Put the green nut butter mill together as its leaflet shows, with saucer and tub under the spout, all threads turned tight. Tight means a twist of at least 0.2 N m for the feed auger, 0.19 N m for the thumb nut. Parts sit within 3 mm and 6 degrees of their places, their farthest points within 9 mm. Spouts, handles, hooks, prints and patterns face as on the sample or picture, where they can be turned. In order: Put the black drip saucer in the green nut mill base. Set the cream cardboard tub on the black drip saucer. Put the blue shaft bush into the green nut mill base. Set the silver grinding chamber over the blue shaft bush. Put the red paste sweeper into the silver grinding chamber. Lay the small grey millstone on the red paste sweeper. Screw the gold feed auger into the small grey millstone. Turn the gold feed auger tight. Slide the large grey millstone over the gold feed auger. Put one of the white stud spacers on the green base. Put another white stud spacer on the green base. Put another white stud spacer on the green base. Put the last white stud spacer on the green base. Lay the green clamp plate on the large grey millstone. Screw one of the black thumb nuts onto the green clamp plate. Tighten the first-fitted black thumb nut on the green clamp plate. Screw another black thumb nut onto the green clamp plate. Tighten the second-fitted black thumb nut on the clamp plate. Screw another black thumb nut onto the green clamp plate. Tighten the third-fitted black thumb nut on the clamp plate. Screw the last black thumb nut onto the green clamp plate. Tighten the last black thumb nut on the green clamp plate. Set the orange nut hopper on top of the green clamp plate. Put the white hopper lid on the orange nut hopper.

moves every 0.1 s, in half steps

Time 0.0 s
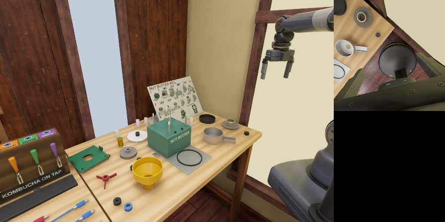C525 R628562467500600500599500513110e637489383

R501500498
B501502504
B505507514
B509515527
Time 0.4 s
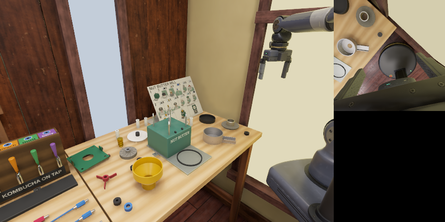C525 R623561468500600500599500516110e635489384

B514523541
B517529552
B520534562
R500498500 B522538569
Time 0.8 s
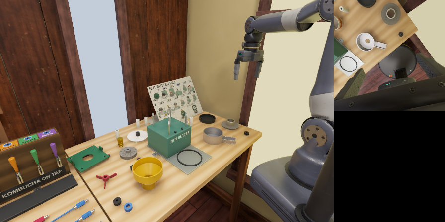C525 R589562468500600500595500532110e618489388

B523540573
B523541574
B523541574
B522538569
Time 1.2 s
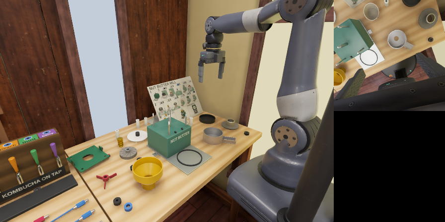C525 R545562461500600500585500552110e591489388

B520534563
B517529554
B514524544
B510517531
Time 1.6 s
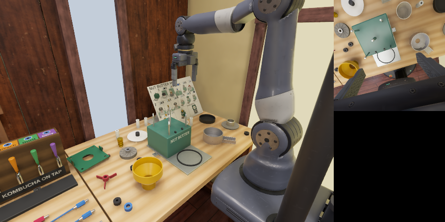C525 R516562450500600500576500565110e571489385

B505509517
hold
hold
hold
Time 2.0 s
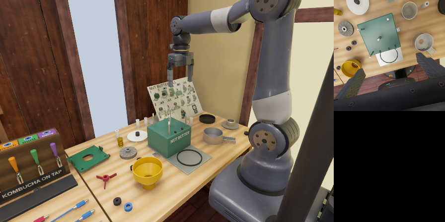C525 R513561448500600500575500566110e568489384

hold
R511512513500500500460
R523526529500500500460
R535540547500500500460
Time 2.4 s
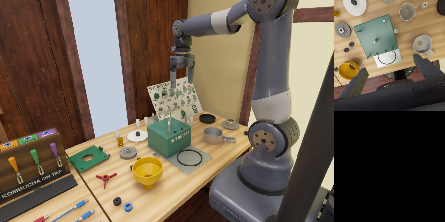C525 R516565452500600500575500566093e567489385

R543548558500500500460
R550556567500500500460
R554562571500500500460
R556564572500500500460
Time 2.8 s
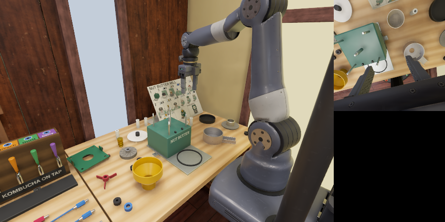C525 R527578467500600499575501566065e565492394

R557564573503500499460
R555562574503500499466
R553562573
R555564574
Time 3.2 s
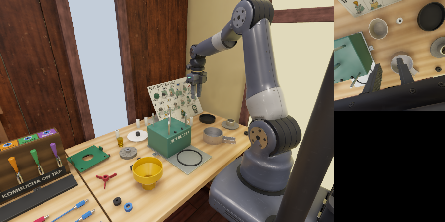C525 R539592483500600500575500566029e565497408

R556562572
R556562572
R556562572
R553562573
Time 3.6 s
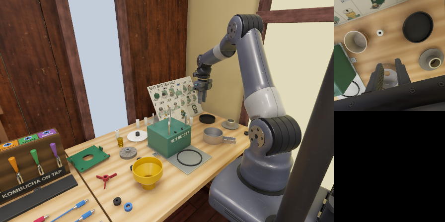C525 R550606499500600500575500566026e567506424

R553562573
R555564574
R556562572
R556562572
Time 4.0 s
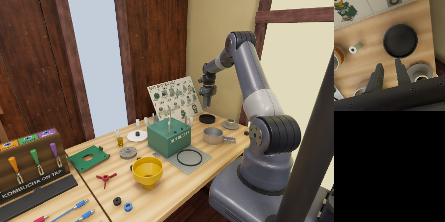C525 R562620515500600500575500566026e570520439

R554560571
R550558567
R543550558
R536538546
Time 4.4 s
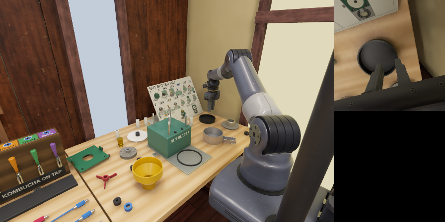C525 R572633529500600500575500566026e575537451

R524526532
R514512517
hold
hold
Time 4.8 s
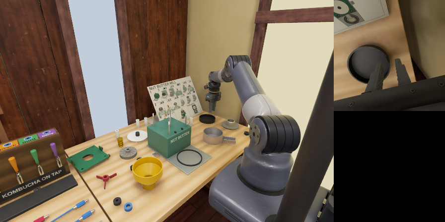C525 R575635533500600500575500566026e577544454

R499498497
hold
hold
R499498497
R499496497
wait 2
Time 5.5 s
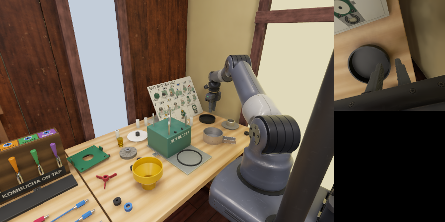C525 R575635533500600500575500566026e577543454

hold
R502516492
R504534489
R502540492
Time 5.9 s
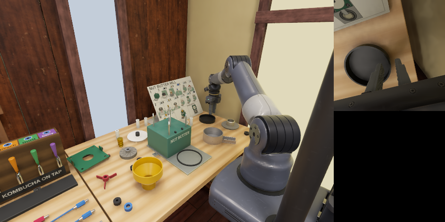C525 R575640531500600500575500566026e577544454

R500534496
R499526497
R501516498
R500506500
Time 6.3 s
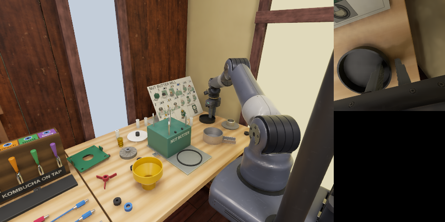C525 R575645531500600500575500566026e577547455

hold
hold
hold
R501498498500500500474
hold
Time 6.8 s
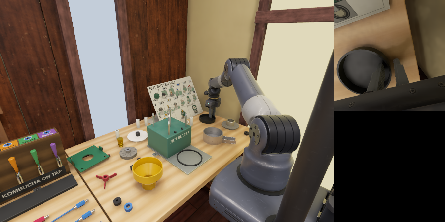C525 R575645531500600500575500566017e577547455

hold
hold
hold
hold
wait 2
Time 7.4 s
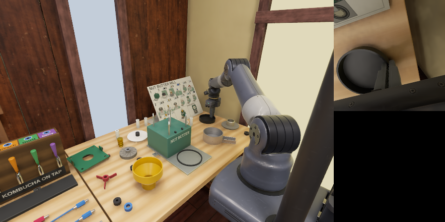C525 R575645531500600500575500566003e577547455

R500482496
R498464492
R492450477
R484444459
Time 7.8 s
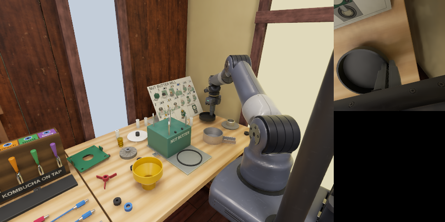C525 R574639529500600500575500566003e577541453

R476440441
R470438426
R468440418
R467440415
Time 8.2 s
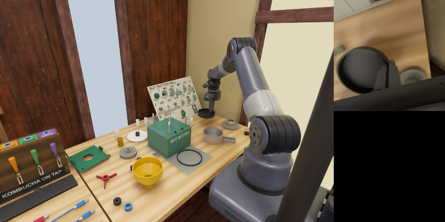C525 R568626515500600501575499566003e574523442

R467442415
R467442415
R466442414
R466442417
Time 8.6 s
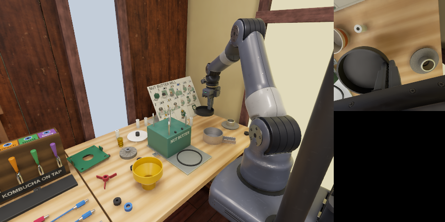C525 R561614497500600501575499566003e571507426

R467442415
R467442415
R466442417
R466444417
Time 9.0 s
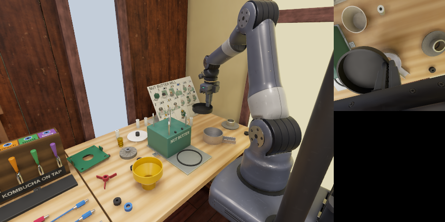C525 R554601479500600501575499566003e570496408

R467450415
R466456414
R464466413
R466478414
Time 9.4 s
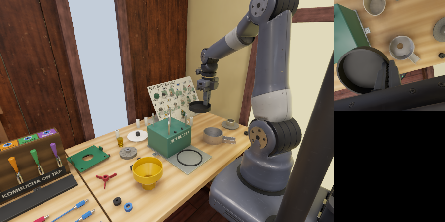C525 R546592460500600501575499566003e572490390

R469496421
R472510427
R475532438
R477552446
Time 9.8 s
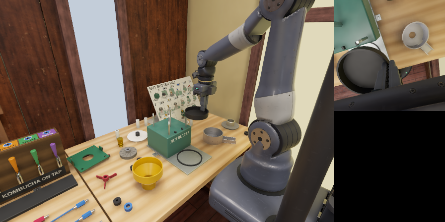C525 R540594444500600501575499566003e573488381

R482568458
R488578468
R490588474
R490594474
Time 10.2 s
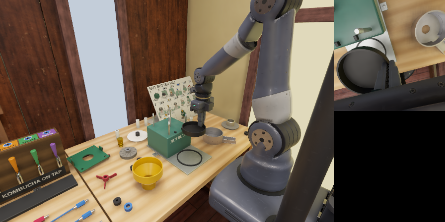C525 R537611436501600500575500566003e568490387

R489592475
R492582477
R494562483
R497544489
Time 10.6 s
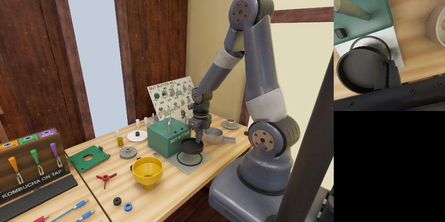C525 R535629431500600500575500566003e558495399

R499522493
hold
R500498500
hold
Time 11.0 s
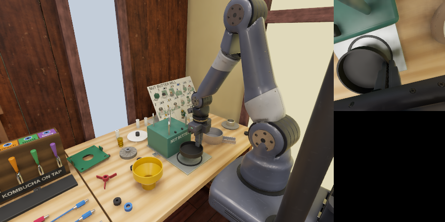C525 R535632431500600500575500566003e556496401

hold
hold
R502500501
R503500502
hold
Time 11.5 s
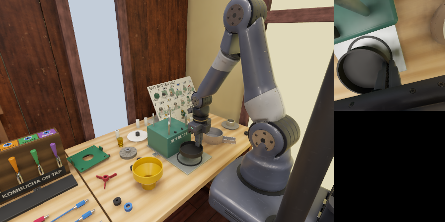C525 R535632431500600500575500566003e556496401

hold
hold
R494516506
R490530510
R492526509
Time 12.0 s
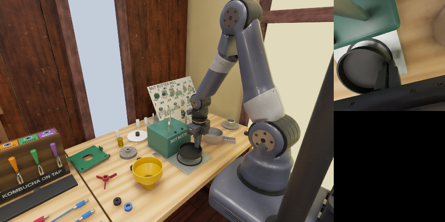C525 R534635432501600500575500566003e554498404

R498514503
R502520501
R500530500
R500528500499500502500
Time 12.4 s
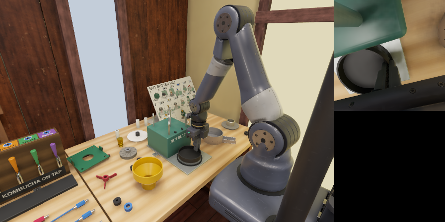C525 R533640433500600500575500566003e550501409

R500518500
R503510499
hold
hold
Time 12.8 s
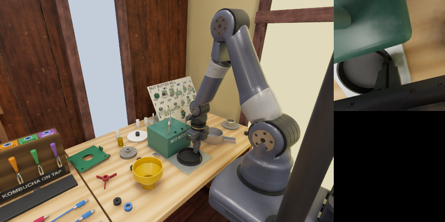C525 R533642433500600500575501566003e549503411

R500500500
hold
hold
hold
R503500499500500500512
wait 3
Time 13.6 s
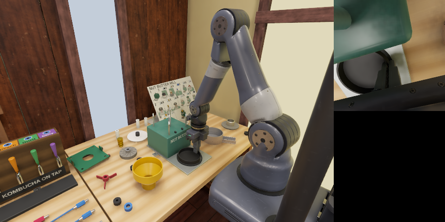C525 R533642433500600500575500566003e549503411

hold
hold
R500498500
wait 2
R503482499500498500540
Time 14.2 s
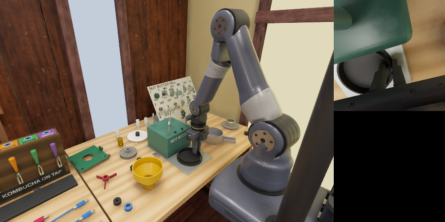C525 R533642433500600500575500566015e549503411

R502462501500498500540
R500440504500496500540
R500424509500490500540
R499416513500486500540
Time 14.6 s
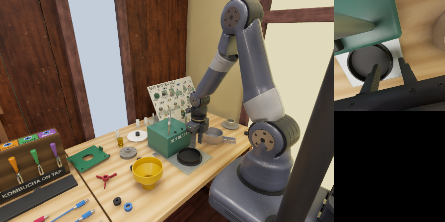C525 R533630434500600500572500569044e556496401

R498416520500482500540
R496410528500476500536
R494410531500470500500
R494416536500466500500
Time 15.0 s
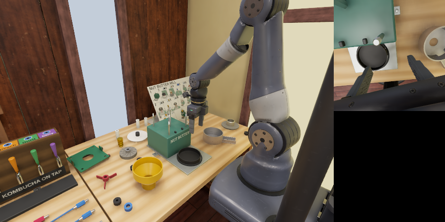C525 R532611439500600500559500581080e565491390

R493422537500464500500
R493438537500464500500
R494450540500464500500
R494460540501462498500
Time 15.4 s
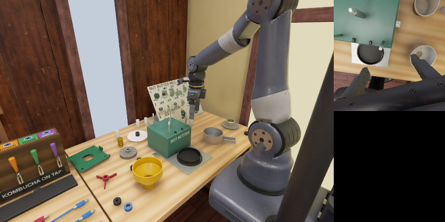C525 R530597447499600500535500594089e568490388

R492472539501462498500
R492484539500464500500
R494494540500464500500
R495500538500464500500
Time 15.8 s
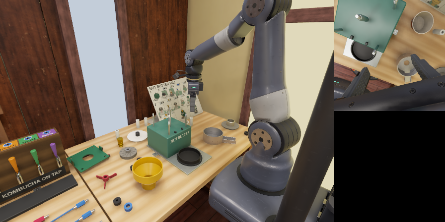C525 R528593456500600500508500600089e566491392

R493504537500464500500
R493510537500464500500
R492516539500464500500
R492526539502464501500
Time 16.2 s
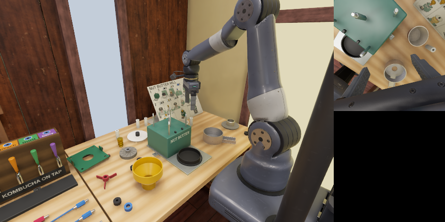C525 R527595464500600499481501598089e563494400

R493536537502464501500
R493542537500464500500
R495544538500464500500
R495544538500464500500
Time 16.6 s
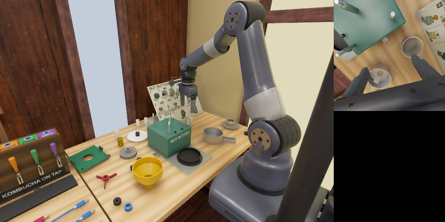C525 R525604473500600499455500589089e558499409

R493544537502464501500
R493544537502464501500
R493544537500464500500
R493544537500464500500
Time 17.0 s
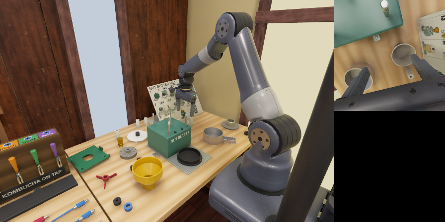C525 R523614481500600499432500573089e555506419

R493544537502464501500
R495540534502466501500
R495536529500472500500
R496528523500478500500
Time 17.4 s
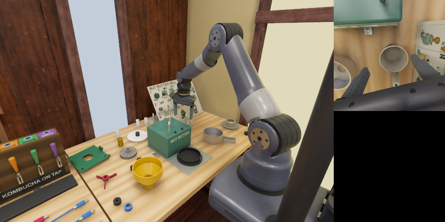C525 R521623488500600499416500554089e551513427

R497518517502484501500
R500508509502490501500
hold
hold
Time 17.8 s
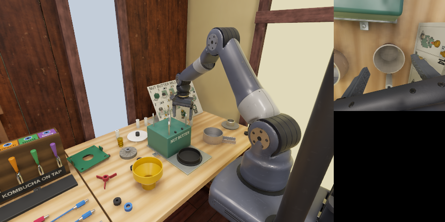C525 R521626491500600500412500547089e551516429

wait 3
R502498497
hold
R501498498
hold
hold
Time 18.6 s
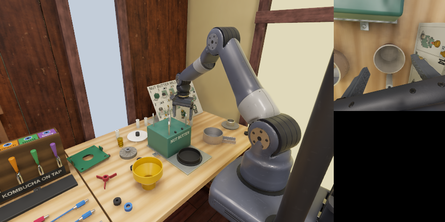C525 R521626491500600500412500547089e551516429

R501498498500494500500
R501498498500486500500
R501498498500478500500
R501498498500472500500
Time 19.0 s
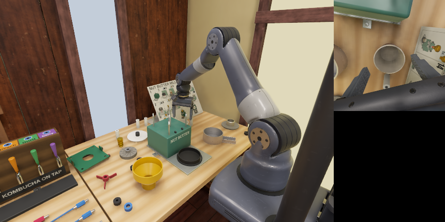C525 R521626491500600500407500536089e551516429

R500498500500470500500
R502498501500470500500
R503498499500476500500
R501498498500484500500
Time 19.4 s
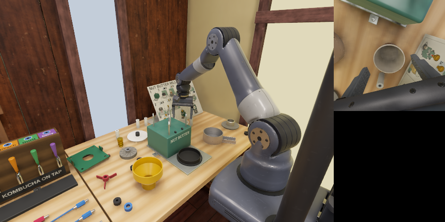C525 R521626491500600500401500517089e551516429

R501498498500492500500
hold
hold
R501508498500490500500
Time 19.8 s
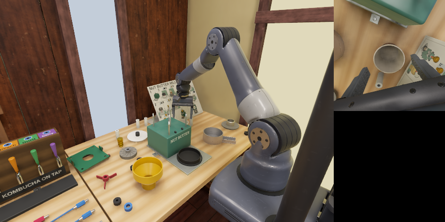C525 R521626491500600500401500514089e551516429

R501516498502480501500
R501520498502476501500
R503520499500480500500
R503528499500488500500
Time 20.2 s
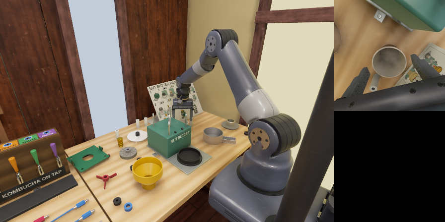C525 R521631491500600500400500498089e550517431

R501534498
R501530498
R500518500500500500500
hold
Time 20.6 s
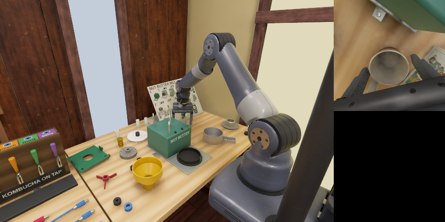C525 R521636491500600500400500497089e549520433

hold
R501498498
hold
R501500498500500500497
R503500499500500500496
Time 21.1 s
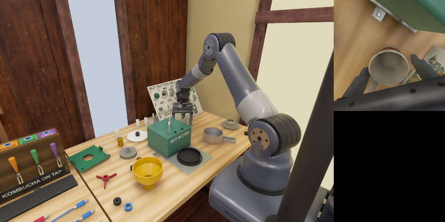C525 R521636491500600500400500497086e549521433

R503498499
R501498498500500500497
R501498498
R501498498500500500497
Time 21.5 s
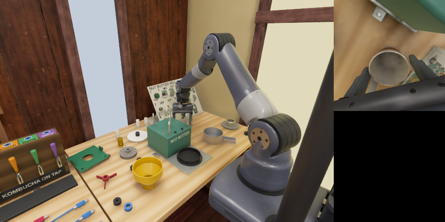C525 R521636491500600500400500497082e549521433

hold
R501498498500500500497
hold
R501498498502500501497
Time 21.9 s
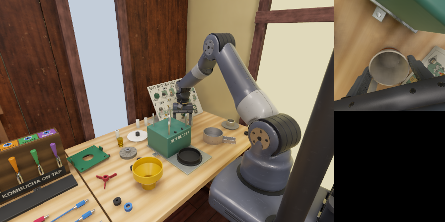C525 R521636490500600500400500497076e549521433

hold
hold
R502500501
hold
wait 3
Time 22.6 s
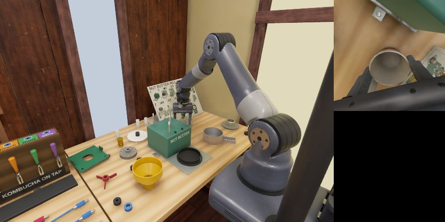C525 R521636491500600500400500497074e549520433

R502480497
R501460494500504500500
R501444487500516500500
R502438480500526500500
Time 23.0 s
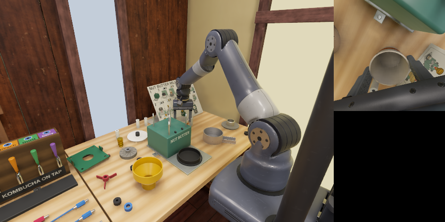C525 R521629489500600500400500502074e550516430

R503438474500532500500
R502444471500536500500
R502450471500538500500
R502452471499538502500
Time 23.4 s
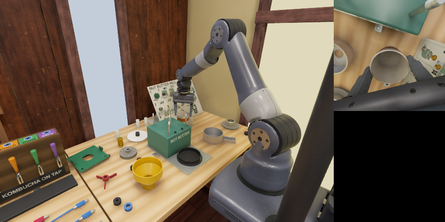C525 R521617484500600501404500528073e553508422

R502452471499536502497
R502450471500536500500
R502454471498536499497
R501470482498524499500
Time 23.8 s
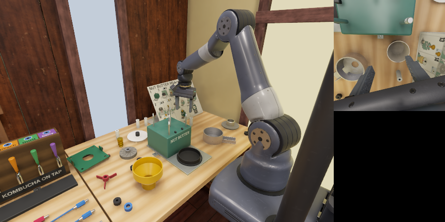C525 R521607478500600500416500554067e556502414

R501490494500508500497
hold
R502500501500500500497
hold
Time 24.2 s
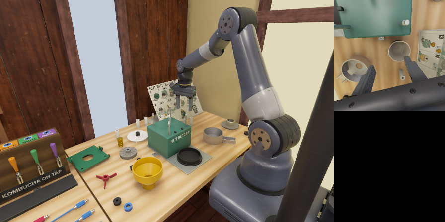C525 R521606477500600500418500557061e556502413

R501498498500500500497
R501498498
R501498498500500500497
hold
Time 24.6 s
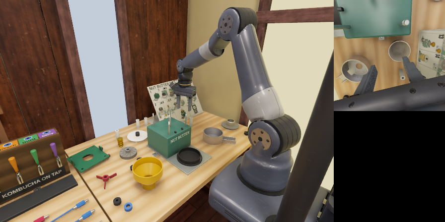C525 R521606477500600500418500557055e556502413

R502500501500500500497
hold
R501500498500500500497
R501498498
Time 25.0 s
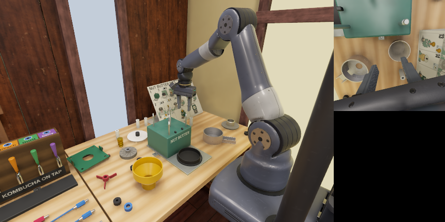C525 R521606477500600500418500557049e556502413

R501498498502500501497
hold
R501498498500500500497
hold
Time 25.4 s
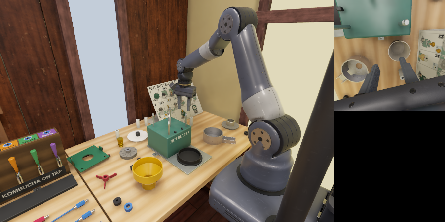C525 R521606477500600501418500557043e556502413

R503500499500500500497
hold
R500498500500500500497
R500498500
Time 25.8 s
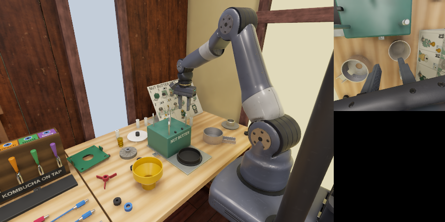C525 R521606477500600500418500557037e556502413

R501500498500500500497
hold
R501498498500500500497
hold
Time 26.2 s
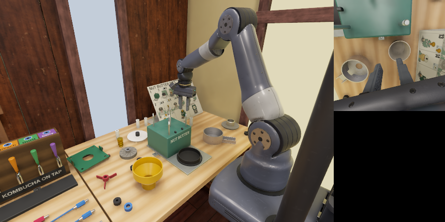C525 R521606477500600500418500557031e556502413

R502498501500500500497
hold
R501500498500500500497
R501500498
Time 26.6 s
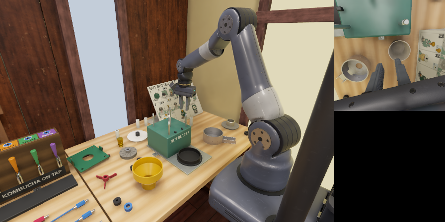C525 R521606477500600500418500557025e556502413

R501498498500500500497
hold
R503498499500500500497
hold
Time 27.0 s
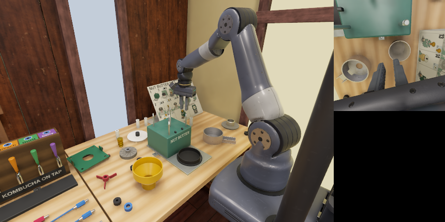C525 R521606477500600500418500557019e556502413

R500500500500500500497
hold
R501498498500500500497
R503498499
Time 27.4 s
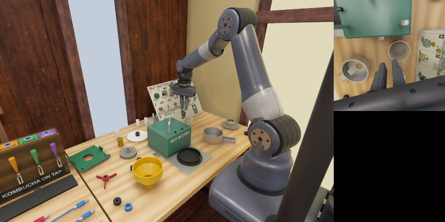C525 R521606477501600500418500557013e556502413

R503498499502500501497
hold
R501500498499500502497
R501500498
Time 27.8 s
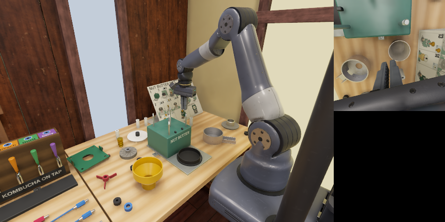C525 R521606477500600500418500557005e556502413

R500500500500500500540
R499506502500494500540
R497516505500488500540
R496526511500482500540
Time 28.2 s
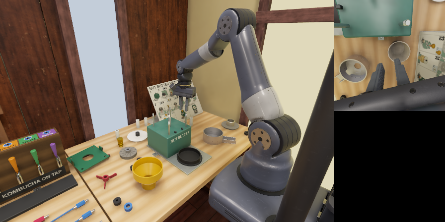C525 R521607478500600500415500553028e555503414

R494536515500474500540
R491544516500470500540
R490550517500468500540
R490548517500468500534
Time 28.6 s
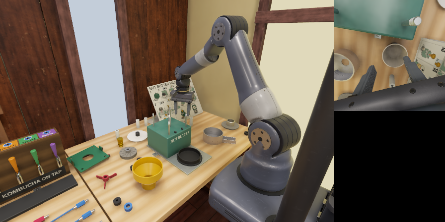C525 R519617481500600500406500534064e552508421

R493542517502470501500
R493534512502476501500
R495526509500482500500
R498514503500488500500
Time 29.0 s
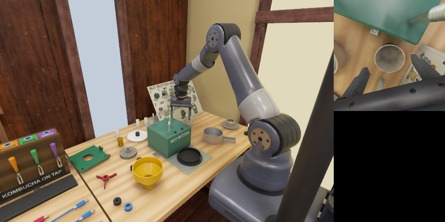C525 R517625485500600500401500516089e549513426

hold
hold
hold
R502516501
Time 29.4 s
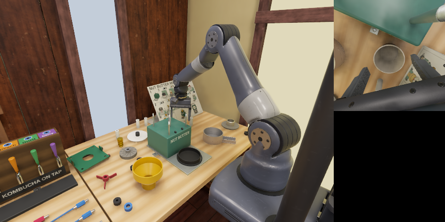C525 R517626485500600500401500514089e549513426

R502534501500502500500
R503542499
R501538498
R501530498
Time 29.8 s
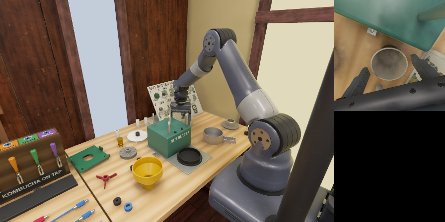C525 R517634485500600500401500515089e547517429

R500518500
hold
R503500499
hold
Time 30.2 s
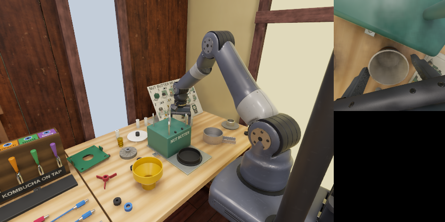C525 R517636485500600500401500515089e547519430

hold
R501498498500500500497
R501498498500500500496
hold
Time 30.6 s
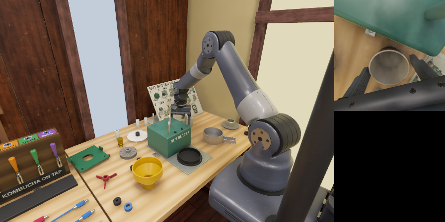C525 R517636485500600500401500515085e547519430

R501500498500500500497
hold
R500498500500500500497
hold
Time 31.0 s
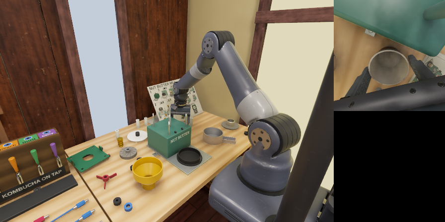C525 R517636485500600500401500515079e547519430

R501498498500500500497
hold
R503500499501500503497
hold
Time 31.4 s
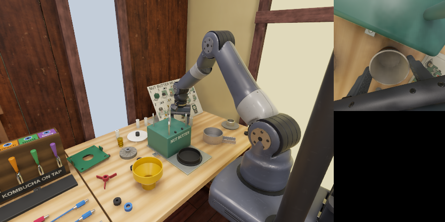C525 R517636485499600500401499515074e547518430

R501500498500500500500
R501500498
hold
hold
R501480498
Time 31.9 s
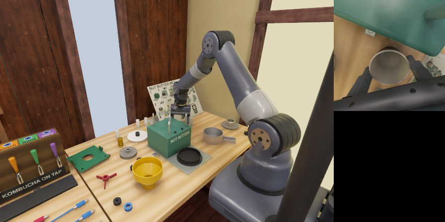C525 R517636485500600500401500515074e547519430

R502458497500502500500
R502434492500508500500
R502418488500516500500
R504404481500524500500
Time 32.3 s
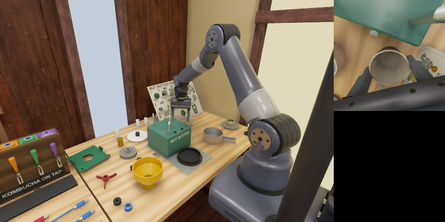C525 R517623484500600500402500521074e550512424

R504400477500528500500
R504404472500532500500
R503414470500536500500
R503428470500538500500
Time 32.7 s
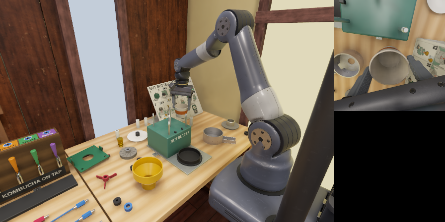C525 R518603478500600500410500543074e555502413

R505444471500536500500
R505456471499536502500
R505464471499538502500
R503468470498538499500
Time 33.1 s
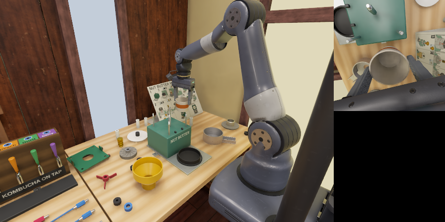C525 R519593472499600500426499567074e558497405

R503468470498536499500
R503468470500536500500
R505470471500536500500
R505474471500538500500
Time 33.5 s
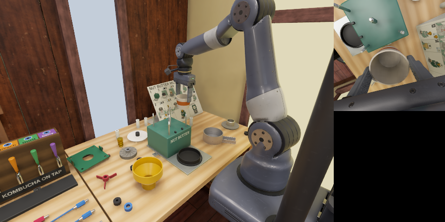C525 R519586466500600500447500585074e561494399

R505478471500538500500
R505484471500536500500
R504488472500536500500
R503492470497536501500
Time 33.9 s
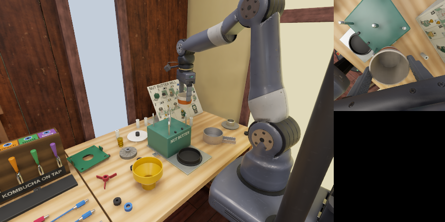C525 R520583460500600501472499596074e564492393

R503494470499538502500
R505498471500538500500
R505500471500536500500
R503500470500536500500
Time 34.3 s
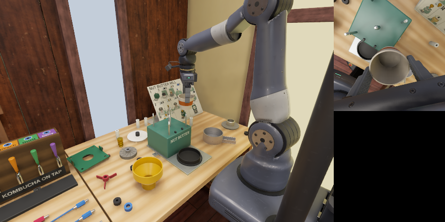C525 R521582453500600500500500600074e566490388

R502498471500538500500
R505500471498538499500
R505500471498536499500
R505500471500536500500
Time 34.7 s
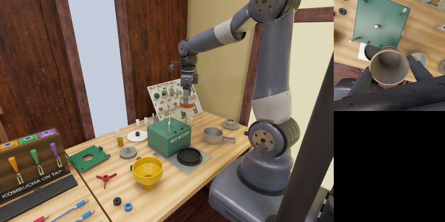C525 R521582447500600500527500596074e568489384

R504498472500538500500
R505498471499538502500
R503500470499536502500
R503502470500536500500
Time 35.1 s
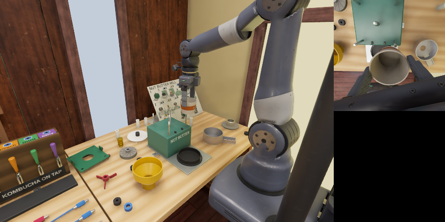C525 R522582440500600500553500585074e571488380

R504508472500536500500
R503520474500534500500
R505536475500532500500
R505566475500532500500
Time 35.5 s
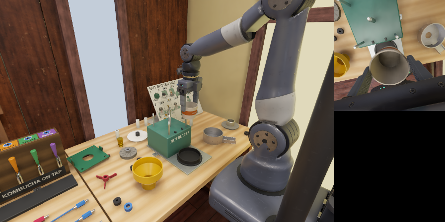C525 R522586435500600500573500568074e572488378

R504592472500536500500
R502604471500536500500
R502602471499536502500
R503592474499534502500
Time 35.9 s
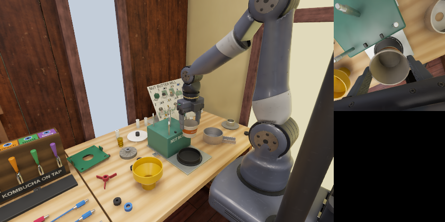C525 R523607429500600500588500547074e565490384

R504584477500530500500
R503566483500524500500
R502544488500516500500
R502522492500508500500
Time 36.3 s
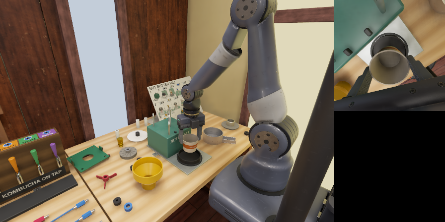C525 R524622425500600500596500530074e557493391

R501506498
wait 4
R502500501
hold
hold
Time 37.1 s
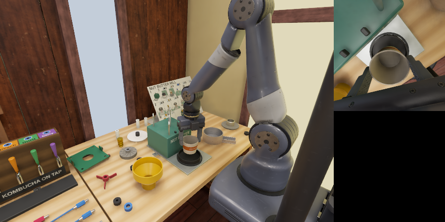C525 R524623424500600500596500529074e557493392

hold
R500514500501500503500
R501528498
R503536499
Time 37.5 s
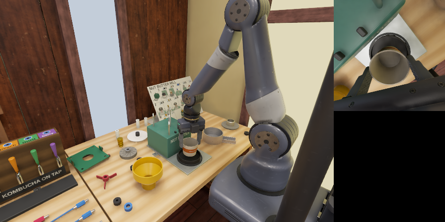C525 R524627424499600500596501529074e555494394

R502536501
R502528501
R501516498
R500508500
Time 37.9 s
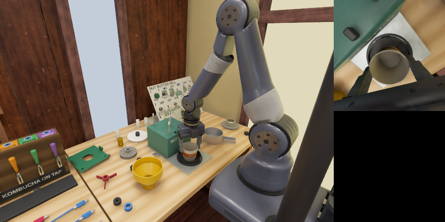C525 R524633424499600500596501529074e550497398

hold
hold
hold
R503500499500500500511
hold
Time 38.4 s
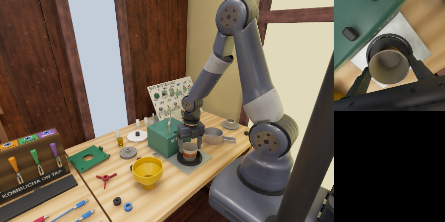C525 R524633424499600500596501529083e550497399

hold
R500498500
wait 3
R500480500
R501462498
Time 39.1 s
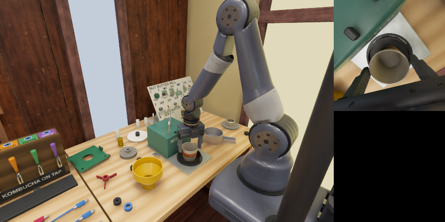C525 R524631424499600500596501529085e551496397

R497456494
R487458486
R465464464
R445470442500498500500
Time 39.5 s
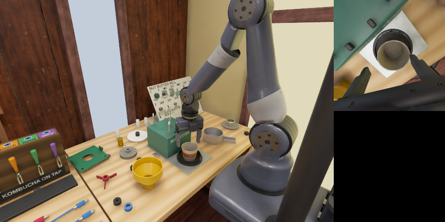C525 R520623420499600500596501529085e556493390

R440478435500496500500
R439482436
R434484433497498501500
R431488427497496501500
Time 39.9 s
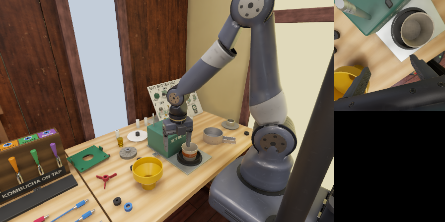C525 R506618406500600500595500531085e553492383

R429492426
R429494426500498500500
R427498425500496500500
R427498422
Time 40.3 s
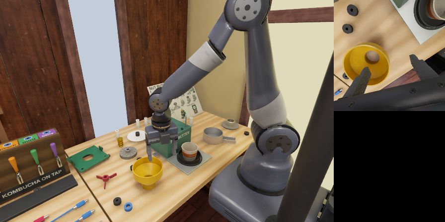C525 R491617389500600501594500533085e546494377

R428500423499496502500
R427500425
R428504428497496501500
R432510430
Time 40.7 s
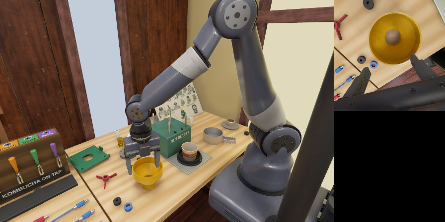C525 R475617373500600500593500536085e536498371

R442526440499498502500
R454542451499498502500
R470558467
R485566482
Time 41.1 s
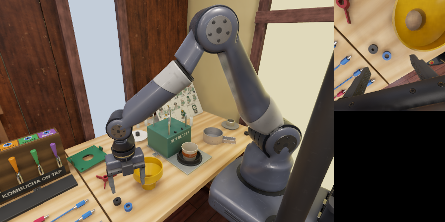C525 R465626362500600500593500537085e524506366

R491558491
R494542494
R497522496
hold
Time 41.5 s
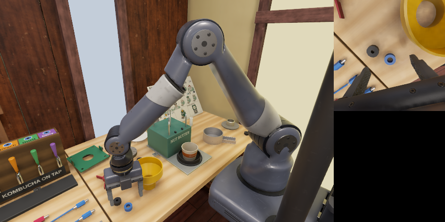C525 R463636360500600500593500537085e518511365

hold
hold
R504516500500500500465
R505532498
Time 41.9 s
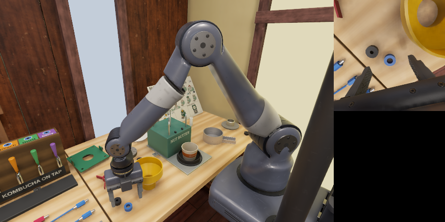C525 R463639360500600500593500537074e517512365

R504536497
R503530499
R503522499
R502514501
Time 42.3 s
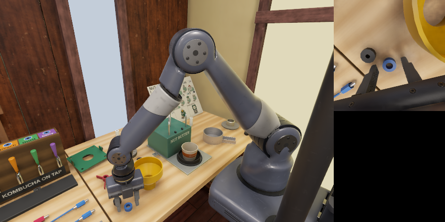C525 R464645360500600500593500537050e513516364

R502508501
hold
hold
R503498499500500500473
hold
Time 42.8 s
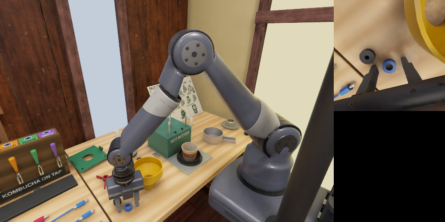C525 R464646360500600500593500537047e513517364

hold
hold
hold
hold
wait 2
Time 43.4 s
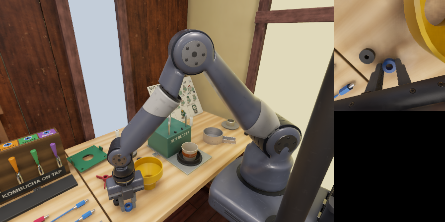C525 R464646360500600500593500537027e513517364

R501480503
R503460504
R506440510
R509428517500498500500
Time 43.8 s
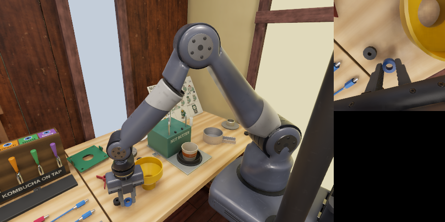C525 R464638361500600500593500537027e517512365

R511420525
R516422529
R518430533501498498500
R520438541
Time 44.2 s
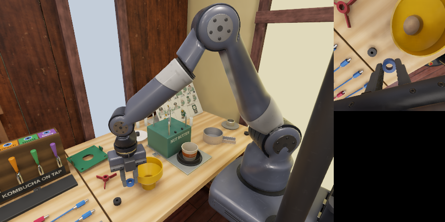C525 R466622366500600500592500538027e528503368

R527448559500496500500
R533456576500496500500
R537458585500496500500
R541460590500494500500
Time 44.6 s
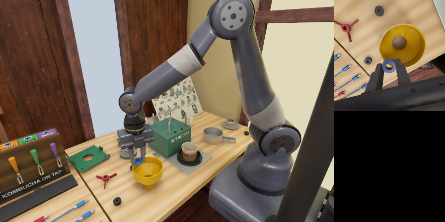C525 R473612382500600499591501541027e538497374

R540462589
R541462590501496498500
R541460590503494499500
R541460590503494499500
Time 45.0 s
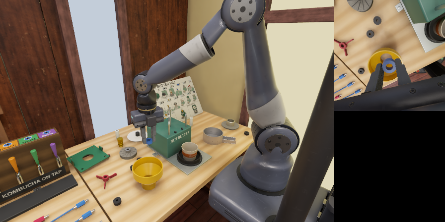C525 R481603401500600500590501544027e547494380

R540462589500496500500
R541462590500496500500
R540464589501494498500
R540464589501494498500
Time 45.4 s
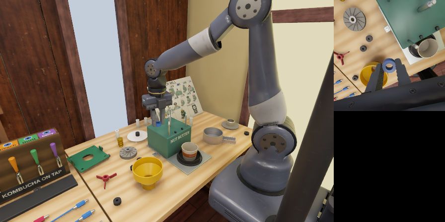C525 R489595421500600499588501548027e553492385

R540472589500496500500
R540476589502496501500
R538480583503496499500
R534484574501496498500
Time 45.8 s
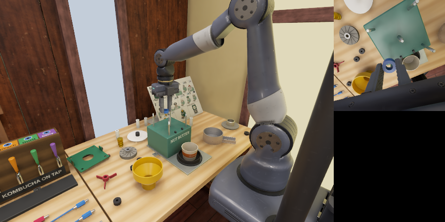C525 R497590440499600500586501551027e556493390

R527488559500496500500
R519490543
R512494523
hold
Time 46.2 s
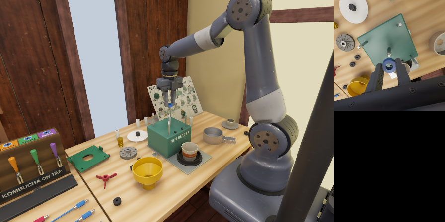C525 R501588449499600499585501552027e556494394

hold
hold
hold
R500514500
R497526501
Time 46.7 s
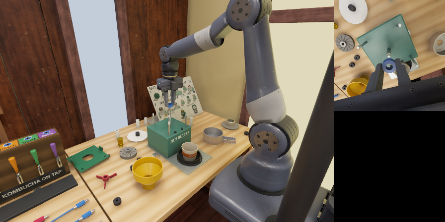C525 R501589450499600500585501552027e556494394

R499522502
R500512500
R503518499
R503530499
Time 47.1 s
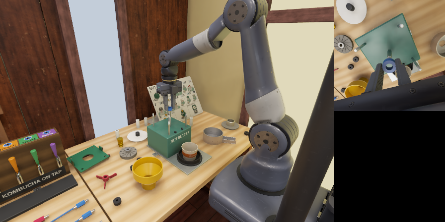C525 R501594450500600500585501552027e554495396

R502528501
R501520498
R501514498
R503514499
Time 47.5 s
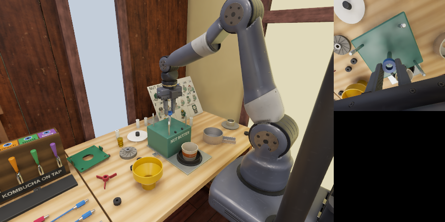C525 R501599450500600500585501552027e553496397

R502516501
R500518500
R501516498
R503514499
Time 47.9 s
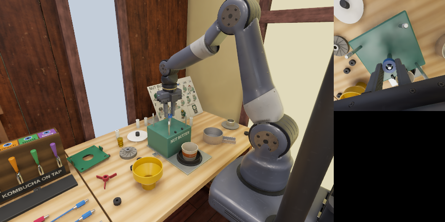C525 R501603450500600500585500552027e551497398

R503514499
R502520501
R500530500
R500536500
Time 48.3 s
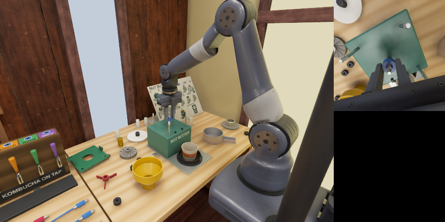C525 R501607450500600500585500552027e549498400

R503536499
R503532499
R502524501
R501516498
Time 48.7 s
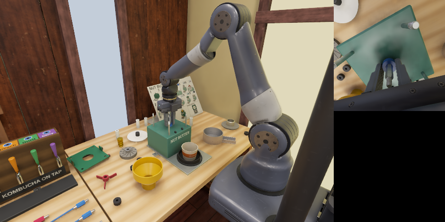C525 R501614450500600500585500552027e547500403

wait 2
R503500499
hold
R502500501500500500512
hold
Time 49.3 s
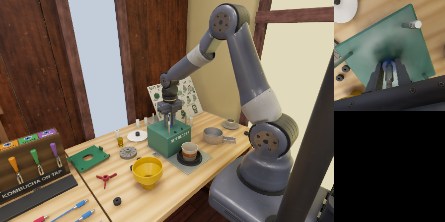C525 R501615449500600500585501552028e546500403

hold
hold
hold
hold
R503480499
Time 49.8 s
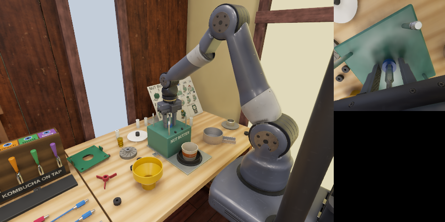C525 R501615450500600500585500552039e546501404

R503458499
R504434500500498500500
R510422503
R521426507500496500500
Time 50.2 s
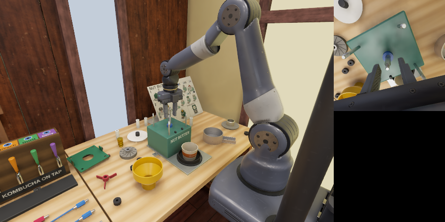C525 R502601450500600500585500553039e552497399

R533442511500492500500
R553460520500488500500
R571476528500484500500
R581490532500482500500
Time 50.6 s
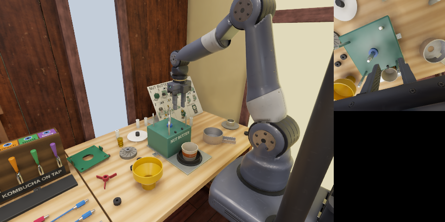C525 R515593455499600500579501562039e559493395

R581502532501482498500
R579518531501482498500
R579534531500482500500
R579550531500482500500
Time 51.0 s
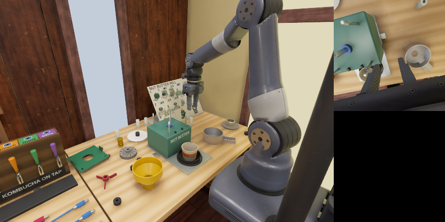C525 R532599462499600500570501572039e564493398

R578560532501482498500
R577564530501482498500
R577564530501482498500
R577564530500484500500
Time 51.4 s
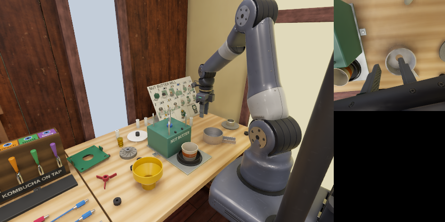C525 R549612469500600500559500580039e567496407

R577566530500484500500
R573560529501484498500
R564552525501486498500
R549540518500488500500
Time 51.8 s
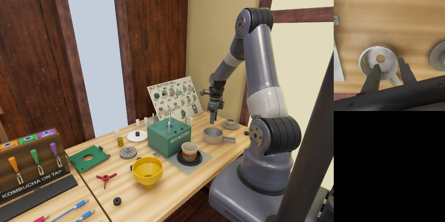C525 R563625475500600499550501587039e571502418

R536530513500492500500
R518514508503496499500
hold
hold
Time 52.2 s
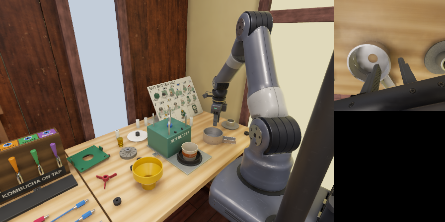C525 R567628477500600500547500588039e573504422

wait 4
R499500497
hold
hold
hold
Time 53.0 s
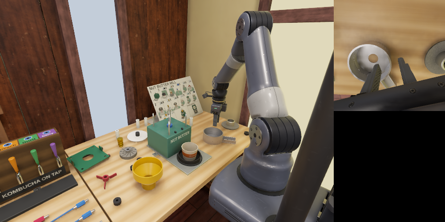C525 R567628476500600500548500588039e573504422

R500516500500500500488
R502530501
R502528501
R500518500
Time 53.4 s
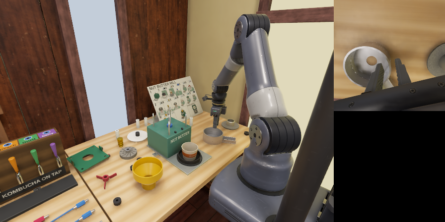C525 R567633477500600500548500588027e573506425

R501522498
R501532498
R501530498
R500520500
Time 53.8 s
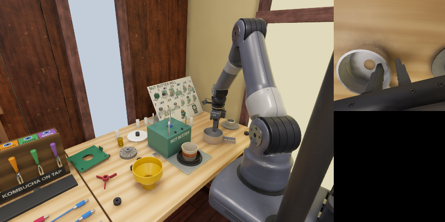C525 R567639477500600500548500588027e572509428

R500508500
hold
hold
R501500498500500500474
hold
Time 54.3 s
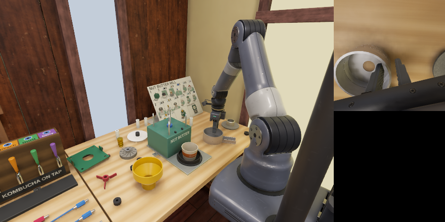C525 R567640477500600500548500588027e572510429

hold
hold
hold
hold
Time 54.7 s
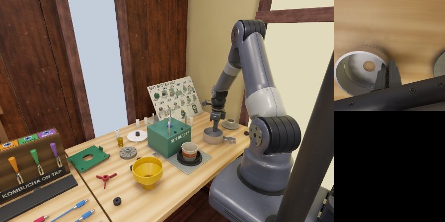C525 R567640477500600500548500588004e572510429

hold
hold
R498480499
R497460498
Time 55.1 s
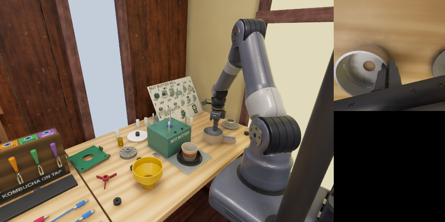C525 R566637477500600501548500588004e572509429

R488438493499504502500
R478424490499506502500
R468412487500508500500
R463408484498512499500
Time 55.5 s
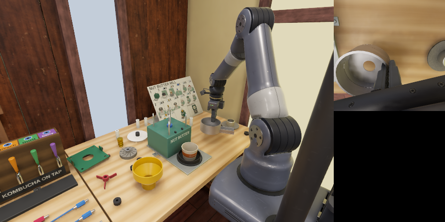C525 R561621475500600501552500585004e572501418

R459406484498514499500
R457406483500514500500
R455404482499512502500
R455408482499512502500
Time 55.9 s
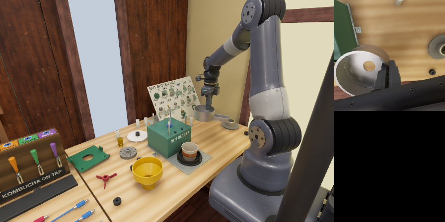C525 R551600471500600500560500580004e570494404

R448418482500516500500
R441434478500518500500
R432450474499520502500
R423464470499524502500
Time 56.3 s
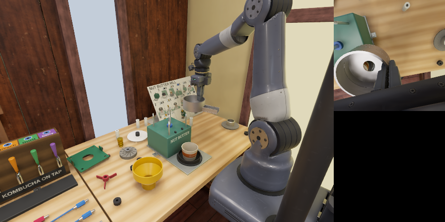C525 R538587466500600501571500570004e569492395

R415482468499526502500
R411494466499526502500
R416500466499524502500
R426504472500522500500
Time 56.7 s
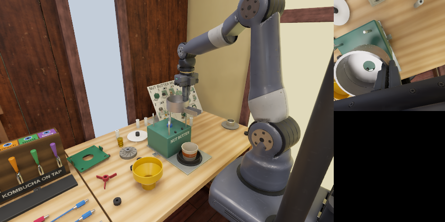C525 R519586459500600501583500555004e564492394

R443506479499518502500
R464508487499510502500
R483504493499506502500
hold
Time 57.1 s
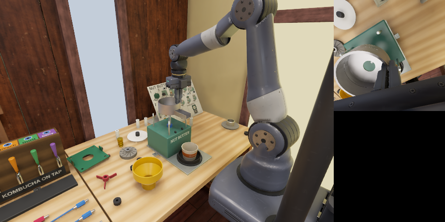C525 R512588456500600501587500549004e560493395

hold
R503498499
hold
hold
R503498499
hold
R503498499
R503498499
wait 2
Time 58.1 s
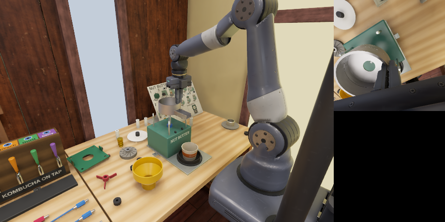C525 R512588456500600501587500549004e560493395

R501514498
R501526498
R501524498
R503514499
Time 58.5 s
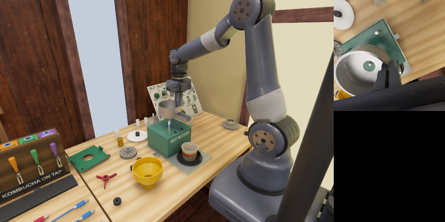C525 R512592456500600500587500549004e559494396

R503526499
R501542498
R500548500
R500544500
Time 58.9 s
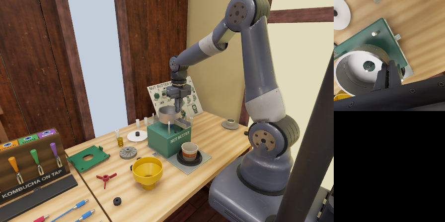C525 R512600456500600501587500549004e556495399

R503534499
R503524499
R503518499
R501514498
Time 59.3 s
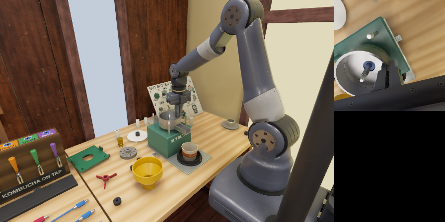C525 R512607456500600500587500549004e554497402

R501512498
R501512498
hold
R500500500
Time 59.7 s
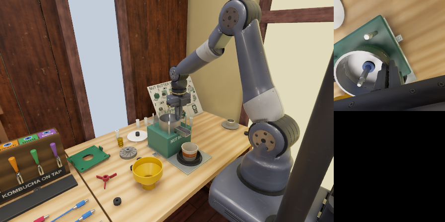C525 R512610456500600500587500549004e554498403

R502500501500500500500
hold
R503500499500500500511
hold
hold
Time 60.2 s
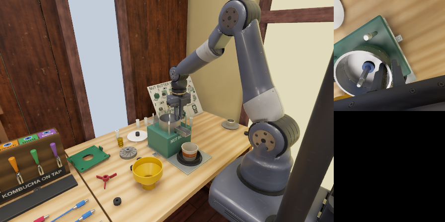C525 R512610456500600500587500549015e553498403

R500500500
hold
hold
hold
R501478498500500500533
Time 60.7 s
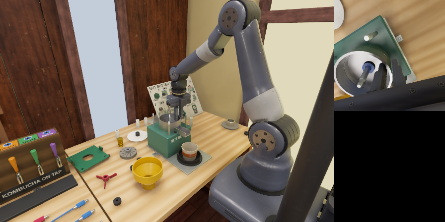C525 R512610456500600500587500549015e553498403

R501458498
R497442496
R491438491
R476446477500498500500
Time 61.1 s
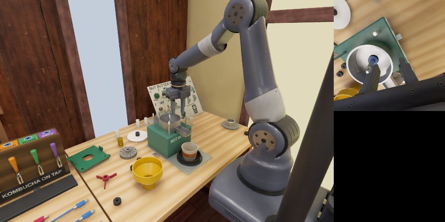C525 R511599455500600500587500549047e556495398

R459462463500496500500
R443480454500496500500
R437494449500496500500
R429504442500496500500
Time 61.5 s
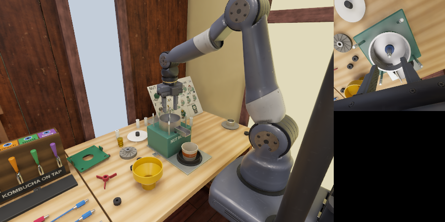C525 R500594446500600500586500551048e554494394

R426510440500494500500
R429520442
R436528446499496502500
R436538446499496502500
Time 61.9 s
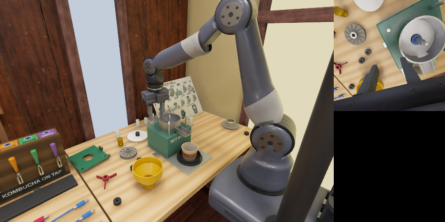C525 R484598433501600500584499554048e546497392

R431546443499494502500
R429552442499494502500
R428552444499496502500
R429552442499496502500
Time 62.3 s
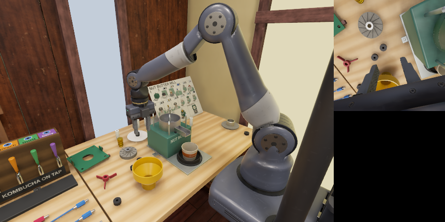C525 R469609420500600500582500557048e534502391

R429554442500494500500
R431552443
R429554442499496502500
R429552442499494502500
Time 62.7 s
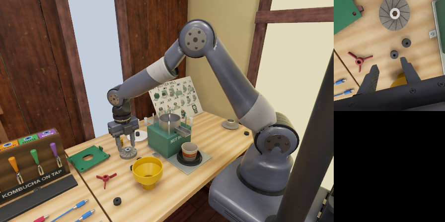C525 R453621407501600500580499560048e519512388

R431552443499494502500
R435548445499496502500
R444542453501496503500
R456532464
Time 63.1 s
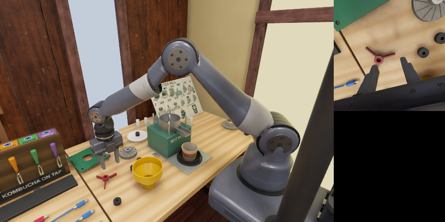C525 R439632396500600500578500563048e508523383

R469522473499498502500
R486510488
hold
hold
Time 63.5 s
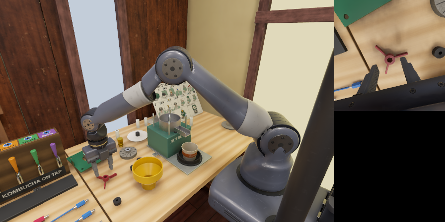C525 R435635392500600500577500564048e504528381

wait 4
R502496501
hold
hold
hold
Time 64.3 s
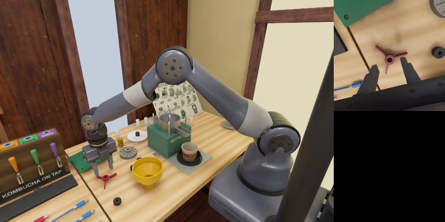C525 R435635392500600500577500564048e505527381

R503514499
R504528497
R504532497
R503526499
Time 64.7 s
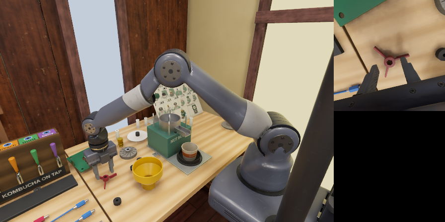C525 R435640392500600500577500564048e503530382

R503520499
R502512501
R502504501
hold
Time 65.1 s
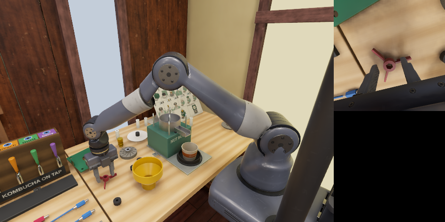C525 R435643392500600500577500564048e502532382

hold
R503498499500500500473
hold
hold
hold
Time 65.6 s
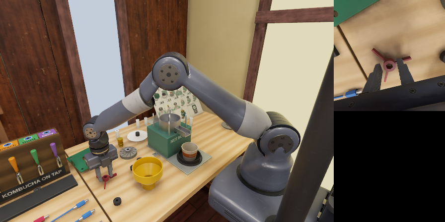C525 R435643392500600500577500564029e502532382

hold
hold
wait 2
R503482502
R507464504
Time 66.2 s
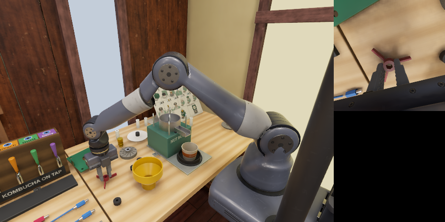C525 R435642392500600500577500564022e502531382

R519448515
R534438526
R551434540
R561434550
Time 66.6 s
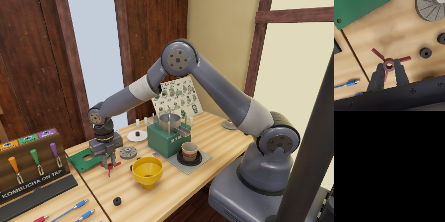C525 R441630397500600500577500564022e510521384

R567432556500498500500
R570432555
R572432556
R571434558
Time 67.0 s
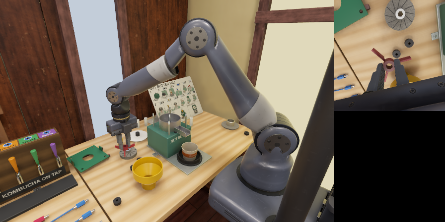C525 R456616410499600500576501564022e524509388

R571434558501498498500
R569434557
R569434557
R571436558
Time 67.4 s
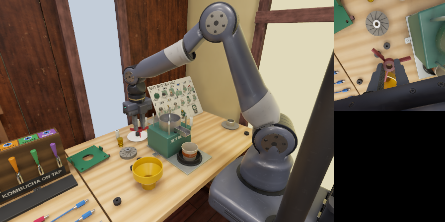C525 R470601422500600500576500565022e537500390

R571440558
R571446558
R574460560500498500500
R575472563
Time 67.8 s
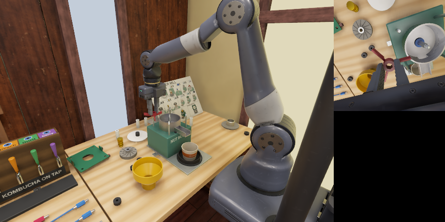C525 R485590435499600500575501566022e549495391

R573484562
R567492556501498498500
R553494544
R538494530
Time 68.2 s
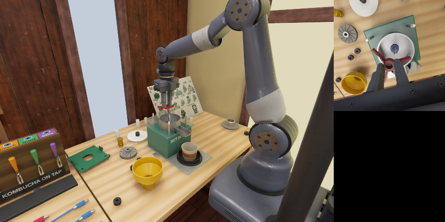C525 R499588447499600500575501567022e555494393

R521498516
R509500505
hold
hold
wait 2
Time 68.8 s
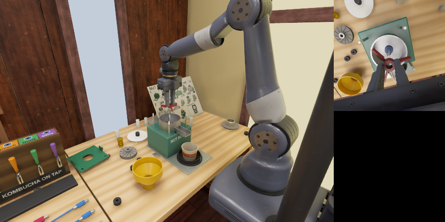C525 R502588450500600500575500567022e556494394

R500500500
hold
hold
R501498498
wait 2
R500514500
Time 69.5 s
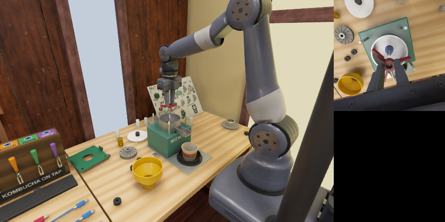C525 R501588449500600500575500567022e556494394

R500526500
R501522498
R501514498
R500518500
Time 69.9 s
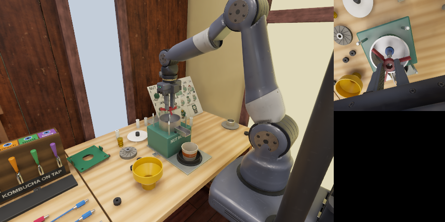C525 R501592449500600500575500566022e554494395

R502526501
R503524499
R503518499
R501514498
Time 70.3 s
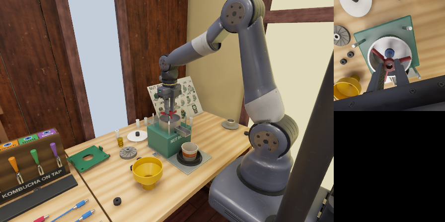C525 R501597449500600500575500566022e553495397

R500514500
R503516499
R503516499
R503514499
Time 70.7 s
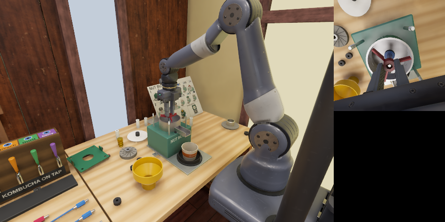C525 R501601449500600500575500566022e552496398

R500514500
R501520498
R501526498
R501530498
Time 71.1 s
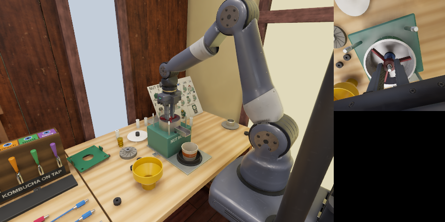C525 R501605449500600500575500566022e550497399

R501532498
R501526498
R501518498
hold
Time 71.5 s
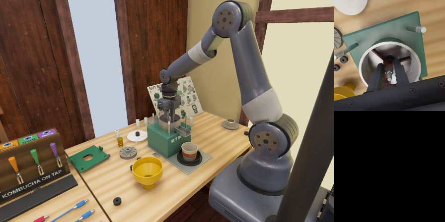C525 R501611449500600500575500566022e548499401

hold
hold
R501500498500500500513
hold
hold
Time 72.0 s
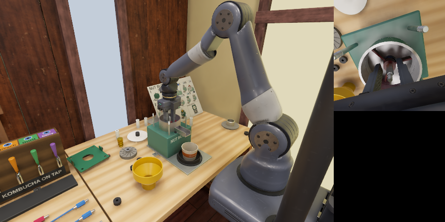C525 R501612449500600500575500566035e548499402

R502498501
hold
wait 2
R500478500499500502512
R500456500
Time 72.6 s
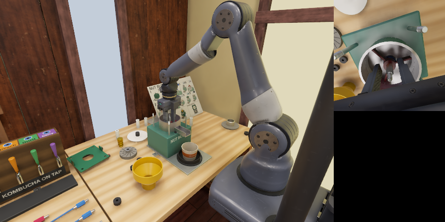C525 R501610449500600500575500566037e549499401

R498440499
R493436496
R473442492500498500500
R453456485500496500500
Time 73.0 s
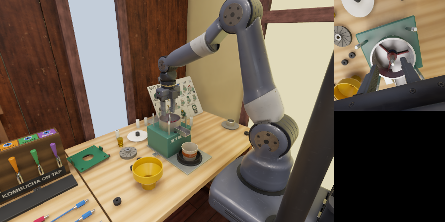C525 R498597449499600500574501567047e552496397

R435472482501496498500
R422486479500494500500
R416500478500494500500
R417514476500496500500
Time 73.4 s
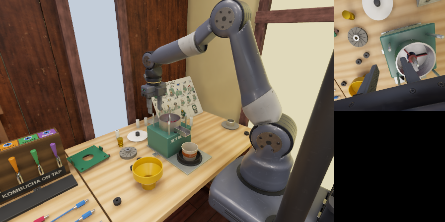C525 R482594444500600500572500570047e544499397

R425532479500496500500
R435550482499496502500
R440570485499496502500
R446584486499496502500
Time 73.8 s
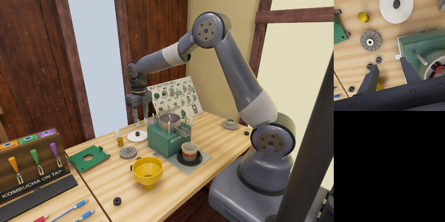C525 R466604440500600500570500572047e531507400

R449588485
R449590485502496501500
R451584486502496501500
R458572488
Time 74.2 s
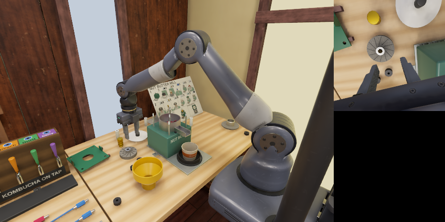C525 R455624436500600500568500574047e519519402

R468554491499498502500
R479538493
R489520496
hold
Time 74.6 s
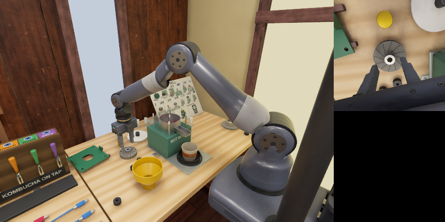C525 R450633435500600500567500574047e513526403

hold
hold
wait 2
R504496500
hold
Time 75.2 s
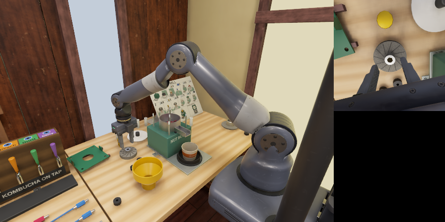C525 R450633435500600500567500574047e513526403

hold
hold
R504516500
R504532500
R504536500
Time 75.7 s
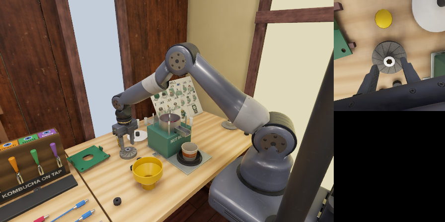C525 R450637435500600500567500574047e512527404

R503530499
R503524499
R501516498
hold
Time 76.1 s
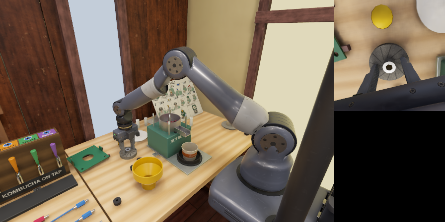C525 R450642435500600500567500574047e510530405

hold
hold
R503498499500498500471
hold
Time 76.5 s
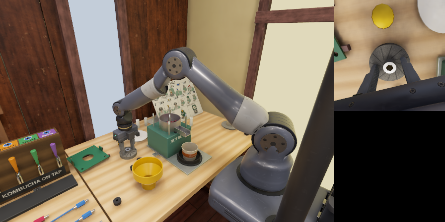C525 R450643435500600500566500575043e510531405

hold
hold
hold
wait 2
R503498502500500500495
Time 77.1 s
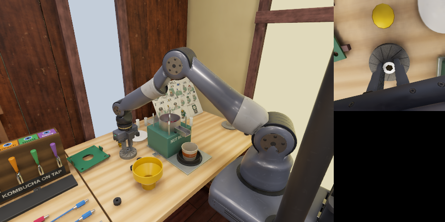C525 R450643435500600500566500575022e510531405

hold
hold
hold
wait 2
R503480499
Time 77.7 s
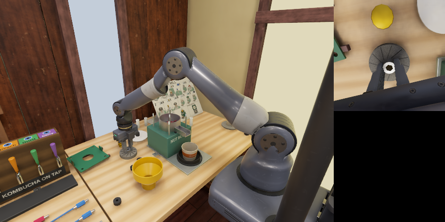C525 R450643435500600500566500575022e510531405

R504460500
R512438502
R522426506500502500500
R530414508
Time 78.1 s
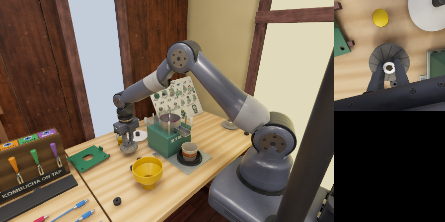C525 R452631436500600500567500574022e515524403

R536408509500504500500
R540406511
R543406510500502500500
R543406510500502500500
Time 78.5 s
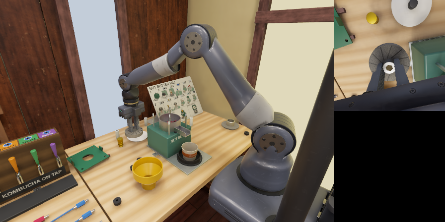C525 R460612438500600500568500573022e525512401

R546406512
R548414513500504500500
R552424513
R563442515500504500500
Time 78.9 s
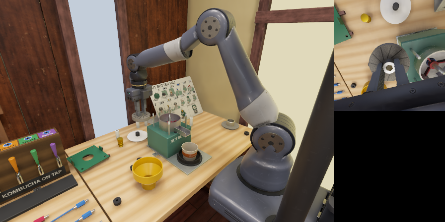C525 R470593441500600500570500572022e537503397

R571458517500504500500
R582478521498504499500
R592490524498506499500
R588496524500506500500
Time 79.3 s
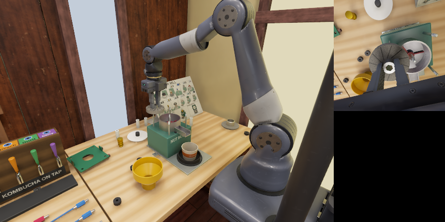C525 R487588446499600499572501569022e548497395

R580496522501504498500
R565496516501504498500
R547496510
R525498505
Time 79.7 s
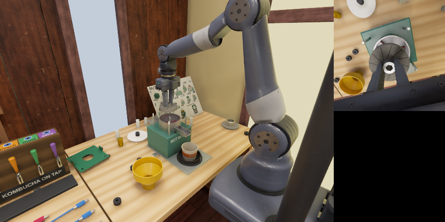C525 R501587449500600499574500567022e555494394

R508498502
hold
hold
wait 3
R500500500
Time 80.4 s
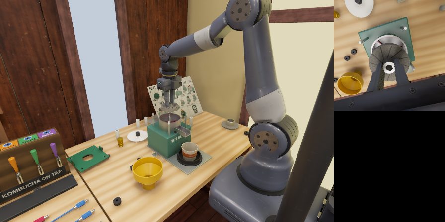C525 R501588450500600500574500567022e556494394

hold
R501498498
hold
hold
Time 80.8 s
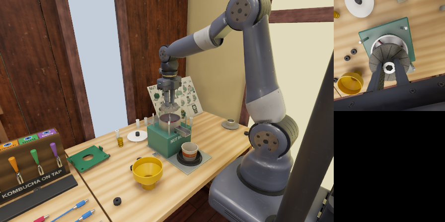C525 R501588450500600500574500567022e556494394

R501512498
R501526498
R503530499
R503524499
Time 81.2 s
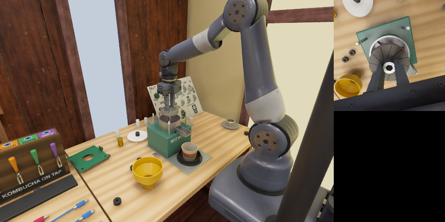C525 R501593449500600500574500567022e554495395

R503518499
R503514499
R502514501
R500516500
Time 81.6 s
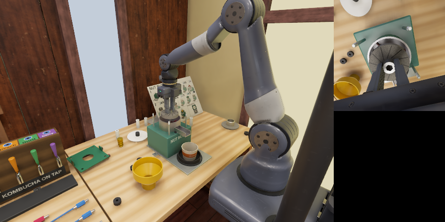C525 R501597450500600499574500567022e553495396

R501514498
R503512499
R503512499
R503514499
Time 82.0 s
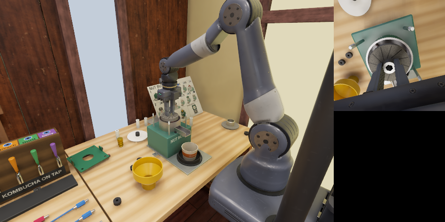C525 R501600449500600500574500567022e552496398

R503520499
R503522499
R503520499
R501512498
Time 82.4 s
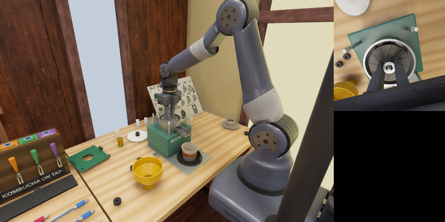C525 R501605449500600500574500567022e551497399

R501506498
hold
R503498499
hold
R503500499500500500513
hold
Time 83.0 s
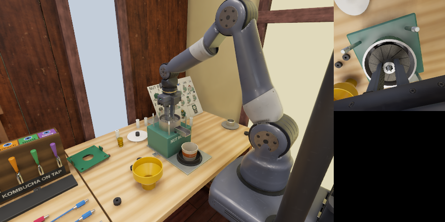C525 R501606449500600500574500567022e550497400

hold
hold
hold
hold
R500478500500500500515
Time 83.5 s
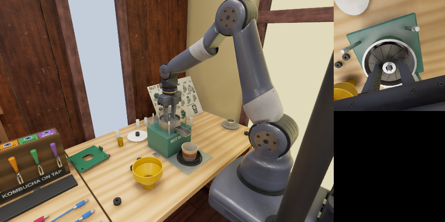C525 R501606449500600500574500567035e550497400

R500460500
R496450500
R486452501500496500500
R458462502500486500500
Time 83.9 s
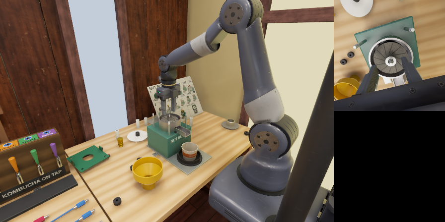C525 R500596450500600500574500568050e552496397

R432476503500480500500
R416488503500476500500
R415498505500476500500
R412508506499474502500
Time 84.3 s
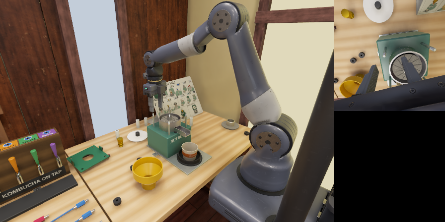C525 R483593450501600500561500579050e543501400

R412520506499474502500
R417538504500476500500
R425554504502478501500
R429564504501478503500
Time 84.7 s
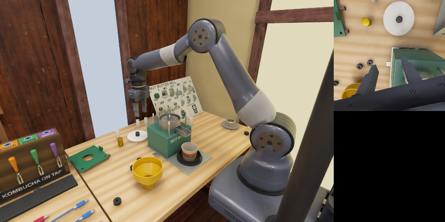C525 R465601451501600500546500589050e529511405

R427570503501478503500
R425572504500478500500
R427570503500480500500
R434566504501480503500
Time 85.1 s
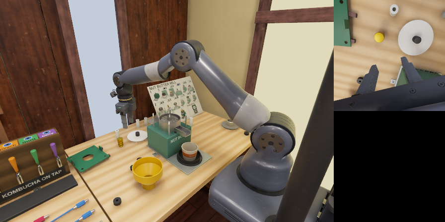C525 R448617452501600499531500595050e515527410

R443556503501482503500
R455544502501486503500
R467532502500490500500
R483516502
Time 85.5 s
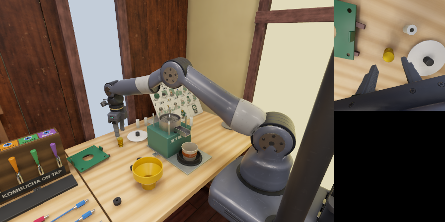C525 R438628452501600500520500598050e507541412

hold
R503496499501500503500
hold
hold
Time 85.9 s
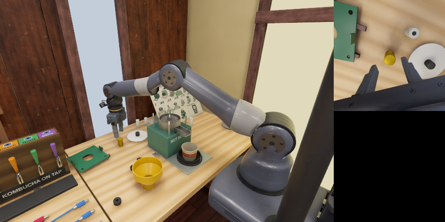C525 R437628452500600500519500598050e507542411

R504516500500498500500
R504534500
R503538499500498500500
R503532499
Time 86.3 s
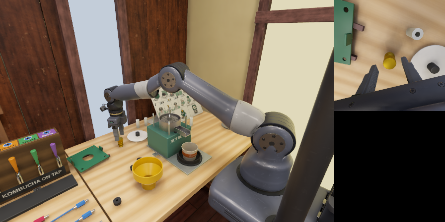C525 R437634452500600500518500598050e506544412

R503524499
R502516501
R502506501
hold
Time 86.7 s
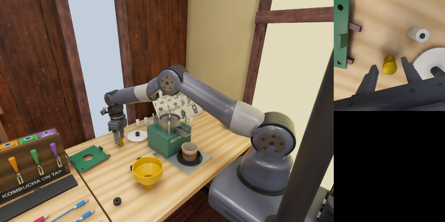C525 R437638452500600500518500598050e505547412

R503498499
hold
R503498499500500500472
hold
hold
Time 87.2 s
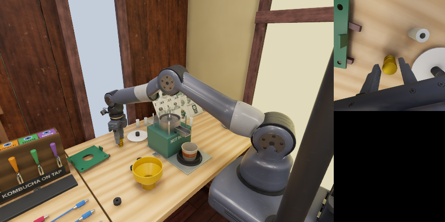C525 R437638452500600500518500598035e505547412

hold
hold
hold
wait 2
R504480500
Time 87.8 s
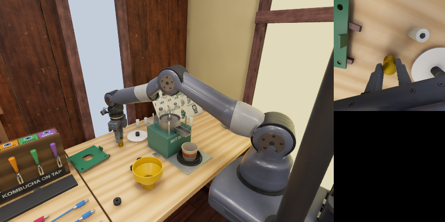C525 R437638452500600500518500598027e505547412

R507462499500498500500
R519442499500494500500
R533430498500488500500
R549418498499482502500
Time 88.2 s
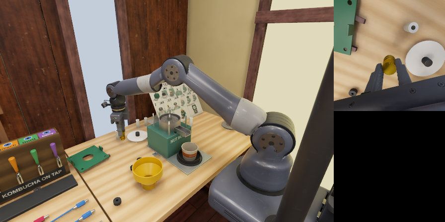C525 R442625452500600500511500599027e509538411

R559416497500480500500
R564416497500478500500
R568414497500476500500
R571414496500476500500
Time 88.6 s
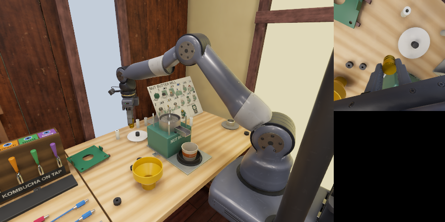C525 R455607451499600500494500600027e521520408

R569414495501474498500
R568418497501474498500
R571422496498474499500
R575432496498474499500
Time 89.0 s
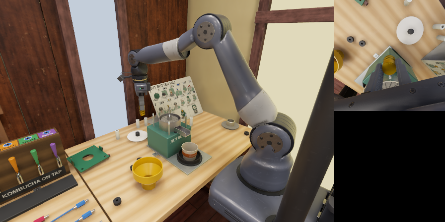C525 R470591451500600500475500597027e534507403

R581444495500472500500
R590458495500468500500
R592474494501466498500
R588484494501468498500
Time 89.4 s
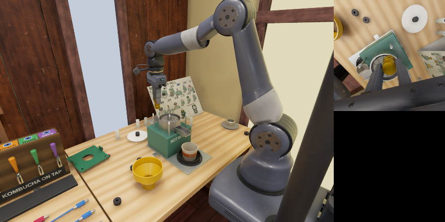C525 R489583450500600500453500588027e548497397

R581486495500472500500
R564488497500478500500
R547492499501484498500
R526496499501490498500
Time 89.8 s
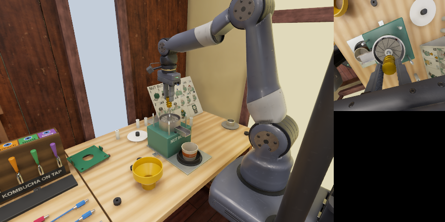C525 R501581450500600501440499580027e557493392

hold
hold
hold
R500512500
R500528500
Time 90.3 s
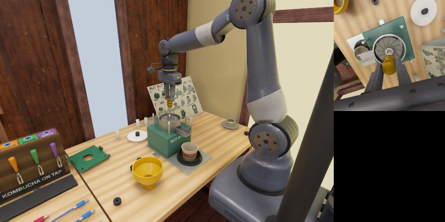C525 R501582450500600501439500579027e557493392

R500536500
R503536499
R503532499
R502526501
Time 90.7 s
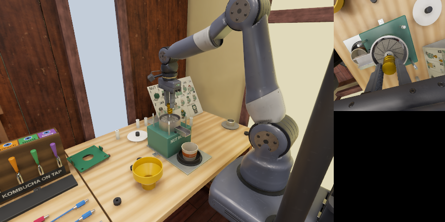C525 R501590450500600501439500580027e555494394

R502518501
R502512501
R503504499
hold
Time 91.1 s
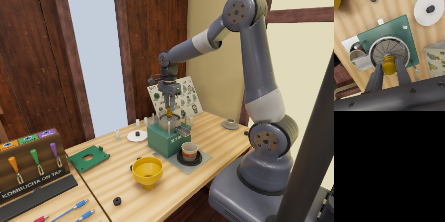C525 R501593450500600500439500580027e554495395

hold
R503498499500544500500
R503498499499588502500
R503498499499606502500
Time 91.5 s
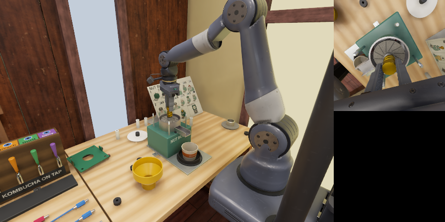C525 R501593450500600500467500594027e554495395

R503498499499606502500
R503498499499606502500
R503498499502606501500
R503498499502606501500
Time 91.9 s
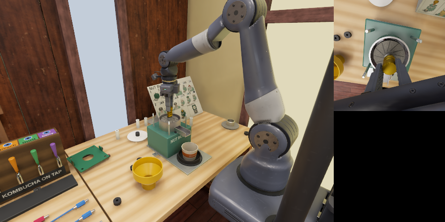C525 R501593450501600500545500589027e554495396

R503498499502606501500
R503498499502606501500
R503498499502606501500
R503498499502608501500
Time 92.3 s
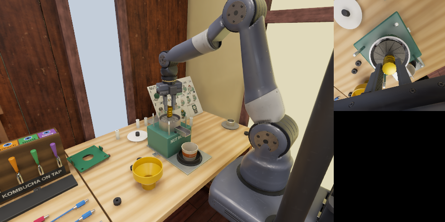C525 R501593450500600499595500531027e554495396

R503498499502606501500
R503498499502606501500
R501498498503606499500
R501498498503606499500
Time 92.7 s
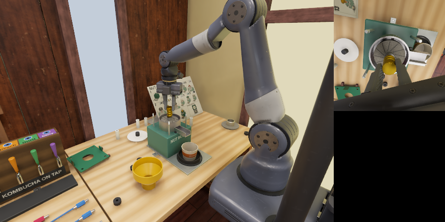C525 R501593450500600499589500454027e554495396

R501498498503606499500
R501498498503606499500
R501498498503608499500
R501498498501606498500
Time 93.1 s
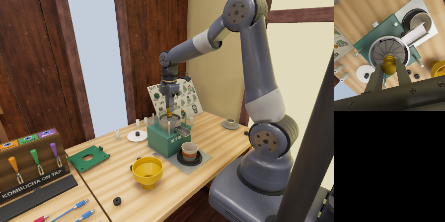C525 R501593450500600500530500404027e554495395

R500498500501606498500
R500498500501606498500
R500498500501600498500
R500498500501564498500
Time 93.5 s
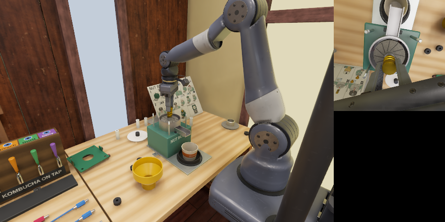C525 R501593450499600500454500411027e554495395

hold
hold
hold
R500498500500500500510
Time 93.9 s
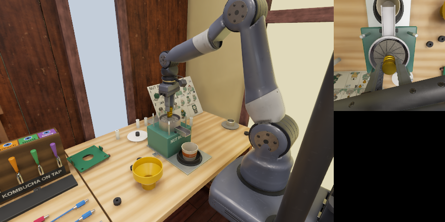C525 R501593450500600500446500416027e554495395

R500498500501500498508
hold
R503500499
R503500499500476500500
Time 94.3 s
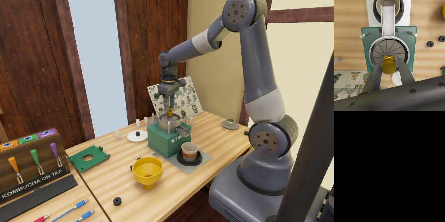C525 R501593450500600500446500416035e554495395

R503500499500432500500
R503498499500400500500
R503498499500390500500
R502498501500388500500
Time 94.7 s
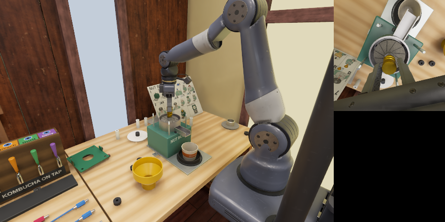C525 R501593450500600501506501400035e554495395

R502500501498390499500
R501500498498390499500
R501500498500390500500
R503498499500388500500
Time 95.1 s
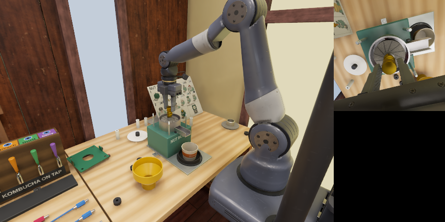C525 R501593449500600500578500437035e554495395

R502498501500390500500
R502498501500390500500
R500500500500390500500
R503500499500390500500
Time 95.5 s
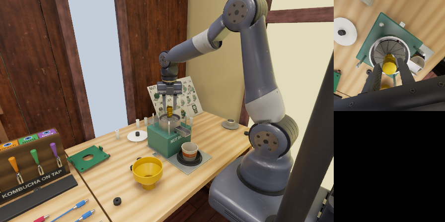C525 R501593450500600500599500514035e554495395

R503500499498390499500
R503498499500388500500
R500498500500388500500
R501498498500390500500
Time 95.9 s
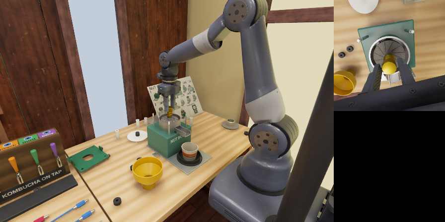C525 R501593450500600500557500582035e554495395

R503500499500390500500
R502500501500390500500
R502498501500390500500
R501498498500388500500
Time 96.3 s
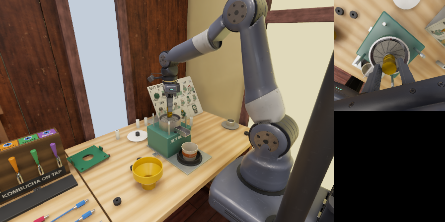C525 R501593450500600500478500598035e554495395

R501498498500390500500
R502500501501392498500
R502500501500392500500
R503500499500388500500
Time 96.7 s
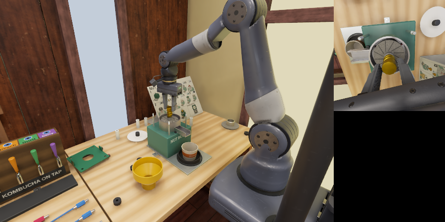C525 R501593450500600500414500552035e554495396

R503498499500388500500
R501498498500388500500
R500498500500390500500
R502500501500414500500
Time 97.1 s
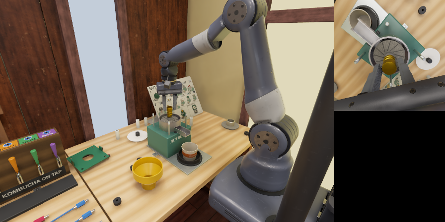C525 R501593450500600500404500472035e554495395

R503500499500456500500
hold
hold
hold
R502498501500500500489
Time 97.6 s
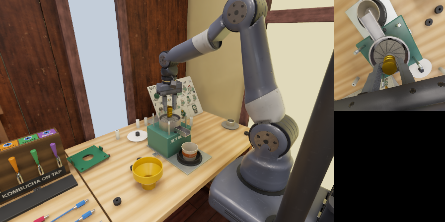C525 R501593450500600500411500454035e554495395

hold
hold
hold
R503500499500526500500
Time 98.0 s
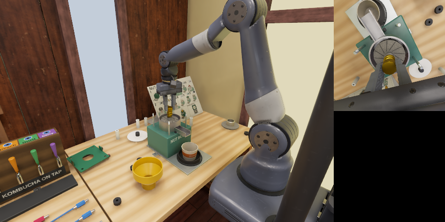C525 R501593450500600500411500454028e554495395

R503500499500568500496
R503500499500600500500
R503500499502608501500
R503500499502612501500
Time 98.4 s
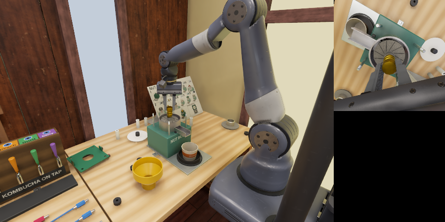C525 R501593450500600500401500516028e554495395

R502500501502610501500
R502500501502610501500
R503500499502610501500
R503500499502612501500
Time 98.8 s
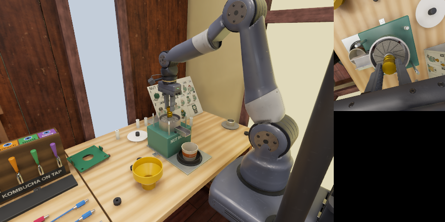C525 R501593450500600499444501583027e554495396

R503500499502612501500
R503500499502612501500
R503500499502610501500
R503500499502612501500
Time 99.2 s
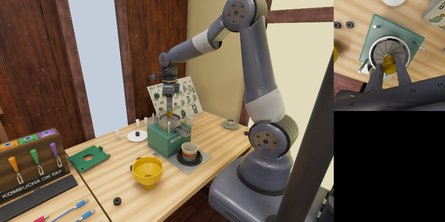C525 R501593450500600499524501597027e554495396

R503500499503610499500
R503500499501610498500
R503500499501612498500
R503500499501612498500
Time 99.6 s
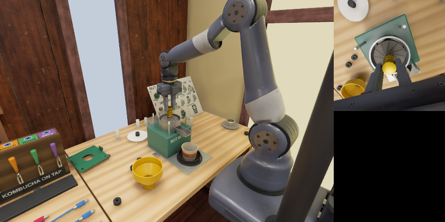C525 R501593450500600500587501549027e554495396

R503500499501610498500
R503500499501612498500
R503500499501610498500
R503500499501610498500
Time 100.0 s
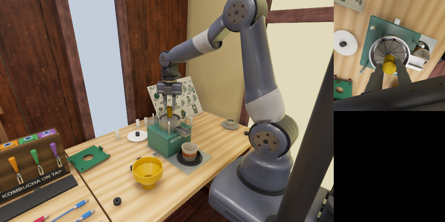C525 R501594450499600500595500469027e554495395

R503500499500612500500
R503500499500612500500
R503500499500612500500
R503500499500610500500
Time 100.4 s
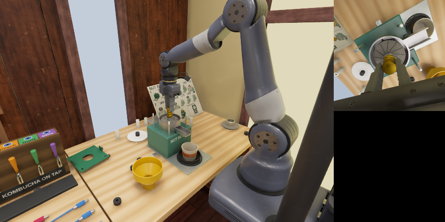C525 R501594450500600500542500409027e554495395

R503500499500610500500
R503500499500612500500
R501500498500612500500
R503500499500584500500
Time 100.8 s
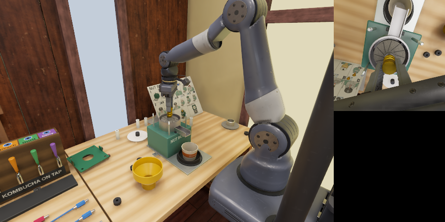C525 R501594450500600500462500408027e554495395

R503500499500542500500
hold
hold
R503500499500500500510
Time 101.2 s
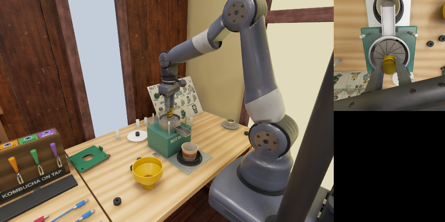C525 R501594450500600500445500416027e554495395

R503500499500500500508
hold
R500498500
R500498500500492500500
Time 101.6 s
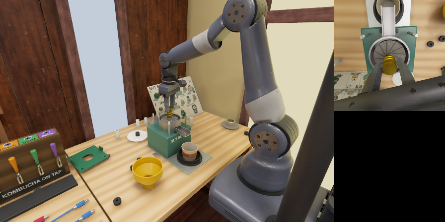C525 R501594450500600500445500416035e554495395

R500498500500454500500
R502498501500414500500
R502498501500392500500
R503500499500390500500
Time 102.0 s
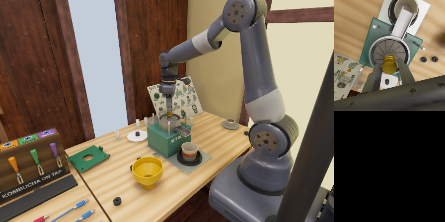C525 R501594450500600500496500400035e554495395

R501500498500390500500
R501498498500390500500
R502498501500390500500
R502500501498390499500
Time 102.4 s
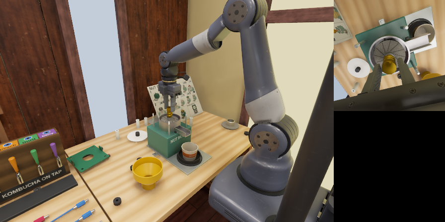C525 R501594450500600501571500429035e554495395

R503500499498392499500
R501500498500390500500
R503498499500390500500
R502498501500390500500
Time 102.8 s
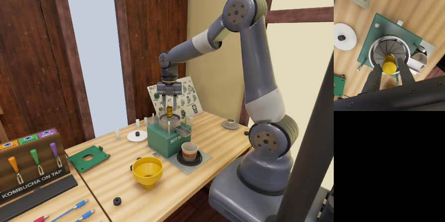C525 R501594449500600500600500502035e554495395

R502498501500388500500
R500500500500390500500
R501500498500390500500
R503500499500388500500
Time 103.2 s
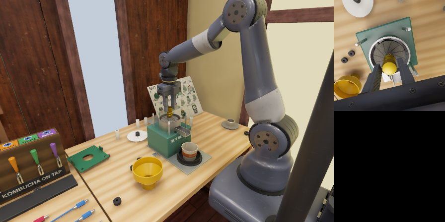C525 R501594450500600500566500575035e554495395

R503498499500390500500
R502498501500390500500
R500498500500390500500
R501500498500388500500
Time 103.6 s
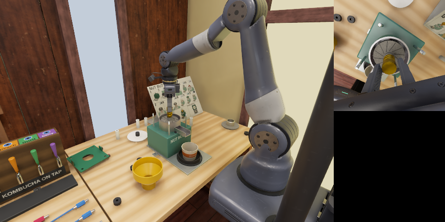C525 R501594450500600500489500599035e554495395

R503500499501390498500
R503500499501390498500
R502498501500388500500
R502498501500388500500
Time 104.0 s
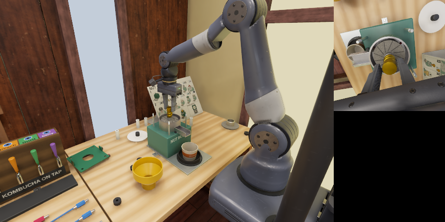C525 R501594450500600500420500560035e554495395

R503498499500390500500
R501500498500390500500
R501500498500388500500
R500500500500398500500
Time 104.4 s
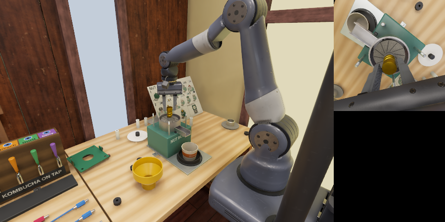C525 R501594450500600500402500482035e554495395

R502498501500436500500
R503498499500476500500
hold
hold
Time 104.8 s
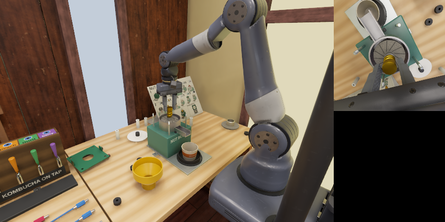C525 R501594449500600500411500455035e554495395

R502500501500500500489
hold
hold
hold
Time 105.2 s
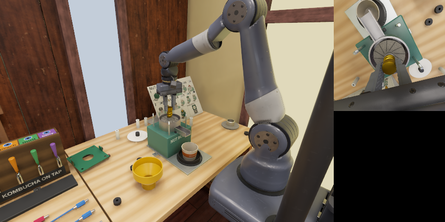C525 R501594450500600500411500454028e554495395

R503498499500508500500
R503498499500546500496
R503498499500588500500
R503498499500608500500
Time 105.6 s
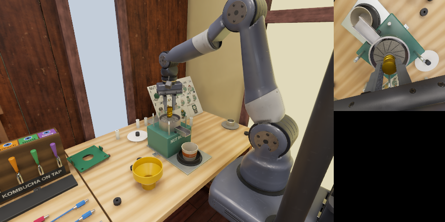C525 R501594450500600500401500487028e554495395

R502498501500608500500
R502498501500610500500
R503498499500612500500
R503498499500610500500
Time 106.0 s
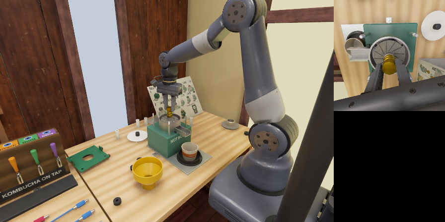C525 R501594450500600500422500563028e554495396

R503498499502612501500
R503498499502610501500
R503498499502610501500
R503498499502610501500
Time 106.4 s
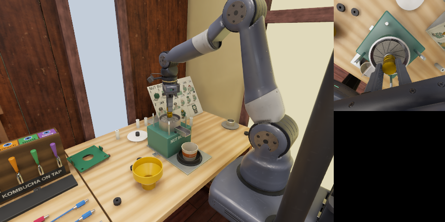C525 R501594450500600500493500600028e554495396

R503498499502610501500
R503498499502610501500
R503498499502610501500
R503498499500610500500
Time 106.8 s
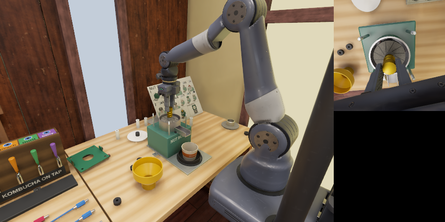C525 R501594450500600500569500573028e554495396

R503498499500610500500
R503498499500612500500
R503498499501612498500
R503498499501610498500
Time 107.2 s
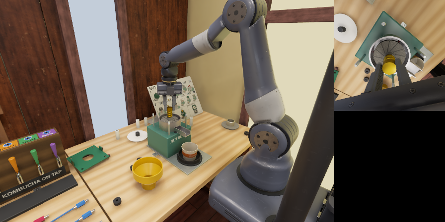C525 R501594450500600500600500499028e554495396

R503498499500610500500
R503498499500610500500
R503498499500612500500
R503500499500612500500
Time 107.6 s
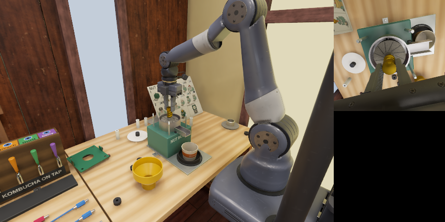C525 R501594450500600500567500426028e554495396

R503500499500610500500
R501498498500610500500
R501498498500610500500
R503498499500610500500
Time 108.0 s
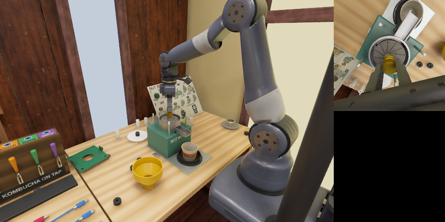C525 R501594450500600500492500400028e554495395

R503498499500604500500
R503498499500564500500
R503498499500522500500
R503498499500504500500
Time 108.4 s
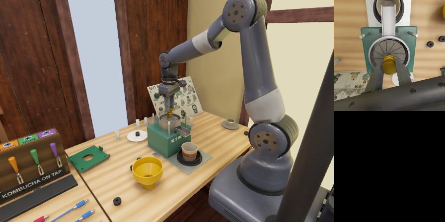C525 R501594450500600500446500416028e554495396

hold
R503498499500500500510
R503498499500500500508
hold
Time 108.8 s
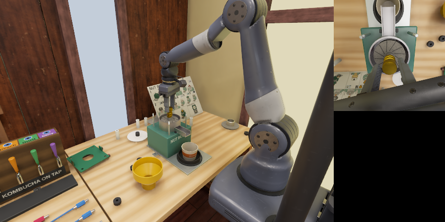C525 R501594450500600500445500416036e554495395

R500500500
R500500500500492500500
R500500500500454500500
R503498499500414500500
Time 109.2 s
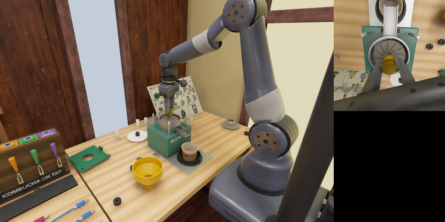C525 R501594450500600500458500409036e554495396

R503498499500394500500
R502498501500390500500
R500500500500388500500
R501500498500390500500
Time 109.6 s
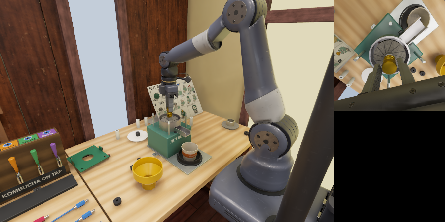C525 R501594450500600500536500407036e554495396

R503500499500390500500
R502498501500390500500
R502498501500390500500
R501498498500390500500
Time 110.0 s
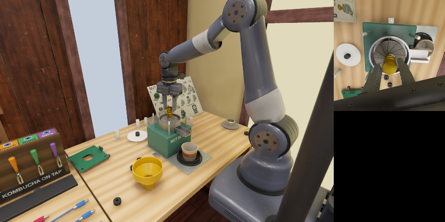C525 R501594450500600500593500462036e554495396

R503500499500388500500
R503500499500390500500
R503500499500392500500
R500498500501390498500
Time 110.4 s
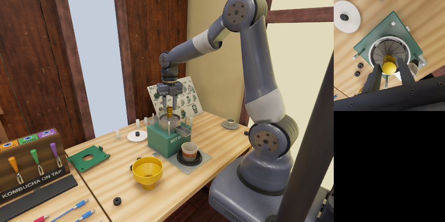C525 R501594450499600500591500542036e554495395

R500498500501388498500
R503500499498390499500
R503500499498390499500
R502498501500390500500
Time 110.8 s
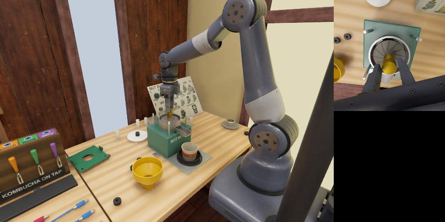C525 R501594450500600500531500595036e554495396

R500498500500388500500
R503498499500388500500
R503500499500388500500
R503498499500390500500
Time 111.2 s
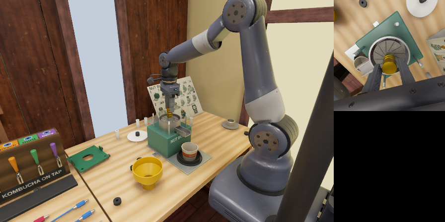C525 R501594450500600500450500587036e554495396

R500498500500392500500
R500498500500390500500
R503500499500390500500
R503500499500388500500
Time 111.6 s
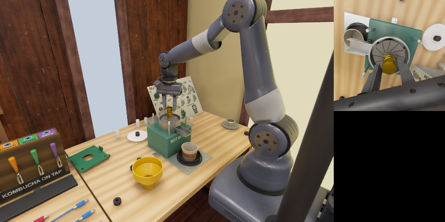C525 R501594450500600500403500523036e554495396

R502500501500390500500
R500500500500398500500
R501498498500436500500
R503498499500476500500
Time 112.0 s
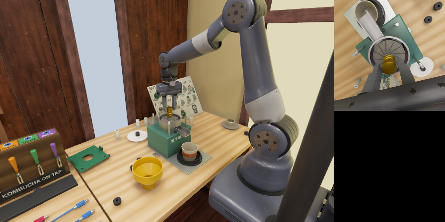C525 R501594450500600500410500456036e554495396

hold
hold
R500500500500500500489
hold
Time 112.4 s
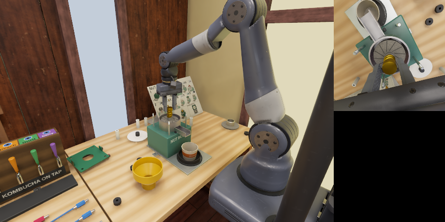C525 R501594450500600500411500455032e554495396

hold
hold
R503498499499508502500
R503498499499546502496
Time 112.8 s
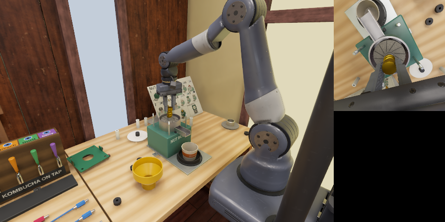C525 R501594450500600500410500457028e554495396

R503498499499586502500
R501498498501608503500
R501498498502612501500
R501498498502610501500
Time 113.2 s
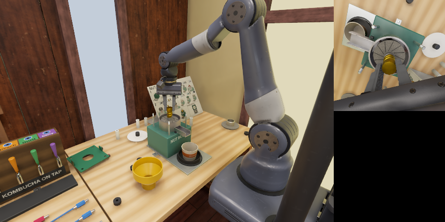C525 R501594450501600500404501526028e554495396

R501498498502610501500
R503498499502612501500
R503498499502610501500
R501498498502610501500
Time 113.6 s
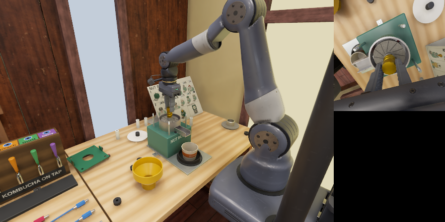C525 R501594450500600499453501588028e554495396

R500498500502612501500
R500498500502612501500
R500498500503610499500
R502498501503610499500
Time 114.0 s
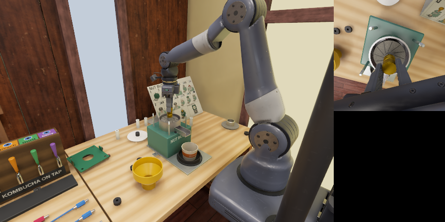C525 R501594450500600499533501594028e554495396

R502498501503612499500
R501500498499464502500
hold
hold
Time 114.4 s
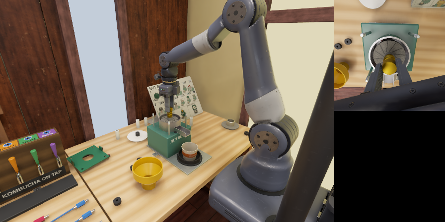C525 R501594450500600500543500590029e554495396

hold
hold
R501498498500504500500
R501498498500512500500
R501498498500514500500
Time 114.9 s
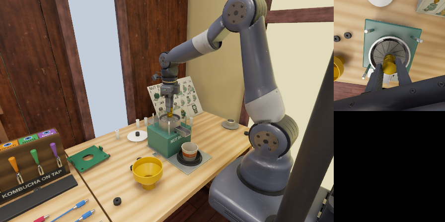C525 R501594450500600500538500593028e554495396

hold
hold
R503498499500510500511
hold
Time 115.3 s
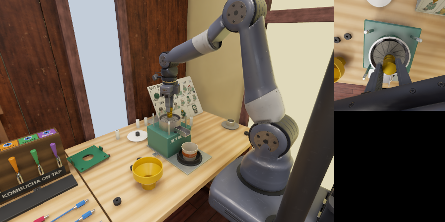C525 R501594450500600500539500592028e554495396

hold
hold
hold
R500500500
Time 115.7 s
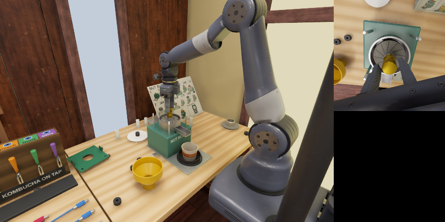C525 R501594450500600500542500591039e554495396

hold
hold
hold
R503478499500500500532
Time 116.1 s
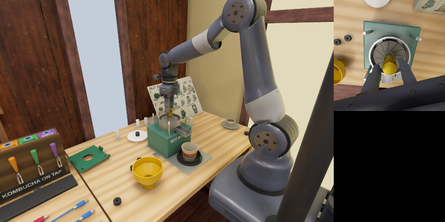C525 R501594450500600500543500590039e554495396

R504460500
R510458503
R519464511
R542478523500502500500
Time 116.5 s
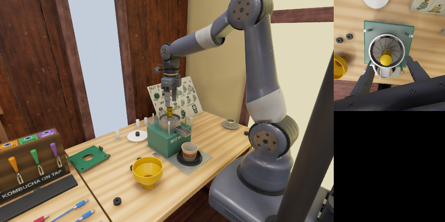C525 R504585451500600500543500590071e557493394

R563492535500504500500
R577508543500506500500
R583522544500506500500
R585536545500504500500
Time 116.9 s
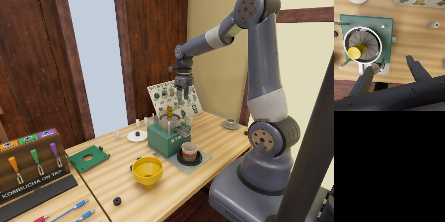C525 R520588461499600500546501589071e562493395

R585542548500504500500
R585546548500506500500
R585546548501506498500
R585546548501506498500
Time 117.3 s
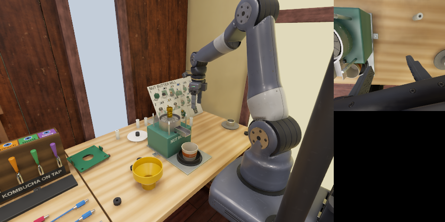C525 R539599471500600499550501587071e565495403

R585546548
R587546549500504500500
R587546549501506498500
R585546548501506498500
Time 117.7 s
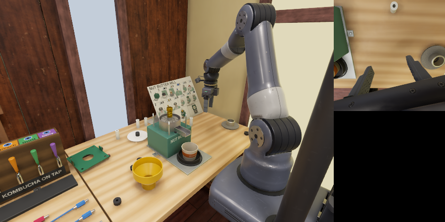C525 R557609482500600499553501585071e570499413

R585546548501506498500
R585544548500506500500
R585546548502506501500
R585546548503506499500
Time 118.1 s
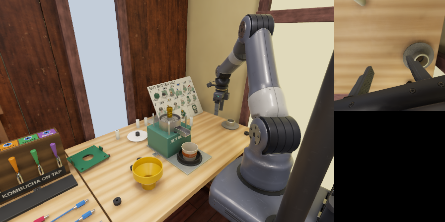C525 R576619493499600499557501582071e577506425

R584546547501504498500
R577540543501504498500
R571536537500504500500
R555528529500504500500
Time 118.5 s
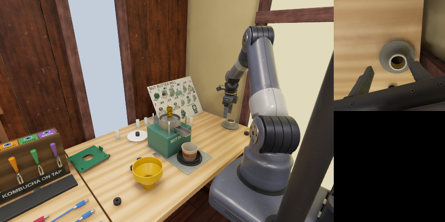C525 R592628502499600499559501581071e585515435

R538520522
R519510511
hold
hold
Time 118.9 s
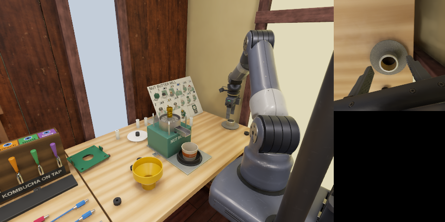C525 R596630504499600499560501580071e588519438

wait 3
R498498499
hold
R499498497
hold
hold
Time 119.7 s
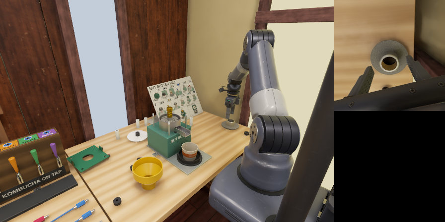C525 R595630504500600499560501580071e587518438

R506516490500504500500
R511532481
R508528486500504500500
R503516495
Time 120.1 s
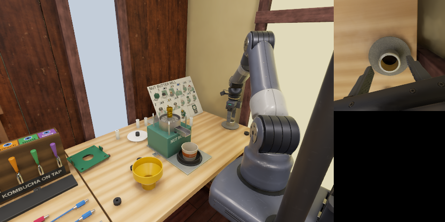C525 R597635502500600499562501578071e588519438

R501522498
R501532498
R500530500
R500518500
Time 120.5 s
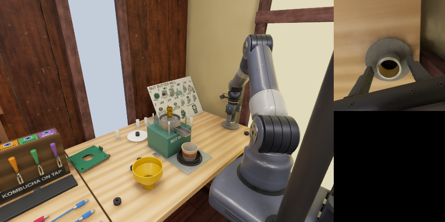C525 R597641502500600499562501578071e589523441

R499508497
R499502497
hold
hold
R500498500501500498471
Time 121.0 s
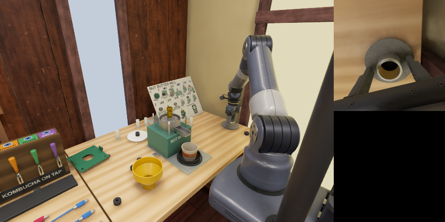C525 R597642502500600499562501578071e589523441

hold
hold
hold
hold
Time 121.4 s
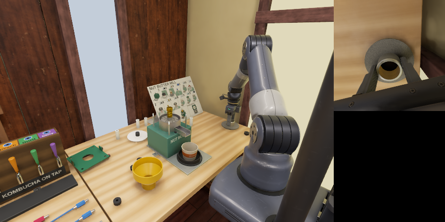C525 R597642502500600500562500578048e589523441

hold
hold
R499498497500500500493
R499498497500500500504
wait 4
R499482497
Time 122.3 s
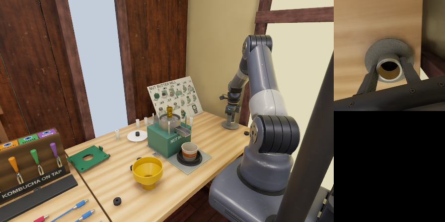C525 R597642501500600499562500578048e589523441

R494464494
R477450487
R460442478
R441438467
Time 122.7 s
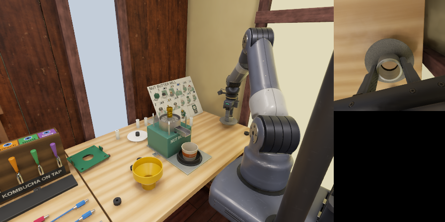C525 R591631498500600500562500578048e586516436

R425438458
R418440454
R416442453
R416442453
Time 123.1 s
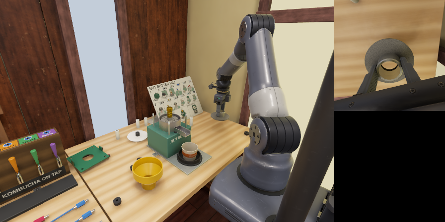C525 R573618489501600500562500578048e577506425

R415442452
R415442452
R416442453
R416442453
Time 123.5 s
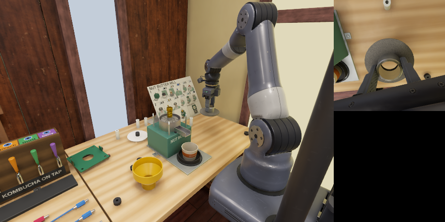C525 R554606478501600500562500578048e570498412

R416442453
R416442453
R415442455
R415440455
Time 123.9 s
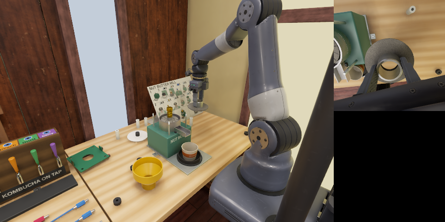C525 R536594468501600500562500578048e566494401

R415442455
R415444455
R415448455
R421460458
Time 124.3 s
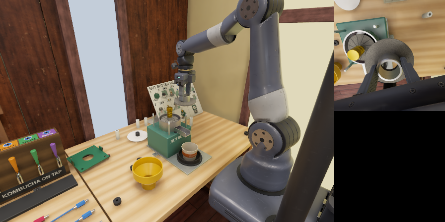C525 R518583458501600500562500579048e563492394

R426474461
R435488464
R444496469
R456504476
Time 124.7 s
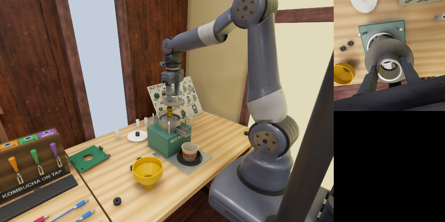C525 R504581451501600499562500579048e559493392

R470508483
R486504492
hold
hold
R503498499
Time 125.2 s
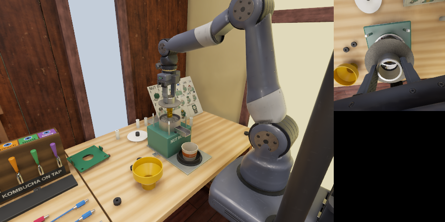C525 R501582449500600499562500579048e557493392

hold
hold
R503498499
R504498500
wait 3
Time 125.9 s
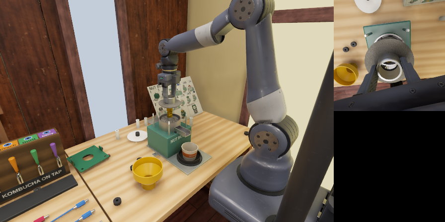C525 R501582449500600499562500579048e557493392

R502512501
R499528502
R500540500
R503544499
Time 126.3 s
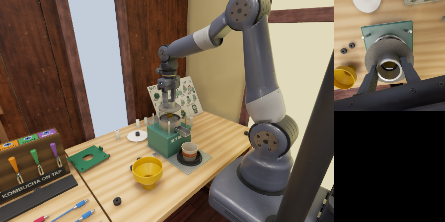C525 R501589449501600499562500579048e555494394

R503544499
R502540501
R501534498
R503526499
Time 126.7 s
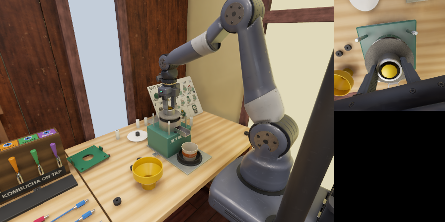C525 R501597449501600499562500579048e553496397

R503518499
R502512501
R501510498
R501510498
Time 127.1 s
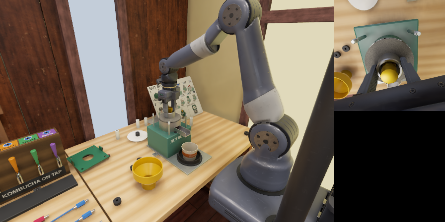C525 R501601449501600499562500578048e552496398

hold
hold
R503500499500500500511
hold
hold
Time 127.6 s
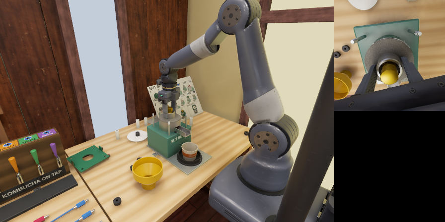C525 R501601449501600499562500579057e551496398

R502500501
hold
hold
hold
R501478498
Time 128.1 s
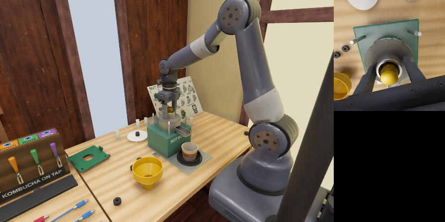C525 R501601449501600499562500579059e551497398

R500458500
R499450506502502501500
R494454515503508502500
R483468530506518501500
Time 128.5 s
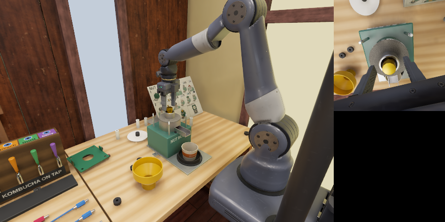C525 R500591452500600501565499576059e554495396

R474486543510526503500
R468500553511530504500
R466508557514532503500
R466514557514532503500
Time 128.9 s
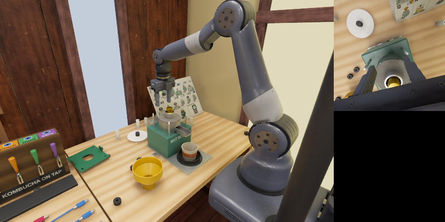C525 R493592463499599510581495559059e549498400

R467518555513532505500
R468528558513534505500
R465536558514534503500
R465544558514534503500
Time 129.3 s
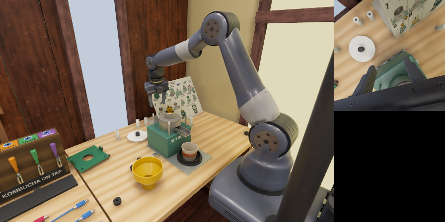C525 R485598476500598520593493536059e541505408

R465546558513534505500
R467548559515534506500
R468548558516534504500
R468548558514534503500
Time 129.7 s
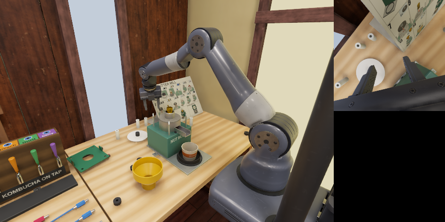C525 R477609488504596529599493510059e532516416

R468548558513534505500
R467548559515534506500
R468546558516534504500
R471544552514532503500
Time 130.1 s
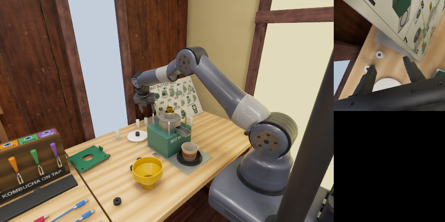C525 R470620501510592537599496484059e523532424

R475538545511528504500
R479528537510522503500
R485520526508514502500
R495510513503508502500
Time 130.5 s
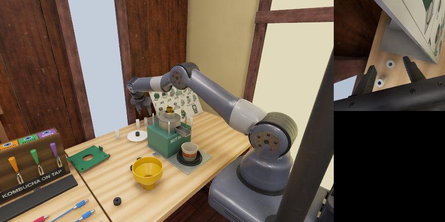C525 R465627508514590541595499469059e517547428

hold
hold
hold
R500514500502498501484
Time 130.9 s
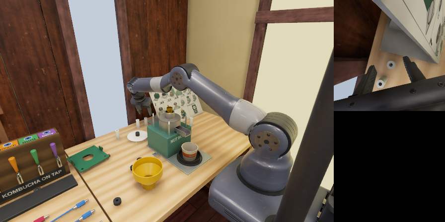C525 R465627508514590541595500469059e517548428

R502532501
R503540499500500500500
R503538499
R501530498
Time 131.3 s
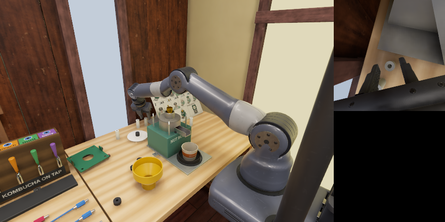C525 R465635508513590541595500469043e516551429

R503518499
hold
R503500499
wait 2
R503498499500500500473
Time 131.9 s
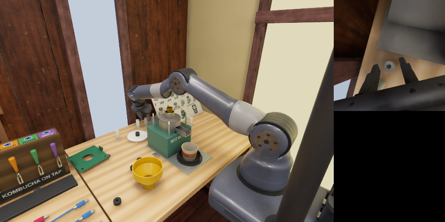C525 R465637508513590541595500469043e516553430

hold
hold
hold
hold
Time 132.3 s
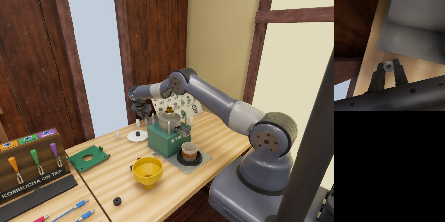C525 R466637508513590541595500469019e516553430

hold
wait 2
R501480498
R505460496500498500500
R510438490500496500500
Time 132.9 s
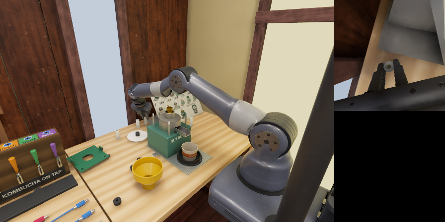C525 R466633508513590541595500470020e516550429

R519426483500494500500
R525422475500492500500
R531420469500488500500
R537418463500486500500
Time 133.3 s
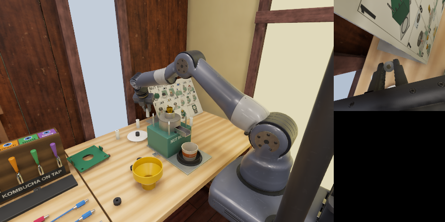C525 R470617503510590543597500476019e522533424

R542416457500484500500
R549424449498482499500
R554432445498480499500
R558438441498478499500
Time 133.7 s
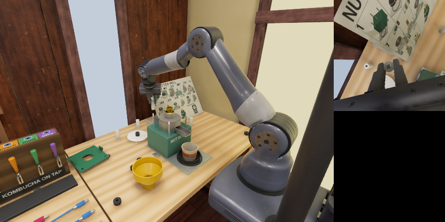C525 R480601493505590543599500489019e534513414

R561440436500476500500
R564442435500476500500
R564442435498476499500
R558444441498478499500
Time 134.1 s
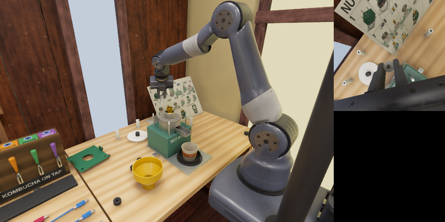C525 R493588480497590544600500508019e550498399

R550450448498480499500
R540462458500484500500
R528474470500490500500
R516486484498494499500
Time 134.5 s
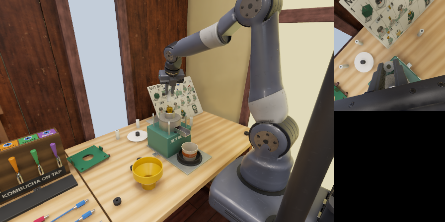C525 R502579470491590543598500520019e561491389

hold
R502498501500500500500
hold
R500502500
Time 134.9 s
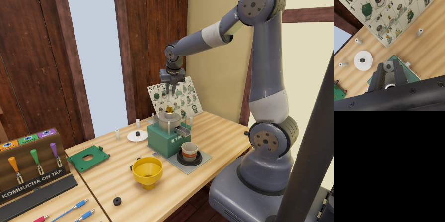C525 R502579470491590542598500521019e562491388

R500516500
R500528500
R500522500
R502514501
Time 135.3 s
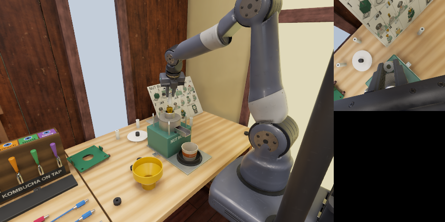C525 R502583470491590542598500521019e560492390

R503516499
R503524499
R500524500
R500518500
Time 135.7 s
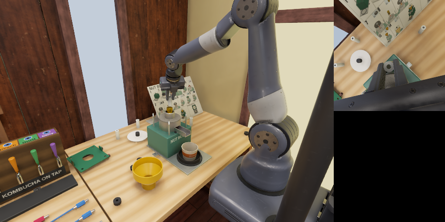C525 R502588470491590542598500521019e559492391

R503516499
R503518499
R502526501
R500536500
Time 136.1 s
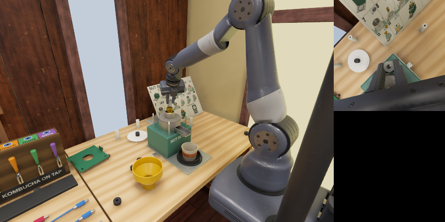C525 R502593470491590542598500521019e557493393

R503544499
R503546499
R503542499
R501538498
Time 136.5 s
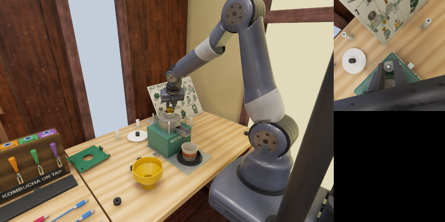C525 R502603470491590542598500521019e553495397

R500526500
R500518500
R503508499
hold
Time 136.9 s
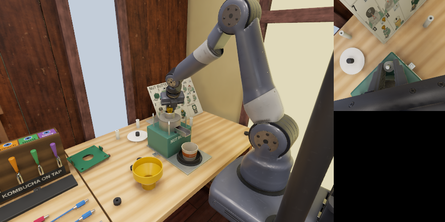C525 R502606470491590543598500521019e552497399

hold
hold
R503500499500500500511
hold
hold
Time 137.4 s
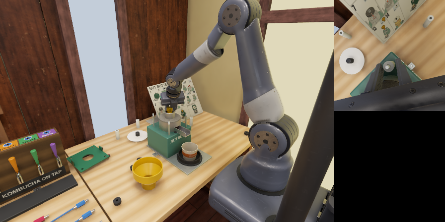C525 R502606470491590543598500521030e552497399

hold
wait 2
R502480501500500500512
R502458501
R505444503
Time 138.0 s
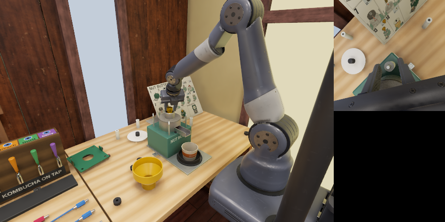C525 R502602470491590543598500521040e554495397

R509442508497498498500
R521454521492494498500
R533470535489490496500
R544494545485488494500
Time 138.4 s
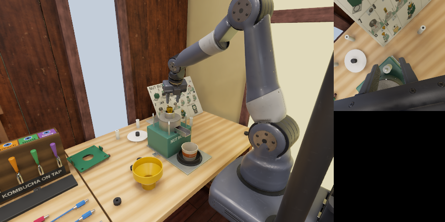C525 R506592474491592538597499525042e558494396

R550518551483486493500
R550542553482486492500
R552558554482486492500
R554568555482484492500
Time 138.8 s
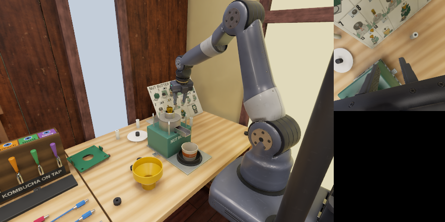C525 R517600486493597524594498535042e557499408

R554572555481484494500
R554572555481484494500
R554570555483486493500
R550564551485486494500
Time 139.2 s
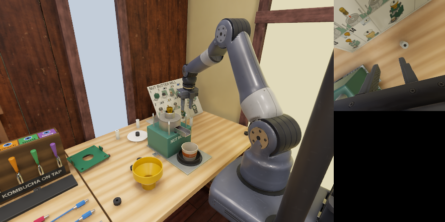C525 R528616498496599509589499546042e557511426

R543556542485488494500
R534544533490490494500
R526532524493494496500
R514514512
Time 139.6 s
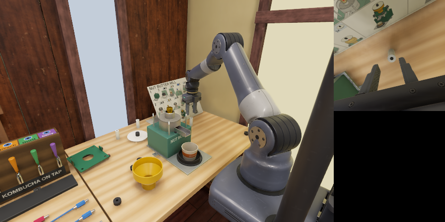C525 R536626506499600500585500552042e558521437

hold
hold
hold
R501498498500498500500
R501502498
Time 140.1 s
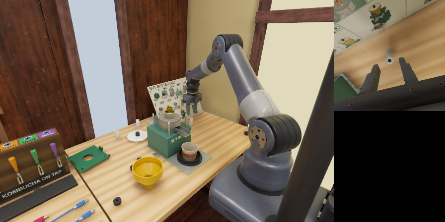C525 R536627507500600500585500553042e558522438

R502516497
R504532497
R503540499
R501538498
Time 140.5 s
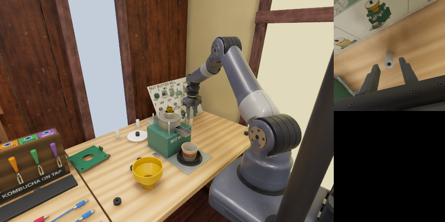C525 R537633506500600500585500553042e557525440

R501528498
R501518498
R501508498
hold
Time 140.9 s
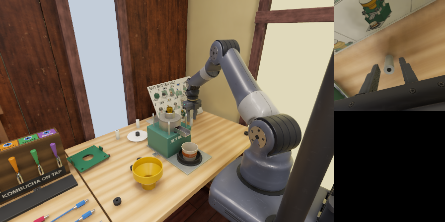C525 R536638506500600500585500553042e557527441

hold
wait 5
R501498498500500500473
hold
hold
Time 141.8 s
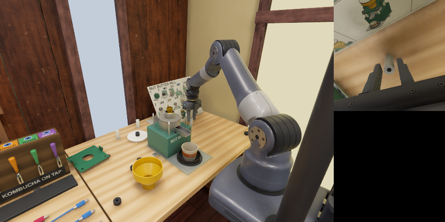C525 R536638506500600500585500553029e557527441

hold
hold
hold
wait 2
R500480496
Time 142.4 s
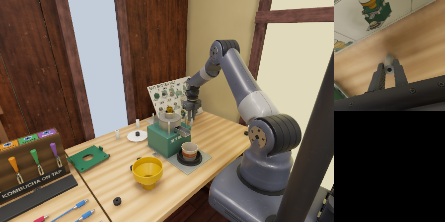C525 R536638506500600500585500553019e557527441

R498462492
R496446479500498500500
R491438463500494500500
R486432444500490500500
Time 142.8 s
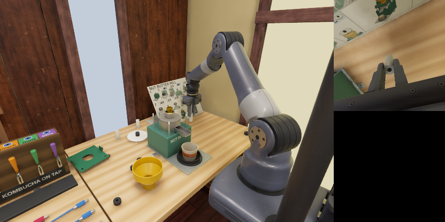C525 R535626501500600500583500556019e557519436

R482428430500488500500
R481428423500488500500
R479428419500486500500
R479428419498486499500
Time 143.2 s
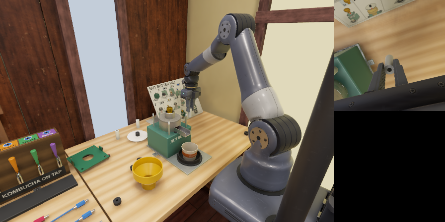C525 R530610484500600501577500564019e558506420

R480430420497486501500
R480428420499486502500
R480428420500486500500
R480428420498486499500
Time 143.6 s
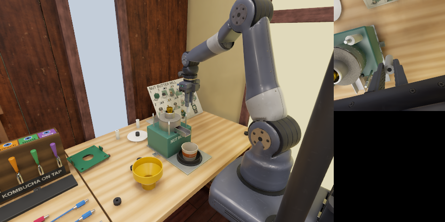C525 R526595467500600501570500571019e561496403

R479432422498486499500
R479436426499488502500
R483448436499490502500
R487460449498492499500
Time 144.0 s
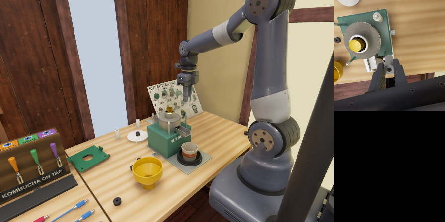C525 R522582452499600500564500577019e567490388

R491474463498494499500
R496486482
hold
hold
hold
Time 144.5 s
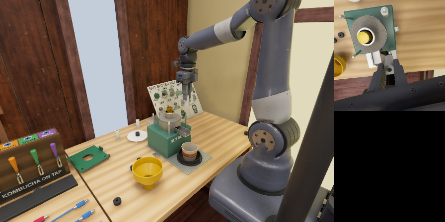C525 R521580449500600499562501578019e568489385

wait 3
R502500501
hold
hold
R500500500
R500502500
R501516498
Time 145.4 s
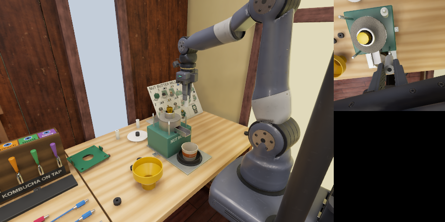C525 R521580449500600500562501578019e568489385

R503528499
R502524501
R502512501
R501516498
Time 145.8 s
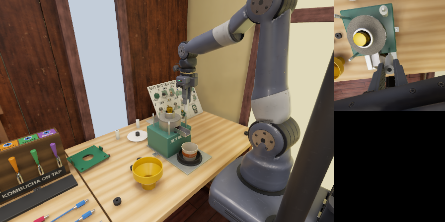C525 R521585449500600500562501578019e567490387

R501524498
R502524501
R502518501
R503516499
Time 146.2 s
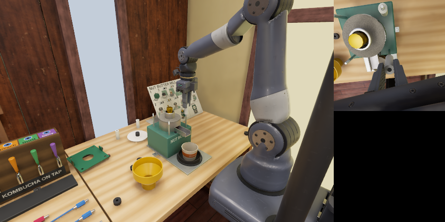C525 R521590449500600499562501578019e566490388

R501518498
R500528500
R500538500
R502544501
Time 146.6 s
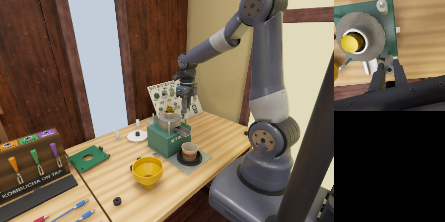C525 R521597449500600499562501578019e564491391

R503544499
R503542499
R502538501
R502528501
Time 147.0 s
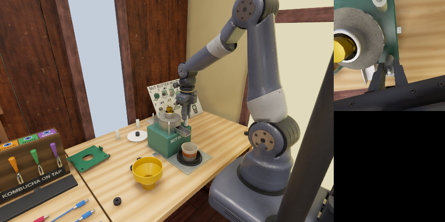C525 R521606449500600499562501578019e561493395

R502518501
hold
hold
R503502499500498500511
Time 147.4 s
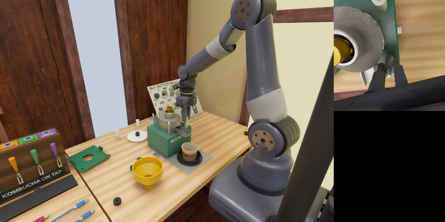C525 R521607449500600500562501578019e560493396

hold
hold
R500498500
hold
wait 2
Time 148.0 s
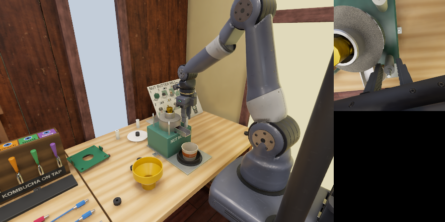C525 R521607449500600500562501579030e560494396

R500480500500500500512
R500458500
R494440506502500501500
R486430513
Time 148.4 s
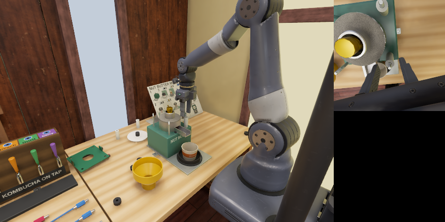C525 R520598450499600500562500579042e562492393

R475430520503500504500
R466438529503500504500
R453454538504500505500
R445472545506500506500
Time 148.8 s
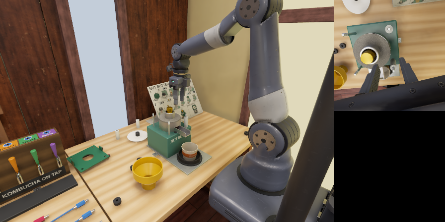C525 R511586457496600503562500579042e562492393

R438494550505500507500
R433512554505500507500
R432532556507500508500
R432544556507500508500
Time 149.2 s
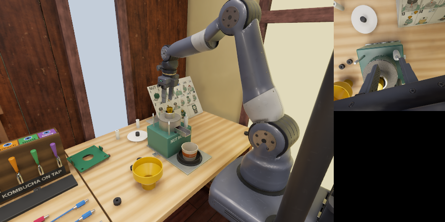C525 R496590468491599507562500579042e553497402

R432554556507500508500
R429560557507500508500
R429560557507500508500
R432558556507500508500
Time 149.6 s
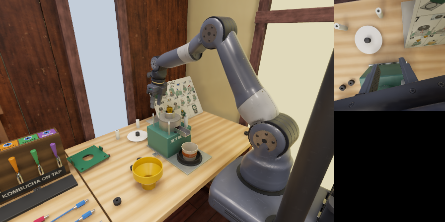C525 R481603480486598511562500579042e542508413

R431558558509500509500
R431558558509500509500
R429558557507500508500
R432558556507500508500
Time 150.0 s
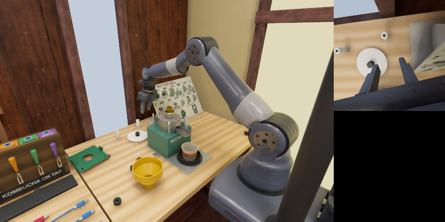C525 R465616492481597515562500579042e531523424

R437554552507500508500
R445546545507500508500
R457536536505500507500
R469524526
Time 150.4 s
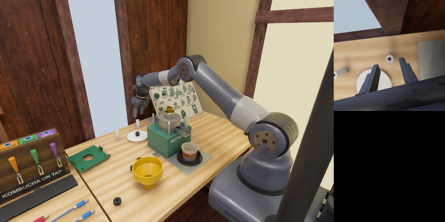C525 R454626501476595519562500579042e523540430

R485512515503500504500
hold
hold
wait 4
R501496498
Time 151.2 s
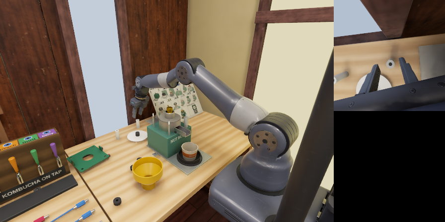C525 R453627502475595519562500579042e522543432

hold
hold
hold
R503516499
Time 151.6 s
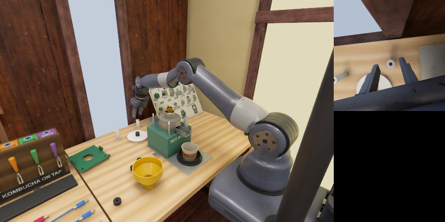C525 R453627502475595520562500579042e522543431

R501532498
R501542498
R501538498
R503530499
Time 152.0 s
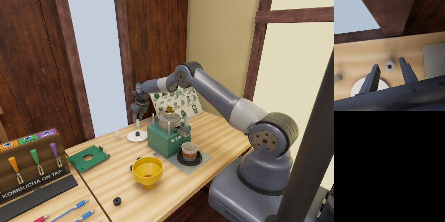C525 R453635502475595519562500579042e521547433

R503516499
R503508499
hold
hold
hold
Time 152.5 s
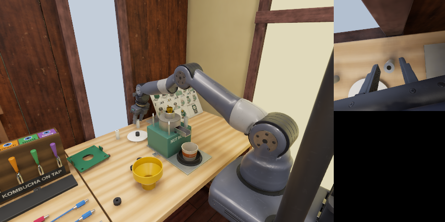C525 R453637502475595519562500579042e521548433

R501498498500500500473
hold
hold
hold
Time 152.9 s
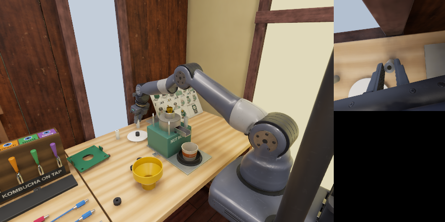C525 R453637502475595519562500579020e521548433

hold
hold
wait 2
R503480499
R506460494
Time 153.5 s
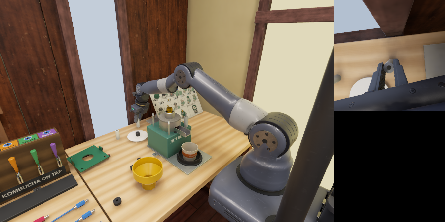C525 R453635502475595520562500579019e521547433

R512444482
R519438467
R525436455
R530436446
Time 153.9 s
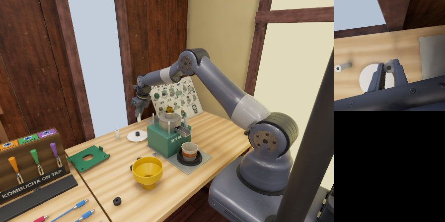C525 R457622494475595520562500579019e525533427

R535434437
R539430430
R541428427
R542428425
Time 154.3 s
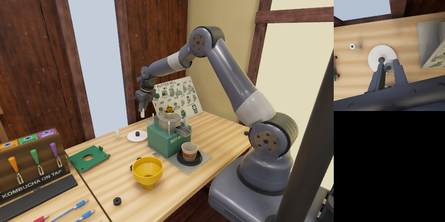C525 R465607480475595520562500579019e533515416

R541430427
R541428427
R542428425
R542430425
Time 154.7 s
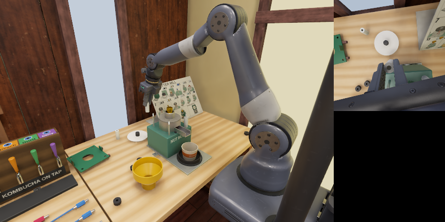C525 R474592464475595520562500579019e544501402

R538436432
R535442442
R526454453
R521466466
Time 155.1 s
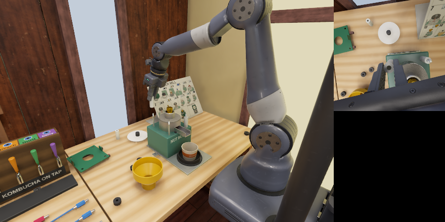C525 R480580452475595520562500579019e555493390

R512482484
hold
hold
hold
hold
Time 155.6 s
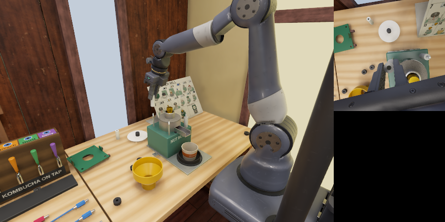C525 R481579451475595519562500579019e557492388

R501514498
R501528498
R502524501
R502514501
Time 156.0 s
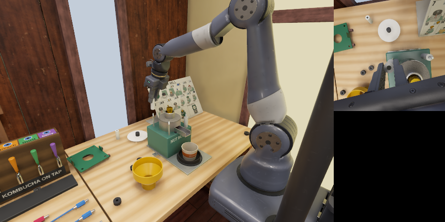C525 R481583451475595519562500579019e556493389

R503516499
R503524499
R503524499
R500518500
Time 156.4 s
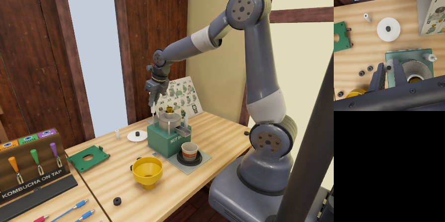C525 R481588451475595519562500579019e554493391

R500514500
R503518499
R503528499
R503538499
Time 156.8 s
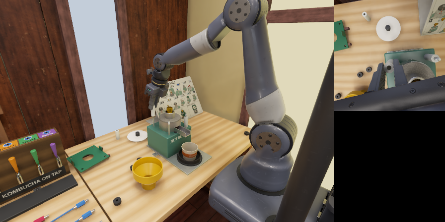C525 R481592451475595520562500579019e553494392

R503544499
R503546499
R501542498
R501536498
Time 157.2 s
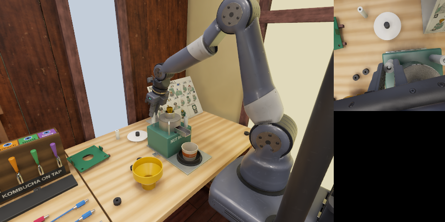C525 R481602451475595520562500579019e549496395

R503528499
R503518499
hold
hold
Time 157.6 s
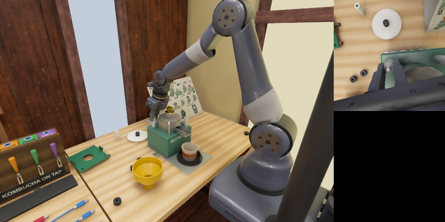C525 R481607451475595519562500579019e547498397

hold
R501500498500500500511
hold
R502498501
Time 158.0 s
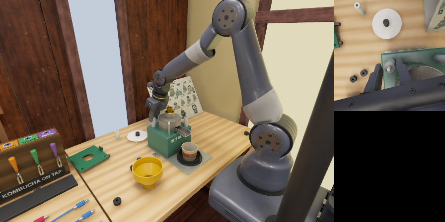C525 R481607451475595519562500579030e547498397

hold
hold
hold
R501480498500500500512
R500460500
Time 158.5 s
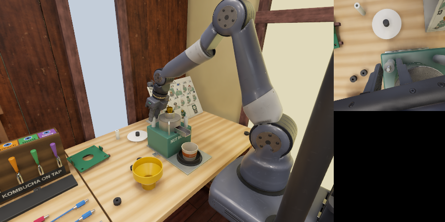C525 R481605451475595519562500579033e548497396

R495446502
R487446507
R471462511499500497500
R456488517
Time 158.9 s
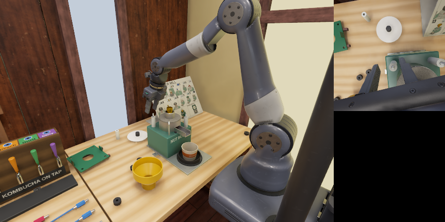C525 R477595452476595519562500579042e549496394

R442520522497500498500
R432540528497500498500
R423552530497500496500
R422554529497500496500
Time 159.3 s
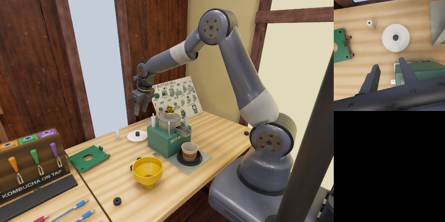C525 R463602458479596517562500579042e536505402

R421556531497500496500
R421556531497500496500
R422556529497500498500
R424554529497500498500
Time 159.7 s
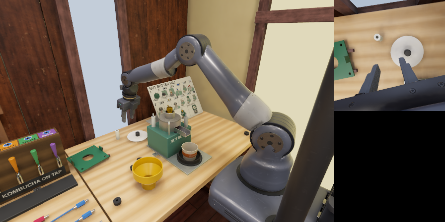C525 R445615464482597514562500579042e520523411

R429548529497500496500
R437542527
R453532519498500499500
R464522514
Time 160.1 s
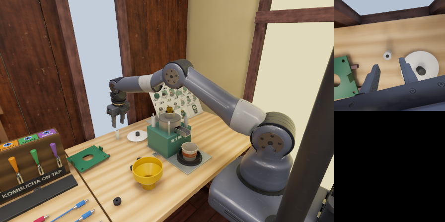C525 R431625469485598512562500579042e509544416

R482510508
hold
hold
hold
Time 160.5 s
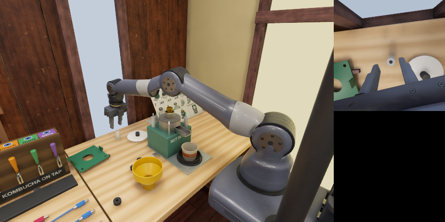C525 R429627470484598512562500579042e507549417

R503516502
R503534502
R504542500
R503538499
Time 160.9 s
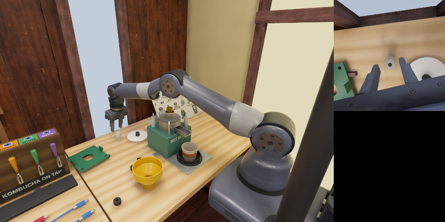C525 R429633470485598512562500579042e507552418

R503528499
R503518499
hold
R502500501
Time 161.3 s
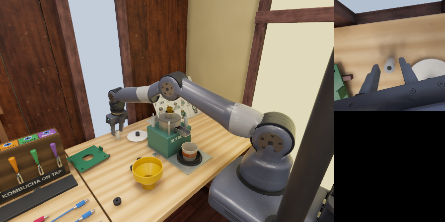C525 R429638470484598512562500579042e506554418

hold
hold
R503498499500500500473
hold
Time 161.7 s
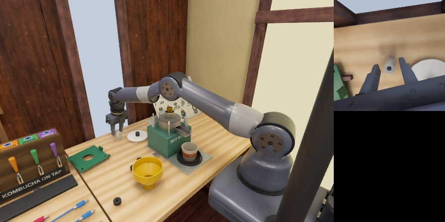C525 R429638470485598512562500579037e506554418

hold
hold
hold
hold
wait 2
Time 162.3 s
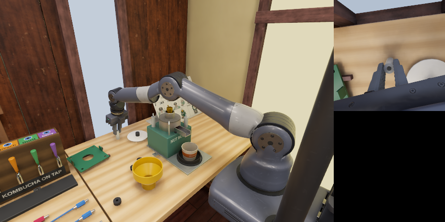C525 R429638470485598512562500579019e506554418

R503480499
R506464497500502500500
R519450490500504500500
R536444481500506500500
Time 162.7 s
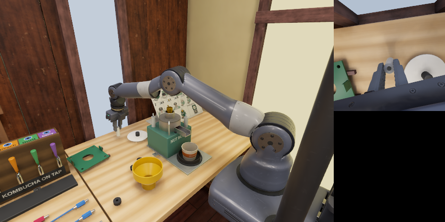C525 R431630469485598513563500577019e507548417

R552436472500510500500
R564436463500514500500
R571436459500514500500
R575436457498516499500
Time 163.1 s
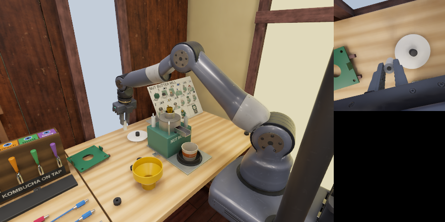C525 R445616461485598514570500571019e517526411

R576438458498516499500
R576438458498516499500
R576438458498516499500
R574440459500514500500
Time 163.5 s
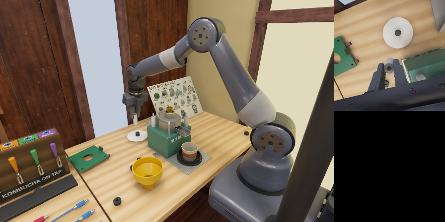C525 R460603453487598515578501562019e530509402

R575440457501514498500
R575442457499516497500
R576448458498516499500
R579450457500516500500
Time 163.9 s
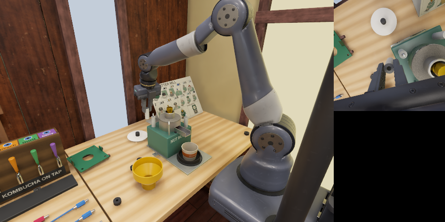C525 R477591443489598517585500553019e545497392

R581454454500518500500
R579460453498518499500
R577462456498516499500
R570466461499514497500
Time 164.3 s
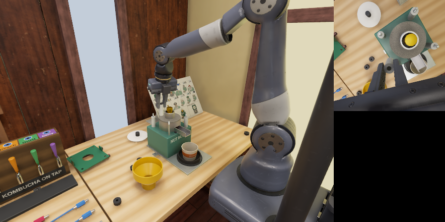C525 R493582434491598518591500542019e561490382

R553474470499512497500
R538482478500508500500
R520490488500504500500
hold
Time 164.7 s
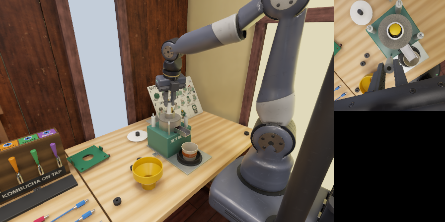C525 R500579430493598519593500537019e570488376

R502500501
hold
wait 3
R501500503
hold
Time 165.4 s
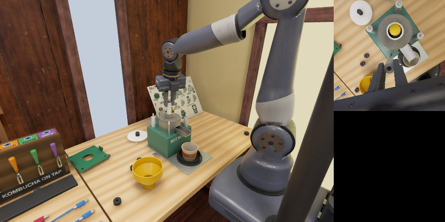C525 R500579430493598518593500537019e569488376

hold
hold
R501516498
R501528498
R500524500
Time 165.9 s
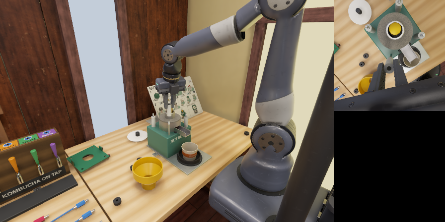C525 R500583430493598518593500537019e568488377

R502514501
R503518499
R503524499
R500522500
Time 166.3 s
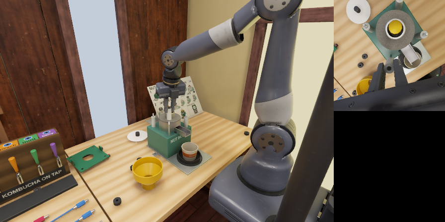C525 R500587430493598518593500537019e567489378

R500518500
R502516501
R502518501
R502528501
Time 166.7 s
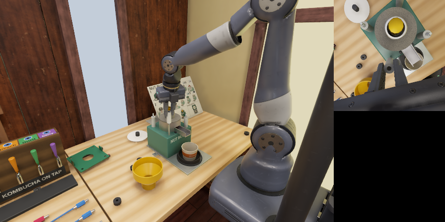C525 R500591430493598518593500537019e565489379

R502538501
R503544499
R503546499
R503542499
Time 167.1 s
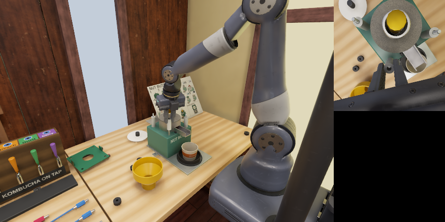C525 R500600430493598518593500537019e560490382

R500536500
R502526501
R502518501
hold
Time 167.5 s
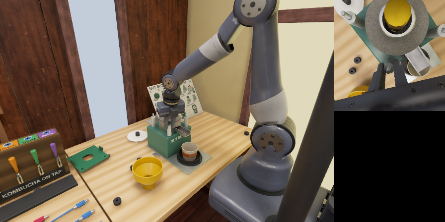C525 R500607430493598518593500537019e557491385

hold
R501502498500500500511
hold
R502500501
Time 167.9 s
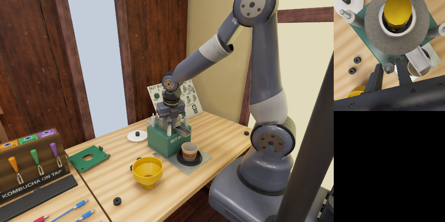C525 R500607430493598518593500537030e556492385

hold
hold
hold
R500478500
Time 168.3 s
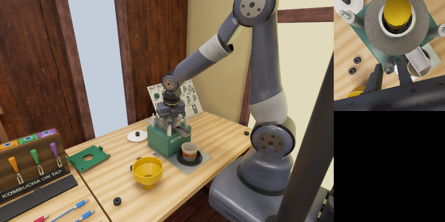C525 R500607430493598518593500537030e556492385

R500456500
R496442500
R488440500500498500500
R473454503500494500500
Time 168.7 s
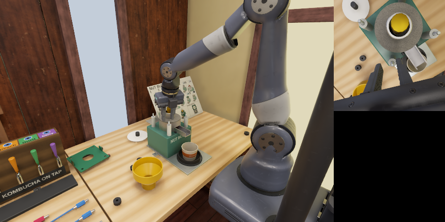C525 R498595430493598519593500538030e562490381

R453472506500492500500
R431500509500488500500
R414522509500486500500
R406538512500486500500
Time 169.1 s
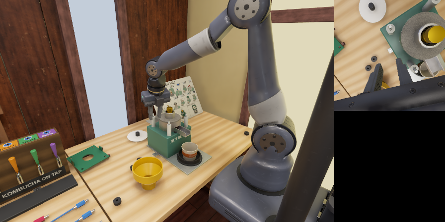C525 R482596432492598518589499546030e553493385

R402546512499484502500
R402550512499484502500
R402550512501484503500
R403550510501484503500
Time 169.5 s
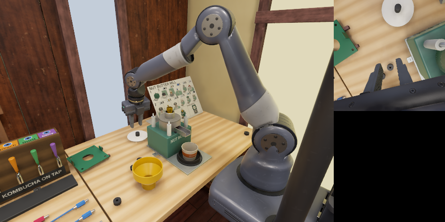C525 R460607434489598516583500556030e534503392

R405550511500484500500
R403550510500484500500
R400550511501484503500
R402548512501484503500
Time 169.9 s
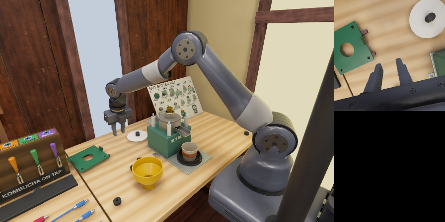C525 R438619436488598515575500566030e517518397

R405548511499484502500
R412544510499484502500
R422540509501486503500
R439530507501490503500
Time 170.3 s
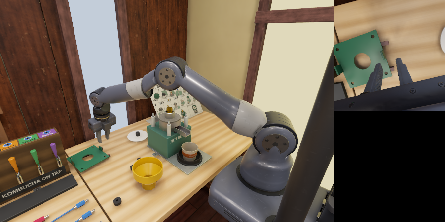C525 R420629438486598513568500573030e504538400

R459520504502492501500
R478508502
hold
R502496501
hold
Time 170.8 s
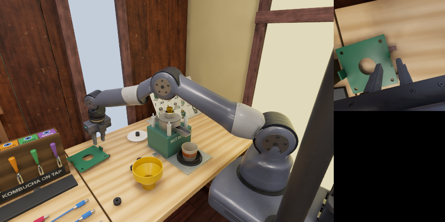C525 R416631438485598513566500575030e500546401

hold
hold
hold
R502496501
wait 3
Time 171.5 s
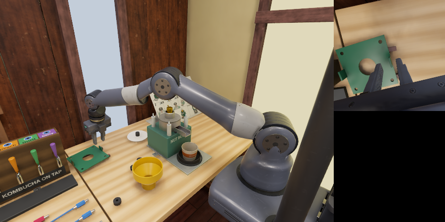C525 R416630438485598513566500575030e500546401

R504516500
R504530500
R504528500
R503516499
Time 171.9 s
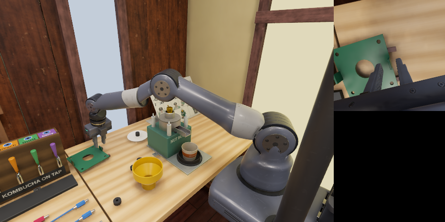C525 R416635438485598513566500575030e499548401

R503520499
R503530499
R503528499
R502516501
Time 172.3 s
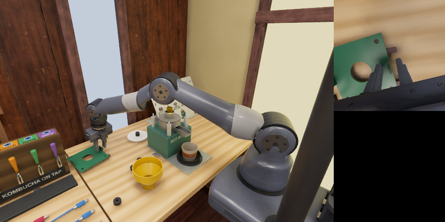C525 R416641438485598513566500575030e498551401

R503506499
R503500499
hold
hold
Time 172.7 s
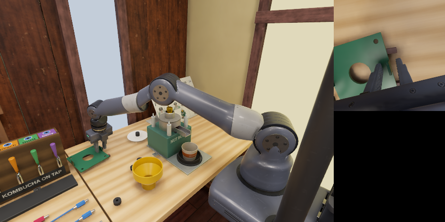C525 R416642438485598513566500575030e498552401

R502498501500500500470
hold
R503498499
hold
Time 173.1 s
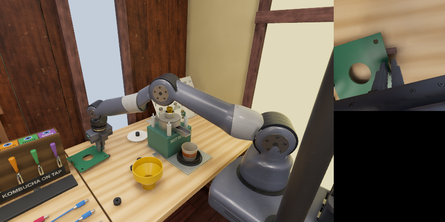C525 R416642438485598513566500575006e498552402

hold
hold
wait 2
R504482500
R508464502
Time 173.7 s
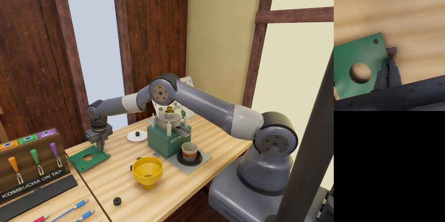C525 R416641438486598514566499575004e498551401

R522444506499500502500
R541436509
R559430513498502503500
R576430515499504502500
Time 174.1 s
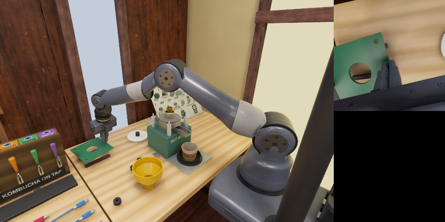C525 R424629440485598514566500575004e505537401

R584432517
R586434518498504499500
R588434519
R588432519499504502500
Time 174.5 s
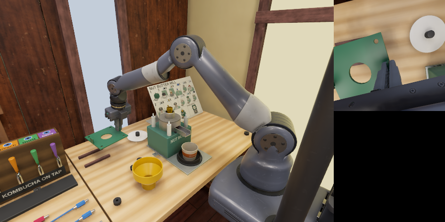C525 R442615444486598514568499573004e518519401

R586432518499504502500
R588434519
R586436518498504499500
R586434518
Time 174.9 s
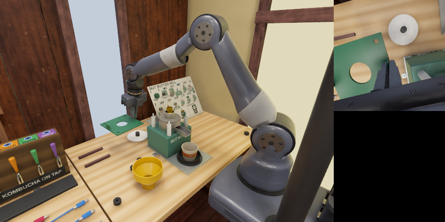C525 R460601449486598514570500572004e533506399

R586434518500504500500
R588436519
R584444517499504502500
R578454516
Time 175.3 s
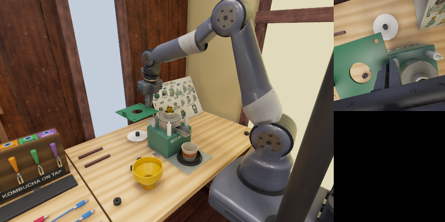C525 R478588453486598515571500570004e547497395

R583464516
R588474519498504499500
R589486520
R588494519500504500500
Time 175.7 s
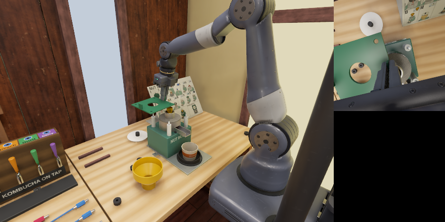C525 R496583458487598514573500569004e558493392

R584498517
R576502515499504502500
R555506512
R533508507
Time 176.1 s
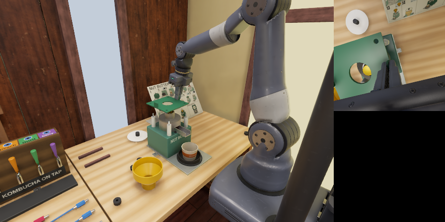C525 R512584461487598515574500567004e565491389

R513504501
R504498500500500500500
hold
hold
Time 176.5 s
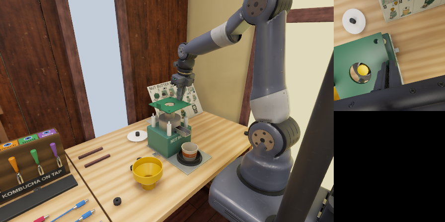C525 R514585462488598515574499567004e565491389

R501498498
hold
R501506498498500503500
R500518500
R502522501
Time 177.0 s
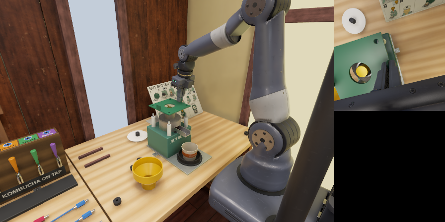C525 R514588462487598515574500567004e565491390

R501514498
R501510498
R501516498
R501520498
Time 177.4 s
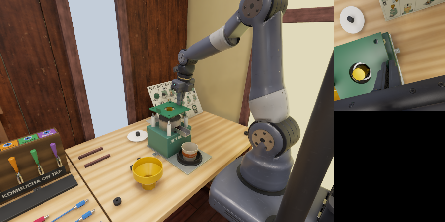C525 R514592462487598515574500567004e564491392

R501516498
R501512498
R502512501
R502512501
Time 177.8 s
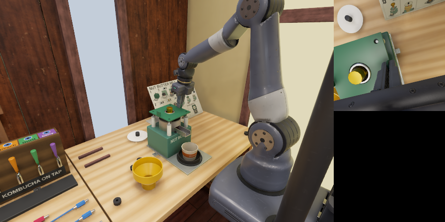C525 R514595462487598515574500567004e563492393

R501510498
R501512498
R501514498
R503516499
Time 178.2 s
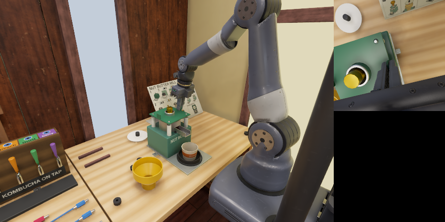C525 R514599462487598515574500567004e562493395

R501514498
R500508500
R503502499
hold
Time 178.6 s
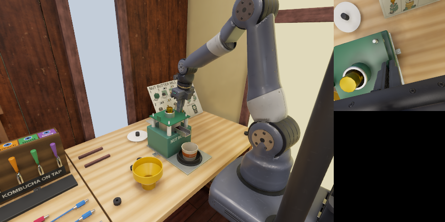C525 R514601462487598515575500567004e561493396

hold
hold
R500498500500500500510
hold
hold
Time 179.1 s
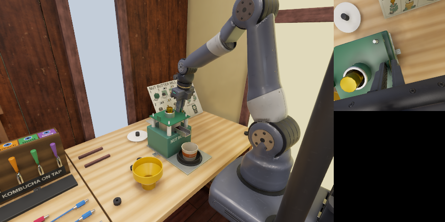C525 R514600462487598515575500567014e561493396

R503500499
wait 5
R501500498
hold
hold
R500500500
hold
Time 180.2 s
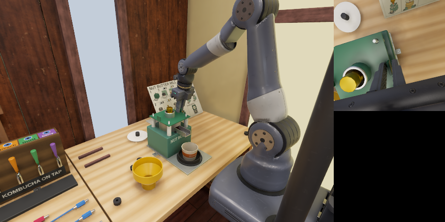C525 R514601461487598515575500567014e561493396

R500496500500500500535
R503478499
R503460499
R509454500500498500500
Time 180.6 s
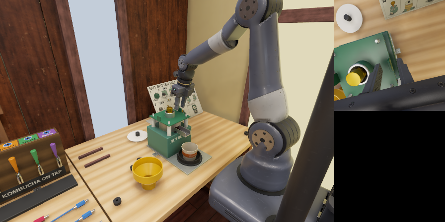C525 R514595461487598515574500567038e562492394

R521458503498496499500
R545474505499490497500
R569492509497484496500
R585512511497480496500
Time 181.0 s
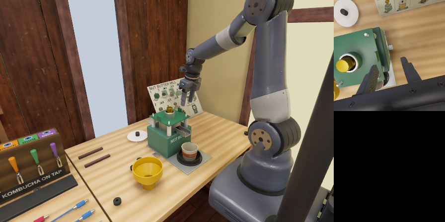C525 R525591463487598512568500573049e567491391

R596528513498478495500
R598540514498476495500
R596546513497476494500
R598552514497478494500
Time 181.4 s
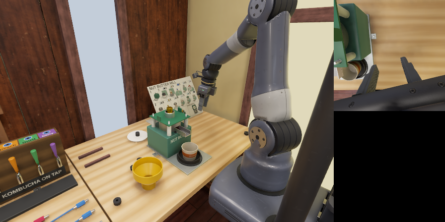C525 R546600466489599508554499584049e571491394

R598552514499478493500
R598552514499476493500
R598552514497476494500
R601554513497476494500
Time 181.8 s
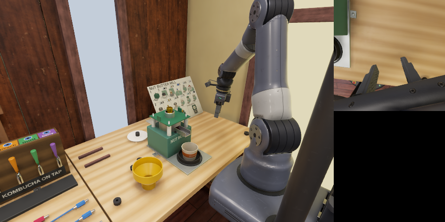C525 R567612469492600505539499592049e576494403

R601554516499476493500
R598552514499478493500
R598550514497478494500
R600550515497476494500
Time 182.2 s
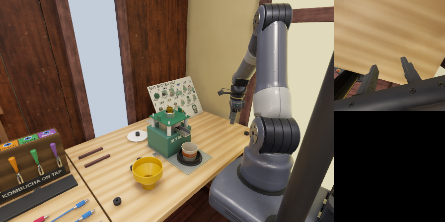C525 R589623473495600502522499598049e584499414

R600552515499476493500
R589546513499478493500
R580542513498482495500
R563532510498486495500
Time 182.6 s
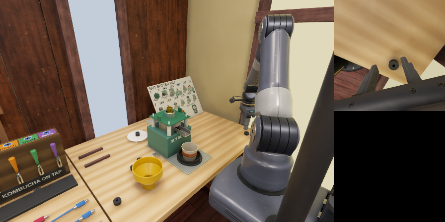C525 R608634476498600500507500600049e594507424

R544522507499490497500
R524510502499494497500
R507504499
hold
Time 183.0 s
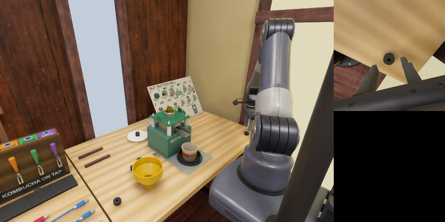C525 R612636476500600500503500600049e597509426

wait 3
R498498499
hold
R498498499
hold
hold
R501516498
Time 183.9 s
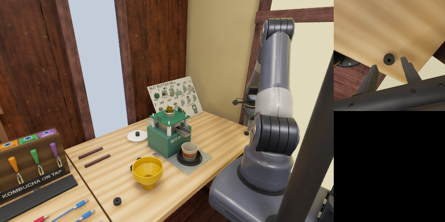C525 R612636476500600500503500600049e597509426

R502534497
R501540498
R500534500
R500524500
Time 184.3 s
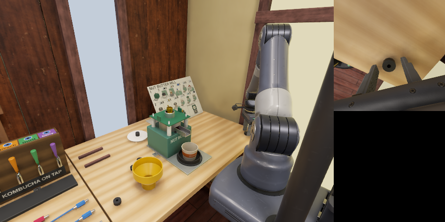C525 R612644476500600499503501600049e598513431

R501514498
R501508498
hold
hold
hold
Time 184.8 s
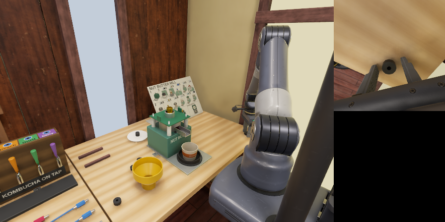C525 R612646476500600500503500600049e599515432

R498498499502500501473
hold
hold
hold
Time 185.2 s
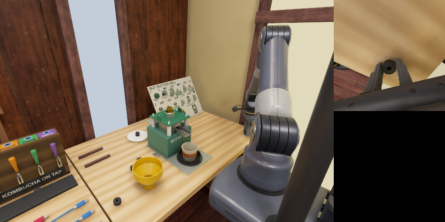C525 R612645476500600500503500600027e599515432

hold
hold
hold
R501498498500500500495
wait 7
R498484499
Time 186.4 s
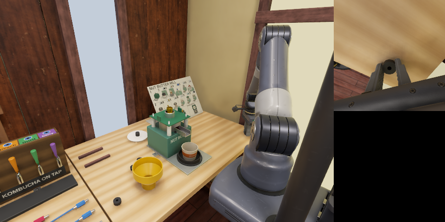C525 R612645476500600500503500600026e599515432

R494466499
R481454494500498500500
R463450488500494500500
R442450481500490500500
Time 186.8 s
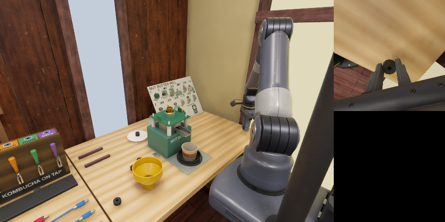C525 R607635474500600500500500600026e595509426

R424452476500486500500
R415452475500486500500
R413452474499486502500
R414452473499484502500
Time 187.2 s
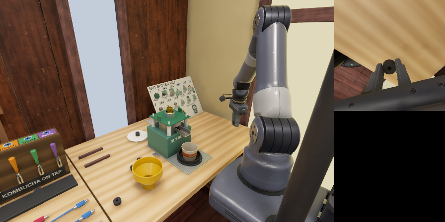C525 R589625469500600500490500599026e585501417

R413452474499484502500
R412452473500486500500
R413452474500486500500
R413450472499484502500
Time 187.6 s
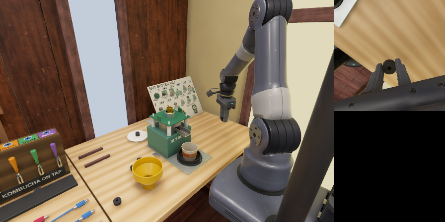C525 R570614463500600500478500598026e576495405

R413450474499484502500
R413452474499486502500
R414452477499486502500
R412452476499484502500
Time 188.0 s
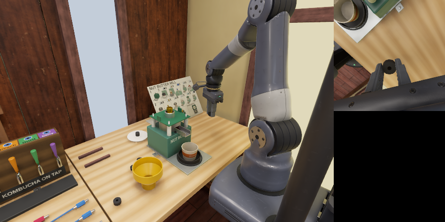C525 R551604458500600500467500595026e572491395

R413452474499484502500
R415452475502486501500
R417452476502486501500
R420454478499486502500
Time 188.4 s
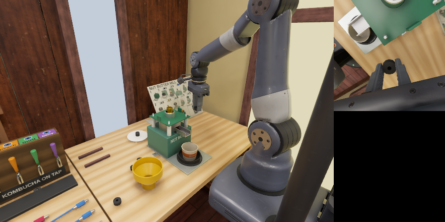C525 R532593452500600501457499590026e569490389

R431462480499488502500
R445470483499490502500
R460478489499492502500
R480488495
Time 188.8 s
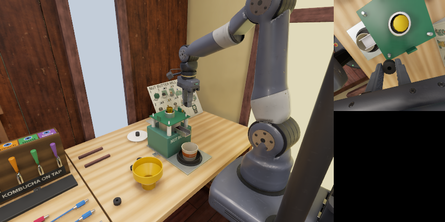C525 R521588449499600500451500587026e567490387

hold
hold
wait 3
R504500500
hold
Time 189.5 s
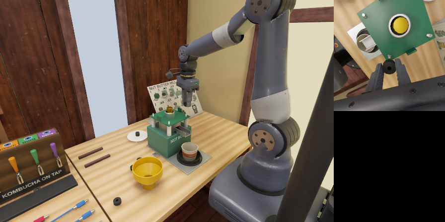C525 R521588449499600500451500587026e566490387

hold
hold
R500514500501500498500
R500530500
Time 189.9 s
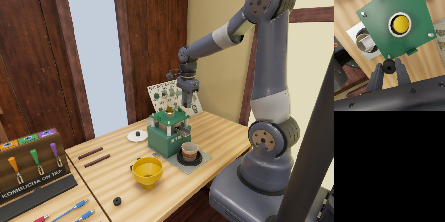C525 R521590449500600500451500587026e566490388

R500538500
R501538498
R501532498
R500526500
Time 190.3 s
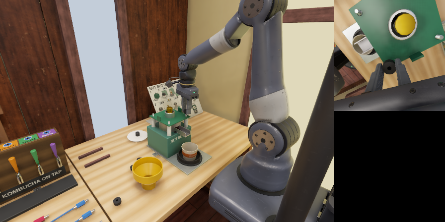C525 R521597448500600500451500587026e564491391

R502518501
R503512499
R503506499
hold
hold
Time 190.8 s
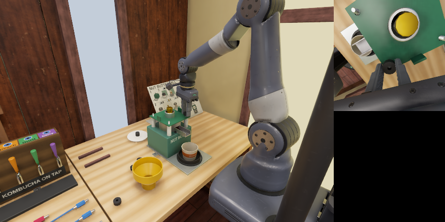C525 R521600448500600500451500587026e563492392

R502500501500544500500
R502500501500588500500
R502500501500606500500
R502500501500606500500
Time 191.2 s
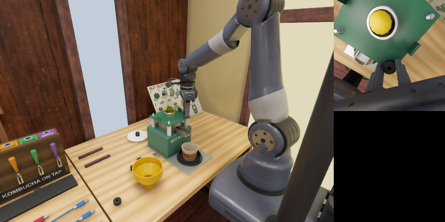C525 R521600449500600500500500600026e563492392

R502500501500606500500
R503500499500608500500
R503500499500608500500
R503500499500608500500
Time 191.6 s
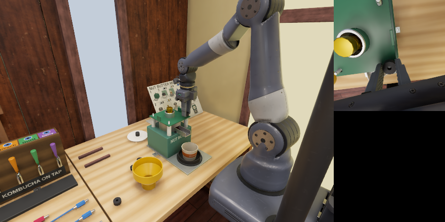C525 R521600449500600500572500570026e563492392

R503500499502606501500
R503500499502606501500
R503500499502608501500
R503500499502606501500
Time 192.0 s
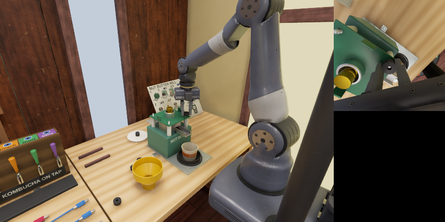C525 R521600449500600500600500498026e563492392

R501500498502606501500
R500500500502606501500
R500500500502608501500
R500500500502606501500
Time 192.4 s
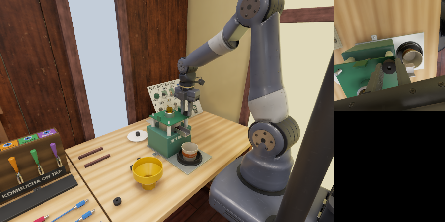C525 R521600449500600500569500427026e562492392

R500500500502606501500
R500500500502608501500
R500500500502608501500
R500500500502606501500
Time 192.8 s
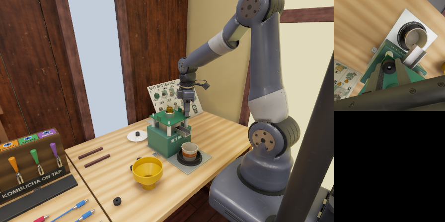C525 R521600449500600500496500400026e562492392

R500500500502606501500
R500500500502598501500
R500500500503564499500
hold
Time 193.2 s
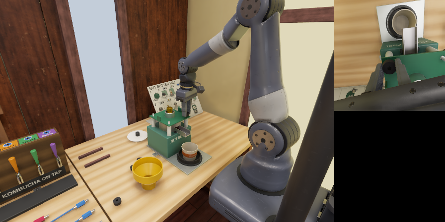C525 R521600448500600500436500424026e563492392

hold
hold
R502500501501500498510
R502500501501500498508
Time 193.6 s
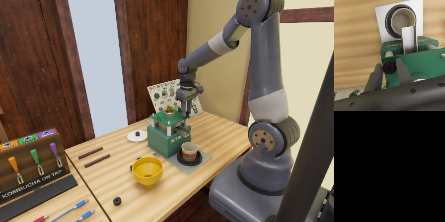C525 R521600449500600500434500425034e562492392

hold
hold
R500498500502474501500
R500498500500432500500
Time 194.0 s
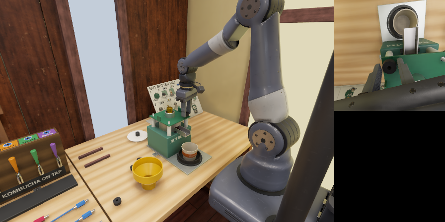C525 R521600449500600501446501416034e562492392

R503500499500400500500
R503500499500390500500
R503500499500392500500
R500500500498390499500
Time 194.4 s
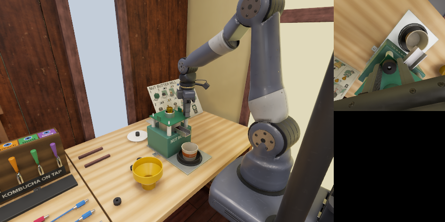C525 R521600449500600501522501403034e563492392

R500500500498390499500
R500498500500388500500
R503498499500390500500
R503498499500388500500
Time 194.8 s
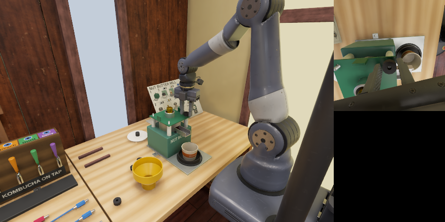C525 R521600449500600500587500451034e563492392

R502500501500392500500
R500500500500390500500
R501500498500390500500
R501500498500388500500
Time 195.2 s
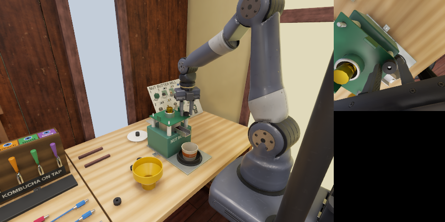C525 R521600448500600500595500530034e563492392

R502500501501390498500
R502500501501390498500
R501498498498392499500
R501498498498390499500
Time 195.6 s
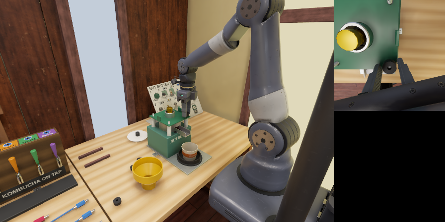C525 R521600448500600500543500590034e563492392

R502500501500390500500
R502500501500390500500
R502500501500388500500
R500498500500388500500
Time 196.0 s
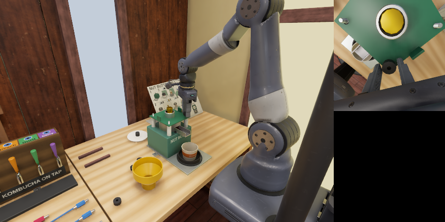C525 R521600449500600500462500593034e562492392

R501498498500392500500
R501498498500392500500
R502500501500390500500
R502500501500388500500
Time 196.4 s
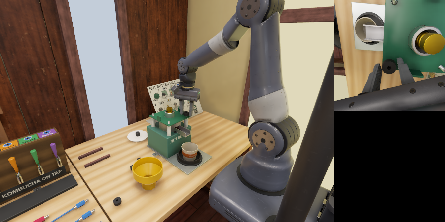C525 R521600449500600500407500536034e562492392

R500500500500390500500
R501498498500388500500
R503498499500414500500
R503500499502458501500
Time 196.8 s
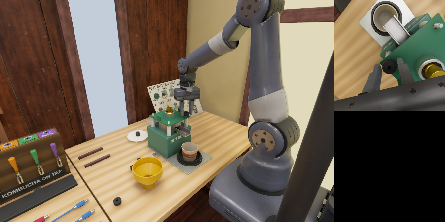C525 R521600449500600500405500469034e562492392

hold
hold
hold
R500498500500500500489
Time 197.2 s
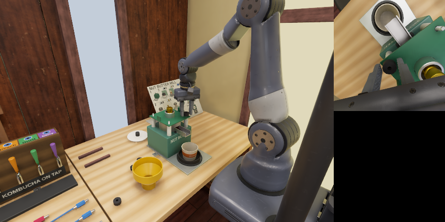C525 R521600449500600501406500467033e563492392

hold
hold
hold
R502500501500526500500
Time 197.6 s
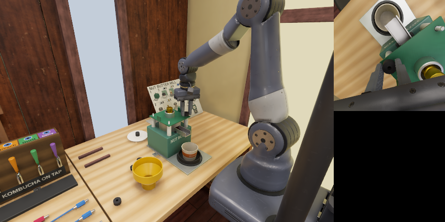C525 R521600449500600501405500469026e563492392

R502500501500570500496
R502500501500600500500
R502500501500608500500
R500500500500608500500
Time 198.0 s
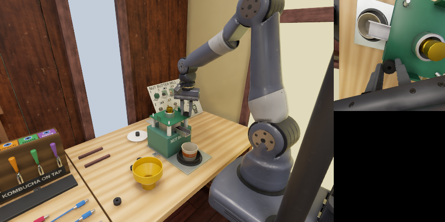C525 R521600449500600500408500539026e563492392

R500500500500610500500
R500500500499612502500
R502500501501610503500
R502500501502612501500
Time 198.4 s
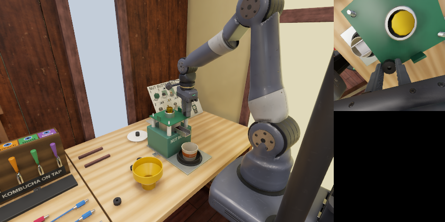C525 R521600449500600500466500594026e562492392

R502500501502612501500
R500500500502610501500
R500500500502612501500
R502500501502610501500
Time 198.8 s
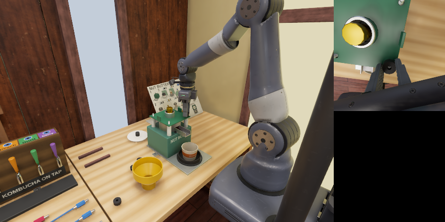C525 R521600449500600500547500589026e562492393

R502500501502610501500
R502500501502610501500
R502500501502610501500
R502500501502612501500
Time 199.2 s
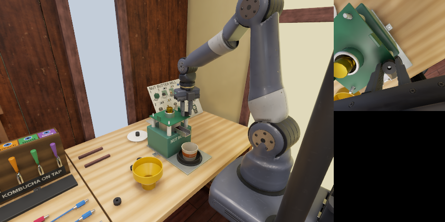C525 R521600448500600499597500526026e562492393

R502500501503612499500
R502500501503610499500
R502500501503612499500
R502500501503610499500
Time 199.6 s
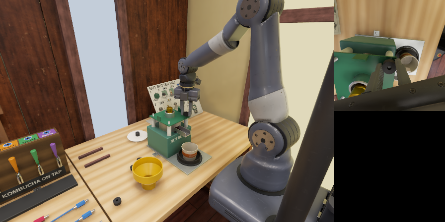C525 R521600449499600499585500447026e562492393

R502500501503610499500
R502500501501610498500
R502500501501610498500
R502500501501610498500
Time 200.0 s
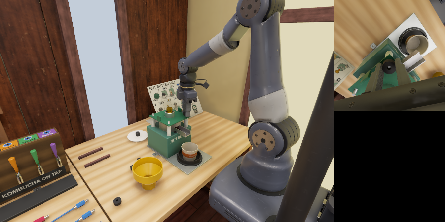C525 R521600449499600500519500402026e563492392

R502500501501612498500
R502500501500610500500
R502500501500612500500
R502500501500586500500
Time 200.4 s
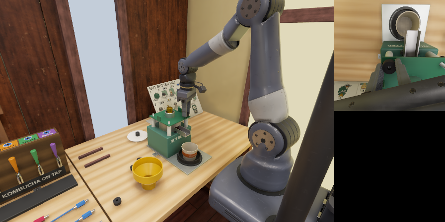C525 R521600449500600501442500418026e563492392

R502500501500540500500
hold
R502500501500502500500
hold
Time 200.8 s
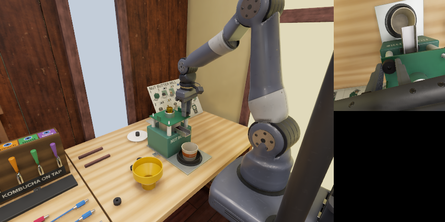C525 R521600449500600501434500425026e562492392

hold
R502500501500498500510
R502500501500498500508
hold
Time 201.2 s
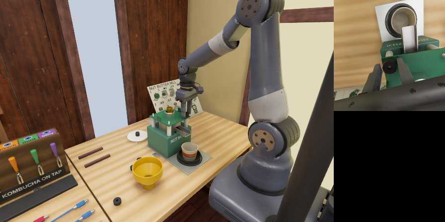C525 R521600449500600501434500425034e562492392

hold
R501498498500476500500
R501500498498432499500
R501500498498400499500
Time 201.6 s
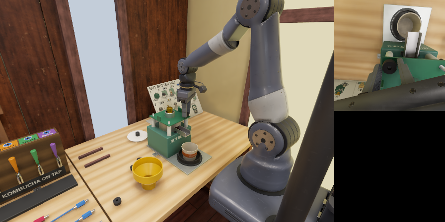C525 R521600449500600500462500407034e562492392

R500500500500392500500
R502498501500390500500
R503498499500390500500
R503500499500390500500
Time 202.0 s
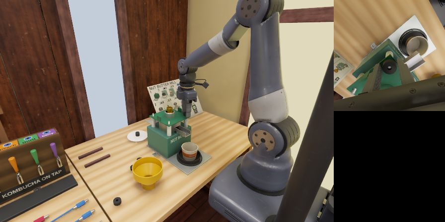C525 R521600449500600500542500409034e562492392

R500500500500388500500
R500500500500390500500
R501498498500392500500
R503498499500390500500
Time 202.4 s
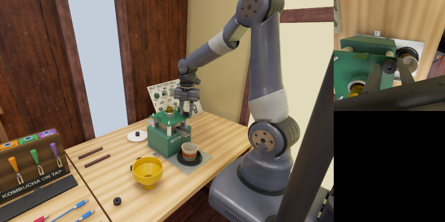C525 R521600449500600501595500469034e562492392

R502500501500388500500
R502500501501390498500
R501500498501390498500
R501498498498390499500
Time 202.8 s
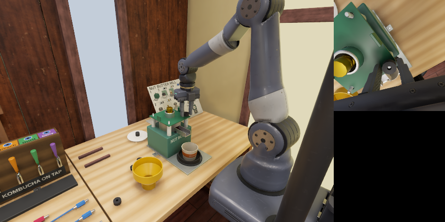C525 R521600448500600501588500548034e563492392

R502498501498390499500
R502500501500388500500
R500500500500390500500
R501500498500390500500
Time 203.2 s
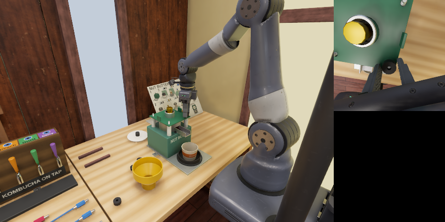C525 R521600449500600500524500597034e562492393

R501500498500388500500
R502498501501390498500
R502498501501390498500
R501500498500390500500
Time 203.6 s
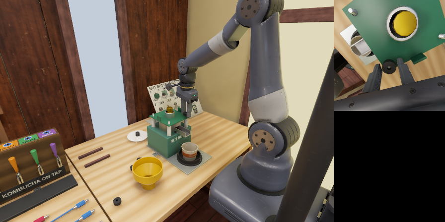C525 R521600449500600500445500584034e562492392

R501500498500390500500
R502498501500388500500
R502498501500390500500
R502500501500390500500
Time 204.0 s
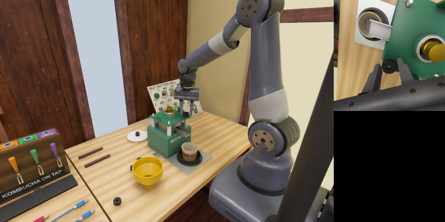C525 R521600449500600500401500516034e562492392

R501500498500390500500
R501500498500416500500
R501500498500458500500
hold
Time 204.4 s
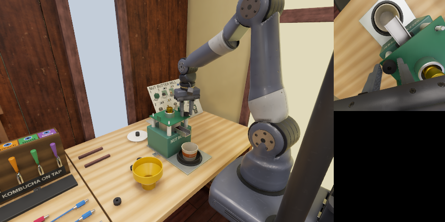C525 R521600448500600500406500467034e562492392

R502498501
R502498501
R502500501500502500488
hold
hold
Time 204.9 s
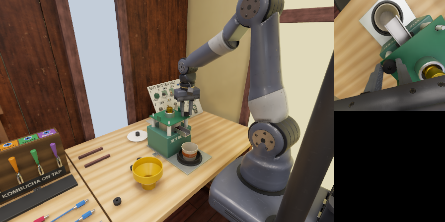C525 R521600449500600500405500468027e562492393

hold
R503498499500524500500
R503498499500568500500
R501498498500598500500
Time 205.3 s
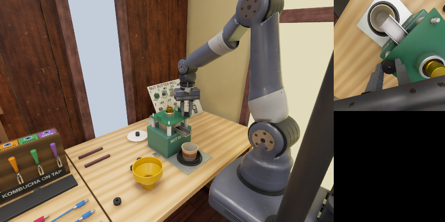C525 R521600449500600500400500490026e562492392

R501498498500608500500
R501498498500610500500
R501498498500612500500
R500498500500610500500
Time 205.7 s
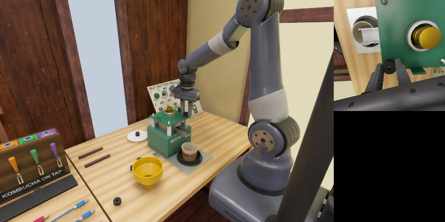C525 R521600449500600500425500566026e562492393

R500498500500610500500
R500498500502612501500
R500498500502612501500
R500498500502610501500
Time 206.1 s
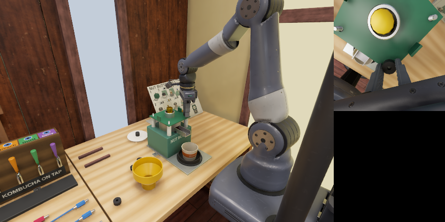C525 R521600449500600500497500600026e562492393

R500498500502610501500
R500498500502612501500
R500498500502612501500
R502498501502592501500
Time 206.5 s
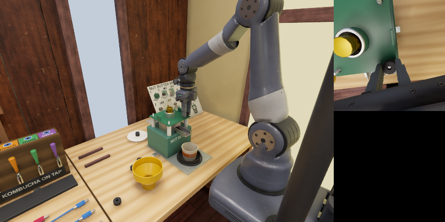C525 R521600448500600500571500570026e562492393

R502498501502566501500
R502498501502544501500
R502498501502538501500
R502498501502538501500
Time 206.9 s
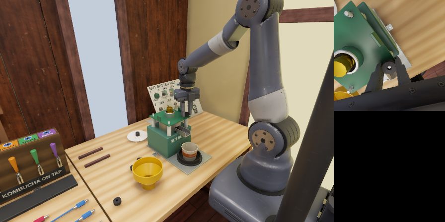C525 R521600448500600500593500537026e562492393

R502498501502536501500
R502498501502552501500
R502498501502582501500
R502498501502602501500
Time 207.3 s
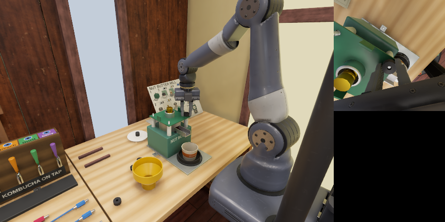C525 R521600448500600500600500495026e562492393

R502498501503608499500
R502498501503610499500
R502498501503610499500
R502498501503612499500
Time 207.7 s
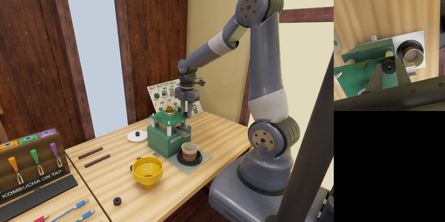C525 R521601448500600500565500424026e562492393

R502498501503610499500
R502498501501612498500
R502498501501610498500
R502498501500610500500
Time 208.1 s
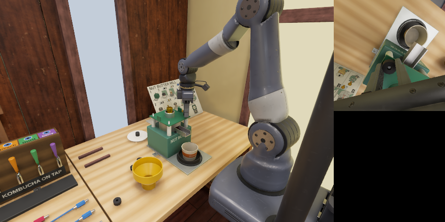C525 R521601449500600500488500401026e562492393

R503498499500610500500
R503498499500586500500
R503498499500544500500
hold
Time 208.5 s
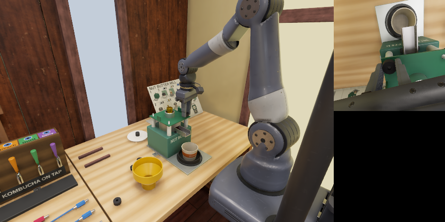C525 R521601449500600500434500425026e562492393

hold
R503498499500500500510
R503498499500500500508
hold
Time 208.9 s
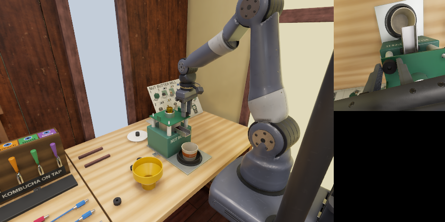C525 R521600449500600500434500425034e562492393

hold
R500500500500492500500
R500500500500458500500
R500500500500422500500
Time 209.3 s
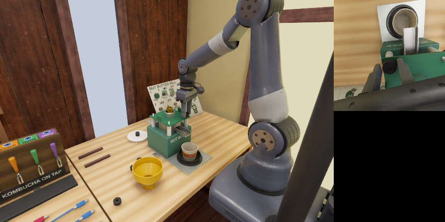C525 R521601449500600500444500417034e562492393

R502498501500404500500
R503498499500398500500
R501500498500400500500
R500500500501400498500
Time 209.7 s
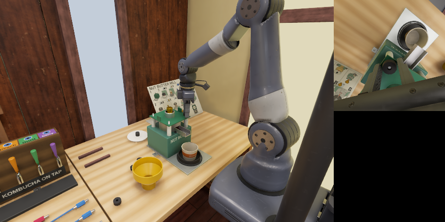C525 R521600449500600500514500401034e562492393

R500500500501400498500
R503498499500400500500
R503498499500398500500
R502500501500400500500
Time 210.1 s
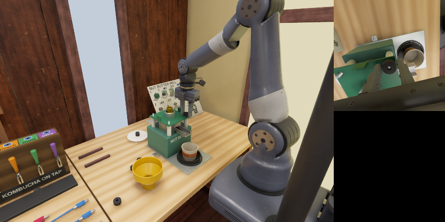C525 R521600449500600501578501437034e563492392

R500500500498400499500
R500500500498402499500
R501498498500400500500
R503498499500406500500
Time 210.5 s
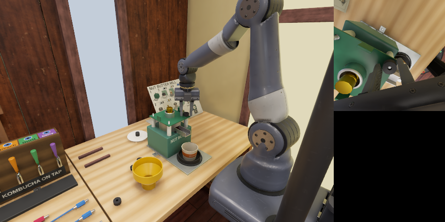C525 R521600449500600500600500507034e562492393

R503500499500442500500
R502500501500478500500
hold
hold
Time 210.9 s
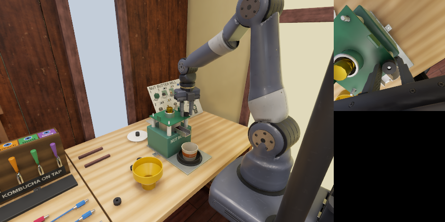C525 R521600449500600500595500533034e562492393

R500500500500502500489
hold
R501500498500500500500
hold
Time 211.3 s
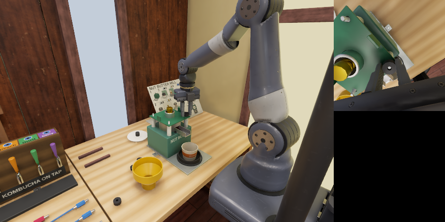C525 R521601449500600500595500532027e562492393

R503498499500506500500
R503498499500542500496
R503498499500578500500
R501498498500596500500
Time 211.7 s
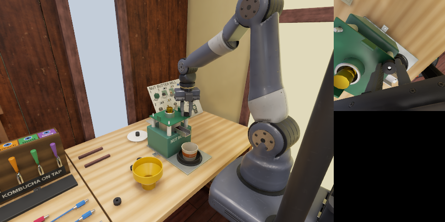C525 R521601449500600500600500503026e562492393

R501498498500600500500
R501498498500600500500
R501498498500602500500
R500498500502600501500
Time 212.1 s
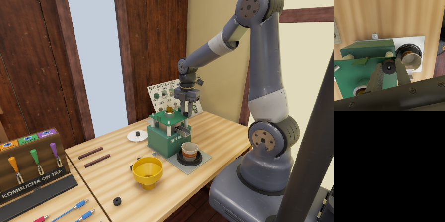C525 R521601449500600500576500435026e562492393

R500498500502602501500
R500498500502600501500
R500498500502600501500
R500498500502602501500
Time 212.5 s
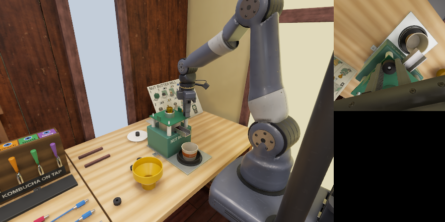C525 R521601449500600500511500401026e562492393

R500500500500492500500
hold
hold
hold
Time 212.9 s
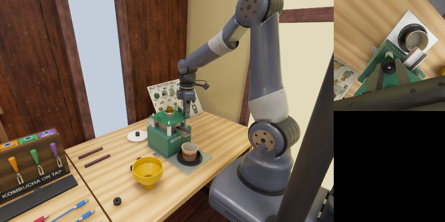C525 R521601449500600500513500401026e562492393

hold
R500500500500508500500
R500500500500516500500
hold
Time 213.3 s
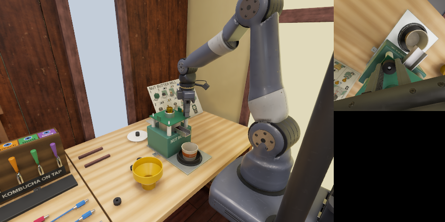C525 R521601449500600500509500400026e562492393

R500500500500506500500
hold
hold
R500500500500500500500
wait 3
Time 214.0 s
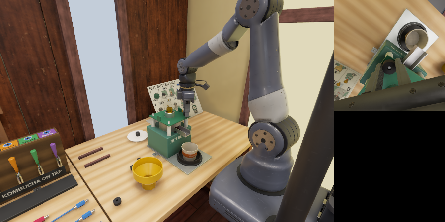C525 R521601449501600500507500400026e562492393

R500500500500500500511
hold
hold
hold
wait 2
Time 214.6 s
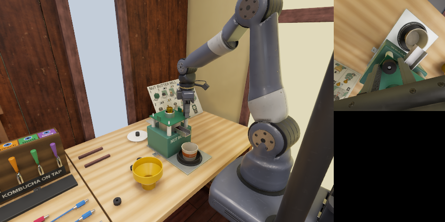C525 R521601449501600500507500400037e562492393

R503498499500456500500
R503498499500412500500
R503498499499392502500
R500496500499398502500
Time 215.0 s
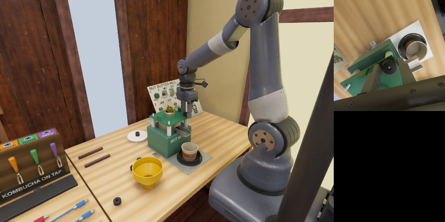C525 R521601448500600500556500417037e562492393

R500480500500436500500
R499464497500476500500
R498460492500492500500
R492464486500490500500
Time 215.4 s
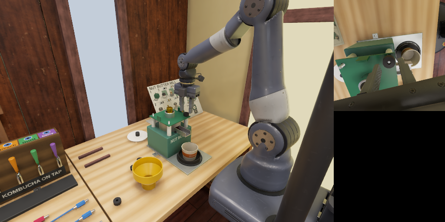C525 R521594448500600500578500438037e564491390

R480472475500480500500
R470482463500472500500
R466488458500470500500
R469494457500468500500
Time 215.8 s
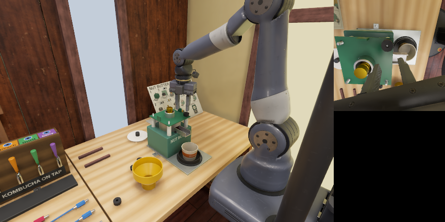C525 R515590441500600500588500453037e565490385

R465500455500466500500
R464506454500464500500
R464510454499464502500
R464510454499466502500
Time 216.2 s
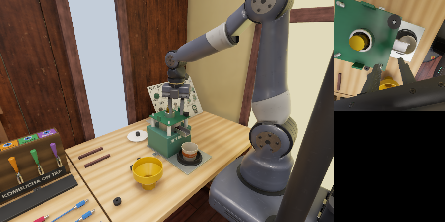C525 R507591431500600501598500478037e564490383

R464512454498466499500
R463516452498464499500
R463518452499462502500
R463520452499462502500
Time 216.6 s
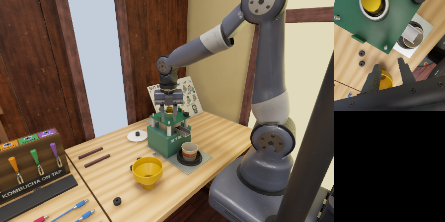C525 R499594420500600500600500505037e560490382

R462522453500464500500
R464522454500464500500
R463522452499464502500
R463522452499464502500
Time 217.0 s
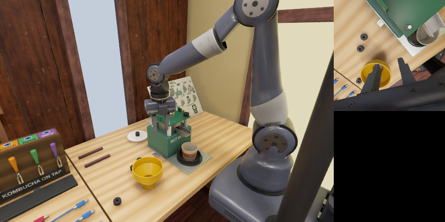C525 R490599410500600500595500532037e554492381

R462522453500464500500
R462522453500464500500
R462522453499464502500
R464522454499462502500
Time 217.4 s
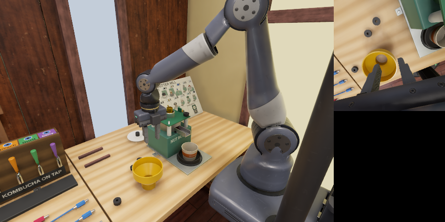C525 R482604399500600501583500556037e547494379

R465522453500462500500
R463522452500464500500
R462522453499464502500
R462522453497464501500
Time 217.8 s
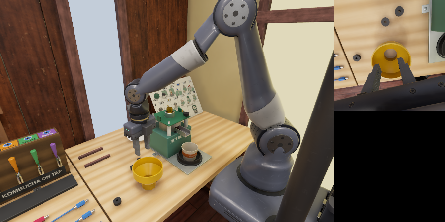C525 R473610389500600501563499577037e539497377

R463522452498464499500
R463524452500462500500
R465526453499464502500
R463530452499464502500
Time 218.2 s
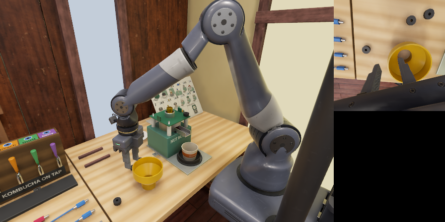C525 R465615378500600500540500592037e531502373

R462542453500464500500
R465552455500466500500
R470562460499468502500
R475564467499474502500
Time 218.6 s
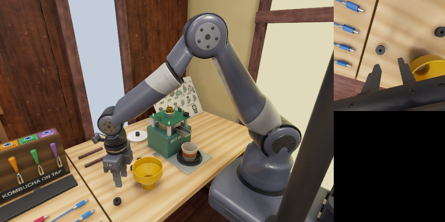C525 R457627368500600500515500599037e520509369

R480556475499480502500
R487538482499486502500
R494520490
R499506497500498500500
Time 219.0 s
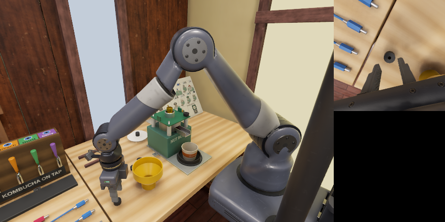C525 R454636364500600500504500600037e513515367

hold
R502498501
R502500501500500500512
R498516503
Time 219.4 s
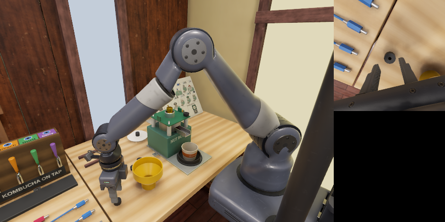C525 R454637364500600500503500600045e513516367

R495532504
R498536503
R502530501
R502522501
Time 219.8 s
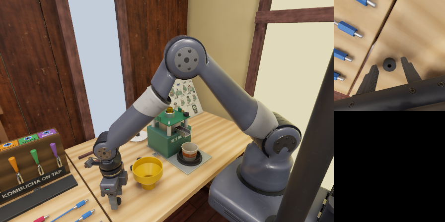C525 R453644364500600500504500600049e509520367

R502514501
R500506500
hold
hold
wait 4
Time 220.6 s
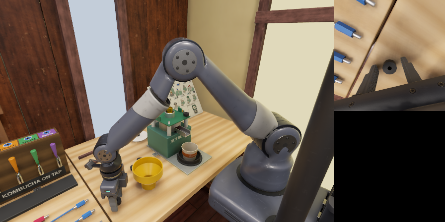C525 R453645364500600500504500600049e508521367

hold
R502498501499500502472
hold
hold
hold
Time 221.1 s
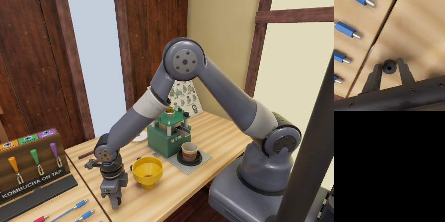C525 R453645365499600500504500600031e508521367

hold
hold
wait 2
R503480502
R507458504500498500500
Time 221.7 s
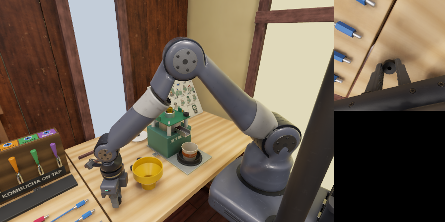C525 R453644365500600500504500600026e509520367

R512440511500496500500
R518428521500492500500
R522422531500490500500
R526422535501488498500
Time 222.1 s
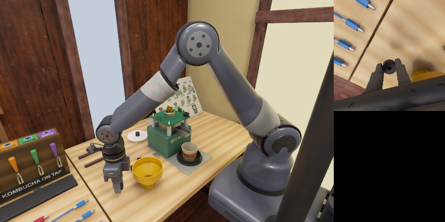C525 R456629369499600500498500600026e518511369

R530428537501486498500
R532432541500484500500
R545444555500480500500
R555452570500474500500
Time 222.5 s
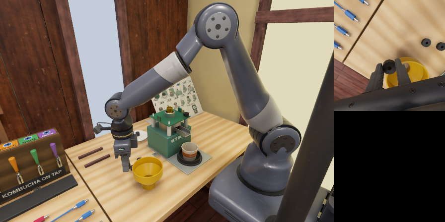C525 R463615378499600500486500599026e530502374

R560456577500472500500
R560456582501470498500
R559456579503470499500
R561456580503470499500
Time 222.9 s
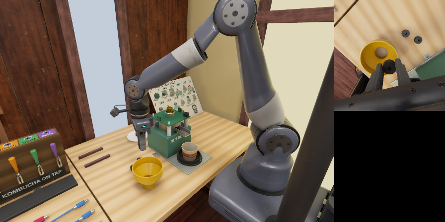C525 R475606395499600500464500593026e542496379

R562454581500470500500
R561454583500470500500
R559456579501472498500
R559456579501472498500
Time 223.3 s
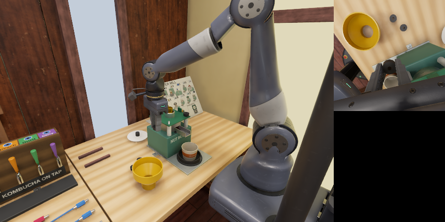C525 R488596413499600499445500583026e554492382

R555460574500472500500
R549464564500476500500
R540472552503480499500
R528480536503486499500
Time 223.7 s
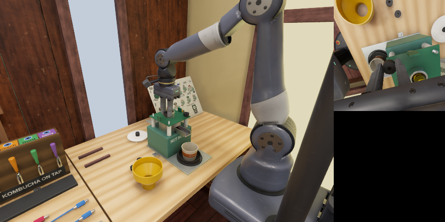C525 R498588427499600499431500572026e560490383

R515488518
R506496506500498500500
hold
hold
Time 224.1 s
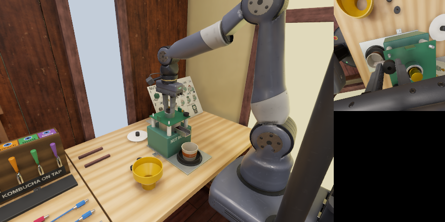C525 R500587430499600500428500570026e561490383

hold
hold
hold
R500500500
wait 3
R501514498
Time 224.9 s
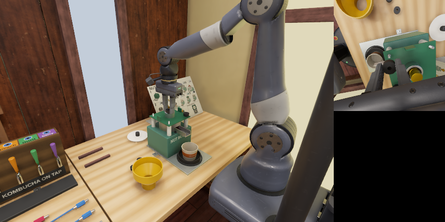C525 R500587430499600500428500570026e561490384

R501530498
R501538498
R502538501
R502532501
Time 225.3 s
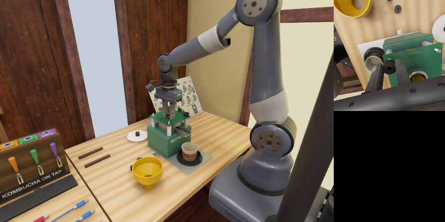C525 R500595429500600500428500570026e558491386

R502526501
R503518499
R503514499
hold
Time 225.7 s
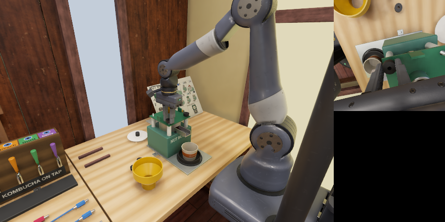C525 R500599429499600500428499570026e556492387

hold
hold
R503500499500544500500
R503500499498588499500
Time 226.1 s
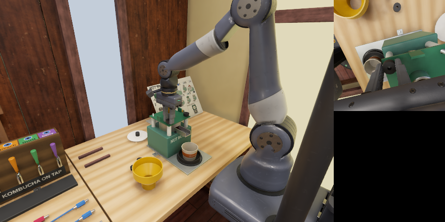C525 R500599430499600500437500578026e556492387

R503500499498606499500
R503500499500608500500
R503500499498608499500
R503500499498606499500
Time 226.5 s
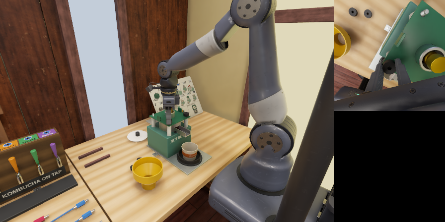C525 R500600430500600500511500599026e556492387

R502500497498608499500
R502500497497606501500
R502500497497606501500
R502500497497608501500
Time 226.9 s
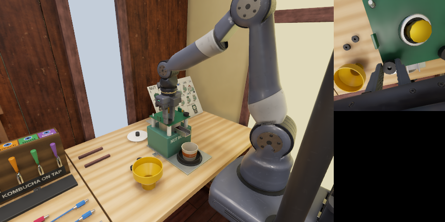C525 R500600430500600500579500562026e556492387

R502500497499608502500
R502500497499608502500
R502500497499608502500
R500500496499606502500
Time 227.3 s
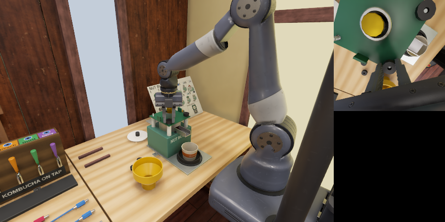C525 R500600430500600500599500487026e556492387

R500500496499606502500
R500500496499606502500
R499500497499608502500
R499500497499608502500
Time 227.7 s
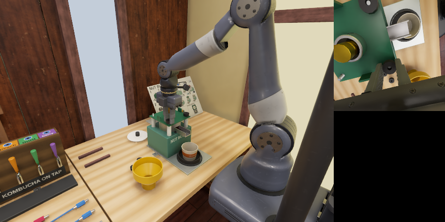C525 R500600430500600500560500420026e556492387

R499500497499606502500
R499500497499608502500
R499500497499608502500
R499500497499598502500
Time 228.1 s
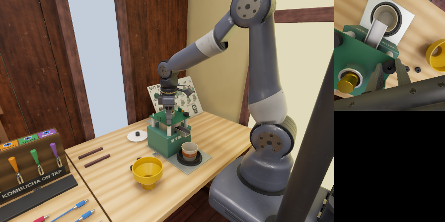C525 R500600430500600500485500401026e556492387

R498500499499564502500
hold
hold
hold
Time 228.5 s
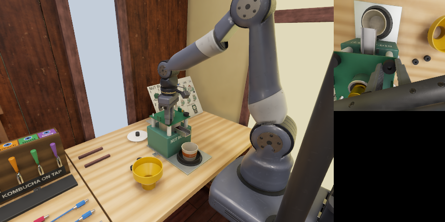C525 R500600430500600499458499409026e556492387

R498500499502500501510
R498500499502500501508
hold
hold
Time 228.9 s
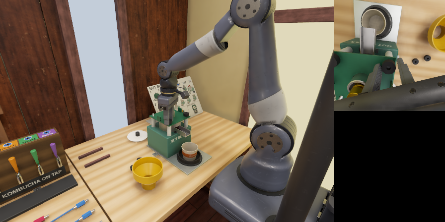C525 R500600429500600500458500409034e556492387

R502498501499474502500
R502498501499432502500
R503498499500400500500
R501498498500390500500
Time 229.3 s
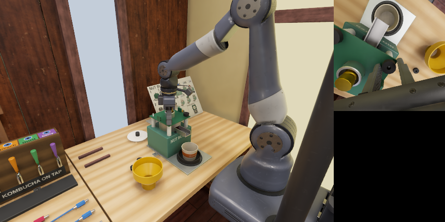C525 R500600429500600500510500401034e556492387

R500498500500390500500
R502500501500390500500
R502500501500388500500
R503500499500390500500
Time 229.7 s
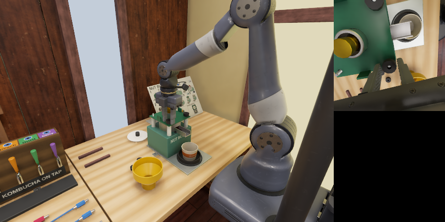C525 R500600430500600500580500440034e556492387

R503498499502392501500
R503498499502390501500
R500500500500390500500
R500500500500390500500
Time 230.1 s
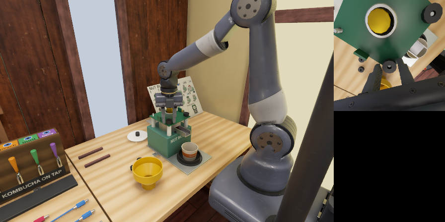C525 R500600429500600500598500518034e556492387

R502500501500390500500
R502498501500390500500
R502498501500392500500
R502500501500390500500
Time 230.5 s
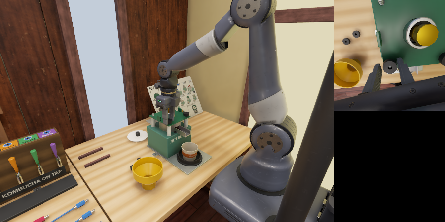C525 R500600430500600500555500584034e556492387

R503500499500388500500
R501500498500390500500
R501498498500392500500
R502498501500390500500
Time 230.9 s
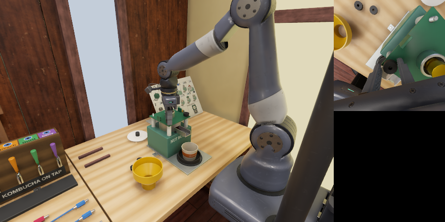C525 R500600429500600499476500597034e556492387

R502498501500388500500
R502500501502388501500
R503500499502392501500
R503500499500390500500
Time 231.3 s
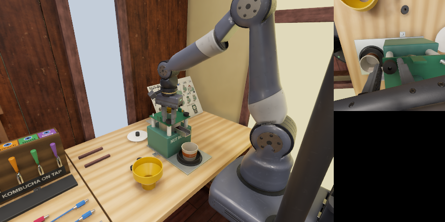C525 R500600429500600500412500548034e556492387

R500498500500388500500
R500498500500390500500
R502498501500390500500
R502500501500390500500
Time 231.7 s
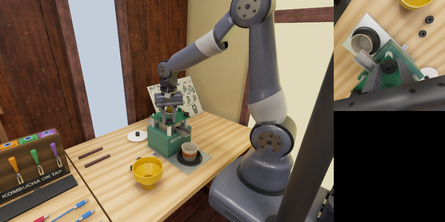C525 R500600430500600500405500468034e556492387

R503500499500414500500
R503500499499458502500
R502500501499490502500
hold
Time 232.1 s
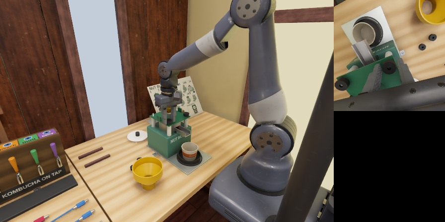C525 R500600430499600499418499442034e556492387

hold
R503498499500500500489
hold
hold
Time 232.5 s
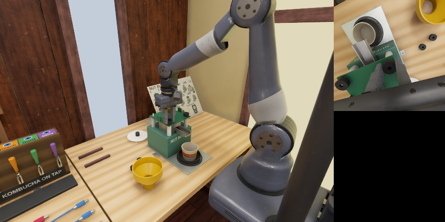C525 R500600430500600499418499442027e556492387

hold
R500498500500526500500
R500498500500568500496
R500498500500598500500
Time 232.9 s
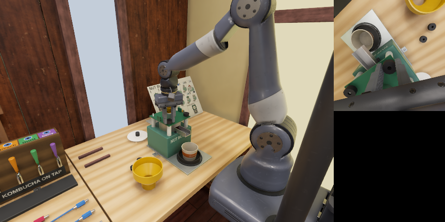C525 R500600430500600499404499472026e556492387

R500500500500610500500
R501498498500610500500
R501498498500610500500
R501498498500612500500
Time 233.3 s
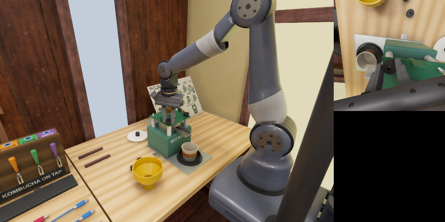C525 R500600430499600500414499551026e556492387

R501498498498610499500
R501498498498610499500
R501498498498612499500
R501498498498610499500
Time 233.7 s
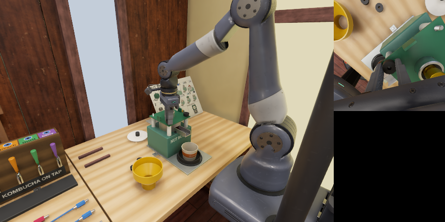C525 R500600430499600500479500598026e556492387

R501498498498612499500
R501498498497612501500
R501500498497612501500
R501498498497612501500
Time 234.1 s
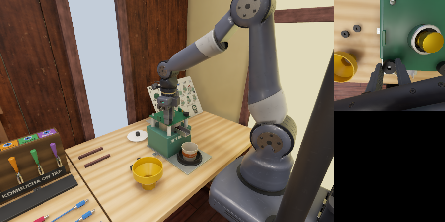C525 R500600430500600500558500582026e556492387

R501498498497612501500
R502498497497610501500
R502498497499612502500
R502498497499612502500
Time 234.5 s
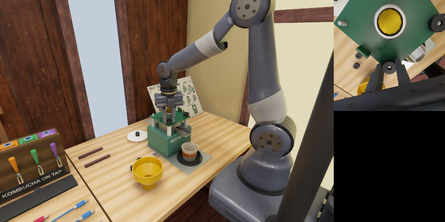C525 R500600430501600500599499513026e556492387

R502498497499610502500
R499498497499612502500
R499498497499612502500
R499500497501612503500
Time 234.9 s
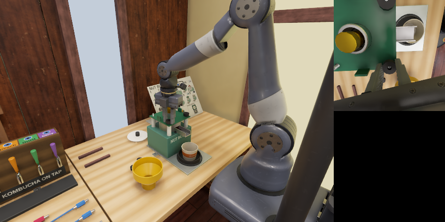C525 R500600430501600500577499436026e556492388

R499500497501610503500
R499498497501610503500
R499498497501610503500
R499498497501612503500
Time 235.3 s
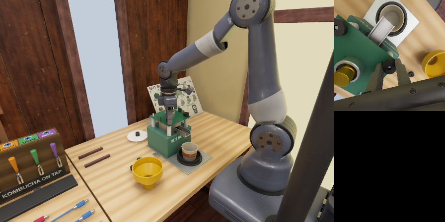C525 R500600430500600499506499400026e556492388

R499498497502610501500
R499498497502588501500
R499498497502544501500
hold
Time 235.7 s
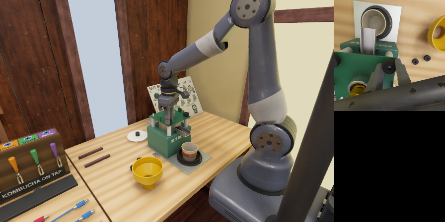C525 R500600430500600499457499410026e556492388

hold
R501498498500500500500
hold
hold
hold
R501498498500500500500
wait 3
R501498498500498500510
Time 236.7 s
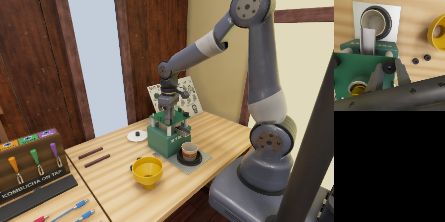C525 R500600430500600499456499410026e556492388

R501498498500498500508
hold
R502500501500500500500
hold
R502500501502470501500
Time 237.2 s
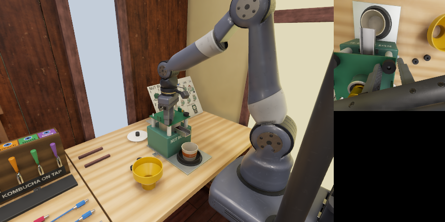C525 R500600430500600499456499410034e556492388

R500500500502424501500
R501498498502396501500
R501498498500390500500
R502498501500390500500
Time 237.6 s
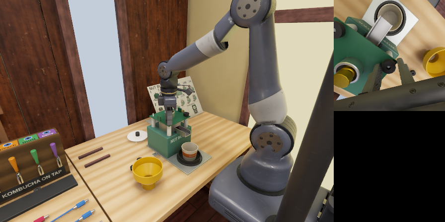C525 R500600429500600500521500402034e556492387

R502500501500390500500
R502500501500388500500
R503500499500390500500
R502498501500390500500
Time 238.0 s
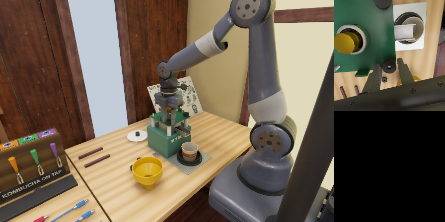C525 R500600429500600500586500449034e556492387

R502498501500388500500
R500500500499390502500
R501500498499390502500
R503498499500390500500
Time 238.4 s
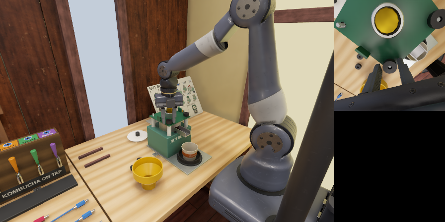C525 R500600429499600499596501528034e556492387

R502498501502388501500
R502500501502390501500
R503500499500392500500
R501498498500390500500
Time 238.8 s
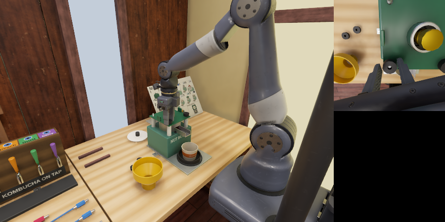C525 R500600429500600500544501590034e556492387

R500498500500390500500
R502500501500390500500
R502500501502390501500
R502498501502390501500
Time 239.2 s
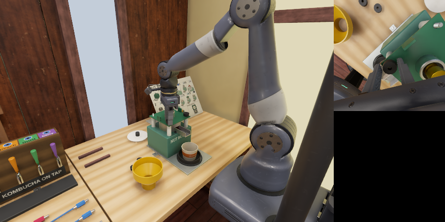C525 R500600430499600500464500593034e556492387

R503498499500390500500
R503500499500390500500
R502500501500390500500
R500498500500390500500
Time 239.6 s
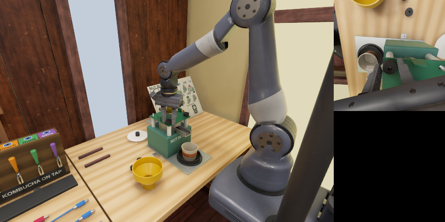C525 R500600429500600499407500537034e556492387

R500498500502390501500
R503500499502390501500
R503500499500388500500
R502498501500418500500
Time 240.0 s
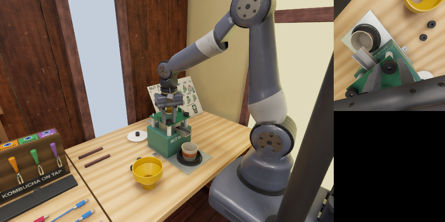C525 R500600429500600500409500458034e556492387

R502498501500462500500
hold
hold
R500500500499500502488
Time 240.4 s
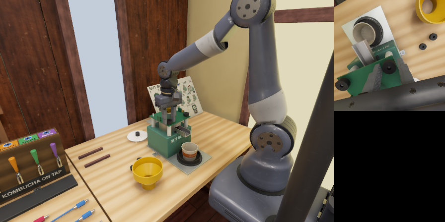C525 R500600429500600500418500443034e556492387

hold
R503500499500500500500
hold
R501500498500510500500
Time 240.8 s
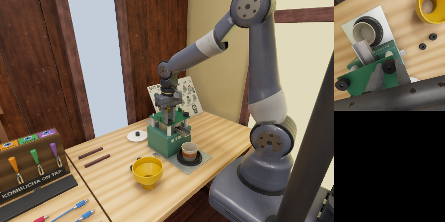C525 R500600430500600500418499443026e556492387

R501500498500550500500
R501500498500590500500
R501500498500608500500
R501500498500612500500
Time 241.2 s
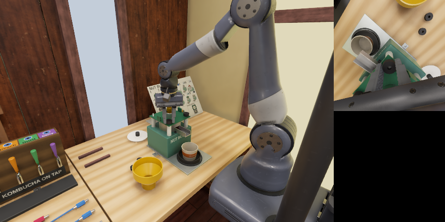C525 R500600430499600500400499493026e556492387

R501500498500612500500
R501500498498612499500
R501500498498612499500
R501500498498610499500
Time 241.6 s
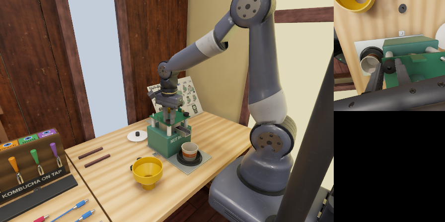C525 R500600430500600500428500569026e556492387

R501500498498612499500
R501500498497612501500
R501500498497610501500
R501500498497608501500
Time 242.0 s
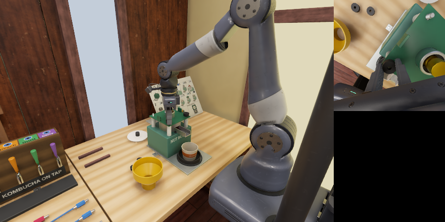C525 R500600430500600500502500600026e556492387

R501500498499610502500
R501500498499612502500
R501500498499610502500
R501500498499610502500
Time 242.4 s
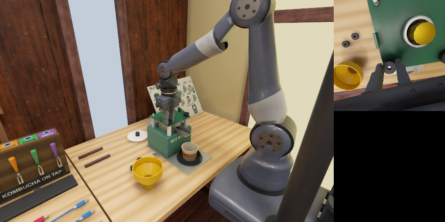C525 R500600430500600500574500567026e556492387

R501500498499610502500
R501500498499612502500
R501500498499610502500
R501500498499610502500
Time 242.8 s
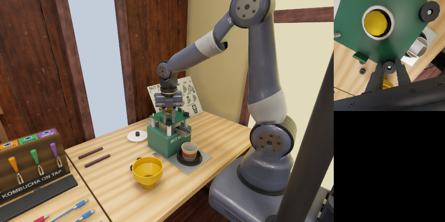C525 R500600430500600500600500492026e556492388

R501500498499612502500
R501500498499610502500
R499500497499610502500
R499500497499610502500
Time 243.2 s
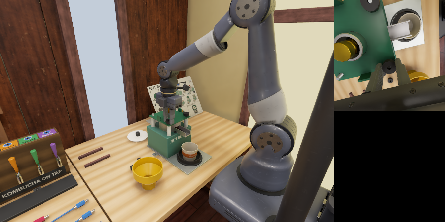C525 R500600430500600500562500422026e556492388

R499500497499612502500
R499500497500612500500
R501500498500610500500
R501500498500600500500
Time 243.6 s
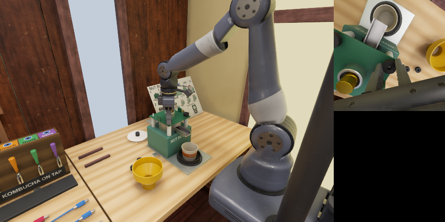C525 R500600430500600499484499401026e556492388

R501500498500560500500
R501500498500520500500
hold
hold
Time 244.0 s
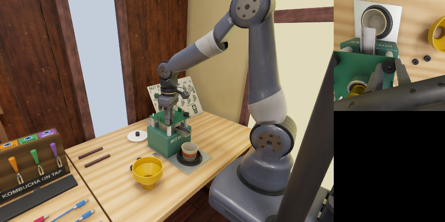C525 R500600430500600500458500409026e556492388

R501500498500500500510
R501500498500500500508
hold
hold
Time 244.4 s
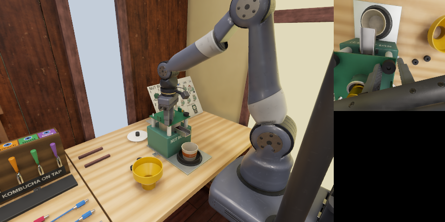C525 R500600429500600499458499409034e556492387

R500498500500490500500
R500498500500454500500
R502500501502418501500
R502500501501402503500
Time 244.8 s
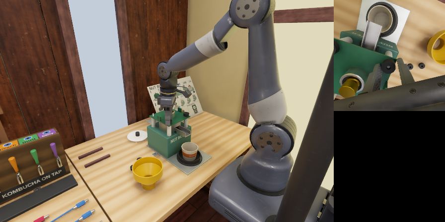C525 R500600429500600500489500401034e556492387

R503498499500400500500
R502498501500400500500
R502498501500402500500
R502500501500402500500
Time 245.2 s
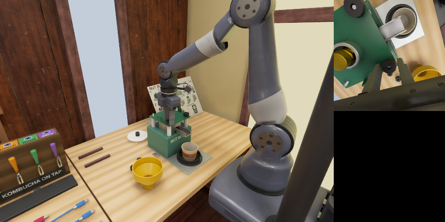C525 R500600430500600500560500420034e556492387

R501500498500400500500
R501500498500398500500
R502498501500400500500
R502498501500402500500
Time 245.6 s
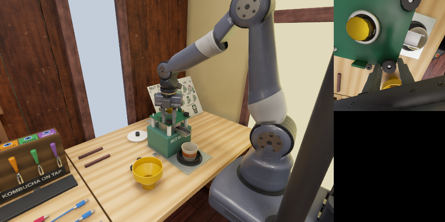C525 R500600429500600500598500482034e556492387

R502500501500400500500
R503500499500398500500
R503500499500408500500
R502498501500444500500
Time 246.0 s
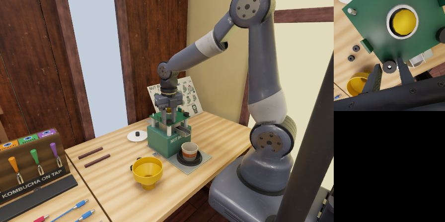C525 R500600429500600500586500551034e556492387

hold
hold
R501500498499500502488
hold
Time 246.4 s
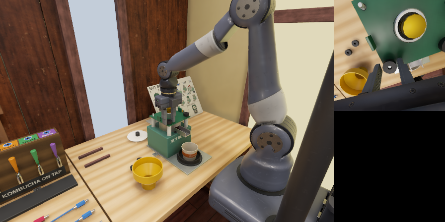C525 R500600429500600499581501558031e556492388

hold
hold
R500498500500502500500
R500500500500528500500
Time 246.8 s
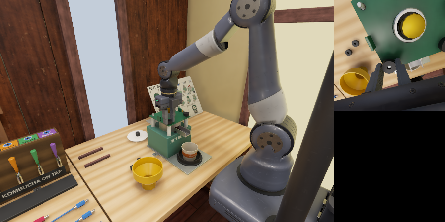C525 R500600430500600499583501556026e556492388

R500500500500566500500
R500500500500592500500
R501500498500600500500
R501500498500602500500
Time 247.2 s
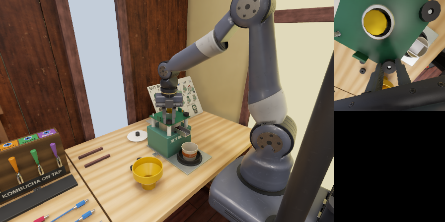C525 R500600430499600500600501493026e556492387

R501500498500600500500
R501500498498602499500
R501500498498600499500
R501500498498600499500
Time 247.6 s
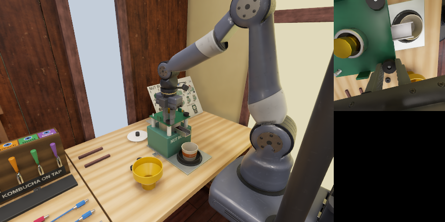C525 R500600430500600500569500427026e556492387

R501500498498602499500
R501500498498602499500
R502500501500496500500
hold
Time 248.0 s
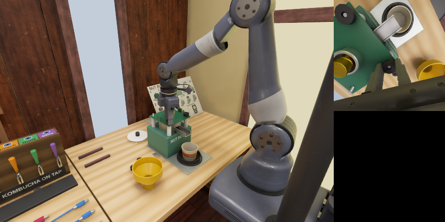C525 R500600430500600500545500410026e556492387

hold
hold
hold
R500500500500508500500
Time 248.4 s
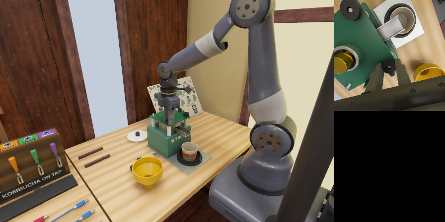C525 R500600430500600500546500411026e556492388

R500500500500518500500
R500500500500516500500
hold
hold
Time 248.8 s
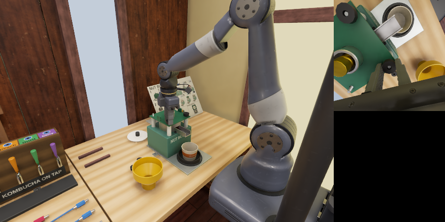C525 R500600430500600500539500408026e555492388

R502500501502508501500
R502500501502510501500
R502500501500508500500
hold
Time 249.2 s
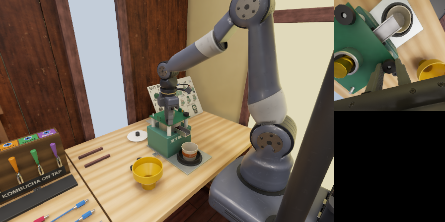C525 R500600430500600500536500407026e555492388

hold
R501498498501504503511
hold
R502500501500502500500
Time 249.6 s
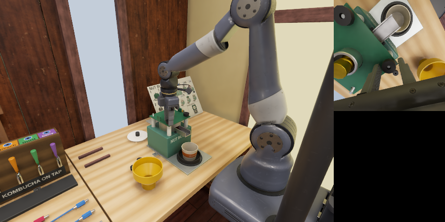C525 R500600429499600500535500406037e556492387

R502500501
hold
hold
hold
R502478501500500500512
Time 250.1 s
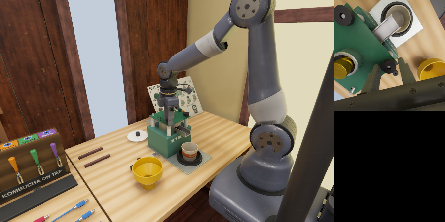C525 R500600430500600500534500406037e556492387

R500460500500498500500
R496454495500492500500
R487462490500484500500
R479474488500474500500
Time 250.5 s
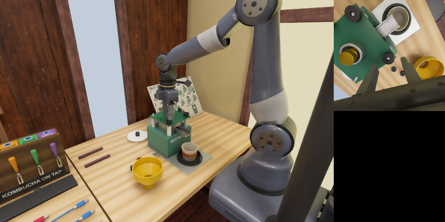C525 R498592429500600500540500408049e558491385

R472490484500468500500
R469502482500464500500
R467510481500462500500
R467524481500462500500
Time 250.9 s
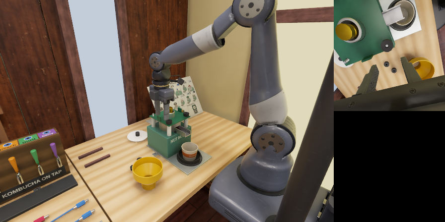C525 R491592425500600500562500422049e555492385

R468536480500462500500
R470544481499462502500
R469548482499462502500
R467550481500462500500
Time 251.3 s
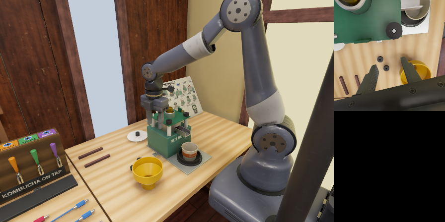C525 R484601421500600500582500443049e547495387

R467550481500462500500
R467548481500462500500
R467548481499462502500
R468548480499462502500
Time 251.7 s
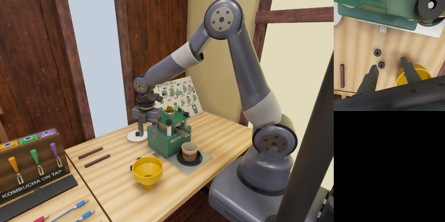C525 R477612416500600500595500469049e537500389

R470550481500462500500
R469548482502462501500
R467548481501464503500
R468550480499462502500
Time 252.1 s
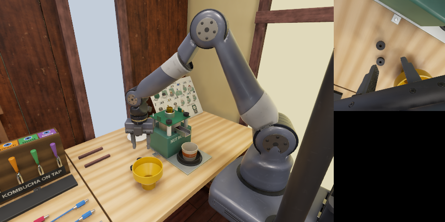C525 R469623412500600500600500497049e528506389

R469548482500462500500
R470542483500466500500
R475538484500470500500
R482530488500476500500
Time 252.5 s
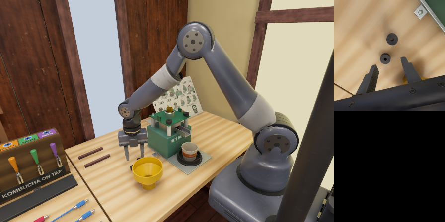C525 R463633408500600500597500523049e519513389

R486522492499482502500
hold
R500502500
R503498499
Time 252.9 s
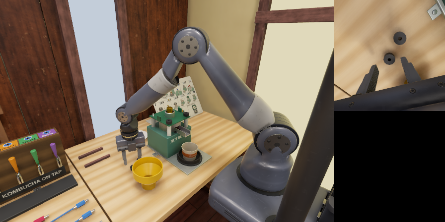C525 R461636407500600500595500531049e517515390

hold
hold
hold
R503496502
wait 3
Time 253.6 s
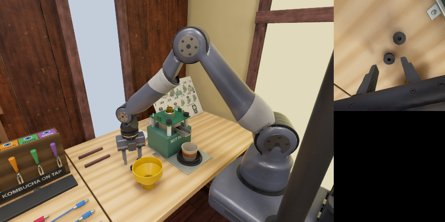C525 R461636407500600500595500530049e517515390

R502516501
R502532501
R502536501
R502530501
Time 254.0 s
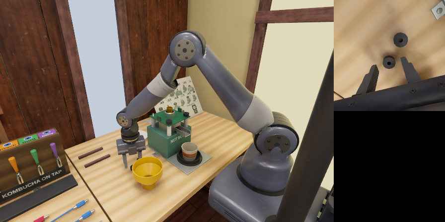C525 R461642407500600500595500530049e514518390

R502524501
R502516501
hold
R503500499
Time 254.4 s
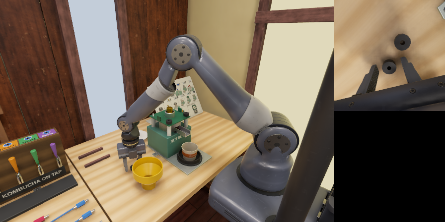C525 R461645407500600500595500530049e512520391

hold
hold
R502498501500500500472
hold
hold
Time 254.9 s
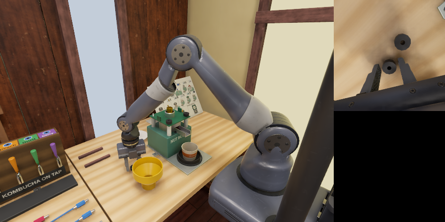C525 R461645407500600500595500530034e512520391

hold
hold
hold
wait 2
R503480499500498500500
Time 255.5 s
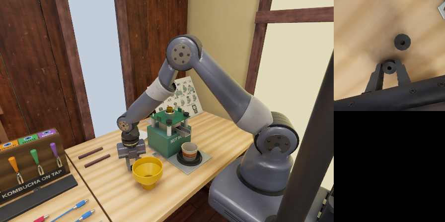C525 R461645407500600500595500531026e512520391

R503460502500494500500
R508448511500484500500
R512446520500474500500
R516448525500468500500
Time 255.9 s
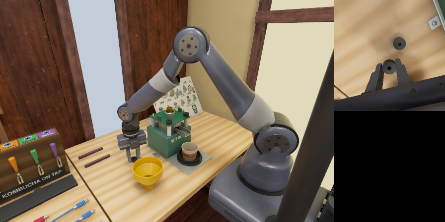C525 R462634410500600500590500544026e518515391

R517454528500464500500
R516458529500462500500
R516460529500462500500
R517460528500462500500
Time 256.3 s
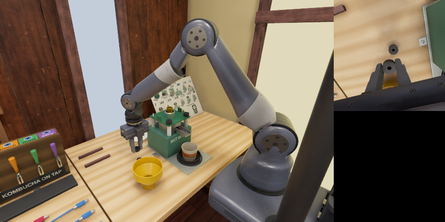C525 R465626417500600500574501567026e523510392

R517460528500462500500
R517460528501462498500
R516462529502462501500
R516462529502462501500
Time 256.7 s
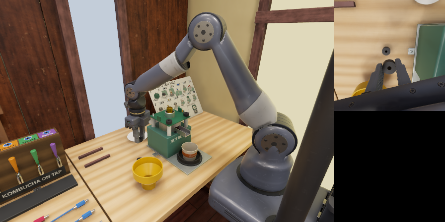C525 R468617423499600500551500586026e529506393

R517460528500462500500
R515460527500462500500
R516460529500462500500
R517462528501462498500
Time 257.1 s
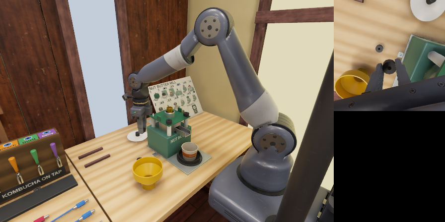C525 R471609429500600500525500597026e533504394

R517460528501462498500
R515460527500462500500
R517462528500462500500
R516460529500462500500
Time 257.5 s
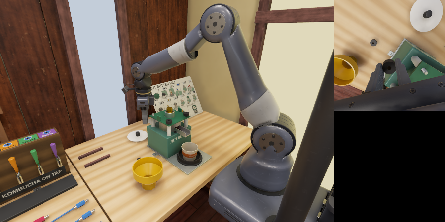C525 R474601435500600500497500600026e538502395

R516460529500462500500
R515464527500464500500
R516466525500464500500
R516468525500464500500
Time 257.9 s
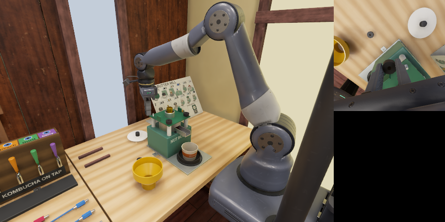C525 R477593441500600500469500595026e541500396

R514472528500462500500
R516478529500462500500
R517484528500464500500
R514486524502466501500
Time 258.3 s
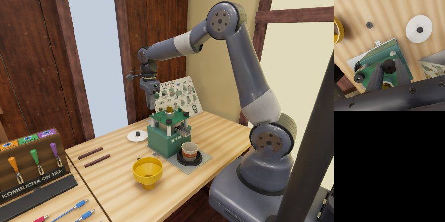C525 R479589447500600500444500583026e543500398

R513488521502470501500
R511490518501476498500
R508494514501482498500
R505498507500490500500
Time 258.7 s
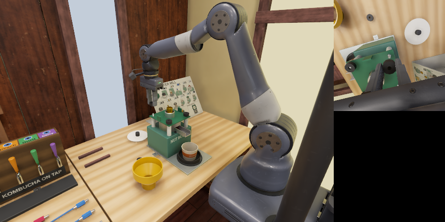C525 R481587451500600500431500573026e543500399

hold
R503498499
hold
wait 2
R503514499
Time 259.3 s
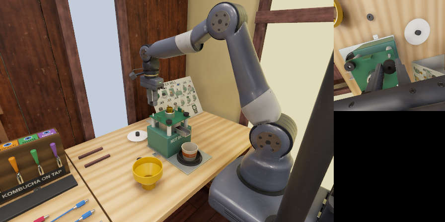C525 R481587451500600500431500572026e544500399

R503530499
R503538499
R503536499
R503532499
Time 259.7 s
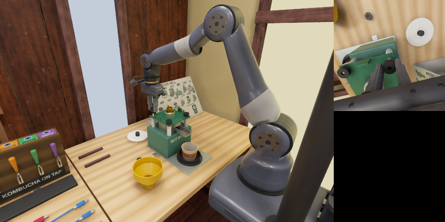C525 R481596451500600500431500572026e542501401

R503526499
R503518499
R503512499
R503506499501500498500
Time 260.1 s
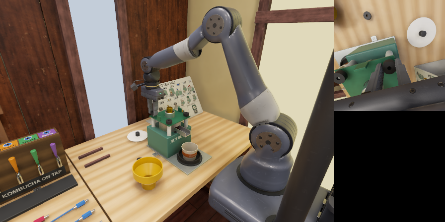C525 R481600451500600500431500572026e541502402

hold
hold
hold
hold
R503498499500544500500
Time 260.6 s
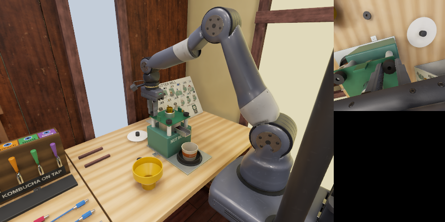C525 R481600451500600500434500575026e540503402

R503498499500588500500
R503498499500606500500
R503498499502606501500
R504498500502608501500
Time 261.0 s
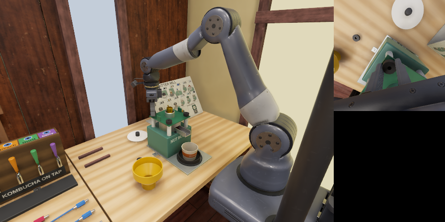C525 R481600451500600500506500600026e540503402

R503498499502606501500
R503498499502606501500
R503498499502608501500
R503498499502606501500
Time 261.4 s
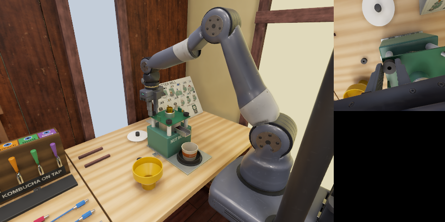C525 R481600451500600500575500566026e540503402

R503498499502606501500
R503498499503606499500
R503498499503608499500
R503498499503608499500
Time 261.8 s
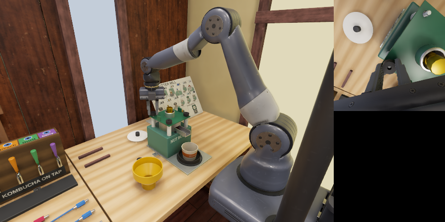C525 R481600451500600500600500492026e540503402

R503498499503606499500
R503498499503606499500
R503498499503606499500
R503498499503608499500
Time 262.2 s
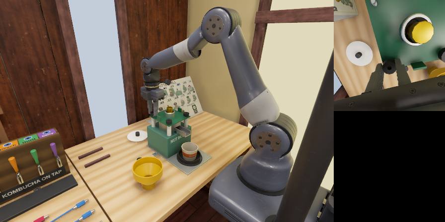C525 R481600451500600500565500424026e540503402

R503496499503606499500
R503496499503606499500
R503496499503606499500
R503496499503606499500
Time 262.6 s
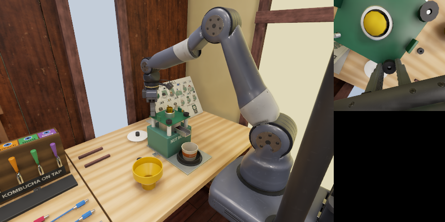C525 R481600451500600500491500400026e540503402

R503496499503598499500
R503496499501562498500
R503496499501524498500
hold
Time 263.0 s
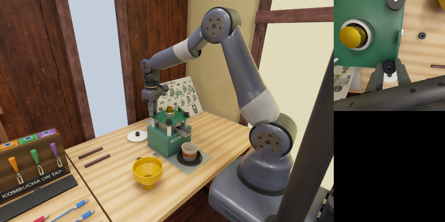C525 R481600451500600500455500411026e540503402

hold
R503496499501500498510
R503496499501500498508
hold
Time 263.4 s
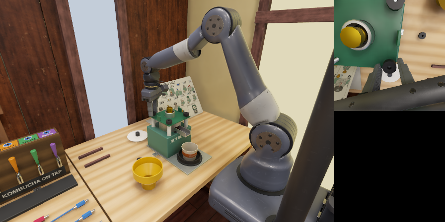C525 R481600451501600500455500411034e540503402

hold
R503500499500492500500
R503500499500454500500
R502500501500412500500
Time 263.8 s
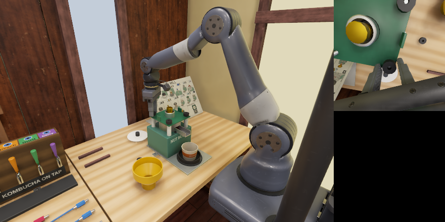C525 R481600451501600500476500403034e540503402

R502498501500394500500
R503498499500390500500
R503498499500390500500
R503500499498388499500
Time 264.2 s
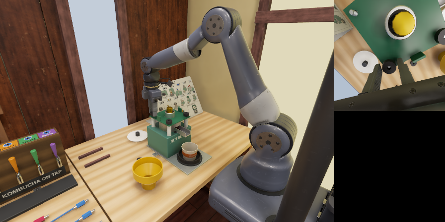C525 R481600451500600501555500416034e540502402

R502498501498388499500
R502498501500390500500
R503498499500390500500
R501500498498390499500
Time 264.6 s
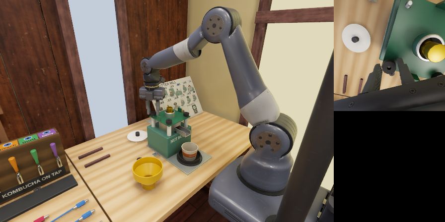C525 R482600451500600501599500484034e540502402

R501500498498390499500
R503498499500390500500
R503498499500390500500
R503498499500390500500
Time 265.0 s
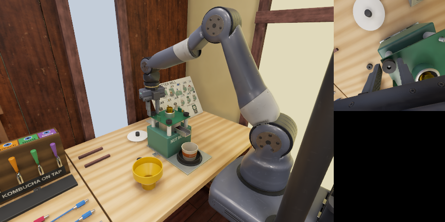C525 R481600451500600500580499560034e540502402

R502498501498388499500
R503498499498388499500
R503500499500390500500
R503500499500390500500
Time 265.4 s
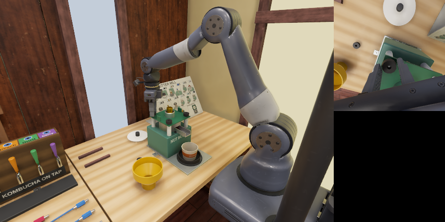C525 R482600451500600500509500600034e540503402

R500498500500390500500
R500498500500390500500
R503498499500390500500
R503498499500390500500
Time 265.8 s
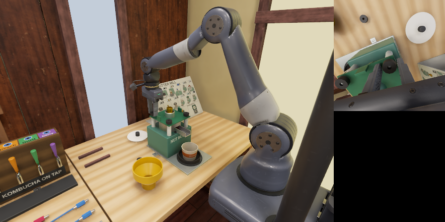C525 R481600451500600500433500574034e540503402

R503498499500390500500
R503500499500390500500
R503500499501390498500
R502498501501390498500
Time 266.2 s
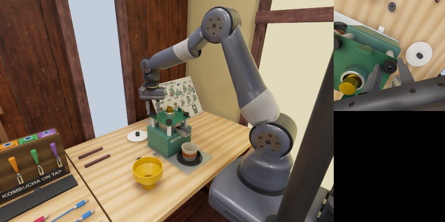C525 R481600451501600501400501501034e540503402

R500498500498390499500
R503498499498398499500
R503498499500434500500
hold
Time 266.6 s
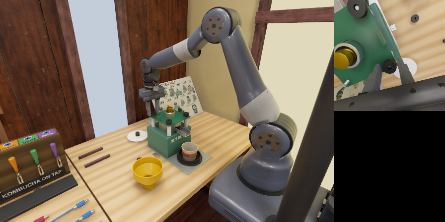C525 R481600451501600501416501445034e540503402

hold
R503500499500500500500
hold
R502498501500500500489
R502498501
hold
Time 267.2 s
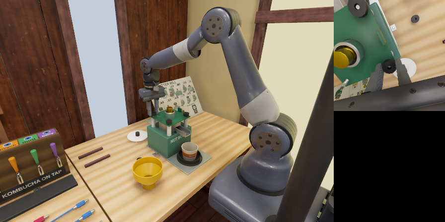C525 R481600451501600500417501445027e540503402

hold
R503500499500508500500
R503500499500546500496
R503500499500586500500
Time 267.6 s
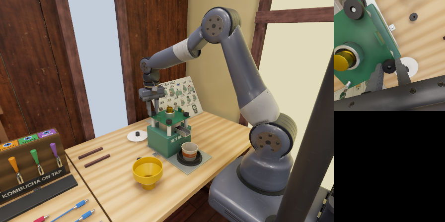C525 R481600451501600500409501458026e540503402

R503500499501606503500
R503500499502612501500
R503500499502610501500
R503500499502610501500
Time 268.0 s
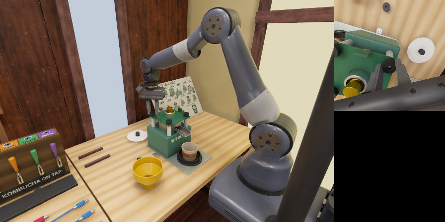C525 R481600451501600500406501535026e540503402

R503500499502610501500
R503500499502612501500
R503500499503610502500
R503500499503610502500
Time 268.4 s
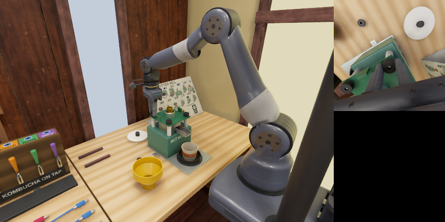C525 R481600451501600499462501593026e540503402

R503500499504610500500
R503500499503612499500
R503500499503610499500
R503500499503610499500
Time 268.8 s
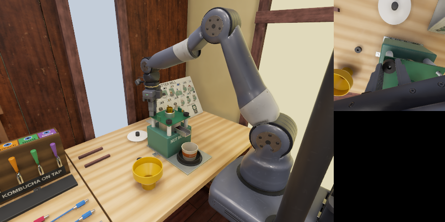C525 R481600451500600499542501591026e540503402

R503500499503610499500
R503500499503610499500
R503500499503610499500
R503500499504610497500
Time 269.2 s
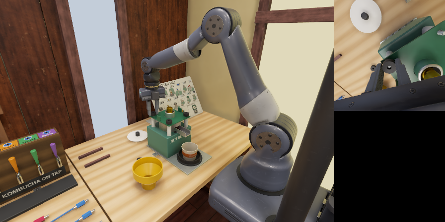C525 R481600451499600499595501531026e540503402

R503500499504610497500
R503500499501612498500
R503500499501612498500
R503500499501612498500
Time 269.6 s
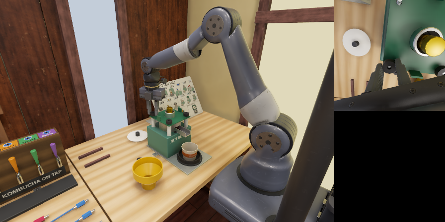C525 R481600451500600500587500451026e540503402

R503500499501610498500
R503500499501610498500
R503500499501608498500
R503500499500610500500
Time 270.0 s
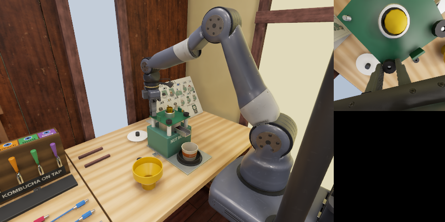C525 R481600451500600500523500403026e540503402

R503500499500610500500
R503500499500602500500
R503500499500566500500
hold
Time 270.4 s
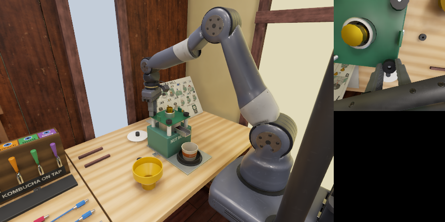C525 R481600451500600500457500410026e540503402

R503500499500504500500
hold
hold
R503500499500500500510
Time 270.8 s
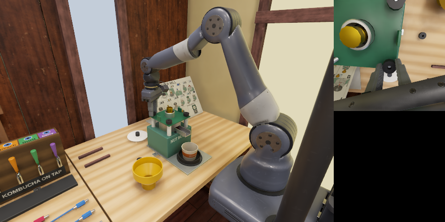C525 R481600451500600500455500411026e540503402

R503500499500500500508
hold
hold
R502498501500492500500
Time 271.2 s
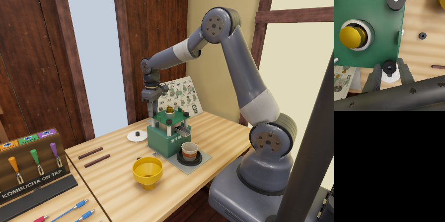C525 R481600451500600500456500410034e540503402

R502498501500454500500
R503498499500414500500
R503498499500392500500
R501498498500390500500
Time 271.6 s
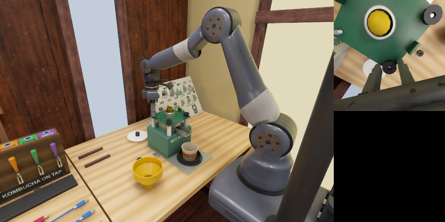C525 R481600451500600500517500402034e540503402

R501498498500390500500
R503498499498390499500
R502498501498390499500
R502500501500390500500
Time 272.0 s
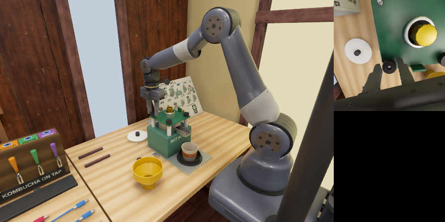C525 R481600451500600500584500445034e540503402

R503500499500390500500
R503498499500388500500
R503498499500390500500
R503498499498388499500
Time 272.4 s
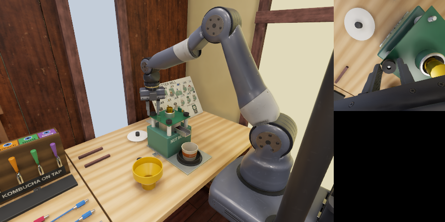C525 R482600451500600500597500525034e540503402

R503498499498390499500
R500498500500390500500
R500500500500390500500
R503500499500388500500
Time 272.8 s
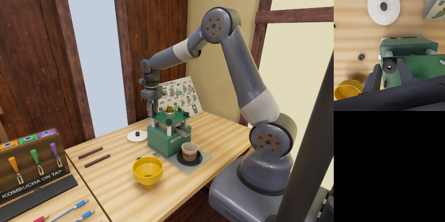C525 R481600451500600500547500588034e540503402

R503498499500390500500
R503498499500392500500
R503498499501390498500
R503498499501390498500
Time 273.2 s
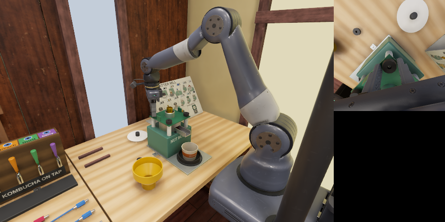C525 R481600451501600501468499595034e540503402

R500498500498390499500
R502500501498390499500
R503500499500390500500
R503498499500390500500
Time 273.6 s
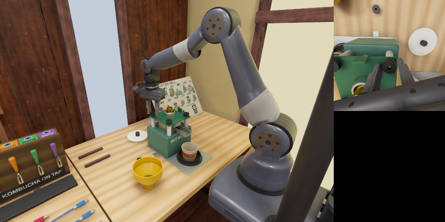C525 R481600451501600500409500541034e540503402

R503498499500390500500
R502500501500390500500
R503498499500388500500
R503498499498396499500
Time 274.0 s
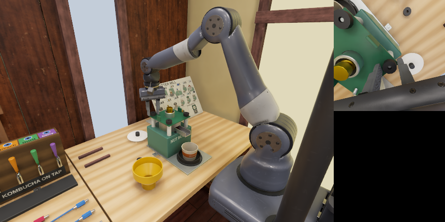C525 R482600451500600501408501462034e540503402

R503498499498436499500
R500500500500476500500
hold
R503498499
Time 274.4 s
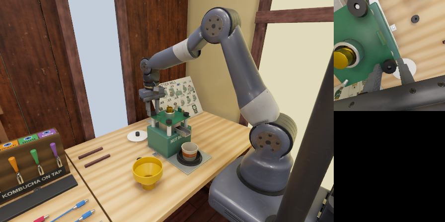C525 R481600451501600500417501445034e540503402

R503498499500500500488
hold
hold
hold
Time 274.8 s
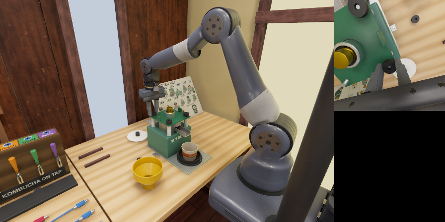C525 R481600451501600500417501445026e540503402

R503498499500508500500
R503498499500546500500
R503500499502588501500
R503500499502606501500
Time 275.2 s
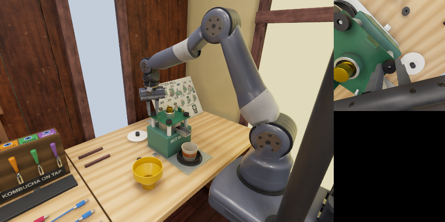C525 R481600451501600500401501485026e540503402

R503500499502610501500
R503500499502610501500
R503500499502610501500
R503500499502612501500
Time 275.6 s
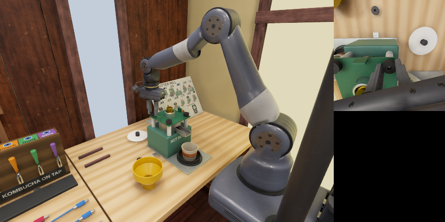C525 R481600451500600499422501562026e540503402

R504500500502610501500
R504500500503610499500
R504500500503610499500
R504500500503612499500
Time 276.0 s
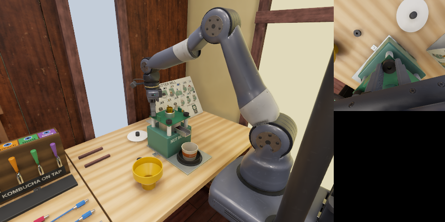C525 R481600451500600499492501600026e540503402

R504500500503612499500
R503500499503610499500
R503500499503608499500
R503500499503610499500
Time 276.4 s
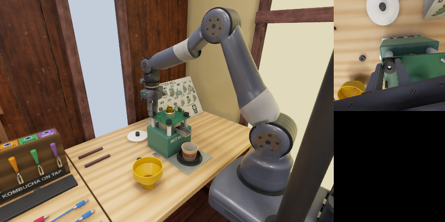C525 R481600451500600499568501574026e540503402

R503500499503612499500
R503500499503610499500
R503500499501608498500
R503500499501610498500
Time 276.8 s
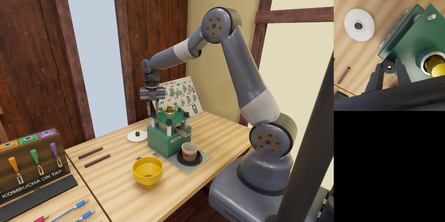C525 R481600451499600500600501501026e540503402

R503500499501612498500
R503500499501612498500
R503500499501610498500
R503500499499610497500
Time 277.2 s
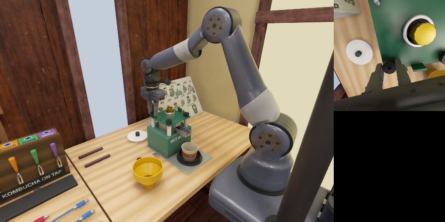C525 R481600451499600501568501427026e541502402

R503500499499610497500
R503500499501612498500
R503500499500610500500
R503500499500610500500
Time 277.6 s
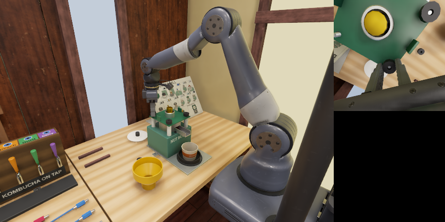C525 R481600451500600501493501400026e540503402

R503500499500602500500
R503498499500566500500
R503498499500524500500
hold
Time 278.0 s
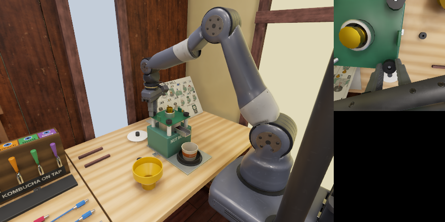C525 R481600451500600501455501411026e540503402

hold
R503498499500500500510
R503498499500500500508
hold
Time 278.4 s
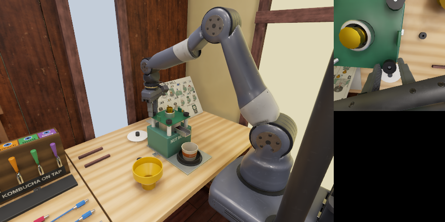C525 R482600451501600501455501411034e540503402

hold
R502500501500492500500
R502500501500458500500
R502498501500422500500
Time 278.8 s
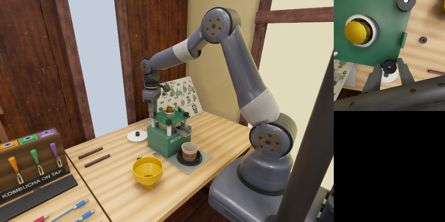C525 R481600451501600501474501403034e540503402

R501498498498404499500
R501498498498400499500
R503500499500400500500
R503500499500400500500
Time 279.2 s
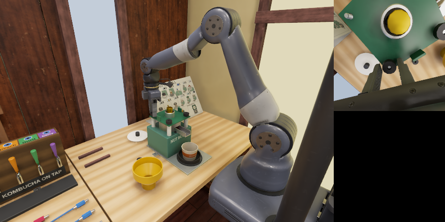C525 R481600451501600501546500411034e540503402

R503498499500398500500
R502498501498398499500
R503498499498400499500
R503500499500400500500
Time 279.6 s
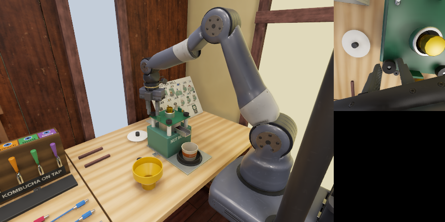C525 R481600451501600500595500467034e540503402

R503498499500400500500
R502498501498400499500
R500498500498400499500
R501500498500406500500
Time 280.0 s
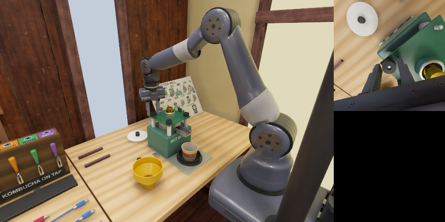C525 R481600451501600500592499539034e540503402

R503498499500440500500
R503498499500478500500
hold
hold
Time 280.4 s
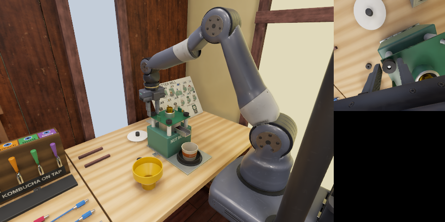C525 R481600451500600500583499555034e540503402

R503498499500502500489
hold
hold
hold
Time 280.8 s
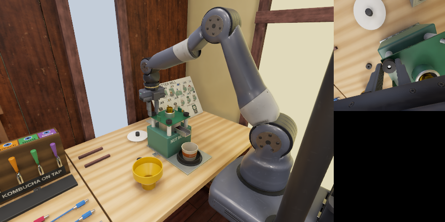C525 R481600450501600500584499555027e540503402

R502500501500506500500
R502500501500542500496
R502500501500578500500
R502500501502596501500
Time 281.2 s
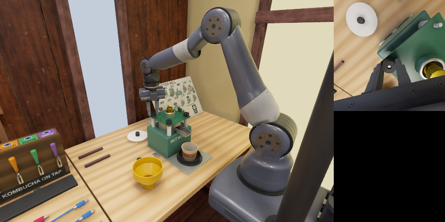C525 R481600450501600500598499519026e540503402

R502500501502600501500
R502500501502600501500
R503500502502602501500
R503500502502602501500
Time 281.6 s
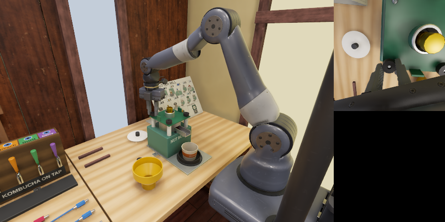C525 R481600450501600500585499447026e540503402

R504500500502600501500
R504500500502600501500
R504500500503600499500
R504500500503600499500
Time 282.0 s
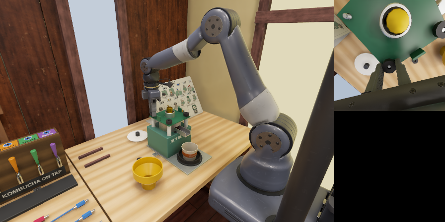C525 R481600451500600499526499404026e540503402

R503498499500492500500
hold
hold
hold
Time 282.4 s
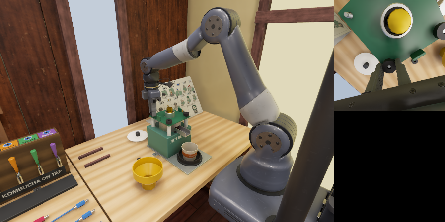C525 R481600451500600499538499408026e540503402

hold
R503498499500508500500
R503498499500518500500
R503498499500516500500
hold
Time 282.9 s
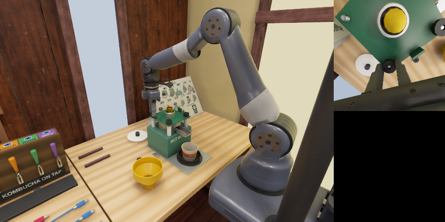C525 R481600451500600499532499405026e540503402

hold
R503498499500502500511
hold
hold
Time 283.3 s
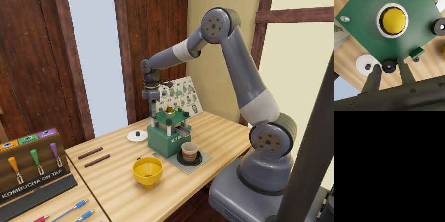C525 R481600451500600499531499405037e540503402

hold
hold
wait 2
R503500499500456500500
R503500499499410502500
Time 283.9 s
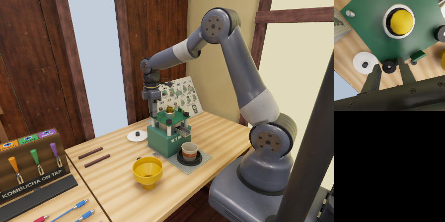C525 R481600450501600499551499414037e540503402

R503498499499390502500
R502498501500390500500
R502498501500390500500
R501496498499396502500
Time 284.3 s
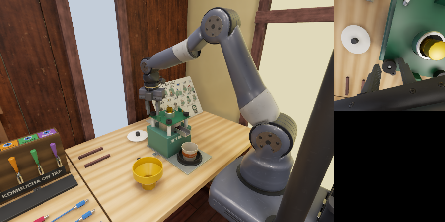C525 R481600451500600499598499478037e540503402

R503478499499436502500
R503462499500476500500
R500458496500490500500
R495464488500488500500
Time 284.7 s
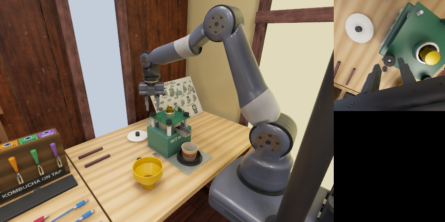C525 R481593450500600499600500500037e542501401

R493476480500480500500
R490486476500472500500
R490492474500466500500
R487496470500464500500
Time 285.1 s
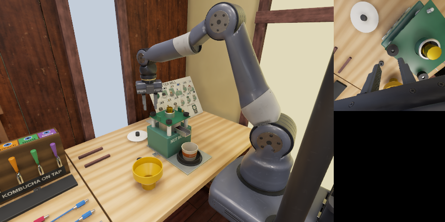C525 R478591445500600499597500522037e542500398

R487500470500466500500
R488504473500468500500
R488510473500466500500
R487518470499464502500
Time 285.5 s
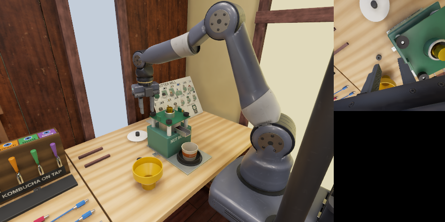C525 R475592438501600500589500546037e541500395

R488536468499462502500
R487554470500464500500
R487568470500464500500
R487574470501464503500
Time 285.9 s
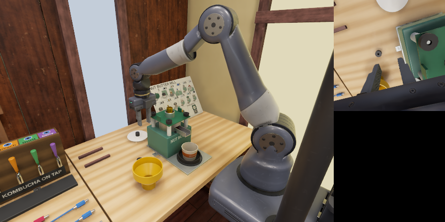C525 R472605432500600500573500569037e536502395

R487578470501464503500
R487578470500464500500
R487576470500464500500
R489574471500464500500
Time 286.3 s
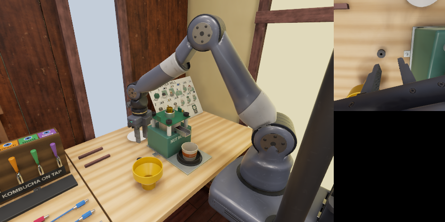C525 R469622425500600500551500586037e529507396

R488570473499466502500
R489562478499470502500
R493550480502476501500
R494534485502484501500
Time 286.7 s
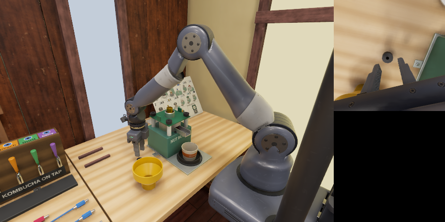C525 R467635420500600500532500595037e521513396

R499516493
hold
hold
hold
R500514500500500500512
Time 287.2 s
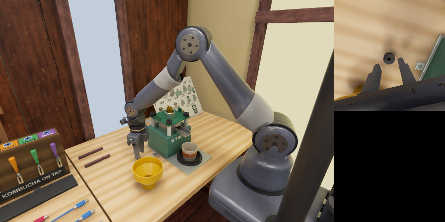C525 R466636420500600500531500595037e520515396

R497532501
R497536501
R500532500
R503522499499500502500
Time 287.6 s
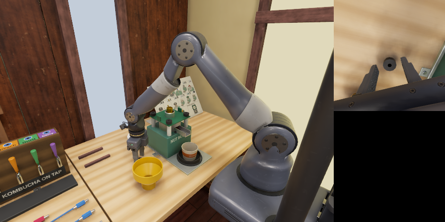C525 R466643420500600500531500595049e516519397

R503514499
R503506499
hold
hold
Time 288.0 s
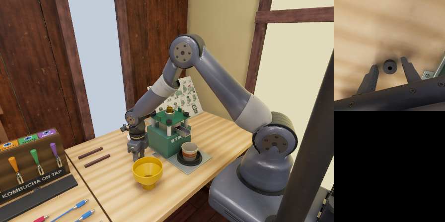C525 R466646420499600500531500595049e515520398

hold
R502498501500500500472
hold
hold
hold
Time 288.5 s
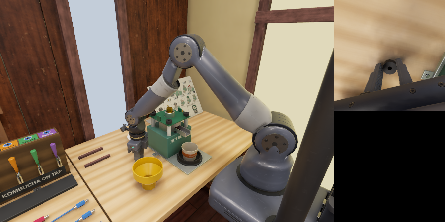C525 R466646420500600500531500595027e515520398

hold
hold
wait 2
R504480500
R505458503500498500500
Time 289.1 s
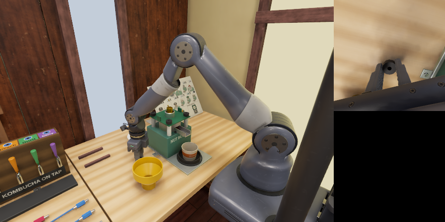C525 R466643420499600500531500595026e516519398

R510436510500496500500
R517422519500492500500
R524408527500486500500
R525402533500484500500
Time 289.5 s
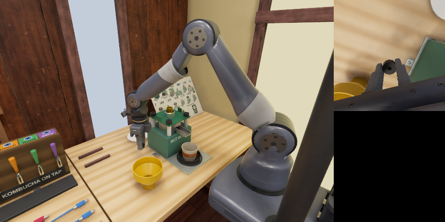C525 R469625424499600500523500597026e525510396

R528400536500484500500
R530398537500482500500
R530398537500480500500
R530400537501482498500
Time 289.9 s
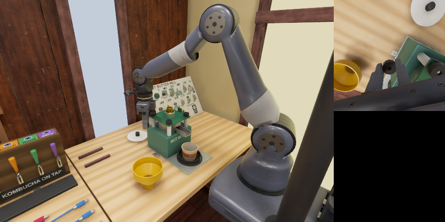C525 R475603433499600500509500600026e537502395

R531406535501482498500
R530416537500482500500
R537440548500476500500
R546468560500470500500
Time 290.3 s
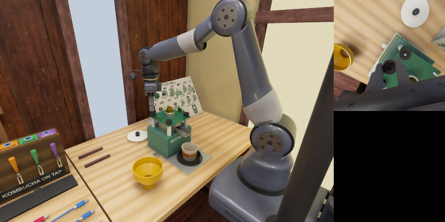C525 R482588442499600500493500600026e545498394

R549480564500468500500
R551482565500468500500
R550488562501468498500
R550496562501468498500
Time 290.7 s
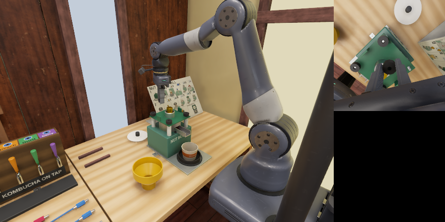C525 R492585456500600499469501595026e549498399

R548504561500470500500
R545508559502472501500
R537508548502476501500
R527506534500482500500
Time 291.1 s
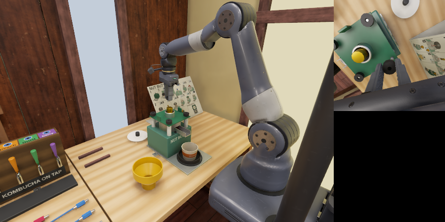C525 R501587468499600499451500587026e551499405

R515502518
hold
R501500498503500499500
hold
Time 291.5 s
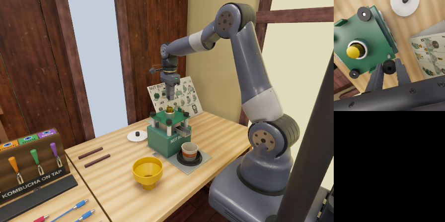C525 R502587470500600500449500586026e551500406

R501498498500500500500
hold
R503502499
R503514499
R502528497
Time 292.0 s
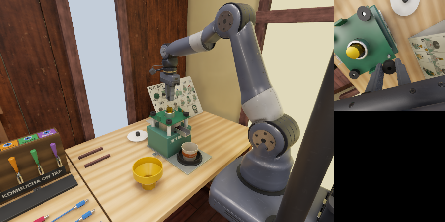C525 R502589470500600500449500586026e551500406

R502536497
R501538498
R502534501
R503528499
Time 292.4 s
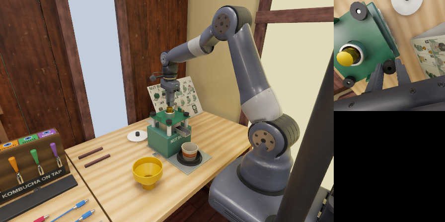C525 R502597469500600500449500586026e550501408

R503518499
R501512498
hold
hold
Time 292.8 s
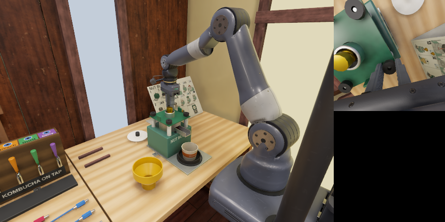C525 R502600469500600499449500586026e549502409

R503500499
hold
R503500499500506500500
R503500499500544500500
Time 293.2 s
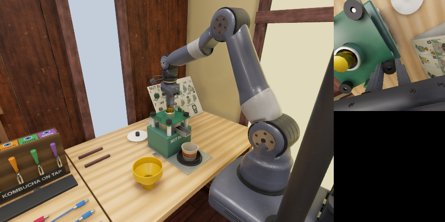C525 R502600469500600500454500589026e549502409

R503500499500584500500
R503500499500602500500
R503500499500606500500
R503500499500606500500
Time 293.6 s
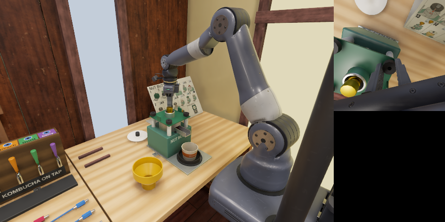C525 R502600469499600500527500596026e549502409

R503500499498608499500
R502500497498608499500
R502500497500606500500
R502500497498606499500
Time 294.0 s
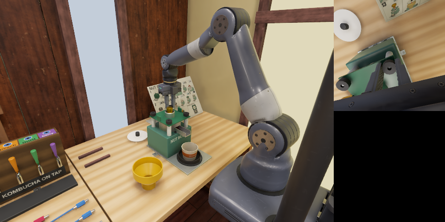C525 R502600470500600500588500548026e549502409

R502500497498608499500
R502500497500606500500
R502498497498606499500
R502498497497606501500
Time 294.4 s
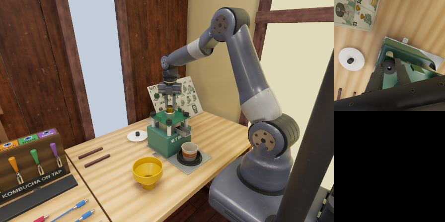C525 R502600470500600500596500471026e549502409

R500498496500608500500
R499498497498606499500
R499498497499606502500
R499498497499608502500
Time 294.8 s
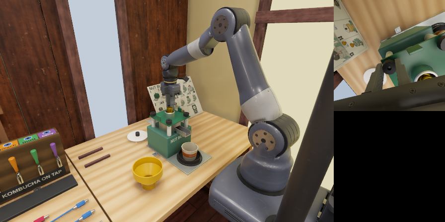C525 R503600469500600500547500411026e549502409

R499498497499608502500
R499498497499606502500
R499498497499606502500
R498498499499608502500
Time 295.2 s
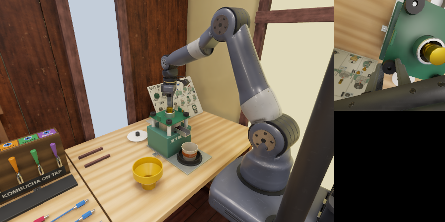C525 R503600469500600500469500405026e549502409

R498498499499600502500
R498498499500562500500
R498498499499522502500
R498498499499504502500
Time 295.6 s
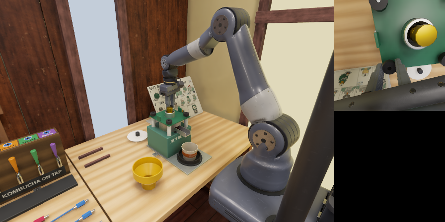C525 R502600469500600500436500423026e549502409

hold
R500498500499500502510
R500498500499498502508
hold
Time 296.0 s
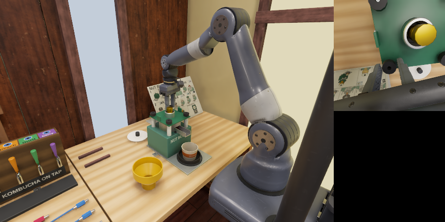C525 R502600469500600499436499423034e549502409

R501500498500500500500
R501500498500494500500
R501498498500454500500
R502498501500412500500
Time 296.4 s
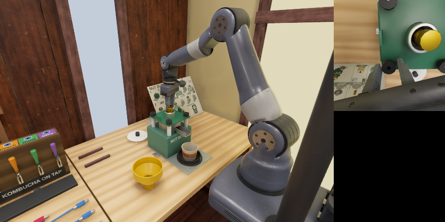C525 R502600469500600499455499411034e549502409

R502498501500394500500
R503498499499390502500
R501498498499390502500
R501500498502388501500
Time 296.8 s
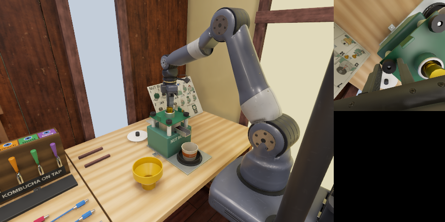C525 R502600469500600499535499406034e549502409

R500500500502390501500
R503498499500390500500
R503498499500390500500
R503498499500390500500
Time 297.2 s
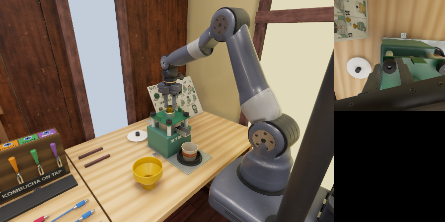C525 R502600469500600500592500462034e549502409

R503498499500390500500
R501500498500390500500
R501500498499390502500
R501498498500390500500
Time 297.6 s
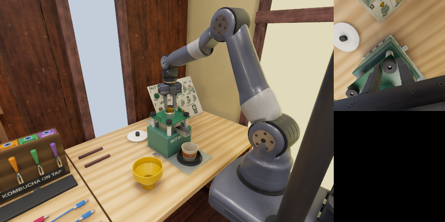C525 R502600469499600499591501542034e549502409

R502498501500390500500
R502498501500390500500
R503500499500390500500
R501498498502390501500
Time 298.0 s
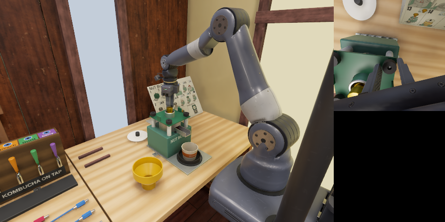C525 R502600469500600500531500595034e549502409

R501498498499390502500
R503498499500390500500
R502500501500390500500
R501500498500390500500
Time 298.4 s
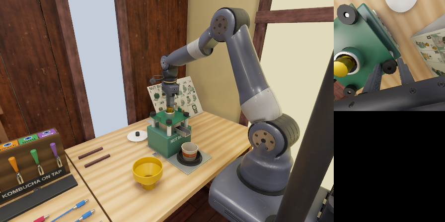C525 R502600469500600499452501588034e549502409

R501500498500390500500
R503498499502388501500
R502498501501390503500
R503498499499388502500
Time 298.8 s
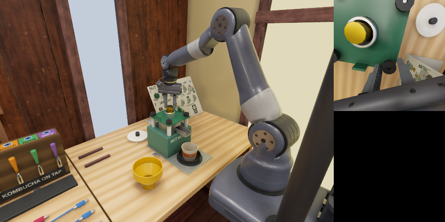C525 R502600469499600499403500524034e549502409

R501498498500390500500
R501498498500398500500
R501500498500434500500
R502500501502476501500
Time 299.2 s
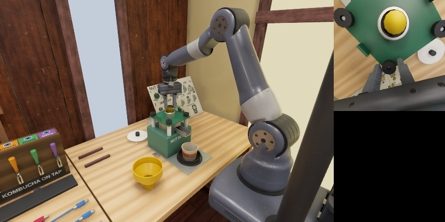C525 R502600469500600499406500466034e549502409

hold
R503498499
R503498499500500500489
R501498498
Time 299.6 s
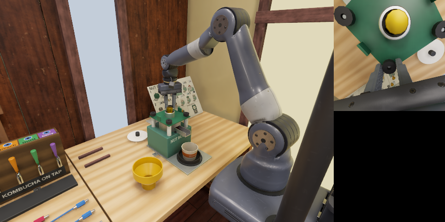C525 R502600469500600500406500465027e549502409

hold
hold
R501500498500508500500
R501500498500546500496
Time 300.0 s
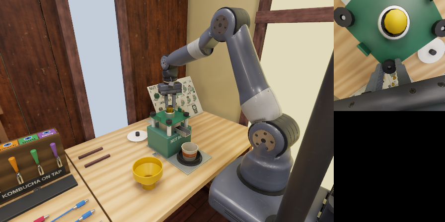C525 R502600469500600500404500471026e549502409

R501500498500588500500
R501500498500608500500
R501500498500610500500
R501500498500610500500
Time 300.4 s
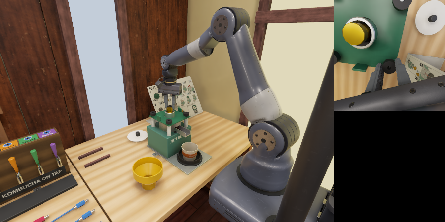C525 R502600469500600500412500547026e549502409

R501500498499610502500
R501500498499612502500
R501500498498610499500
R501500498500612500500
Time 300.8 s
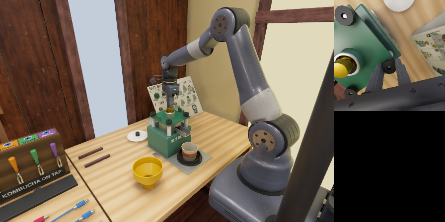C525 R502600469500600500474500597026e549502409

R501500498500610500500
R501500498499610502500
R501500498499610502500
R501500498500612500500
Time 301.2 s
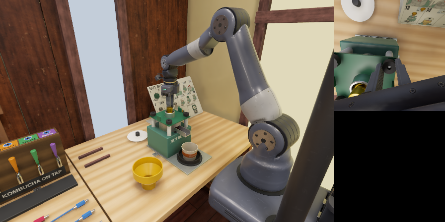C525 R502600469500600500553500585026e549502409

R501500498499612502500
R501500498499612502500
R501500498500610500500
R501500498500610500500
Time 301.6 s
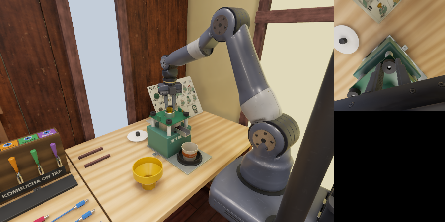C525 R502600469500600500598500519026e549502409

R501500498500610500500
R501500498500612500500
R501500498500610500500
R501500498500610500500
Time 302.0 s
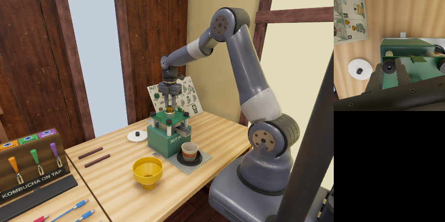C525 R502600469500600500580500440026e549502409

R501500498500610500500
R501500498500610500500
R501500498500612500500
R501500498500612500500
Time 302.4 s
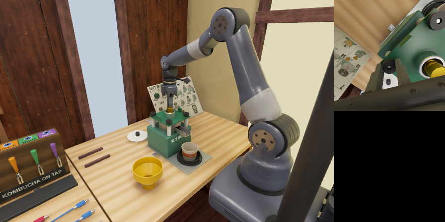C525 R502600469500600500510500401026e549502409

R501500498500610500500
R501500498500610500500
R501500498500604500500
R501500498500566500500
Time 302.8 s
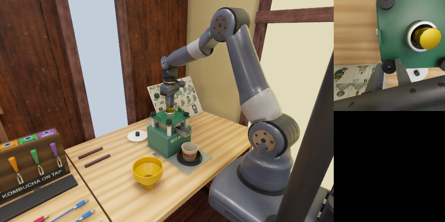C525 R502600469500600500439500421026e549502409

R501500498500524500500
hold
hold
R501500498500500500510
R501500498500500500508
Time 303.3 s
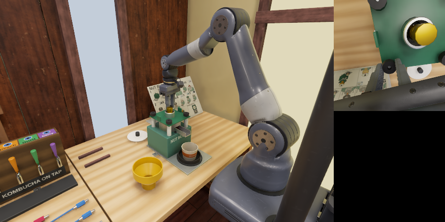C525 R502600469500600500435500424029e549502409

hold
hold
R503498499500492500500
R503498499500454500500
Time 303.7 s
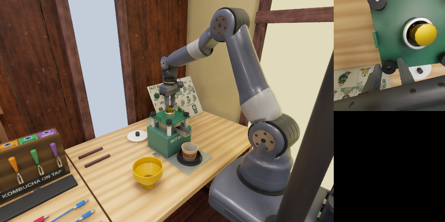C525 R502601469500600500437500422034e549502409

R502498501500412500500
R500498500499394502500
R501498498499392502500
R503498499500388500500
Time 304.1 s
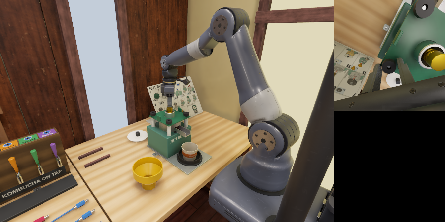C525 R502600469500600499504499400034e549502409

R503498499502390501500
R501500498502390501500
R501498498500390500500
R502498501500388500500
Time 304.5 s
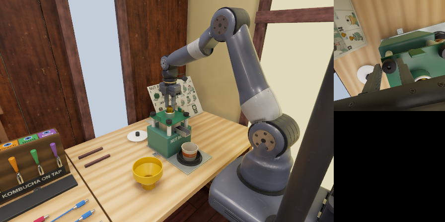C525 R502600469500600500576500435034e549502409

R502500501500388500500
R503500499500390500500
R501498498500390500500
R501498498500390500500
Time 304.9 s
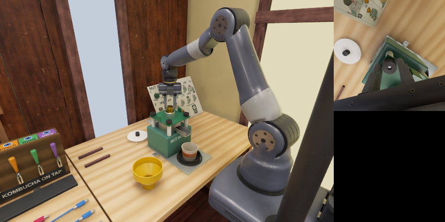C525 R502600469500600500599500512034e549502409

R501498498500390500500
R503500499500390500500
R503498499499390502500
R503498499499390502500
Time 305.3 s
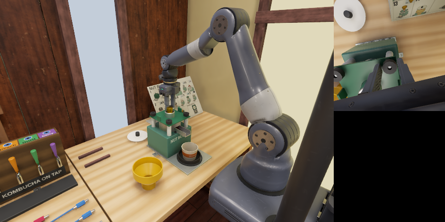C525 R502600469500600499559501581034e549502409

R503498499500390500500
R501500498502392501500
R500500500502390501500
R502498501500390500500
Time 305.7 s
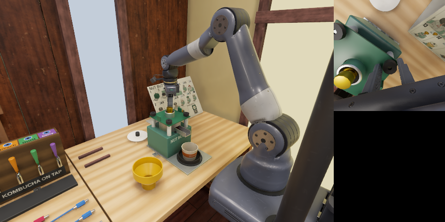C525 R502600469499600500481500598034e549502409

R503498499500390500500
R501500498500388500500
R501498498502390501500
R501498498502390501500
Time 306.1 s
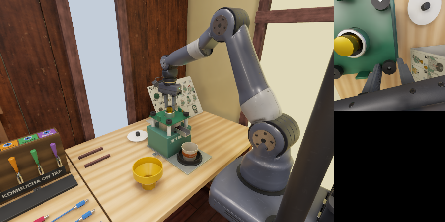C525 R502600469500600499415500553034e549502409

R503498499500388500500
R503500499500388500500
R502500501500398500500
R501498498500436500500
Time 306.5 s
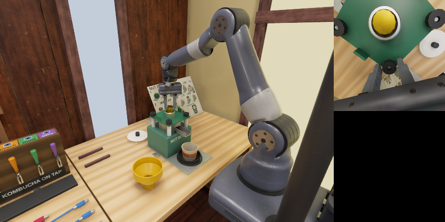C525 R502600469500600500403500476034e549502409

R501498498
hold
hold
R502500501499500502489
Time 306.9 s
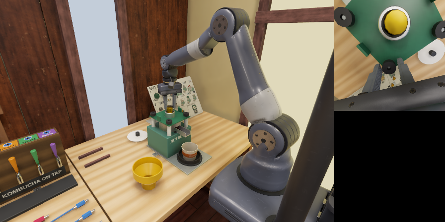C525 R502600469500600499406500466034e549502409

hold
R503498499
R501498498
R501498498500526500500
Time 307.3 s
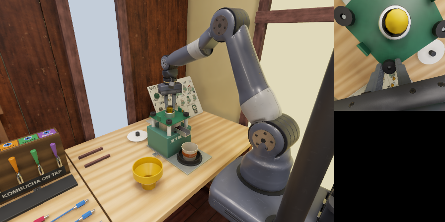C525 R502600469500600499405499468026e549502410

R501498498500568500496
R501498498501600498500
R501498498501608498500
R501498498501610498500
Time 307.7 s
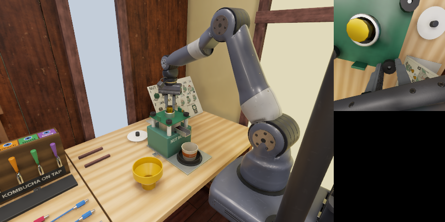C525 R502601469499600499407499538026e549502409

R501498498501610498500
R501498498499610497500
R501498498498612499500
R501498498498612499500
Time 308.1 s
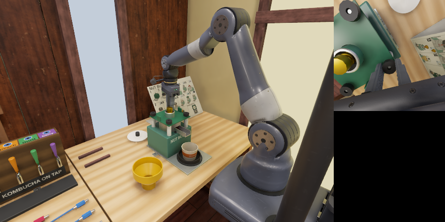C525 R502601469499600500465500594026e549502409

R501498498498610499500
R501498498498612499500
R501498498498610499500
R501498498498610499500
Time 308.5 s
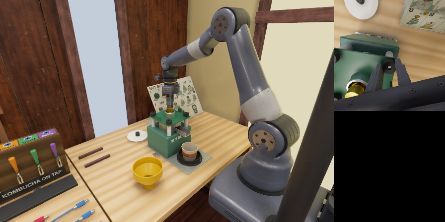C525 R502601469500600501545500589026e549502409

R501498498497608501500
R501498498497612501500
R501498498497612501500
R501498498497610501500
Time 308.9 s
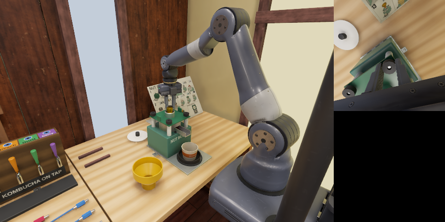C525 R502601469500600501596500529026e549502409

R501498498497612501500
R501498498499612502500
R501498498499610502500
R501498498499612502500
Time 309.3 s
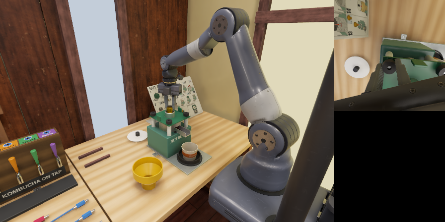C525 R502601469501600500586499449026e549502409

R501498498499610502500
R501498498499610502500
R501498498499610502500
R501498498501612503500
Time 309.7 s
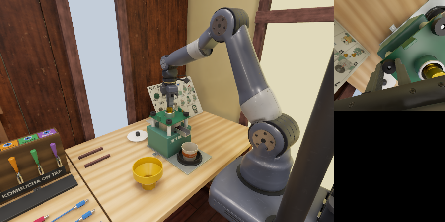C525 R502601469500600499520499402026e549502409

R501498498501610503500
R501498498502608501500
R501498498502610501500
R501498498502588501500
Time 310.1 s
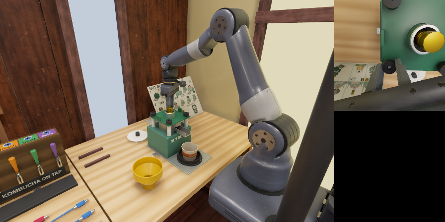C525 R502601469500600499444499417026e549502410

R501498498502542501500
hold
hold
R501498498502500501510
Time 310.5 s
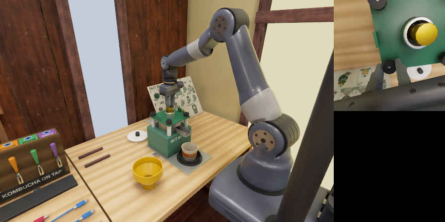C525 R502601469500600499435499424028e549502410

R501498498502500501508
hold
R503498499500498500500
R503498499500492500500
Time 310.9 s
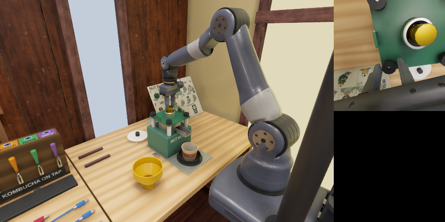C525 R502601469500600499436499423034e549502409

R503500499500458500500
R501500498500420500500
R500498500500402500500
R500498500500400500500
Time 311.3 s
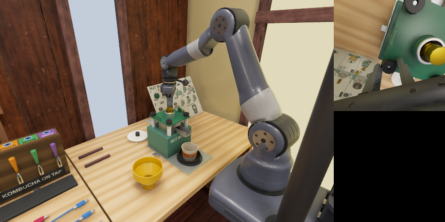C525 R502601469500600499489499401034e549502409

R503500499500402500500
R503500499501400503500
R503498499501398503500
R503498499500400500500
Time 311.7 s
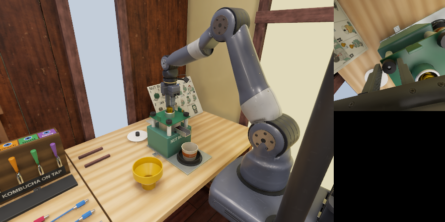C525 R502601469499600500559500420034e549502409

R501498498500402500500
R501498498500402500500
R503498499500398500500
R502498501500400500500
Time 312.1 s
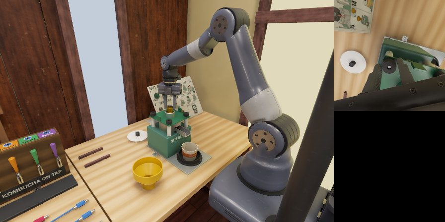C525 R502601469500600499598500480034e549502409

R500500500500400500500
R501500498500406500500
R503498499500442500500
R503498499500478500500
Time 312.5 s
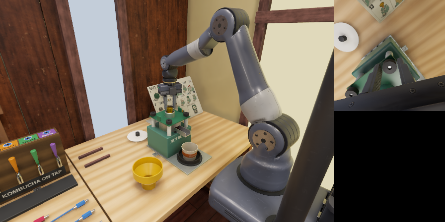C525 R502601469500600499594500534034e549502409

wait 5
R501500498
hold
hold
hold
R501498498499500502488
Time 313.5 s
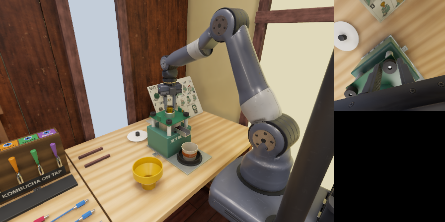C525 R502601469500600499594500535034e549502409

hold
hold
hold
R500498500502522501500
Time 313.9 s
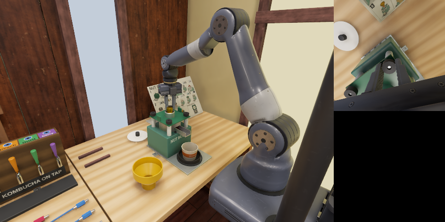C525 R502601469500600499594501534026e549502409

R500498500500562500500
R500498500500590500500
R501498498500598500500
R501498498500600500500
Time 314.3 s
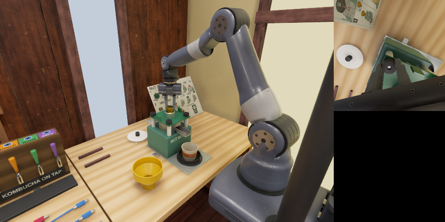C525 R502601469499600499597500477026e549502409

R501498498500600500500
R501498498500600500500
R501498498500600500500
R501498498498600499500
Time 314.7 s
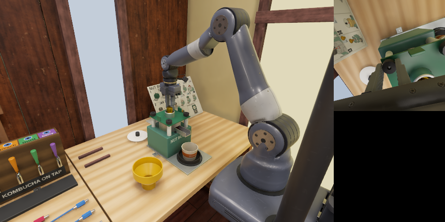C525 R502601469499600500556500417026e549502409

R501498498498600499500
R501498498498600499500
R501498498498602499500
R501498498500470500500
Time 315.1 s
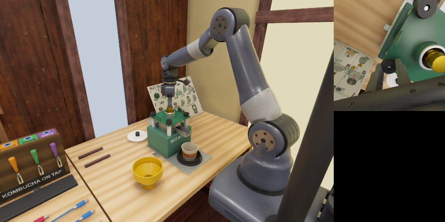C525 R502601469500600500486500401026e549502409

hold
hold
hold
hold
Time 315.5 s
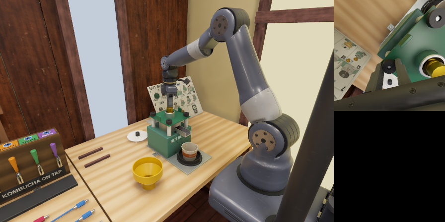C525 R502601469500600500517500401026e549502409

R503498499500510500500
R503498499500518500500
R501498498500516500500
hold
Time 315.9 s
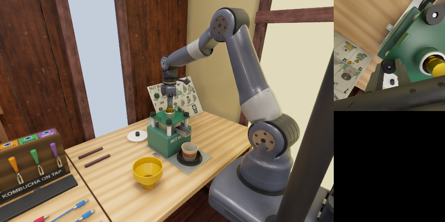C525 R502601469500600500510500400026e549502409

hold
R501498498500504500511
hold
hold
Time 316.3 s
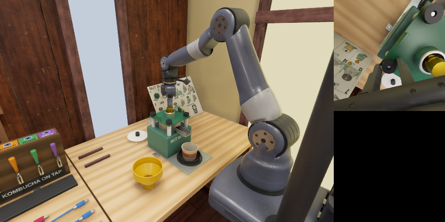C525 R502601469500600500508500400037e549502409

hold
hold
hold
R503500499502454501500
R503496499502416501500
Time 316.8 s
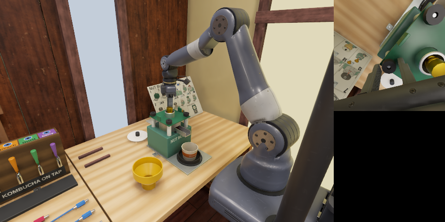C525 R502601469499600500520500402037e549502409

R503480499500436500500
R500462496500474500500
R500446484500488500500
R498442471500486500500
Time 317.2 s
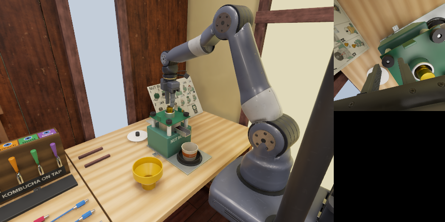C525 R502594468499600500549500413037e551500406

R497450457500478500500
R495464444500470500500
R492478436500466500500
R492488432500464500500
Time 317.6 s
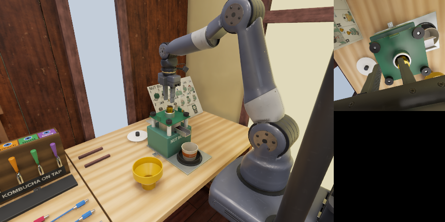C525 R500586457499600501566501425037e554495397

R494496433498464499500
R493500434498464499500
R492506436500466500500
R493510434499464502500
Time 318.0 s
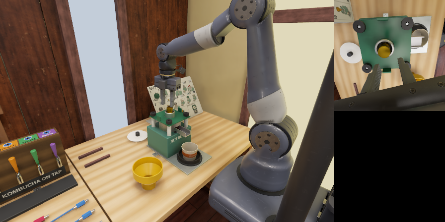C525 R499586442500600500584500446037e557492390

R493514434499464502500
R493518434500466500500
R493524434500466500500
R492530432500464500500
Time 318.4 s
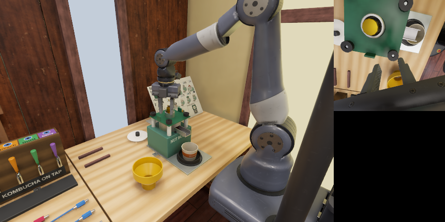C525 R497590428499600500595501470037e559491384

R492538432500462500500
R492544432500462500500
R492550432498462499500
R492554432498462499500
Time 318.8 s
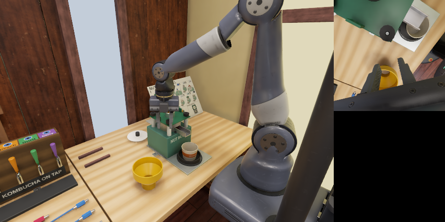C525 R495599413500600501600500498037e557491381

R492556432499464502500
R492556432499464502500
R494550437500466500500
R495546444500468500500
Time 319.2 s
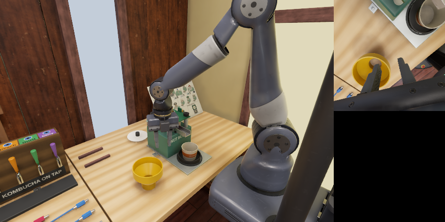C525 R493611398500600501597500524037e551492379

R494534458499476502500
R499524469499484502500
R500512484500492500500
hold
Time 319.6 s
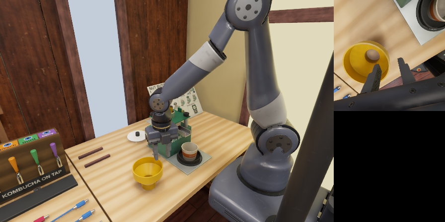C525 R492617391500600501593500537037e547494377

hold
hold
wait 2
R501498503
hold
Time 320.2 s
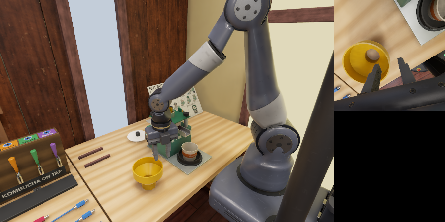C525 R492617391500600501593500537037e547494378

hold
hold
R499516502500500500489
R497532501
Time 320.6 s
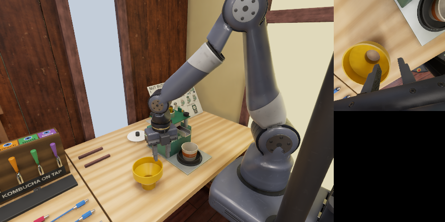C525 R492619391500600501593500537037e546494378

R500528500
R502518501
R502522501
R502534501
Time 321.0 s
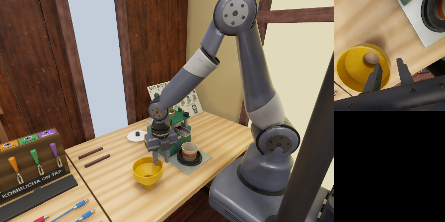C525 R492625391500600501593500537028e541496379

R503530499
R503520499
R500508500499500502500
R502502501
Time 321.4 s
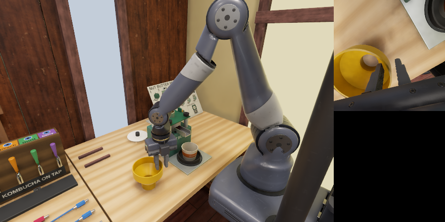C525 R492629391499600500593500537026e537498380

hold
hold
R500498500500500500474
hold
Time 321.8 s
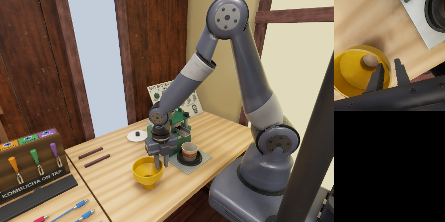C525 R492629391499600500593500537020e537498380

hold
hold
hold
hold
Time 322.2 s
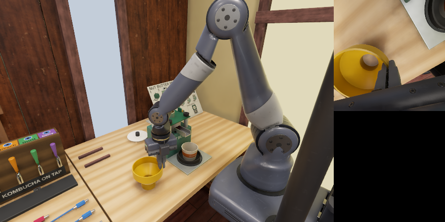C525 R492629391500600500593500537002e537498380

hold
hold
R503482502
R504462505
R506444517500498500500
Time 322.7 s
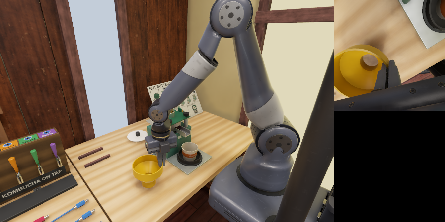C525 R492625392500600500593500537002e540497379

R511432529
R517422544500498500500
R521418553500496500500
R521416560500496500500
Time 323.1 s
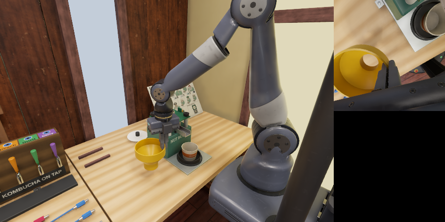C525 R495609400500600500592500539002e553492379

R522416563500496500500
R522416563500496500500
R522416563500494500500
R520418562
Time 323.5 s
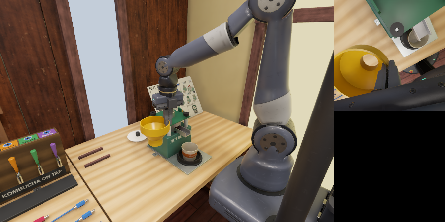C525 R499591414499600499590501543002e564489378

R521420565503496499500
R523428566503494499500
R524436568500494500500
R524450571500494500500
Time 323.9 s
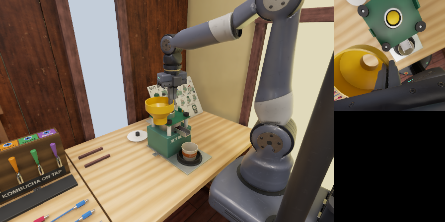C525 R503575428499600500589501546002e568489379

R525462574
R526470581500494500500
R528476585500494500500
R527486575502494501500
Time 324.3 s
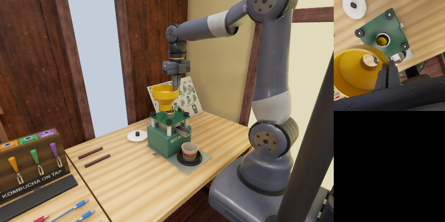C525 R509568446499600499587501550002e566490385

R521498560
R516506546501496498500
R513510535
R507506520
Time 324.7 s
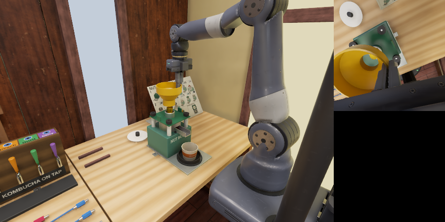C525 R513569457500600500585500552002e563491390

hold
hold
hold
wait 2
R502498497
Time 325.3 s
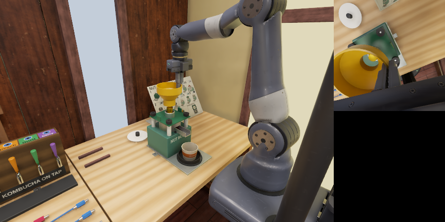C525 R513569458500600500585500552002e563491391

hold
hold
hold
R503514499
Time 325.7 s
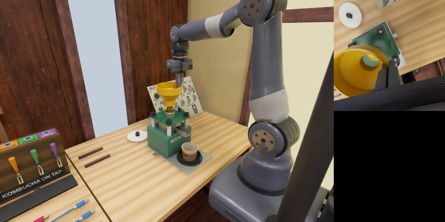C525 R513569457500600500585500552002e563491391

R504530497
R504536497
R503532499
R502524501
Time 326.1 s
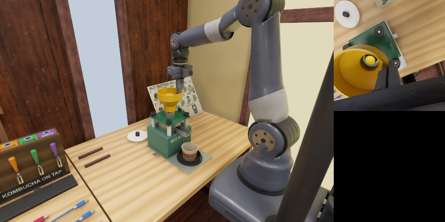C525 R513577457500600500585500552002e563492392

R502516501
R501514498
R501514498
R501518498
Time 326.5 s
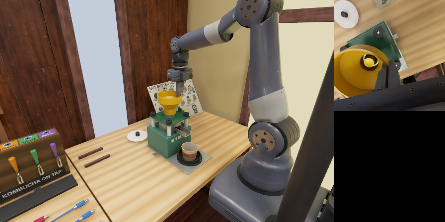C525 R513580457500600501585500552002e562492392

R501522498
R501522498
R501516498
R501508498
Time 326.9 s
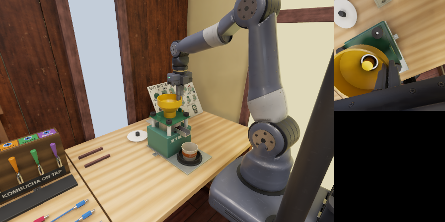C525 R513584457500600501585500552002e561492394

hold
hold
R503504499
R503508499
R501508498
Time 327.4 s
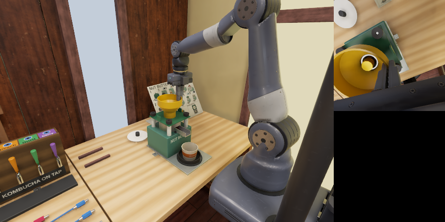C525 R513584457499600500585500552002e561492394

R501508498
hold
hold
R501506498
R501502498
R501500498
R501498498
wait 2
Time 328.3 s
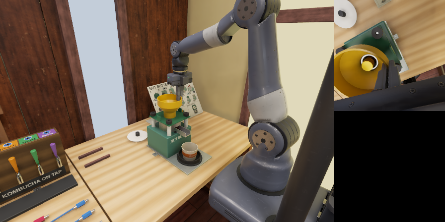C525 R513584457500600500585500552002e561493394

R501498498500498500512
hold
hold
hold
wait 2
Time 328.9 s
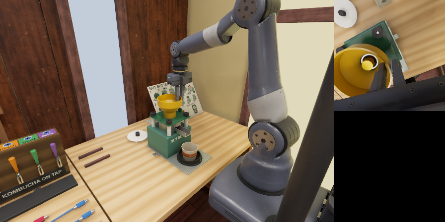C525 R513584457500600500585500553014e561492394

R502480501500502500530
R500462500
R497452501500500500500
R486454504500498500500
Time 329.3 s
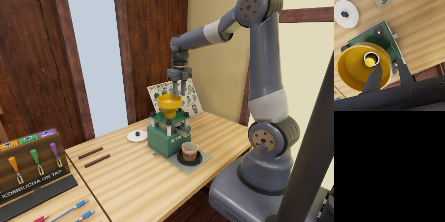C525 R513578457500600500585500552038e562492392

R460468514502496501500
R433482522503496502500
R422494525503496504500
R425504524503496504500
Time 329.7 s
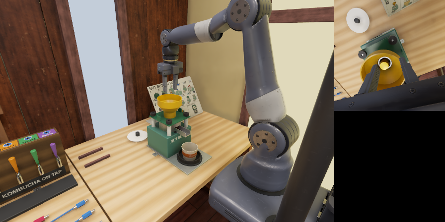C525 R500573461499600502584500555044e556495397

R427520523503496502500
R427536523503496502500
R433552522503496504500
R438564520503496504500
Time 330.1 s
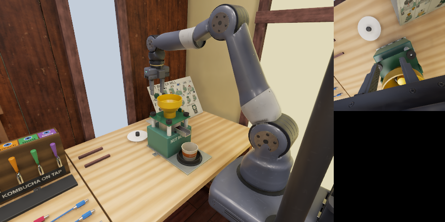C525 R484581466497600504582500557044e545502405

R444574519503496502500
R447582516503496502500
R449584517503496504500
R450582516503496504500
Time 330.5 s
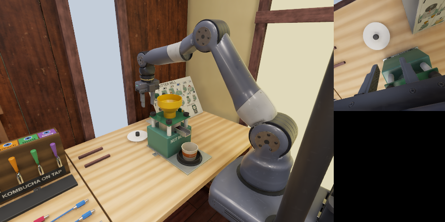C525 R472598470496600505580500560044e534511412

R455578514
R459576512503498502500
R459578512
R461580512503498504500
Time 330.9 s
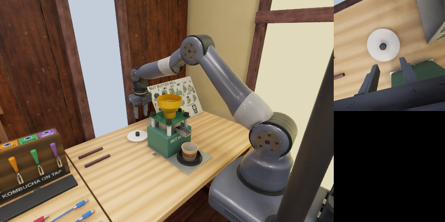C525 R462616472495600507579500561044e525523417

R471572511
R480558507502498501500
R486548504
R492538502
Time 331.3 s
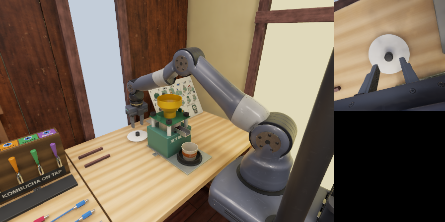C525 R457630474494600508578500562044e519533420

R497520501
R500504500
hold
hold
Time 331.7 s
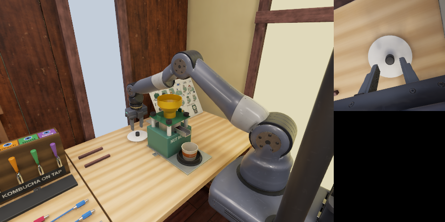C525 R456633474494600508579500562044e518535421

R503516499
R500534500
R500540500
R500536500
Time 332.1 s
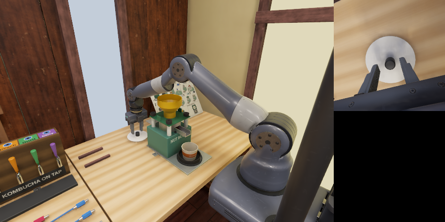C525 R456640474494600508579500562044e517538422

R503528499
R503518499
R503508499
hold
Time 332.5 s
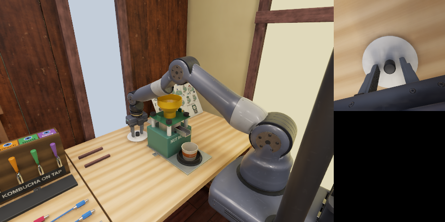C525 R456644474494600508579500562044e516540423

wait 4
R503496499
hold
hold
hold
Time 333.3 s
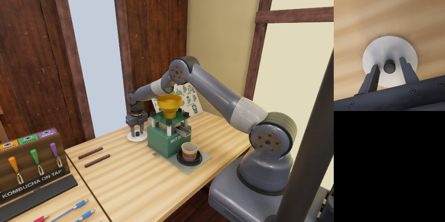C525 R456643474494600508579500562044e516540423

R502498501500500500473
hold
hold
hold
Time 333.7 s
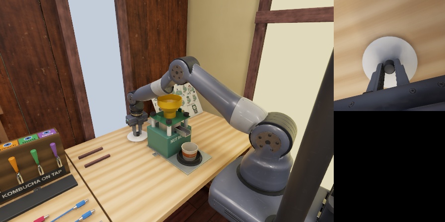C525 R456643474494600508579500562022e516540423

hold
hold
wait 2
R503478499
R504456497
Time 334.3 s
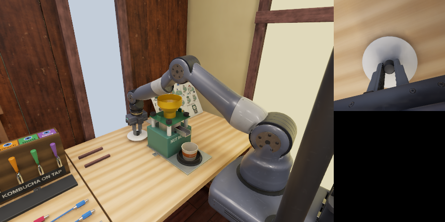C525 R456640474494600508578500562021e516539423

R506436497
R509426496
R516414493
R520404488
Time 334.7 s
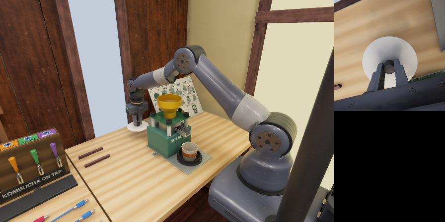C525 R458624473494600508578500562021e520530419

R526396487
R529394484
R532394484
R532394484
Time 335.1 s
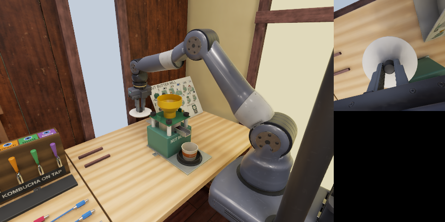C525 R464601470494599508578500562021e528517413

R532394484
R532394484
R536402481
R542412478
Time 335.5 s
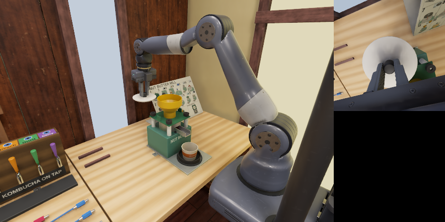C525 R471579466494600508578500562021e537507407

R553430470
R563448464
R573468460
R576484458
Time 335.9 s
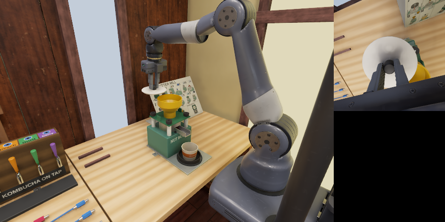C525 R485570459494599508578500562021e548498398

R577492456
R574496459
R562498466
R546498475
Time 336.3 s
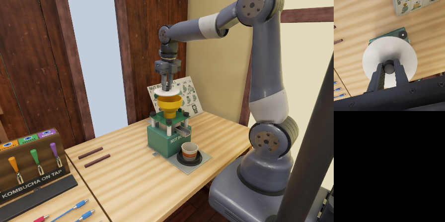C525 R499569451494599508578500562021e561491388

R526498487
hold
hold
hold
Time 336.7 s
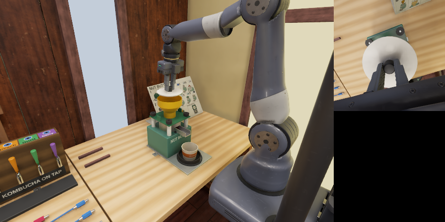C525 R501569450494600508578500562021e563490386

hold
hold
R501514498
R501528498
R503528499
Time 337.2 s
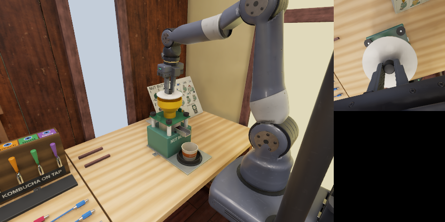C525 R501573450494600508578500562021e562491387

R503520499
R503516499
R501514498
hold
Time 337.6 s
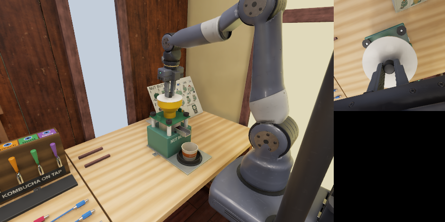C525 R501576450494600508578500562021e562491388

R502500501
R502498501
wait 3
R503500499500500500511
hold
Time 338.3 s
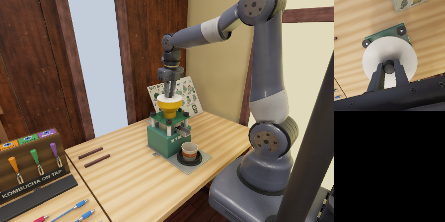C525 R501576450494600508578500562025e561491388

hold
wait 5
R500500500
hold
hold
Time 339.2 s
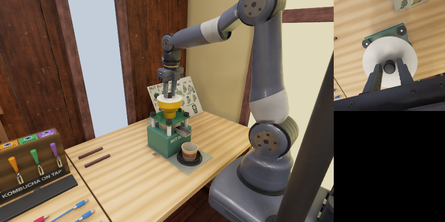C525 R501577450494600508578500562032e561491388

hold
R502482501
R502464501
R503444499
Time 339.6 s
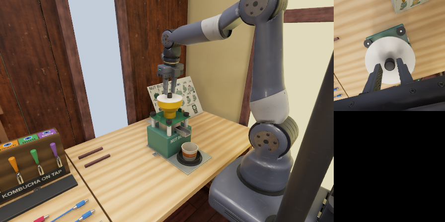C525 R501572450494600508578500562032e562491387

R503430499
R503422499
R500426500
R500438500
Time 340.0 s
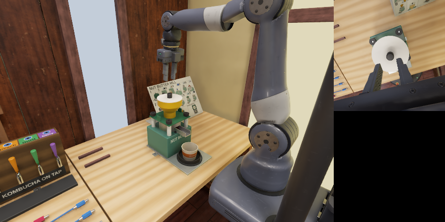C525 R501556450494600508578500562032e564490385

R502458501
R503478499
hold
hold
R502498501
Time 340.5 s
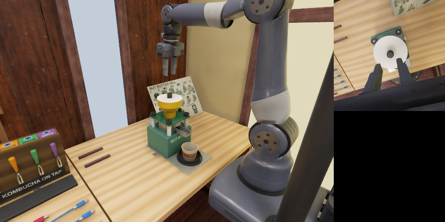C525 R501551450494600508578500562032e564490385

hold
hold
hold
hold
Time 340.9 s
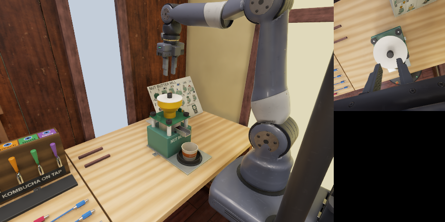C525 R501551450494600508578500562032e564490385

hold
hold
hold
hold
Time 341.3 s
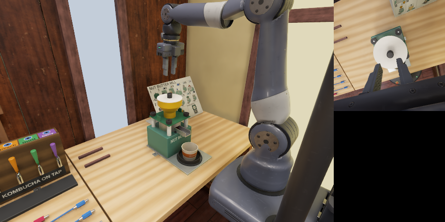C525 R501551450494600508578500562032e564490385

done
